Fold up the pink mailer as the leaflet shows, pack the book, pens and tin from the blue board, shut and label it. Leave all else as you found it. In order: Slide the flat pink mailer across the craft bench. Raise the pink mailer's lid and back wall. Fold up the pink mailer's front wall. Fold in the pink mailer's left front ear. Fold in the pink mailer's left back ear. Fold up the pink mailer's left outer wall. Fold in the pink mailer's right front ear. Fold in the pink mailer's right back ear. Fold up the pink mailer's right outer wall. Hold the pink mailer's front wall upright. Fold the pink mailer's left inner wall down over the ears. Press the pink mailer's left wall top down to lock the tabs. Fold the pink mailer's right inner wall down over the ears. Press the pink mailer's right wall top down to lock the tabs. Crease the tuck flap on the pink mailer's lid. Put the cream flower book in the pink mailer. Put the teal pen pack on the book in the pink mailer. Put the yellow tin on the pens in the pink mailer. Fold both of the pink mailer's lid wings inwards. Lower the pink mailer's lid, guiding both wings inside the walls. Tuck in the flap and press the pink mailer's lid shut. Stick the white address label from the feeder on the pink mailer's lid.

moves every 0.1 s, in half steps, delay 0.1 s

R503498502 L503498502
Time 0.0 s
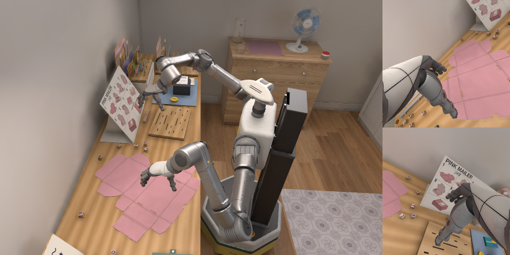C540 R452716554500600500404500529104t509490633i525612635m507613635r489613631e519679622 L473723432500600500596500471104t509510633i525388635m507387635r489387631e547736393

R503496502 L502496501
R502490501e498494496 L502490501e500492500
R503482500e498484496 L502480501e500484500
R504472501e498476496 L504470501e500474500
R504466501e497470498 L504464501e500468500
R503456502e497462498 L503456502e500460500
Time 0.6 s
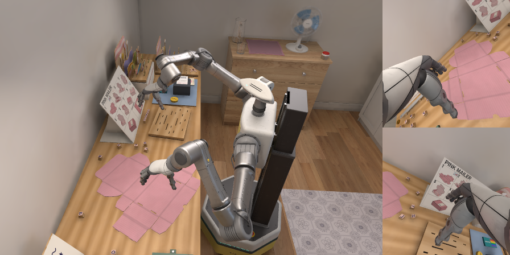C540 R452712554500600500404500529104t509490633i525612635m507613635r489613631e519675622 L473719432500600500596500471104t509510633i525388635m507387635r489387631e547731393

R502450501e498454496 L503450502e500452500
R503444502e499452494 L503444502e500448500
R503444502e499452494 L502442501e497446500
R503446502e499454494 L502446501e497450500
R502452501e499456494 L503452502e500454500
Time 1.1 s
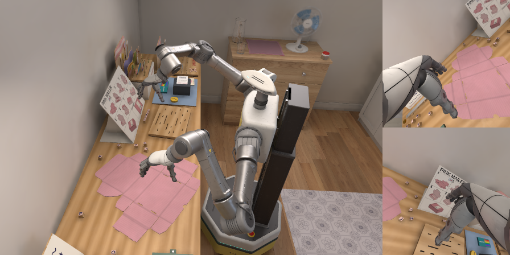C540 R452699554500600500404500529104t509490633i525612635m507613635r489613631e519662622 L473706432500600500596500471104t509510633i525388635m507387635r489387631e546718393

R503454500e498458496 L503454502e500456500
R503454500e498458496 L504452501e500454500
R503454502e497458498 L504454501e500456500
R503454502e497458498 L503454502e500456500
R503452502e498456496 L502452501e500454500
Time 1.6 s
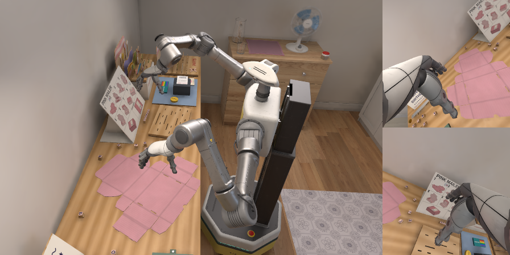C540 R452688554500600500404500529104t509490633i525612635m507613635r489613631e519651622 L473694432500600500596500471104t509510633i525388635m507387635r489387631e546707393

R502454501e498458496 L502454501e500454500
R503452502e498456496 L503452502e500454500
R504454501e498458496 L503454502e500456500
R504456501e498458496 L503454502e500458500
R503454502e498458496 L504454501e500456500
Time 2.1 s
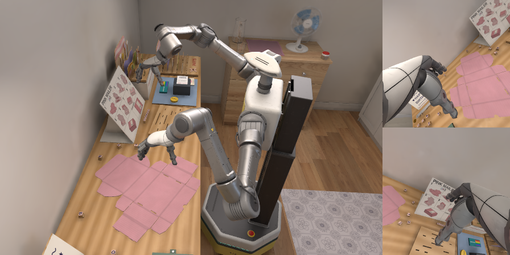C540 R452676554500600500404500529104t509490633i525612635m507613635r489613631e519639622 L473683432500600500596500471104t509510633i525388635m507387635r489387631e546696393

R502454501e498458496 L504454501e500456500
R503452502e498458496 L503452502e500454500
R503456502e498460496 L503456502e500456500
R503458502e498460496 L502456501e500458500
R503458502e496462495 L502456501e500460500
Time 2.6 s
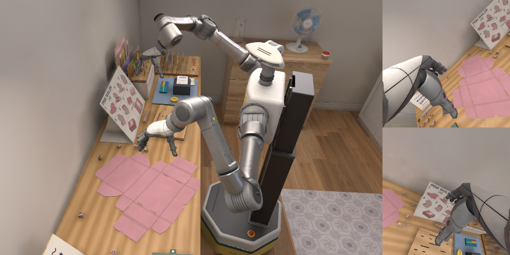C540 R452665554500600500404500529104t509490633i525612635m507613635r489613631e519628622 L473672432500600500596500471104t509510633i525388635m507387635r489387631e546684393

R504454501e496460495 L503454502e500458500
R504454501e496458495 L503454502e500456500
R504454501e498456496 L504454501e500456500
R503454502e498458496 L504454501e500456500
R503454502e498460496 L503454502e500456500
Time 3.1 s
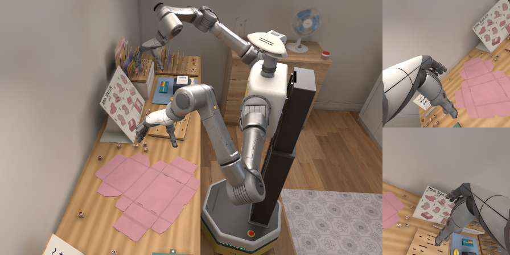C540 R452654554500600500404500529104t509490633i525612635m507613635r489613631e519617622 L473661432500600500596500471104t509510633i525388635m507387635r489387631e546673393

R503458502e496462495 L503456502e500458500
R503458502e496460495 L503456502e500458500
R503456502e496460495 L503456502e500458500
R504458501e496460495 L503458502e501460498
R504466501e495464496 L504466501e503464500
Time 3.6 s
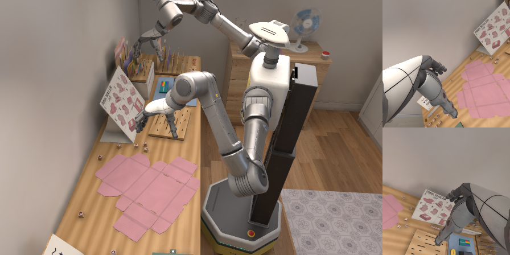C540 R452643554500600500404500529104t509490633i525612635m507613635r489613631e519606622 L472650432500600500596500471104t509510633i525388635m507387635r489387631e546663393

R503476502e494474498 L504474501e503474500
R503484502e497486498 L503484502e500484500
hold
hold
hold
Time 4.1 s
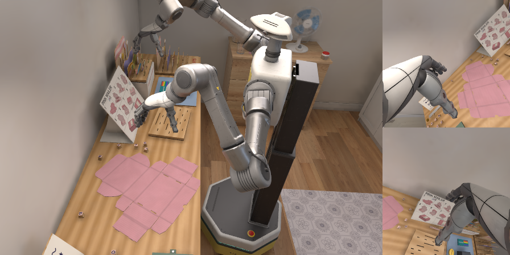C540 R452639554500600500404500529104t509490633i525612635m507613635r489613631e519602622 L473646433501600500596500471104t509510633i525388635m507387635r489387631e547659393

hold
B499501500
L504496501 B496505502
B489512504
B480520508
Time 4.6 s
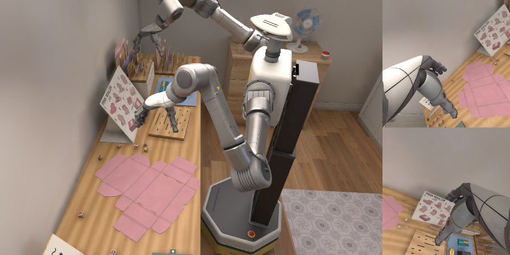C540 R452639552500600500404500528104t509490633i525612635m507613635r489613631e520602619 L474646430501600500596499472104t509510633i525388635m507387635r489387631e549659390

B472528511
R510494490 B465535514
B459540515
B455544517
B452548518
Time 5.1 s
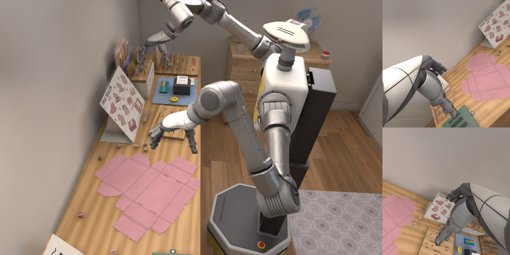C540 R465639520500600500403500524104t509490633i525612635m507613635r489613631e529602592 L492646400500600500597500476104t509510633i525388635m507387635r489387631e569660365

B450549519
B449550519
B451548519
B454546518
B458542517
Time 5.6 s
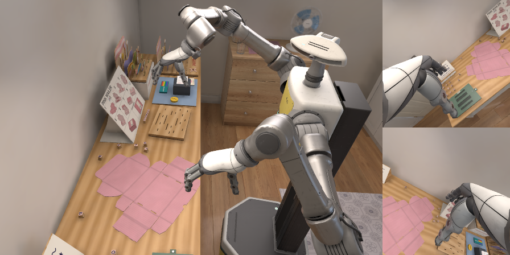C540 R484639480500600500401500517104t509490633i525612635m507613635r489613631e542602557 L519646362500600500599500483104t509510633i525388635m507387635r489387631e597659333

B463537514
B469531512
B477523509
B485515506
B493507503
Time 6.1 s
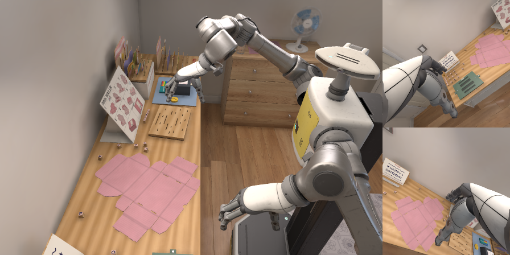C540 R496639458500600501401500513104t509490633i525612635m507613635r489613631e551602537 L536646341500600500599500487104t509510633i525388635m507387635r489387631e615659315

hold
hold
hold
hold
hold
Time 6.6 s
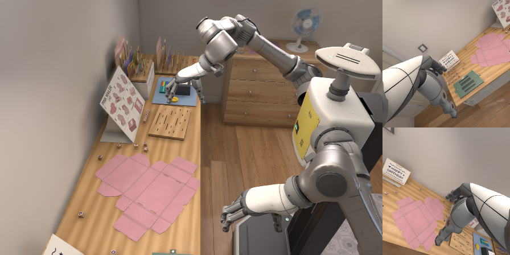C540 R496639458500600500401500513104t509490633i525612635m507613635r489613631e552602536 L536646342500600500599500487104t509510633i525388635m507387635r489387631e616659314

R506498500 L506498500 E494501
E472503
E440507
E405511
E379515
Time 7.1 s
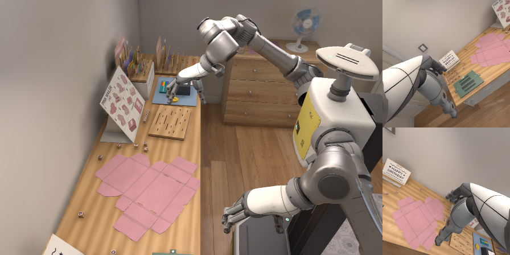C540 R496639458500600500401500513104t509490633i525612635m507613635r489613631e552602536 L536646342500600500599500487104t509510633i525388635m507387635r489387631e616659314

E368516
E375515
E399512
E434508
hold
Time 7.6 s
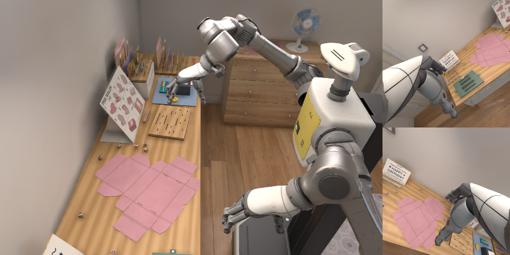C540 R496639458500600500401500513104t509490633i525612635m507613635r489613631e552602536 L536646341500600500599500487104t509510633i525388635m507387635r489387631e616659314

hold
hold
hold
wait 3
R504498500498500500500
R508504492492500496500
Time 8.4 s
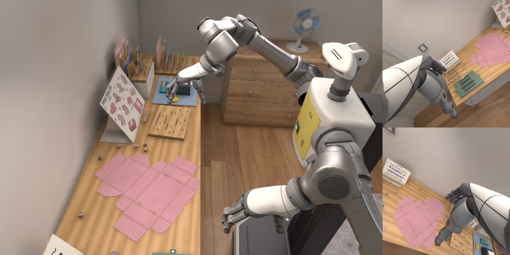C540 R496639458500600500401500513104t509490633i525612635m507613635r489613631e552602536 L536646341500600500599500487104t509510633i525388635m507387635r489387631e616659314

R515510482482500491500
R523516471472500485500e490520510
R531516459461502479500e488526512
R541512449451504471500e484536516
R548506443443508464500e481546521
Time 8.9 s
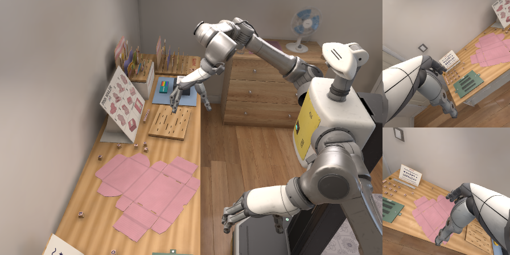C540 R502643447515595473402519512104t509490633i525612635m507613635r489613631e549608539 L536646341500600500599500487104t509510633i525388635m507387635r489387631e616659314

R554492438433512456500e479554527
R558474438424516446500e479562533
R556450444418520434500e481572537
R549426457414526420500e481580537
R533404475411530409500e483586539
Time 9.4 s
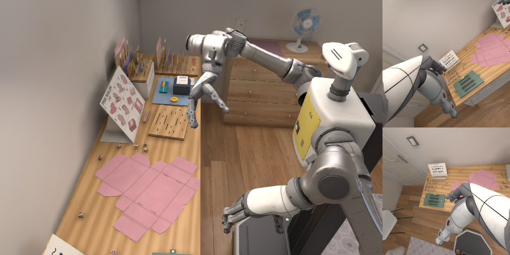C540 R517632430542544420426567498104t509490633i525612635m507613635r489613631e545623548 L536646341500600500599500487104t509510633i525388635m507387635r489387631e616659314

R510382500411532397500e487592542
R479372533411534383500e493598548
R446372566410534369500e497604546
R417386596414532356500e505604552
R405410609420526346500e511590548 Le500496500
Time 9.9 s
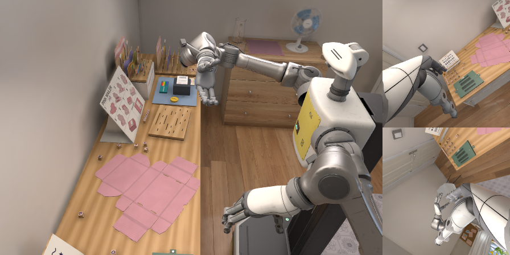C540 R507598439503445417508583445104t509490633i525612635m507613635r489613631e544645560 L536646341500600500599500487104t509510633i525388635m507387635r489387631e616659314

R407442605425518340500e515574544
R413480599431512340500e515562540
R417520592435506338500e523556543
R425558590435502338500
R436594582435500336500
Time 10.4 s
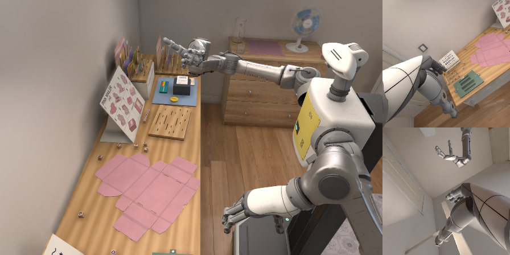C540 R481597464417469453554480418104t509490633i525612635m506613635r489613631e549658573 L536646341500600500599500487104t509510633i525388635m507387635r489387631e616659314

R454624571437502338500
R476648561441506340500
R499662550450512347500
R513668548464522367500
R515668552489530396500e523536521
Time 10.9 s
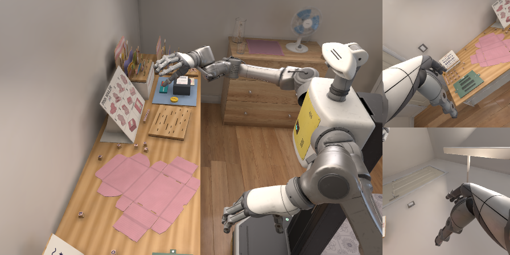C540 R475638479435559452468422447104t509490633i525612635m506613635r489613631e557670583 L536646341500600500599500487104t509510633i525388635m507387635r489387631e616659314

R514662560514532422500e518530515
R520648563526528437500e514522512
R530634565530524445500e512518510
R540618561529520451500e512516510
R544602557527518457500e510512508
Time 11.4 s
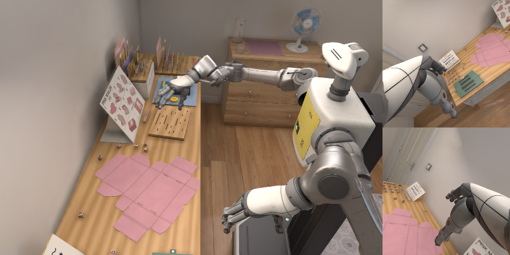C540 R482677495471593477421463451104t509490633i525612635m506613635r489613631e562677586 L536646341500600500599500487104t509510633i525388635m507387635r489387631e616659314

R545586551525514463500e508510506
R543570547523512467500e506508504
R539554539521508473500e502506500
R533540531517506479500e500504498
R527528523512504484500e500504498
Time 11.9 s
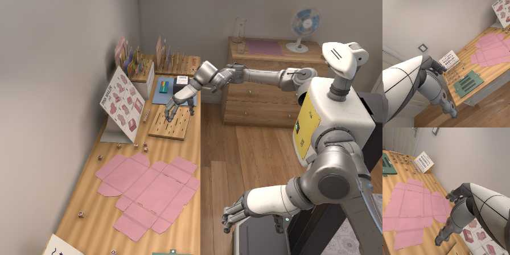C540 R493695507496600497411495455104t509490633i525612635m506613635r489613631e564680588 L536646341500600500599500487104t509510633i525388635m507387635r489387631e616659314

R516514516506502490500
R508504508
R502500504502500500500
R502498502
hold
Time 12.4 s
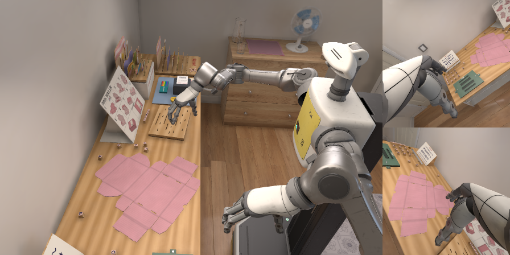C540 R495697509500600500410500456104t509490633i525612635m506613635r489613631e564680588 L536646341500600500599500487104t509510633i525388635m507387635r489387631e616659314

hold
hold
hold
R504496504
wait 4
L500502502
L494510504502498498500e492510500
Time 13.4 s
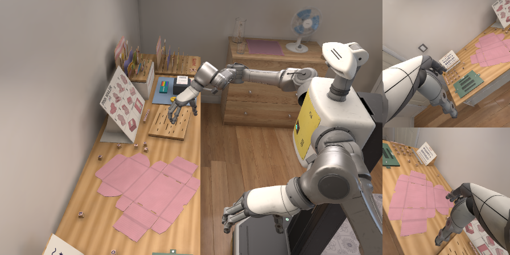C540 R496697509500600500410500456104t509490633i525612635m506613635r489613631e564680589 L536646341500600500599500487104t509510633i525388635m507387635r489387631e616659314

L486522504504496498500e482520503
L476534509506494496500e480526503
L466544513508494496500e474528505
L461554521510492494500e466538507
L453562531510492494500e454546511
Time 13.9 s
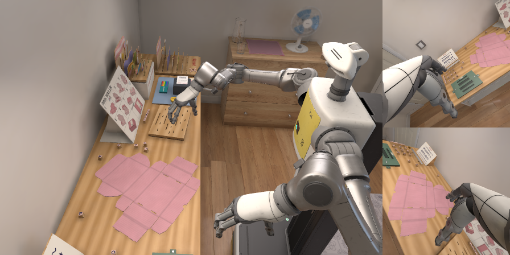C540 R496697509500600500410500456104t509490633i525612635m506613635r489613631e564680589 L530654343504600505600497491104t509510633i525388635m507387635r489387631e610666315

L445568544510494492500e444548516
L438572558510496492500e437548520
L434576572508498492500e429550526
L431574590506500494500e421548532
L431570606506502494500e411542541
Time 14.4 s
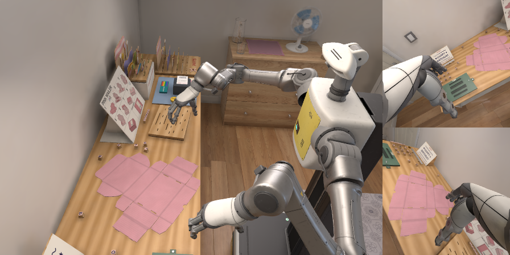C540 R496697509500600500410500456104t509490633i525612635m506613635r489613631e564680589 L514673357512598513599489494104t509510633i525388635m507387635r489387631e593677321

L433564622504504496500e409536545
L440558634500506496500e405530551
L448548642496508498500e404520557
L456540645496510500500e406512561
L466534643494512502500e412504561
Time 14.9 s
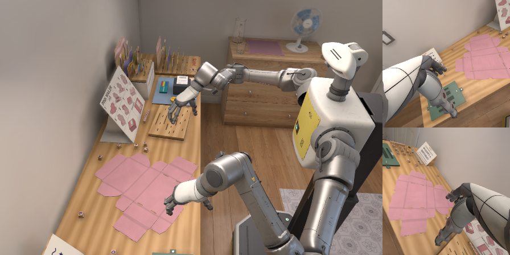C540 R495697509500600500410500456104t509490633i525612635m507613635r489613631e564680589 L498688389518598512598483490104t509510633i525388635m507387635r489387631e570683333

L476528639492514504500e418498560
L484522629492512506500e424494562
L491516616492512506500e434488558
L497512600492510508500e443486552
L500508584492510508500e453484545
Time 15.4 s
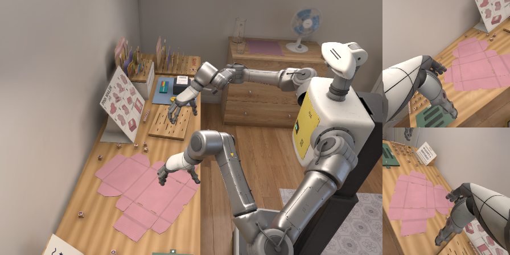C540 R496697509500600500410500456104t509490633i525612635m506613635r489613631e564680589 L493695421516599503597485480104t509510633i525388635m507387635r489387631e551680348

L504508568494508506500e463486537
L505504548496506504500e473488529
L505502530498504504500e484494516
L502500514498502502500
L502498504
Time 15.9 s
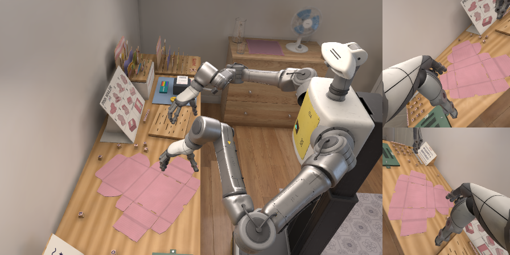C540 R496697509500600500410500456104t509490633i525612635m506613635r489613631e564680589 L492697434512599497596488476104t509510633i525388635m507387635r489387631e545677354

hold
hold
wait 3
L504496500
hold
hold
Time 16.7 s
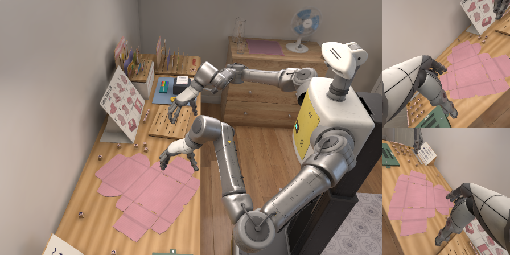C540 R496697509500600500410500456104t509490633i525612635m506613635r489613631e564680589 L493697434512599497596488476104t509510633i525388635m507387635r489387631e545677354

L504498502
hold
Ri500501500
Rt502515504i501507497m500504500r500501500 L502498500
Rt507547504i502524488m500515497r499510497
Rt514582492i503535478m499532492r497518493
Rt518593470i503536473m498540482r494534482
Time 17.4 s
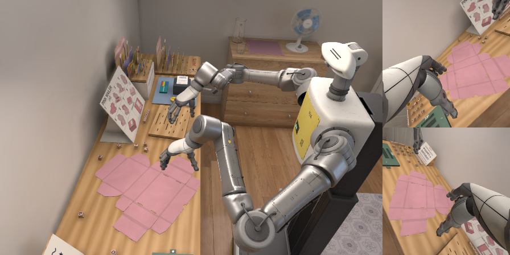C540 R496697509500600500410500456081t515534638i527633625m506630633r487623628e564680589 L493697434512599497596488476104t509510633i525388635m507387635r489387631e545677354

Rt515570464m498534479r494530480
Rt509537472i501510489r496518486
Ri500501498m500507494r498506494
Rt501503497i501495505m500489509r499499501
Rt499496501i502484514m500440525r501469519
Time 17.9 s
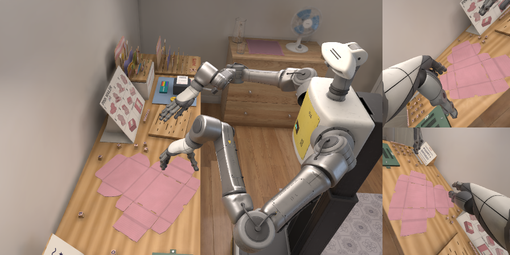C540 R496697509500600500410500456037t530604602i529652608m505661615r481652610e564680589 L493697434512599497596488476104t509510633i525388635m507387635r489387631e545677354

Rt498487501i503477518m501392498r506411512
Rt497484500i502475517m501400451r508393467
Rt498488500m500443438r506426437
Rt499494498i500491505
Rt499495500i500494503m501499489
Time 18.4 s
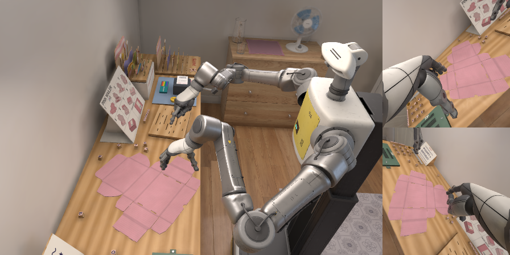C540 R496697509500600500410500456000t528589601i531623629m506543577r489539571e564680589 L493697434512599497596488476104t509510633i525388635m507387635r489387631e545677354

Rt499497500r500500493
R502504500500502500500t499497502m500500497r500501495 L498502500500502500500
R502524502500506500500 L480522495500506500500
R502548504500512500500 L460544487500510500500
R500570504500516500500m500500497 L439562482500516500500
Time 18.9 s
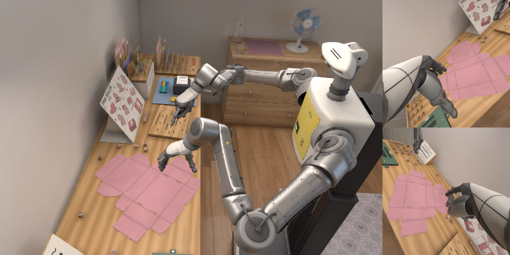C540 R496701510500600500408500460000t527586601i531619631m505543575r489540563e566683588 L489701433512599496595487472104t509510633i525388635m507387635r489387631e546679354

R500582504500520500500 L429572478502518502500
R500588506500522500500 L425578478502520502500
R500590506500522500500m501500497 L425578476500520502500
R500590506500522500500 L425576478500520502500
R500590506500522502500 L425578478500520502500
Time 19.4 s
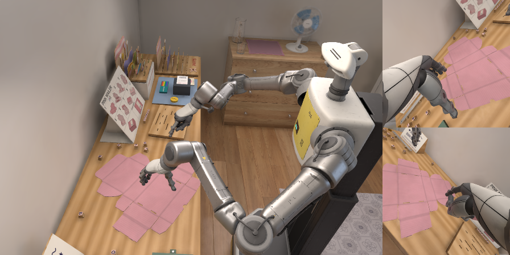C540 R495724511501600500403501478000t527586602i532619631m506543573r489540563e571698586 L469721427512599495589487456104t509510633i525388635m507387635r489387631e547686356

R500592506500522502500 L425578478500520502500
R502592506500522500500m500500497 L423576478500520504500
R500590506500522500500 L423576476500520504500
R500590506500522502500e519546475 L425576478500518502500
R500590506500520502500 L425578478500520502500
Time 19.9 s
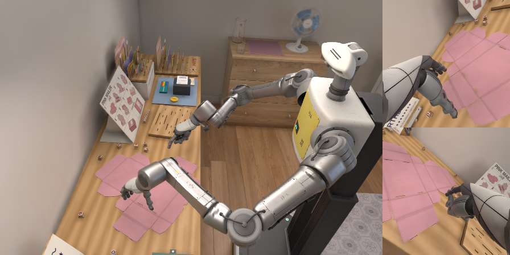C540 R494748512501600500400501497000t527586602i532619631m506543572r489540563e577712580 L450741421511599493580487441104t509510633i525388635m507387635r489387631e541690367

R502584506500518500500m500500497 L427576480500520504500
R502574500500512500500 L437578482500516504500
R504562498 L456574487500512502500
R504550496500502502500 L480568495
R504540498 L500556502
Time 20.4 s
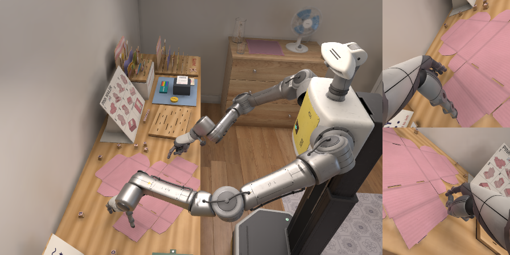C540 R494766512501600500400501507000t527585602i532619631m505543570r489540563e582720575 L435761417510599493572487431104t509510633i525388635m507387635r489387631e532690390

R504528496 L508542504498500504500
R504520496 L510528502
Re496498496
R502506500
L504506502
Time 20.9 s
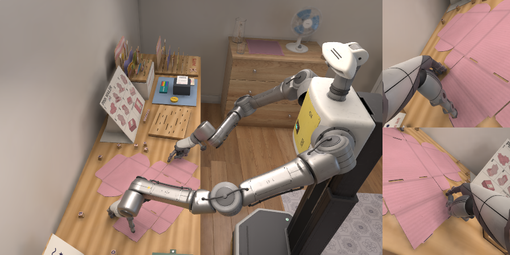C540 R495770512499600500400499507000t527585602i531620631m505543570r489540563e583722574 L436767417507599492572489431104t509510633i525388635m506387635r489387631e533692393

hold
Ri500498500
R502504498 L510504502m500499501
R504500488 L518502501
R503498482i501497501 L530498501498498496500m500498501
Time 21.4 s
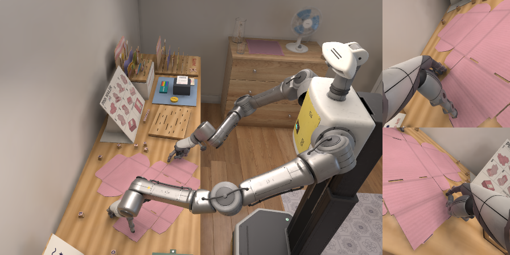C540 R495770511499600499400499507000t527585602i530620630m505543570r489540563e583722574 L436767417507599492572490431104t509510633i525388635m506387635r489387631e534693391

R504498494502492498500 L544500501500494496500
R502498512502486498500i501496502 L556500500500488496500m501501501
R503498524500484498500 L560500500500484496500m501503501e536522435
R503498528500484498500 L560500500500484496500m501504501
R501500530500484498500 L558502500500484498500
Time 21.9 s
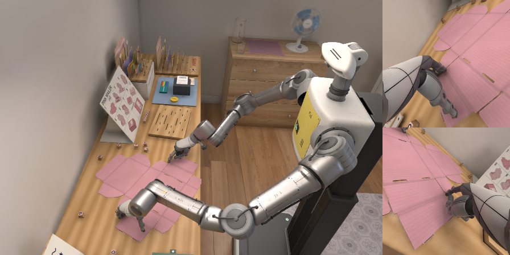C540 R495770513499600500400499497000t527585602i532619631m505543570r489540563e583720578 L448766417509599493579489439104t509510633i525387635m506385636r489387631e543700372

R499500528500484498500i499497501 L558502502500484498500m501504500
R499500528500484498500 L558502502500484498500
R499500524500484498500 L558500502500484496500
R499500524500486500500i498498501 L558500504500484496500
R499500522500486500500 L558500506500484498500m500502500
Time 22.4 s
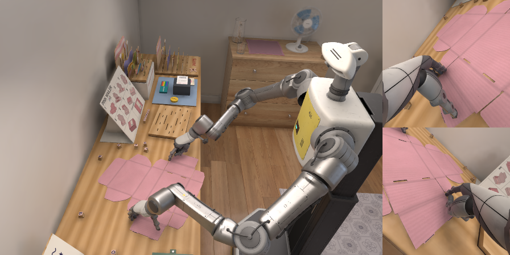C540 R494770519499600500402499482000t527585602i532618631m505543570r489540563e585715585 L462766418510599495586489451104t509510633i525388635m507388635r489387631e553705362

R499502524500484498500i498498501 L558502506500484498500
R499500522500484498500 L558502504500484498500
R499502520500484498500 L558500506500484498500m499501500
R499502518500484498500 L560500508500484498500
R499500518500484498500 L560500508498484496500
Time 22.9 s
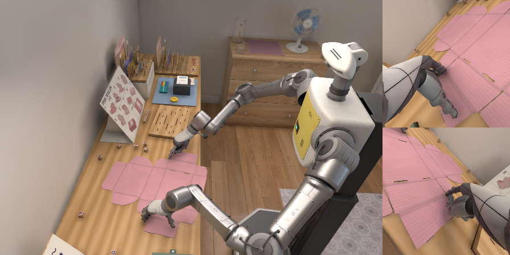C540 R493770524500600500405500468000t527585602i531619631m505543570r489540563e585710590 L476766419510599497592490463104t509510633i525387635m506388635r489387631e563711356

R499500518500484500500 L560502510498482496500
R499502518502484500500 L560502510500482498500i501501500e528516491
R498500516502486498500 L556502508500484498500m500502501
R500500510500492498500 L536500505
hold
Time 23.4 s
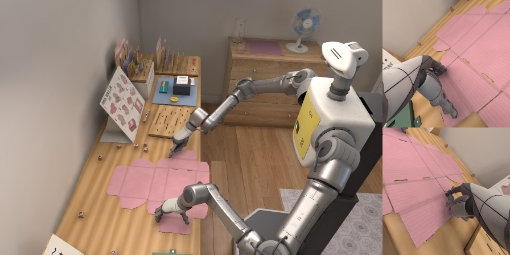C540 R492770528500600500410500457000t527585602i531619631m505543570r489540563e584705593 L488766421510599497596489476104t509510633i526388635m506387635r489387631e570715353

Lm501502501
L504502500i499500501
R502496500 L504494500t501496501i499505501m501503500r500502500
R502480500 L504468500t501493501i499508501m500506500r500506500
R504460498e488474510 L502434502t502490501i500510500m500509500r500509500
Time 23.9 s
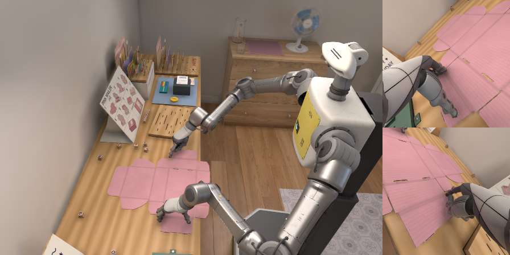C540 R492769528500600499410500457000t527585602i530617632m505543570r489540563e584704594 L489765421511599497596488476097t509506634i524396637m507390635r489389631e570714353

R516450486500494502500i500500499 L498402502t502490500m500510500r500510500
R533456475498488504500i501502499 L494388508t502491500m500510500r500510500
R549476461496480504500 L479386519500498500500t502491500i500503499m500511500r500510500
R557496452494476504500 L463394533500496500500t502490500i500507500m500511500r500511500
R561508448492474506500 L447406546500494500500t502490500i500510500m500511500r500511500
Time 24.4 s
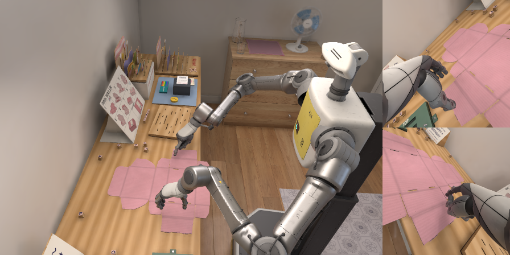C540 R501761521497600497416496446000t527585602i531618631m505543570r489540563e586701598 L485739425511599498597489477070t512491634i525403636m506407635r489406631e560704353

R563510448492474506500 L438416554500494500500t502491500i500511500m500511500r500511500
R565508448492474506500 L434420556500494500500t502491500i500511500m500511500r500511500
R565506448492476506500 L434420556500494500500t501491500i500511500m500505500r500505500
R563506448494476506500 L434420556500494502500t500498500i500505500m500505500r500505500
R562508446494474506500 L436422558500494502500t500498500i500505500
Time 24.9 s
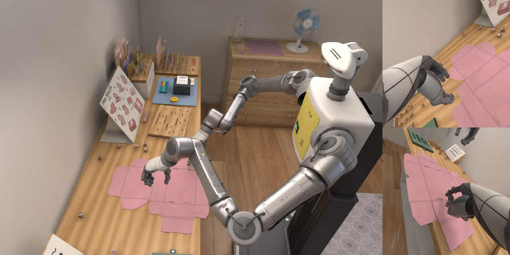C540 R516763507492599491430488429000t527585602i531618631m505543570r489540563e592706598 L467718439512599498598488482042t514478634i525419636m506420635r489419631e541693371

R562508446492474506500 L436422558500492502500t500498499
R561508448492474506500 L434422556500492502500t501488498i500507499m500503499
R557508452494476504500 L434422556500494504500t500499500i500501500m500501500e450430581
R549508459494480504500 L434422556500494504500t500496499i500504499m500502499
R535518473496486502500 L434420556500492504500t499505501i500498500m500499500
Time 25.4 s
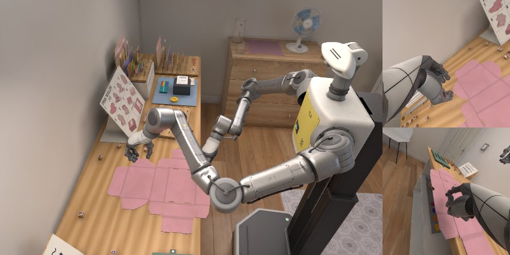C540 R530766494490598483448481417000t527585602i531618631m505543570r489540563e595709597 L450699454512599499599488488033t515473633i525424635m506423635r489421631e528677391

R520526485498492502500 L436424554
R510532494 L443432548500494504500
R504530496 L455446537
R502522498 L475468519
R500518500 L492488502500498502500
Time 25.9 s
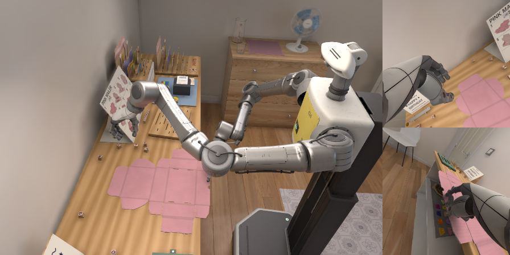C540 R533773493490598482451479416000t527585602i531619631m505543570r489540563e597713595 L437684465511599499599489492037t514476634i525423635m506423635r489421631e523661411

R500516498
R498516498
R496516498
R494516498
R492514498 L502500498
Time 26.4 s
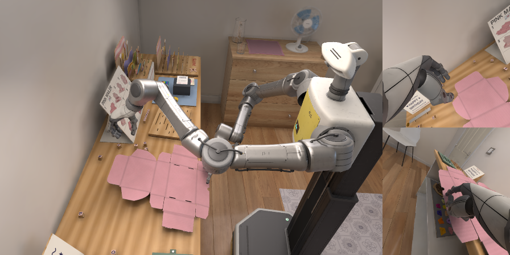C540 R532776492489598481451479416000t527585602i532619631m505543570r489540563e597715594 L437684465511599499599489493037t514476634i525423635m506423635r489421631e523661411

R492512500i499499501
R494508500i498499501
hold
R500500498
hold
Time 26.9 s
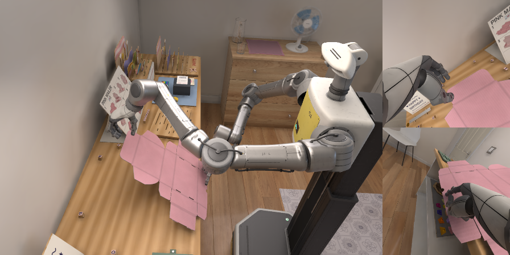C540 R531778493490598482451479415000t527585602i532618631m505543570r489540563e596715594 L436684465511599499599489493037t514476634i525423635m506423635r489421631e523661411

Ri497500500
hold
hold
hold
hold
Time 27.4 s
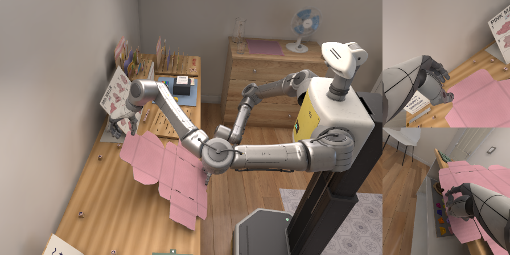C540 R531778492490598482451479415000t527585602i532618631m505543570r489540563e596715594 L436684465511599499599489493037t514476634i525423635m506423635r489421631e523661411

Ri497500499 L502500496
hold
hold
Ri497499500
Ri497500500
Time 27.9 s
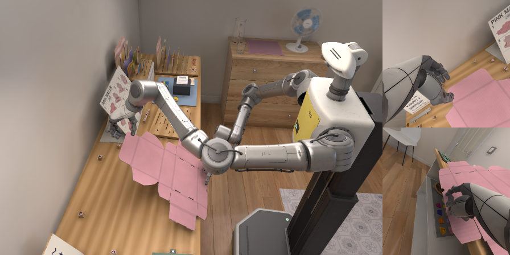C540 R531778492490598482451479415000t527585602i532618630m505543570r489540563e596715594 L436684464511599499599489493037t514476634i525423635m506423635r489421631e523661411

L496516500
L484542500500500498500
Ri496500501 L476568499500500496500
L472580499500500496500
Ri496499501 L482578499500500496500
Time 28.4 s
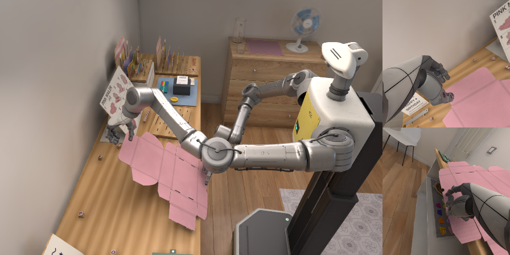C540 R531778492490598482451479415000t527585602i531619631m505543570r489540563e596715594 L432696465513599499599487493037t514476634i525423635m506423635r489421631e523664416

L496564500
L508550498
L514540498
L510526498
Ri498499501 L506512498
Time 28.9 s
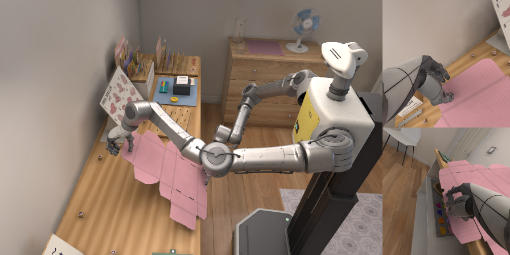C540 R531778492489598482451479415000t527585602i530618631m505543570r489540563e596715594 L432709465514599499599486493037t514476634i525423635m506423635r489421631e524672416

hold
Ri498500500
Lt500499500i500499500
Ri498501500 L502498498t501496500i500503500m500503500r500504500
Ri498500500 Lt501495500i500504500m500504500r500505500
Lt501495500m500504500r500505500
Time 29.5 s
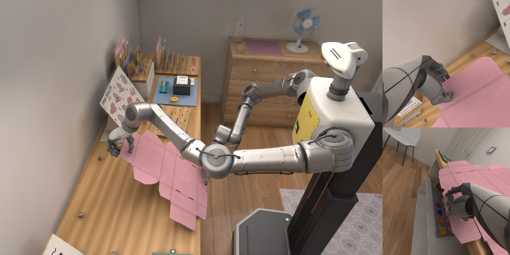C540 R531778492489598481451479415000t527585602i531619632m505543570r489540563e596715594 L432709465514599499599486493032t515473634i525425635m506425635r489425631e524672416

Ri498501499 Lt501496500i500504500m500504500r500505500
Ri498500500 Lt501496500i500504500m500504500r500505500
Li500504500m500504500r500505500
Lt501497500i500504500m500504500r500505500
Lt501497500i500504500m500504500r500505500
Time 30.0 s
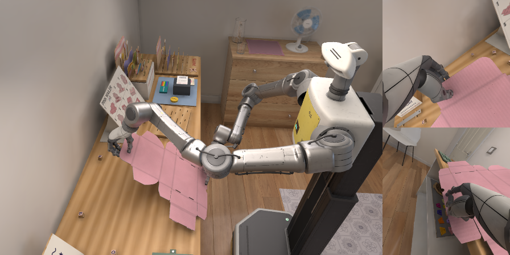C540 R531778492489598481451479415000t527585602i531619631m505543570r489540563e596715594 L432709465514599499599486493021t516468634i525431635m506431635r489432631e524672416

Lt501496500i500504500m500504500r500505500
Lt501496500i500504500m500504500r500505500
Lt501496500i500504500m500504500r500505500
Lt500501500i500504500m500504500r500501500
Li500504500m500504500
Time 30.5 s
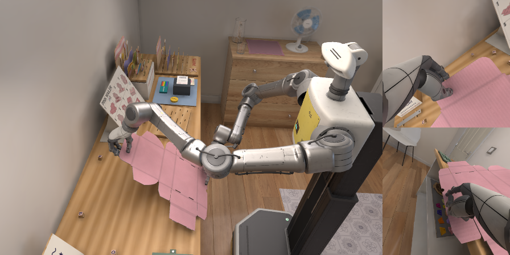C540 R531778492489598481451479415000t527585602i531619631m505543570r489540563e596715594 L432709465514599499599486493011t516465634i525436635m506437635r489438632e524672416

Li500499500m500504500
Li500499500m500504500
Lm500505500
Lt500499500i500501500m501500500r500501500
Lt501492498i499504499m500501499r500502499
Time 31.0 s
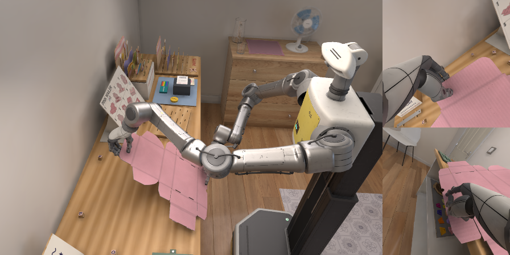C540 R531778492489598481451479415000t527585602i531619631m505543570r489540563e596715594 L432709465514599499599486493010t516466634i525436636m507442636r489438632e524672416

Lt501486496i499508497m500502498
Lt502483495i499509497m499504498r500503499
Ri498500499 Lt501485495
Lt501486496m500505498
Lt501487496m500506498r500503499
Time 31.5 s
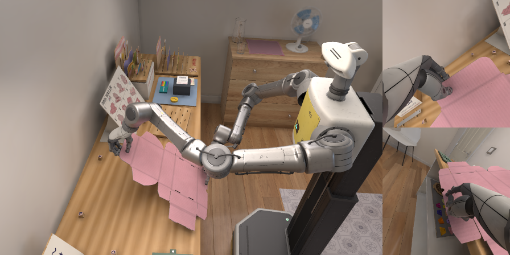C540 R531778492489598481451479415000t527585602i531619630m505543570r489540563e596715594 L432709465514599499599486493003t517461633i525440634m506442635r489439631e524672416

Lt500487496i499506498
Ri497501500 Lt500486495i499507498
Lt500486495
Ri497501501 Lt500486495m500506497
Ri497500501 Lt500486495
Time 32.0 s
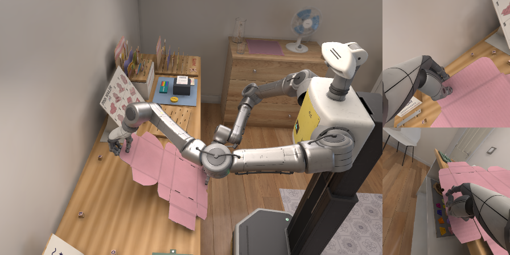C540 R531778492489598481451479415000t527585602i531619631m505543570r489540563e596715594 L432709465514599499599486493002t517461633i525441635m507443635r489440631e524672416

Ri497499501 Lt500486495
Lt500486495i499506498
Lt500486495
Lt500486495
Lt500486495
R506490502 Lt500486495
R514472504502506500500i497500500 Lt500486495
R507456518500516500500 Lt500485495m499506497
R489448534498526500500i501500500 Lt500485495
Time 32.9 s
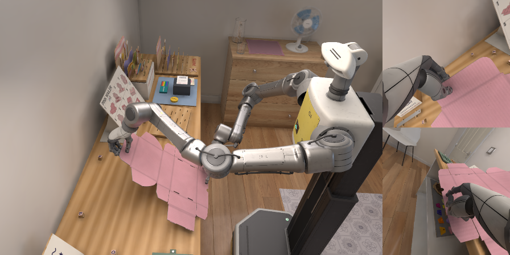C540 R532775493489598482449479416000t527585602i528618631m505543570r489540563e599715595 L432710465515599499599485493002t517461633i525442634m507443635r489440631e524672416

R471450547498532502500i502500500 Lt499485495
R465456549498534504500i502500500 Lt499486495
R465476537498526502500 Lt499486495
R469504521498514502500i501500500 Lt499486495m499507496
R474520507500506502500e490506490 L512492498500500502500t499486495
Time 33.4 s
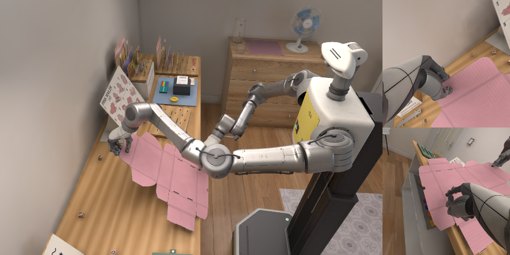C540 R524765504484597483431476432000t527585602i530618631m505543570r489540563e606717597 L432709465514599499599486493002t517461633i525442634m507443635r489440631e524672416

R484522500 L524486495500500504500t499486495
R490514498 L532482495t499486495m500507497e503510464
R494510498 L530488495500498504500t499486495
R494510498 L530494495500498504500t498486496i499504499
R494512498 L530500497502500504500t498487496
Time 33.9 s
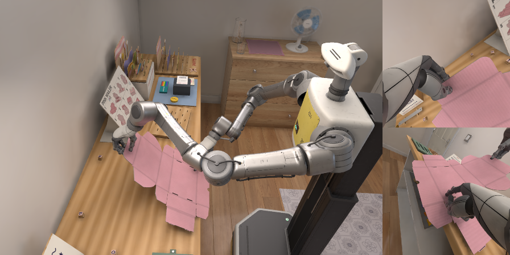C540 R521769505482597483430475433000t527585602i532618631m505543570r489540563e605718596 L437707464511599499599489494000t517459633i525443634m506444635r489441631e525675407

R494514498 L534504495502500504500t498487496r500502499
R496514498 L540506495500500504500t498487495i499505498m500508496
R498514498i498501499 L544510495t498487495
R498514498 L546512495500500502500t498487495r500501500
R498518498 L550514495500500504500t497487495m499508496
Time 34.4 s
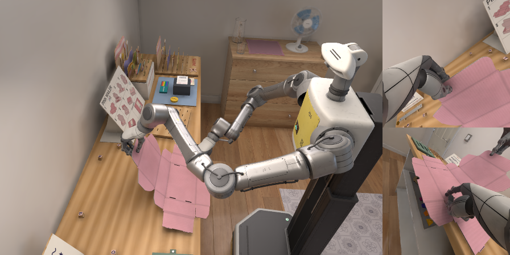C540 R519772505482597482430475433000t527585602i532619631m505543570r489540563e604719595 L446708463507600500600493493000t517458633i524443634m507444635r489441630e528682399

R498524500i498500500 L554516492t497487495
R500522500i498499501 L542514495500500502500t497487495r500501500
R500518500i498499501 Lt497487495m499508496
Lt497487495
Lt497487495
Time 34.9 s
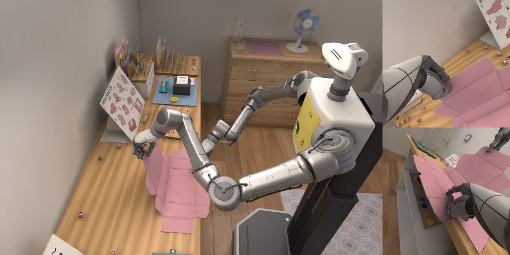C540 R519775505481596481431473433000t527585602i531622629m505543570r489540563e605720594 L455711463504600500600496493000t517459633i524444634m507444635r489442631e530688394

R500512498 Lt497487496i500503499
L518496509t498494498i500502499m500504498
Ri498496502 L543492529t500500499i499500500m500500501
L569490544t500501500i500499500m500499500r500499500
Ri499495503 L589492549e506518514
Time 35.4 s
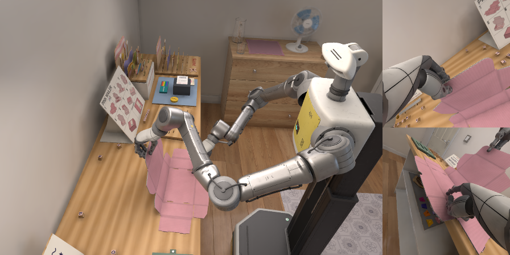C540 R519775504480596481431473433000t527585602i530623629m505543570r489540563e606721594 L460710466505600500600495493001t517460633i524443634m507443636r489442631e531689395

Ri500494503 L603492537t500501500i500498500m500499499r500499500e510522504
Ri500492504 L609494517i500498500m500499499r500498500e514526492
L612502499t499505500i500494501m500495500r500495500e515526480
Ri500491504 L612510493t499509500i501489501m500486500r500490500e509504462
Ri500489504 L610520491t498512501i501487501m499484500r500490500e503478450
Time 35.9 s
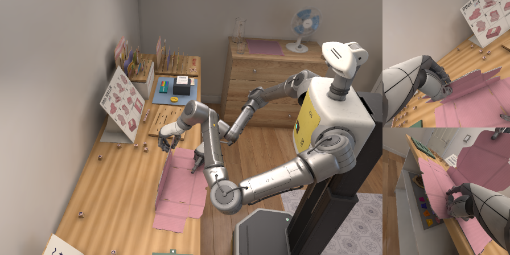C540 R519775505480596481431472433000t527585602i531623630m505543570r489540563e606721594 L486709472504600500600496493009t516464634i524439635m507437635r489437631e534694391

Ri500489504 L608528491t498512501i500486501m499481499r500491500e496460448
Ri500488504 L606536491t498512500i500487500m500488500r500487500e495454454
L604542491t498512500i500488500m500492500r500488500e495458462
Ri500488504 L600550491t498512500i500489500m500493501r500483499e495464474
L596558491i500492500r500484499e504500486
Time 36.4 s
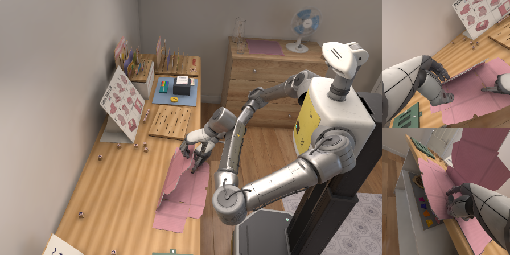C540 R518774504480596481431472434000t527585602i531622630m505543570r489540563e606721593 L513718470504600500600496493049t513482634i525417635m506416635r489417631e533685381

Ri500488504 L592564491t500503500m500496500r500494500e514536498
Ri500487504 L588566493r500502501e520556503
L566548496
Ri500486504 L534522497
L510504498500500498500r500501500
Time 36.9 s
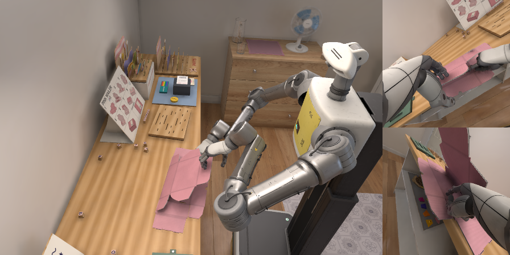C540 R518774504480596481431472434000t527585602i531621630m505543570r489540563e606721593 L533732469504600500600496493061t512487634i525411635m506409635r489410631e536694382

Ri500486505 Lm500502500
Ri500485505
Ri499485505 Lm500503500
L482482501
Ri499484505 L456456501m500503500
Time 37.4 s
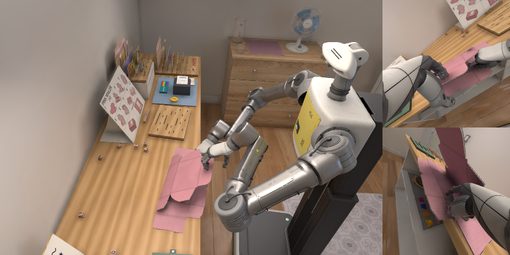C540 R518774504480596481431472434000t527585602i531621630m505543570r489540563e606721593 L532731469505600500600495493060t512487634i525411635m506411635r489410631e536693381

L432434504
Ri499483505 L422426504e472414491
L414430504e474404487
L408438505e482420489
Ri499483505 L402450505m500499500e488446498
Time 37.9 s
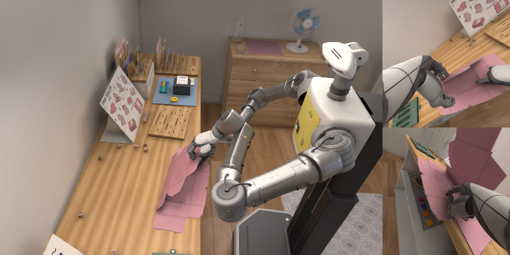C540 R518774504480596481431472434000t527585602i531620630m505543570r489540563e606721593 L512714470506600499600494493059t512487634i525411635m506412635r489410631e530674380

L396462505e490462504
Ri499482505 L392472505
L392480505
L392490507
Ri499482505 L390498507e491504532
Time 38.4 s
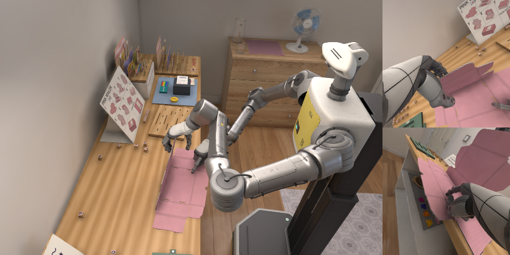C540 R518774504480596481431472434000t527585602i531620631m505543570r489540563e606721593 L484708472506600499600494493059t512487634i525411635m506411635r489410631e528667384

L398494505e491504534
Ri500481505 L410480505e491494534
L434458504e491476528
Ri499481505 L462442501e491466522
L482450499e494472512
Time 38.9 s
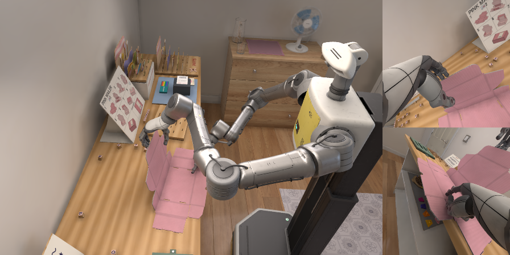C540 R518774504480596480431472434000t527585602i532619631m505543570r489540563e606721593 L464700473506600500600494493059t512487634i525411635m506411635r489410631e525663391

L494472498
hold
hold
hold
Ri499481505
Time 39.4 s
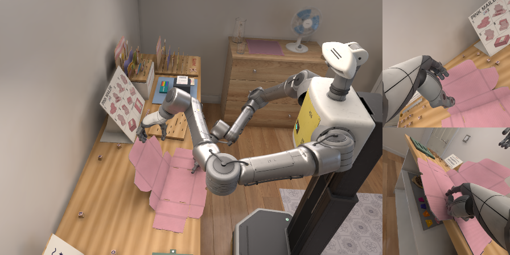C540 R518774504480596480430472434000t527585602i531619631m505543570r489540563e606721593 L463697473505600500600495493059t512487634i525411635m506411635r489410631e525661392

Li500499500
Lt502488501i501488499m500494501r500499500
Ri499480506 Lt507457497i502465492m500473501r499486500
Lt512432485i503451483m499447492r497461494
Lt515424467i502455477m499442483r495452487
Lt512445466i502470478m498457479r494457480
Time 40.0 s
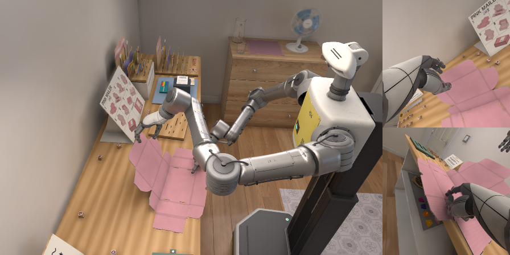C540 R518774504480596480431472434000t527585602i531619631m505543570r489540563e606721593 L463697473505600500600495493046t524423623i528362620m506360630r486374627e525661392

Ri499481505 Lt506473479i501485486m499480486r495472481
Lt502493493r497486489
Lt500501501i501503503m500511508r499497497
Lt499506502i502515514m500564521r502534520
Lt498513501i502523519m501608490r506591511
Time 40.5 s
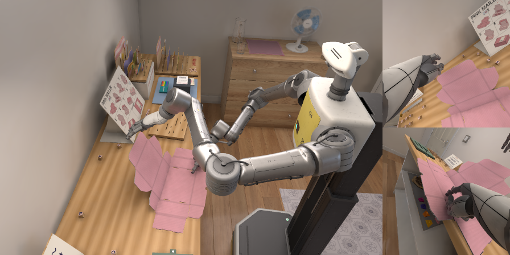C540 R518774504480596480431472434000t527585602i531619631m505543570r489540563e606721593 L463697473505600500600495493025t530398603i530353612m505361630r482355616e525661392

Ri499482504 Lt498515499i502526518m501597445r508607466
Lt498514502i501517510m502550439r506571436
Ri499481504 Lt499507500i500511505r503523448
Lt500503499i500505502m500500491
Lt500501499r500499493
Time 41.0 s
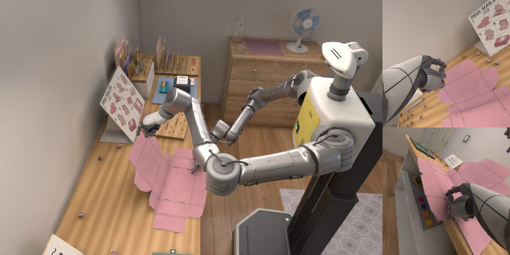C540 R518774504480596480430472434000t527585602i531619631m505543570r489540563e606721593 L463697473505600500600495493000t527413602i531380630m505457576r490460567e525661392

L502500492500502500500
L507506464500508500500m500500497
L512514432502516502500t500501500
Ri498481505 L515520404502522502500
L517522387502526502500m500500497
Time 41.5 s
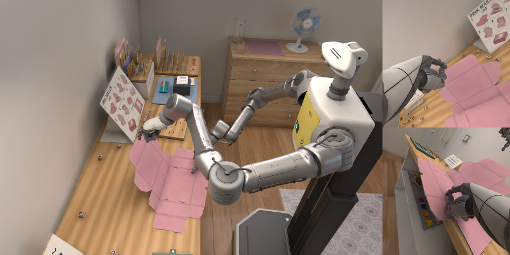C540 R518774504480596480431472434000t527585602i531619631m505543570r489540563e606721593 L465699462504600500599496484000t527414602i532381631m505457574r490459563e529663378

Ri498480506 L517522381500528502500e555504384
L519524381500528502500e563498386
L519524383502528502500m500500497
L517526385502526502500
L517534387500526502500
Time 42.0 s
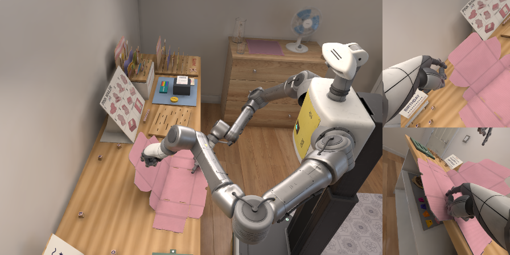C540 R518774504480596480431472434000t527585602i530619631m505543570r489540563e606721593 L469706432501600500592499460000t527415602i532381631m505456571r490459563e545663350

Ri500481505 L515548396500526502500m501500498
L514572420500522502500
L508594444500516500500
L505612470500512500500
Ri500481504 L502618484500510500500e510550502
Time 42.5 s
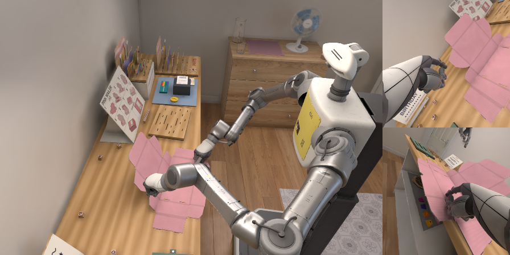C540 R518774504480596481430472434000t527585602i531618631m505543570r489540563e606721593 L472725413500600500583500444000t527415602i532381631m506456571r490459563e558669339

L504620492500508500500
L504618492500506500500
L504618494500506500500
Ri499482505 L504610496500506500500
L506596498
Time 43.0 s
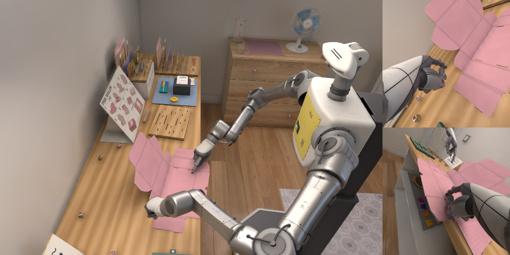C540 R518774504480596481430472434000t527585602i531618631m505543570r489540563e606721593 L472756411501600500579500439000t527415602i532381631m506456571r490459563e559683342

L506578500
Ri499482505 L506558500
L510540498
L524520493500496502500
L538508489500490502500
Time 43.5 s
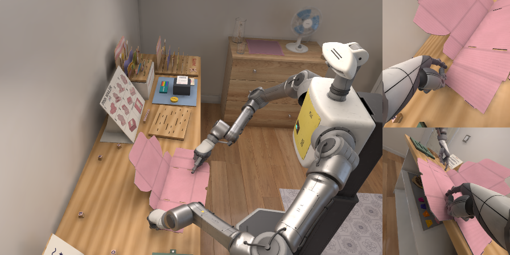C540 R518774504480596480430472434000t527585602i531619631m505543570r489540563e606721593 L475770410500600501580500439000t527415602i532381631m506456571r490459563e561692344

L546500487500488500500
L548500487500486500500i499502501
L548500487500486500500i499503501
L544500489498486500500
L528498493i500504502
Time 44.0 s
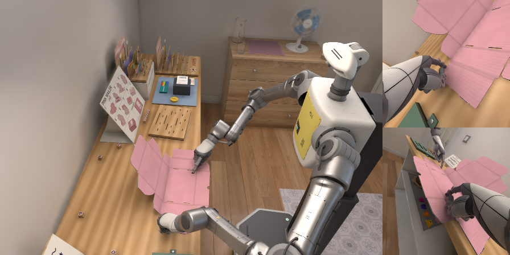C540 R518774504480596480431472434000t527585602i532618631m505543570r489540563e606721593 L486770406499600500586501449000t527415602i530380630m506456571r490459563e572696337

L512500498
L502500500500500498500i501504502
hold
Ri497483505 Li501504501
R504510504 L502494502e494490498
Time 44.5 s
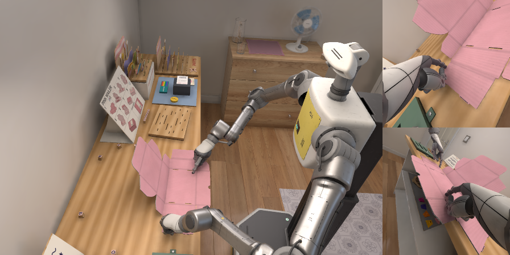C540 R518774504480596480431472433000t527585602i532618631m505543570r489540563e606720593 L487770406500600501587500451000t527415602i531380631m506456571r490459563e573696337

R502492502 L504472502i501504501e492476492
R494472496510496492500i497484504 L512448504502506502500i501504501
R469464481516488488500i497485503 L542442507506522508500i500501500
R443462462524478483500i498491501 L576452512512540512500i499498500
R422464446529470479500i501508498 L600470513518552515500i499497499
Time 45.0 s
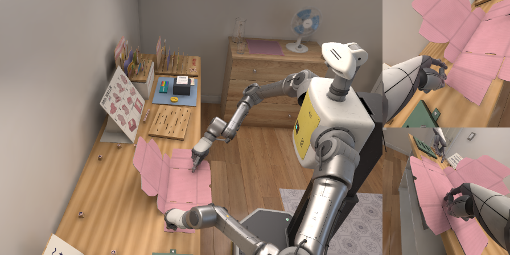C540 R513769500488599488435483426000t527585602i529600636m505543570r489540563e590711593 L495760407496600504579506439000t527415602i531383632m506456571r490459563e577687330

R414468442531466479500i501512498 L610484515523556519500
R420472444527468479500i502513497 L621504523529552523500
R433474454524472483500i501510497 L623522536535544525500
R451484465518480487500 L622546550543530527500
R467498477512486492500 L612564559549516529500
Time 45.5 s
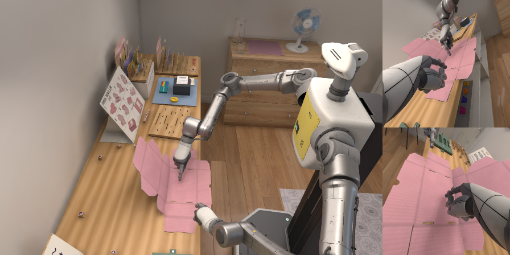C540 R494763489505599510455511411000t527585602i531617632m505543570r489540563e556687573 L522762416482592534545538419000t527415602i531381631m506456571r490459563e595685322

R486512488 L600572563549502529500
R496520498 L584568566543488527500
R502528504 L566554566533474521500
R502526504 L548538559524466515500
R504518502 L525520535512474508500
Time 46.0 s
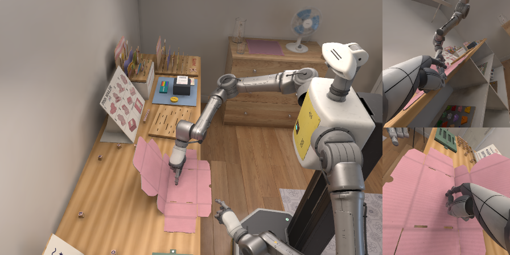C540 R492767487506599511458513410000t527585602i531619631m505543570r489540563e554688568 L541776432458571557542571443000t527415602i531381631m506456571r490459563e629720337

L508508512504488502500
L498502500
hold
hold
Ri500501500
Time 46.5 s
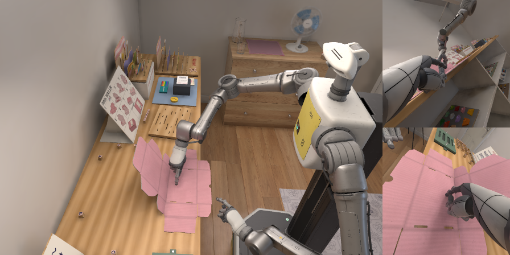C540 R492767487505599509458510410000t527585602i531618631m505543570r489540563e554689569 L542777434455569556544572446000t527415602i531381631m506456571r490459563e635724341

L500498502
hold
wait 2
Ri500501499 L498526510506496506500
L495552520512492512500e487536538
L489564526516492514500e477546549
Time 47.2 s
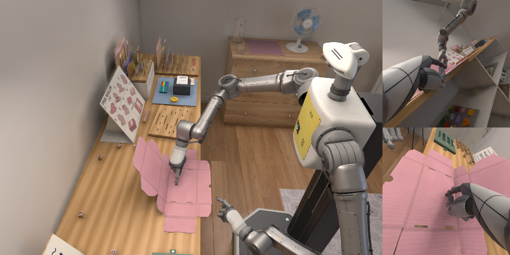C540 R492767487505599509458510410000t527585602i531618631m505543570r489540563e554689569 L541780435452567557543575449000t527415602i531381631m506456571r490459563e634728345

L483556527514492514500e473544549
Ri499500501 L475536525510494510500e471536543
Ri500501500 L467512523e473524529
Ri499500500 L468490517494500494500
Ri500501500 L476474509486502486500
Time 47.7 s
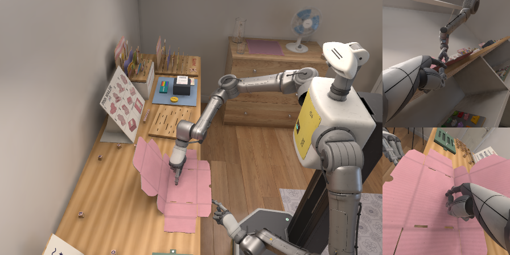C540 R492767487505599509458510410000t527585602i531618631m505543570r489540563e554689569 L534789442444557560539582458000t527415602i531381631m506456571r490459563e628736354

L486456502477504479500
L494444500473504475500
L496436504471504475500
Ri500498501 L494436508471504475500i500496499
L486438510469504475500
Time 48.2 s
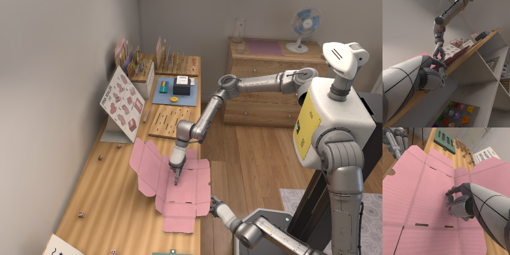C540 R492767487504600509458510410000t527585602i530621630m505543570r489540563e554689569 L533778442459578547551563441000t527415602i531385632m506456571r490459563e632734352

Ri501497501 L480440511469504473500i500494498
L472444511469504475500i500494498
L468448513471506475500i499494498
Ri502495502 L460452517471508477500i499495498
Ri502494502 L451458519473508479500i499496498
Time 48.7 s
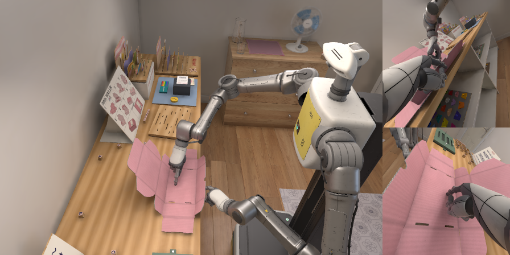C540 R492767487505599509458510410000t527585602i530621630m505543570r489540563e554689569 L528766444480594526558533426000t527415602i531380631m506456571r490459563e612734353

L442472516480510485500i500496498r499500501
Ri502494502 L436486510486512488500i499496498
Ri502493503 L434504504490514492500
L438520502494514496500
Ri502492503 L446536502498510498500i497494498r501500500
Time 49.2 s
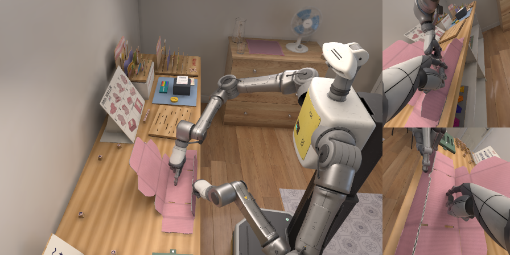C540 R492767487505599509457511410000t527585602i530621630m505543570r489540563e554689568 L514763446492599513552515416000t527415602i533382631m506456571r489459564e586726353

L456542503
L472536501
Ri503492502 L486528500494496498500i494499500
hold
Ri504493502 L496514502492496496500i493503501
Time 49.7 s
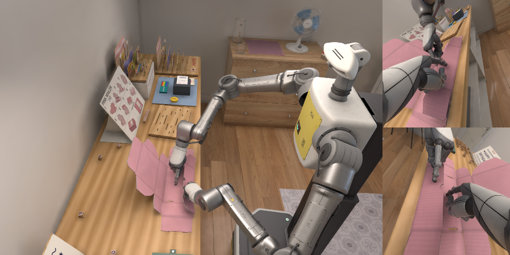C540 R492767487505599510457511410000t527585602i530619631m505543570r489540563e554689568 L507767446491598516547518414000t527415602i537374628m506456571r490459564e583725354

L506496498492498496500i492504502
Ri504493503 L522478489494500498500i491506503e508494490
L539468477496504500500i490508504
Ri502492503 L553468466500510500500i492505502
L559486454504516502500i495505502
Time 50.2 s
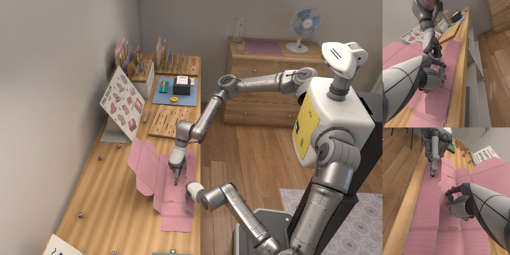C540 R491767487505599509457510410000t527585602i532620631m505543570r489540563e554689569 L513762443492598516544518412000t527415602i528380630m506456571r490459564e587721347

Ri501492502 L554502442508522502500i497503501
L546514427508524502500i502502501
L534514419506524500500i505499500
L526512421504522500500i506498499e511428450
L518510433502518500500e507446466
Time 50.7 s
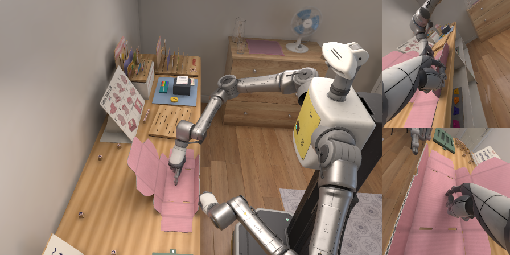C540 R492767487505599509457510410000t527585602i531619631m505543570r489540563e554689568 L524763426493597523526524406000t527415602i528382632m506456571r490459564e595704331

L511506460
hold
hold
hold
Ri501492503
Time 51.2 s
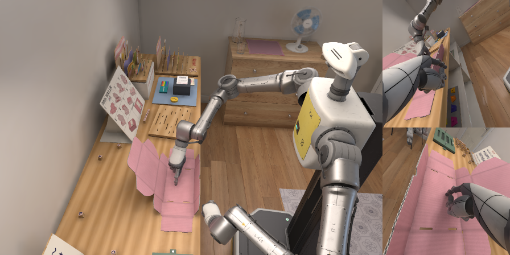C540 R492767487505599509457510410000t527585602i531619631m505543570r489540563e554689568 L526765419495597524520524405000t527415602i531381631m506456571r490459564e596700328

R508510502 L506500498500502500500
R514498502508494496500 L524506489500504500500
R522486501510490496500 L543512481500508500500
R542484501512480496500 L557514476500510500500
R560486498514472498500i500499501 L555512478500510500500
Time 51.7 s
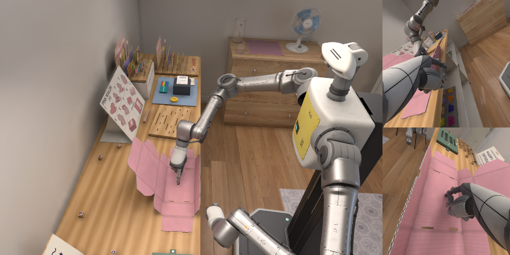C540 R495765487506599514464515408000t527585602i532612634m505543570r489540563e554687569 L533767416496597524516525404000t527415602i531381631m506456571r490459564e600697325

R570492498514468496500i499505498 L538508487
R568494498510470496500i499507498
R560498498506482496500i499505498
R552498498
R550498499i500501499e508500516 L502498502
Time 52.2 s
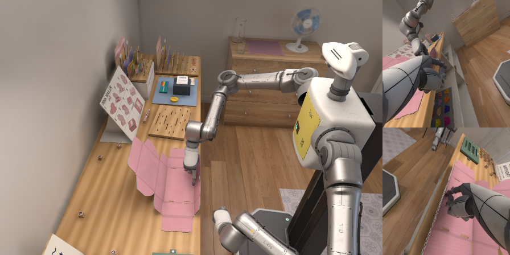C540 R511764487504597522482522404000t527585602i531618631m505543570r489540563e554684572 L538768414497597524514525404000t527415602i531381631m506456571r490459564e603696324

R552498498500500500500
R552500498
R550500501
R550500501
R546498499
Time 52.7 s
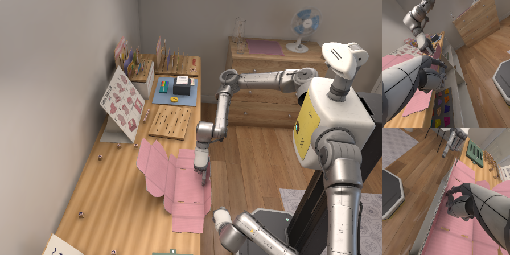C540 R523764486504597522482523404000t527585602i531619631m505543570r489540563e558686577 L538768414497597524514525404000t527415602i531381631m506456571r490459564e603696324

R532498499
R510498502
R478498507496510500500
R454496509492520502500
R440494512490528502500
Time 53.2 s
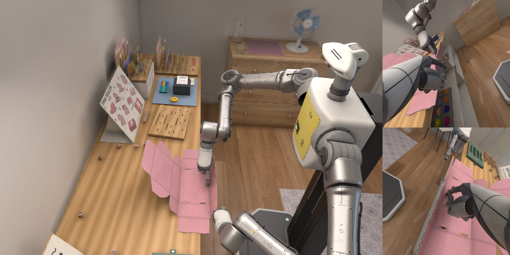C540 R522764487505598519476520405000t527585602i531619631m505543570r489540563e560687579 L538768414497597524514525404000t527415602i531381631m506456571r490459564e602696324

R440494512490528502500
R454498509492522504500
R472504507494514504500
R486512504498508502500
R496520502
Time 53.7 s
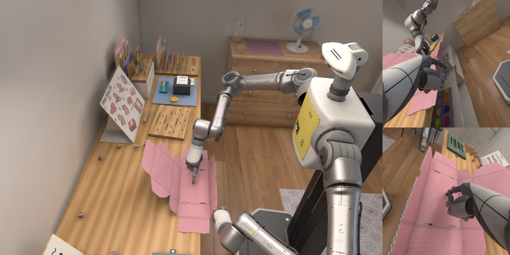C540 R512764488506599513460514410000t527585602i531619631m505543570r489540563e561690579 L538768414497597524514525404000t527415602i531381631m506456571r490459564e603696324

R502524500
R504520502
R504516504
hold
R502514502
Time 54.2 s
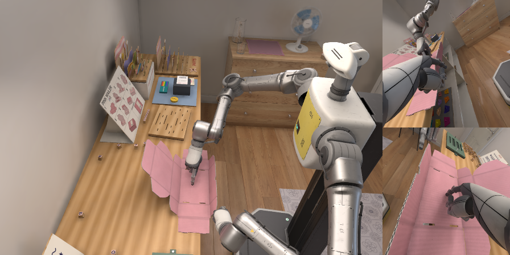C540 R512767488505599510459512409000t527585602i531619631m505543570r489540563e562693579 L538768414496597524514524404000t527415602i531381631m506456571r490459564e602696324

Ri500500501
Ri499500501 L496498500
L474492497498500500500
L448484496
Ri500502499 L432478506498498500500
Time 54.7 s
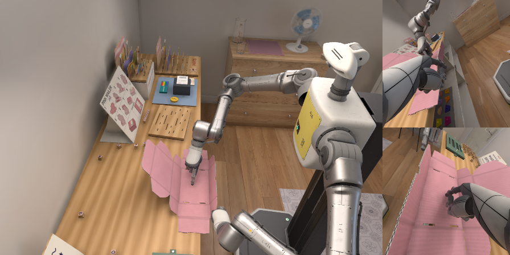C540 R512767488505599509459511409000t527585602i531618632m505543570r489540563e562693579 L533767414496597523514524404000t527415602i531381631m506456571r490459564e599696325

L431474524498496500500
L441482544498494500500
L456492561i500499500
L478504575500494500500
L496512578500494500500i499498500
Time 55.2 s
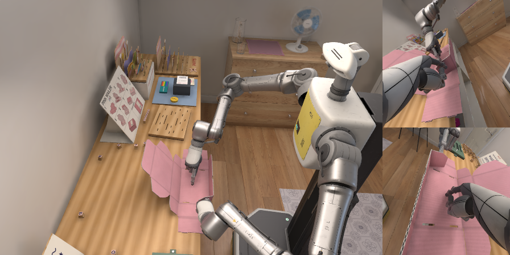C540 R511767488505599509459511409000t527585602i531618631m505543570r489540563e562693579 L520764425496597522517523404000t527415602i531383632m506456571r490459564e587703333

L522516573500494500500
L538516563500496502500i500497499
Ri499502499 L531510539
Ri499502499 L512502514500496500500
Ri499502499 L478480489498490500500
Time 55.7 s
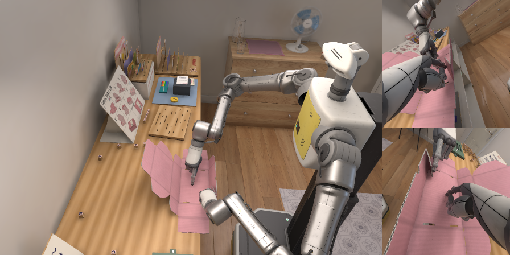C540 R512767488505599509459511409000t527585602i531619631m505543570r489540563e562693579 L525767438496597522521522405000t527415602i530380631m506456571r490459564e588712338

L451462473498480500500i501500500
L445454462496470498500
L453460457494464496500i500501500
L463468457492462496500i500501500
L469474457492460496500
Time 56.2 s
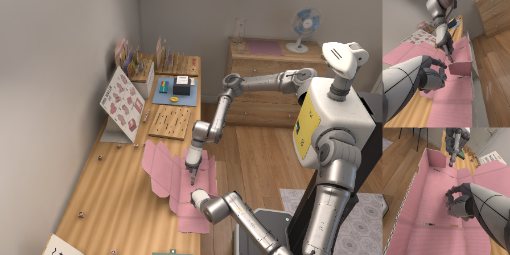C540 R512767488505599509459511409000t527585602i531619631m505543570r489540563e562693579 L513758429493598516545518412000t527415602i531381631m506456571r490459564e589710337

L471478457492460496500
L467480457492460496500
Ri499501500 L451486463492460496500
L433494470492464494500
L417502478492470494500
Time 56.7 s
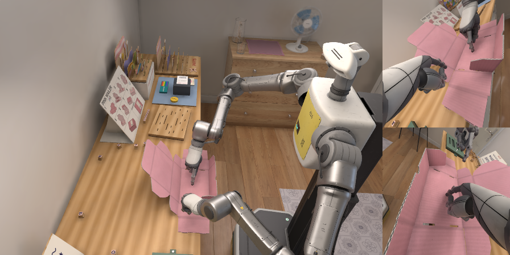C540 R512767488505599510459511409000t527585602i531619631m505543570r489540563e562693579 L502754418493599508572510432000t527415602i531381631m506456571r490459564e588714340

L414512486494476494500
Ri500502500 L440530496494484496500
L474544501496492498500
L510548506
L534542507500502502500
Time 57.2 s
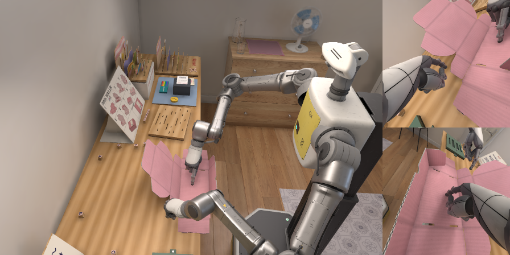C540 R511767488505599509459510409000t527585602i531618632m505543570r489540563e563693579 L490761417497600503581505441000t527415602i531381631m506456571r490459564e582718347

Ri499503499 L558516512504506508500
L573494520510510514500
Ri499504499 L573486538512516516500
Ri499502499 L560490556512522514500i503503501
Ri500501499 L536500573508522510500
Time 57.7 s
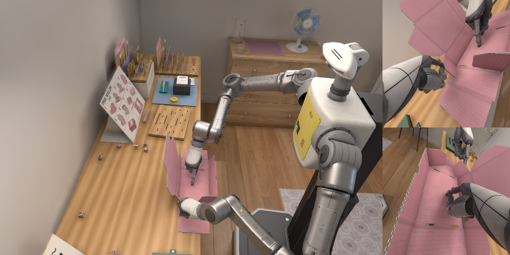C540 R512767488505599510459511409000t527585602i530620631m505543570r489540563e562693579 L505761424487598512573518434000t527415602i530382631m506456571r490459564e596722344

Ri500500499 L512512580504520504500
L488522574502518502500i502499500
L472524563502516500500
L477518537502510500500
L492504512500506500500i501498499
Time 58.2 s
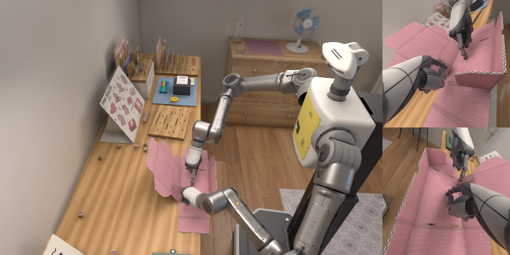C540 R511767488505599510459511409000t527585602i531621630m505543570r489540563e562693579 L503766441487598516563521425000t527415602i532382632m506456571r490459564e587726353

Ri499499501 L520486491500508500500
Ri499498501 L541468481500514500500i500499499
L553450472500518500500i499499500
L553436468500518500500e512442440
Ri500498501 L551426463502516500500i499500500
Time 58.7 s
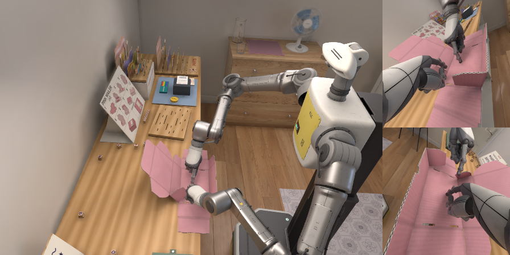C540 R511767488505599510459511409000t527585602i531620630m505543570r489540563e562693579 L512757436488598517554521418000t527415602i532380631m506456571r490459564e590717342

Ri500497501 L553428454502512500500
L564454442504508502500
L576490432508504502500
Ri499497502 L582520430512500506500
L578540436516496508500
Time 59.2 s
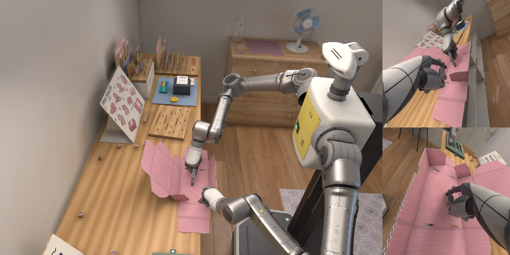C540 R511767488505599510459511409000t527585602i531620631m505543570r489540563e562693579 L528749422486596524548527417000t527415602i531381631m506456571r490459564e607700325

Ri499497502 L571564450520494511500
Ri500497501 L559580464524492515500
Ri500498501 L551582474524492515500
L539566481520492511500
Ri500497501 L524540487512496508500
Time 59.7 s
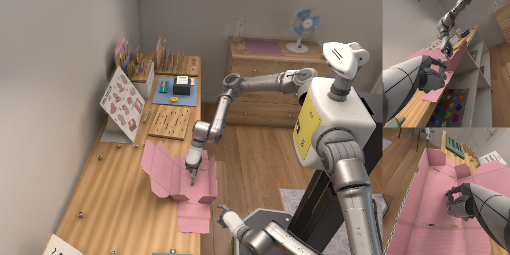C540 R511767488505599510459511409000t527585602i531620631m505543570r489540563e562693579 L542766413473588540548548427000t527415602i531381631m506456571r490459564e625697322

Ri500496501
hold
Ri500497501
L502502502500498500500
L502528508506492506500
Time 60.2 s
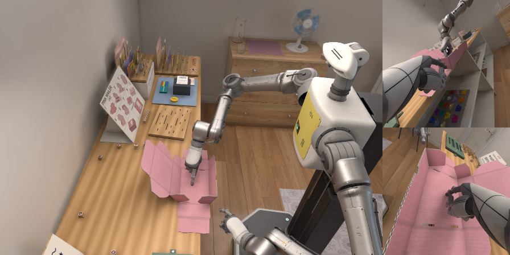C540 R511767488505599509459511409000t527585602i531619631m505543570r489540563e562693579 L543768413472586542548551429000t527415602i531381631m506456571r490459564e625696322

Ri499496501 L500558512514484512500
L498578516521478517500
L497580518521476517500
L489568518516478516500e505570546
L476548517512484512500e489554538
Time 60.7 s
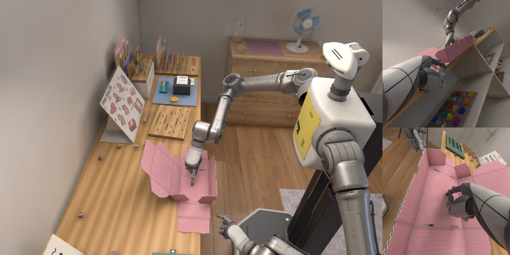C540 R511767488505599510459511409000t527585602i531619630m505543570r489540563e562693579 L541785417454574548552567446000t527415602i531381631m506456571r490459564e629713331

L460524513506492506500
L454504509
Ri500495502 L462478505
L474458503498504498500
L480446501494514496500
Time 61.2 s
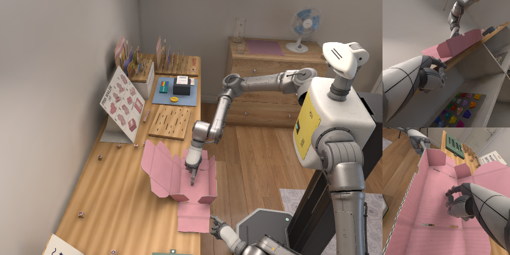C540 R511767488505599510459511409000t527585602i531620630m505543570r489540563e562693579 L532784418451572549552569450000t527415602i531383631m506456571r490459564e624717334

L480442501490524492500
Ri501493503 L478446503488530490500
L476452507486532488500
Ri502491503 L472454509484532488500i499495498
L468454515480530487500i499493498
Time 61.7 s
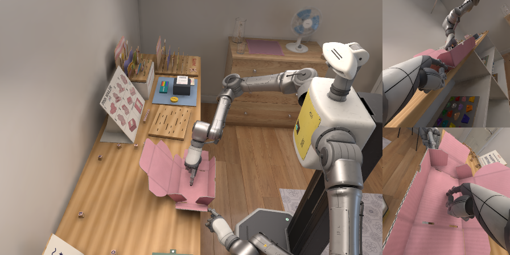C540 R511767488505599510458511410000t527585602i530622630m505543570r489540563e562693579 L527773419469581550542559431000t527415602i531386632m506456571r490459564e602698325

Ri503490503 L467456521478530487500i499493498
Ri503490504 L463458527476530487500i500493498
Ri503490504 L459462531476530489500i500493497
Ri503489504 L457466533476526491500i501492497
Ri503490503 L473476523484518494500
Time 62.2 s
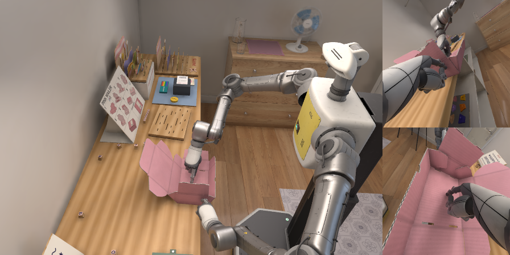C540 R511767488505599510458511410000t527585602i531620631m505543570r489540563e562693579 L518765425488592538527539412000t527415602i530384632m506456571r490459564e570673330

L492490506
Ri502490503 L511504476500500500500i501492497
Ri502489503 L523512449504498500500i502493497
L530516429506498500500
L538514425506500502500
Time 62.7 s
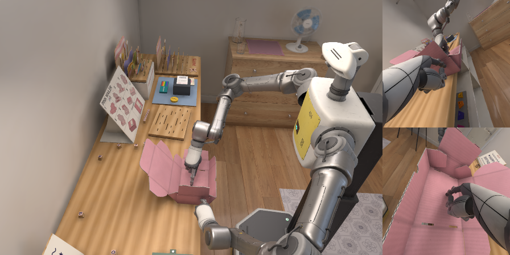C540 R511767487505599510458511410000t527585602i531619631m505543570r489540563e562693579 L520766417490592537525539411000t527415602i532376629m506456571r490459564e570668330

L556494430500502500500i500502500
L572468444494504498500i499505502
L559430474484502494500i499505502
L534406503478500493500
L511404520476498493500
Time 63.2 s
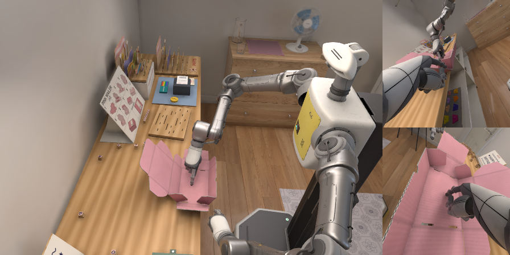C540 R511767487505599510458511410000t527585602i531619631m505543570r489540563e563693579 L533755406492595530525531408000t527415602i531381631m506456571r490459564e581652323

L499416524478498493500
R506504506i501489504 L491430532480496493500
R506470504 L478456555480496495500
R506430504506498498500e480446509 L464482579480496495500
R504398504i499500500 L455494595480496493500
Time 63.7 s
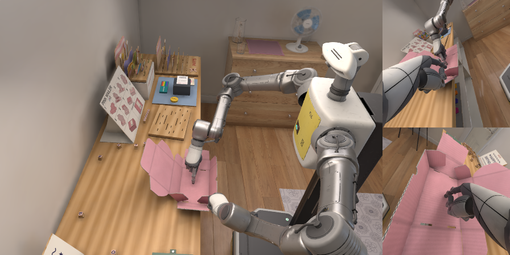C540 R512761488506599512459513410000t527585602i533609634m505543570r489540563e561689580 L528741416496599512529512405000t527415602i531381631m506456571r490459564e572639329

R512396512500498500500i499508497 L451496601480496493500
R535422535492494502500i499509497 L451494601480496495500
R558454562484490504500 L453496601480496495500
R574484580480488507500 L455500601480496495500
R578500584478486507500 L459512597482496497500
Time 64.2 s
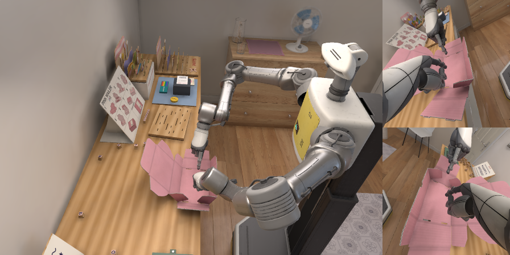C540 R521745498501600503464504407000t527585602i531618631m505543570r489540563e571678596 L516741440503600494533493406000t527415602i531381631m506456571r490459564e543633356

R580508584478486507500 L470542571488496498500
R578512582478486507500 L483570542494498500500
R574526576478488507500 L495582518498500500500
R564544568480488505500 L500580506
R546570553484492502500 L502564502
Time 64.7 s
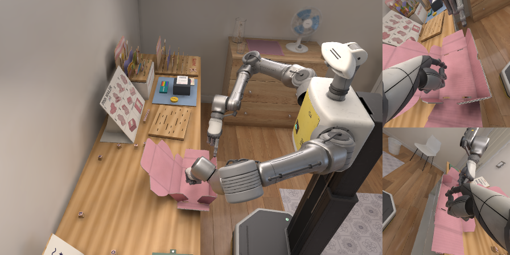C540 R539750517496599484475484404000t527585602i531618631m505543570r489540563e596673614 L511757452505599487534485407000t527415602i531381631m506456571r490459564e533646370

R527588537488494502500 L502548500
R517588524490496502500 L502536500
R512570516494496500500e498530492 L502532498
R508540508e494518492 L502528498
R504512502500498500500e494506496 L504526498
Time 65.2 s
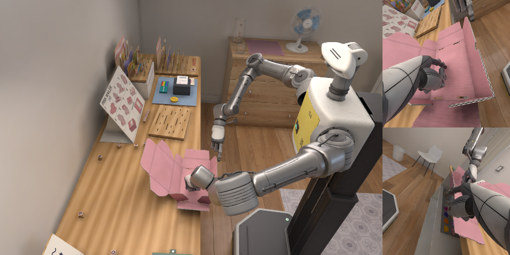C540 R543768523495597476479476405000t527585602i531618631m505543570r489540563e599679614 L511767452505599487534486407000t527415602i531381631m506456571r490459564e532656369

L502516496
hold
L502514498
Li500501501
hold
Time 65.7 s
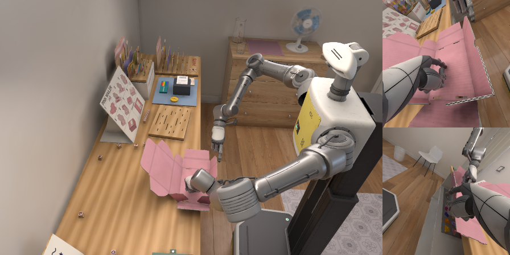C540 R543768523495597476480476405000t527585602i531618631m505543570r489540563e598679614 L511767452504599490534490406000t527415602i531381631m506456571r490459564e534659367

L504512498i500501500
R500500498
R498500498
hold
Li499502501
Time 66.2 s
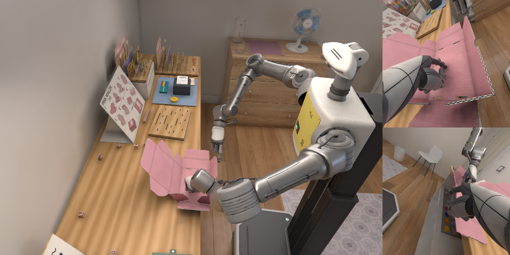C540 R543768523495597476480476405000t527585602i531618631m505543570r489540563e598679614 L511767452504599491534490406000t527415602i531381630m506456571r490459564e534659367

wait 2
R488494502502504500500
R470486505502508500500
R450476499502510500500
R440470488502508500500 Li499502502
R439474468502506500500i499501499
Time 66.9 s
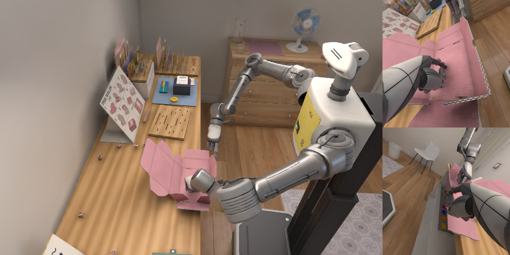C540 R534765523494597478474477406000t527585602i532617632m505543570r489540563e594678612 L511767452504599491534490406000t527415602i531381631m506456571r490459564e534659367

R445484450500506500500
R460496433500506500500i499503499 Li500501500
R478508425
R504516424500504502500 Li499500500
R526522427500506502500i500504499 Li499502500
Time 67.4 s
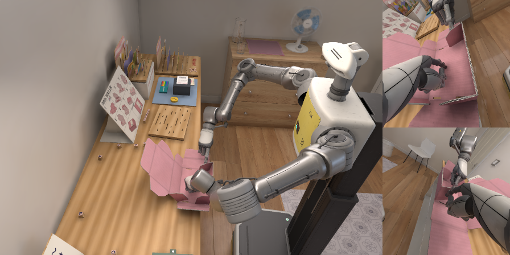C540 R526764507494598479471478407000t527585602i530618631m505543570r489540563e585686604 L511767452504599491533490406000t527415602i531381631m506456571r490459564e534659367

R531518449i501503499
Ri501502499
R490490506500506500500i501501499
R461470525502516500500 Li499503502
R447458538504526498500i501500500 Li499503502
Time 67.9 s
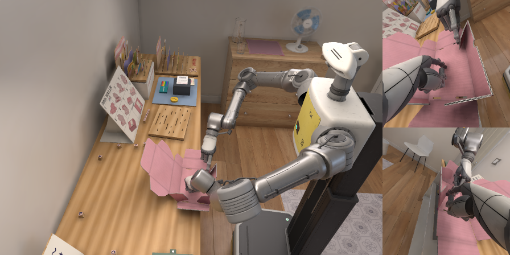C540 R526764503493598480464479409000t527585602i531621630m505543570r489540563e588694603 L511767452504599491533490406000t527415602i531381631m506456571r490459564e534659367

R451458545506534498500i500499501
R463466547506538496500i500498501
R471474549506540496500
R475478547508540496500
R475478547508540496500
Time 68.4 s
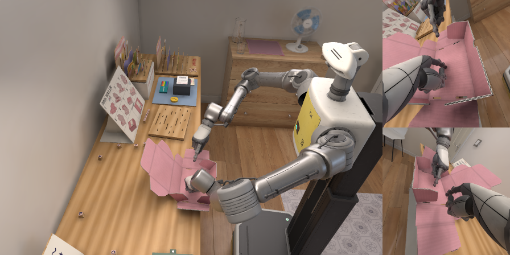C540 R516756515491599488436485424000t527585602i531619631m505543570r489540563e594697605 L511767452504599491533490406000t527415602i531381631m506456571r490459564e534659367

R463482543508540494500
R445490542508538494500
R427500534508532494500
R415506526506526494500
R428522514506518496500
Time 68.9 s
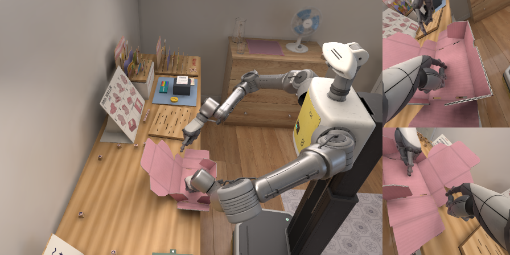C540 R501754525495600495416493446000t527585602i531619631m505543570r489540563e590700601 L511767452504599491533490406000t527415602i531381631m506456571r490459564e534659367

R458538505504512496500
R496548496
R524548491500500502500
R548528485498496508500
R567500476494490512500
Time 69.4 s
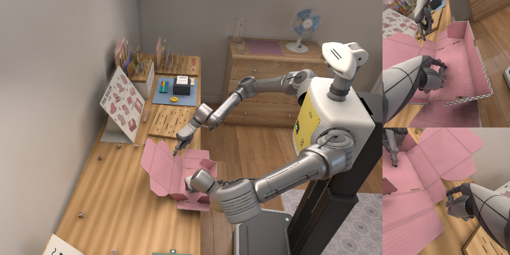C540 R500764524495600497413494450000t527585602i530620631m505543570r489540563e591707597 L511767452504600491533490406000t527415602i531381631m506456571r490459564e534659367

R571486462490486514500e551516519 Li499503500
R562488444488480516500i503497501
R536494429490478514500
R514506418494478508500i502500500
R488520422498480502500 Li500502501
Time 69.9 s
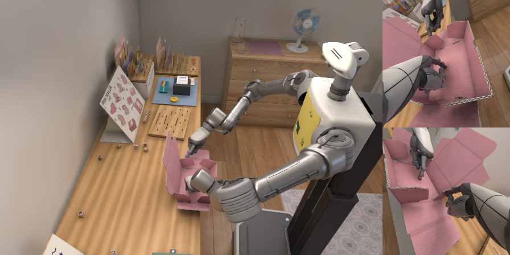C540 R511762510484598487423480439000t527585602i530617632m505543570r489540563e598713596 L511767452504599490534490406000t527415602i531381630m506456571r490459564e534659367

R468528433500482500500
R469522457500488500500 Li500502502
R483510480i501502499
R510492502500494500500 Li499505502
R536474511500488500500 Li498504502
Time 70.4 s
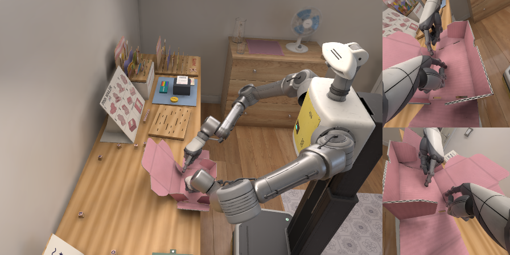C540 R507766500485598486430480432000t527585602i532618631m505543570r489540563e590713590 L511767452504599491533490406000t527415602i532381631m506456571r490459564e534659367

R553456518498484500500
R557442522498482500500i499501500 Li499504502
R555430528500484500500i499500500
R555424536500486500500 Li499503501
R565442546496490500500
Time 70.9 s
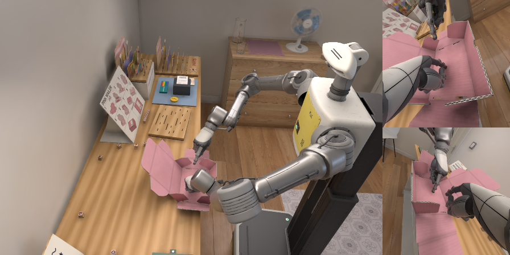C540 R520751506486598484440479423000t527585602i532619631m505543570r489540563e594699604 L511767452504599491533490406000t527415602i531381631m506456571r490459564e534659367

R578474558494494502500
R588508561490498506500 Li499504501
R588532557486502508500
R581554548482506513500
R571576534478508517500
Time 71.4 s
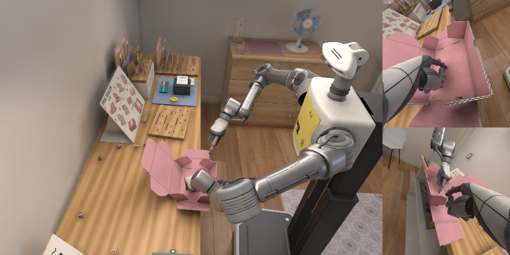C540 R540753519480594474442467425000t527585602i531619631m505543570r489540563e622696615 L511767452504599491534490406000t527415602i531382631m506456571r490459564e534659367

R559584524477508519500
R549578519478508517500
R532552513486506510500
R516524506
R504506500498500502500
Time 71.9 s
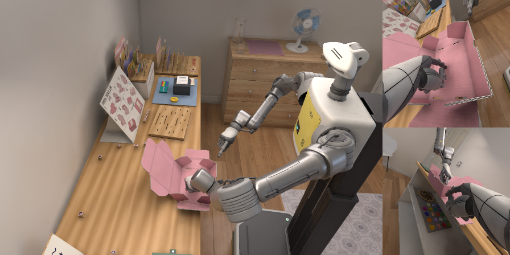C540 R550767523468587462443450434000t527585602i531619631m505543570r489540563e644708610 L511767452504599490534490406000t527415602i531381631m506456571r490459564e534659367

hold
hold
R500504498500502502500
R498528494494508506500
R498556488486516514500
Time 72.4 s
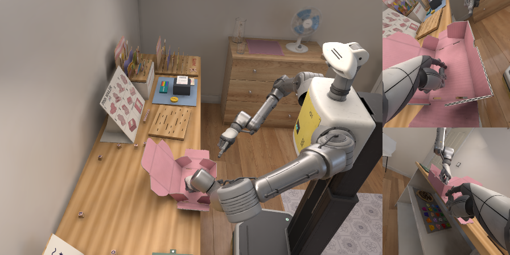C540 R550770523465585461443448436000t527585602i531619631m505543570r489540563e646711608 L511767452504599491533490406000t527415602i531382631m506456571r490459564e534659367

R500578484483524519500
R498582484483526521500 Li499503502
R488570486484522516500
R476550489488516512500
R460526491494510508500 Li500503501
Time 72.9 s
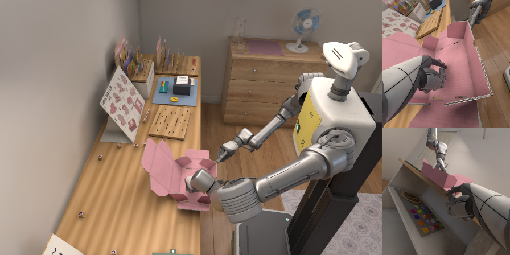C540 R546786519446573457442432455000t527585602i531619631m505543570r489540563e658732586 L511767452504599491534490406000t527415602i531381631m506456571r490459564e534659367

R452504495 Li500502501
R460478499502500500500
R474460503502494496500
R480448505506486494500 Li499503501
R480444503508476492500 Li500504501
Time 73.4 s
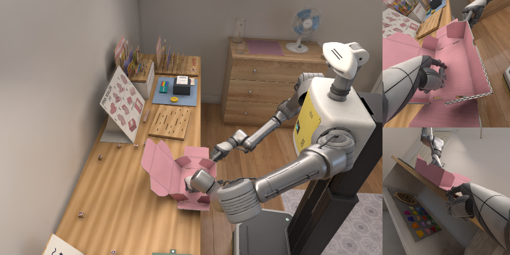C540 R537781519448574457443432453000t527585602i532615632m505543570r489540563e650732589 L511767452504599491534490406000t527415602i530380631m506456571r490459564e534659367

R478446499510470490500i499504499 Li501504501
R476452499512466488500 Li501505501
R472454495516468486500i499506498 Li502505501
R468456491518470483500 Li502506502
R465458483522470483500
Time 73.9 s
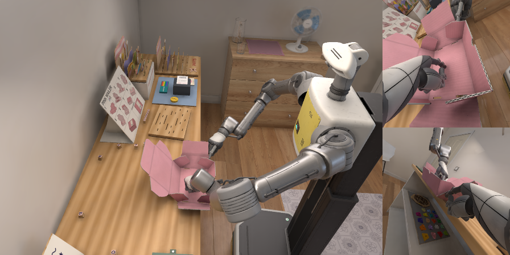C540 R532771518468584455452445432000t527585602i530615632m505543570r489540563e620708608 L510768452504599490534489407000t527415602i530379630m506456571r490459564e534659367

R461460481524470485500i500507497
R455464475524472485500i501508497 Li502507503
R453468473522474487500i501509497 Li502508503
R467478481516482492500i501508497
R490490496 Li503509503
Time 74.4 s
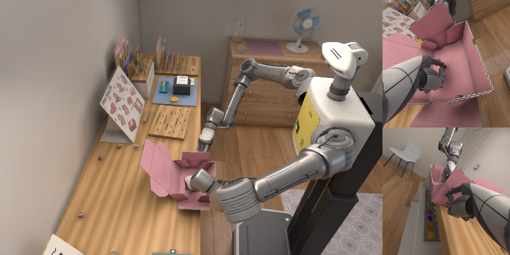C540 R522763513485593466465463414000t527585602i531618632m505543570r489540563e586679607 L510768452504599490534490407000t527415602i531379630m506456571r490459564e534659367

R515504522500498498500
R527512547496500500500 Li502509503
R536518565494502502500i502504498 Li502510503
R544516567494504502500
R566502552500510500500i501500499
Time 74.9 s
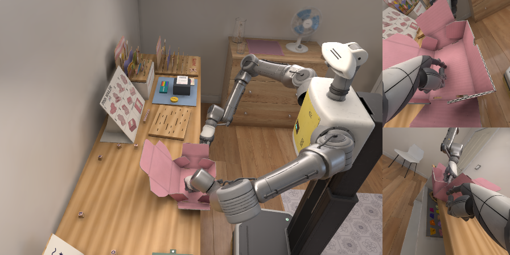C540 R528766525485592464464461415000t527585602i532625629m505543570r489540563e594678612 L510768452504599490535490407000t527415602i531379630m506456571r490459564e534659367

R583480534508516496500i500495502 Li502511503
R578450512516518492500i499494503
R556426492522518487500
R521410475526516485500 Li501511504
R495408464526518483500i500499500 Li501511504
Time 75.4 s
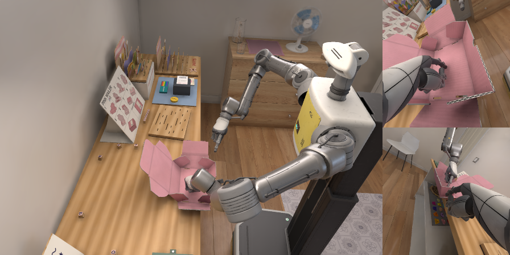C540 R543753528487597479450476417000t527585602i531619631m505543570r489540563e610671620 L511767452504599490534490407000t527415602i532382631m506456571r490459564e534659367

R477430457520524485500
R467456451512532492500 Li500509503
R463476451504538496500 Li499509503
R461482453502538498500
R461486453500538500500 Li498508503
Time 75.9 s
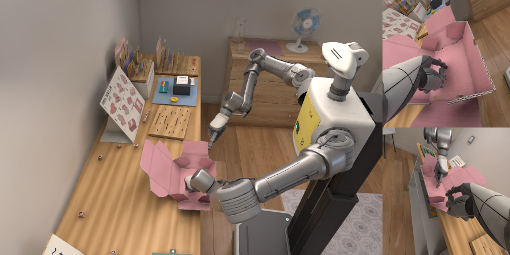C540 R536742517492599491427488433000t527585602i531618631m505543570r489540563e599675615 L511767452504599491534490406000t527415602i533383632m506456571r490459564e534659367

R459486451502538500500
R459488451502540500500
R459486451502540500500
R459488451502538500500 Li498507502
R463488455502534500500
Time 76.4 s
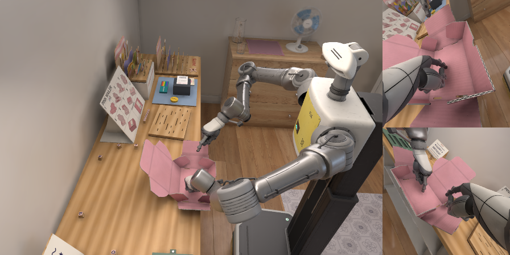C540 R525738506491599495408490461000t527585602i531618631m505543570r489540563e583690602 L511767452504600491534490406000t527415602i532382632m506456571r490459564e534659367

R475492471502522502500
L504512496i498507502
R500500498500502502500
hold
R500500500500500500500
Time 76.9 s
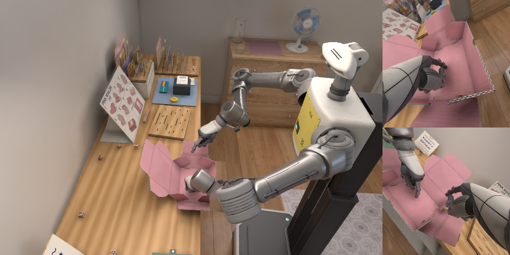C540 R522737502490599497405489471000t527585602i531618631m505543570r489540563e578693596 L511767452504599491533490406000t527415602i531382631m506456571r490459564e534659367

Li498507502
hold
L504512496492498498500
Rt498492510i499504498m500500504r500500501
Rt492466529i497513492m500509526r499501518
Rt483413531i495516488m500539548r498522548
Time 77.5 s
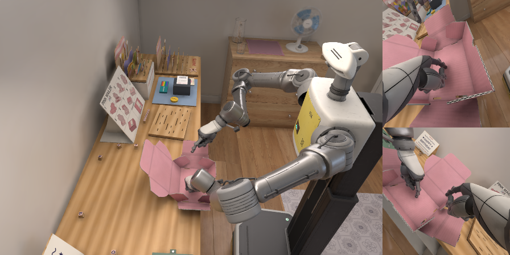C540 R522737502490599497405489471000t526582608i531621630m505543572r489540564e578693596 L511767452504599491534490406000t527415602i531382631m506456571r490459564e534659367

Rt482393507i495515487m501582542r497567555
Ri497513488m501583517r499595528
Rt494453479m501557496r501575501
Rm500523493r502536489 Li497507503
Rm500512495r501514492
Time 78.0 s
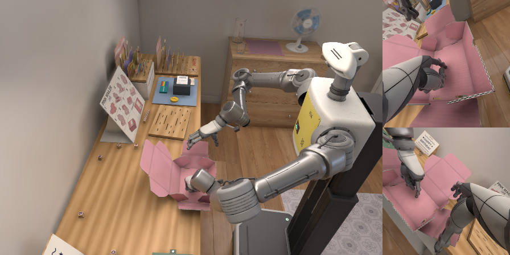C540 R522737502490599497405489471104t506469622i525642613m506634617r488633615e578693596 L511767452504599491534490406000t527415602i531382631m506456571r490459564e534659367

Rt500495495r500508494 Li497506503
Rm500504497r500506496
R500500498500502498500t500501500i500497502m500497502r500499502 Li498506502
R490502492500516494500t501505503i500494505m500493506r500494507 Li498505502
R478502487500530492500t501507507i500491508m500490509r500490509e463512459 Li498505501
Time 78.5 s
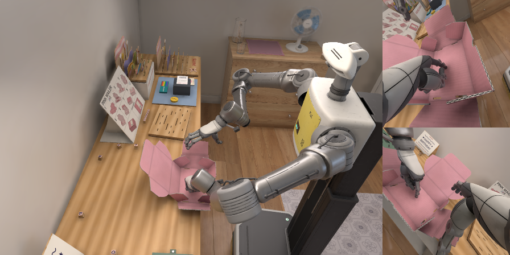C540 R522738502491600497405490472104t506462615i525641613m506641614r488641610e577694594 L511767452504600491534490406000t527415602i531382632m506456571r490459564e534659367

R471504481500538490500t501510509i500490510m500489510r500489509e454514447
R471504481500540488500t501512508i500489510m500489509r500489509
R473502481500540488500t501511506i500488509m500489509r500489508
R473502483500540490500t501509504i500493505m500495504r500495504
R471504483500538490500i500493504m500495503r500495503
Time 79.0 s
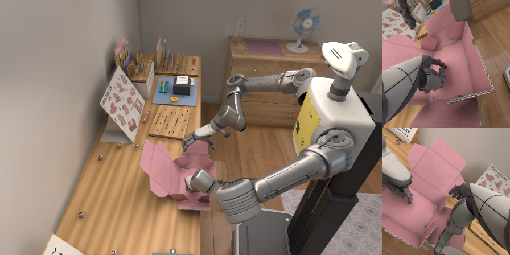C540 R515739497500600497400500505104t507478627i525625628m506624629r488624625e567698581 L511767452504599491534490406000t527415602i531382631m506456571r490459564e534659367

R471504483500538490500t501503501m500496502r500496502
R471502483500540488500t499492496i500498501m500497501r500497502e468508441
R471504483500538490500t499493497i500498501m500498501e470506441
R472512485500534490500t500499499i500499501e476508447
R472524487500530492500t501504501
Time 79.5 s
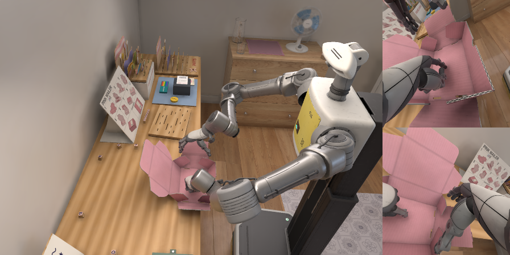C540 R508740493509599495408510539104t507476626i525620631m506620631r488621627e560701566 L511767452504599491534490406000t527415602i531381631m506456571r490459564e534659367

R476532495500518496500
R484538498t500503501
R498536502500500502500t500501500
R510528500502500504500t500502501
R524518499502500506500t500502501 Li497506503
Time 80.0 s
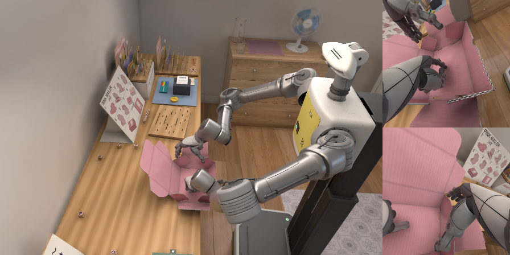C540 R504748491511599494413513548104t508481628i525619631m506619631r488621627e560705562 L511767452504599491534490406000t527415602i531381631m506456571r490459564e534659367

R536510495502500506500
R542506495502500504500e510512504
R544506495e508512504 Li498505502
R544510495m501500500e510514504 Li498504502
R542512495498500496500i499497501 Li498505502
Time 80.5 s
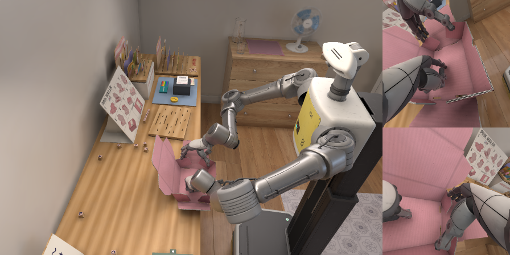C540 R513751490507600496413508549104t508483629i525622630m506620631r488621627e563709563 L511767452504600491534490406000t527415602i531381632m506456571r490459564e534659367

R528508497
Ri499496501 Li497507502
Ri500496501
Ri500496501 Li498506501
Li498504501
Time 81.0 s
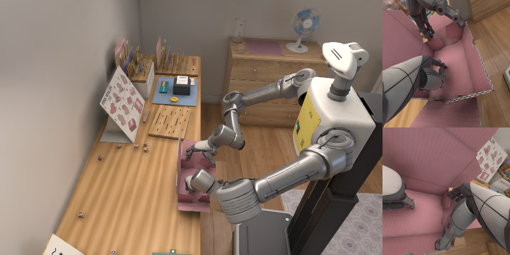C540 R517752489508600495413509549104t508483629i524620630m507620631r488621627e564710563 L511767452504600491534490406000t527415602i531382632m506456571r490459564e534659367

hold
R502502500i501497501
hold
Ri501497502
R502504502i500497502 Li498505502
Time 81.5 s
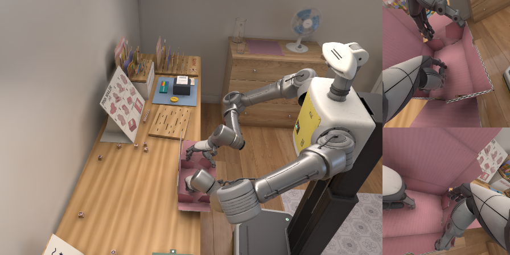C540 R517752489508600495413509549104t508483629i525619631m507620631r488621627e564710563 L511767452504599491534490406000t527415602i531381631m506456571r490459564e534659367

Ri500498501
R502506502 L502508496
L504490496
L506466492496498500500i498506502
R502504500i502499500 L517436481510500506500
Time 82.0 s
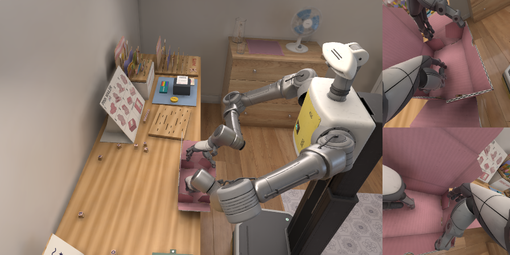C540 R517752489507600496413508549104t508483629i524618631m507620631r488621627e564710563 L511766451504599489534489407000t527415602i530384632m506456571r490459564e534656366

Ri502500500 L535420471526500509500i501498499
L567432464532500511500i502496498
R504504500498502496500i502500500 L593456469532502511500i502496499
Ri502501500 L611482481528504509500
R500504502 L616500489522504507500i500499500
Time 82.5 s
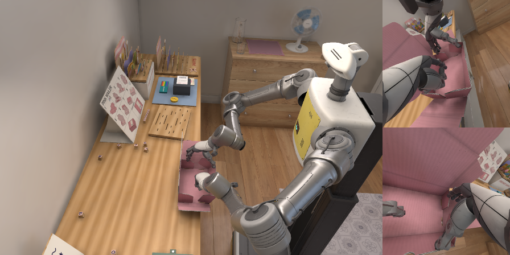C540 R517752489507600495414509550104t508483629i525619631m507620631r488621627e564711562 L525751445496599512533512407000t527415602i531382631m506456571r490459564e556665339

R500504502500500496500 L602522499518504505500
L578540506514502504500
R500504502 L540552511
R500504502498500496500 L508552514
Ri501499501 L484534512
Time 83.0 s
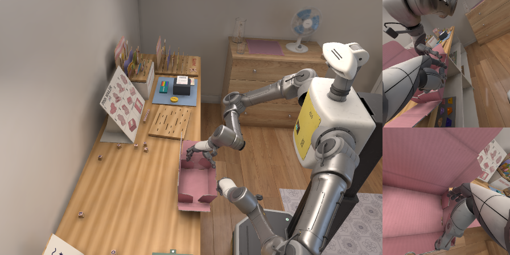C540 R517752489508600496414509550104t508483629i525620631m507620631r488621627e564711562 L544759446492597523531524408000t527415602i531382631m506456571r490459564e571684333

L474514507
R500504502498502496500 L468500503
Ri501500500 L468498503
L468498503
R502506502 L468498503
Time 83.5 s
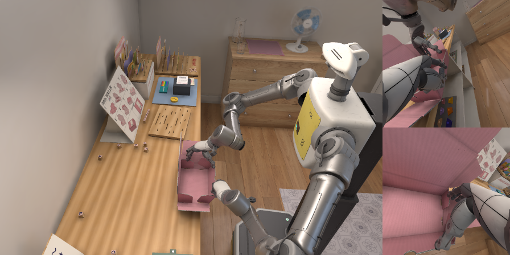C540 R517751489508600495415509551104t508483629i525620631m507620631r488621627e564711562 L537762447493597523531524408000t527415602i531382631m506456571r490459564e567684336

R502510500502500506500i501500500 L480502501m500500498
R504516498508502514500 L492504500
R504520496511502518500
R504518496511504518500i501499500
R502514498508508514500i501497500 Lm500501498
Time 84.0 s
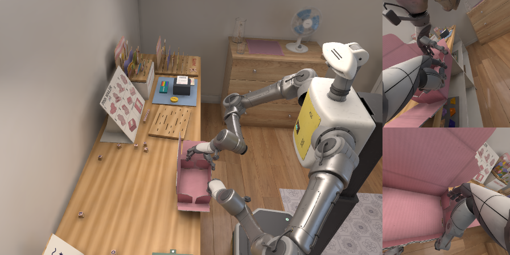C540 R517754488497600501415497553104t508483629i525622630m507620631r488621627e564713559 L533761448492597524530525408000t527415602i532382631m506456570r490459564e565683336

R500510496504510508500i501498500 L502504498
Ri500497501 L514502486i499499499m500501497
L523494473
R500502500i500496502 L521472461
Ri499495502 L509446454m500500499
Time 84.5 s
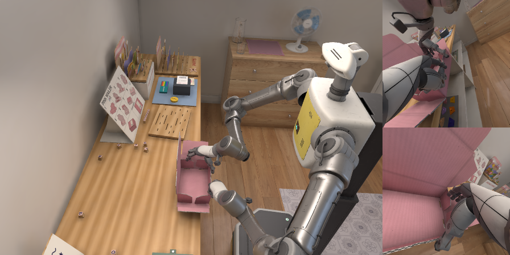C540 R517755488491599505418490556104t508482629i526622630m507620631r488621627e564714556 L535761444492597523531524408000t527415602i531381630m506457569r490459564e569680333

L492430444502498500500i500500501m501500500
Ri499494502 L478424435504494502500
Rt500502501 L462436425508486504500
Ri500494502 L450452419510480504500
Ri500495502 L448468423510480504500
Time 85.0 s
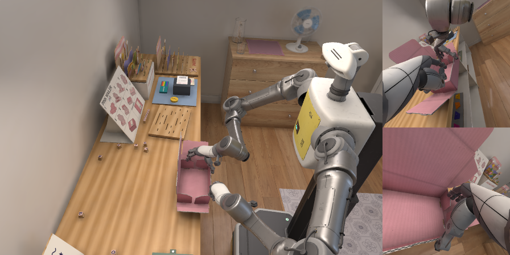C540 R517755488491599505418490556104t508482629i525620630m507620631r488621627e564714556 L530744428489596527536529411000t527415602i531381631m506456569r490459564e582664323

L454476435510482506500
Ri500496502 L473486463506488504500
Rt500502501
hold
hold
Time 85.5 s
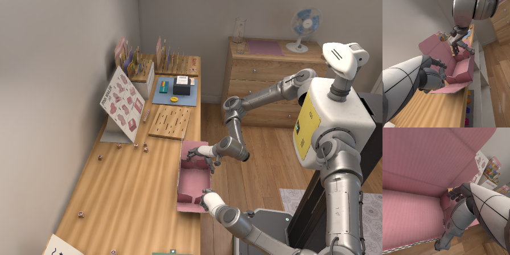C540 R517755488491599505418490556104t508482629i524619631m507620631r488621627e564714556 L522740417484594530545534417000t527415602i531381631m506456569r490459564e589664320

hold
hold
L502500502
Ri501497501
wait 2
Rt500503500 Lt500502503i500501500m500500501
Lt496514515i498502501m500502511r500502505
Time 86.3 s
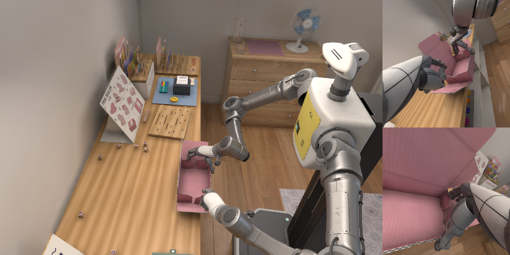C540 R517755488491599505418490556104t508483629i525619631m507620631r488621627e564714556 L522740417484594530545534417000t527415602i531381631m506456569r490459564e589664320

Lt489549533i496504503m499490543r499501529
Lt485578530i495505503m500456562r498479558
Rt500502500 Lt487571516i496505502m500432552r498441560
Lt492551500m501442524r500435537
Rt500501500 Lt496525496m502470503r501455510
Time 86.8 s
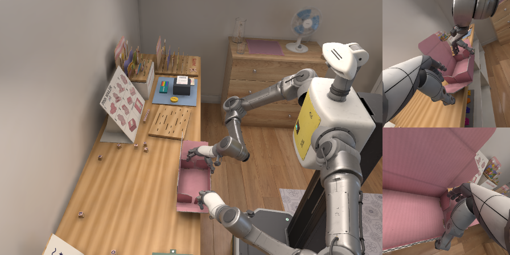C540 R517755488491599505418490556104t508485629i525619631m507620631r488621627e564714556 L522740417484594530545534417089t510498636i525388635m506398636r488412633e589664320

Rt500500501 Lm501489499r501481499
Lm500496500r500487498
R498502502500502498500t500500501 Lm500498500r500491499
R496502500500506500500i501497501
Re494496492
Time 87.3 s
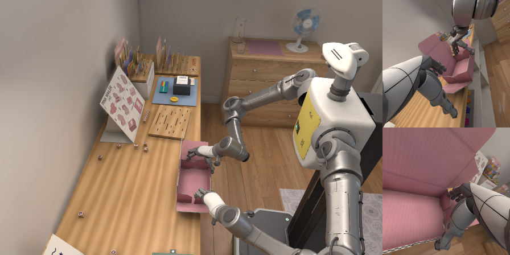C540 R516755488491599506419489558104t508483629i525619631m507620631r488621627e564714555 L522740417484594530545534417104t509510633i525388634m507388635r489387631e589664320

R498502500i500498501
hold
hold
hold
R500500500498504498500
R498500500498506498500i499498500
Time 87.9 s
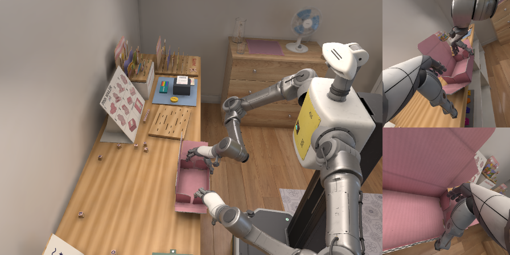C540 R516755487491599505420489559104t508483629i526619631m507620631r488621627e563714555 L522740417484594530545534417104t509510633i525388634m507388635r489387631e589664320

R498500500
Rt500501500
hold
hold
L481498483498514500500t501495501i500507501m500504500r500504500
Rt500501500 L461496463496528500500t501491501i500510501m500507500r500507500e446450518
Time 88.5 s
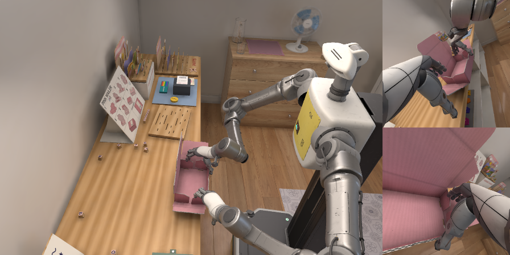C540 R515755487491599505421490561104t508483629i525619631m507620631r488621627e563714554 L522740417484594530544534417104t509510633i525388635m507388635r489387631e588662320

L444492448494538498500t502489500i500512500m500510500r500510500e437450524
Ri500498501 L446496446494540496500t502490500i500510500m500511500r500510500e437468526
Ri500498501 L448500443494540496500t502491500i500510500m500511500r500511500
L451510449494538498500t502490500i500506500m500511500r500511500
Ri500499501 L461540463498532498500t501495500i500505500m500505500r500510500
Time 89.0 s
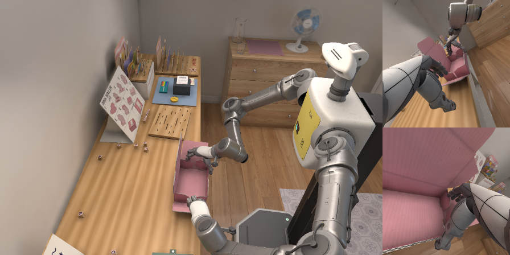C540 R515755487491599506421489561104t508484629i525619631m507620631r488621627e563714554 L509740403495595530515530406073t511494634i525406635m507403635r489402631e573656327

L475568481502524500500t501496500i500504500m500505500r500505500
L488580500506516500500t500499500i500501500m500501500r500503500
Rt500499500 L496572512508512500500t500494500i500503500m500502500
L501538530512510500500t500499500i500501500m500501500
L503500542514508502500t500498500i500502500
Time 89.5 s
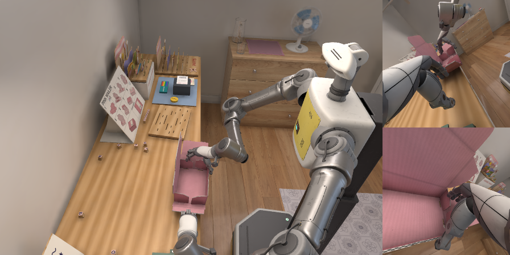C540 R515755487491599506421489561104t508483629i525620631m507620631r488621627e563714554 L504757401501594535498535406061t512487634i525411635m506409635r489410631e564671334

L505470548516506502500m500502500
L505456546518504499500
L505454546518502497500
L505460550516500500500
Ri500498500 L508466556514500500500
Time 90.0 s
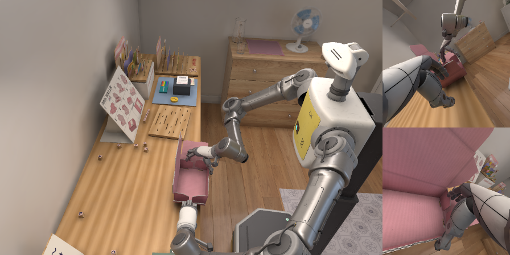C540 R515755487491599505421489561104t508483629i525620631m507620631r488621627e563714554 L505749413503587548495548413059t512487634i525412635m506412635r489410631e563672335

L508472560512500500500
L508480562510500500500
L508486564508500500500
L508494566506500500500e483516519
L508500568504500500500e479518523
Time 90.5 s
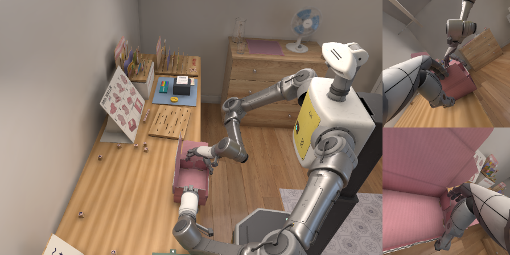C540 R515755487491599505421490561104t508483629i525620630m507620631r488621627e563714554 L506743428504583556495556417059t512487634i525412635m506412635r489410631e561675337

L510508566e479522525
Ri500497501 L508518562e479526527
L508530556492500502500i500499500
Rt500501500 L507540550482500503500
Ri500497502 L505540538470500503500i500498500
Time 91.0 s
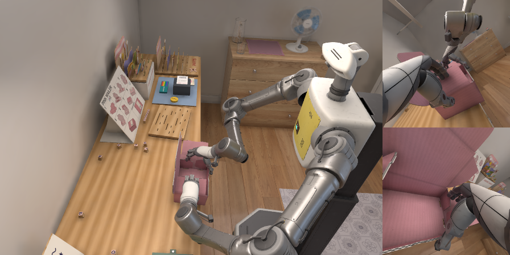C540 R515755487491599505421490561104t508483629i525620630m507620631r488621627e563714554 L508748443504584554495554416058t512487634i525412635m506411635r489410631e555680344

L505534524466500503500
L502520512474498503500
Lm500498501
Li500501500
hold
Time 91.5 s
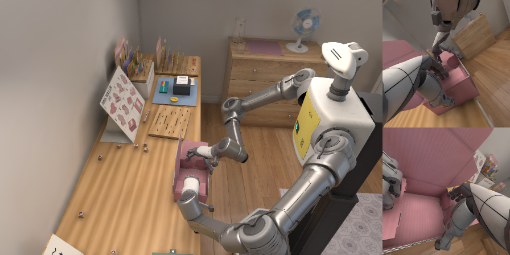C540 R515755487491599505421489561104t508483629i525620631m507620631r488621627e563714554 L508755447502593538495538408059t513487634i525411635m507411635r489410631e550675348

Rt500499500i501498500 L502500504498502500500t500498500i500502500m500501500r500502500
L500508514490504500500t501495500i500505500m500505500r500505500
L497516524482506501500r500505500
L497514520476504501500t501496500i500505500m500499500r500505500
Ri500497501 L498510508474502503500t500501500i500505500r500505500
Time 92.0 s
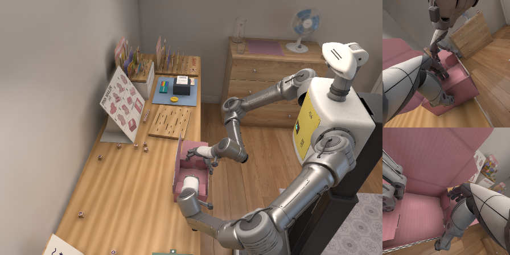C540 R515755487491599505421490561104t508482629i525620630m507620631r488621627e563714554 L507757449503595530492531405052t513483634i525416635m507414635r489415631e544671353

L500506500476500503500t500495500i500502500m500502500
L500506500478500503500t500493499i500503500r500503500
L500510498482500503500t500493500m500505500r500502500
Ri499498501 L500512496484500502500t500494500i500505500m500504500r500503500
L500514496488500500500t500495500r500503500
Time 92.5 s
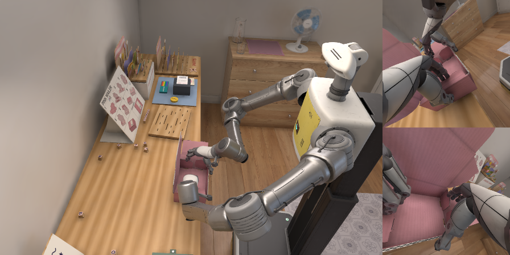C540 R515755487491599505421490561104t508482629i525619631m507620631r488621627e563714554 L507760448501599513491513401045t514478634i525418635m507416635r489420631e538662359

L500514496490500500500t500496499i499506499m500504499r500504500
L500516496490500500500t500496499i499506499m500504500r500504500
L500514496492500500500t500496499r500501500
Ri500497502 L500514496t500497500m500502500r500501500
L500512494t500497500i500503500m500502500r500501500
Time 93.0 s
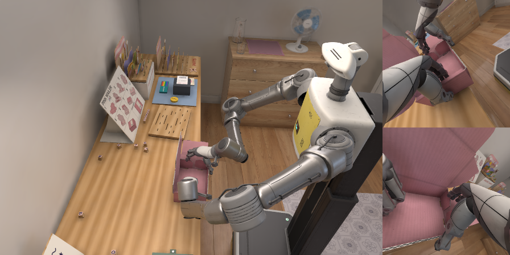C540 R515755487491599505421490561104t508482629i524620631m507620631r488621627e563714554 L506763447501600505491505400033t515472633i524424635m506422635r489424631e536661363

L500512494502500502500t500498500m500502500
Ri501497501 L500510494t500498500i500503500m500502500
L502506496502500500500t500496500i500504500m500503500r500501500
Lt500495499i500505499r500502500
Ri501498500 Lt500494498i500506499m500503499
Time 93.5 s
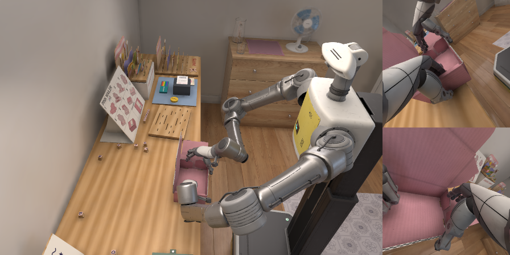C540 R515755487491599505421490561104t508482629i525619632m507620631r488621627e563714554 L506766445501600506491506401026t516468633i525427635m506425635r489426631e537664361

R502498502500500500500i501500500 L502498502t500494498i500507499m500504499r500502500
Ri501499500 Lt500494498i499506499r500502499
Lt500493499i499506499m500503500
Ri499500499 Lt500491498i499506499r500502500
Lt500490498i500507499m500503500r500501500
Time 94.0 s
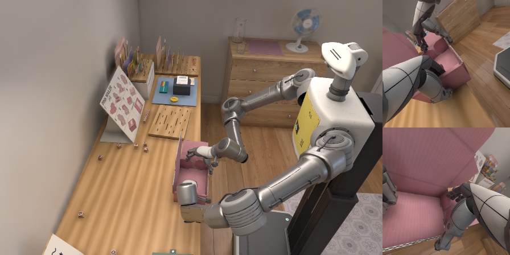C540 R515755487491599506421489561104t508482629i526618631m507620631r488621627e563714554 L506766445501600506491506401019t516465633i524430635m506429635r489429631e537663361

L502498500t500488497i499509498m500504499
R502500504498500500500i500501500 L502500498t500487496i499510497m500505498r500502500
R502502506498500498500 L500500494t501485495i499511497m500505498
Ri500499501 L502500496502500500500t501485495i499511497m500506499
Ri500499501 L502500498t500485495i499512497m500506499r500502499
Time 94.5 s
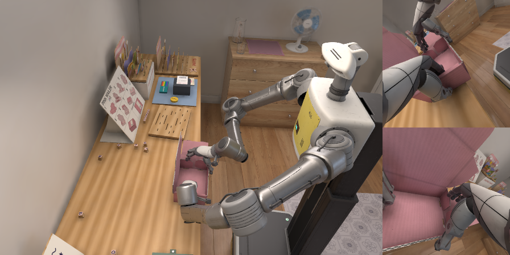C540 R516755488491600505421490561104t508482629i525620630m507620631r488621627e564714554 L506766445501600507491507401014t517462632i525432635m507431634r489431631e538664361

Lt500484494i499512496r500503499
Lt501483494i498513496m499506498
Lt501482494m499506498
Lt501481493i498512496
Lt501480492i499512496m500505498r500501500
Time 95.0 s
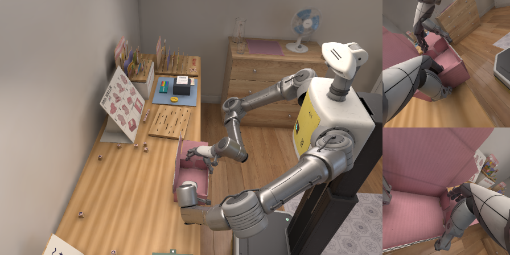C540 R515755488491599505421490561104t508482629i525621631m507620631r488621627e564714555 L506766444501600507491507401005t517458632i524437634m506435634r489433630e538664360

Lt500481492i499513496m500506498r500501500
Lt500481492i499513495r500501500
Ri500497501 Lt500480491i498514495m500506498r500501500
L502496502t500477490i498515494m500507498r500502500
Lt500476489i497516494
Ri500496501 Lt500475488m500508497r500502500
Lt501474488i497518493r500502500
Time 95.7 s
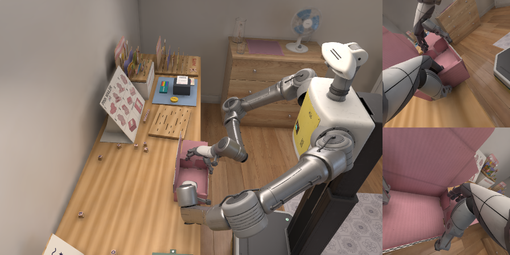C540 R515755488491600505421490561104t508482629i525621630m507620631r488621627e564714555 L506766444501600507491507401004t517457632i524438635m506437634r489435630e538664360

Lt501472487m500509496r500503499
Ri500496501 Lt501472487i498519492
R502500500e484478504 Lt501472486
Ri500496502e464446511 Lt500472486
R502500500i500495502e450424511 Lt500472486m499509496
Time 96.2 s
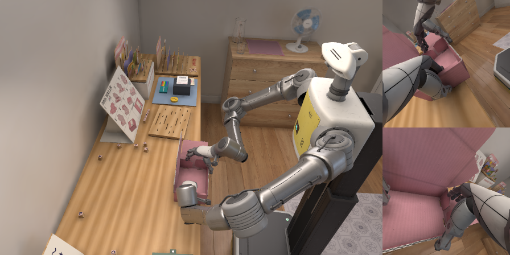C540 R515756488491599505421490561104t508482629i525620630m507620631r488621627e560709555 L506766444501600507491507401003t517457632i525438635m507437634r489436630e538664360

Re448414507 Lt500472486
Re450412501 Lt500472486
Re454408495 Lt500472486
Re462420491 Lt500472486
Ri500495502 Lt500472486
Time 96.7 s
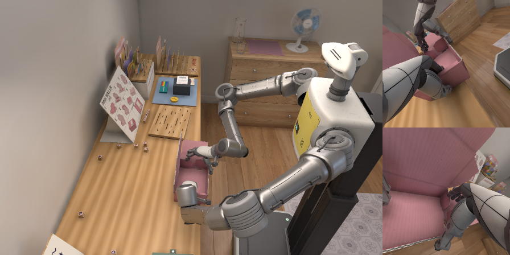C540 R515756488491599505421489561104t508482629i525620631m507620631r488621627e548688555 L506766444501600507491507401003t517457632i525438635m507437634r489436630e538664360

L502498502t500472487
R502500502 Lt499472487
Lt499472486
Lt499472486
Lt499472486
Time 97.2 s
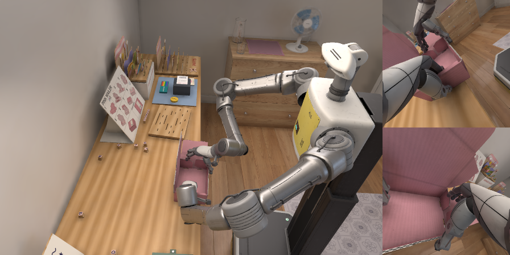C540 R515755488491599505421490561104t508482629i525619631m507620631r488621627e548686555 L506766444501600507491507401003t517457632i525438635m507437634r489436630e538664360

R506490500 Lt499472486
R514470500e496484504 Lt499472486
R520450499i500499501 Lt499472487
R522442499i500503499e490464504 Lt499472487
R518448487500492502500i500504499e482448491 L490498502t498472487
R509458466504480506500e477446475 L470498503500496502500t498472487
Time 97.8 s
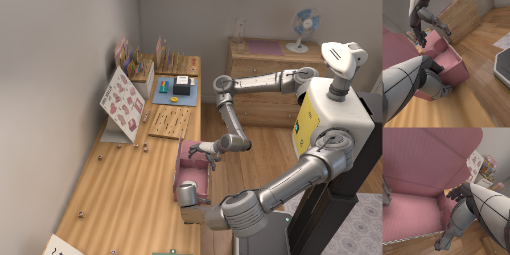C540 R519746487492600504421491561104t508483629i525617632m507620631r488621627e545679555 L506766445501600507491507401003t517457632i525438635m507437634r489436630e538664361

R504468446506470508500i500501499e479460461 L452498503t498472486
R504472440506466508500e483468458 L446498502500494500500t498472486
R504472440506464510500e485470460 L446496504498494500500t498472486
R504472442504464510500e487470464 L446496504498494502500t498472486
R503476456502472508500 L460496505500496502500t498472487
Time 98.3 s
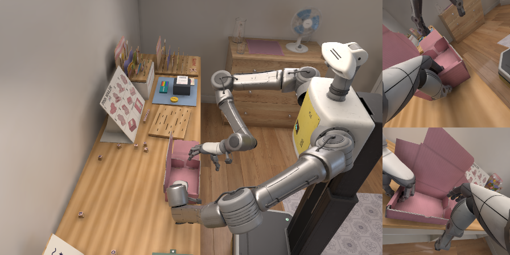C540 R519738473483598506409481536104t508483629i525619631m507620631r488621627e541670545 L493766445501600507495507400003t517457632i525438635m507437634r489436630e535666366

R503486478 L480498503t498472487
R504496496500496500500 Lt497472487
Lt497472487
Lt497472486
Lt497472486
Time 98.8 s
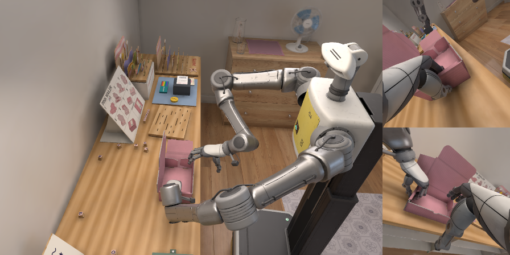C540 R519736469480598506406479527104t508483629i525619631m507620631r488621627e540668543 L489766445500600507496507400003t517457633i525438635m507437634r489436630e534667367

Lt497472486
R502498502 L504498500t497472487
Lt497473487
L502498500t496473487
Lt496473487
Lt496473487
Lt496473487
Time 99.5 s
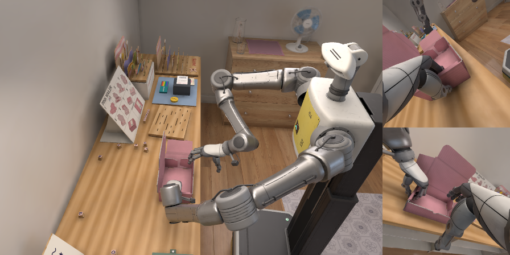C540 R519736469480598505406479527104t508483629i525619631m507620631r488621627e540668543 L489766445500600507496507400003t517457633i525438635m507437634r489436630e534667367

Rt500501501i500499501 Lt496473487
Rt500503502i500498502m500498501r500498501 Lt496473487
Rt501505503i500495503m500495503r500496502 Lt496473487
Rt501506503i500499501m500494503r500494503 Lt496473487
Rt501506503i500495503m500495503r500495503 Lt495473487
Ri500498501 Lt495473487
Rt500501501r500498501 Lt495473487
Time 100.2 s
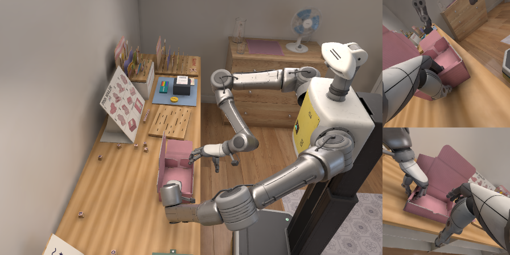C540 R519736469480598505406479527104t509489633i525615634m507614635r489614631e540668543 L489766445500600507496507400003t517457633i525438635m507437634r489436630e534667367

Ri500498501 Lt495473487
Rt500501500i500494501m500498500r500498500 Lt495473487
Rt501506501i500491501m500494500r500495500 Lt495473487
Rt501509501i500490500m500491500r500492500 Lt495473487
Rt502510501i500490500m500490500r500490500 Lt495473487
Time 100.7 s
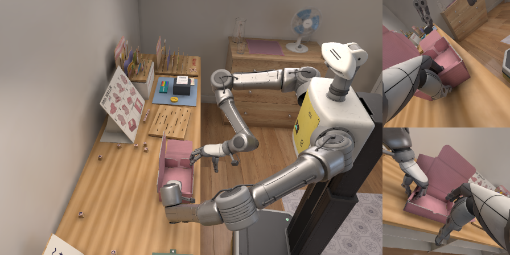C540 R519736469480598505406479527098t509493633i525606635m507609635r489610631e540668543 L489766445500600507496507400003t517457633i525438635m507437634r489436630e534667367

Ri500490500m500490500r500489500 Lt494473487
Ri500490500m500489500r500489500 Lt494473487
Rt500502498i500495500m500489500r500489500 Lt494473487
Rt501505499i500495500m500495500r500495500 Lt494473487
Rt501509500i500496500m500495500r500495500 Lt494473487
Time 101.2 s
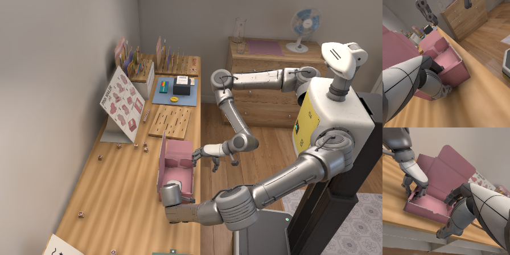C540 R519736469480598505406479527073t511503634i525592635m507592635r489593631e540668543 L489766445500600507496507400003t517457633i525438635m507437634r489436630e534667367

Rt500501500i500499500m500499500 Lt494473487
Rt500510500i500494499m500495499 Lt494473487
Rt500501500i500499500m500499500 Lt494473487
Rt501504500 Lt493473487
Lt493473487
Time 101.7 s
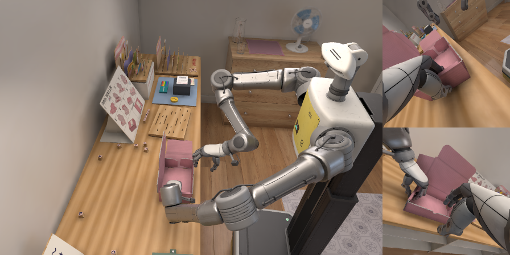C540 R519736469480598505406479527060t512512634i525588635m507589635r489589631e540668543 L489766445500600507496507400003t517457633i525438635m507437634r489436630e534667367

R504502498500498500500i500501500 Lt493473487
R509522472500490502500 Lt493473487
R514544444500482506500e499528452 Lt493473487
R520558425500476508500e500534434 Lt493473487
R520562423500474506500e502532438 Lt493473487m499510496
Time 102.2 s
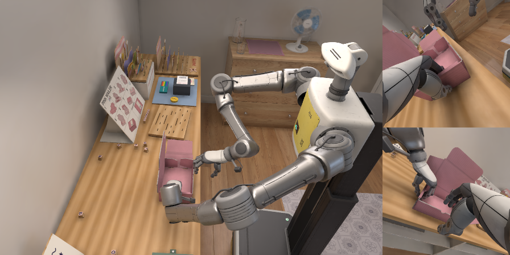C540 R521744459477597504404476517060t512513634i525589635m507589635r489589631e540673535 L489766445500600507496507400003t517457633i525438635m507437634r489436630e534667367

R512562438500478504500e506536448 Lt492473487
R503558460500484504500e507532466 Lt492473487
R489546482 Lt492473487
R482532497 Lt492473487
R476516503 Lt492473487
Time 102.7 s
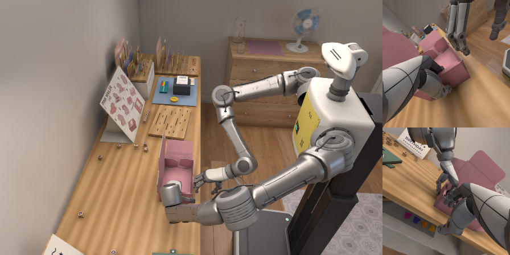C540 R520757450474597502404474506060t512513634i525589635m507589635r489589631e542680527 L489766445500600507496507400003t517457633i525438635m506437635r489436630e534667367

R476504503 Lt492473487
R482502505 Lt492473487
R492500504 Lt492473487
R506492504 Lt492473487
R512480502m500505501e496484502 L504498502t492473487
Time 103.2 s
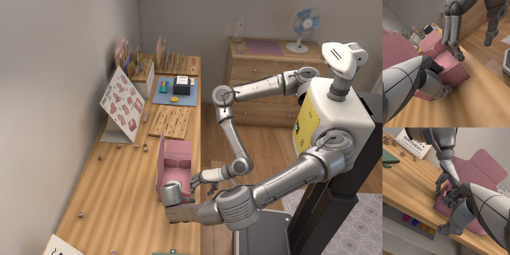C540 R517757450473596502404473506058t512513634i525589635m507586635r489589631e542680527 L489766445500600507496507400003t517458633i525438635m506438635r489436630e534667367

R508464500m500504501e494476500 Lt492473487m500509495
R496454498500500504500m500501500e492470502 Lt492473487
R480464495500500512500m500499500e496482492 Lt492473487
R468478489501500520500e499494480 Lt492473487
R478492491500500516500 Lt492473487
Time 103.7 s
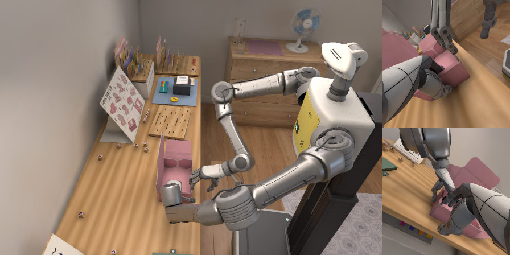C540 R514749448467594502406467506060t512513634i525589635m507589636r489589631e540675526 L489766445500600507497507400003t517458633i525438635m506438634r489437630e534667367

R492496498 Lt492473487
Lt492473487
Lt492473487
R502502502 Lt492473487
R498514502500498500500 Lt492473487
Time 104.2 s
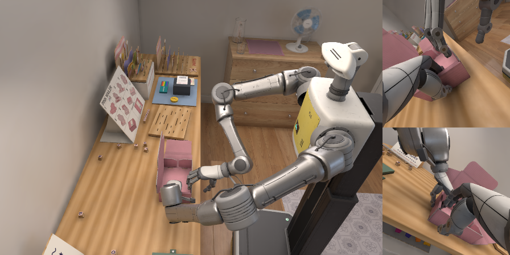C540 R513749448464593502407464506060t512513634i525589635m507589636r489589631e540675525 L489766445500600507497507400003t517458633i525438635m506438634r489437630e534667367

R494528502500496500500 Lt492473487
R494530502500496500500 Lt492473487
R498526502 Lt492473487
R502522502e502508494 L502500502t492473487
R502530502 L502502502t492473487
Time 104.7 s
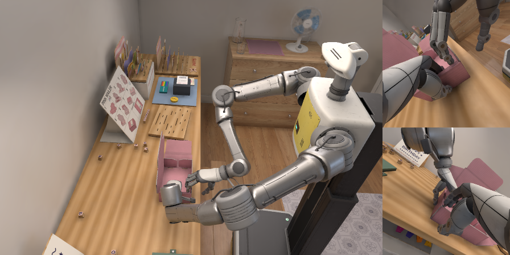C540 R512754448462593501407462504061t512513634i524591635m507589636r489589631e541678525 L489766445500600507497507400003t517458633i525438635m506438634r489437630e534667367

R498536502 L502504502t492473487
R496540504i501496501 L502504502t492473487
R494538504i502494502 L502504502t492473487
Ri502492502 Lt492473487
Ri501487502 Lt492473487
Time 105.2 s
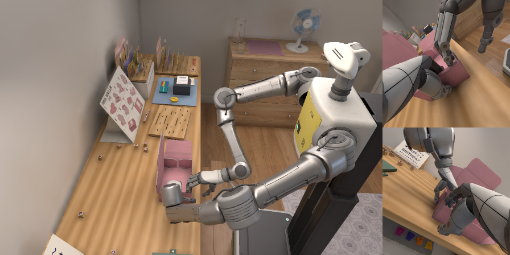C540 R512756447459591500409459504066t512513634i526601635m507589636r489589631e542681523 L489766445499600507497507400003t517457632i525438635m506438634r489436630e534668368

Ri500482502 Lt492473487
Ri499478501 Lt492474487
Ri498475501 Lt492474487m500510495
Ri497472500 Lt492474487
Ri497470499 Lt492473487
Ri497468499 Lt492474488
Ri497466498 Lt492474488
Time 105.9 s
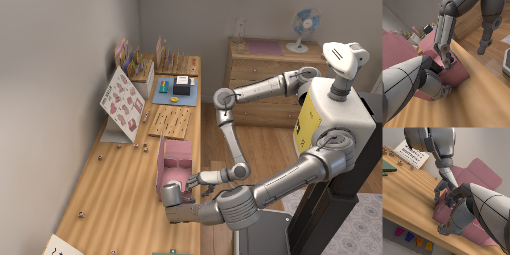C540 R511756447458591500409458504066t512513634i527601635m507589636r489589631e542681523 L489766445500600507496507400003t517457632i525438635m507438634r489436630e534668368

R500522508i497465497 Lt492474488
R502494508i496463496 Lt492474488
R502464510502498486500i496462495e489460522 Lt492474488
R501440530504488486500i496466494e484430552 Lt492474488
R496428558504474490500i498483496e485408588 Lt492474488
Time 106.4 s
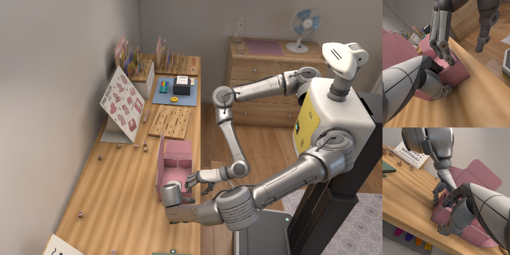C540 R511752448462592500408462502049t512513634i524568632m507589636r489589631e540674528 L489766445500600507496507400003t517457632i525438635m507438634r489436630e534667367

R487434596504456492500i501517504e498394640 Lt492474488
R482454623504442490500i502526505e521398675 Lt492474488
R480464637506434490500i502523504e548404693 Lt492474488
R482470641506430490500i501511501e571416688 Lt492474488
R482468639504430490500e589438672 Lt492474488
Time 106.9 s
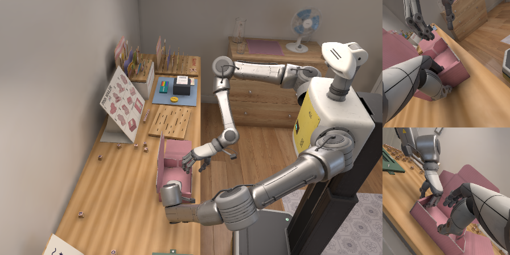C540 R507739474471595489414469460058t512513634i525586636m507589636r489589631e547650569 L489766445500600507497507400003t517457632i525438635m507438634r489436630e535667367

R482468639504430490500e600472655 Lt492474488
R480470637504432492500 Lt492474488
R480474637506434492500 Lt492474488
R483476621506444492500 Lt492474488i497519491
R487478594504454492500 Lt492474488
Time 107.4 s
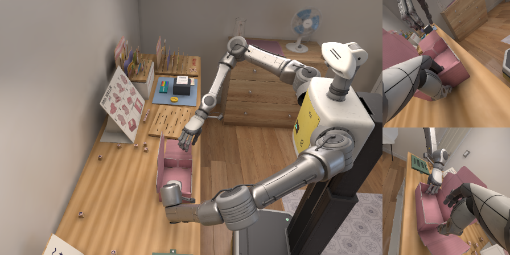C540 R502732507486597481450477417059t512513634i525588636m507589636r489589631e570650599 L489766445500600507497507400003t517457632i525438635m507438634r489436630e535667367

R493486552500474496500 Lt492474488
R499494520500490498500 Lt492474488i495518492
Lt492474488
Lt492474488
Lt492474488i497519491
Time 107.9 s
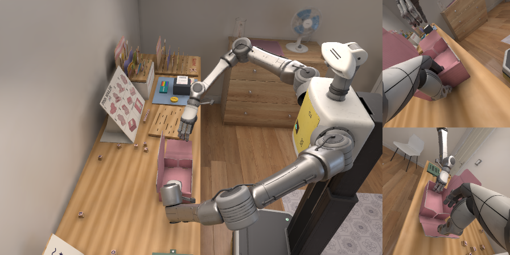C540 R501730516492598480463479409059t512513634i525588636m507589636r489589631e572652601 L489766445500600507496507400003t517457632i524438635m507438634r489436630e535667367

Lt492474488
Lt492474488i498520491
R500500498 Lt492474488
Lt492474488
Lt492474488i497519491
Lt492474488
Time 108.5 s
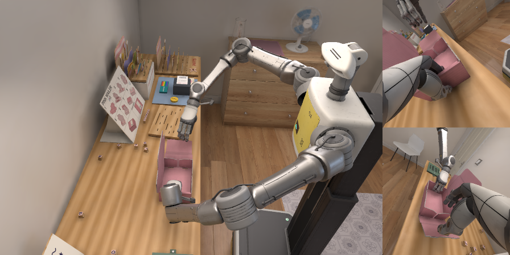C540 R501730516492598480463479410059t512513634i525588636m507589636r489589631e572652601 L489766445500600507497507400003t517458632i527439635m507438634r489436630e534667367

Lt492474488i496519492
R498502514498496500500 Lt492474488i495518492
R493512542496490500500 Lt492474488
R486524572496484502500 Lt492474488
R481530593494480502500 Lt492474488r501502500
R479538597492480502500 Lt492474488i495519491
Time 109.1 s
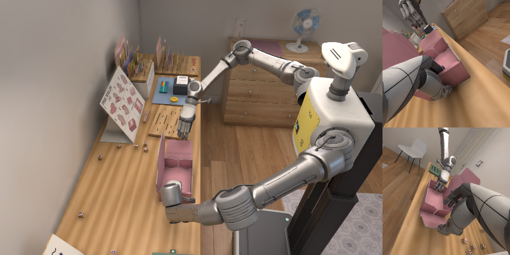C540 R499734526493597478471477407059t512513634i525588636m507589636r489589631e575659603 L489766445500600507497507400003t517458632i527439635m507438634r489436630e535667367

R481550591492480502500 Lt492474488
R486564566492482502500 Lt492474488
R491578532492486502500 Lt492474488
R496582502494490502500 Lt492474488
R498572484492492502500 Lt492474488
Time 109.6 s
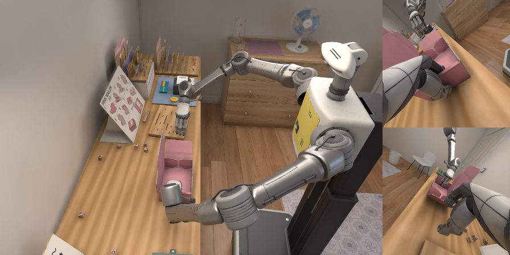C540 R495749543496595468486468406059t512513634i525588636m507589636r489589631e573676599 L489766445500600507497507400003t517458632i528439635m507438634r490436631e535667367

R497540472490492502500 Lt492474488r500503499
R497504462486492502500 Lt492474488
R497474456484494502500 Lt492474488
R499460456482496503500 Lt492474488
R501456454484498500500 Lt492474488i494519491
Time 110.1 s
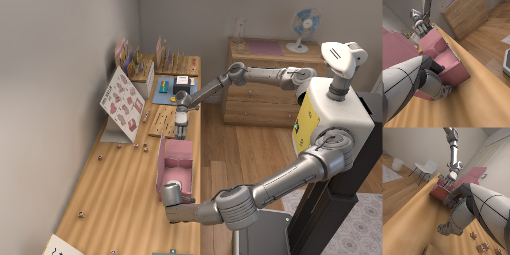C540 R494753534496590457493457410059t512513634i525588636m507588636r489589631e570683594 L489766445500600507497507400003t517458632i528439635m507438634r490437630e535667367

R501458452484498500500 Lt493474488
R498464448486500500500 Lt493474488
R500472444488500502500 Lt493474489i496520491
R500480440490500502500 Lt493474489
R500486438490500500500 Lt493474489
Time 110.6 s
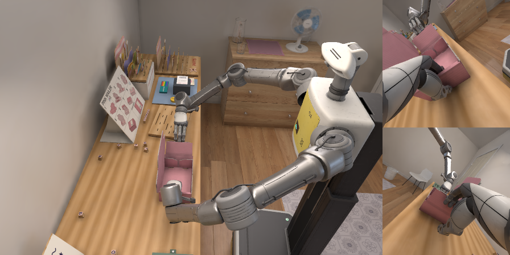C540 R493744521496585447494447416059t512513634i525588636m507588636r489589631e569684592 L489766445500600507496507400003t517458632i525439635m507438634r490437630e535667367

R498492436492500500500 Lt493474488
R498498436 Lt493474488
R500506438 Lt493474488
R500514438 Lt493474488
R500524444504500500500 Lt493474488
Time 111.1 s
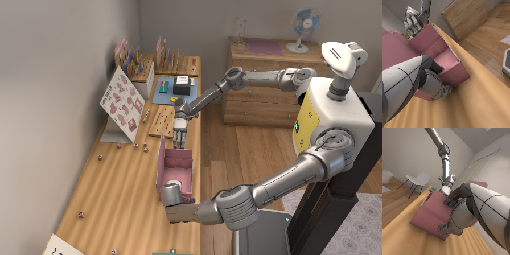C540 R493744505496582443494443418059t512513634i525588636m507588636r489589631e566688586 L489766445500600507496507400003t517458632i524439635m507438634r490437630e534667367

R500536448512500500500i500502500 Lt493474488
R501540458524500499500 Lt493474488
R501538470534500499500i500503500 Lt493474488
R502526484530500499500i500501500 Lt493474488
R502512496m500502500 Lt493474488
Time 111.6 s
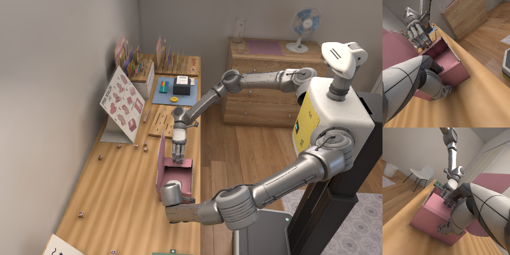C540 R492753495497591458494458409059t512513634i525589636m507588635r489589631e559685580 L489766445500600507496507400003t517458632i524438635m507438634r490437630e534667367

R502504502506502500500i500499500 Lt493474488
R502500502 Lt493474488
Lt493474488
Lt493474488
Lt493474488
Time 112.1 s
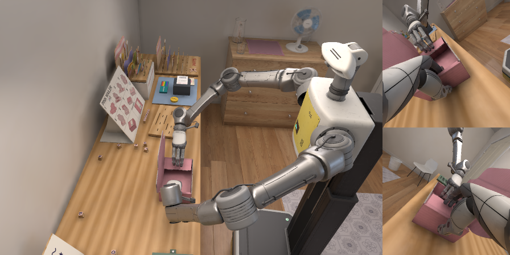C540 R492754495497593462493462408060t512513634i525589636m507590635r489589631e559684580 L489766445500600507496507400003t517458632i524438635m507438634r490437631e534667367

R500504494504498500500t501504500i500497500m500497500r500497500 Lt493474488
R500512484514496500500t501505500i500495500m500495500r500495500 Lt493474488
R499516480522496497500t501505500i500495500r500495500 Lt493474488
R500512488526498497500t501504500i500495500m500501500r500495500 Lt493474488
R500508496524500499500t500501500i500499500m500501500r500495500 Lt493474488
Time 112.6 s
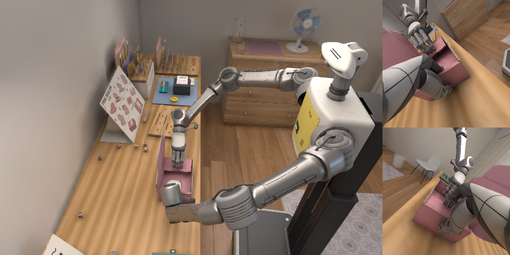C540 R492757493499596472494472404052t513516634i525584636m507585635r489584631e554679575 L489766445500600507496507400003t517458632i524438635m507438634r490437630e534667367

R500506500524500499500t500508499i500497499m500499500 Lt493474488r499503499
R502508502520500499500t500507499m500497500 Lt493474488
R500512504516500500500t500506499i500496499m500497500r500498500 Lt493474488
R502514504512500500500t500505500i500495500m500497500r500498500 Lt493474488
R502516506510500500500t499504500m500497500r500498500 Lt493474488
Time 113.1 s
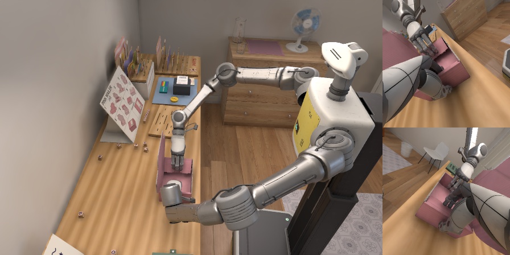C540 R492760494499599489494489401046t514521633i525582635m507584635r489579631e550672571 L489766445500600507496507400003t517458632i524438635m507438634r489437631e534667367

R500516506510500500500t499504500i499495500r500498500 Lt493474488r500504499
R500516506508500500500t499504500i499495500m500497500r500497500 Lt493474488
R500514506506500500500t500504500m500497500r500497500 Lt493474488
R502514508502500500500t500504499i500496500m500497500r500497500 Lt493474488
R502512510t500504499i500496500m500497500r500497500 Lt493474488
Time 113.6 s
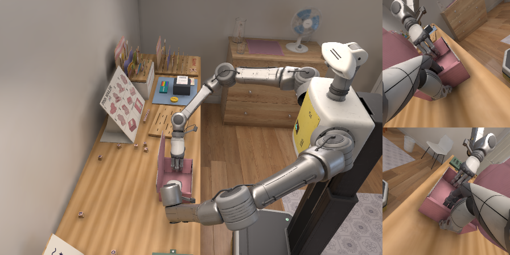C540 R491763495500600495494495400035t515526634i524577635m507580635r489576631e549673569 L489766445500600507496507400003t517458632i524438635m507438634r489437631e534667367

R502510510498500500500t500503500m500497500r500499500 Lt493474488
R500508510496500500500t500502500i500497500r500499500 Lt493474488
R500508508t500503500i500496500m500497500 Lt493474488
R502506508498500500500t500505499i500495499m500497500r500499500 Lt493474488
R502502506t500506499i500493499m500497500 Lt493474488
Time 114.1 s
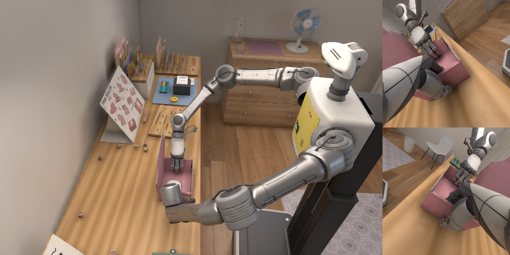C540 R491766497500600493495493400028t515531633i525575635m507576635r489574631e550675570 L489766445500600507496507400003t517458632i524438635m507438634r489437631e534667367

Rt500506498i499492498m500496499 Lt492474488
R502498502500500500500t500506499i499491498m500496499r500498500 L502498502500500500500t492474488
Rt500507498m500495499 Lt492474488
Rt500508498i499491498r500498499 Lt493474488
Rt500511497i499490498r500498499 Lt493474488r500504498
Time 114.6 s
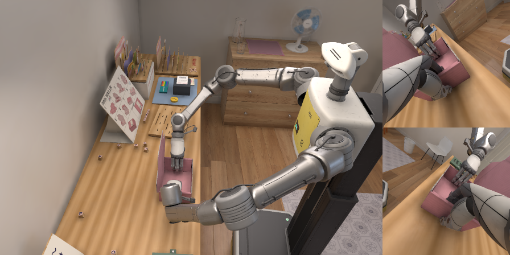C540 R491766497500600492495492400023t516534633i525573635m507574635r489573631e550675570 L489766446500600507496507400003t517458632i524438635m507438634r489437631e534667367

Rt500512497m500496499 Lt493474488
Rt500513497i499490498m500496499r500499500 Lt493474488
R502500502t501514496i499489497m500495499 L500502498t492474488
R500502502t501516495i499487497m500494498 L500506496500498500500t492474488m499511495
Rt501517494i499486496m500493498r500498500 L500506496t492474488
Rt501518494 Lt492475488i497520491
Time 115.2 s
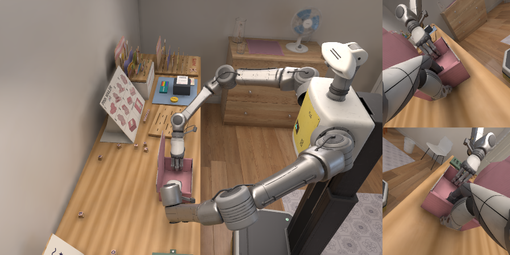C540 R491766497500600492495492400021t516535633i525572635m507573635r489573631e550676570 L489766445500600507496507400003t517457632i524438635m507437634r489437630e534668367

Rt501519494i499485496m499493498r500497499 Lt492475488r500504499
Rt501520493 Lt492475488
Rt501521493i498484496m499492498 L500506496t492475488i500521490
Rt501522492i498484495 Lt492475488
Rt502523491i498483494m500492497 Lt492475488i497519491m499511494
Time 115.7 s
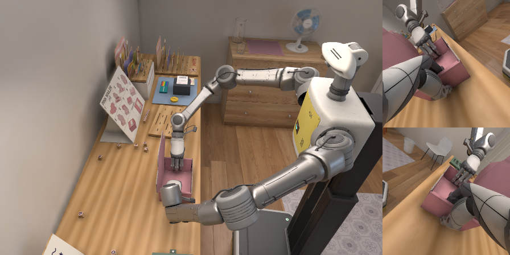C540 R491766497500600492495492400020t516535633i525571636m506572635r489572631e550676570 L489766446500600508497508400003t517458632i532440635m507438634r489437631e534668368

R500504502502500502500t502524490 Lt493474489i490514494
Rt502525490i498482494m500492497 Lt493474489i491515494
Rt502525490r500498500 Lt493475489i495518492r500504498
Rt502526490i498482495m500492498r500498500 Lt493475489i496520491
Rt502527489m500492498r500498500 Lt493475489
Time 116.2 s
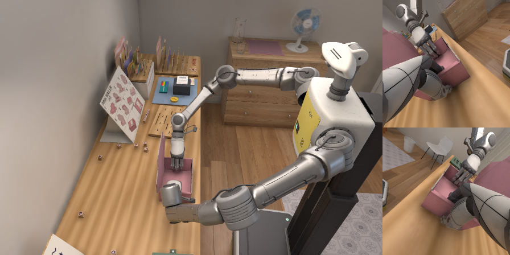C540 R491766498499600493495493400015t517537632i525568635m507569634r489570630e550676570 L489766445500600507496507400003t517457632i526438635m507437634r489437630e535668367

Rt502528488i498482494m500492498r500497500 Lt493475489
R502502498t502530486i497481493m499492497 Lt493475489
Rt502530486m499492497r500497500 Lt493475489
Rt502529487r500497499 Lt493475489
Rt501527487m500495499r500497499 Lt493474488m499510495
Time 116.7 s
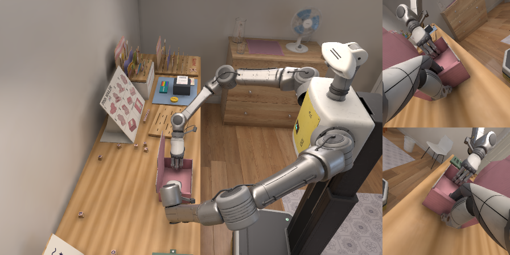C540 R491766498499600493494493400004t517542631i524562634m506563633r489566630e551676570 L489766445500600507496507400003t517458632i524439635m507438634r489437630e535668367

Rt501527487i498485494 Lt493474488
Rt501527487 Lt493474488
Rt501526487 Lt493474488
Rt501527487r500499500 Lt493474488
Rt500527487 Lt493474488
Rt500527487 Lt493474488
Rt500527487r500498500 Lt493474488
Rt500527487i499486494 Lt493474488
Rt500527487 Lt493474488
Rt500527487m500496499r500497499 Lt497478491i498518492m499509496r500503499
Rt499527487i497486495 Lt496489496i499508497m499504498r500501500
Rt499527487i497486495 L502504500t500501500i499500500m501500500r500499500
Rt499527487 Li499499500m500499500
Rt499526487 Li500499500r500499500
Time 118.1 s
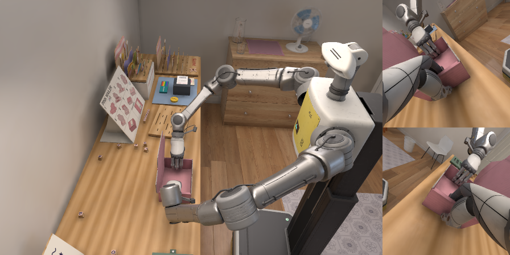C540 R491766498499600493495493400004t517543632i524562634m507563634r489564630e550675570 L489766445500600507497507400007t517460633i523438635m507437634r489436630e535668367

Rt499526487i498485494 Lt500500499i500499500m500499500r500499500
Rt499528487i498483494m500494498r500497499 Lt500501500i500498500m500498500r500498500
Rt499528487 L502480502t499505500i500494500m500494500r500494500
Rt499528487i498483493 L502454502t498511501i501490500m500490501r500490501
Rt499528486 L502428500t498514501i501489500m500489501r500489501
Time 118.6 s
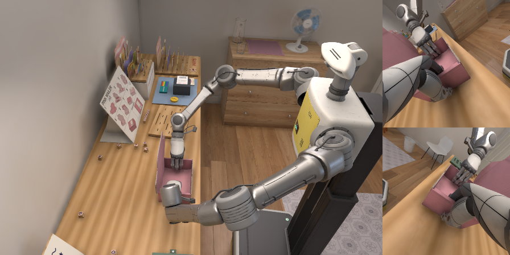C540 R491766498499600493495493400003t517543632i525562635m507563634r489563630e550675570 L489763445500600507497507400019t516466633i524431635m507431634r489430631e535665366

Rt498528486r500496499 L504416500t498509501r500493501
Rt498528486 L502410500
Rt498528486 L502412502
Rt498528486 L510434508502488500500
Rt498528486r500496498 L518466515506474502500
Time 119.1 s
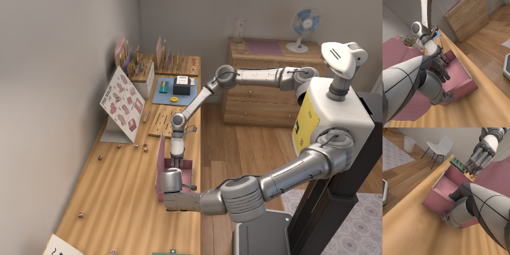C540 R491766498499600493495493400003t517543632i525562635m507563634r489563630e550675570 L489743445499600508500508400035t514475634i525424635m507423635r489423632e536649362

Rt498528486 L527488519508464504500
Rt498528486 L529492521510462504500
Rt497528486 L529492521510460506500
Rt497528486 L529494521510460506500
Rt497528486i497484493 L529494521510460506500
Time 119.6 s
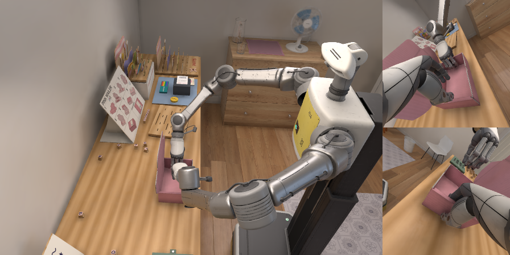C540 R491766498499600493495493400003t517543632i525562635m507563634r489563630e550675570 L495740451492599514532516407035t514475634i525424635m507423635r489423632e541648356

Rt497528486 L527492523510462504500
Rt497528486 L527492523510462506500
Rt497528486 L527494523510460506500
Rt497528486 L529494525510460506500
Rt496528486m499495498 L527496529510460506500
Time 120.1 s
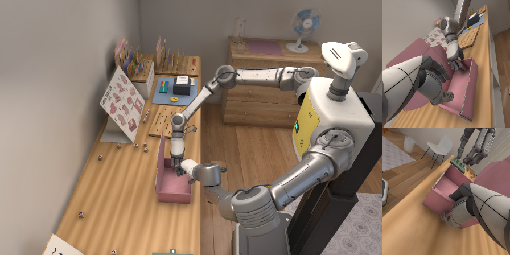C540 R491766498499600493495493400003t517543632i524562635m507563634r489563630e550675570 L501739457482597518561525425035t514475634i525424635m507423635r489423632e542652354

Rt496528486 L525500535508462506500
Rt496528486 L523504541508462508500e469546549
Rt496528486 L523510551506460508500
Rt496528486 L522516561504460510500
Rt495528486r500495498 L522520569502460510500
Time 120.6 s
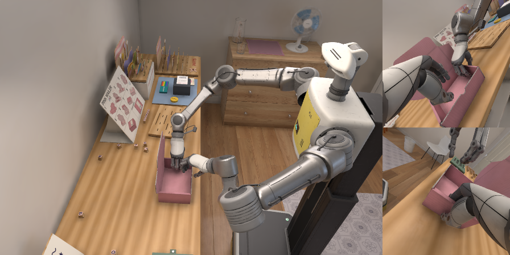C540 R491766498499600493495493400003t517543632i524562635m506563634r489563630e550676570 L506740468471594517581534453035t514475634i525424635m507423635r489423632e534665367

Rt495528486 L520522575502460510500e463582621
Rt495528486 L518524580502460510500e474584631
Rt495528486 L518526580502460510500e486584634
R502500498500500500500t495528486 L518524578502460510500e500584632
Rt494528486 L518524576502462510500e512578628
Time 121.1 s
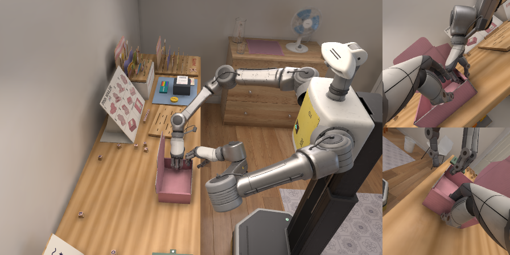C540 R491766498499600493495493400003t517543632i524562635m506563634r489563630e550676570 L510747486460591507590541484035t514475634i525424635m507423635r489423632e529686398

Rt494528486 L514516554502474508500e515554594
Rt494528486 L509506526500488504500
Rt494527486 L502500504
Rt494527486
Rt493527487m500495499
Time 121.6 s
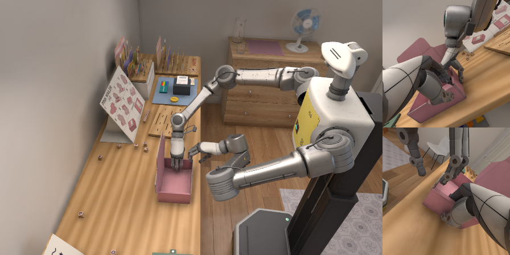C540 R491766498500600493495493400003t517543632i524562635m506563634r489563630e550676569 L512749493456590502590544495035t514475634i525424635m507423635r489423632e531693410

Rt493527487
Rt493527487
Rt493527487 L500498498
Rt493527487
Rt492527487
Rt492527487
Rt492527487
Rt492527487 L500504498
Rt492527487r500495497 L496518498
Rt491527487 L492530498500502500500
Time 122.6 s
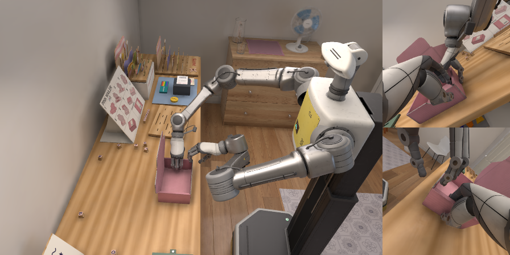C540 R491766498499600493495493400003t517543632i524562635m506563635r489563630e550676569 L511750493456590502590544495035t514475634i525424635m507423635r489423632e531694409

Rt491527487 L494530498
Rt491527487r500496498 L500524498
R502502498t491527487m500495498 L502524498e504508502
R502504498t491527487 L500530498e504508504
R502506498t491527487 L498538498i501502501e504510504
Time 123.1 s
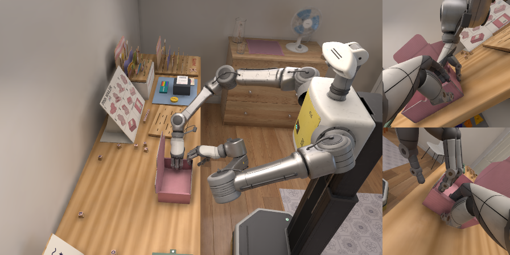C540 R491766498499600493495493400003t517543632i524562635m506563635r489563629e550676569 L511754493454589503589546495037t514475634i524421635m507423635r489423632e532696409

Rt491527487 L496542498i501503501
R502506498t491527487 L494540498i501505501
Rt491527487 Li501507501
Rt491527487 Li500509501
Rt491527487i499484494 Li500510501
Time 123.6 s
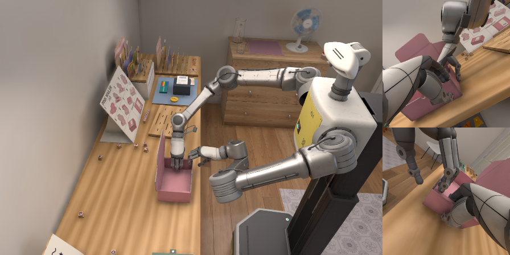C540 R491766498499600493495493400004t517543632i524562635m506563635r489563629e550677569 L512755494451587505587549495038t514475634i525418635m507423635r489423632e533697410

Rt491527487 Li500511501
Rt491527487i498485494 Li499512501
Rt491527487 Li499512500
Rt491527487 Li499513499
Rt491527487 L490528492t500499500i499510499m499502500r500503500
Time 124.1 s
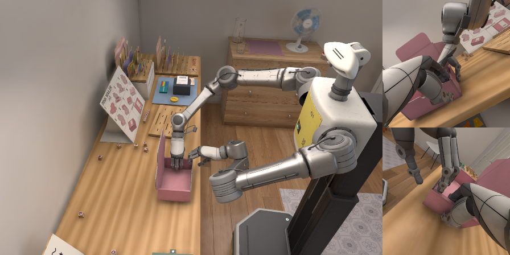C540 R491766498499600493494493400004t517543632i525562635m506563635r489563629e550677569 L512754494451587506587549495037t514475634i526419636m507423635r489423632e533697410

Rt491527487 L490498492i499506499m499500500r500504500
Rt491527487 L486460490t501490498i499511498m500503499e484464484
Rt491526487 L471412479496500486500t502478494i499516496m500506498e473432467
Rt491526487 L459372461498500486500t503470490i498517495m500509497e468404443
Rt491525488m500494497 L444356446498500484500t499508502i500496501m500498501e474390421
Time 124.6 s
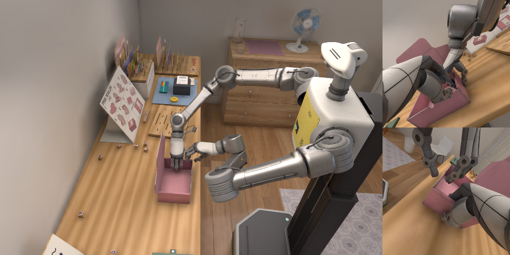C540 R491766498499600493495493400003t518543631i525563635m507563635r489563629e550676569 L506740489459591503591542494005t518455629i524437632m506430633r489427632e528685403

Rt491525488i498484493 L434352438497500482500t497516505m500497502e483382412
Rt491525488 L428352434497500482500m500497502e493374410
Rt491525488 L424356434500500484500e506380414
Rt491526488i497485494 L414366438500500484500e512392428
Rt491525488 L404388445500500486500e516412446
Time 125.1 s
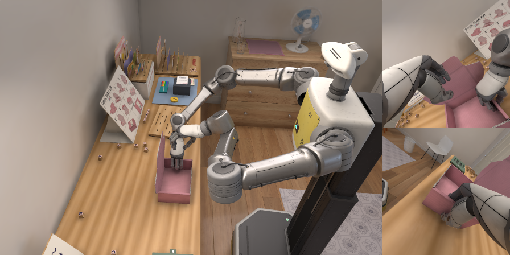C540 R491766498499600493495493400003t518543631i527562635m507563635r489563629e550676569 L487704473473596502596527494027t515471634i525427635m506427635r489427632e527655381

Rt491525488i496485494 L397430461500500488500e509448474
Rt491525488 L405474475t500501500e504482498
Rt491525488 L438522488500498498500
Rt491525488i497484493 L474554495
Rt491525488 L494564500
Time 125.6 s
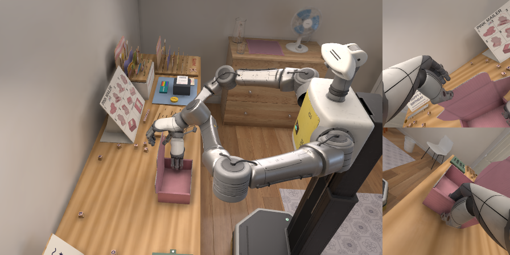C540 R491766498499600493495493400003t518543631i525563635m507563635r489563629e550676570 L468700467479598502598521494028t515471634i525427635m506427635r489427632e529651378

Rt491525488 L500560500
Rt491525488 L502538500
Rt491525488
Rt491525488
Rt491525488
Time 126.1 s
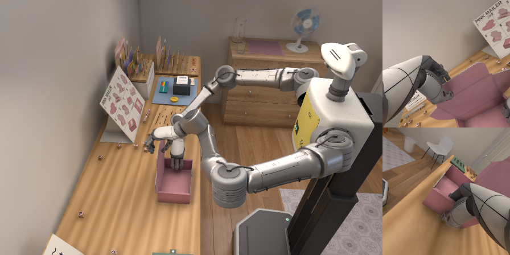C540 R491766498499600493495493400003t518543631i525563635m507563635r489563629e550676570 L468708467479598502598521494028t515471634i525427635m506427635r489427632e529656378

Rt491525488 Lt500499500i500501500m500502500r500503500
Rt491525488 Lt501496500i500504500m500505500r500506500
Rt491525488
Rt491525488 Li500504500m500505500r499506500
Rt491525488 Lt500497500i500504500m500505500r499506500
Rt491525488 Li500504500m500505500r500506500
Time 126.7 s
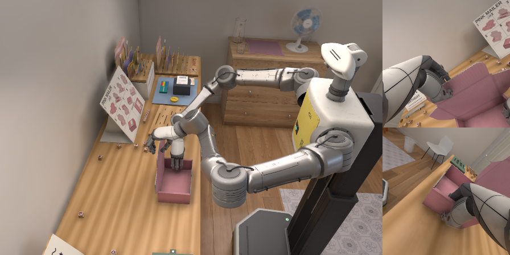C540 R491766498499600493495493400003t518543631i525563635m507563635r489563629e550676570 L468708467479598502598521494018t516467634i525432635m506434635r488435632e528656378

Rt491525488 Lt500497500i500504500m500505500r500506500
Rt491525488 Lt500497500i500504500m500505500r500506500
Rt491525488 Lt500497500i500504500m500505500r500506500
Rt491525488i497483493 Lt501496500i500505500m500505500
Rt491525488 Li500505500m500505500
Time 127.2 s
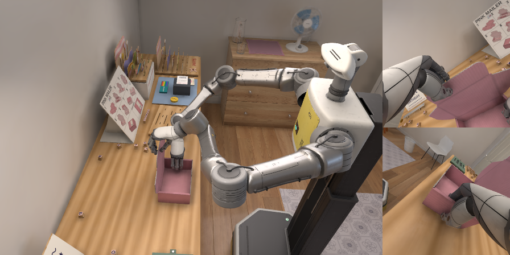C540 R491766498499600493495493400003t518543631i525563635m507563635r489563629e550676570 L468708467479598501598521494006t516463634i525439635m506442635r489444632e528657378

Rt491525488 Lt500498500i500505500
Rt491525489 Lt500501500i500505500
Rt491524489 Lt500495499i500502499m500501499r500502499
Rt491524489 Lt501488496i499504497m500502498r500503499
Rt491525488 Lt502482494i498506496m500504497r500504498
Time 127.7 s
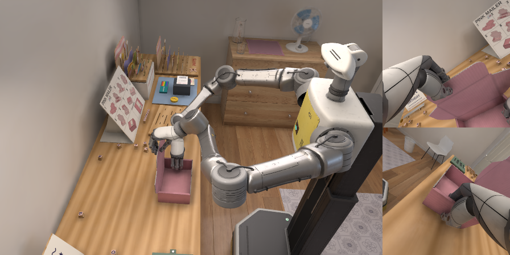C540 R491766498499600493495493400003t518543631i525563635m507563635r489563629e550676570 L468708467479598502598521494000t517461634i524445634m506445635r488445632e528657378

Rt491525488 Lt501484495
Rt491525489 L502498500t501485495m499505498
Rt491524489 L502498500500500500500t501485495
Rt491524489 Lt501486495
Rt491525489 Lt501486495
Rt491525489 Lt501485495i500505498
Rt491525489 Lt500485495
Rt491525488 Lt500485495
Rt491525488 Lt500486495
Rt491525488 Lt500486495
Rt491524489m499493497 Lt500486495
Rt491524489 L506500500500500504500t500485495
Rt491524489 L522502497501500518500t500485495e502514496
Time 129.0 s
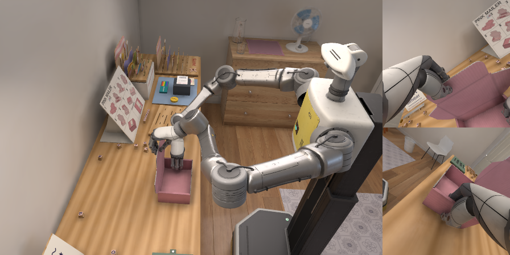C540 R491766498499600493495493400003t518543632i525563635m506563635r489563629e550676570 L468708467478598501597522493000t517460634i525445634m506445635r488445632e529657378

Rt491524489r500495498 L536506497501500532500t500486495e506530490
Rt491524489 L540510497503500540500t500486495e508546490
Rt491524489 L534516499503500542500t499486495e506552498
Rt491524489 L522522499503498540500t499486495
Rt491524489 L510530500503498538500t499486495m500506497r501505498
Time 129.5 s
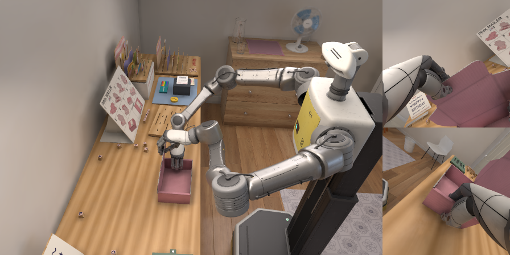C540 R491766498499600493495493400003t518543632i525563635m506563635r489563629e550676569 L475709467448585503585552494000t517459633i525444634m506444635r488444632e530666376

Rt491524489 L490540500503500536500t499487496
Rt491524489 L472548503503500532500t501487495m500506497r500505498
Rt491525489 L458552503501500526500t501489496e501544522
Rt491525489 L450554503501500522500t500490497i498509497e499536526
Rt491525489 L448556503501500520500t500491497
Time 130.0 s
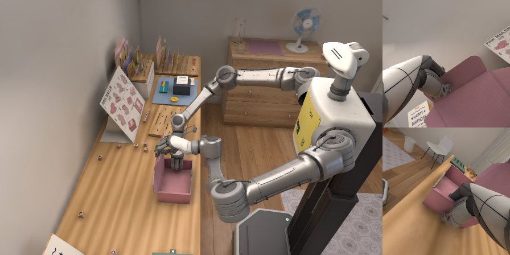C540 R491766498499600493495493400003t518543632i525563635m506563635r489563629e550676569 L467714467427568505568574495000t518453631i526440636m506440637r488439633e531676379

Rt491525489 L452560503503500518500t500492498r501508497
Rt491525488 L456562503502500516500t500492498r501508497
Rt491525488 L458558503502500516500t500490496
Rt491525488 L460556503500500514500t501488495m500509496r500505498e503538534
Rt491524489 L468550503500500512500t501488495e501532536
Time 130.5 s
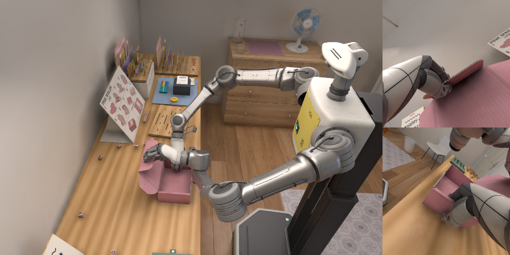C540 R491766498499600493495493400003t518543632i525563635m506563635r489563629e550676569 L455726468417555505555583496000t518456633i525440636m506440637r489441633e532685386

Rt491524489 L484534500t501488495
Rt491524489 L498518500t501488495
Rt491524489
Rt491524489
Rt491524489
Rt491524489
Rt491524489 L502498500500500500500
Rt491524489
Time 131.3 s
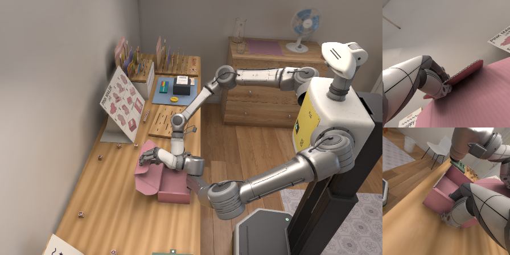C540 R491766498499600493495493400003t518543632i525563635m506563635r489563629e550676569 L452729468415552505552585496000t518456633i525440636m507440637r488441633e532687388

Rt491524489
Rt491524489
Rt491524489
Rt491524489 L502498500500500500500
Rt491524489
Rt491524489 Lt502487495i498509497
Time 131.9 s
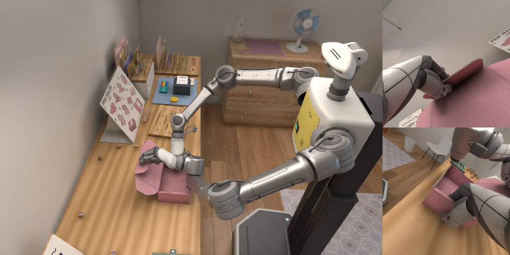C540 R491766498499600493495493400003t518543632i525563635m506563635r489563629e550676569 L452728468414551505551586496000t518455632i525440636m507440637r488441633e531687388

Rt491524489
Rt491524489 Lt502488495r500504498
Rt491524489 Lt501494498i499504499m500504499r500502499
Rt491524489 Lt500501500i501500500m500501500r501500500
Rt491524489 Li500499500m500499500r500499500
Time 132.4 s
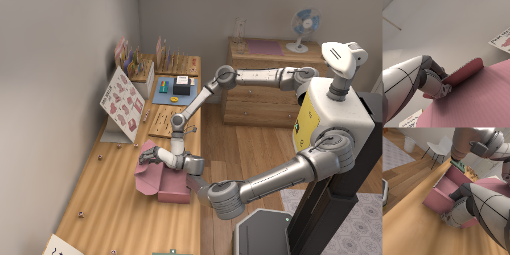C540 R491766498499600493495493400003t518543632i525563635m506563635r489563629e550676569 L452727468414551505551586496000t518455632i525439636m507439638r489440633e531687388

Rt491524489 L502504500t500501500
Rt491524489 Lt500501500i499500499m500500499r500500499
Rt491524489 Lt500502500i500500499m500500499r500499499
Rt491524489 Lt499506501i500495499m500496499r500495499
Rt491524489 Lt498511501i500491499m499489499r500492499
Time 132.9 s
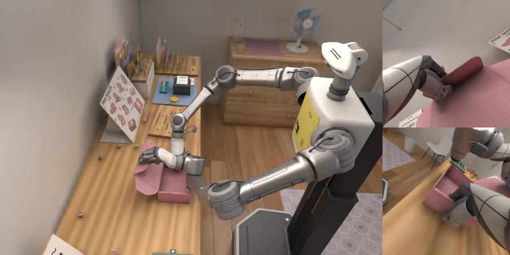C540 R491766498499600493495493400003t518543632i525563635m506563635r489563629e550676569 L452728468414551505551586496007t517458633i526435636m507435637r489435633e531687388

Rt491524489m500493497 Lt498514501i500488498m499485498r500487498
Rt491524489 Lt497515501i499486498m499486497r501490497
Rt491524489 Lt497517501i498485498m500491498r501486497
Rt491524489 Lt497520500i499487499m500494500r500486498
Rt491524489 Lt497519500i500496501r500489499
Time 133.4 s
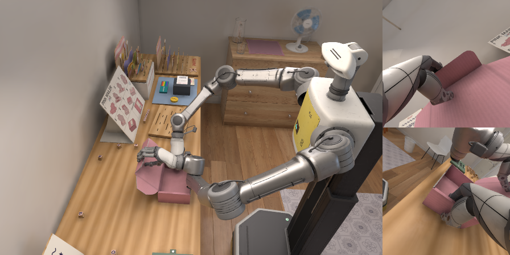C540 R491766498499600493495493400003t518543632i525563635m507563635r489563629e550676569 L452728468414552505551586496046t514478634i524414633m506418634r489415630e531687388

Rt491524489 Lt498515500i501501502r499499501
Rt491524489i497482493 Lt498511500r500504502
Rt491524489 Lt500495500i500501501r500503502
Rt491524488 Lt501485499i500503500m500502500r500505501
Rt491524488 Lt502477498i499507499m500504499r500505500
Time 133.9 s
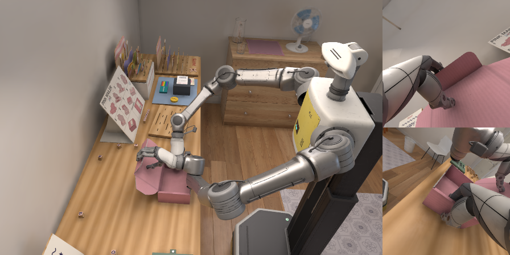C540 R491766498499600493495493400003t518543632i525562635m507563635r489563629e550676569 L452728468415552505552586496052t513483634i525413635m506416635r489415631e532687388

Rt491524489i498482492 L514490500502500498500t501480497i499509499m500504499
Rt491524489 L534476497t500489499m500504500r500503500
Rt491524489 L546462497t499498500i500503500m500504500r500505500
Rt491525489i496484493 L548452497t497516502i501495501m500496501r500497500e497478482
Rt491525489 L536458499
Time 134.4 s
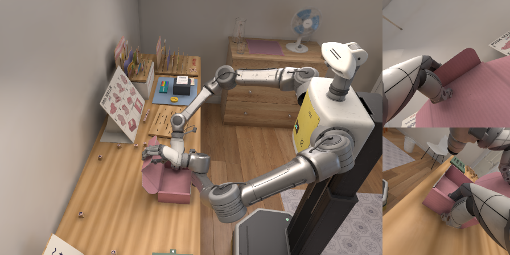C540 R491766497499600493495493400003t518543632i527562635m507563635r489563629e550676569 L460722468415553506553585497032t515469633i524421635m506422635r489421631e532685384

Rt491525489 L518478499
Rt491525489i496483493 Lt499505501i500499500
Rt491525489
Rt495523490i497484493m500494497 L502498500
Rt495511496i499492497m500497499r500498499 L514490488498502492500
Rt500499500i501500500m499500500r500501500 L533480467497504478500
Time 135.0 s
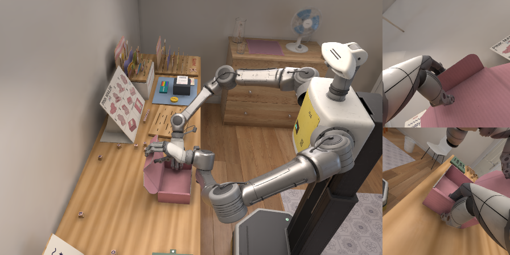C540 R491766497499600493495493400003t518543632i525562635m507563635r489563629e550676569 L462719468415553506553585496049t513482634i525416635m506417635r489416631e532682382

Rm500501500 L549468449495508468500
Rt500499500i500501500 L556464442495510462500e522430413
R502500500m500501500r500501500 L556462442493510462500e526420415
Rt500499500i499501500m500502500r500502500 L558462442493510460500e532416419
R502478500t499495500i500506500m500505500r500506500 L558462442493510460500e538418425
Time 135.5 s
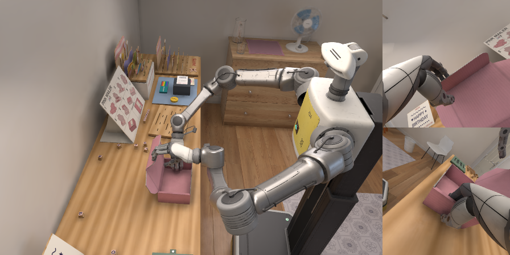C540 R491767497500600493495493400008t517540632i526565636m507565635r489565629e550676569 L475712455435575508574566488050t513482634i525416635m506417635r489416631e538665361

R504446500t498487501i500511499m500508500r500510501 L558464442495510460500e542416429
R502414500t497485501i499513499m500511500r500513502 L556464444495510462500
R504402500t497485501i499512500m500512500r500513502 L554466446493508464500
R506400504500506500500t498488501i499509500m500511500r500512501 L541476461495506474500
R512404512500518498500t499493501i500505501r500507500 L520488483
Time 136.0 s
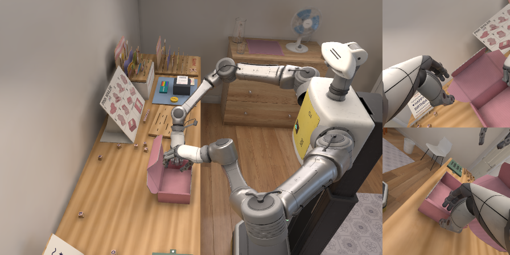C540 R491750497499600493494493400040t514523633i525580635m507579635r489581631e550661574 L490705440463593508590538479049t513482634i525416635m506417635r489416631e550646345

R521418519500530498500r500502500
R525436525498536500500r500499500
R527448527498540500500
R529452525500540500500
R529450523500540498500
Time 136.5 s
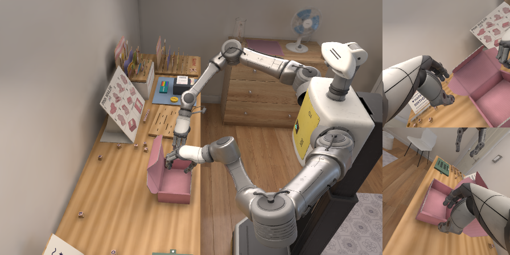C540 R496732503497600493466493406049t513518634i525583636m507584635r489585631e558641585 L491704439466594508591535478049t513482634i525416635m506417635r489416631e551646344

R527452523500540500500
R521464519500530500500 L502498500500500498500
R510482510500514500500
hold
hold
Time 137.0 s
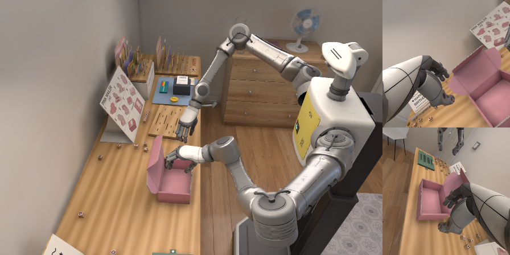C540 R500724507496600494444493417049t513518634i525583636m507584635r489585631e562628586 L491704439467594508591534478049t513482634i525416635m506417635r489416631e550645344

R502498500
hold
hold
R506496500 L506496502
hold
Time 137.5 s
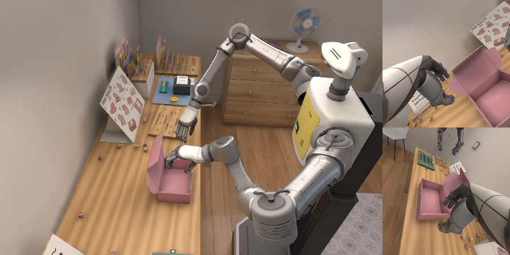C540 R500724507496600494444493417049t513518634i525583636m507584635r489585631e562628586 L491704439467594508591534478049t513482634i525416635m506417635r489416631e550645344

hold
hold
L507494470498500498500
L514490436498502496500e555472452
L519484401498502492500e586458433
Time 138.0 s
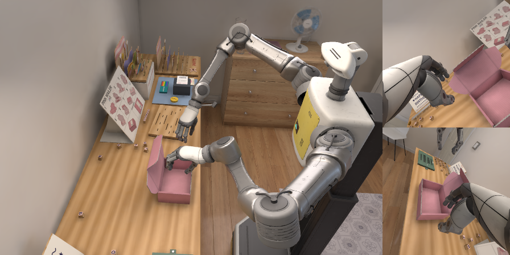C540 R500724507496600494445493417049t513518634i525583636m507584635r489585631e562628586 L492703434468595507592533477049t513482634i525416635m506417635r489416631e556643340

L523480385498504490500e606454429
L524478371498504490500e622452432
L524478367498504488500
L524478365496502488500
L524478367496502488500
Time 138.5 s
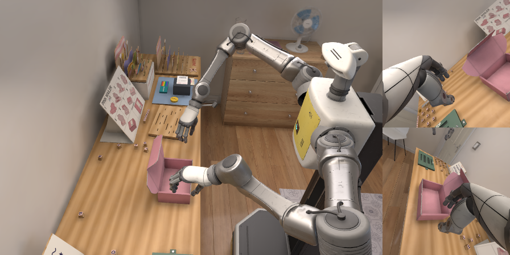C540 R501724507496600494444493417049t513518634i525583636m507584635r489585631e562628586 L498698401477597506593524473049t513482634i525416635m506417635r489416631e587631324

L524480369496504488500
L522480377498504490500
L519480397498502492500
L516484420496502492500
L511492456
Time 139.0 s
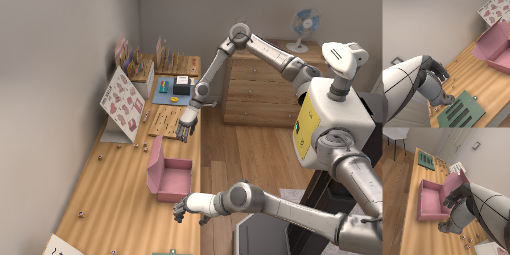C540 R501724506496600494444493417049t513518634i525583636m507584635r489585631e562628586 L503694372485599505594515470049t513482634i525416635m506417635r489416631e610625320

L504496486498500498500
hold
hold
L504498502
hold
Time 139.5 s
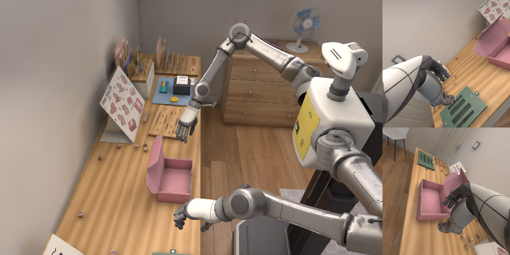C540 R501724507496600494444493417049t513518634i525583636m507584635r489585631e562628586 L504694370486599504594514470049t513482634i525416635m506417635r489416631e611625320

B502497501
B506489503
B513477506
B520465509
B526455512
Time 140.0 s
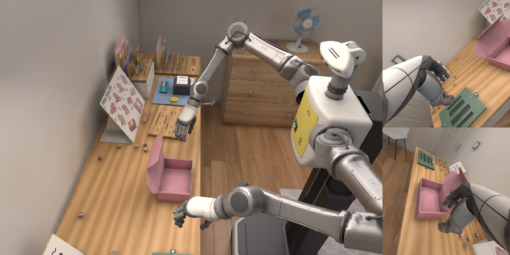C540 R497723512496600495446493416049t513518634i525583636m507584635r489585631e557629594 L502694375486599504595515472049t513482634i525416635m506417635r489416631e609625328

B530448514
B533444516
B534443516
B532446515
B528452513
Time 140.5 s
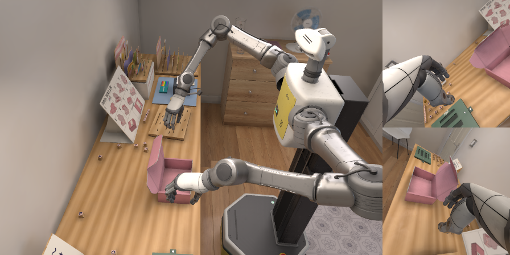C540 R481724534496600494450493414049t513518634i525583636m507584635r489585631e537628618 L494694399486599503596514477049t513482634i525416635m506417635r489416631e604625356

B524460511
B518470509
B511481505
hold
hold
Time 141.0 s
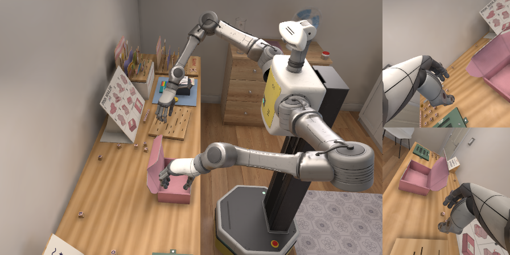C540 R473724545497600493453493412049t513518634i525583636m507584635r489585631e527628630 L489694410486599502597514479049t513482634i525416635m506417635r489416631e601625369

hold
hold
hold
hold
hold
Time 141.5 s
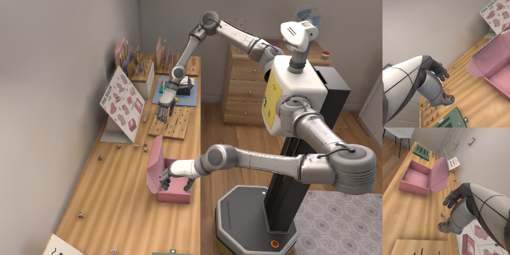C540 R474724544497600494453493412049t513518634i525583636m507584635r489585631e527628629 L489694409486599503597514479049t513482634i525416635m506417635r489416631e601625369

hold
hold
hold
hold
Rt499495500i500507499m500502500
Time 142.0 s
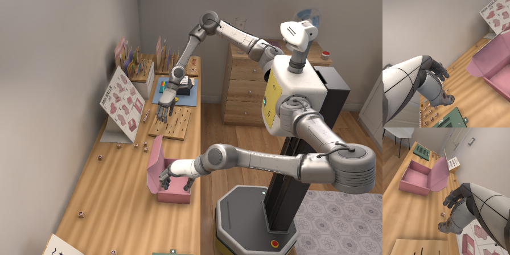C540 R474724544496600494453493412049t513518634i525583636m507584635r489585631e527628629 L490694408486599503597514479049t513482634i525416635m506417635r489416631e601625369

Rt497479500i500524496m500516499r500508499
Rt494458493i500542488m500534493r500521497
Rt494452483i500546480m500548483r500541489
Rt496464481m500540480r500545482
Ri500518487m500522486r500532484
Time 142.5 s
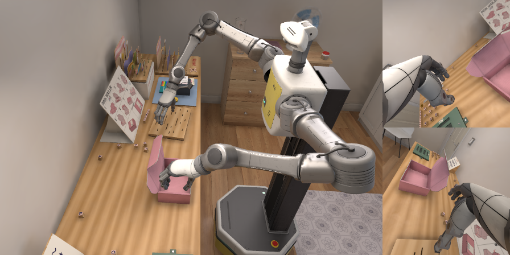C540 R474724544496600494453493412104t507472625i525635618m507632620r489624622e527628629 L490694409486599503597514479049t513482634i525416635m506417635r489416631e601625369

Rm500511492
Rt500497496r500508493
R502498504t500500499i500499501m500500501r500499501
R506500530500506500500t500502501i500495505m499495505r500495505
R512504565500512500500t501507504i500492508r500495505
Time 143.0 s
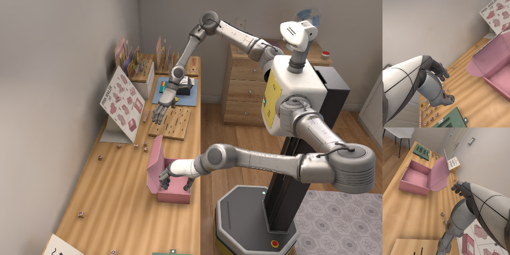C540 R474724546496600494451493413104t506462615i525640614m507640615r489638613e528628631 L489694408486599503597514479049t513482634i525416635m506417635r489416631e601625369

R519508603500518500500i500495505m500494505r500495504
R522512630500524500500t500505505i500495505m500494505r500497503
R523512644500526500500t500502501i500498501m500498501
R524514648500528500500t499507504i500494503m500498501
R524514650500528500500t500501502i500499501m500501500
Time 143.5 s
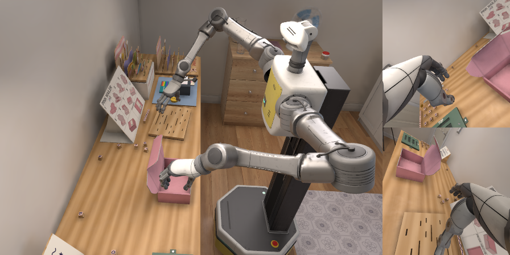C540 R479727577495600495435493425104t507470621i525632621m506634620r489633618e546629650 L490694409486599503597514479049t513482634i525416635m506417635r489416631e601625369

R526514652500528498500t499504503i500497502m500498501
R524514652500528498500t499507503i500496502m500497501
R524514650502528500500t500497499i500501499m500499501
R524516650502528500500i500503499m500500501
R524514650500528500500t499494498
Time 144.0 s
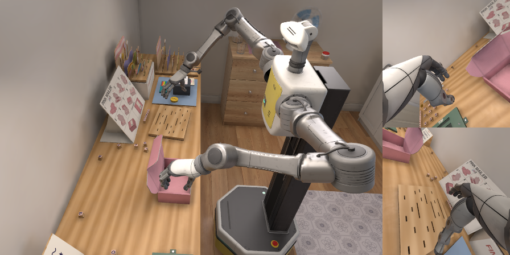C540 R484731616494600496418493443104t507471623i525631622m506632622r489633618e571634665 L490694409486599503597514479049t513482634i525416635m506417635r489416631e601625369

R524514650500528500500
R524514650502528500500
R524514650502528500500
R524514650502528500500
R524514650500528500500
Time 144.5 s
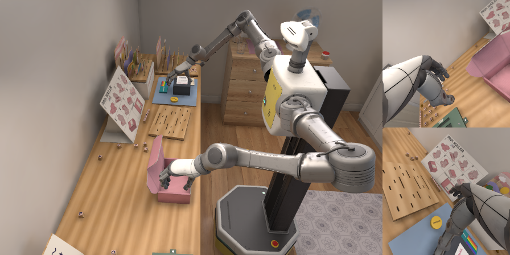C540 R490735655494600497407493465104t506469623i525632622m506632622r489633618e588639671 L490694409486599503597514479049t513482634i525416635m506417635r489416631e601625369

R522514648500528500500
R524514648502528500500
R524514648502528500500
R523514646502528500500
R521512640502528500500
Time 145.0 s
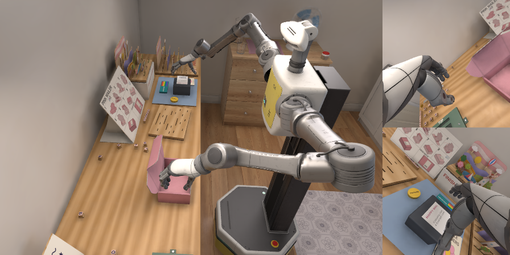C540 R496738693494600498401493488104t506469623i525632622m506632622r489633618e592644673 L490694409486599503597514479049t513482634i525416635m506417635r489416631e601625369

R520512624502524500500
R516510597502520500500
R508504559502512500500
R503500522
R500498500
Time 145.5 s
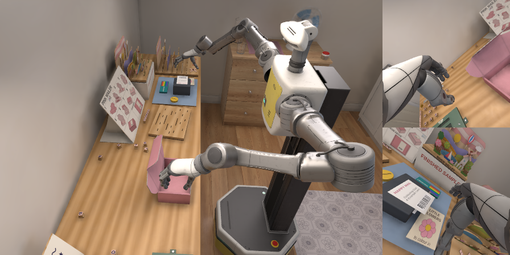C540 R499740714494600499400494502104t506469623i525632622m506632622r489633618e589650673 L489694409486599503597514479049t513482634i525416635m506417635r489416631e601625369

hold
hold
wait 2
R500500496
hold
hold
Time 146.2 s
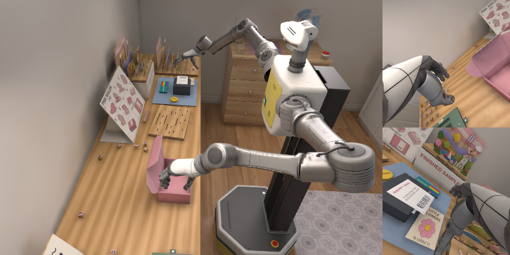C540 R499741714494600500400494502104t506469623i525632622m506632622r489633618e589650673 L490694409486599503597514479049t513482634i525416635m506417635r489416631e601625369

hold
R502530494500498500500
R501562490500496500500
R501586490
R502588496502498500500
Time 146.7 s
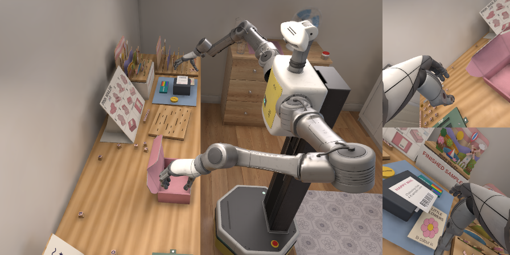C540 R499749713494600499400494501104t506469623i525632622m506632622r489633618e587657673 L490694409486599503597514479049t513482634i525416635m506417635r489416631e601625369

R502582500
R502568500
R502550498
R502534496
R502516498
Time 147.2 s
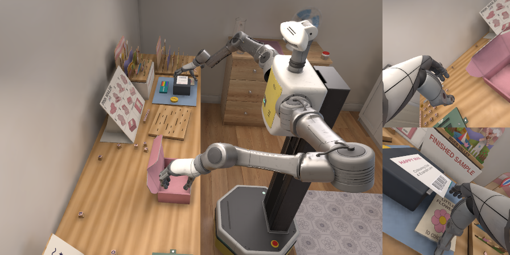C540 R499767713494600500400494500104t506469623i525632622m506632622r489633618e583671671 L490694409486599503597514479049t513482634i525416635m506417635r489416631e601625369

R502504498
R502502498
hold
Rt500502502i500497502m500498502r500497502
Rt501507504i500494505m500495504r500494504
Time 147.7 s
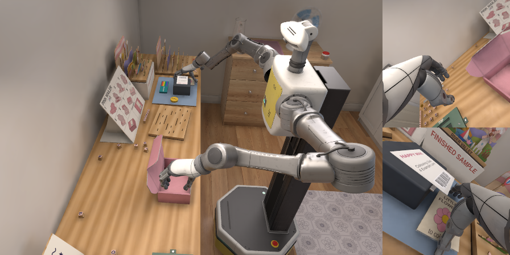C540 R499768713494600500400494500104t506468622i525632622m506632623r489632619e583671671 L490694409486599503597514479049t513482634i525416635m506417635r489416631e601625369

Rm500495504r500494504
Rt501507503i500494504m500495504r500495504
Ri500493505m500495504r500496503
Ri500494504m500495504r500496503
Ri500494503m500494503r500495503
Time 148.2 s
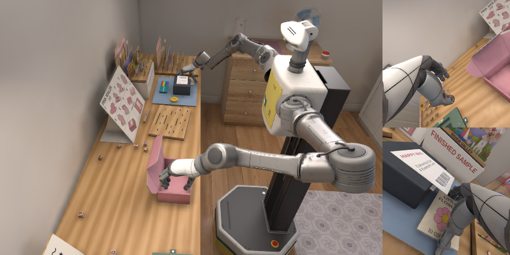C540 R499768713495600501400495500104t507472625i525622630m506624629r489624625e583671671 L490694409486599503597514479049t513482634i525416635m506417635r489416631e601625369

R498504498t501506502i500493504m500494503r500495503
Rt501506502i500498501m500494503r500495503
Rt501506502r500496503
Rt501506502m500494503r499496503
Ri500501499m500494503r499495503
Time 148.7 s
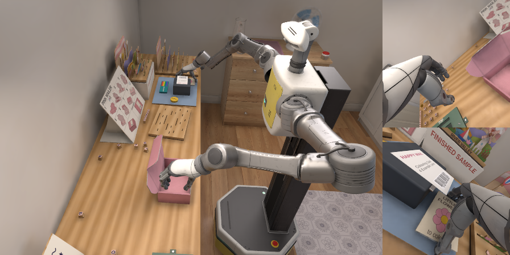C540 R499768713495600501400495500104t507476626i525618632m506619632r489617630e583671671 L490694409486599503597514479049t513482634i525416635m506417635r489416631e600625369

Rm500493503r500494502
Rt500501500m500493502r500499500
Rm500492502
hold
hold
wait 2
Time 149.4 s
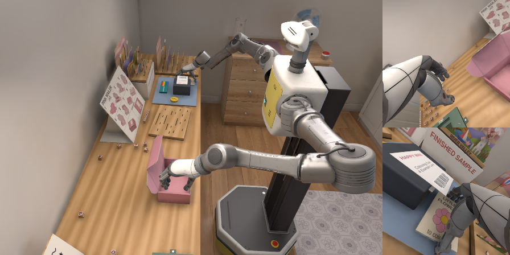C540 R499767713494600501400494500104t507477626i525619631m506617634r488616630e583671671 L490694409486599503597514479049t513482634i525416635m506417635r489416631e600625369

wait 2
Rt500507503i500497501m500496501r500498500
Rt500514505i500493502m500493501r500497501
Rt500521506i500490503m500491501
Rt500520505
Rt499519505i499492502r500496501
Rt499518504r500495501
Rt499520504i499488504m500488502
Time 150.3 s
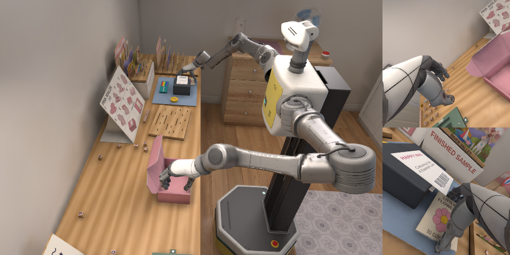C540 R499767713495600501400495500104t507479628i525616632m506616634r488616630e583670671 L490694409486599503597514479049t513482634i525416635m506417635r489416631e600625369

Rt499520504
Rt499520504
Rt499519504
Rt499519504
Rt499519504
R498510498t499519504
R498496500t499519504
R498474506t499519504
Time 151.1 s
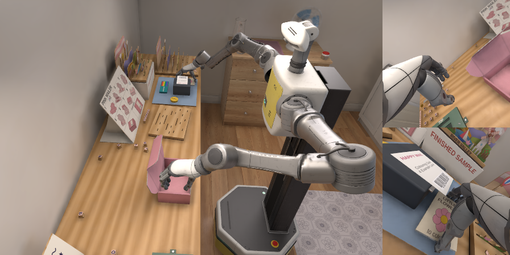C540 R499767713495600501400495500104t508481629i525616633m506616634r488616630e583670671 L490694409486599503597514479049t513482634i525416635m506417635r489416631e600625369

R499444518t498518503
R502414526t498517503m500487502
R505386516t498516503i499486504m500486502r501494502
R504374494500498500500t498516503
R503396448500492500500t498515503r500493502
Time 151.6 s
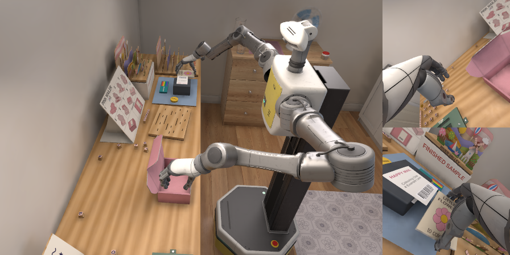C540 R499746716494600501400494500104t508482629i525617632m506617634r489617630e587655673 L490694409486599503597514479049t513482634i525416635m506417635r489416631e601625369

R498434404498484500500t497515503
R496468373498478500500t497515503
R497488364498476500500t497515503
R499498360498474500500t497515503
R499498360498474500500t497515503
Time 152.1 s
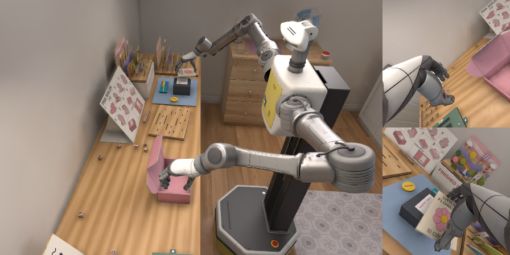C540 R498737687494600500402494482104t508481629i525617633m506617635r488616630e595642673 L489694409486599503597514479049t513482634i525416635m506417635r489416631e601625369

R497498360498474500500t497515503
R497500360498476500500t497515503i500486504
R497500360498474500500t497515503r501493502
R497498362498474500500t497515502
R497498362498476500500t496515502
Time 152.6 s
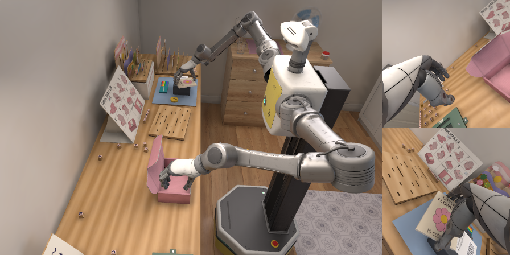C540 R497737652494600498408494461104t508481629i526617633m506617635r489616630e593639672 L490694409486599503597514479049t513482634i525416635m506417635r489416631e601625369

R499500362498476500500t496515502r500492502
R497500360498474500500t496514502
R497498362498474500500t496514502
R497498362498476500500t496513502i499485504
R499498364500476500500t496513502
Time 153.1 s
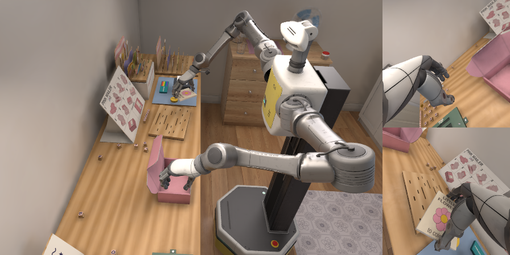C540 R496738617495600496418494443104t508482629i526617633m507617635r489616630e578638669 L489694409486599503597514479049t513482634i525416635m506417635r489416631e601625369

R499496364500476500500t496513502
R499496362500476500500t496513502
R499498364498476500500t496513502
R499498364498476500500t496513502
R497498366500476500500t496513502
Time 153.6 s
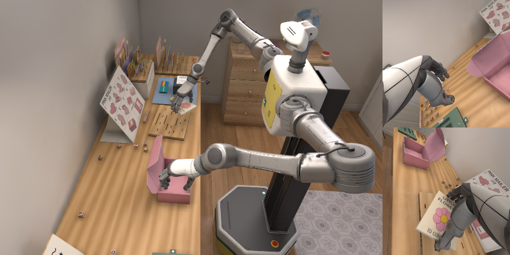C540 R495738582496600495432494427104t508482629i525617633m507617635r489616630e553633656 L489694409486599503597514479049t513482634i525416635m506417635r489416631e601625369

R497498364500474500500t496513502
R499498364500476500500t496513502
R499498364498476500500t496513502
R499498364498476500500t496513502
R499498364498476502500t496513502
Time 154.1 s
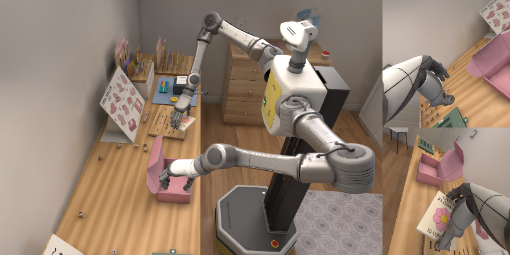C540 R494738547498600495449494414104t508482629i525617633m507617635r489616630e529631632 L489694409486599503597514479049t513482634i525416635m506417635r489416631e601625369

R499498364500476502500t496513502r500492502
R499500364500476502500t496513502m500485502
R497502362498476502500t496513502
R497506362498474500500t496513502
R497508360498474500500t496513502
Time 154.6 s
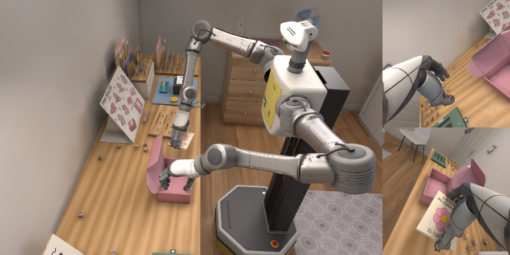C540 R493739511499600495469495405104t508482629i525617633m507617635r489615631e514634603 L489694408486599503597514479049t513482634i525416635m506417635r489416631e601625369

R497510358498474502500t496513502
R497510360498476502500t496513502
R499510368498478502500t496513502
R497508388498480502500t496513502
R498506414498484502500t496513502
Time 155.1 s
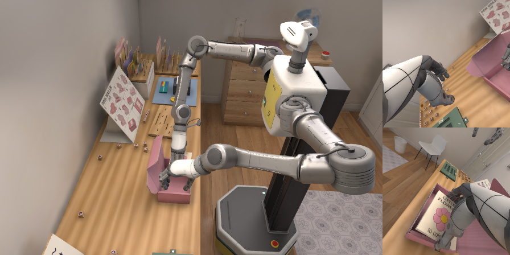C540 R492743477500600495490495401104t508482629i526617633m507617635r489614631e509643573 L489694408486599503597514479049t513482634i525416635m506417635r489416631e601625369

R497500452t496513502
Rt496513502
Rt496513502i499485504
Rt496513502
Rt496513502
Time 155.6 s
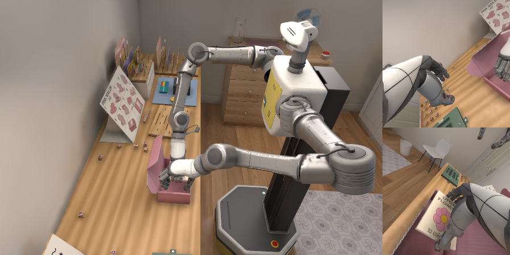C540 R492743470499600494494494400104t508482629i526617633m507617635r489614631e509646568 L490694409486599503597514479049t513482634i525416635m506417635r489416631e601625369

Rt496513502
R502498504t496513502
Rt496513502
Rt496513502i499484504
Rt496513502
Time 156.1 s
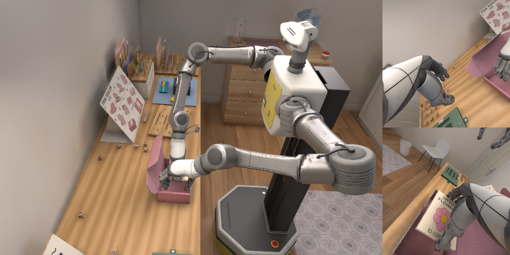C540 R492743470499600494494494400104t508482629i526617633m507617635r489614631e509646569 L490694409486599503597514479049t513482634i525416635m506417635r489416631e601625369

Rt496513502
Rt496513502
R496512504t496513502
R486540503t496513502
R482566505t496513502
R490580503t497513502
R498580502t497513502
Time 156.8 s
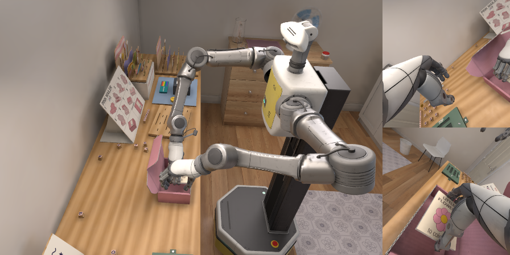C540 R489753471500600494494494400104t508481629i526617633m507617635r489614631e509658568 L489694409486599503597514479049t513482634i525416635m506417635r489416631e601625369

R504572500t497513502m499486501
R504556502t497513502
R504540502t497513502
R502524502t497513502
R502510502t497513502
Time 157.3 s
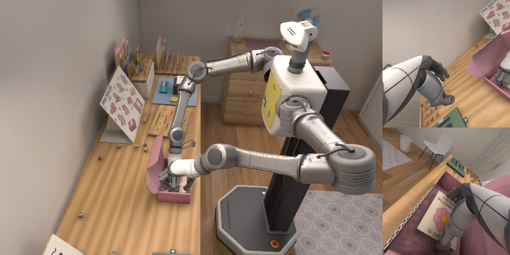C540 R489768471499600494494494400104t508481628i525616633m507616635r489614631e511670567 L490694409486599503597514479049t513482634i525416635m506417635r489416631e601625369

Rt497514502
Rt497514502
Rt497514502
R500498502500500500500t497514502
Rt497514502
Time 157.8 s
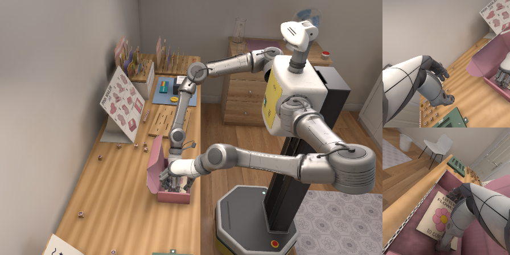C540 R489768471499600494494494400104t508481628i525616633m507616635r489614631e511670567 L490694409486599503597514479049t513482634i525416635m506417635r489416631e601625369

Rt497513502
Rt497513502
Rt497513503
R502496502500500500500t497513503
Rt497514503
R502498502t497514502i499486503
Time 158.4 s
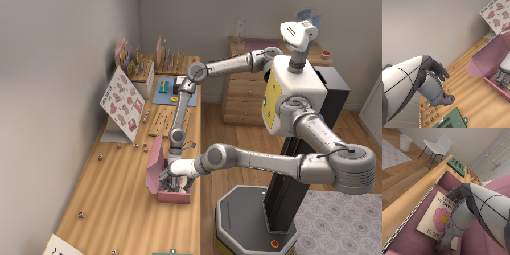C540 R488768471498600493494493400104t508481628i525616633m506616635r489614631e510670567 L490694409486599503597514479049t513482634i525416635m506417635r489416631e601625369

Rt497514502
Rt497511502i499489503m500489501r500495501
R504502502t499504501i500496501m500496500r500498501
R504506502500500498500t500499500i500500501m500500499r500501500
R504508504i500501500
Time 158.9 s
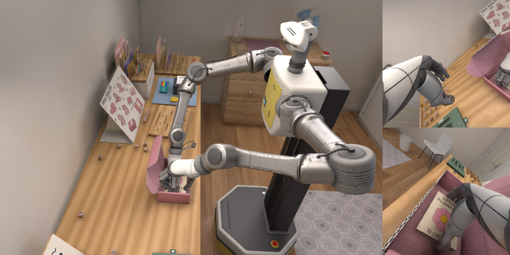C540 R489768471498600493494493400104t508480628i525617632m507618634r489615631e511671567 L490694409486599503597514479049t513482634i525416635m506417635r489416631e601625369

Rt500499499i500500499m500501500r500500499
Rt500499499i500500499r500500499
R502504504500500498500t500498498i500506497m500502499r500502498
R502504504t499494497i500507494m500506495r500508495
Rt499491497i500512490m500510492r500510493
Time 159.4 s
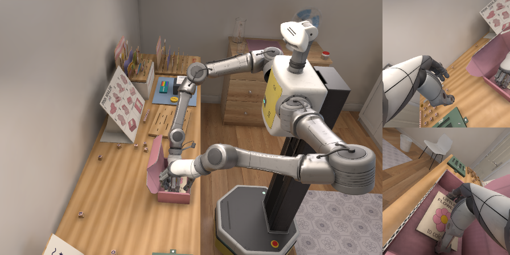C540 R489769471500600494494494400104t507478627i525621632m506621633r489619628e511671567 L490694409486599503597514479049t513482634i525416635m506417635r489416631e601625369

Rt499491496i500511491m500507493r500509494
Ri500504497r500505497
Rt500497498i500499501m500500499
hold
Rt500501501
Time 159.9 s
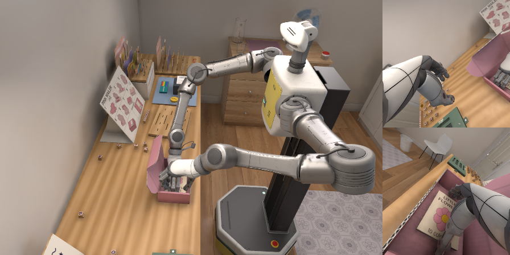C540 R489769471500600494494494400104t506468623i525627625m506627626r489628622e511671567 L489694409486599503597514479049t513482634i525416635m506417635r489416631e601625369

Rt500502501
Rt500503501
Rt500504501
hold
hold
hold
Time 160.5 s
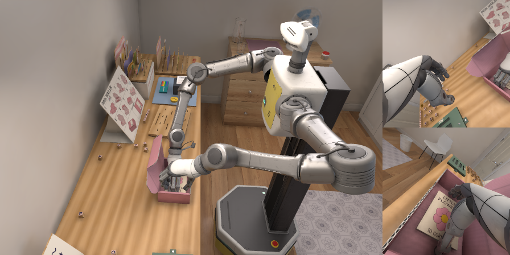C540 R489769471500600494494494400104t507475626i525627625m506627626r489628622e511671567 L490694409486599503597514479049t513482634i525416635m506417635r489416631e601625369

hold
Rt500497498
R504498500t500496498
R504486500
R502470500t499495498
R502446502t500496498
R502428502t500499500
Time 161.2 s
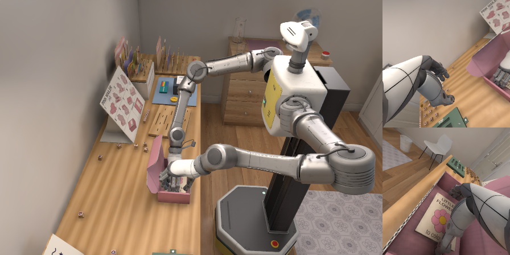C540 R489764471500600494494494400104t507472625i525627625m506627626r489628622e510666567 L489694408486599503597514479049t513482634i525416635m506417635r489416631e601625369

R502414502t500503501
R502410502
R504414502
R502426502
R502454502
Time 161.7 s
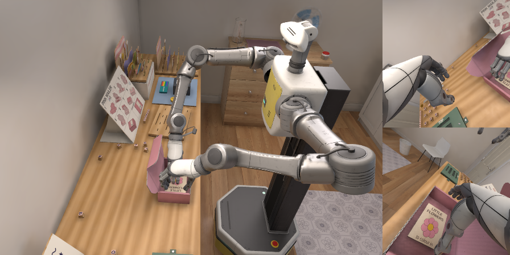C540 R489743471499600494494494400104t507475626i525627625m506627626r489628622e509646569 L490694409486599503597514479049t513482634i525416635m506417635r489416631e601625369

hold
hold
hold
Ri500499501
Rt500503502i500496504m500498502r500493503
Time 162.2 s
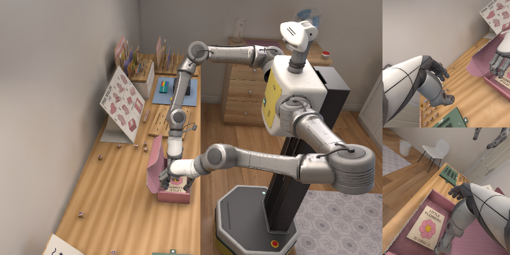C540 R489741471500600494494494400104t507475626i525627626m506627626r489628622e509645569 L489694409486599503597514479049t513482634i525416635m506417635r489416631e601625369

Rt501508504i500489507m500494504r499460504
Rt501512506i501493505m500489507r499425480
Rt502512505i501490505m500488507r500429453
Ri500493504r503460449
Rr502489473
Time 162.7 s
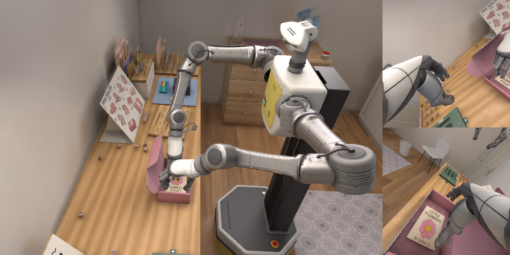C540 R489741471500600494494494400104t509489632i526615634m506614634r489545583e509645569 L489694409486599503597514479049t513482634i525416635m506417635r489416631e601625369

Ri500498501r501498493
Rr500500495
R503496516500504500500t501506501i500495501m500496501
R503494548500510500500t501510501i500491500m500492500
R503494584500518500500t502512501i500489500m500490500
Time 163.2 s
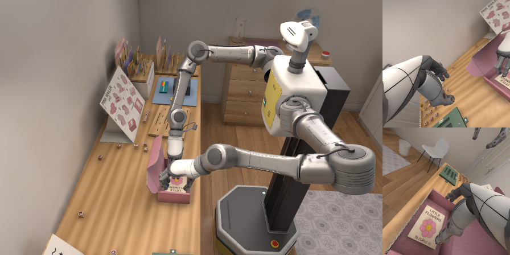C540 R489740474500600494491494401096t510496634i525607636m506609635r489544571e509643572 L489694408486599503597514479049t513482634i525416635m506417635r489416631e601625369

R501494614500524500500t502511500i500490500m500489500
R502492630500528500500t501504500i500495500m500489500
R503492636500528498500t501504500i500494500m500495500
R503494638502530498500i501500500m501500500
R499494638502530498500t501508500i500498500m501500500r500500499
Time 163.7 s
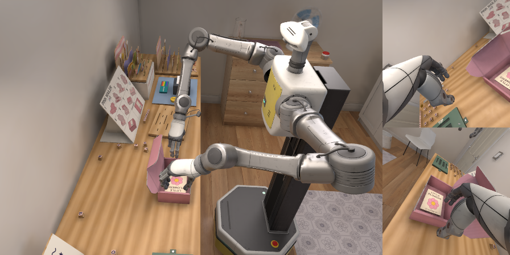C540 R489739506498600494468494406074t511506634i526596635m507597635r489544571e512636599 L490694409486599503597514479049t513482634i525416635m506417635r489416631e601625369

R493494640502530498500t500501500m500499500r501500500
R487498643502530498500t500502500i499498500m500498500
R481498643502530500500t500497500i500499500m500498500r500500501e548486595
R476500645502530500500e552492592
R474502645502530498500e556498588
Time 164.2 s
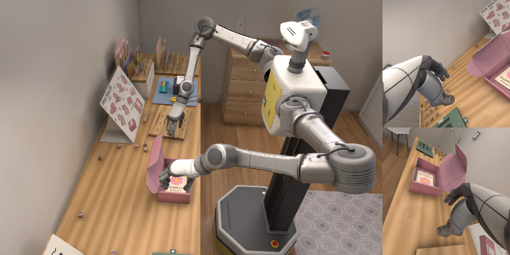C540 R485738542497600495444494418071t512508634i526595635m507595635r489544572e524632627 L490694409486599503597514479049t513482634i525416635m506417635r489416631e601625369

R475502645500530498500e559502582
R475502645500530498500e563502578
R472502647502532498500e563506572
R474502645502532500500e562508564
R474502647502532500500
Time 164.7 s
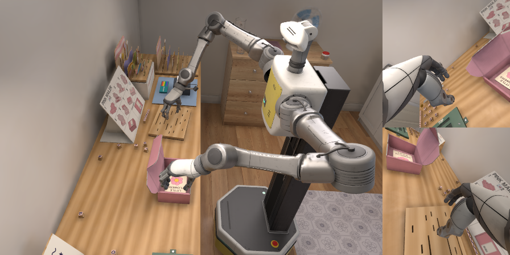C540 R478739579497600496423495436071t511507634i526595635m507595635r489544572e541633647 L490694409486599503597514479049t513482634i525416635m506417635r489416631e601625369

R475502645502530500500
R473502643502530500500
R473500643502532500500
R473500645502532500500
R474500645502530500500
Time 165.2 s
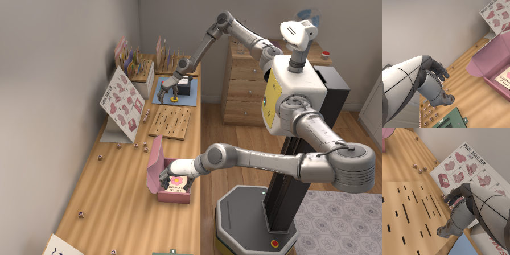C540 R470740616497600498409496460071t511507634i526595635m507595635r489544572e555636658 L490694409486599503597514479049t513482634i525416635m506417635r489416631e601625369

R475502643502530500500
R473502643502532500500
R473500643502532500500
R475500643502530500500
R475500639502530500500
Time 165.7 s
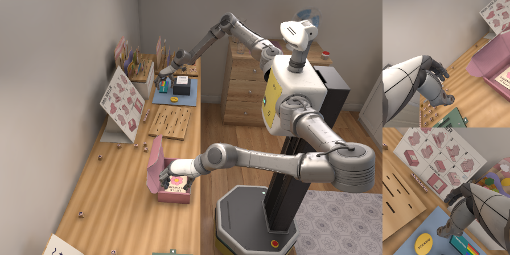C540 R463740653497600499401497485071t511507634i526595635m507595635r489544572e560640662 L489694409486599503597514479049t513482634i525416635m506417635r489416631e601625369

R476500625502528500500
R479500603502524500500
R487500571502516502500e490528497
R494498534502508502500e494522500
R499498508
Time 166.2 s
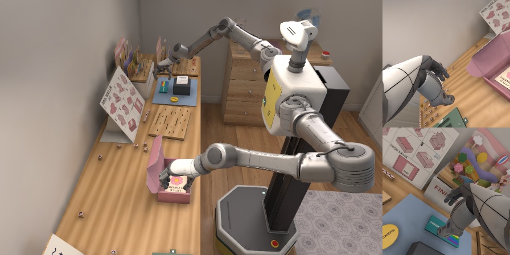C540 R459741676497600499400497503071t511507634i526595635m507595635r489544572e558646661 L489694409486599503597514479049t513482634i525416635m506417635r489416631e601625369

hold
hold
hold
hold
R502498496
hold
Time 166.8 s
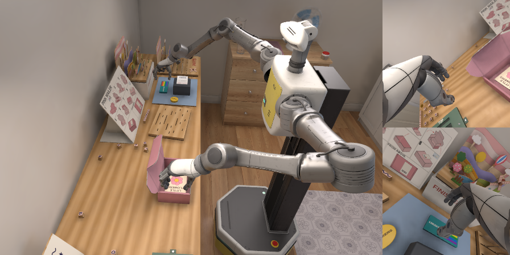C540 R459741676497600500400497503071t511507634i526595635m507595635r489544572e558646661 L489694409486599503597514479049t513482634i525416635m506417635r489416631e601625369

hold
hold
R505512520500502500500
R507528539
R507550543500502500500
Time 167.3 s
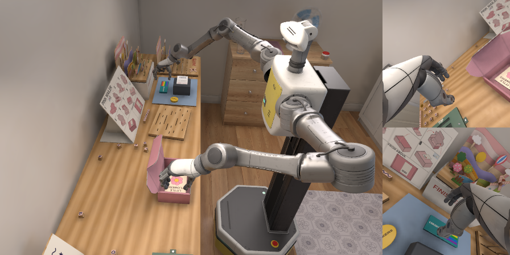C540 R459742678497600500400497504071t511507634i526595635m507595635r489544572e558649662 L490694409486599503597514479049t513482634i525416635m506417635r489416631e601625369

R504562530500502500500
R503572514
R504572504
R504562500
R502550498
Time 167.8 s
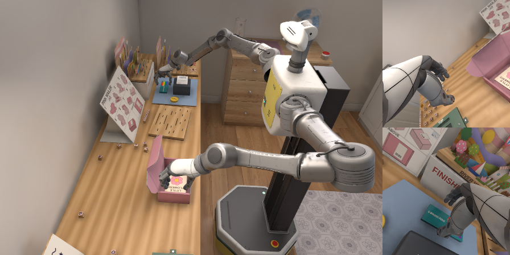C540 R459759684498600500400498504071t511507634i526595635m507595635r489544572e556665660 L489694409486599503597514479049t513482634i525416635m506417635r489416631e601625369

R502536498
R502528498
R502514500
hold
hold
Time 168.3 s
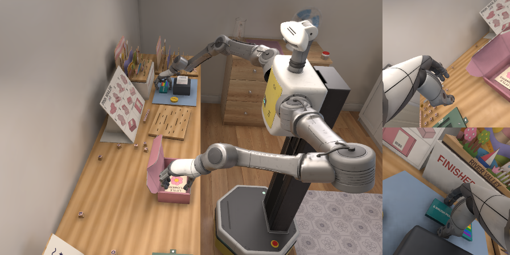C540 R460766684498600500400498505071t511507634i526595635m507595635r489544572e555671658 L490694409486599503597514479049t513482634i525416635m506417635r489416631e601625369

hold
R502504498t500502500i500498500m500498500
R502502498t501506500i500495500m500495500
Ri500495500
Ri500495500m500495500
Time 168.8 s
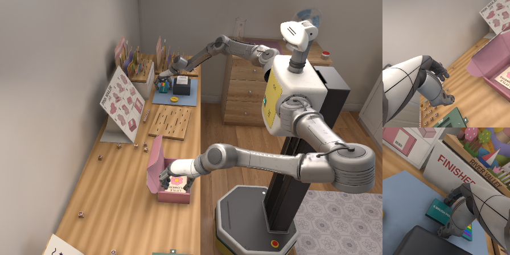C540 R459766683498600500400498504068t511507634i526591635m507592635r489544572e555670659 L490694409486599503597514479049t513482634i525416635m506417635r489416631e601625369

Rt501506500i500495500m500495500
Ri500495500m500495500
Rt501506500i500495500m500495500
Ri500495500m500495500
Ri500495500m500495500
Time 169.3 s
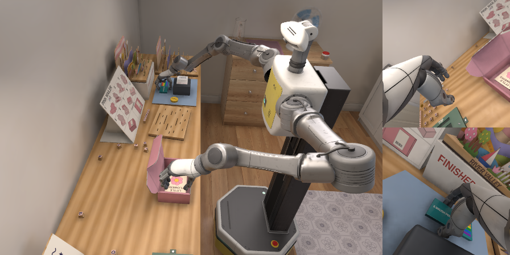C540 R460766684498600500400498504060t512508633i526584635m507585635r489544572e555670659 L490694409486599503597514479049t513482634i525416635m506417635r489416631e601625369

Rt501507501i500495500m500495500
Ri500495500m500495500
Rt500502500i500495500m500495500
Ri500495500m500495500
Ri500495500m500498500
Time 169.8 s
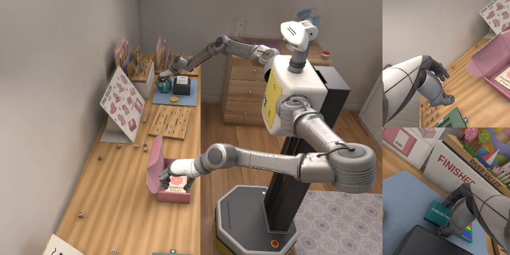C540 R459766683498600500400498504053t512507634i526577635m507577636r489544572e555670659 L490694409486599503597514479049t513482634i525416635m506417635r489416631e601625369

Ri500495500m500501500
Rt501509500i500498499m500498499r500500499
R504502498t501516500i499496499m500494498r500500497
Rt502521499i499493498m500492498
Rt501520499r500500497
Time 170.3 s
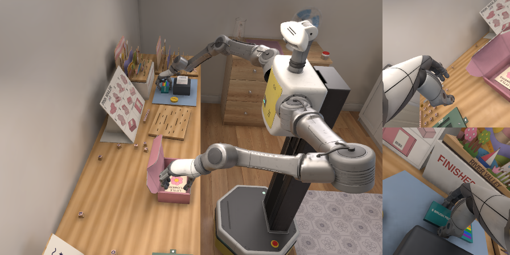C540 R460766684498600500400498505051t512508634i526574635m507575635r489544570e555670659 L490694409486599503597514479049t513482634i525416635m506417635r489416631e601625369

Rt501520499i499491498m499492498r500500497
Rt501520499m499492498r500500497
Rt501520499r500500497
Rt501521499r500501497
Rt501521499r500501497
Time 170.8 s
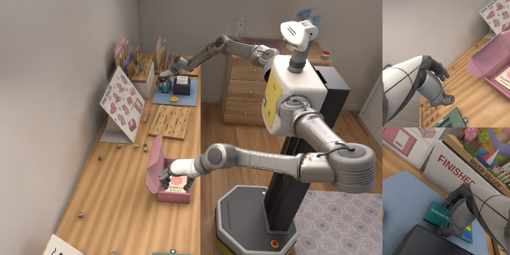C540 R460766684498600500400498505049t512508634i526573635m507574635r489544565e555670659 L490694409486599503597514479049t513482634i525416635m506417635r489416631e601625369

Rt501521499r500501497
Rt501521498i499493498r500501497
Rt501521498
Rt501521498r500501499
R500498498t501520499r500501499
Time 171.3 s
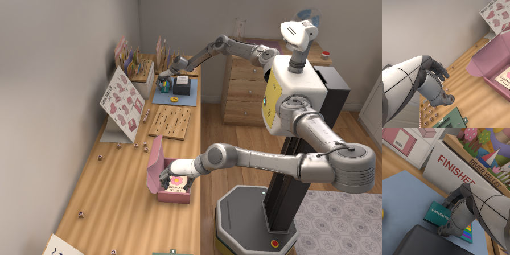C540 R460766684498600500400498504049t512508634i526573635m507574635r489546561e555670659 L490694409486599503597514479049t513482634i525416635m506417635r489416631e601625369

R500480498t501520499
R500452498t501520498
R502416500t501520498i499492498
R504390496t501519498
R507382478t500519498m500491497
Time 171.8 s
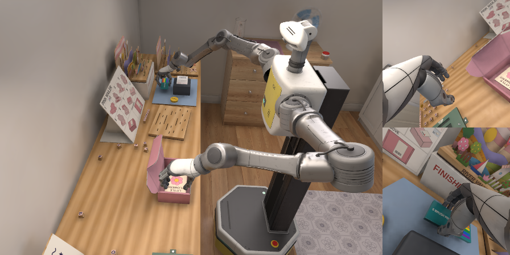C540 R459752683497600500400497504049t512510634i526574635m507575636r489546560e557657661 L489694409486599503597514479049t513482634i525416635m506417635r489416631e601625369

R511392453t500519498
R518430415t500519498
R522470385t500519498
R525494367t500519498
R525498365t500519498
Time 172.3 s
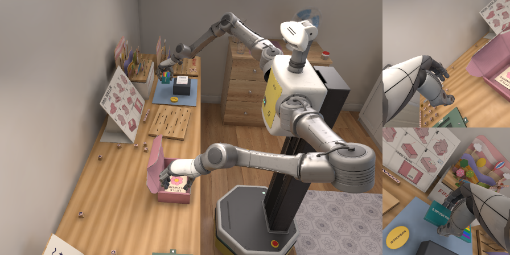C540 R463737661497600500400497505049t512509634i526574635m507575636r489546560e560635661 L490694409486599503597514479049t513482634i525416635m506417635r489416631e601625369

R527498365t500519498
R527498367t500519498e466460468
R527498367t500519498e468474472
R527500367t500519498e473492480
R525500367t500519498e473512486
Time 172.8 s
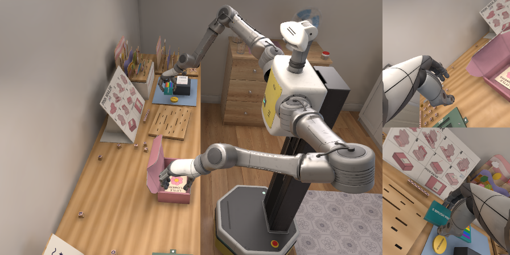C540 R469737627497600500400497505049t512510634i526574635m507575636r489546560e553626654 L489694409486599503597514479049t513482634i525416635m506417635r489416631e601625369

R527502367t500519499e473530490
R527500367t500519499e470542492
R527500369t500519499e467556490
R527500369t499519498e455552479
R527500369498502500500t499519498e437536454
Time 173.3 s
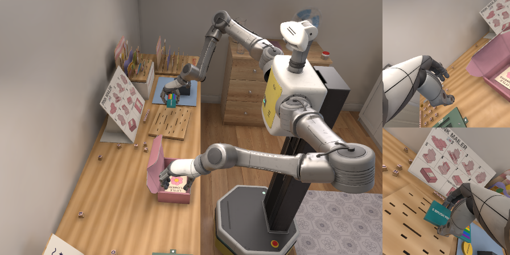C540 R476738593498600500400498505049t512509634i526574635m507575636r489546560e545636651 L490694409486599503597514479049t513482634i525416635m506417635r489416631e601625369

R525498369t499519498e428520439
R525500369t499519498e423516425
R525498369t499519498e423516417
R525498367t499519498e422516401
R527498367t499519498e427518393
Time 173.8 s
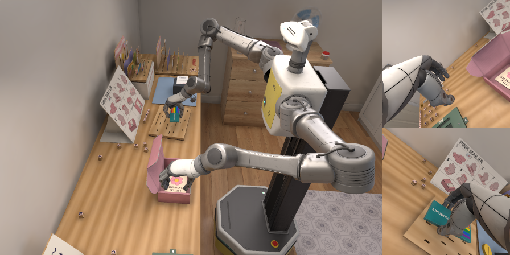C540 R482738560497600500400498506049t512509634i526574635m507575636r489546560e526641632 L489694409486599503597514479049t513482634i525416635m506417635r489416631e601625369

R527500369t499519498e433516387
R527500369t499519498
R525500369t499519498
R523500367t499519498e458524373
R519502367t499519498i499492499e467520366
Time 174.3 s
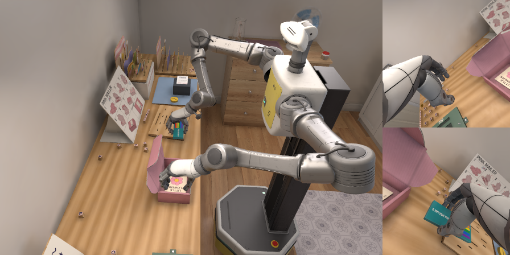C540 R488738525498600500400498506049t512509634i526574635m507575636r489546560e512646603 L489694409486599503597514479049t513482634i525416635m506417635r489416631e601625369

R515504363t499519499e475520362 Le494500500
R511506360500500502500t499519498e485526361
R509508360t499519498e495526361
R509512360t499519498e503532364
R507508364t499519498e514532375
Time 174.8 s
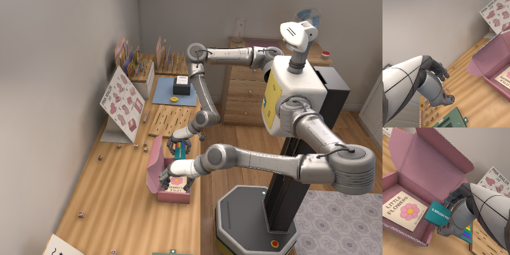C540 R490741489497600501400497506049t512510634i526574636m507575636r489546560e509652568 L489694408486599503597514479049t513482634i525416635m506417635r489416631e601625369

R506510370t498519498e522532377
R505506390t498519498
R506504414t498519498
R503500454t498519498
Rt498519498
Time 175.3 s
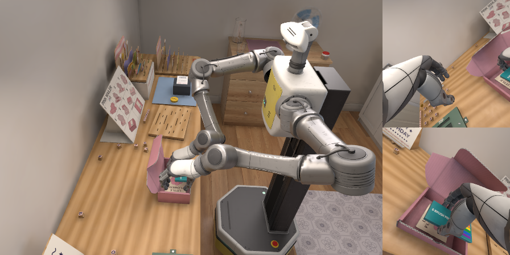C540 R492743464497600501400497506049t512510634i526574636m507575636r489546560e514658545 L490694408486599503597514479049t513482634i525416635m506417635r489416631e601625369

Rt498519498
Rt498519498
Rt498519498
Rt498519498
R502498502500502500500t498519498
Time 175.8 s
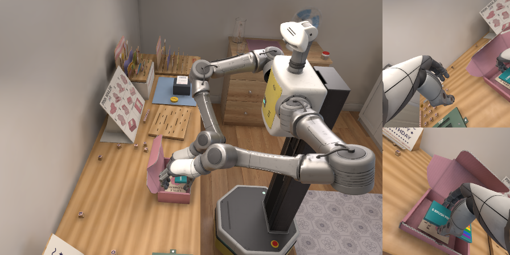C540 R491743464497600500400497506049t512510634i526574636m507575636r489546560e514658545 L489694409486599503597514479049t513482634i525416635m506417635r489416631e601625369

R502498504t498519498
Rt498519498
Rt498519498
Rt498519498
Rt498519498
R496510504t498519498
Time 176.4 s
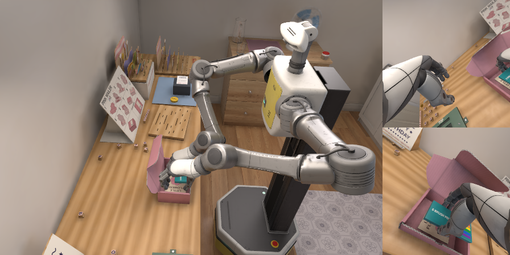C540 R491743464497600500400497507049t512510634i526574636m507575636r489546560e514658545 L489694409486599503597514479049t513482634i525416635m506417635r489416631e601625369

R484532505t498519498
R480556505t498519498
R488572503t498519498e512584501
R498572504t497519498e516600507
R504560504t497519498e517592509
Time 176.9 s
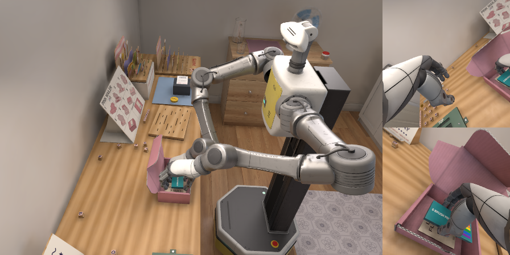C540 R488757464498600500400498507049t512510634i526574636m507575636r489546560e516673546 L489694408486599503597514479049t513482634i525416635m506417635r489416631e601625369

R504546504t497519498e516568503
R504534502t497519498e514550501
R502522502t497519498e512536499
Rt497519498
Rt497519498
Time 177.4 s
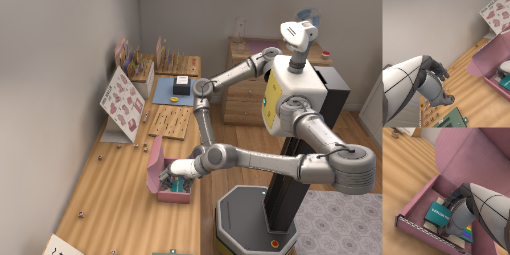C540 R488765465498600500400498507049t512509634i526574636m507575636r489546560e519684547 L490694409486599503597514479049t513482634i525416635m506417635r489416631e601625369

Rt497519498
Rt497519498
R502498502500500500500t497519498
Rt497519498
Rt497519498
Rt497519498
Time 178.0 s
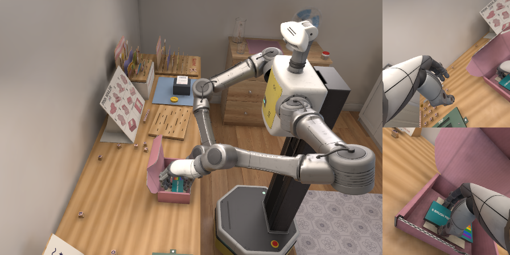C540 R488765465498600500400498507049t512509634i526574636m507575635r489546560e518684548 L489694409486599503597514479049t513482634i525416635m506417635r489416631e601625369

Rt497519498
Rt497519498
Rt497519498
Rt497519498
Rt498514499i500495499m500494498
R502500502t499504500i500498500m500498500e504512498
R502504502500500502500t500499500i500501500m500501500e508522501
hold
Ri500501500m500501500
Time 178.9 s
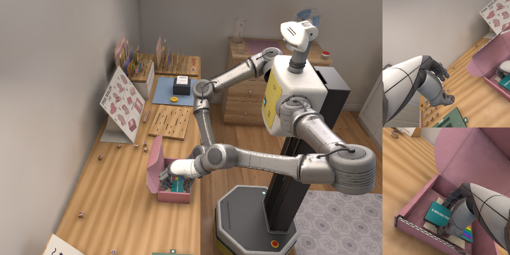C540 R488765465497600500400497507052t512508634i526576636m507577636r489546560e519686548 L490694409486599503597514479049t513482634i525416635m506417635r489416631e601625369

Rt500499500i500501500m500501500
Rt499496500i500503500m500503500
Rt499494500i499510500m500510500r500499504
Rt499491500i499517499m499518499r500497506
Ri499520498r500498508
Rt499492499i500509499m500508499r500499506
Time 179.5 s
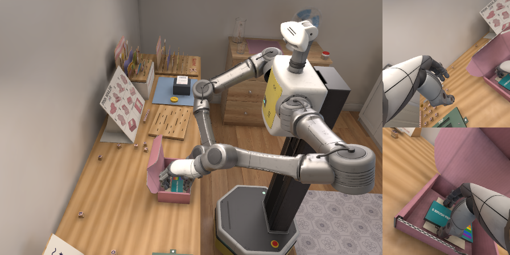C540 R488765465498600500400498507075t510501634i525592635m506592635r489544566e519686548 L489694409486599503597514479049t513482634i525416635m506417635r489416631e601625369

Rt500503500i501501500m500502500r500500505
Rt501506500i501496501m500499501
hold
Rt501506500
Rt500503500
Rt500509501i500497500m500496500r500500499
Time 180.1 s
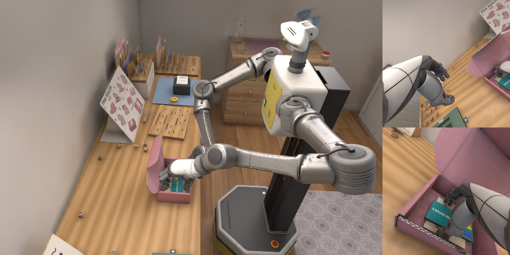C540 R488765465497600500400497507072t511504633i526592636m506593635r489544571e519686548 L490694409486599503597514479049t513482634i525416635m506417635r489416631e601625369

Rt501515501i499494500m500493500r500500497
Rt501519500i499492500m500491499
Rt501517499m500494499r500500497
R500498502t500509500i500498500m500499500r500500497
R500486502t499502500i500501500m500503501r500500497
R500470502t499498500i500502500m500504501r500501497
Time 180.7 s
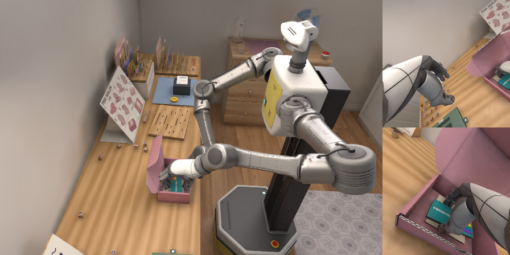C540 R488765465497600500400497507054t513516634i525586636m506586635r489544566e519686548 L490694409486599503597514479049t513482634i525416635m506417635r489416631e601625369

R502450502t500499499i500497499m500497500r500501497
R504438502t500498500i500501500m500501500r500499506e486462503
R502424502t499496500i500505500m500504500r500499506
R502418502t499495500r500499506
R502424502r500500503
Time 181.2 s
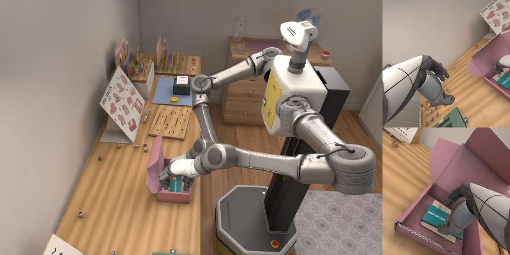C540 R488750465497600500400497507062t512512634i525590636m507590635r489543569e515677551 L490694409486599503597514479049t513482634i525416635m506417635r489416631e601625369

R502440502
R502466500
R502486502
hold
hold
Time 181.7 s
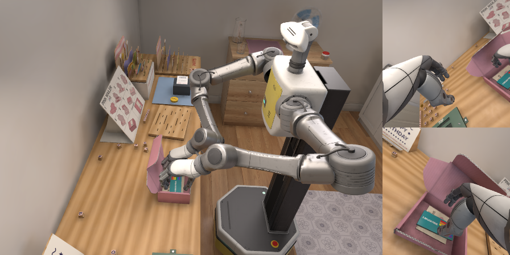C540 R488740465497600500400497507066t512510634i525592635m507592635r489543572e514673551 L490694409486599503597514479049t513482634i525416635m506417635r489416631e601625369

R502498536t500498500i500502500m500502500e490490527
R503496574
R503494612
R503494633e482490617
R503494644e490486630
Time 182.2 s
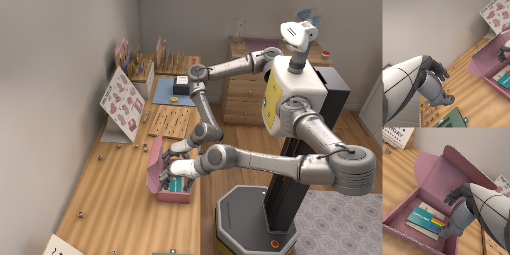C540 R488740480497600500400497507069t512508634i525594635m507594635r489543572e510671570 L489694409486599503597514479049t513482634i525416635m506417635r489416631e601625369

R504492647502502498500e499486634
R504494647e509486635
R502496646e519484636
R500496648500502500500e529478636
R498498652e541476637
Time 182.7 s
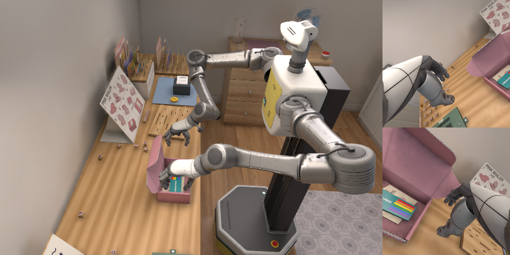C540 R488738516497600500400497507069t512508634i525594635m507594635r489543572e513666605 L490694409486599503597514479049t513482634i525416635m506417635r489416631e601625369

R494500654e553474636
R492502654502502498500
R492502654
R492502654e586468622
R492502654500502500500e593466610
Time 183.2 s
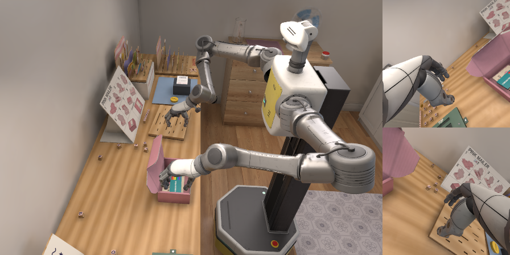C540 R486739555497600500400497509069t512508634i525594635m507594635r489543572e531660640 L489694409486599503597514479049t513482634i525416635m506417635r489416631e601625369

R490502652e596464596
R490502654500502500500e599464585
R490502654e597464573
R492502654500502500500e594464560
R490502654e587468548
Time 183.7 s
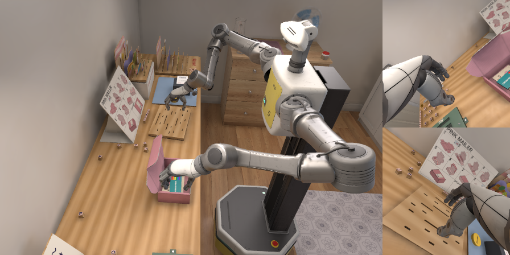C540 R483740594497600500400497509069t512508634i525594635m507594635r489543572e556650661 L490694409486599503597514479049t513482634i525416635m506417635r489416631e601625369

R492502652e582474539
R492502652500502500500e568474529
R490500650
R491502642
R492500620
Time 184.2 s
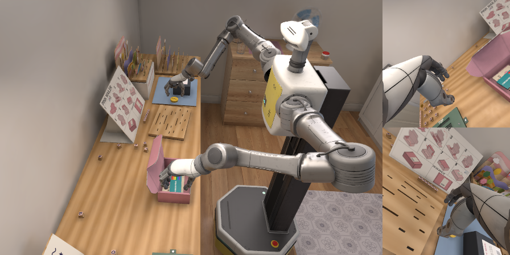C540 R481740632498600500401498510069t512508634i525594635m507594635r489543572e574644668 L490694409486599503597514479049t513482634i525416635m506417635r489416631e601625369

R494500594502502502500
R498498554
R501498520
hold
hold
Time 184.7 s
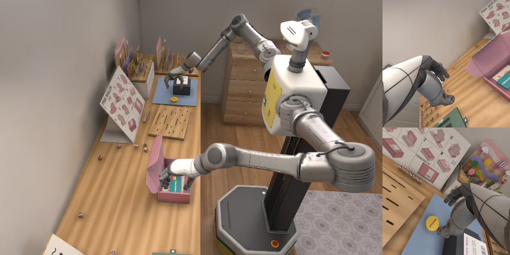C540 R479741649497600500401497511069t512508634i525594635m507594635r489543572e577643669 L490694409486599503597514479049t513482634i525416635m506417635r489416631e601625369

hold
hold
R502500498
R502500496
hold
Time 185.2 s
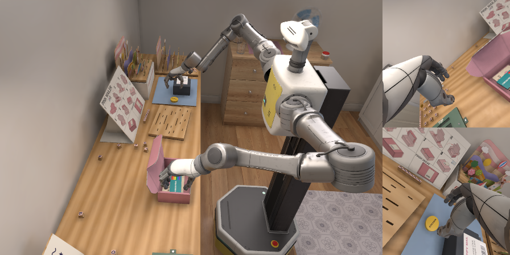C540 R479741649497600501401497511069t512508634i525594635m507594635r489543572e577643669 L490694409486599503597514479049t513482634i525416635m506417635r489416631e601625369

hold
hold
R502526504
R500558506
R502580506e476554496
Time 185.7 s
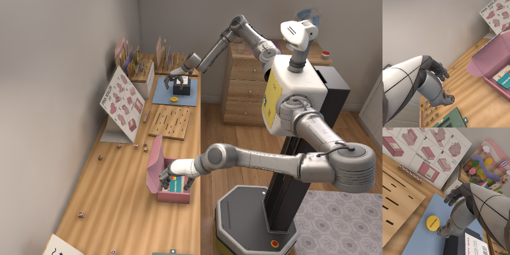C540 R479746649497600501401497511069t512508634i525594635m507594635r489543572e576647669 L490694409486599503597514479049t513482634i525416635m506417635r489416631e601625369

R502584504e478560497
R502576502e480562495
R502566500e488558495
R502548498e492544495
R504534498e492532495
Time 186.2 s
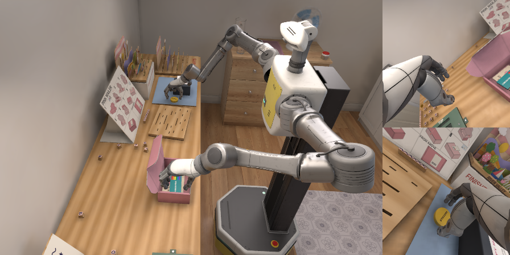C540 R479765650497600500401497511069t512508634i525594635m507594635r489543572e572661668 L490694409486599503597514479049t513482634i525416635m506417635r489416631e601626369

R502516500
R502510500500500500500
hold
R502508500
Rt500503500i500499500m500498500
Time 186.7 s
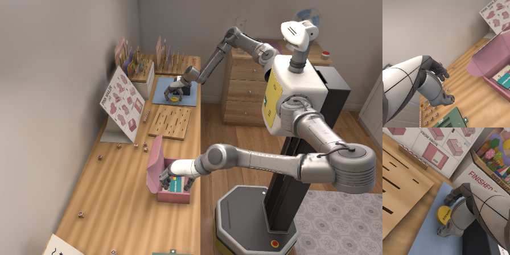C540 R479766649498600500401498511070t512507634i525594635m507594635r489543572e571661668 L490694409486599503597514479049t513482634i525416635m506417635r489416631e601625369

R504504500t501506500i500495500m500495500
R504502500
Rt501506501i500495500m500495500
Rt501506501i500495500m500495500
Ri500495500m500495500
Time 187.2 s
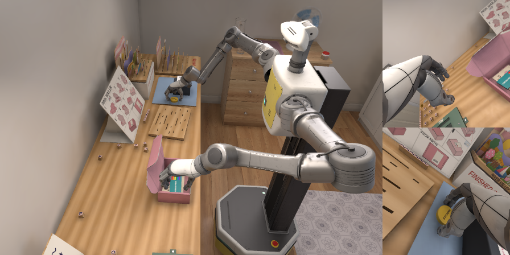C540 R479766649498600500401498511062t512509634i525587635m507587635r489543572e571661668 L490694409486599503597514479049t513482634i525416635m506417635r489416631e601625369

Rt501505500i500495500m500495500
Ri500495500m500495500
Ri500495500m500495500
Ri500495500m500495500
Rt501506500i500495500m500495500
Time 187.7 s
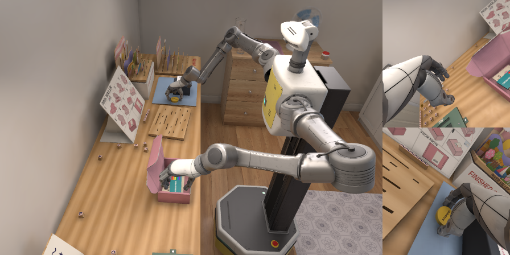C540 R479766649498600500401498511054t512509634i525579635m506579635r489543572e571661668 L490694409486599503597514479049t513482634i525416635m506417635r489416631e601625369

Ri500495500m500495500
Ri500495500m500495500
Rt500502500i500495500m501500500
Ri500495500m500501500
Rt501504500i500499499m500498499
Rt501511500i500497499m500495499r500500498
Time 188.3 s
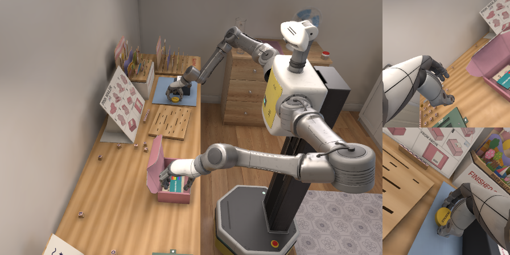C540 R479766649498600500401498511050t512508634i525573636m507576635r489543572e571661668 L490694409486599503597514479049t513482634i525416635m506417635r489416631e601625369

Rt501518499i500495498m500492498r500500497
Rt502521499i499493499m500492498r500500497
Rt502521499r500500497
Rt502521498m500492497r500500497
Rt502521498i499493498r500500497
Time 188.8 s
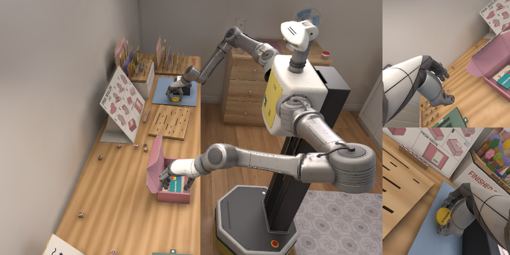C540 R479766649498600500401498511047t512510634i525572635m507574635r489543567e571661668 L490694409486599503597514479049t513482634i525416635m506417635r489416631e601625369

R500500500t502521498r500500497
R500480500t502521498m499492498r500501497
R500452500t502521498r500501497
R502418502t502520498m499491497r500501497
R502394496t502520498i499492498
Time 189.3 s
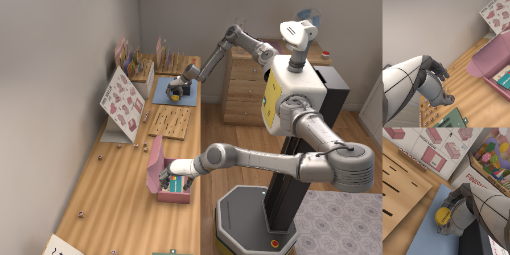C540 R479758650497600500401497511046t512511634i525572635m507575636r489544562e573655669 L489694409486599503597514479049t513482634i525416635m506417635r489416631e601625369

R505384478500496500500t501520498r500501498
R505392452500490500500t501520498
R507430416500480500500t501520498r500502499e496458494
R510472384500472500500t501520498e477484490
R511496368500468498500t501520498
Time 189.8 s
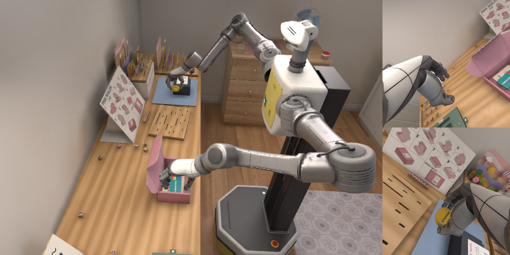C540 R480737634496600500400496499046t512511634i526572635m506575636r489546560e575641668 L490694409486599503597514479049t513482634i525416635m506417635r489416631e601625369

R511502364498468498500t501520498
R513500367498470500500t501520498
R515500367498470500500t501520498e445516478
R513498367500468500500t501520498e436512472
R511500366500468500500t501520498e430510467
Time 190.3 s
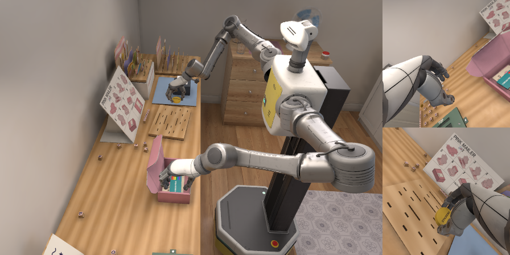C540 R483737600497600500404497472046t512511634i526572635m506575636r489547560e562644664 L490694409486599503597514479049t513482634i525416635m506417635r489416631e601625369

R511500368498468500500t501520498
R513500369498470500500t501520498
R513498369500470500500t501520498
R513500369500468500500t501520498e420514441
R513500367498468500500t501520498e418512431
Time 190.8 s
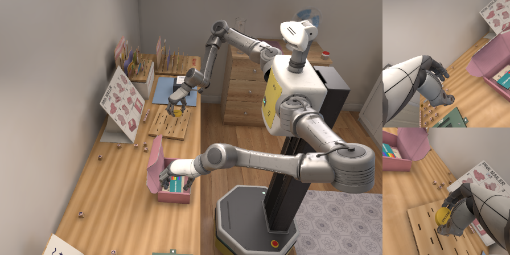C540 R485738566498600499415498447046t512511634i526572635m506575636r489547560e543649652 L490694409486599503597514479049t513482634i525416635m506417635r489416631e601625369

R513500367498468500500t501520498e419508423
R513498369498470500500t501520498e423508417
R513498369500470500500t501520498e426510409
R513500369500470500500t501520498e430510403
R513500367498468502500t501520498e435504394
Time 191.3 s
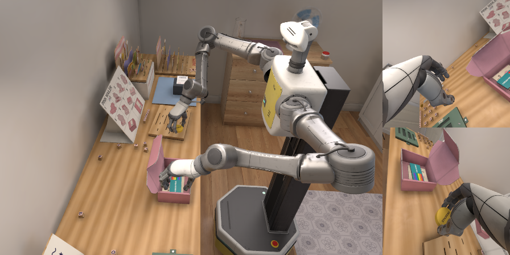C540 R488738531499600499433498426046t512511634i526572635m506575636r489547560e524650630 L489694409486599503597514479049t513482634i525416635m506417635r489416631e601625369

R513506365498468502500t501520498
R511506362498468502500t501520498
R511508360498468500500t501520498
R513510363498468500500t501520498e463496363
R513510365498468500500t501520498
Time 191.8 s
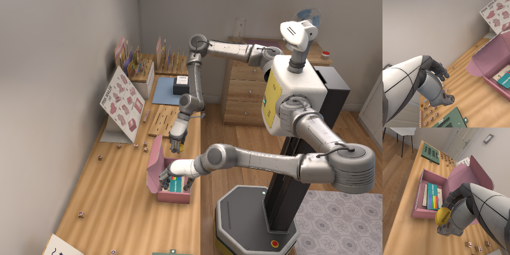C540 R491741496499600498457498410046t512511634i526572635m506575636r489547560e511650598 L489694409486599503597514479049t513482634i525416635m506417635r489416631e601625369

R512510373498470502500t500520498
R509506390498474502500t500520498
R507504416498480502500t500520498
R503500454498488502500t500519498
R501498486t500520498
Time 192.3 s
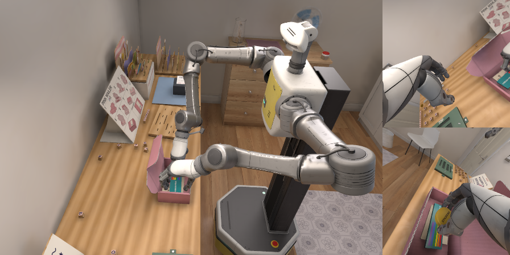C540 R493743470499600498476497403046t512511634i526572635m506575636r489547560e509647571 L490694408486599503597514479049t513482634i525416635m506417635r489416631e601625369

Rt500520498
Rt500520498
Rt500520498m500490497
Rt500520498
R502498502t500520498
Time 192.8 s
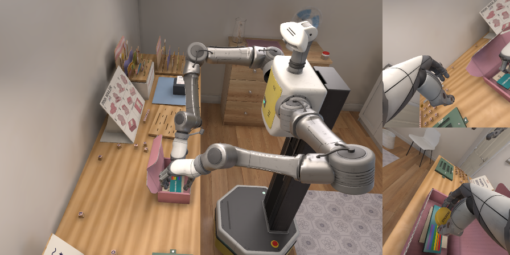C540 R493743470499600497477497403046t512511634i526572635m507575636r489547560e509648572 L489694409486599503597514479049t513482634i525416635m506417635r489416631e601625369

R504498504t500520498
Rt500520498
R502498504t500520498
Rt500520498
Rt500520498
R498514502t500520498
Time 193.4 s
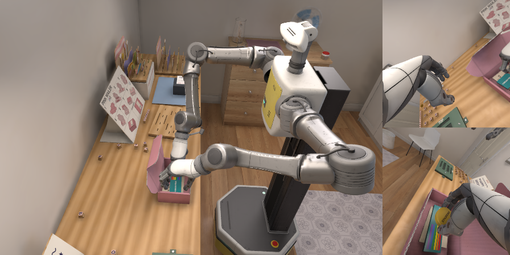C540 R493743471499600497476497403046t512511634i526572635m507575636r489547560e509648572 L490694409486599503597514479049t513482634i525416635m506417635r489416631e601625369

R486544503t500520498
R484568505t500520498
R490576503t500519498
R500566502500500500500t500519498
R504548502t500520498
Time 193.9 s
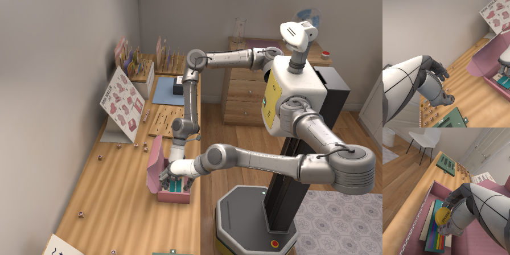C540 R490757471499600497477497403046t512511634i526572635m507575636r489547560e509661570 L489694409486599503597514479049t513482634i525416635m506417635r489416631e601625369

R504528502t500520498
Rt500520498
Rt501520498m500491497
Rt501519498
Rt501520498
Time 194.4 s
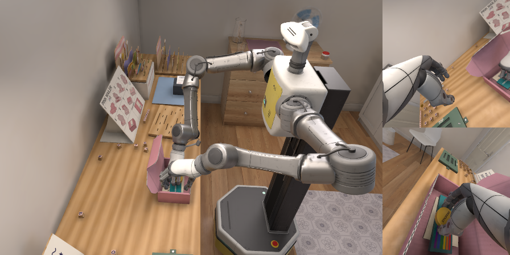C540 R490761471499600498477498403046t512511634i526572635m507575636r489547560e509664570 L490694409486599503597514479049t513482634i525416635m506417635r489416631e601625369

R502498502500500500500t501520498
Rt501520498
Rt501519498
Rt501520498
Rt502520498
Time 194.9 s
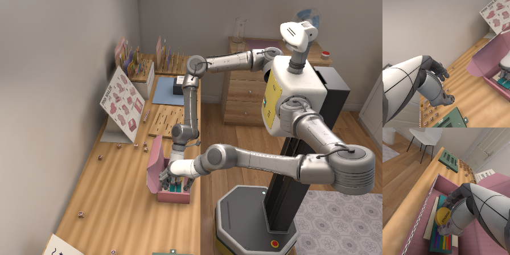C540 R490761471500600498477498403046t512511634i526572635m507575636r489547560e509663569 L489694409486599503597514479049t513482634i525416635m506417635r489416631e601625369

Rt502520498
Rt502520498
Rt502520498
Rt502520498
Rt501516499i499493499m499492498
R502500502t500506500i500498499m500497499
R502504502t500499500i500501500m501500500
Rm500501500
R502504502498500500500t500499500i500501500m500501500
Ri500501500m500501500
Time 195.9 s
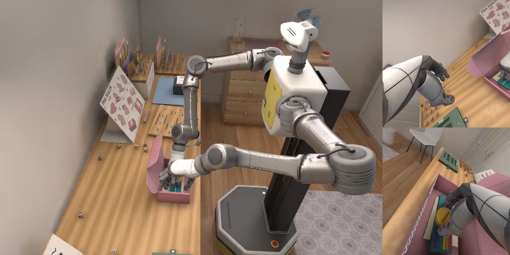C540 R490762471500600498477498403050t512509634i526573635m507576636r489547560e509664569 L490694409486599503597514479049t513482634i525416635m506417635r489416631e601625369

Rt500498500i500503500m500503500
Rt499495500i500508500m500508500r500499503
Rt499492500i500514500m500517499r500498506
Rt499491500i500515500m500513500r500497507
Rm500507500r500498507
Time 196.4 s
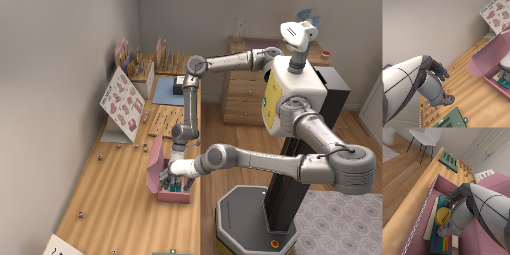C540 R490762471500600498477498403068t511505634i526587636m507591635r489544566e509663569 L490694408486599503597514479049t513482634i525416635m506417635r489416631e601625369

Rt499493499r500499505
Rt499495499
Rt500498500r500500502
Rt501505500
hold
Rt501506500
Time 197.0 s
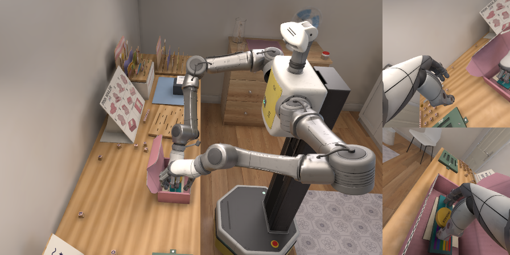C540 R490762471500600498477498403074t511502634i526592635m507593636r489543571e509664569 L490694409486599503597514479049t513482634i525416635m506417635r489416631e601625369

Rt501507501
Rt501507501
Rt501509501i499497500m500497500r500500499
Rt501515500i499494500m500494499r500500497
Rt501519500i499492500m499492499
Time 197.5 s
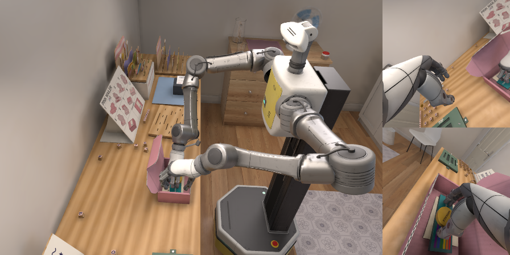C540 R490762471500600498476498403067t511506634i525589636m507590635r489543570e509663569 L490694409486599503597514479049t513482634i525416635m506417635r489416631e601625369

Rt501519499m499494499r500500497
Rt500501500i501505500m500505501r500500502
R504502500t499495500m500507501r500500503
R504488500t499493500
R504468502t499493500
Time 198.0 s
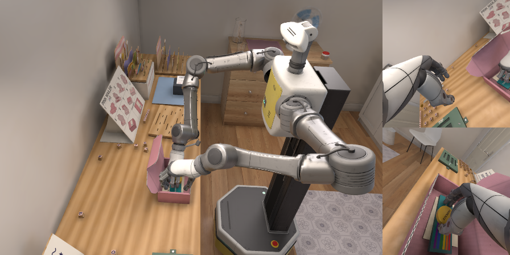C540 R490761471500600498477498403063t512512634i526591636m507591636r489543571e509663569 L489694408486599503597514479049t513482634i525416635m506417635r489416631e601625369

R502438502t500497500i500501500
R502418502t500500499
R502414502t500501500
R502422502t500501500
R504450502
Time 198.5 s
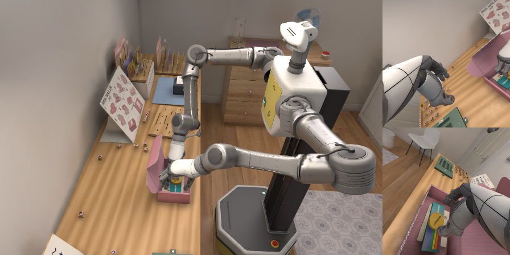C540 R490743471499600497476497403066t512509634i526591636m506592636r489543571e509647571 L490694409486599503597514479049t513482634i525416635m506417635r489416631e601625369

hold
hold
R502498502
hold
Rt500499501i500503501m500501500
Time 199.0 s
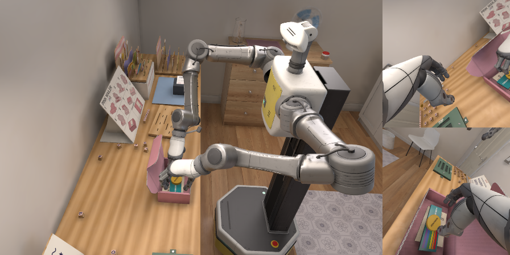C540 R490740471500600497476497403066t512510634i526591636m506592636r489543571e509644571 L489694409486599503597514479049t513482634i525416635m506417635r489416631e601625369

Rt499493501i500509501m500506500r500498512
Rt498487500i499516500m500513500r499507538
Rt497484499i499515499m500517500r497545557
Rt498487498i499508499m500515499r499563546
Ri500505499r501555520
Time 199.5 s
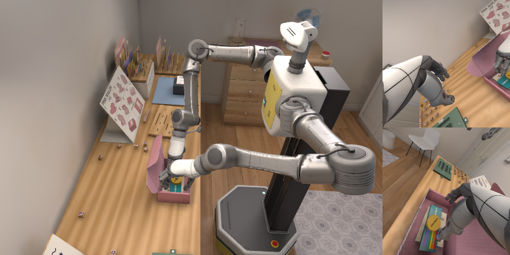C540 R490741471500600497477497403101t509493634i525610636m507609636r487580630e509644571 L489694409486599503597514479049t513482634i525416635m506417635r489416631e601625369

Rr501531501
Rr501514498
R502496502t501504501i500497501m500498501r500501499 L502498504t500497500i500501500m500501500r500501500
R502472502t501508501i500493501m500494501r500493500 L497504510502498498500t501494500i500505500m500505500r500505500
R500440504500502500500t502511501i500490500m500491500r500489500 L493510518504498496500t501491500i500508500m500508500r500508500
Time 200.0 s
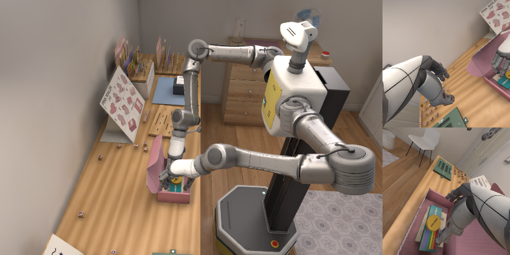C540 R490739471500600497477497403099t509494634i525609636m507611636r489607632e509642571 L489694409486599503597514480045t514480634i525418635m506418635r489417631e600626369

R500406506500504500500t502511500i500490499m500489499r500490500 L488516525506498496500t501495500i500510500m500510500r500510500
R500384506500504500500t502510500i500491499m500489500r500490500 L486520529506496496500t501495500i500505500m500505500r500505500
R497362508500506500500t502510500i500491500m500489500r500490500e550344473 L484522533508496495500t501496500i500505500m500504500r500504500
R495352514498512498500t502510500i500490500m500489500r500489500e571330463 L482524537508496495500t500496499i500502500m500501500
R482368533496530496500t502511500i500489500m500489500r500489500e556376508 L475526538510494495500t500499500i500501500r500501500
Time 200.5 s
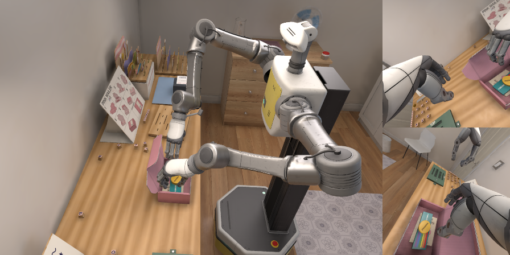C540 R488709472500600496471496404066t512511634i525592635m506593635r489591632e518610569 L485700416491599509598511484027t515471634i525428635m506428635r489427631e591627369

R466398554492548493500t502510500i500489500m500489500r500489500e526444560 L469526540510494495500t500498500i500501500
R453442569491562491500t502510500i500489500m500489500r500489500 L459524541508496495500t500493498i500504499m500502499
R447474575489566489500t501509500i500489500m500489500r500489500 L453522539506496494500t500499500i500501500m500501500
R447492573491568489500t501509500i500490500m500490500r500495500 L450522533506496494500i500499500
R451498569491566491500t500503500i500496500m500495500r500496500 L452520527508496495500
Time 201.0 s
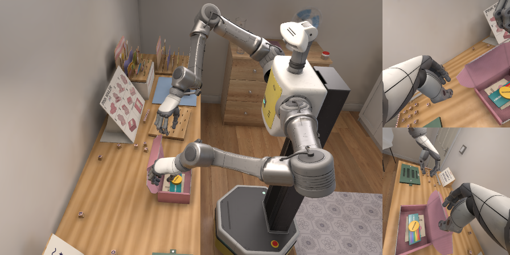C540 R477694488503599487427494432033t514526634i525575635m506576635r489574632e519609589 L474707426496599517599506488023t515469634i525429635m506429635r489427631e575632371

R454500567490566493500t500502500i500497500m500496500e495530546 L452518525508496497500
R453502569491566491500t500499500i500499500m500499500 L452516527506496496500t500501500
R451506571491568491500t500505499i500497499m500498499 L454514529504496496500
R451518569491566491500t500501500i500499500m500499500 L456512527504496498500
R460548560492556493500t500502500i500499500e483542509 L460512523504498498500e450510523
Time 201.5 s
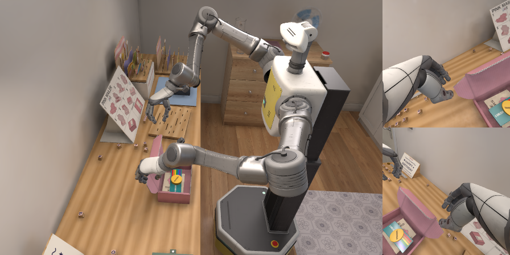C540 R464696504500597477401497484026t515529634i525571635m506572635r489572632e518616600 L462712433500597522600502492026t515470634i525428635m506429635r489427631e561636375

R471582544494542496500t500506499i499497500m500498500e476562498 L465512520504498498500
R484594527496526498500t500501500i500500501m500500501e474570492 L471508516504498498500
R493584516498514498500i500501500m500501500 L477508515504498498500
R500550506m500501500 L487502511502498500500
R504518502i500501500
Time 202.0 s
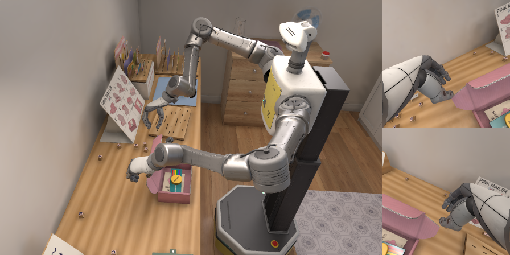C540 R459715511498597474400500506025t515530634i525571635m506572635r489572632e514630600 L454715437501597526600500493026t515470634i525428635m506429635r489427631e553638379

hold
hold
hold
hold
L500500502
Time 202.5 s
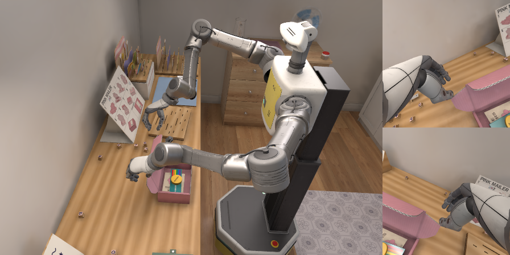C540 R459715511498597474400500506025t515530634i525572636m506572635r489572632e514630600 L454714437501597526600501494026t515470634i525428635m506429635r489427631e553638379

R502498504
R502498502 L502498502
R502498502
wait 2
R510516499500500502500 L510514505
R518534497 L520532505
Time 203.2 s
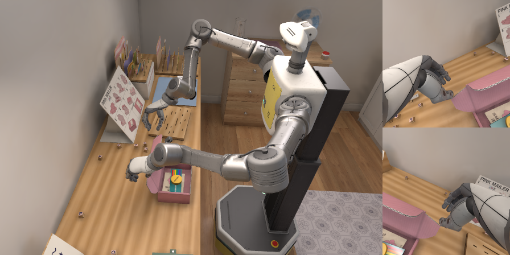C540 R459715511498597474400499506025t515530634i525572636m506572635r489572632e514631600 L454715436501597526600501494026t515470634i525428635m506429635r489427631e553638379

R522548493 L524546508
R520548493 L522548507
R520548493e491538487 L520550507
R516544495 L520544507
R512528497 L514528507
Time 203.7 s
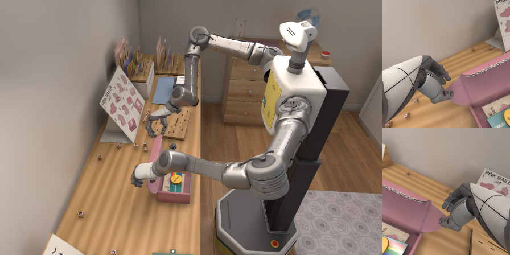C540 R463727509497597474400499506025t515530634i525572636m506572635r489572632e511640598 L459727438501597526600501494026t515470634i525428635m506429635r489427631e554646377

L508510505
L504498502500500502500
hold
hold
hold
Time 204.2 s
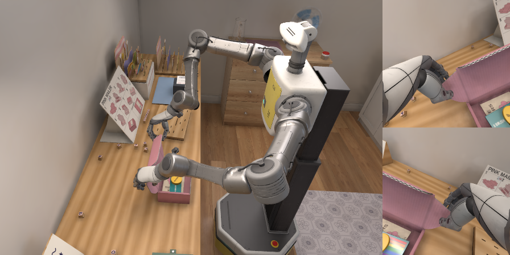C540 R464730508497597474400499506025t515530634i525572636m506572635r489572632e511642598 L460729438500597526600502494026t515470634i525428635m506429635r489427631e554647377

hold
Rt500502501i500496500m500497500r500496500 Lt501497500i500503500m500503500r500503500
Rt501504501i500494500m500495500r500494500 L502498502t501495500i500504500m500505500r500505500
Ri500494500m500495500r500494500 Li500504500r500505500
Rt501506500i500494500m500495500r500494500 Lt501496500i500504500m500505500r500505500
Rt501506500i500494500m500495500r500494500 Lt501496500i500504500m500505500r500505500
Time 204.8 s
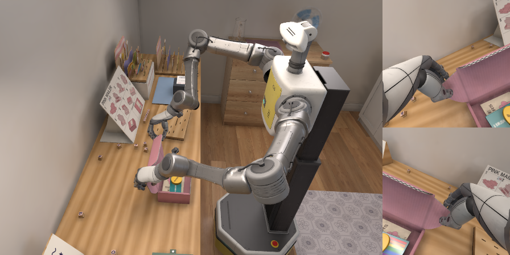C540 R464730508497597474400499506016t516534635i525566636m506567635r489566632e511642598 L460729438500597526600502494017t516466634i525432635m506433635r489432631e554647377

Rt501506500i500494500m500495500r500494500 Li500504500m500505500r500505500
Rt501505500i500494500m500495500r500494500 Lt501497500i500505500m500505500r500505500
Rt501505500i500494500m500495500r500494500 Lt501497500i500505500m500505500r500505500
Rt501505500m500495500 Lt501496500i500505500m500505500r500505500
Rt500502499m500497500 Li500505500m500505500r500505500
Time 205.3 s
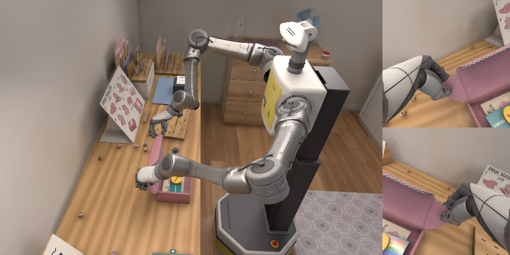C540 R464730508497597474400499506002t517541635i525559637m506559635r489557632e511642598 L460729438500597526600502494004t517461634i525439635m506441636r489440631e554647377

Rt501506498i499495498m500500499r500496499 Lt501496501i500505500r500504500
Rt501511496i498493497m500500499 Lt500498499i500501499m500501499r500504500
Rt502514495i498492496m500499498 Lt501494497i499502498m500501498r500503500
Rt501513496i498492497m500498499r500499500 Lt501490496i499505498m500503498
Rt501512496m500497499 Lt501490496i499506498
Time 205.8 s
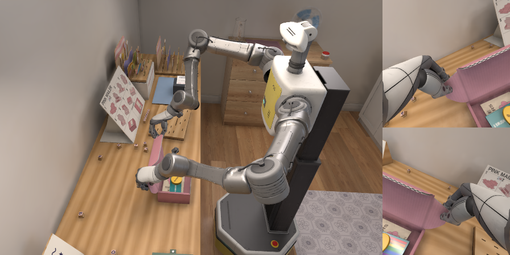C540 R464730508497597474400499506000t517543634i525558636m506558635r489552631e511642598 L460730438500597526600501494000t517459634i525441635m506443635r489446632e554647377

R502498502t501511496i498491497 Lt501491497r500501500
Rt501511497 L502498502t501490497m500504498
Rt501511497 Lt501490497
Rt501511496i499491497 Lt501490497
Rt501512496 Lt501490497
Rt501511496 Lt501490497
Rt501511496 Lt501490497
Rt501511496 Lt501490497
Rt501512496 Lt501491497
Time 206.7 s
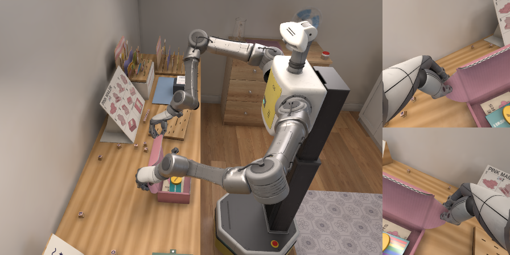C540 R464730509497597474400499506000t517542634i526558636m507558635r489552631e511642598 L460730438500597526600502494000t517458634i525442635m506443635r489447631e554647377

Rt501512496 Lt501491497
R504498502t501512496 L504498504t501491497
Rt501512496 Lt501490497
Rt501512496 Lt501490497
Rt501512496 Lt501490497
Rt501512496 Lt501491497
R506500500500502502500t501512496 L504498502502498500500t500491497
R514498501496512504500t501512496 L512496503506486502500t500491497
R522496499490526505500t501512496 L522496501510474505500t501491497
R528496498486532507500t501512496e496528494 L530496500514468505500t501491497
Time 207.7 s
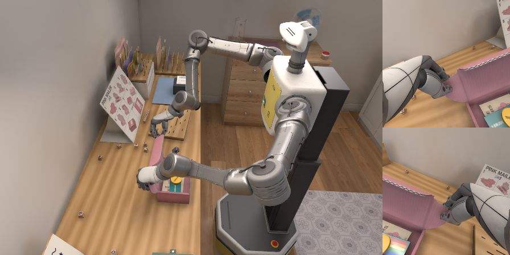C540 R466729509493596472401497515000t517542634i526557636m507558635r489552631e511644599 L462729438496596529600503503000t517458634i525442635m507443635r489447631e557650375

R530496498485534509500t501512496 L530496502516466505500t500491497
R532496494487530509500t501512496 L532498504513470509500t500491497
R535498492489524511500t501512496 L534500506511476511500t500491497
R535500490491520511500t501511496e495544484 L536500508511480511500t500491497
R537500488493518512500t501511496e497562486 L537500510509482511500t500491497e521522491
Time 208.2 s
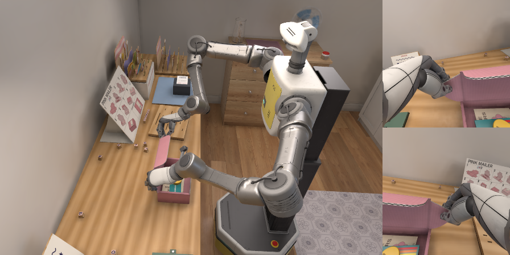C540 R473729508477591466408492539000t517543634i526557636m507559635r489552631e510652597 L468728438482591536596509527000t517457634i525443635m507442635r489447632e566656371

R537500486493516512500t500510497m499495498e499574486 L537502512509484513500t500491497r500502499e518522495
R535502484495514514500t500510497e501576480 L537502516507488512500t500491497
R535504482497510512500t500510497e504574476 L535504518505490510500t500491497
R533508480499506510500t500510497e506572474 L533506518501492510500t500491497i498507497r500498501
R531510480501504510500t500509497e504554470 L533510518499496510500t500491497m500503499
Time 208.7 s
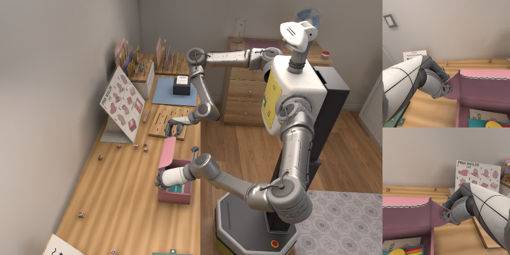C540 R480729505465587467414484549000t517544634i526559637m506558635r489551630e511669594 L476729440468588537591517539000t517457634i525440636m506444634r489449631e571660369

R531512480503504510500t500509497m500497499r500501501 L533512520497498510500t500492497i499508497m500502500r500499500
R530514478505502510500t500509497 L531512520497498510500t500492497m500501500r500501500
R527514480505502508500t500510497i497488496m501499500 L529512518497500508500t500491497
R517510483t500510497m501500500 L519510515t500491497
Rt501512496i498488496m500500499 L509506515500502502500t500491497m500499500
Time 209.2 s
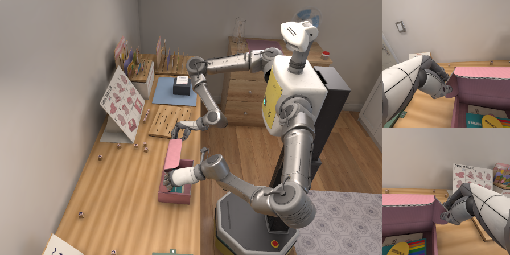C540 R487731502457586472418476551000t517542635i525561637m507556635r489552631e511675586 L483731441461586533588524541000t517458634i525438636m506445635r489449631e573664368

L503502512500502500500t500491497m500501499
Rt501512496 Lt500491497
R498504496500496500500t501509497i499491497 L501502510498506498500t500494498i499508498
R492502501506488498500t500503499i500497499 L494500506494514500500t500498499i500503499m500500501
R485498509510480499500t500499500i499500500 L484496499488522499500t500501500i501500500m500499501
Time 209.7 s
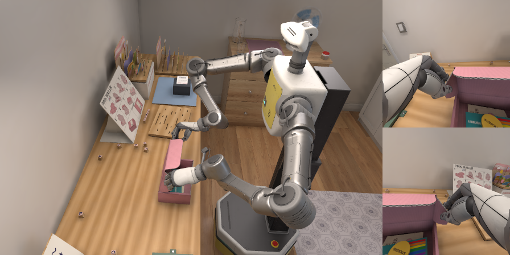C540 R486731502458586472417475549000t517542635i525562637m506556634r489552631e511674587 L482731441461586533589525539001t517459634i524437636m506446634r489449631e573664368

R479494517514474497500i499500500m500501500r500501500 L478494493486526499500i500499500m500498500r500499500
R478492523516474499500t500499500i499500500m500502500r500502500e496448536 L479492487484526499500t500501500i500499500r500498500
R486492533518474499500t500499500i500501500e498444536 L484492473480526501500i500499500m500498500
R495492544520474501500t499496500i500503500m500503500r500504500 L489490459478526505500t500503500i500497500m500496500r500496500
R499492550522476501500t499494500i500509500m500507501r500508500 L493492453480524507500t499506500i500494499m500491500r500491500
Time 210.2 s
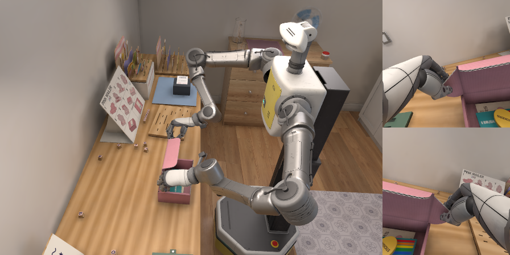C540 R482730509464590476408470526005t517540635i524563638m506558634r489555631e511663596 L477730436467590528594530514006t517461634i525435636m507442635r489447631e575657368

R499494550522478503500t499492500i500511500m500511502r500514501 L493494455480522507500t498510500i500493499m500487500r500486500
R487496543522476505500t499491500i501510499m500512502r500516500 L484494463477524509500t498511500i500491499m500486500r500483501
R476494532523476510500t498490499i501506498m500512500r500510499 L472494474477524513500t498512500i500490500m500488501r500483500
R459490513521476515500t498489499i500507498m500512500r500510499e500460502 L458492495481524517500t498511500i500490500m500489501r500489500
R452490497519478517500t498489500i500508499m500512500r500512500 L453490511485522519500t498511500i500490500m500489500r500488500
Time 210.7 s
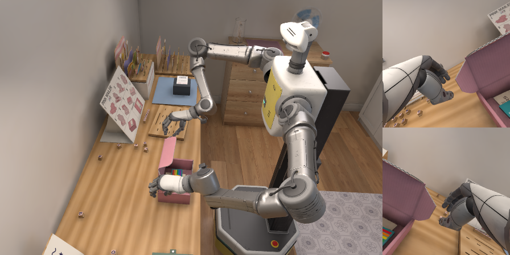C540 R477729518461591487408461499034t515526634i525576636m506576635r489573631e512653604 L471729427463591518591539488038t514476634i524421635m507423635r489424631e576656367

R466492494511486513500t498489500i500510500m500512500r500513501 L467492512491514513500t498511500i500490500m500489500r500488500
R488496497t499491500i500508500r500511500 Lt499506500i500494500
R502496502
L506494504500500502500
R504498502500500500500i500501500
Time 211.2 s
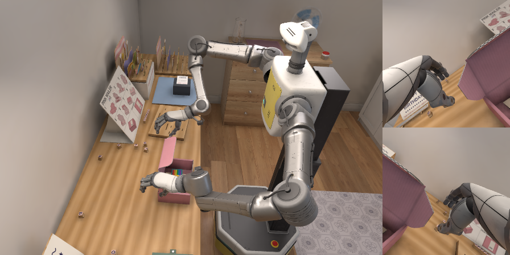C540 R472728517457590489411456491057t513514634i525587635m506588635r489588631e512651603 L467727429459590516588544480057t513486634i525412635m507412635r489412631e575660368

hold
L500500500
hold
R502498494500502502500 L499498510498500502500
R499500482502504506500 L494498526498502506500e482516507
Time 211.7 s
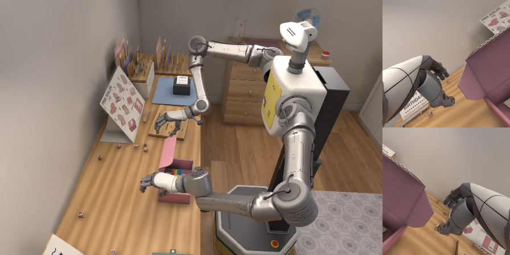C540 R472728517457590489411456492058t513514634i525587635m506588635r489588631e511651602 L466728429458590516588544480057t513486634i525412635m507412635r489412631e574660368

R500502472502506506500 L496500536497502508500e477520509
R500502470502504504500 L500502534e480510507
R508500474 L510500529
R517498479 L520496525
R523496479e496502474 L527496524500500498500
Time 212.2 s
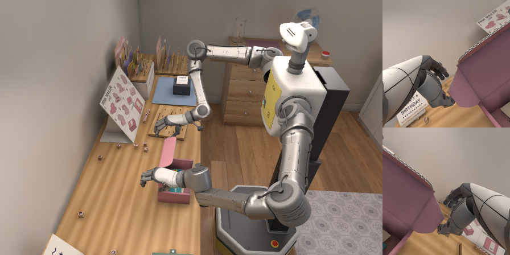C540 R472729510454588492412453493058t513514634i525587635m506588635r489588631e510654594 L467728436456588516586547479057t513486634i525412635m507412635r489412631e571662369

R524496475500500496500 L526496526498500496500
R518496473503500492500t500501500 L522496528497500492500
R514496471503502488500 L518496531495500488500
R510494469503502484500 L514494533493498486500
R506494468505502482500e496482468 L510494537491498483500
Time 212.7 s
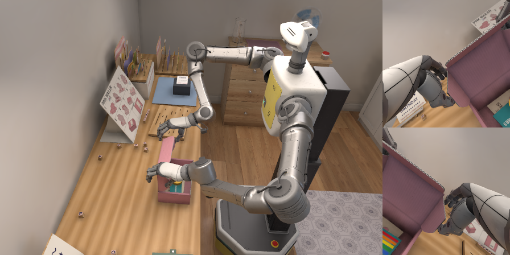C540 R476728503461592494408461493058t512513634i525587635m506588635r489588631e509653587 L472728443463592513589539478058t513486634i525412635m507412635r489412631e567658370

R502494466505502480500t500502500 L506492536491498481500
R498492466505502480500 L506492536491498481500
R502494474503500484500 L504494530493498486500
R501494488503500492500
Rt500502500 L504496506498500498500
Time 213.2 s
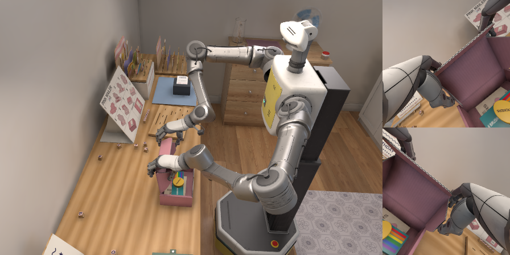C540 R477728496474597498404474492058t512513634i525588635m506588635r489588631e508650581 L473728449474596506594526477058t512487634i525412635m507412635r489412631e559654374

hold
Lt500498500
hold
R510500499498500500500t501504500m500497500r500497500 L508498497i500503500m500503500r500503500
R527502492494498500500t501507500m500493500r500495500e500506494 L523500485504500498500t500499500i500507500m500507500r500505500
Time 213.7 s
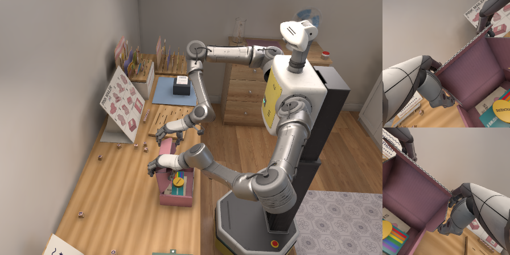C540 R477728496474597498404474492057t513514634i525588635m506588635r489588631e508650580 L473727449475597506594526477057t513486634i524413635m507413635r489412631e559653373

R539506487490496501500t501505500m500490500r500495500 L536504476508500499500i500505500m500505500r500505500
R543512487490494503500t501505500m500495500r500495500 L542510475510500501500i500505500m500505500r500505500
R541520493490496505500t501504500m500496500r500495500 L541518481510500503500t500499500i500501500m499500500r500505500
R536528498489498507500t501504500r500496500 L539526489510502505500t501485498i500507499m500503499r500505500
R534534502489498507500t501504500e502544500 L536532496512502507500t502471494i499514497m500507498
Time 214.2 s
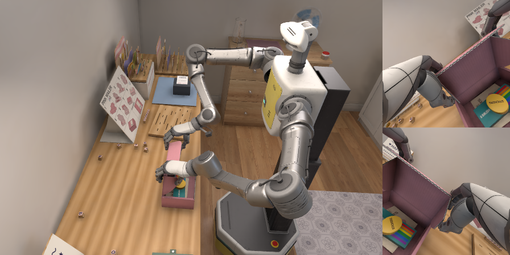C540 R486732493471595489405470491046t514520634i525588635m506578635r489579631e508656581 L482731444473595514593529478049t513484634i525419635m506419635r489421631e570654369

R532536502489496509500t500506499i500496500m500499500e502540498 L534536496512502507500t503463490i499520495m500510497
R528538502489496509500t501520496i499487499m500494499 L530540498512504507500t501474493i499520495
R524540502491498511500t503531490i499479496m500490497r500498500 L528552498512504507500t499487497i499522496m500513498r500503500e524552496
R520546501493498510500t502527491 L524562500510504505500t498497500i498518497m500509499r500506500e520556497
R516548501493498510500t500514496i499485498m500493499r500497500 L518560499508502505500t497506502i499509499m500502501e520558499
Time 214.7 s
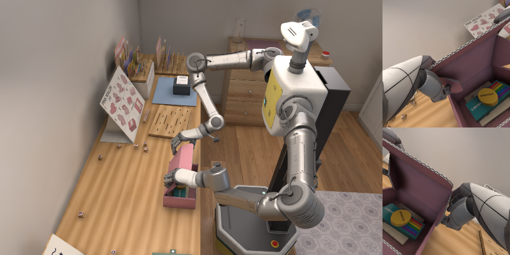C540 R493741492463591480408461492005t519549627i524571633m506569633r489577631e509668580 L489740443465590525589540479011t518456629i525429634m506430633r489425631e579665367

R516540501494498498500t497496503i500497501r500494500 L518550499504502496500t497510503i500500501m500496502e508538503
R518530499497498480500t497489505i501501501m500498501r500492500 L522542501499500480500t497508503i500502500m500500501e482498505
R514522497502498474500t497488505i501500501m500500502r500493500 L522544501496500474500t498505502i500505500m500503500r500504500e474492506
Rt497482505i501498501m500507502r500502500 Lt499504501i500507499m500505500r500506500e484508505
R504496504t497483504i501499501m500511502r500507500 L509526489t499503501
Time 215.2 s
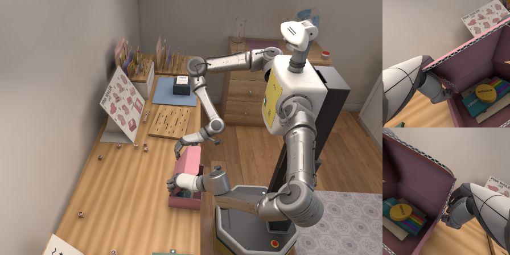C540 R496748493472593478405469492018t517538632i523577635m506567635r489569631e510671582 L492743443475594525593531479029t516468633i525422636m507423636r489431631e577662367

R505486518t498486502i502500501m500511501r500509500 L506518476t499504501i499508499m500506499
R501486516i502501500 L503516480500500498500t499503501
Ri500502500 L505516490
Lt499502500i499508499
R502498500 L502498500500500500500
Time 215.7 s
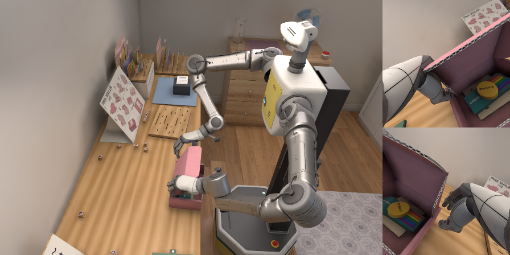C540 R496746495473594478405470491037t514524634i525578636m506578636r489578631e510669585 L492743440476594525593530478034t515473634i526421636m507423637r489434631e579661367

hold
hold
R502498502
hold
hold
R501492510 L500500494
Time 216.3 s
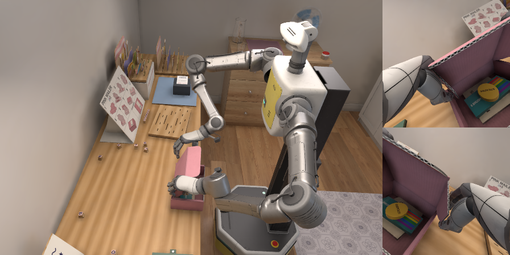C540 R496746495473594478405471491038t514524634i525578636m506578636r489578631e510669585 L492743440476594525593530478031t514475634i525427636m507428635r489434631e579661366

R501482520 L501500480
R502460538 L498478464498498500500
R501442552e501450552 L495448452
R501448544e501452544 L497448460
R501474522 L499472482i500496500m500495500r500490500
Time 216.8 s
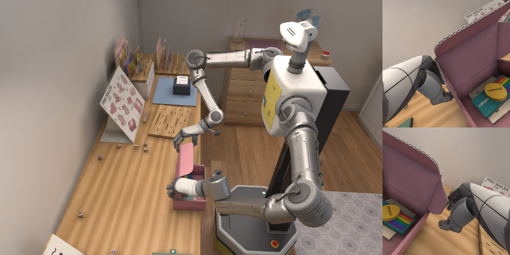C540 R496737503473594478405470491038t514524634i525578636m506578636r489578631e510661594 L491737432476594524593530479029t515474634i525429635m507429635r489434631e584653365

Lt500502500i500493500m500493500r500489500
Li500494500r500490500
Lr500495500
L504498502500500500500
R510500505498500498500t500499500i500501500m500501500r500501500 L504496494t500502500i500498500m500498500r500497500
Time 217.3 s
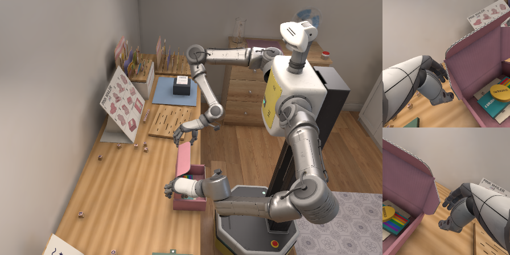C540 R495736504473594478405471491038t514524634i525578636m506578636r489578631e510660595 L490736431476594525593529479037t514476634i525422635m507422635r489422631e585653365

R528512506499496492500t499495500i500505500m500504500r500505500 L502498468t499506500i500495500m500495500r500495500
R546522505497492484500t499494500i500506500m500505500r500506500e503510510 L504500442t499506500i500494500m500495500r500495500
R558530506497490480500e505516516 L516508433500502494500i500496500r500496500
R564532506498490476500e505514518 L536516442501502488500
R566534506498488476500e507522520 L560526468501502480500
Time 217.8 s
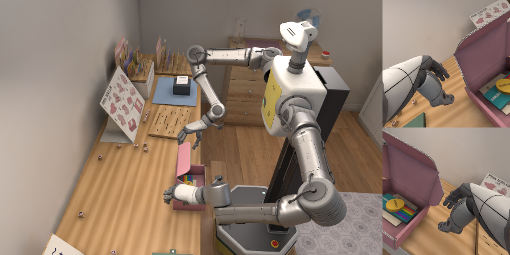C540 R505741505485596476403481487049t513518634i525584636m506583636r489584631e511664598 L492737420479594525594527478048t513482634i525417635m507417635r489416631e594656364

R564538506496488476500e507522516 L579534491502504476500
R556544500495490478500 L588538502500504472500
R545550491497492482500 L586544506500504472500
R526556478e504548476 L573556515502504476500
R510558469500498496500e502548466 L557566524501504482500
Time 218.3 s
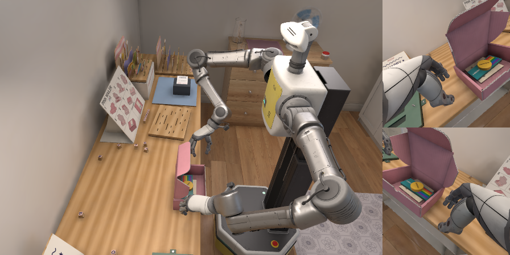C540 R519752504505596473402499478049t513518634i525584636m506583636r489584631e513673599 L513747418500597526597506476049t513482634i525416635m507417635r489416631e598651364

R504546464e500538462 L532568536501502490500
R502530468e500526466 L511558545500502496500
R500514472e500518468 L503536546
R502506476e498508474 L504514538
R503500486 L505502522
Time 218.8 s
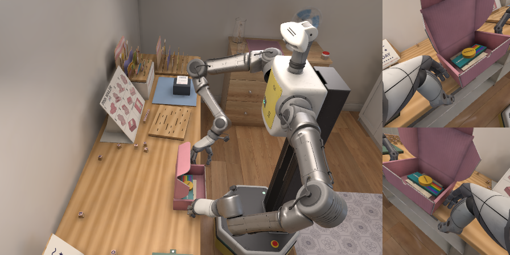C540 R520761495506596473402500478049t513518634i525584636m506583636r489584631e513679590 L518761427507596527597501474049t513482634i525416635m507417635r489416631e586655365

hold
Ri501501500
Ri502501500 Li502498500
R496498502i502502500m500501500 L497498508t500502500i503496500m500498500r500498500
R477498509t499496500i503506500m500504500r500504500 L477498517t499504500i503493500m500496500r500496500
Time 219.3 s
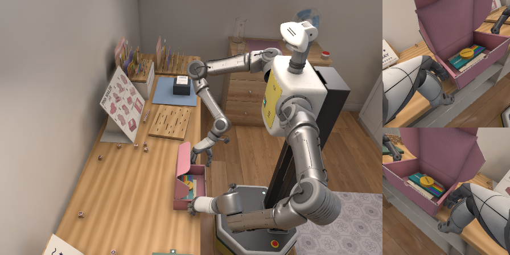C540 R520761494506596473402500479049t513518634i523582636m506583636r489584631e513679590 L518761428506596527597501475048t513482634i523418635m507417635r489416631e585654365

R459498517i503508500 L456498523i503491500
R448498523i503509500e498476528 L446498531
R446496523498500500500i503508500e498474524 L446498531500504500500i504492500
R447496521i503508500e498474524 L446498531i504492501
R449496519i504508500 L448498531
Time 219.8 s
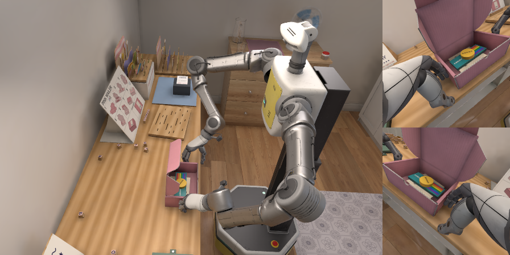C540 R508762499506596473402500479056t513514634i524586635m506587636r489588631e512674596 L507762433507596527597500474056t513486634i524414635m507413635r489412631e572655369

R451496519 L446498531i504493501
R456494523 L452496523500504500500
R474490534 L472492496
R493478546e507474543 L490480469i504494500
R504460554500500502500i501500500e509460551 L501460452i501499499
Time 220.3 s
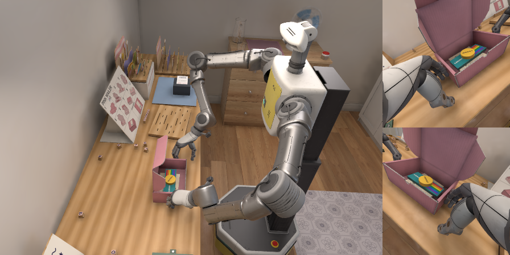C540 R498761506506596473402500479060t512514634i527593635m506587636r489588631e514670605 L496761435508596527596500473059t513486634i527407636m507413635r489412631e566655370

R504440554i498496500e509442551 L503440450i498504499
R501424550i497495500e511428551 L499422454500500502500i497505500
R491418542502502504500i498496500e509426539 L488416463498498506500i498504500
R468422526505504514500e503438516 L465420482497496516500
R447434511508506525500e497454490 L446436498494494526500
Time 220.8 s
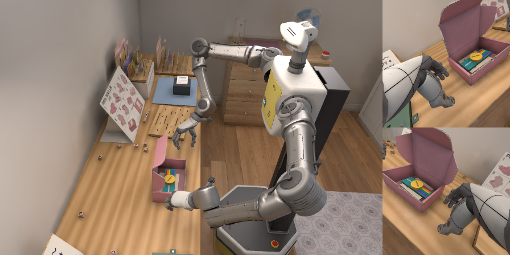C540 R497744518503596473402497480058t512514634i525588635m506587636r489588631e516654615 L494744423504597526596503473057t513486634i525412635m507413635r489412631e576645368

R432450496510508533500e488474469 L431450512494492532500
R425460487510510537500e483486457 L427460519494490536500
R423466485510512537500e483498453 L426464525494490538500e470524506
R427466485510510537500e483500453 L428464525494490538500
R433468488508510535500e487508455 L434468524494490536500
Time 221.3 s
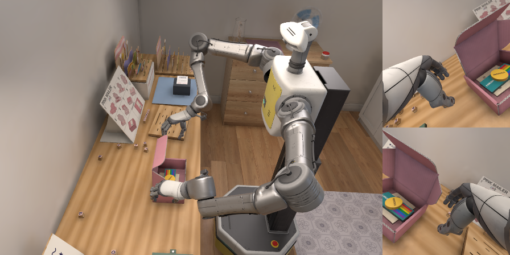C540 R477733516473595482405471487058t512514634i525588635m506587636r489588631e513650606 L474732426475595520593529480057t513486634i525412635m507413635r489412631e571647369

R445472490506508528500e490508463 L445472518494492530500
R468486496503504516500e496506476 L469484512495496518500
Re499504490
R502498502500500502500 L504498502500498502500
hold
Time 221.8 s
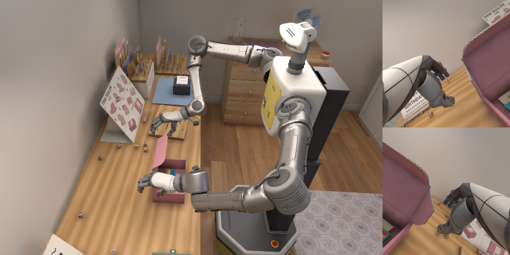C540 R467728515458590487411456489058t512514634i525588635m506587636r489588631e511651601 L464728429458590515588544482057t513486634i525412635m507413635r489412631e567650371

hold
L500498502
hold
hold
hold
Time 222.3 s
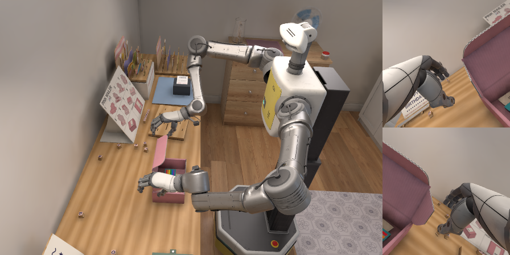C540 R467728515458590487411456489058t512514634i525588635m506587636r489588631e511651601 L464728429458590515588544483057t513486634i525412635m507413635r489412631e567650371

R492500493496498502500 L500498526507504488500t500498500i500503500m500502500r500502500
R483500485492494501500 L499500550512506475500t501494500i500506500m500506500r500506500
R485502479492494501500e497510490 L496500560514506473500t501491500i500509500m500509500r500509500e453480521
R491500481 L496498554511506479500t501496500i500505500m500505500r500505500e455478521
R501498480 L501498542507504488500t501497500i500505500m500504500r500505500e465486518
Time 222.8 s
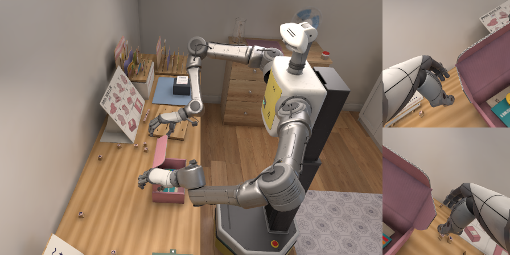C540 R464729511457589482411455488058t512514634i525588635m506587636r489588631e511652600 L464729438472593523593532483043t514479634i525419635m507420635r489419631e559647374

R505498478 L504500534t500497500m500503500r500503500e473498514
R509496481498500500500 L505498522r500503500e483502509
R511496485 L503496514i499501500m500501500e488498505
R515498487500500498500 L503496510t501490498i499506499m500503499e492500503
R513498487500500498500 L501498508t501483496i499510498m500505499e492502503
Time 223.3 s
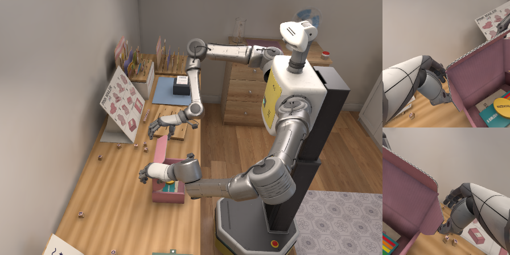C540 R465729506458589482411455489058t512513634i525588635m506587636r489588631e510653596 L464729444476594526594529482037t514476634i525423635m507423635r489423631e556645376

R511498485498498494500t500501499 L502498506t501485497e494506504
R509494483497498492500 L501496508t499507502i501495501m500498501
R507496480495498488500 L503496508t497514503i501492502
R507494480495498488500t500501500 L503496508t497516503m500496501
R505496480495498488500 L503498508t498510501
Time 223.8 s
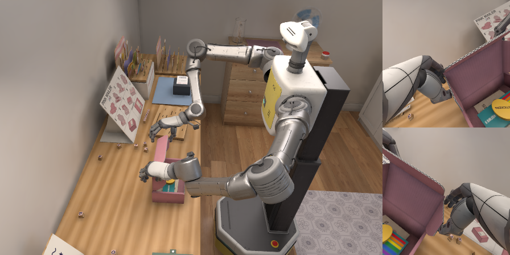C540 R467729501465591479408462488058t513514633i525588635m506587636r489588631e510652594 L464729445476594526594529482034t514474634i525424635m507424635r489423631e555645376

R501496478497498488500 L501498508
R499496478497498488500 L501498508
R499496480497498490500e497492488 L503498508t500500499
R503496488496500494500e499496490 Lt500498500
Re498496494 Lt500497500
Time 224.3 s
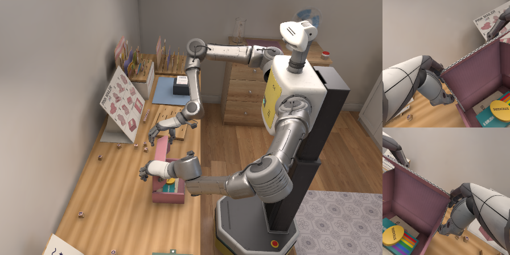C540 R468728496474594476405471487058t512513634i525588635m506587636r489588631e509651591 L464729447476594525594529482041t513481634i525424636m507423635r489423631e554645377

Rt500502500 Lt501497500
R502498502t500503501 Lt501497500
Lt501497500
Lt501497500
Lt501497499
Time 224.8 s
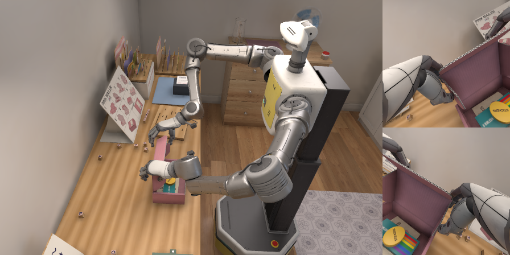C540 R468728495474594476405471488057t513514635i525588635m506587636r489588631e509650591 L464729447476594525594529482037t514477635i525424636m507423635r489423631e554645377

Ri500498500m500498499r500498500 Lt501496499i500502500m500502500r500501500
R506500502500500498500t501505499i500495500m500494499r500495500 L506498502500500498500t501494500i500505500m500505500r500505500
R512500501i500495500m500495500 L512496501t501495500i500505500
R516500501500502498500t501505499i500495500m500496500r500495500 L516496499498500498500t501496500i500505500m500505500r500505500
R518500501500502498500t501504500i500495500m500496500r500495500 L518496497498502498500i500502500m500501500r500503500
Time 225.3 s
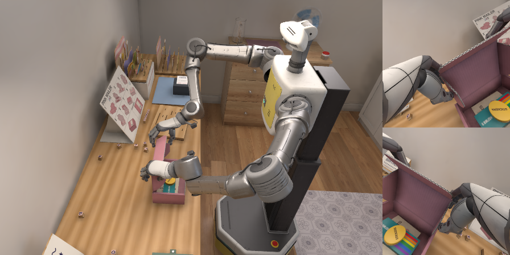C540 R469729495476594476405472488048t513518634i525583635m506582635r489584631e509650591 L465729447477594526594528482028t515472634i525428636m507428635r489427631e555645376

R518502501i500495500m500496500r500495500 L518496497t501489497i499506498m500502499r500506500
R518502501500502498500t501504500 L518496499500500498500t501488497i499506498m500502499
R520506501500500500500t500505500r500497500 L520502501500500500500t501490498
R522508501500500504500t501518497i499491498m500497499r500496500 L522506501502500504500t500494499r500502500
R522510501498500506500t502528493i498485497m500494498 L522508501502500506500t500496499
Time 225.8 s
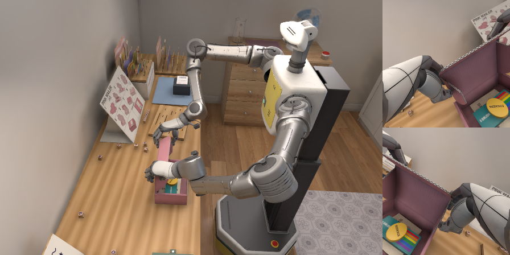C540 R473730495476594476404473489040t514522634i525579635m506578635r489577631e509652591 L470729446478594525594527481018t516465633i525431635m507431634r489434631e558645375

R524512500497500508500t501520494i499489497m500496498 L522510499501500508500t500495499i500504499m500501500
R524516500499500508500t500509498i499491499m500495500r500498500e499522488 L522514501501500508500t500494499i500504500m500502500r500501500
R524520500499500510500t498498501i500496500r500495500e499522486 L524520502501500508500t500495499
R522522499499500510500t498494502i500498500m500499501r500494500 L524522502501500510500t500495499i499504499r500502500
R522526499499500510500t498495502i500498500m500499500r500494500 L522522501503500510500t499496499m500501500r500502500
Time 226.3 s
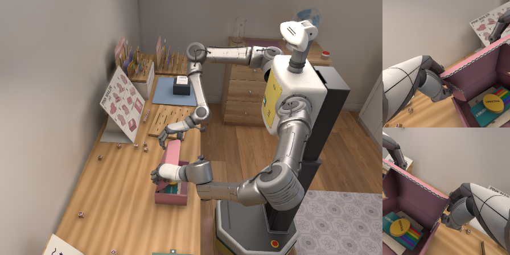C540 R478733495469592475407465489015t517539631i524570634m506571634r489572631e509658590 L475733446471592526592534482013t516463633i525434635m507433634r489435631e563651372

R518524499497500508500t498495502r500496500 L518522503503502508500t499498500i500502500
R516524501495500508500t499495502i500500501m500500501 L514522503504502506500t499500500i500500501
R514524501495500508500m500500501r500498500 L512524503504502506500t499501501i500499501m500499501
R514522501498500506500t499497501 L512522503504500506500t499502501
R510514501t499497501 L510514503
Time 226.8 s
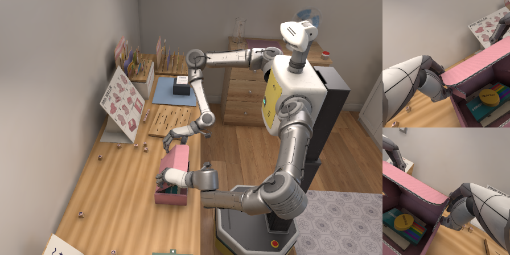C540 R482739495462589473410458490022t516533633i524571635m506571635r489566631e510666589 L478738445465589529589541482015t516465634i524434635m507433635r489437631e566658371

Lt499501500
Lt499501500i501500500m500499500
hold
Rt500498500 Li500499500
hold
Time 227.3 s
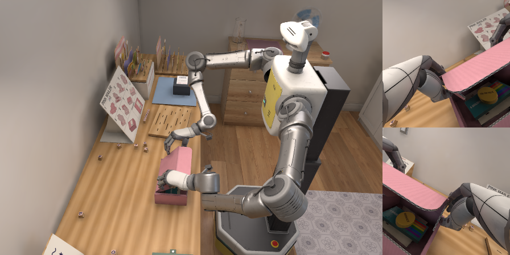C540 R482740495462588473410458490024t515531634i524571635m506571635r489566631e510667589 L479740445464588530589542482019t516467634i525433636m507432635r489437631e566659371

Ri501499500
R504500500 L504498502
R508504499500500502500e499500488 L508502501t500502500i500498500m500498500r500497500
R514508497502502502500i500499500e499504486 L516508499498502502500t499506500i500494500m500494500r500490500
R518510497 L520510497t499508500i500491500m500491500r500490500
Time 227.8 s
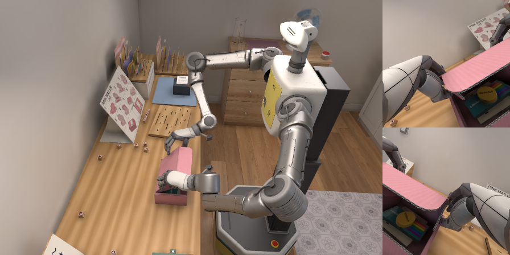C540 R483741495461588473410457490025t515530634i525572636m506571635r489566631e510667587 L480740445464588529589542482024t515470634i525430636m507429635r489433631e567659370

R520514497502504498500 L520512495t499507500i500492500r500489500
R518522497504504496500 L518520497498500498500t499505500r500493500
R516528497505502492500 L516528499494500496500
R514528497503500484500e501504492 L516528501493500486500t500502500
R514524499504500476500 L516522503494500476500
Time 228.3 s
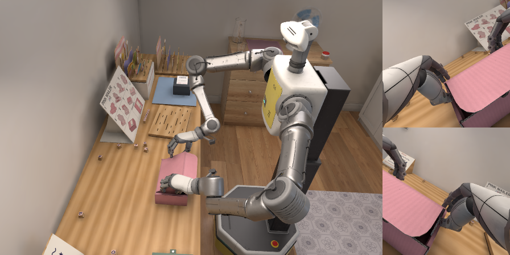C540 R488746494465591477408462491027t515528634i525572636m506571635r489566631e510671585 L485747444467591527590538480039t514478634i525422636m507422635r489422631e567660370

R510514501503500480500 L512510503495500480500t500500499
R506502504 L508500501
R502482524 L503482480t500501500
R501462546e499464544 L497460458i500501500r500501500
R500442560i499500499m500502500r500508500e500444558 L494438443t500495500i500504500m500501500r500499500
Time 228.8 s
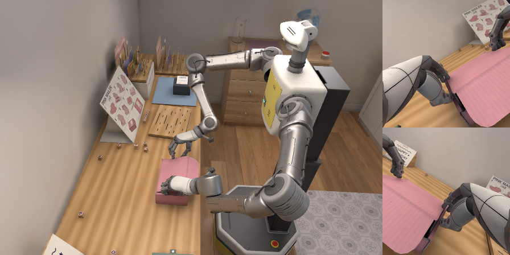C540 R489745498473594478405470490026t515529634i525571636m506571635r489566631e510666590 L486745440476594525593529479039t514477634i525422636m507422635r489422631e569655369

R500436558t499496500i499505499m500506500r500511500e504444560 L493432447t501491499i500506499m500502499r500499500
R500454538t499495500i500507500m500507500r500511500e504462536 L496454468t500500501i500499500m499500500r500499500
Lm500499500
L500500500t499505501
hold
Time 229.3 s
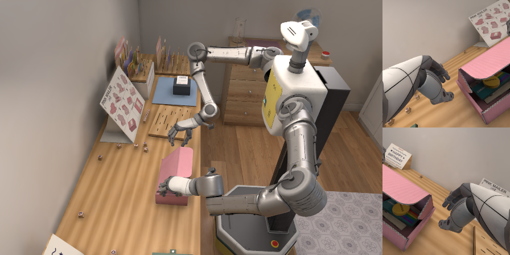C540 R488736506473594478405470490037t514524634i525577635m506578635r489578631e511658598 L484736432476594525593530480037t514476635i525423636m506422635r489421631e575648368

hold
hold
R504496502 L504494502
R504494502
hold
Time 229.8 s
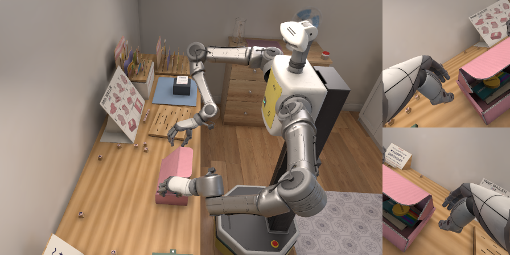C540 R489736506473594478405470490038t514524634i525578635m506578635r489578631e511658598 L484736432476594525593530480038t514477635i525422636m507422635r489421631e576648368

hold
L504496502
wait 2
L502498502
R504498502
hold
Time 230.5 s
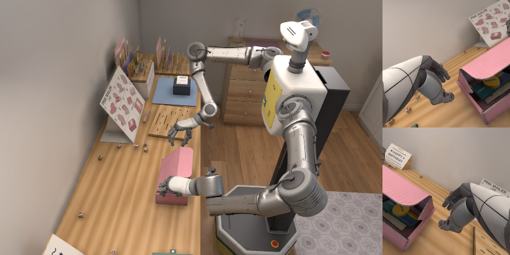C540 R489736506473594478405470490038t514524634i525578635m506578635r489578631e511658598 L485736432476594525593530480038t514477635i525422636m507422635r489421631e576648368

hold
hold
R504488496502500496500t499497500i500503500m500503500r500504500 L489500511498516500500
R509480491507500492500t499494500i500506500m500506500r500506500 L477502519496532498500
R509474487509502493500 L469506518494538496500
R511468483511502489500 L465506518494544496500e488604507
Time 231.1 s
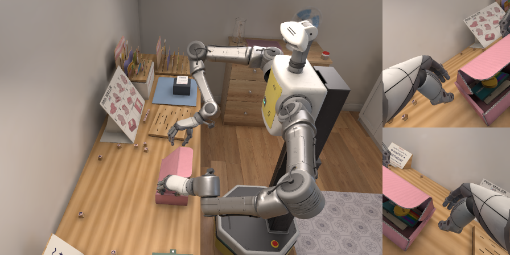C540 R490733505476595481404474490046t514520634i525582635m506582635r489583631e510654595 L482736435480594526590528466038t514477635i525422636m507422635r489421631e575658367

R514456477513502485500e494436462 L460504525496554498500
R516448473517500481500 L456502531496560498500
R518444469519502481500 L454504533496562498500
R516448463517502483500 L454504535494562496500
R515458455513502485500 L454506535494560496500
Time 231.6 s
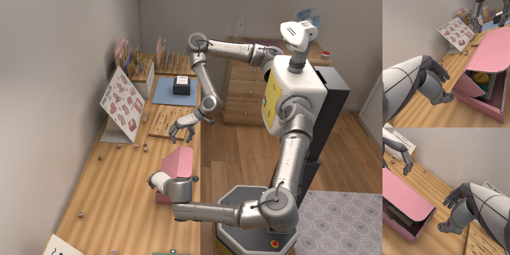C540 R494722498490599494401489489049t513518634i525583635m506584635r489584631e510638584 L471739441497596528563524426038t514477635i525422636m507422635r489421631e560678376

R509472451509500491500e504468438 L454506535494560496500
R507488448504500494500e502486442 L457510539494560496500
R503496448e502500444 L466522556494552498500
R501500450500500500500 L479538575494540498500
R501502450 L496552586494522500500
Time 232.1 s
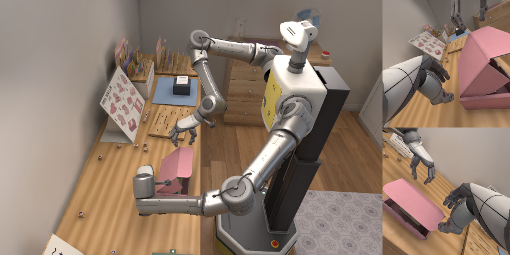C540 R495718485497600500401496489049t513518634i525583635m506584635r489584631e510634569 L461743451513597522521519404038t514477635i525422636m507422635r489421631e535685397

R501502448 L508554587496508500500
R501502450 L515552575
R503502456 L516546563
R502508470e504510470 L517538539
R501514482 L521528519
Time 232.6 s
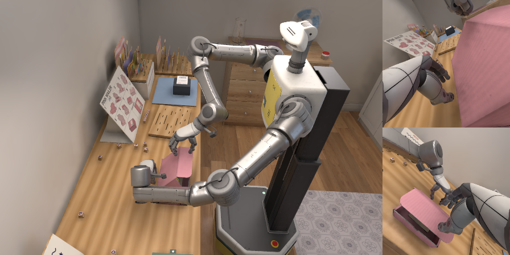C540 R495719473496600500401496489049t513518634i525583635m506584635r489584631e511637558 L462756470515597519514517402038t514477635i525422636m507422635r489421631e532693405

R501510492 L518514507
hold
hold
hold
R504512502500500504500 L506498500
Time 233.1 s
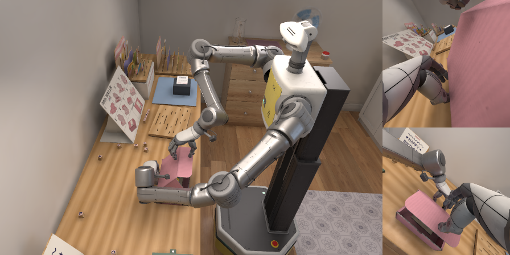C540 R495721471496600500401496489049t513518634i525583635m506584635r489584631e512638557 L465759471515597519514517402038t514477635i525422636m507422635r489421631e533694404

R508522501499500512500 L508498499t500499499
R510524501499500522500
R508518503496500532500
R506522502496500534500 L504496500
R502526504496500530500e504526476 Lt500501500
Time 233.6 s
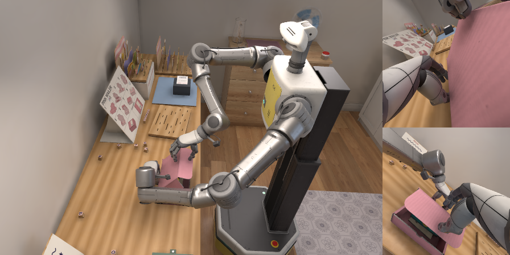C540 R495726471479598498403479489050t513518634i525584635m506584635r489584631e512644552 L465760471515597519514517402037t514475634i525422636m507422635r489421631e533694404

R494528504e503522482
R488526503500500502500t500501500
R484526503501500490500 L502498502t500501501
R482524503501500484500
R488514503t500502500 Lt500501501
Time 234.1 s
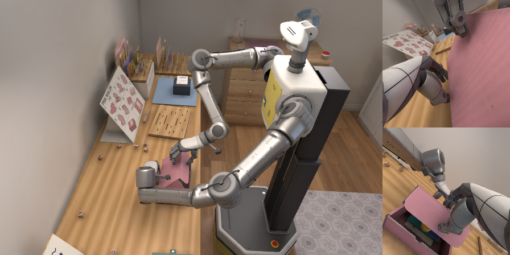C540 R492733471474597497404474489051t513517634i525584635m506584635r489584631e512648551 L466759471515597519514517403038t514476634i525422636m507422635r489421631e533694404

hold
R502500502t501503500
hold
R504502502t501504500
R512508501499498510500 Lt500500499
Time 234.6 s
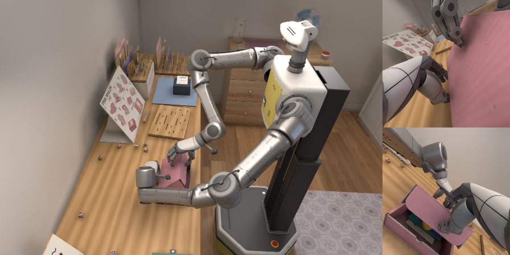C540 R491734471478597498403478489050t513517634i525584635m506584635r489584631e512648552 L465759471515597519514517403038t514477635i525422636m507422635r489421631e533694404

R522518501499496520500
R526526502496498526500e508534468
R526530502496500530500e512540465
R524532502496500532500e514544463
R522532501496500532500e514562473
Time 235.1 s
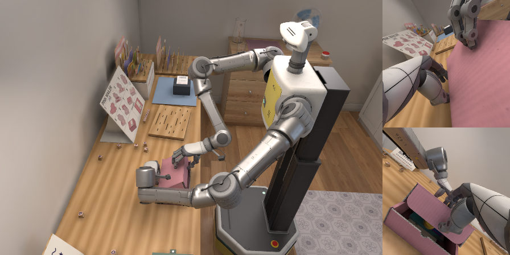C540 R496740471458591495410458489049t513519634i525584635m506584635r489584631e514656545 L465759471515597519514517402038t514476634i525422636m507422635r489421631e533694403

R520532501496500532500e515578481
R520532503496500530500e517586487
R514520503497500520500t500501500e512558493 Lt500500501
hold
hold
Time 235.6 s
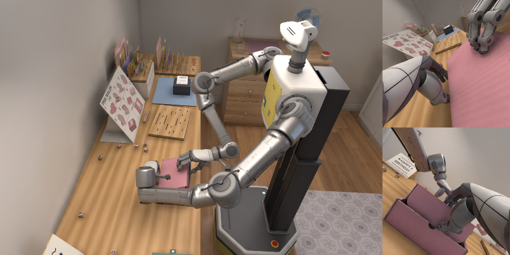C540 R499745471442581493420441490049t513519634i525585636m506584635r489584631e517671542 L465759471515597519514517402038t514477634i525422636m507422635r489421631e533694404

R502500502500500502500i500498500
Rt500500499
Rt500499500
hold
Ri499498499
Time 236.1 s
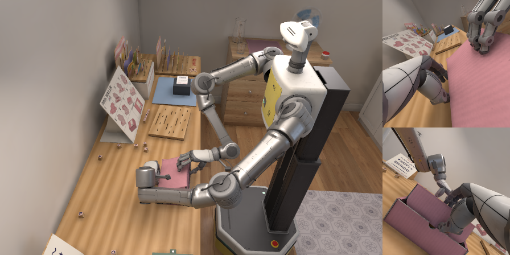C540 R499746471441580493420441490050t513518634i525584636m506584635r489584631e517671542 L465759471515597519514517403038t514476635i525422636m507422635r489421631e533694404

Ri499498499 Lt500500499
R500498502500500498500t500501500
R500500502501498486500i500498500e493506522
R502500502504498474500e485508545
R506502502504498466500
R512504501504500464500
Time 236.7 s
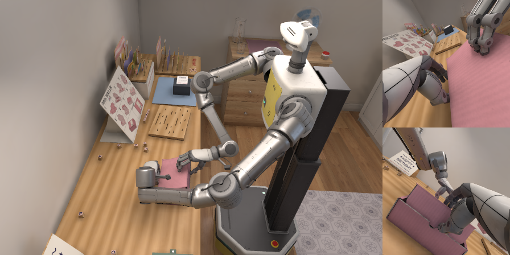C540 R499746471451587494414451489050t513518634i524584635m506584635r489584631e515671548 L465759471515597519514517403038t514476634i525422636m507422635r489421631e533694404

R516510499504500464500
R516510499504500464500i500497501
R512510501504500464500m501498500e493492522
R508512501504500464500m501497500e493490522
R504514500504500464500e495496516
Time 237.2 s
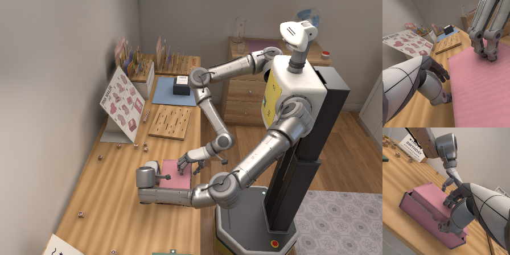C540 R503749471480598498403480488050t513518634i525584636m507585635r489584631e513670554 L466759471515597519514517403038t514477634i525422636m507422635r489421631e533694404

R502516500504500466500i501497499m500499500e495498518
R500508500501498478500e497500510
Rm499501500
R504504502500500498500
Ri500499500
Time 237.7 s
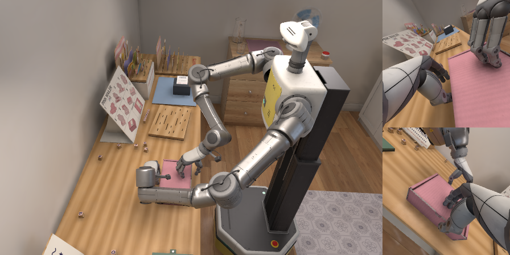C540 R504751470499600500401499487048t513518634i525582635m506583635r489584631e512669556 L465759471515597519514517403038t514477634i525422636m507422635r489421631e533694404

R504504502
Rm500501501
Ri500499500
Ri499500500
R504502502 L500494502
R502486502 L490480501
R500466506500500500500 L478462503
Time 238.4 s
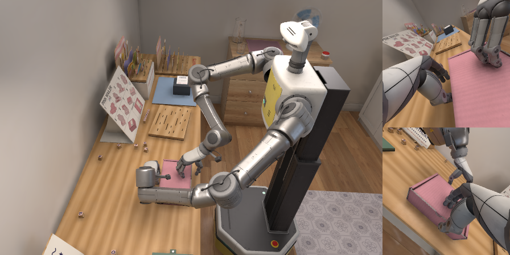C540 R504750470500600500401499487049t513518634i524583635m506585636r489584631e512669556 L465758471515597519514517403038t514477634i525422636m507422635r489421631e533693404

R486452525500504504500 L480434503
R473450548499508510500i500501500 L490414497500498502500
R460450567499512514500m500499499e486462553 L506414470498494506500
R453450579499514516500e488462561 L522428441493490508500
R448450583501514518500e490460563 L536446416491488509500
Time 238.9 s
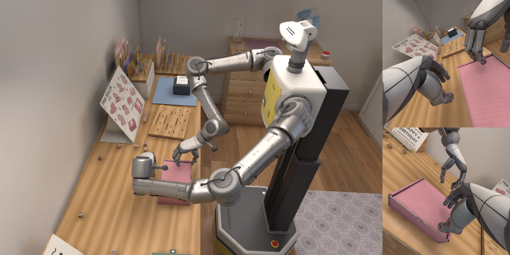C540 R496738483491600499401491494049t513518634i524584635m506584635r489584631e509661567 L463740465511598518518515403038t514477634i525422636m507422635r489421631e535682396

R448452583501514516500 L542456409493486512500
R453456573501512514500 L544462409493486512500
R462464560499510512500 L540460410491486511500
R480480537499506508500 L535468422491488509500
L530474436493490508500
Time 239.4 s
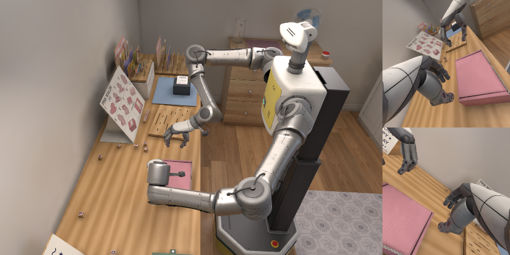C540 R484729499480598500402480504049t513518634i524584635m506583635r489584631e508654581 L472730442498599511528511405038t514477634i525422636m507422635r489421631e554671378

L519484461
R502500500
hold
hold
hold
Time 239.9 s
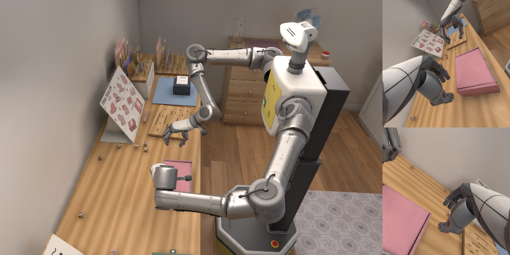C540 R484729499480598501402479504049t513518634i524584635m506583635r489584631e508654581 L474729437497599510530510405038t514477634i525422636m507422635r489421631e558668375

R502500502
R500506498496498494500
R498514498491494487500
R494520498485490481500e505538544
R488522497479486477500e508550557
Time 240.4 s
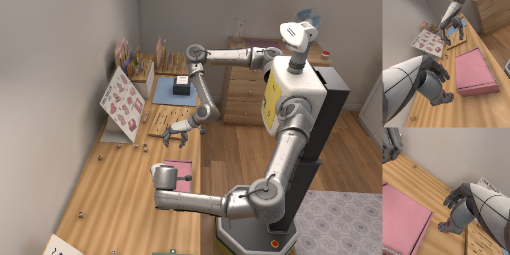C540 R484732498487599495401487501049t513518634i524584635m506583635r489584631e509658585 L474729437497599510530510405038t514477634i525422636m507422635r489421631e558668375

R482524501473482476500e515566571
R476522506467478478500e524576588
R467518518461476481500e536582599
R456512535457474489500e547584605
R444506558454474499500e561584612
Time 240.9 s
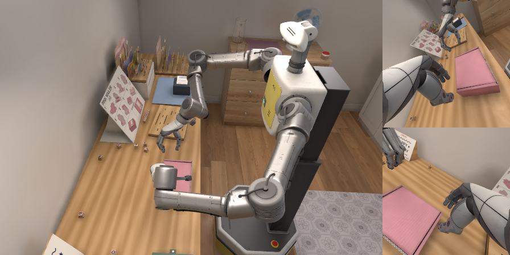C540 R477737499509594467402503483049t513518634i524584635m506583635r489584631e516675607 L474729437497599510530510405038t514477634i525422636m507422635r489421631e558668375

R438502586453476509500e578588617
R434498616455480521500e593586616
R436498648458484531500e607578615
R446496677463490542500e617566610
R461494698471494550500e624552602
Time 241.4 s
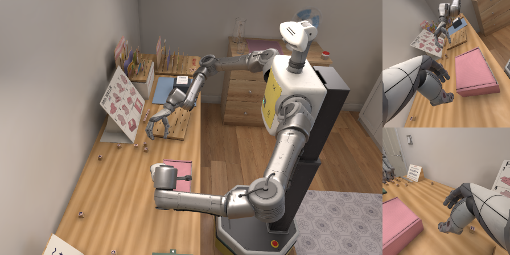C540 R461736528501578438408476469049t513518634i524584635m506584635r489584631e539693637 L474729437497599510530510405038t514477634i525422636m507422635r489421631e558668375

R480492711480498557500
R498490716490500561500
R516486712498502560500t500499500
R531482698504502558500e606496561
R542476679506502555500e593484552
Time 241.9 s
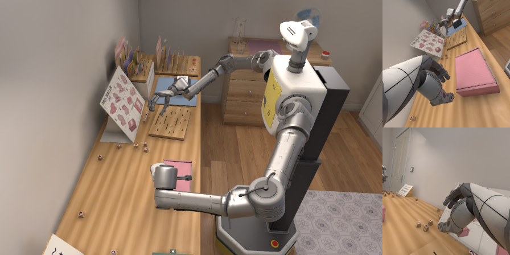C540 R460733580465565432432433470049t513518634i524584635m506584635r489584631e570698657 L474729437497599510530510405038t514477634i525422636m507422635r489421631e558668375

R548472655511502551500e579480541
R550472630511500543500
R545474603512500535500
R537478577508500527500
R527484550507500518500
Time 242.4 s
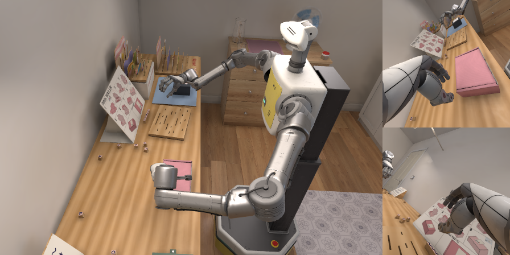C540 R470726611443555438459416463050t513518634i524584635m506584635r489584631e588693666 L474729437497599510530510405038t514477634i525422636m507422635r489421631e558668375

R514492527503500510500
hold
R502498500
hold
hold
hold
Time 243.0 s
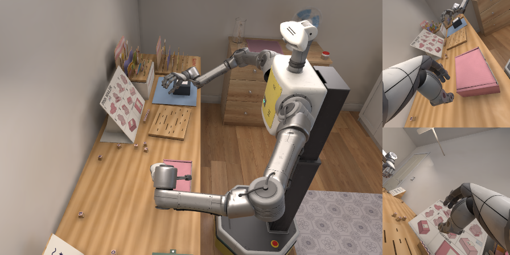C540 R471725614441553439463415462050t513518634i524584635m506584635r489584631e589692666 L474729437497599510530510405038t514477634i525422636m507422635r489421631e558668375

hold
R502498498
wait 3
B500499500
B498493500
B495484500
B491474501
B488465501
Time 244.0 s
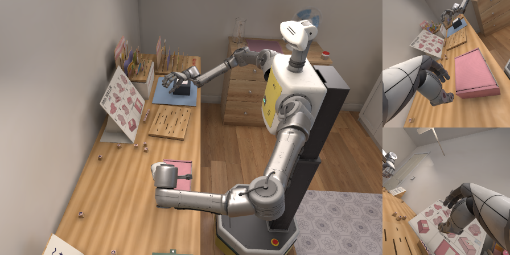C540 R473725619441553439463415462050t513518634i524584635m506584635r489584631e591692672 L476729441497599510530510405038t514477634i525422636m507422635r489421631e560668381

B485457500
B482450500
B480443501
B479438501
B478434501
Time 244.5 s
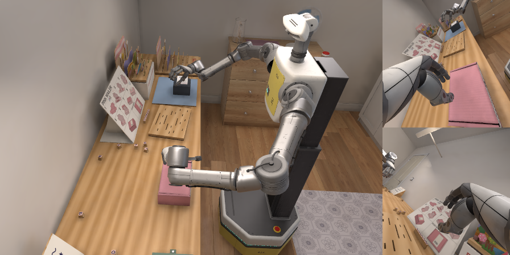C540 R483725645441553439463415462050t513518634i524584635m506584635r489584631e601692698 L486729467497599510530510405038t514477634i525422636m507422635r489421631e570668406

B477432501
B476430501
R504498500 B476431501
B477433501
B478436501
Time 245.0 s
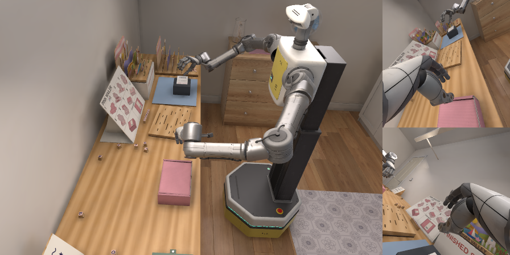C540 R496725679441553439463415462050t513518634i524584635m506584635r489584631e614692732 L500728502497600509531510405038t514477634i525422636m507422635r489421631e584668441

B480440500
R500498496 B482446500
B484453501
B487462501
B490470500
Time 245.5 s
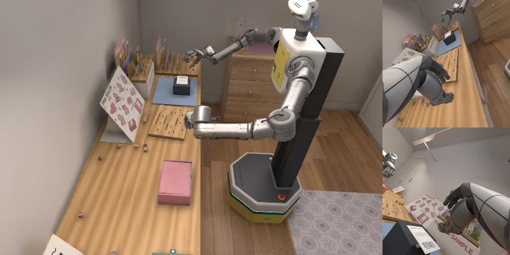C540 R506725705441553438463415462050t513518634i524584635m506584635r489584631e623692758 L510728528497600509531510405038t514477634i525422636m507422635r489421631e594668467

B493480500
B496489500
hold
hold
hold
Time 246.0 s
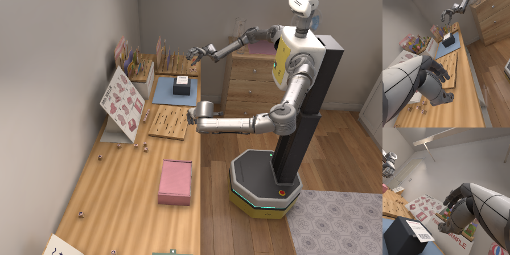C540 R507725710441553439463415462050t513518634i524584635m506584635r489584631e625692763 L511729533497600509531510405038t514477634i525422636m507422635r489421631e596668472

hold
hold
hold
hold
hold
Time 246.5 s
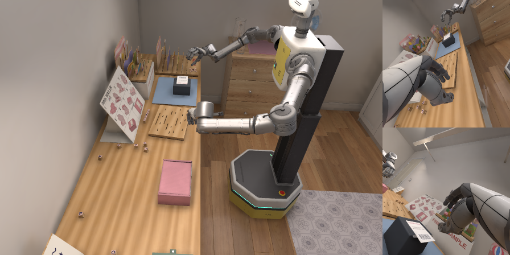C540 R508725710441553439463415462050t513518634i524584635m506584635r489584631e625692763 L512729533497600509531510405038t514477634i525422636m507422635r489421631e596668472

E503500
E522500
E551500
E583500
E602500
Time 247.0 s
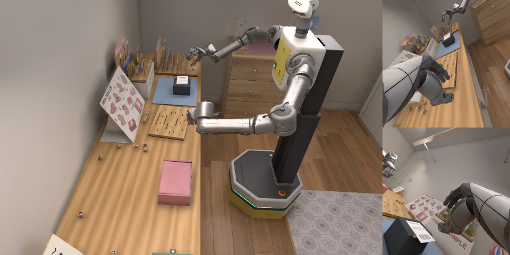C540 R508725710441553439463415462050t513518634i524584635m506584635r489584631e625692763 L512729533497600509531510405038t514477634i525422636m507422635r489421631e596668472

E600500
E577500
hold
hold
hold
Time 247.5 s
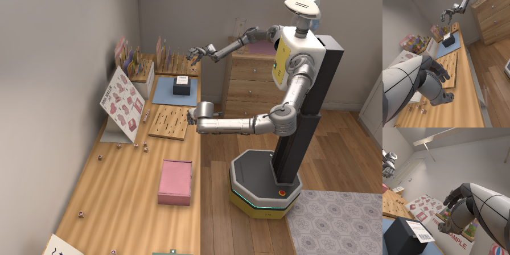C540 R508725710441553439463415462050t513518634i524584635m506584635r489584631e625692763 L512729533497600509531510405038t514477634i525422636m507422635r489421631e596668472

hold
hold
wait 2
R501526498t501503500i500497500m500497500r500497500
R501558498t501507500i500494500m500494500r500493500
R501580498t502510500i500491500m500491500r500490500
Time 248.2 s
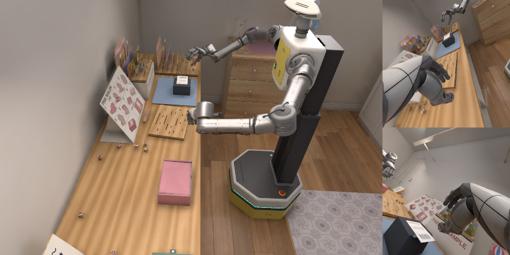C540 R508728710442553439463415462047t513519634i524582635m506582635r489582631e624695762 L512729533497599509531510405038t514477634i525422636m507422635r489421631e596668472

R498584499t500501500i501500500m500501500r500495500
R496578495500502500500t500509498i500495499m500498499r500496500
R492566490t500499500i500499500m500499500r500499500
R485542482t500502500i500496500m500496500r500497500
R480518476t500501501i500497501m500497501
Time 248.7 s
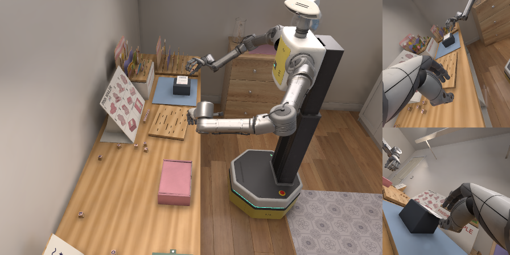C540 R506748709441552439463415463032t515527633i525575635m506576635r489574631e620706755 L512729533497600509531510405038t514477634i525422636m507422635r489421631e596668472

R478504472m500496501
R478500472t500505499i500497499m500499500
R477500474t502519495i499489497m500494498
R478500475t500501500i500499500m500499500
R487500484t500506499i500496500m500497500
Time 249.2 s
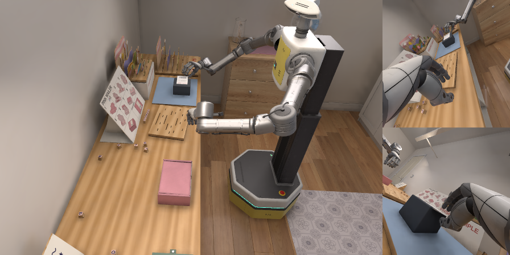C540 R499750703441553439463415462014t517538632i524567634m506571634r489572631e614709751 L512729533497600509531510405038t514477634i525422636m507422635r489421631e596668472

Rt498490503i501505502m500502501
Rm500501500
hold
Rt500501500i500498500m500498500r500498500
Rt501506500i500494500m500496500r500495500
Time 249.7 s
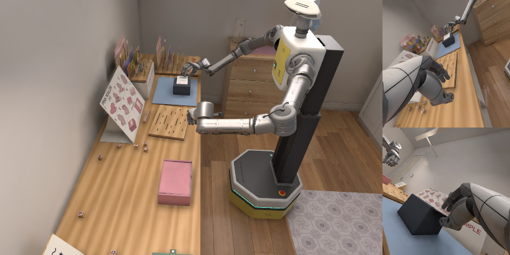C540 R498750701441553439463415462025t515530634i525571636m506572635r489572631e614710750 L512729533497599509531510405038t514477634i525422636m507422635r489421631e596668472

Ri500494500m500496500
Rt501505500i500494500m500495500r500495500
Rt501504500i500493499m500495500r500495500
Rt501504500i500493499m500495500r500495500
Rt501504500i500494500m500495500r500495500
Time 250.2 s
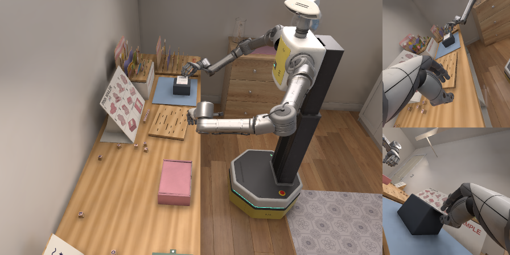C540 R498750701441553439463415462009t516538634i525561635m506564635r489564631e614710750 L512729533497599509531510405038t514477634i525422636m507422635r489421631e596668472

Rt501504500i500496500m500495500r500495500
Rt501505500i500501500m500495500r500495500
Rt501505500m500495500r500495500
Rt501506500m500495500
Rt500504498i499493498m500500499r500495500
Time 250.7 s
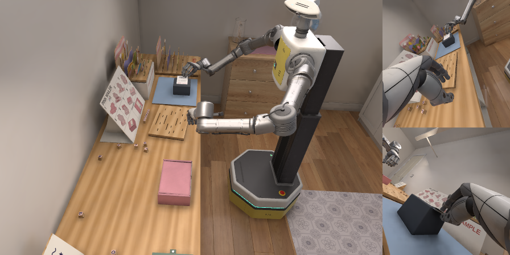C540 R498750701441553439463415462001t517542635i525561636m506558636r489557631e614710750 L512729533497600509531510405038t514477634i525422636m507422635r489421631e596668472

Rt500503498
Rt500503498
Rt500504499i499496499
Rt500504499
hold
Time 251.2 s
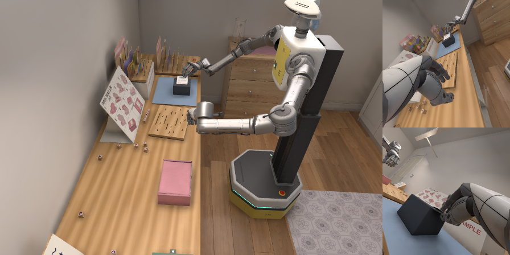C540 R498750701441553439463415463001t517542635i525559636m506558635r489553632e614710750 L512729533497599509531510405038t514477634i525422636m507422635r489421631e596668472

hold
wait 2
R501486498
R502474497
R502462494t500504499i499496499
R502454494t500504499r500499499
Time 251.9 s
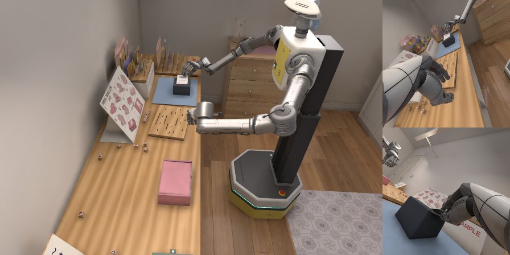C540 R498746701441553439463415462000t517542635i525557636m506558635r489553632e614708752 L512729533497600509531510405038t514477634i525422636m507422635r489421631e596668472

R502446490t500504498i500498499
R502436490t499503499
R503424495t499502499m500499500
R503414502t499502500r500501500
R503408510t499502500
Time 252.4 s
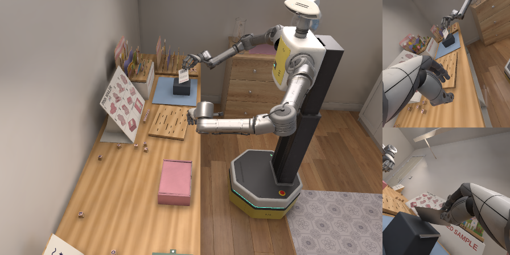C540 R498729699441553439463415462000t517543634i525556635m506558635r489552631e617700757 L512729533497599509531510405038t514477634i525422636m507422635r489421631e596668472

R504414512t499502499
R503444510t499503499m500498499
Rt499503499r500501500
R501496498t499503499
Rt499503499
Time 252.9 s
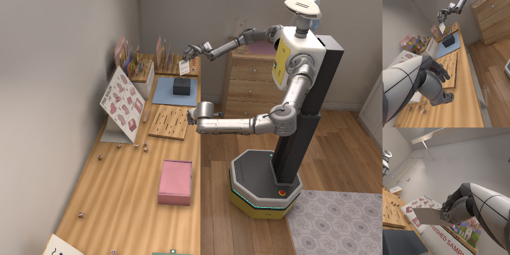C540 R498717701441553439463415462000t517543634i525557635m506558635r489554631e618694761 L512729533497600509531510405038t514477634i525422636m507422635r489421631e596668472

Rt499503499
Rt499503499r500501500 B500503499
Rt498503499 B499509498
Rt498503499 B497516496
Rt498503499 B496523495
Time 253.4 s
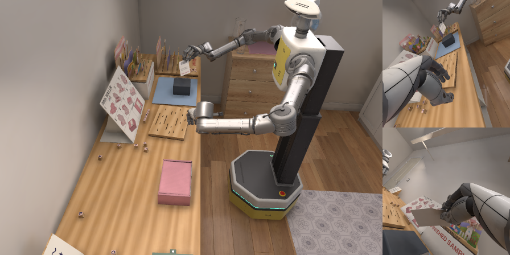C540 R499718700441553439463415463000t517543634i525557635m506558635r489555631e619694758 L511728531497600509530510405038t514477634i525422636m507422635r489421631e595668469

Rt498503499r500501500 B496529494
Rt498503499 B495535493
Rt498503499 B494541491
Rt498503499m500498499 B493547490
Rt498503499r500501500 B492553489
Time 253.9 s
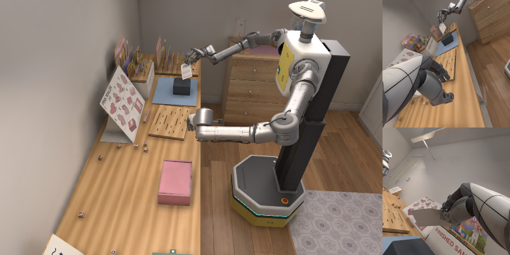C540 R503717685439553441462415464000t517543634i525557635m506558635r489556631e625694740 L511728517497600509528510404038t514477634i525422636m507422635r489421631e594668452

Rt498503499 B491558487
Rt498503499 B491562486
Rt498503499 B490565486
Rt498503499r500501500 B490569485
Rt498503499 B490572484
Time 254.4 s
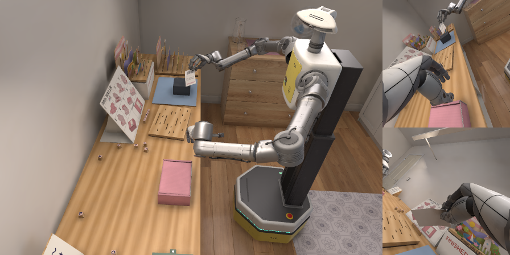C540 R511717661436553444460415466000t517543634i525557635m507557635r489557631e636694710 L510728492497600510523510403038t514477634i525422636m507422635r489421631e590667423

Rt498503499 B490574484
Rt498503499 B490576484
Rt498503499r500501500 B490577484
Rt498503499 B490577483
Rt498503499 B489577483
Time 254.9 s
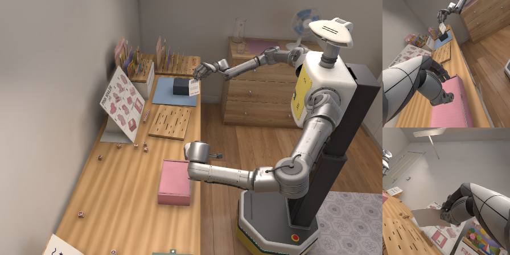C540 R517717630433553448458415468000t517543634i525557635m507557635r489558631e645694673 L506728462498599510517510402038t514477634i525422636m507422635r489421631e582667389

Rt498503499 B489577483
Rt498503499 B489575484
Rt498503499r500501500 B490573484
R503502503500500500500t498503499 B491570484
Rt498503499 B491568485
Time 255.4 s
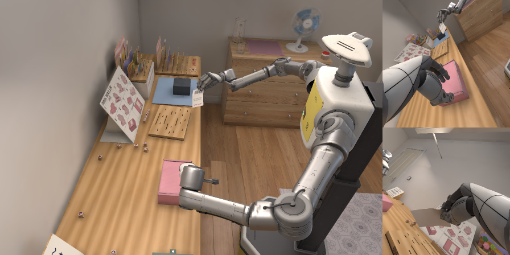C540 R522717600430553452456415470000t517543634i525557635m507557635r489559631e652694635 L501729432499599510511510401038t514477634i525422636m507422635r489421631e572667356

Rt498503499 B491564486
Rt498503499 B492560487
Rt498503499r500501500 B493556487
Rt498503499 B493550489
Rt498503499 B493545490
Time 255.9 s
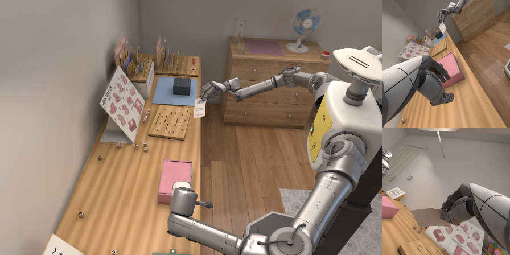C540 R524717576428553455455415472000t517543634i525557635m507557635r489560631e656694606 L496729410499599510507510401038t514477634i525422636m507422635r489421631e563667330

R503500503t498503499 B494539491
Rt498503499 B496533492
Rt498503499 B497526495
Rt498503499 B497520496
Rt498503499 B498513497
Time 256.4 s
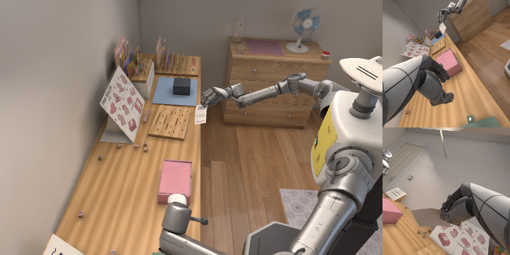C540 R524717564427553457454415473000t517543634i525557635m507557635r489560631e657694590 L492729398500599510504510401038t514477634i525422636m507422635r489421631e558667317

Rt498503499
Rt498503499
Rt498503499
Rt498503499
Rt498503499
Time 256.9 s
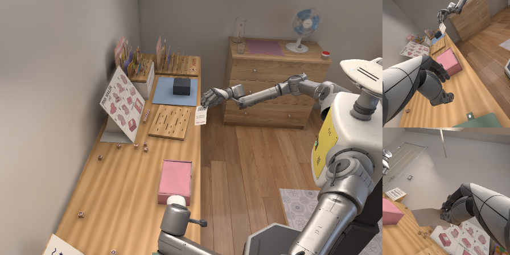C540 R524717563427553457454415474000t517543634i525557635m507557635r489560631e657694588 L492729398500599510504510401038t514477634i525422636m507422635r489421631e557667316

Rt498503499
Rt498503499
Rt498503499
Rt498503499
Rt498503499
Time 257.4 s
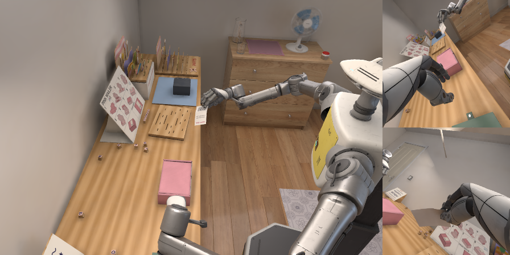C540 R525717563427553457454415473000t517543634i525557635m507557635r489560631e657694588 L492729397499599510504510401038t514477634i525422636m507422635r489421631e557667316

Rt498503499
R500498487501502496500t498503499
R496498458505508487500t498503499
R490496420509516474500t498503499
R485494387513522462500t498503499
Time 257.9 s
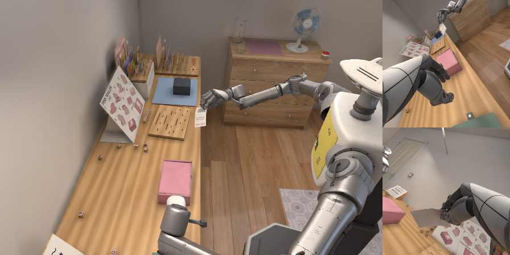C540 R523717555430561463445421474000t517543634i525557635m507557635r489560631e658695588 L492729397500599510504510401038t514477634i525422636m507422635r489421631e557667316

R479490359516526455500t498503499
R475490343518530449500t498503499
R470494333520532450500t498503499e341534457
R464498331524538462500t498503499e306548424
R460506337530542481500t498503499e299568378
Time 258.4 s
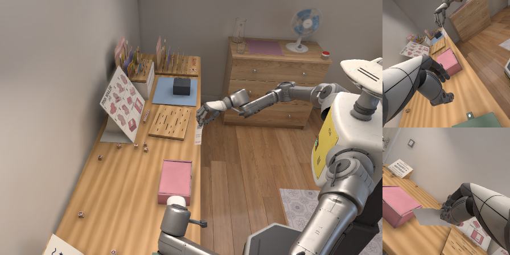C540 R516718517454588491413453483000t517543634i525557635m507557635r489560631e631705579 L492729397499599510504510401038t514477634i525422636m507422635r489421631e557667316

R453516350536546506500t498503499e323584340
R448522365541546527500t498503499e359580323
R448528382543542541500t498503499e395564328
R450532396543540547500t498503499e417542337
R450536402543538547500t498503499e427524341
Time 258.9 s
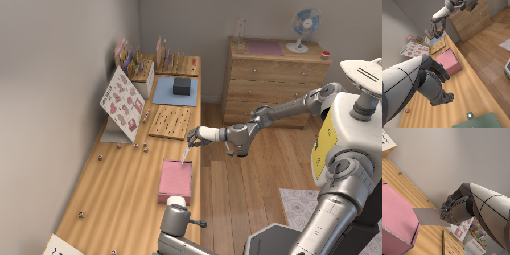C540 R502722485442572538422437499000t517543634i525557635m507557635r489560631e599722539 L492729397499599510504510401038t514477634i525422636m507422635r489421631e557667316

R450534406541536546500t498503499e431506340
R453530416538532543500t498503499e442494346
R464522434530524534500t498503499e456486370
R484512467t498503499
R498502495505502504500t498503499
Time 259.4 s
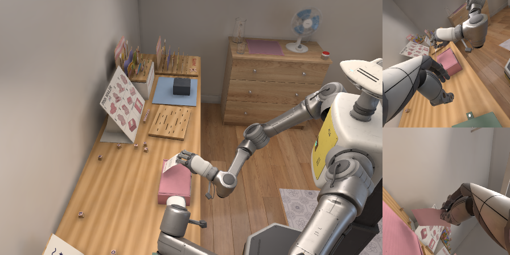C540 R491727467438536569445417494000t517543634i525557635m507557635r489560631e587722508 L492729397500599510504510401038t514477634i525422636m507422635r489421631e557667316

Rt498503499
Rt498503499
R502500501498500499500t498503499
R502500501t498503499 L502500501
Rt498503499 L496500524498500499500
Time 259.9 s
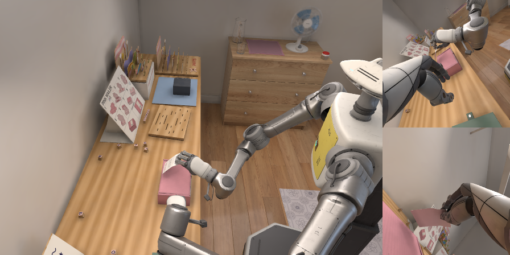C540 R491727468438537569445417495000t517543634i525557635m507557635r489560631e587722508 L492729397500599510504510401038t514477634i525422636m507422635r489421631e557667316

Rt498503499 L485498554496500501500
Rt498503499 L473498588494500500500
Rt498503499 L465500611492502499500
Rt498503499 L458500632490502499500
Rt498503499 L454500643487500500500
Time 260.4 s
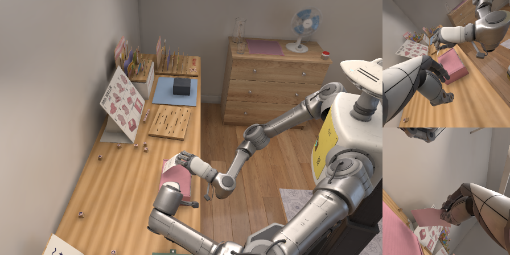C540 R491727468438537569445417495000t517543634i525557635m507557635r489560631e587722508 L484729419501600504503504400038t514477634i525422636m507422635r489421631e543670333

Rt498503499 L453500651487500500500
Rt498503499 L453500653489500500500
Rt498503499 L456498644489500502500
Rt498503499 L461498630490500503500
Rt498503499 L467498607493502502500
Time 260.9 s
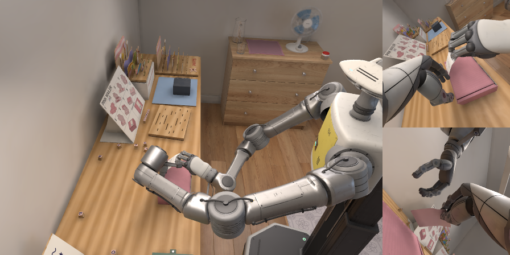C540 R491727468438537569445417495000t517543634i525557635m507557635r489560631e587722508 L472730455503600494503494400038t514477634i525422636m507422635r489421631e527669371

Rt498503499 L477500585495502502500
Rt498503499 L486498552497500503500
Rt498503499
Rt498503499
Rt498503499 L505500498
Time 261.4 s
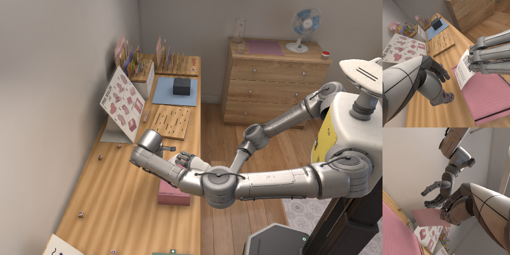C540 R491727468438537569445417495000t517543634i525557635m507557635r489560631e587722508 L468730467502600491502491400038t514477634i525422636m507422635r489421631e525669387

R504500501t498503499
R504514501506496494500t498503499 L510508501
R503530497514490486500t498503499 L515516499
R508536496512490485500t498503499 L518522498
R514532496505494491500t498503499 L520522498
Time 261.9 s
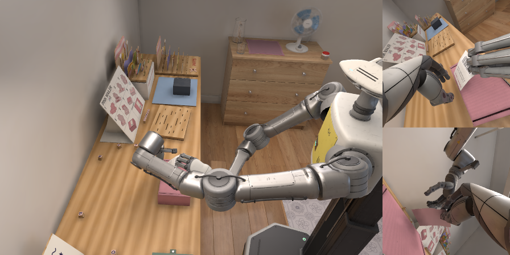C540 R492732467437537568439422487000t517543634i525557635m507557635r489560631e588723509 L470733467502600491502491400038t514477634i525422636m507422635r489421631e526670385

R520528498t498503499 L520522498
R521528501499500497500t498503499 L522522499
R519526500t498503499 L520522498
R516526502499500496500t498503499 L520522498
R515526501499500496500t498503499 L520522498
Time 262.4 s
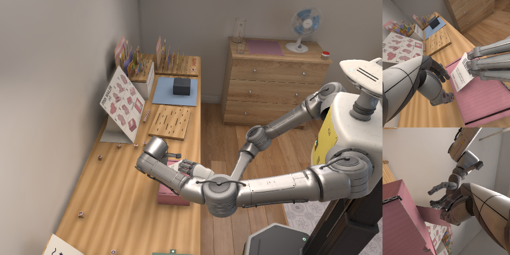C540 R496739467438539568437423486000t517543634i525557635m507557635r489560631e592726509 L474739466502600491502491400038t514477634i525422636m507422635r489421631e526674382

R515524501499500496500t498503499 L522522499
R515524499499500496500t498503499 L521522501
R515524501500500494500t498503499 L516520502
R515524501t498503499e501502492 L513520500
R514524503499500496500t498503499 L508520501
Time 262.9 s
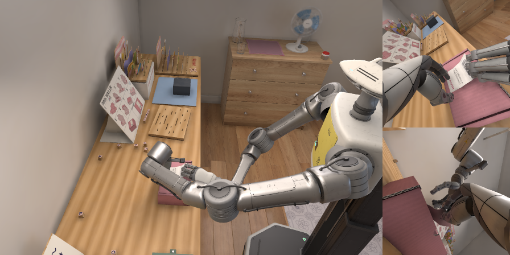C540 R499746466440542568434426486000t517543634i525557635m507557635r489560631e594728509 L477745466502600491502491400038t514477634i525422636m507422635r489421631e527676380

R510516501t498503499 L506514500
Rt498503499
Rt498503499
Rt498503499m500499500
Rt498503499
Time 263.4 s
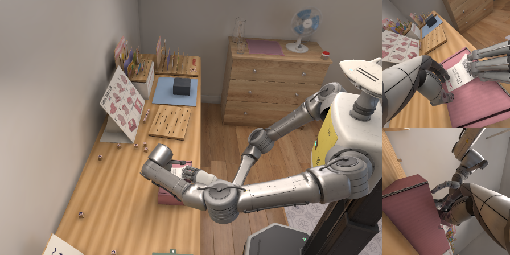C540 R500748467440542568433427486000t517543634i525557635m507557634r489560631e595729509 L477747466502600491502491400038t514477634i525422636m507422635r489421631e527678380

Rt498503499 L504498501
Rt498503499
R503498503t498503499
Rt498503499
Rt498503499
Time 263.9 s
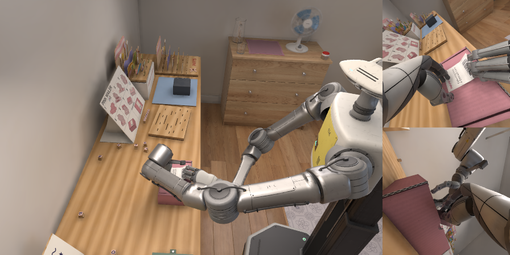C540 R500748467440543568433427486000t517543634i525557635m507557635r489560631e595729509 L477747466502600491502491400038t514477634i525422636m507422635r489421631e527678380

Rt498503499
Rt498503499
Rt498503499 L504504501
Rt498503499 L506514502
Rt498503499 L508520503
Rt498503499 L506514502
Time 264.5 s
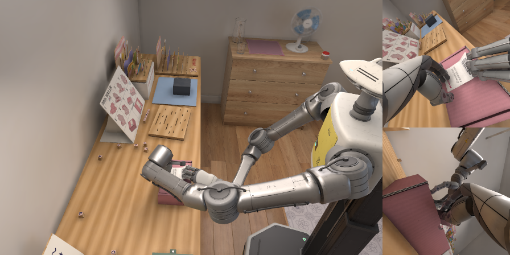C540 R500748467440543568433427486000t517543634i525557635m507557635r489560631e595729509 L478749466502600491502491400038t514477634i525422636m507422635r489421631e528679381

Rt498503499
Rt498503499
Rt498503499 L504502499498500499500
Rt498503499 L504502499
Rt498503499 Lm500500501
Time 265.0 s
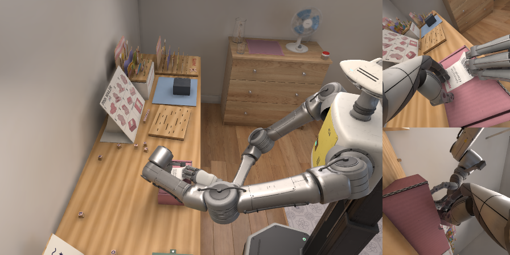C540 R500748467440543568433427486000t517543634i525557635m507557635r489560631e595729509 L478750466502600491503491400037t514477634i525423635m507423635r489421631e528679381

Rt498503499
Rt498503499 L504504499
Rt499503499 Lm500499501
Rt499503499 L504506499i501499500
Rt499503499
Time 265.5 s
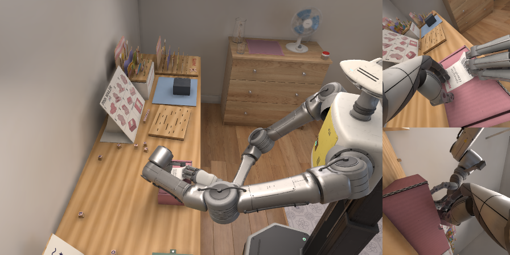C540 R500748467440542568433427486000t517543634i525557635m507557635r489560631e595729509 L478750466502600492503492400037t514477634i525423635m507423635r489421631e528679381

Rt499503499 Li501498500
Rt499503499 Lm500498501
Rt499503499
Rt499503499 Li500499500
Rt499503499 Lm500497501
Rt499503499 Li499499500
Rt499503499 L504496501500500500500m500497502
Rt499503499 L504486499498500499500
Rt499503499 L515482499
Rt499503499 L543486498i500501500m500500499
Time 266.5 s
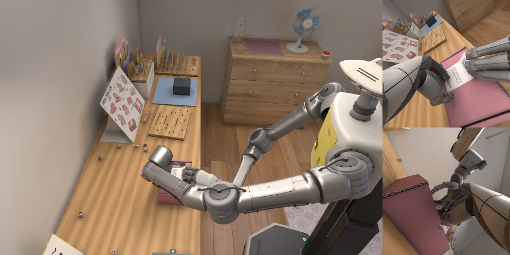C540 R499749467440543568433427486000t517543634i525557635m507557635r489560631e595729509 L478748466502600491502491400039t514476634i524421635m506420637r489421631e528678380

Rt499503499 L556500496m500502499
Rt499503499 L540514499
Rt499503499 L516522502500500500500
Rt499503499
Rt499503499
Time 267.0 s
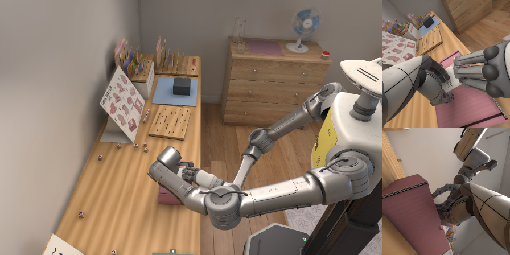C540 R500748467440543568433427486000t517543634i525557635m507557635r489560631e595729509 L486750466502600492503491400036t514476634i525423635m506424635r489421631e528678376

Rt499503499
Rt499503499 Lm500497501
Rt499503499 Li501498501
Rt499503499 Lm500496501
Rt499503499
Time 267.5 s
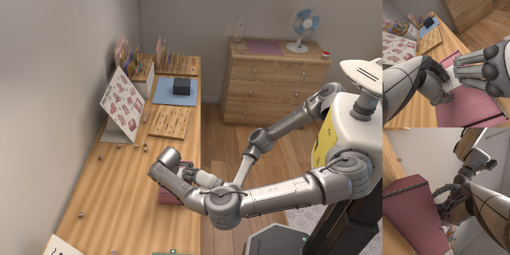C540 R500748467440543568433427486000t517543634i525557635m507557635r489560631e595729509 L486750466502600492503492400037t514476634i525423635m507424635r489421631e528678376

Rt499503499 L504506499m500496501
Rt499503499
Rt499503499 L504508499
Rt499504499 Lm500496502
Rt499504499 Li500497501
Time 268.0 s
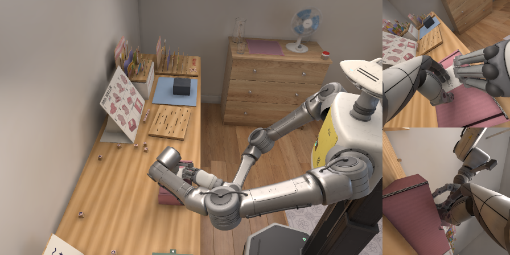C540 R500748467440542568433427486000t517543634i525557635m507557635r489560631e595729509 L485750466502600492503492400037t514476634i525423635m506423635r489421631e528679376

Rt499503499
Rt499502500
R502498501t500501500i500499500m500499500 L504508499i500497500
R502496501t500499500i500501500m500501500
R500496500r500501500
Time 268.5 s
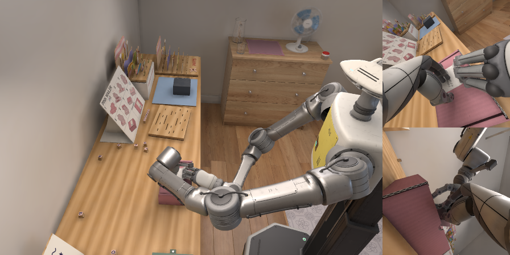C540 R500748467440543568433427486000t517542635i525557635m507557635r489560631e595729509 L486750466502600492503492400037t514476634i525422636m506423635r489421631e528679375

R499496502t500499500i500502500m500502500r500502500
R500496500t500499500i500502500m500502500r500502500
Rt499496499i500505500m500505500r500505500
R500496500t499492499i500508500m500507500r500507500
R499496502t499492499m500506500r500505500 Lm500495502
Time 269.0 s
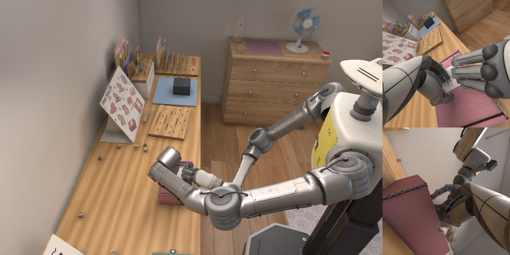C540 R499748466440543568433427486010t516537634i525562635m507563635r489565631e594729509 L486750466502600492503492400038t514476634i525422635m506423635r489421631e528679375

Rt499494499
R501496503t499496500r500500501
hold
hold
Rt500500501
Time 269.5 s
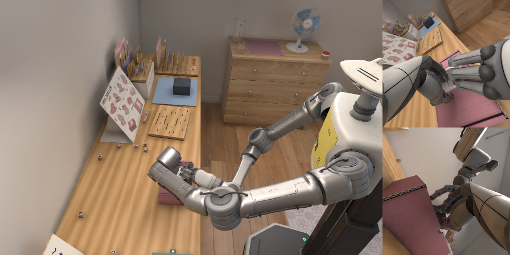C540 R498747466440542568433427486019t515531634i525567635m507566635r489568632e594728509 L486750466502600492503492400038t514476634i525422635m506423635r489421631e528678375

Li501498500m501495502
Rt500501500
Rt500501500
Li500499500
R504500501
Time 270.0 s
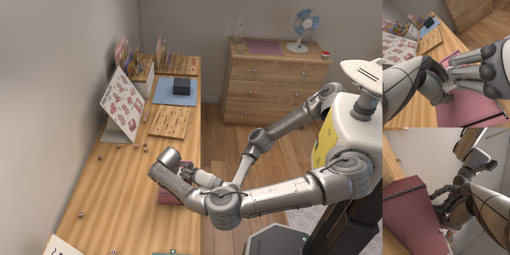C540 R499747466440542568433427486017t516533634i525567635m507566635r489568632e594728509 L485750466502600492503492400038t514476634i525421635m507423635r489421631e528678375

R507498498 Lm500495503
R508498494t500501500 Li500500501
R510498491t500501500 Lm500494503
R512496489t500502500
R512496489t501503500 Li499500500
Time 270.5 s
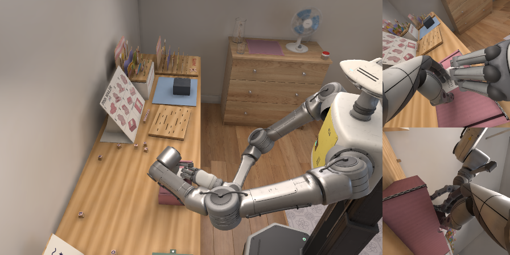C540 R500747465440542568433427486017t516533634i525567635m507566635r489568632e594729508 L486750466502600492503492400037t514476634i525422636m507424636r489421631e528678375

R511498493 L504506499m500493502
R508500494 Lm500493502
R509500493 L504508501
R512498489
R519492483
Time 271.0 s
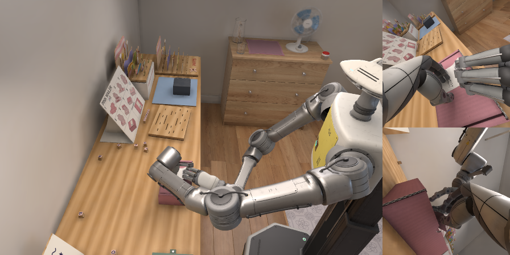C540 R502747463440542568433427486016t516534635i525567635m507566635r489568632e595730507 L486750466502600492503492400038t514476634i524422636m506423635r489421631e528678376

R529480472 Li501501499
R537472462
R541466457 Lm500492502
R537470462e495496473
R522482478
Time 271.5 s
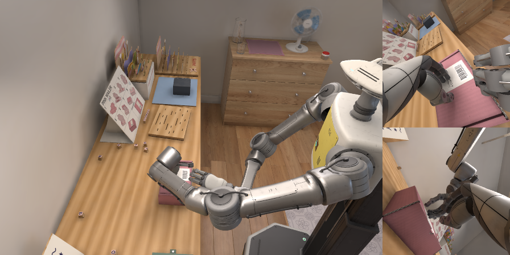C540 R510740453440543568433427486016t516534635i525567635m507566635r489568632e596731502 L486750466502600492503492400037t514476634i525423635m506423635r489421631e528678376

hold
hold
Li500499501
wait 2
R501500503 Lm501492503
hold
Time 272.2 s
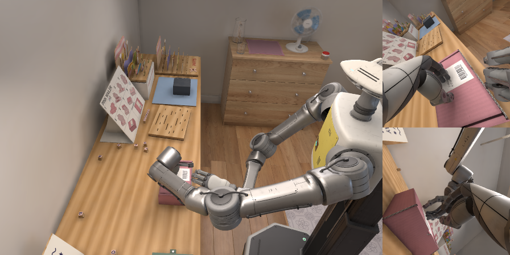C540 R511740453440542568433427486016t516534635i525567635m507566635r489568632e596730502 L486750466502600492503492400038t514476634i525422636m507422635r489421631e528678376

Li499500500
L504508499
hold
L504496501500500500500
L504488501498500499500m500492503
L492484510
L465488532m499500500
L453496545m500506498
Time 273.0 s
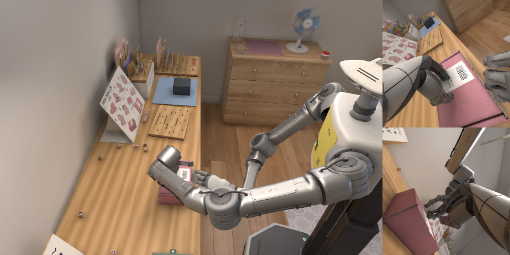C540 R511740453440543568433427486016t516534635i525567635m507566635r489568632e596730502 L484748467502600491503491400041t514476634i524422636m507415638r489421631e527678380

L470512532i501500500m500507498
L492520512m500505498
L503514499
L504504495
L503492497
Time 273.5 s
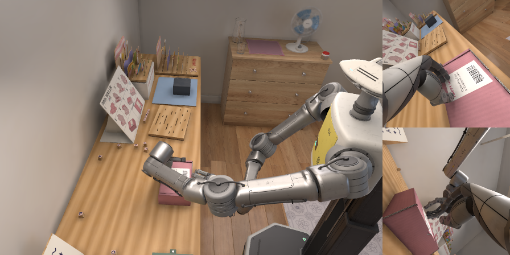C540 R511740453440542568433427486016t516534635i525567635m507566635r489568632e596730502 L478750472502600492503492400038t514476634i525422636m507422635r489421631e528680387

L518484498
L558484499m500501500
L580498496
L556514496
L522522499
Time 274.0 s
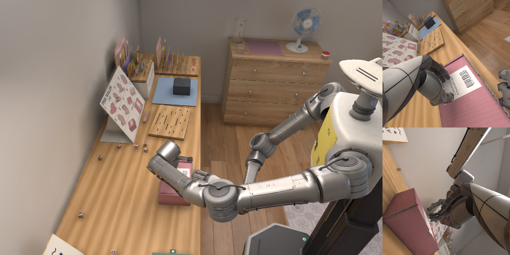C540 R511740453440542568433427486016t516534635i525567635m507566635r489568632e596730502 L488748471501600491503491400038t514477634i525422636m506423635r489421631e527677379

hold
L502502501
L503490499m500498501
L517482500i499498500
L551484499
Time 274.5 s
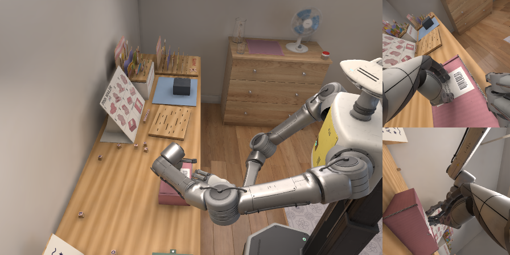C540 R511740453440543568433427486016t516534635i525567635m507566635r489568632e596730502 L489749471502600491503491400037t514476634i525423636m506423635r489421631e527677378

L571498497
L550514496
L519522500i501501500
hold
L501502503
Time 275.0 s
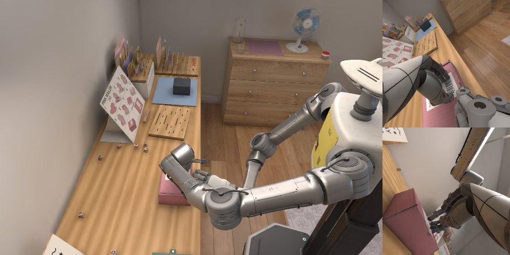C540 R511740453440542568433427486016t516534635i525567635m507566635r489568632e596730502 L499750471502600492503492400037t514476634i525423635m506424635r489421631e528676375

L503488499
L495480490i500499500m500497501
L478482473m500499500
L469496462
L480514474
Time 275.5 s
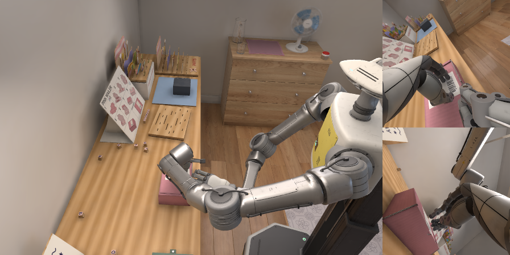C540 R511740453440543568433427486016t516534635i525567635m507566635r489568632e596730502 L496748468502600491503491400038t514476634i525422635m506422635r489421631e528675371

L494522492
hold
L504502501
L503488499
L510480491
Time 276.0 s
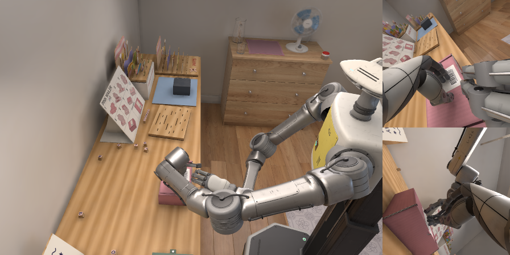C540 R511740453440543568433427486016t516534635i525567635m507566635r489568632e596730502 L494750465502600492503491400037t514476634i525423635m506423635r489421631e528676371

L526484469
L535498459
L525514471
L510522491
hold
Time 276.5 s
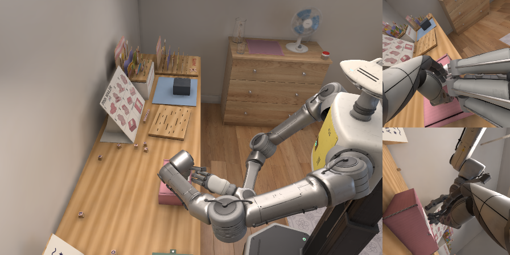C540 R511740452440542568433427486016t516534635i525567635m507566635r489568632e596730502 L498750459502600491503491400038t514476634i525422635m506422635r489421631e530675364

L503500503
L502488501
L489480502m500498501
L454480505
L439494506
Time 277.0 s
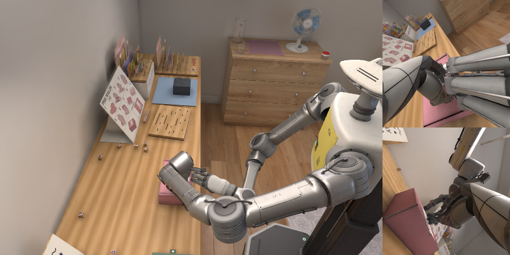C540 R511740453440543568433427486016t516534635i525567635m507566635r489568632e596730502 L496748459502600491503491400038t514476634i525422635m507422635r489421631e529675365

L458514504
L487522502
L503514499
L505502498
L503490499m500500501
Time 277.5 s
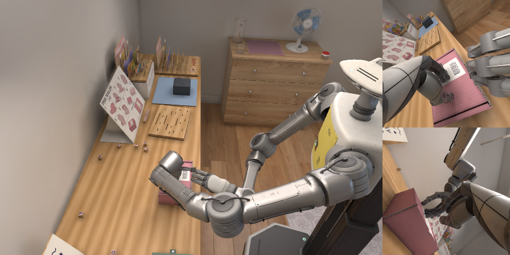C540 R511740453440542568433427486016t516534635i525567635m507566635r489568632e596730502 L488750460502600492503492400038t514476634i525422635m506422635r489421631e529677369

L487482502
L447482505
L430494505
L454512503
L487520502
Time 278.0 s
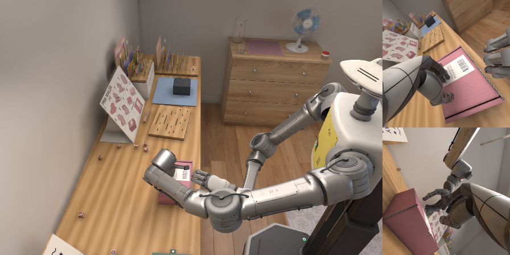C540 R511740453440543568433427486016t516534635i525567635m507566635r489568632e596730502 L478748460502600491503491400038t514476634i525422635m507422636r489421631e528678376

L504514499
hold
L504506499
Lm500499501
Lm500498501
hold
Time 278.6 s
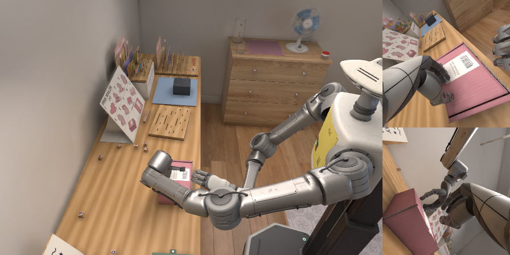C540 R511740453440543568433427486016t516534635i525567635m507566635r489568632e596730502 L477750460502600492503492400037t514476634i525423635m507424635r489421631e528679376

R504490508t500498499i499503500m500503500r500502500 L504496499t499503501i500495501m500493501r500497500
R510468520t499494499i499506500m500507500r500506500 L503472497t499507501i500491501m500488501r500493500
R518446534t499491500i500509500m500510500r500509500 L500448487t498509500i500487500m500484500r500490500
R523430542500500500500t498489500i500510500m500511500r500511500 L496436463t499508500i500492500m500492500
R525428545t498489500i500511500m500511500r500511500e489484545 L493438434i500497500m500499500
R521432541i500508500 L487440417
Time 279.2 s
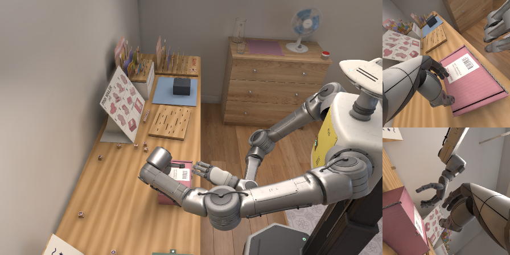C540 R514729460440543567432428486037t514524634i525577635m507578635r489579632e595729511 L476740455502600491503491400060t513486634i525410636m507409636r489411631e528672368

R516446533 L484442412
R510470519 L484444414
L486446419
R503498503 L489452428
L493464447
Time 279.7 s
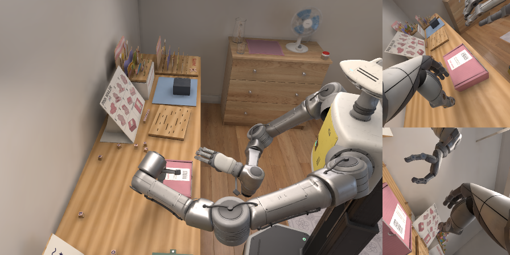C540 R517720465440543568433427486049t513518634i525583635m507583635r489584632e594727516 L472726433502600492503492400060t512487634i525411636m507411636r489411631e531665354

L497482473
L502494494
hold
hold
hold
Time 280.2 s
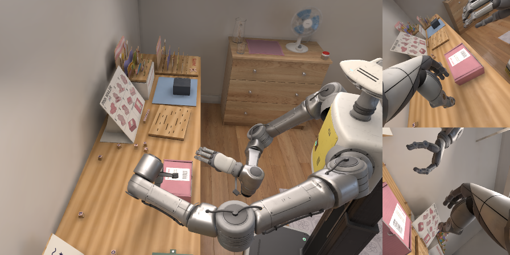C540 R516720465440543568433427486049t513518634i525583635m507583635r489584632e594727516 L471723428502600491503491400060t512487634i525411636m507411636r489411631e532663352

hold
hold
hold
hold
hold
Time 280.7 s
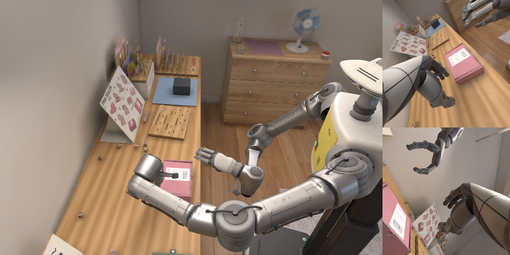C540 R516720465440543568433427486049t513518634i525583635m507583635r489584632e594727516 L471723428502600491503491400060t512487634i525411636m507411636r489411631e532663352

hold
hold
hold
hold
hold
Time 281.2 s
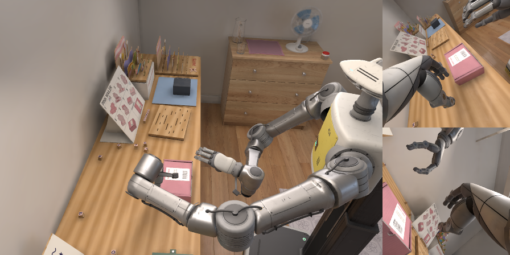C540 R516720465440543568433427486049t513518634i525583635m507583635r489584632e594727516 L471723428502600491503491400060t512487634i525411636m507411636r489411631e532663352

done
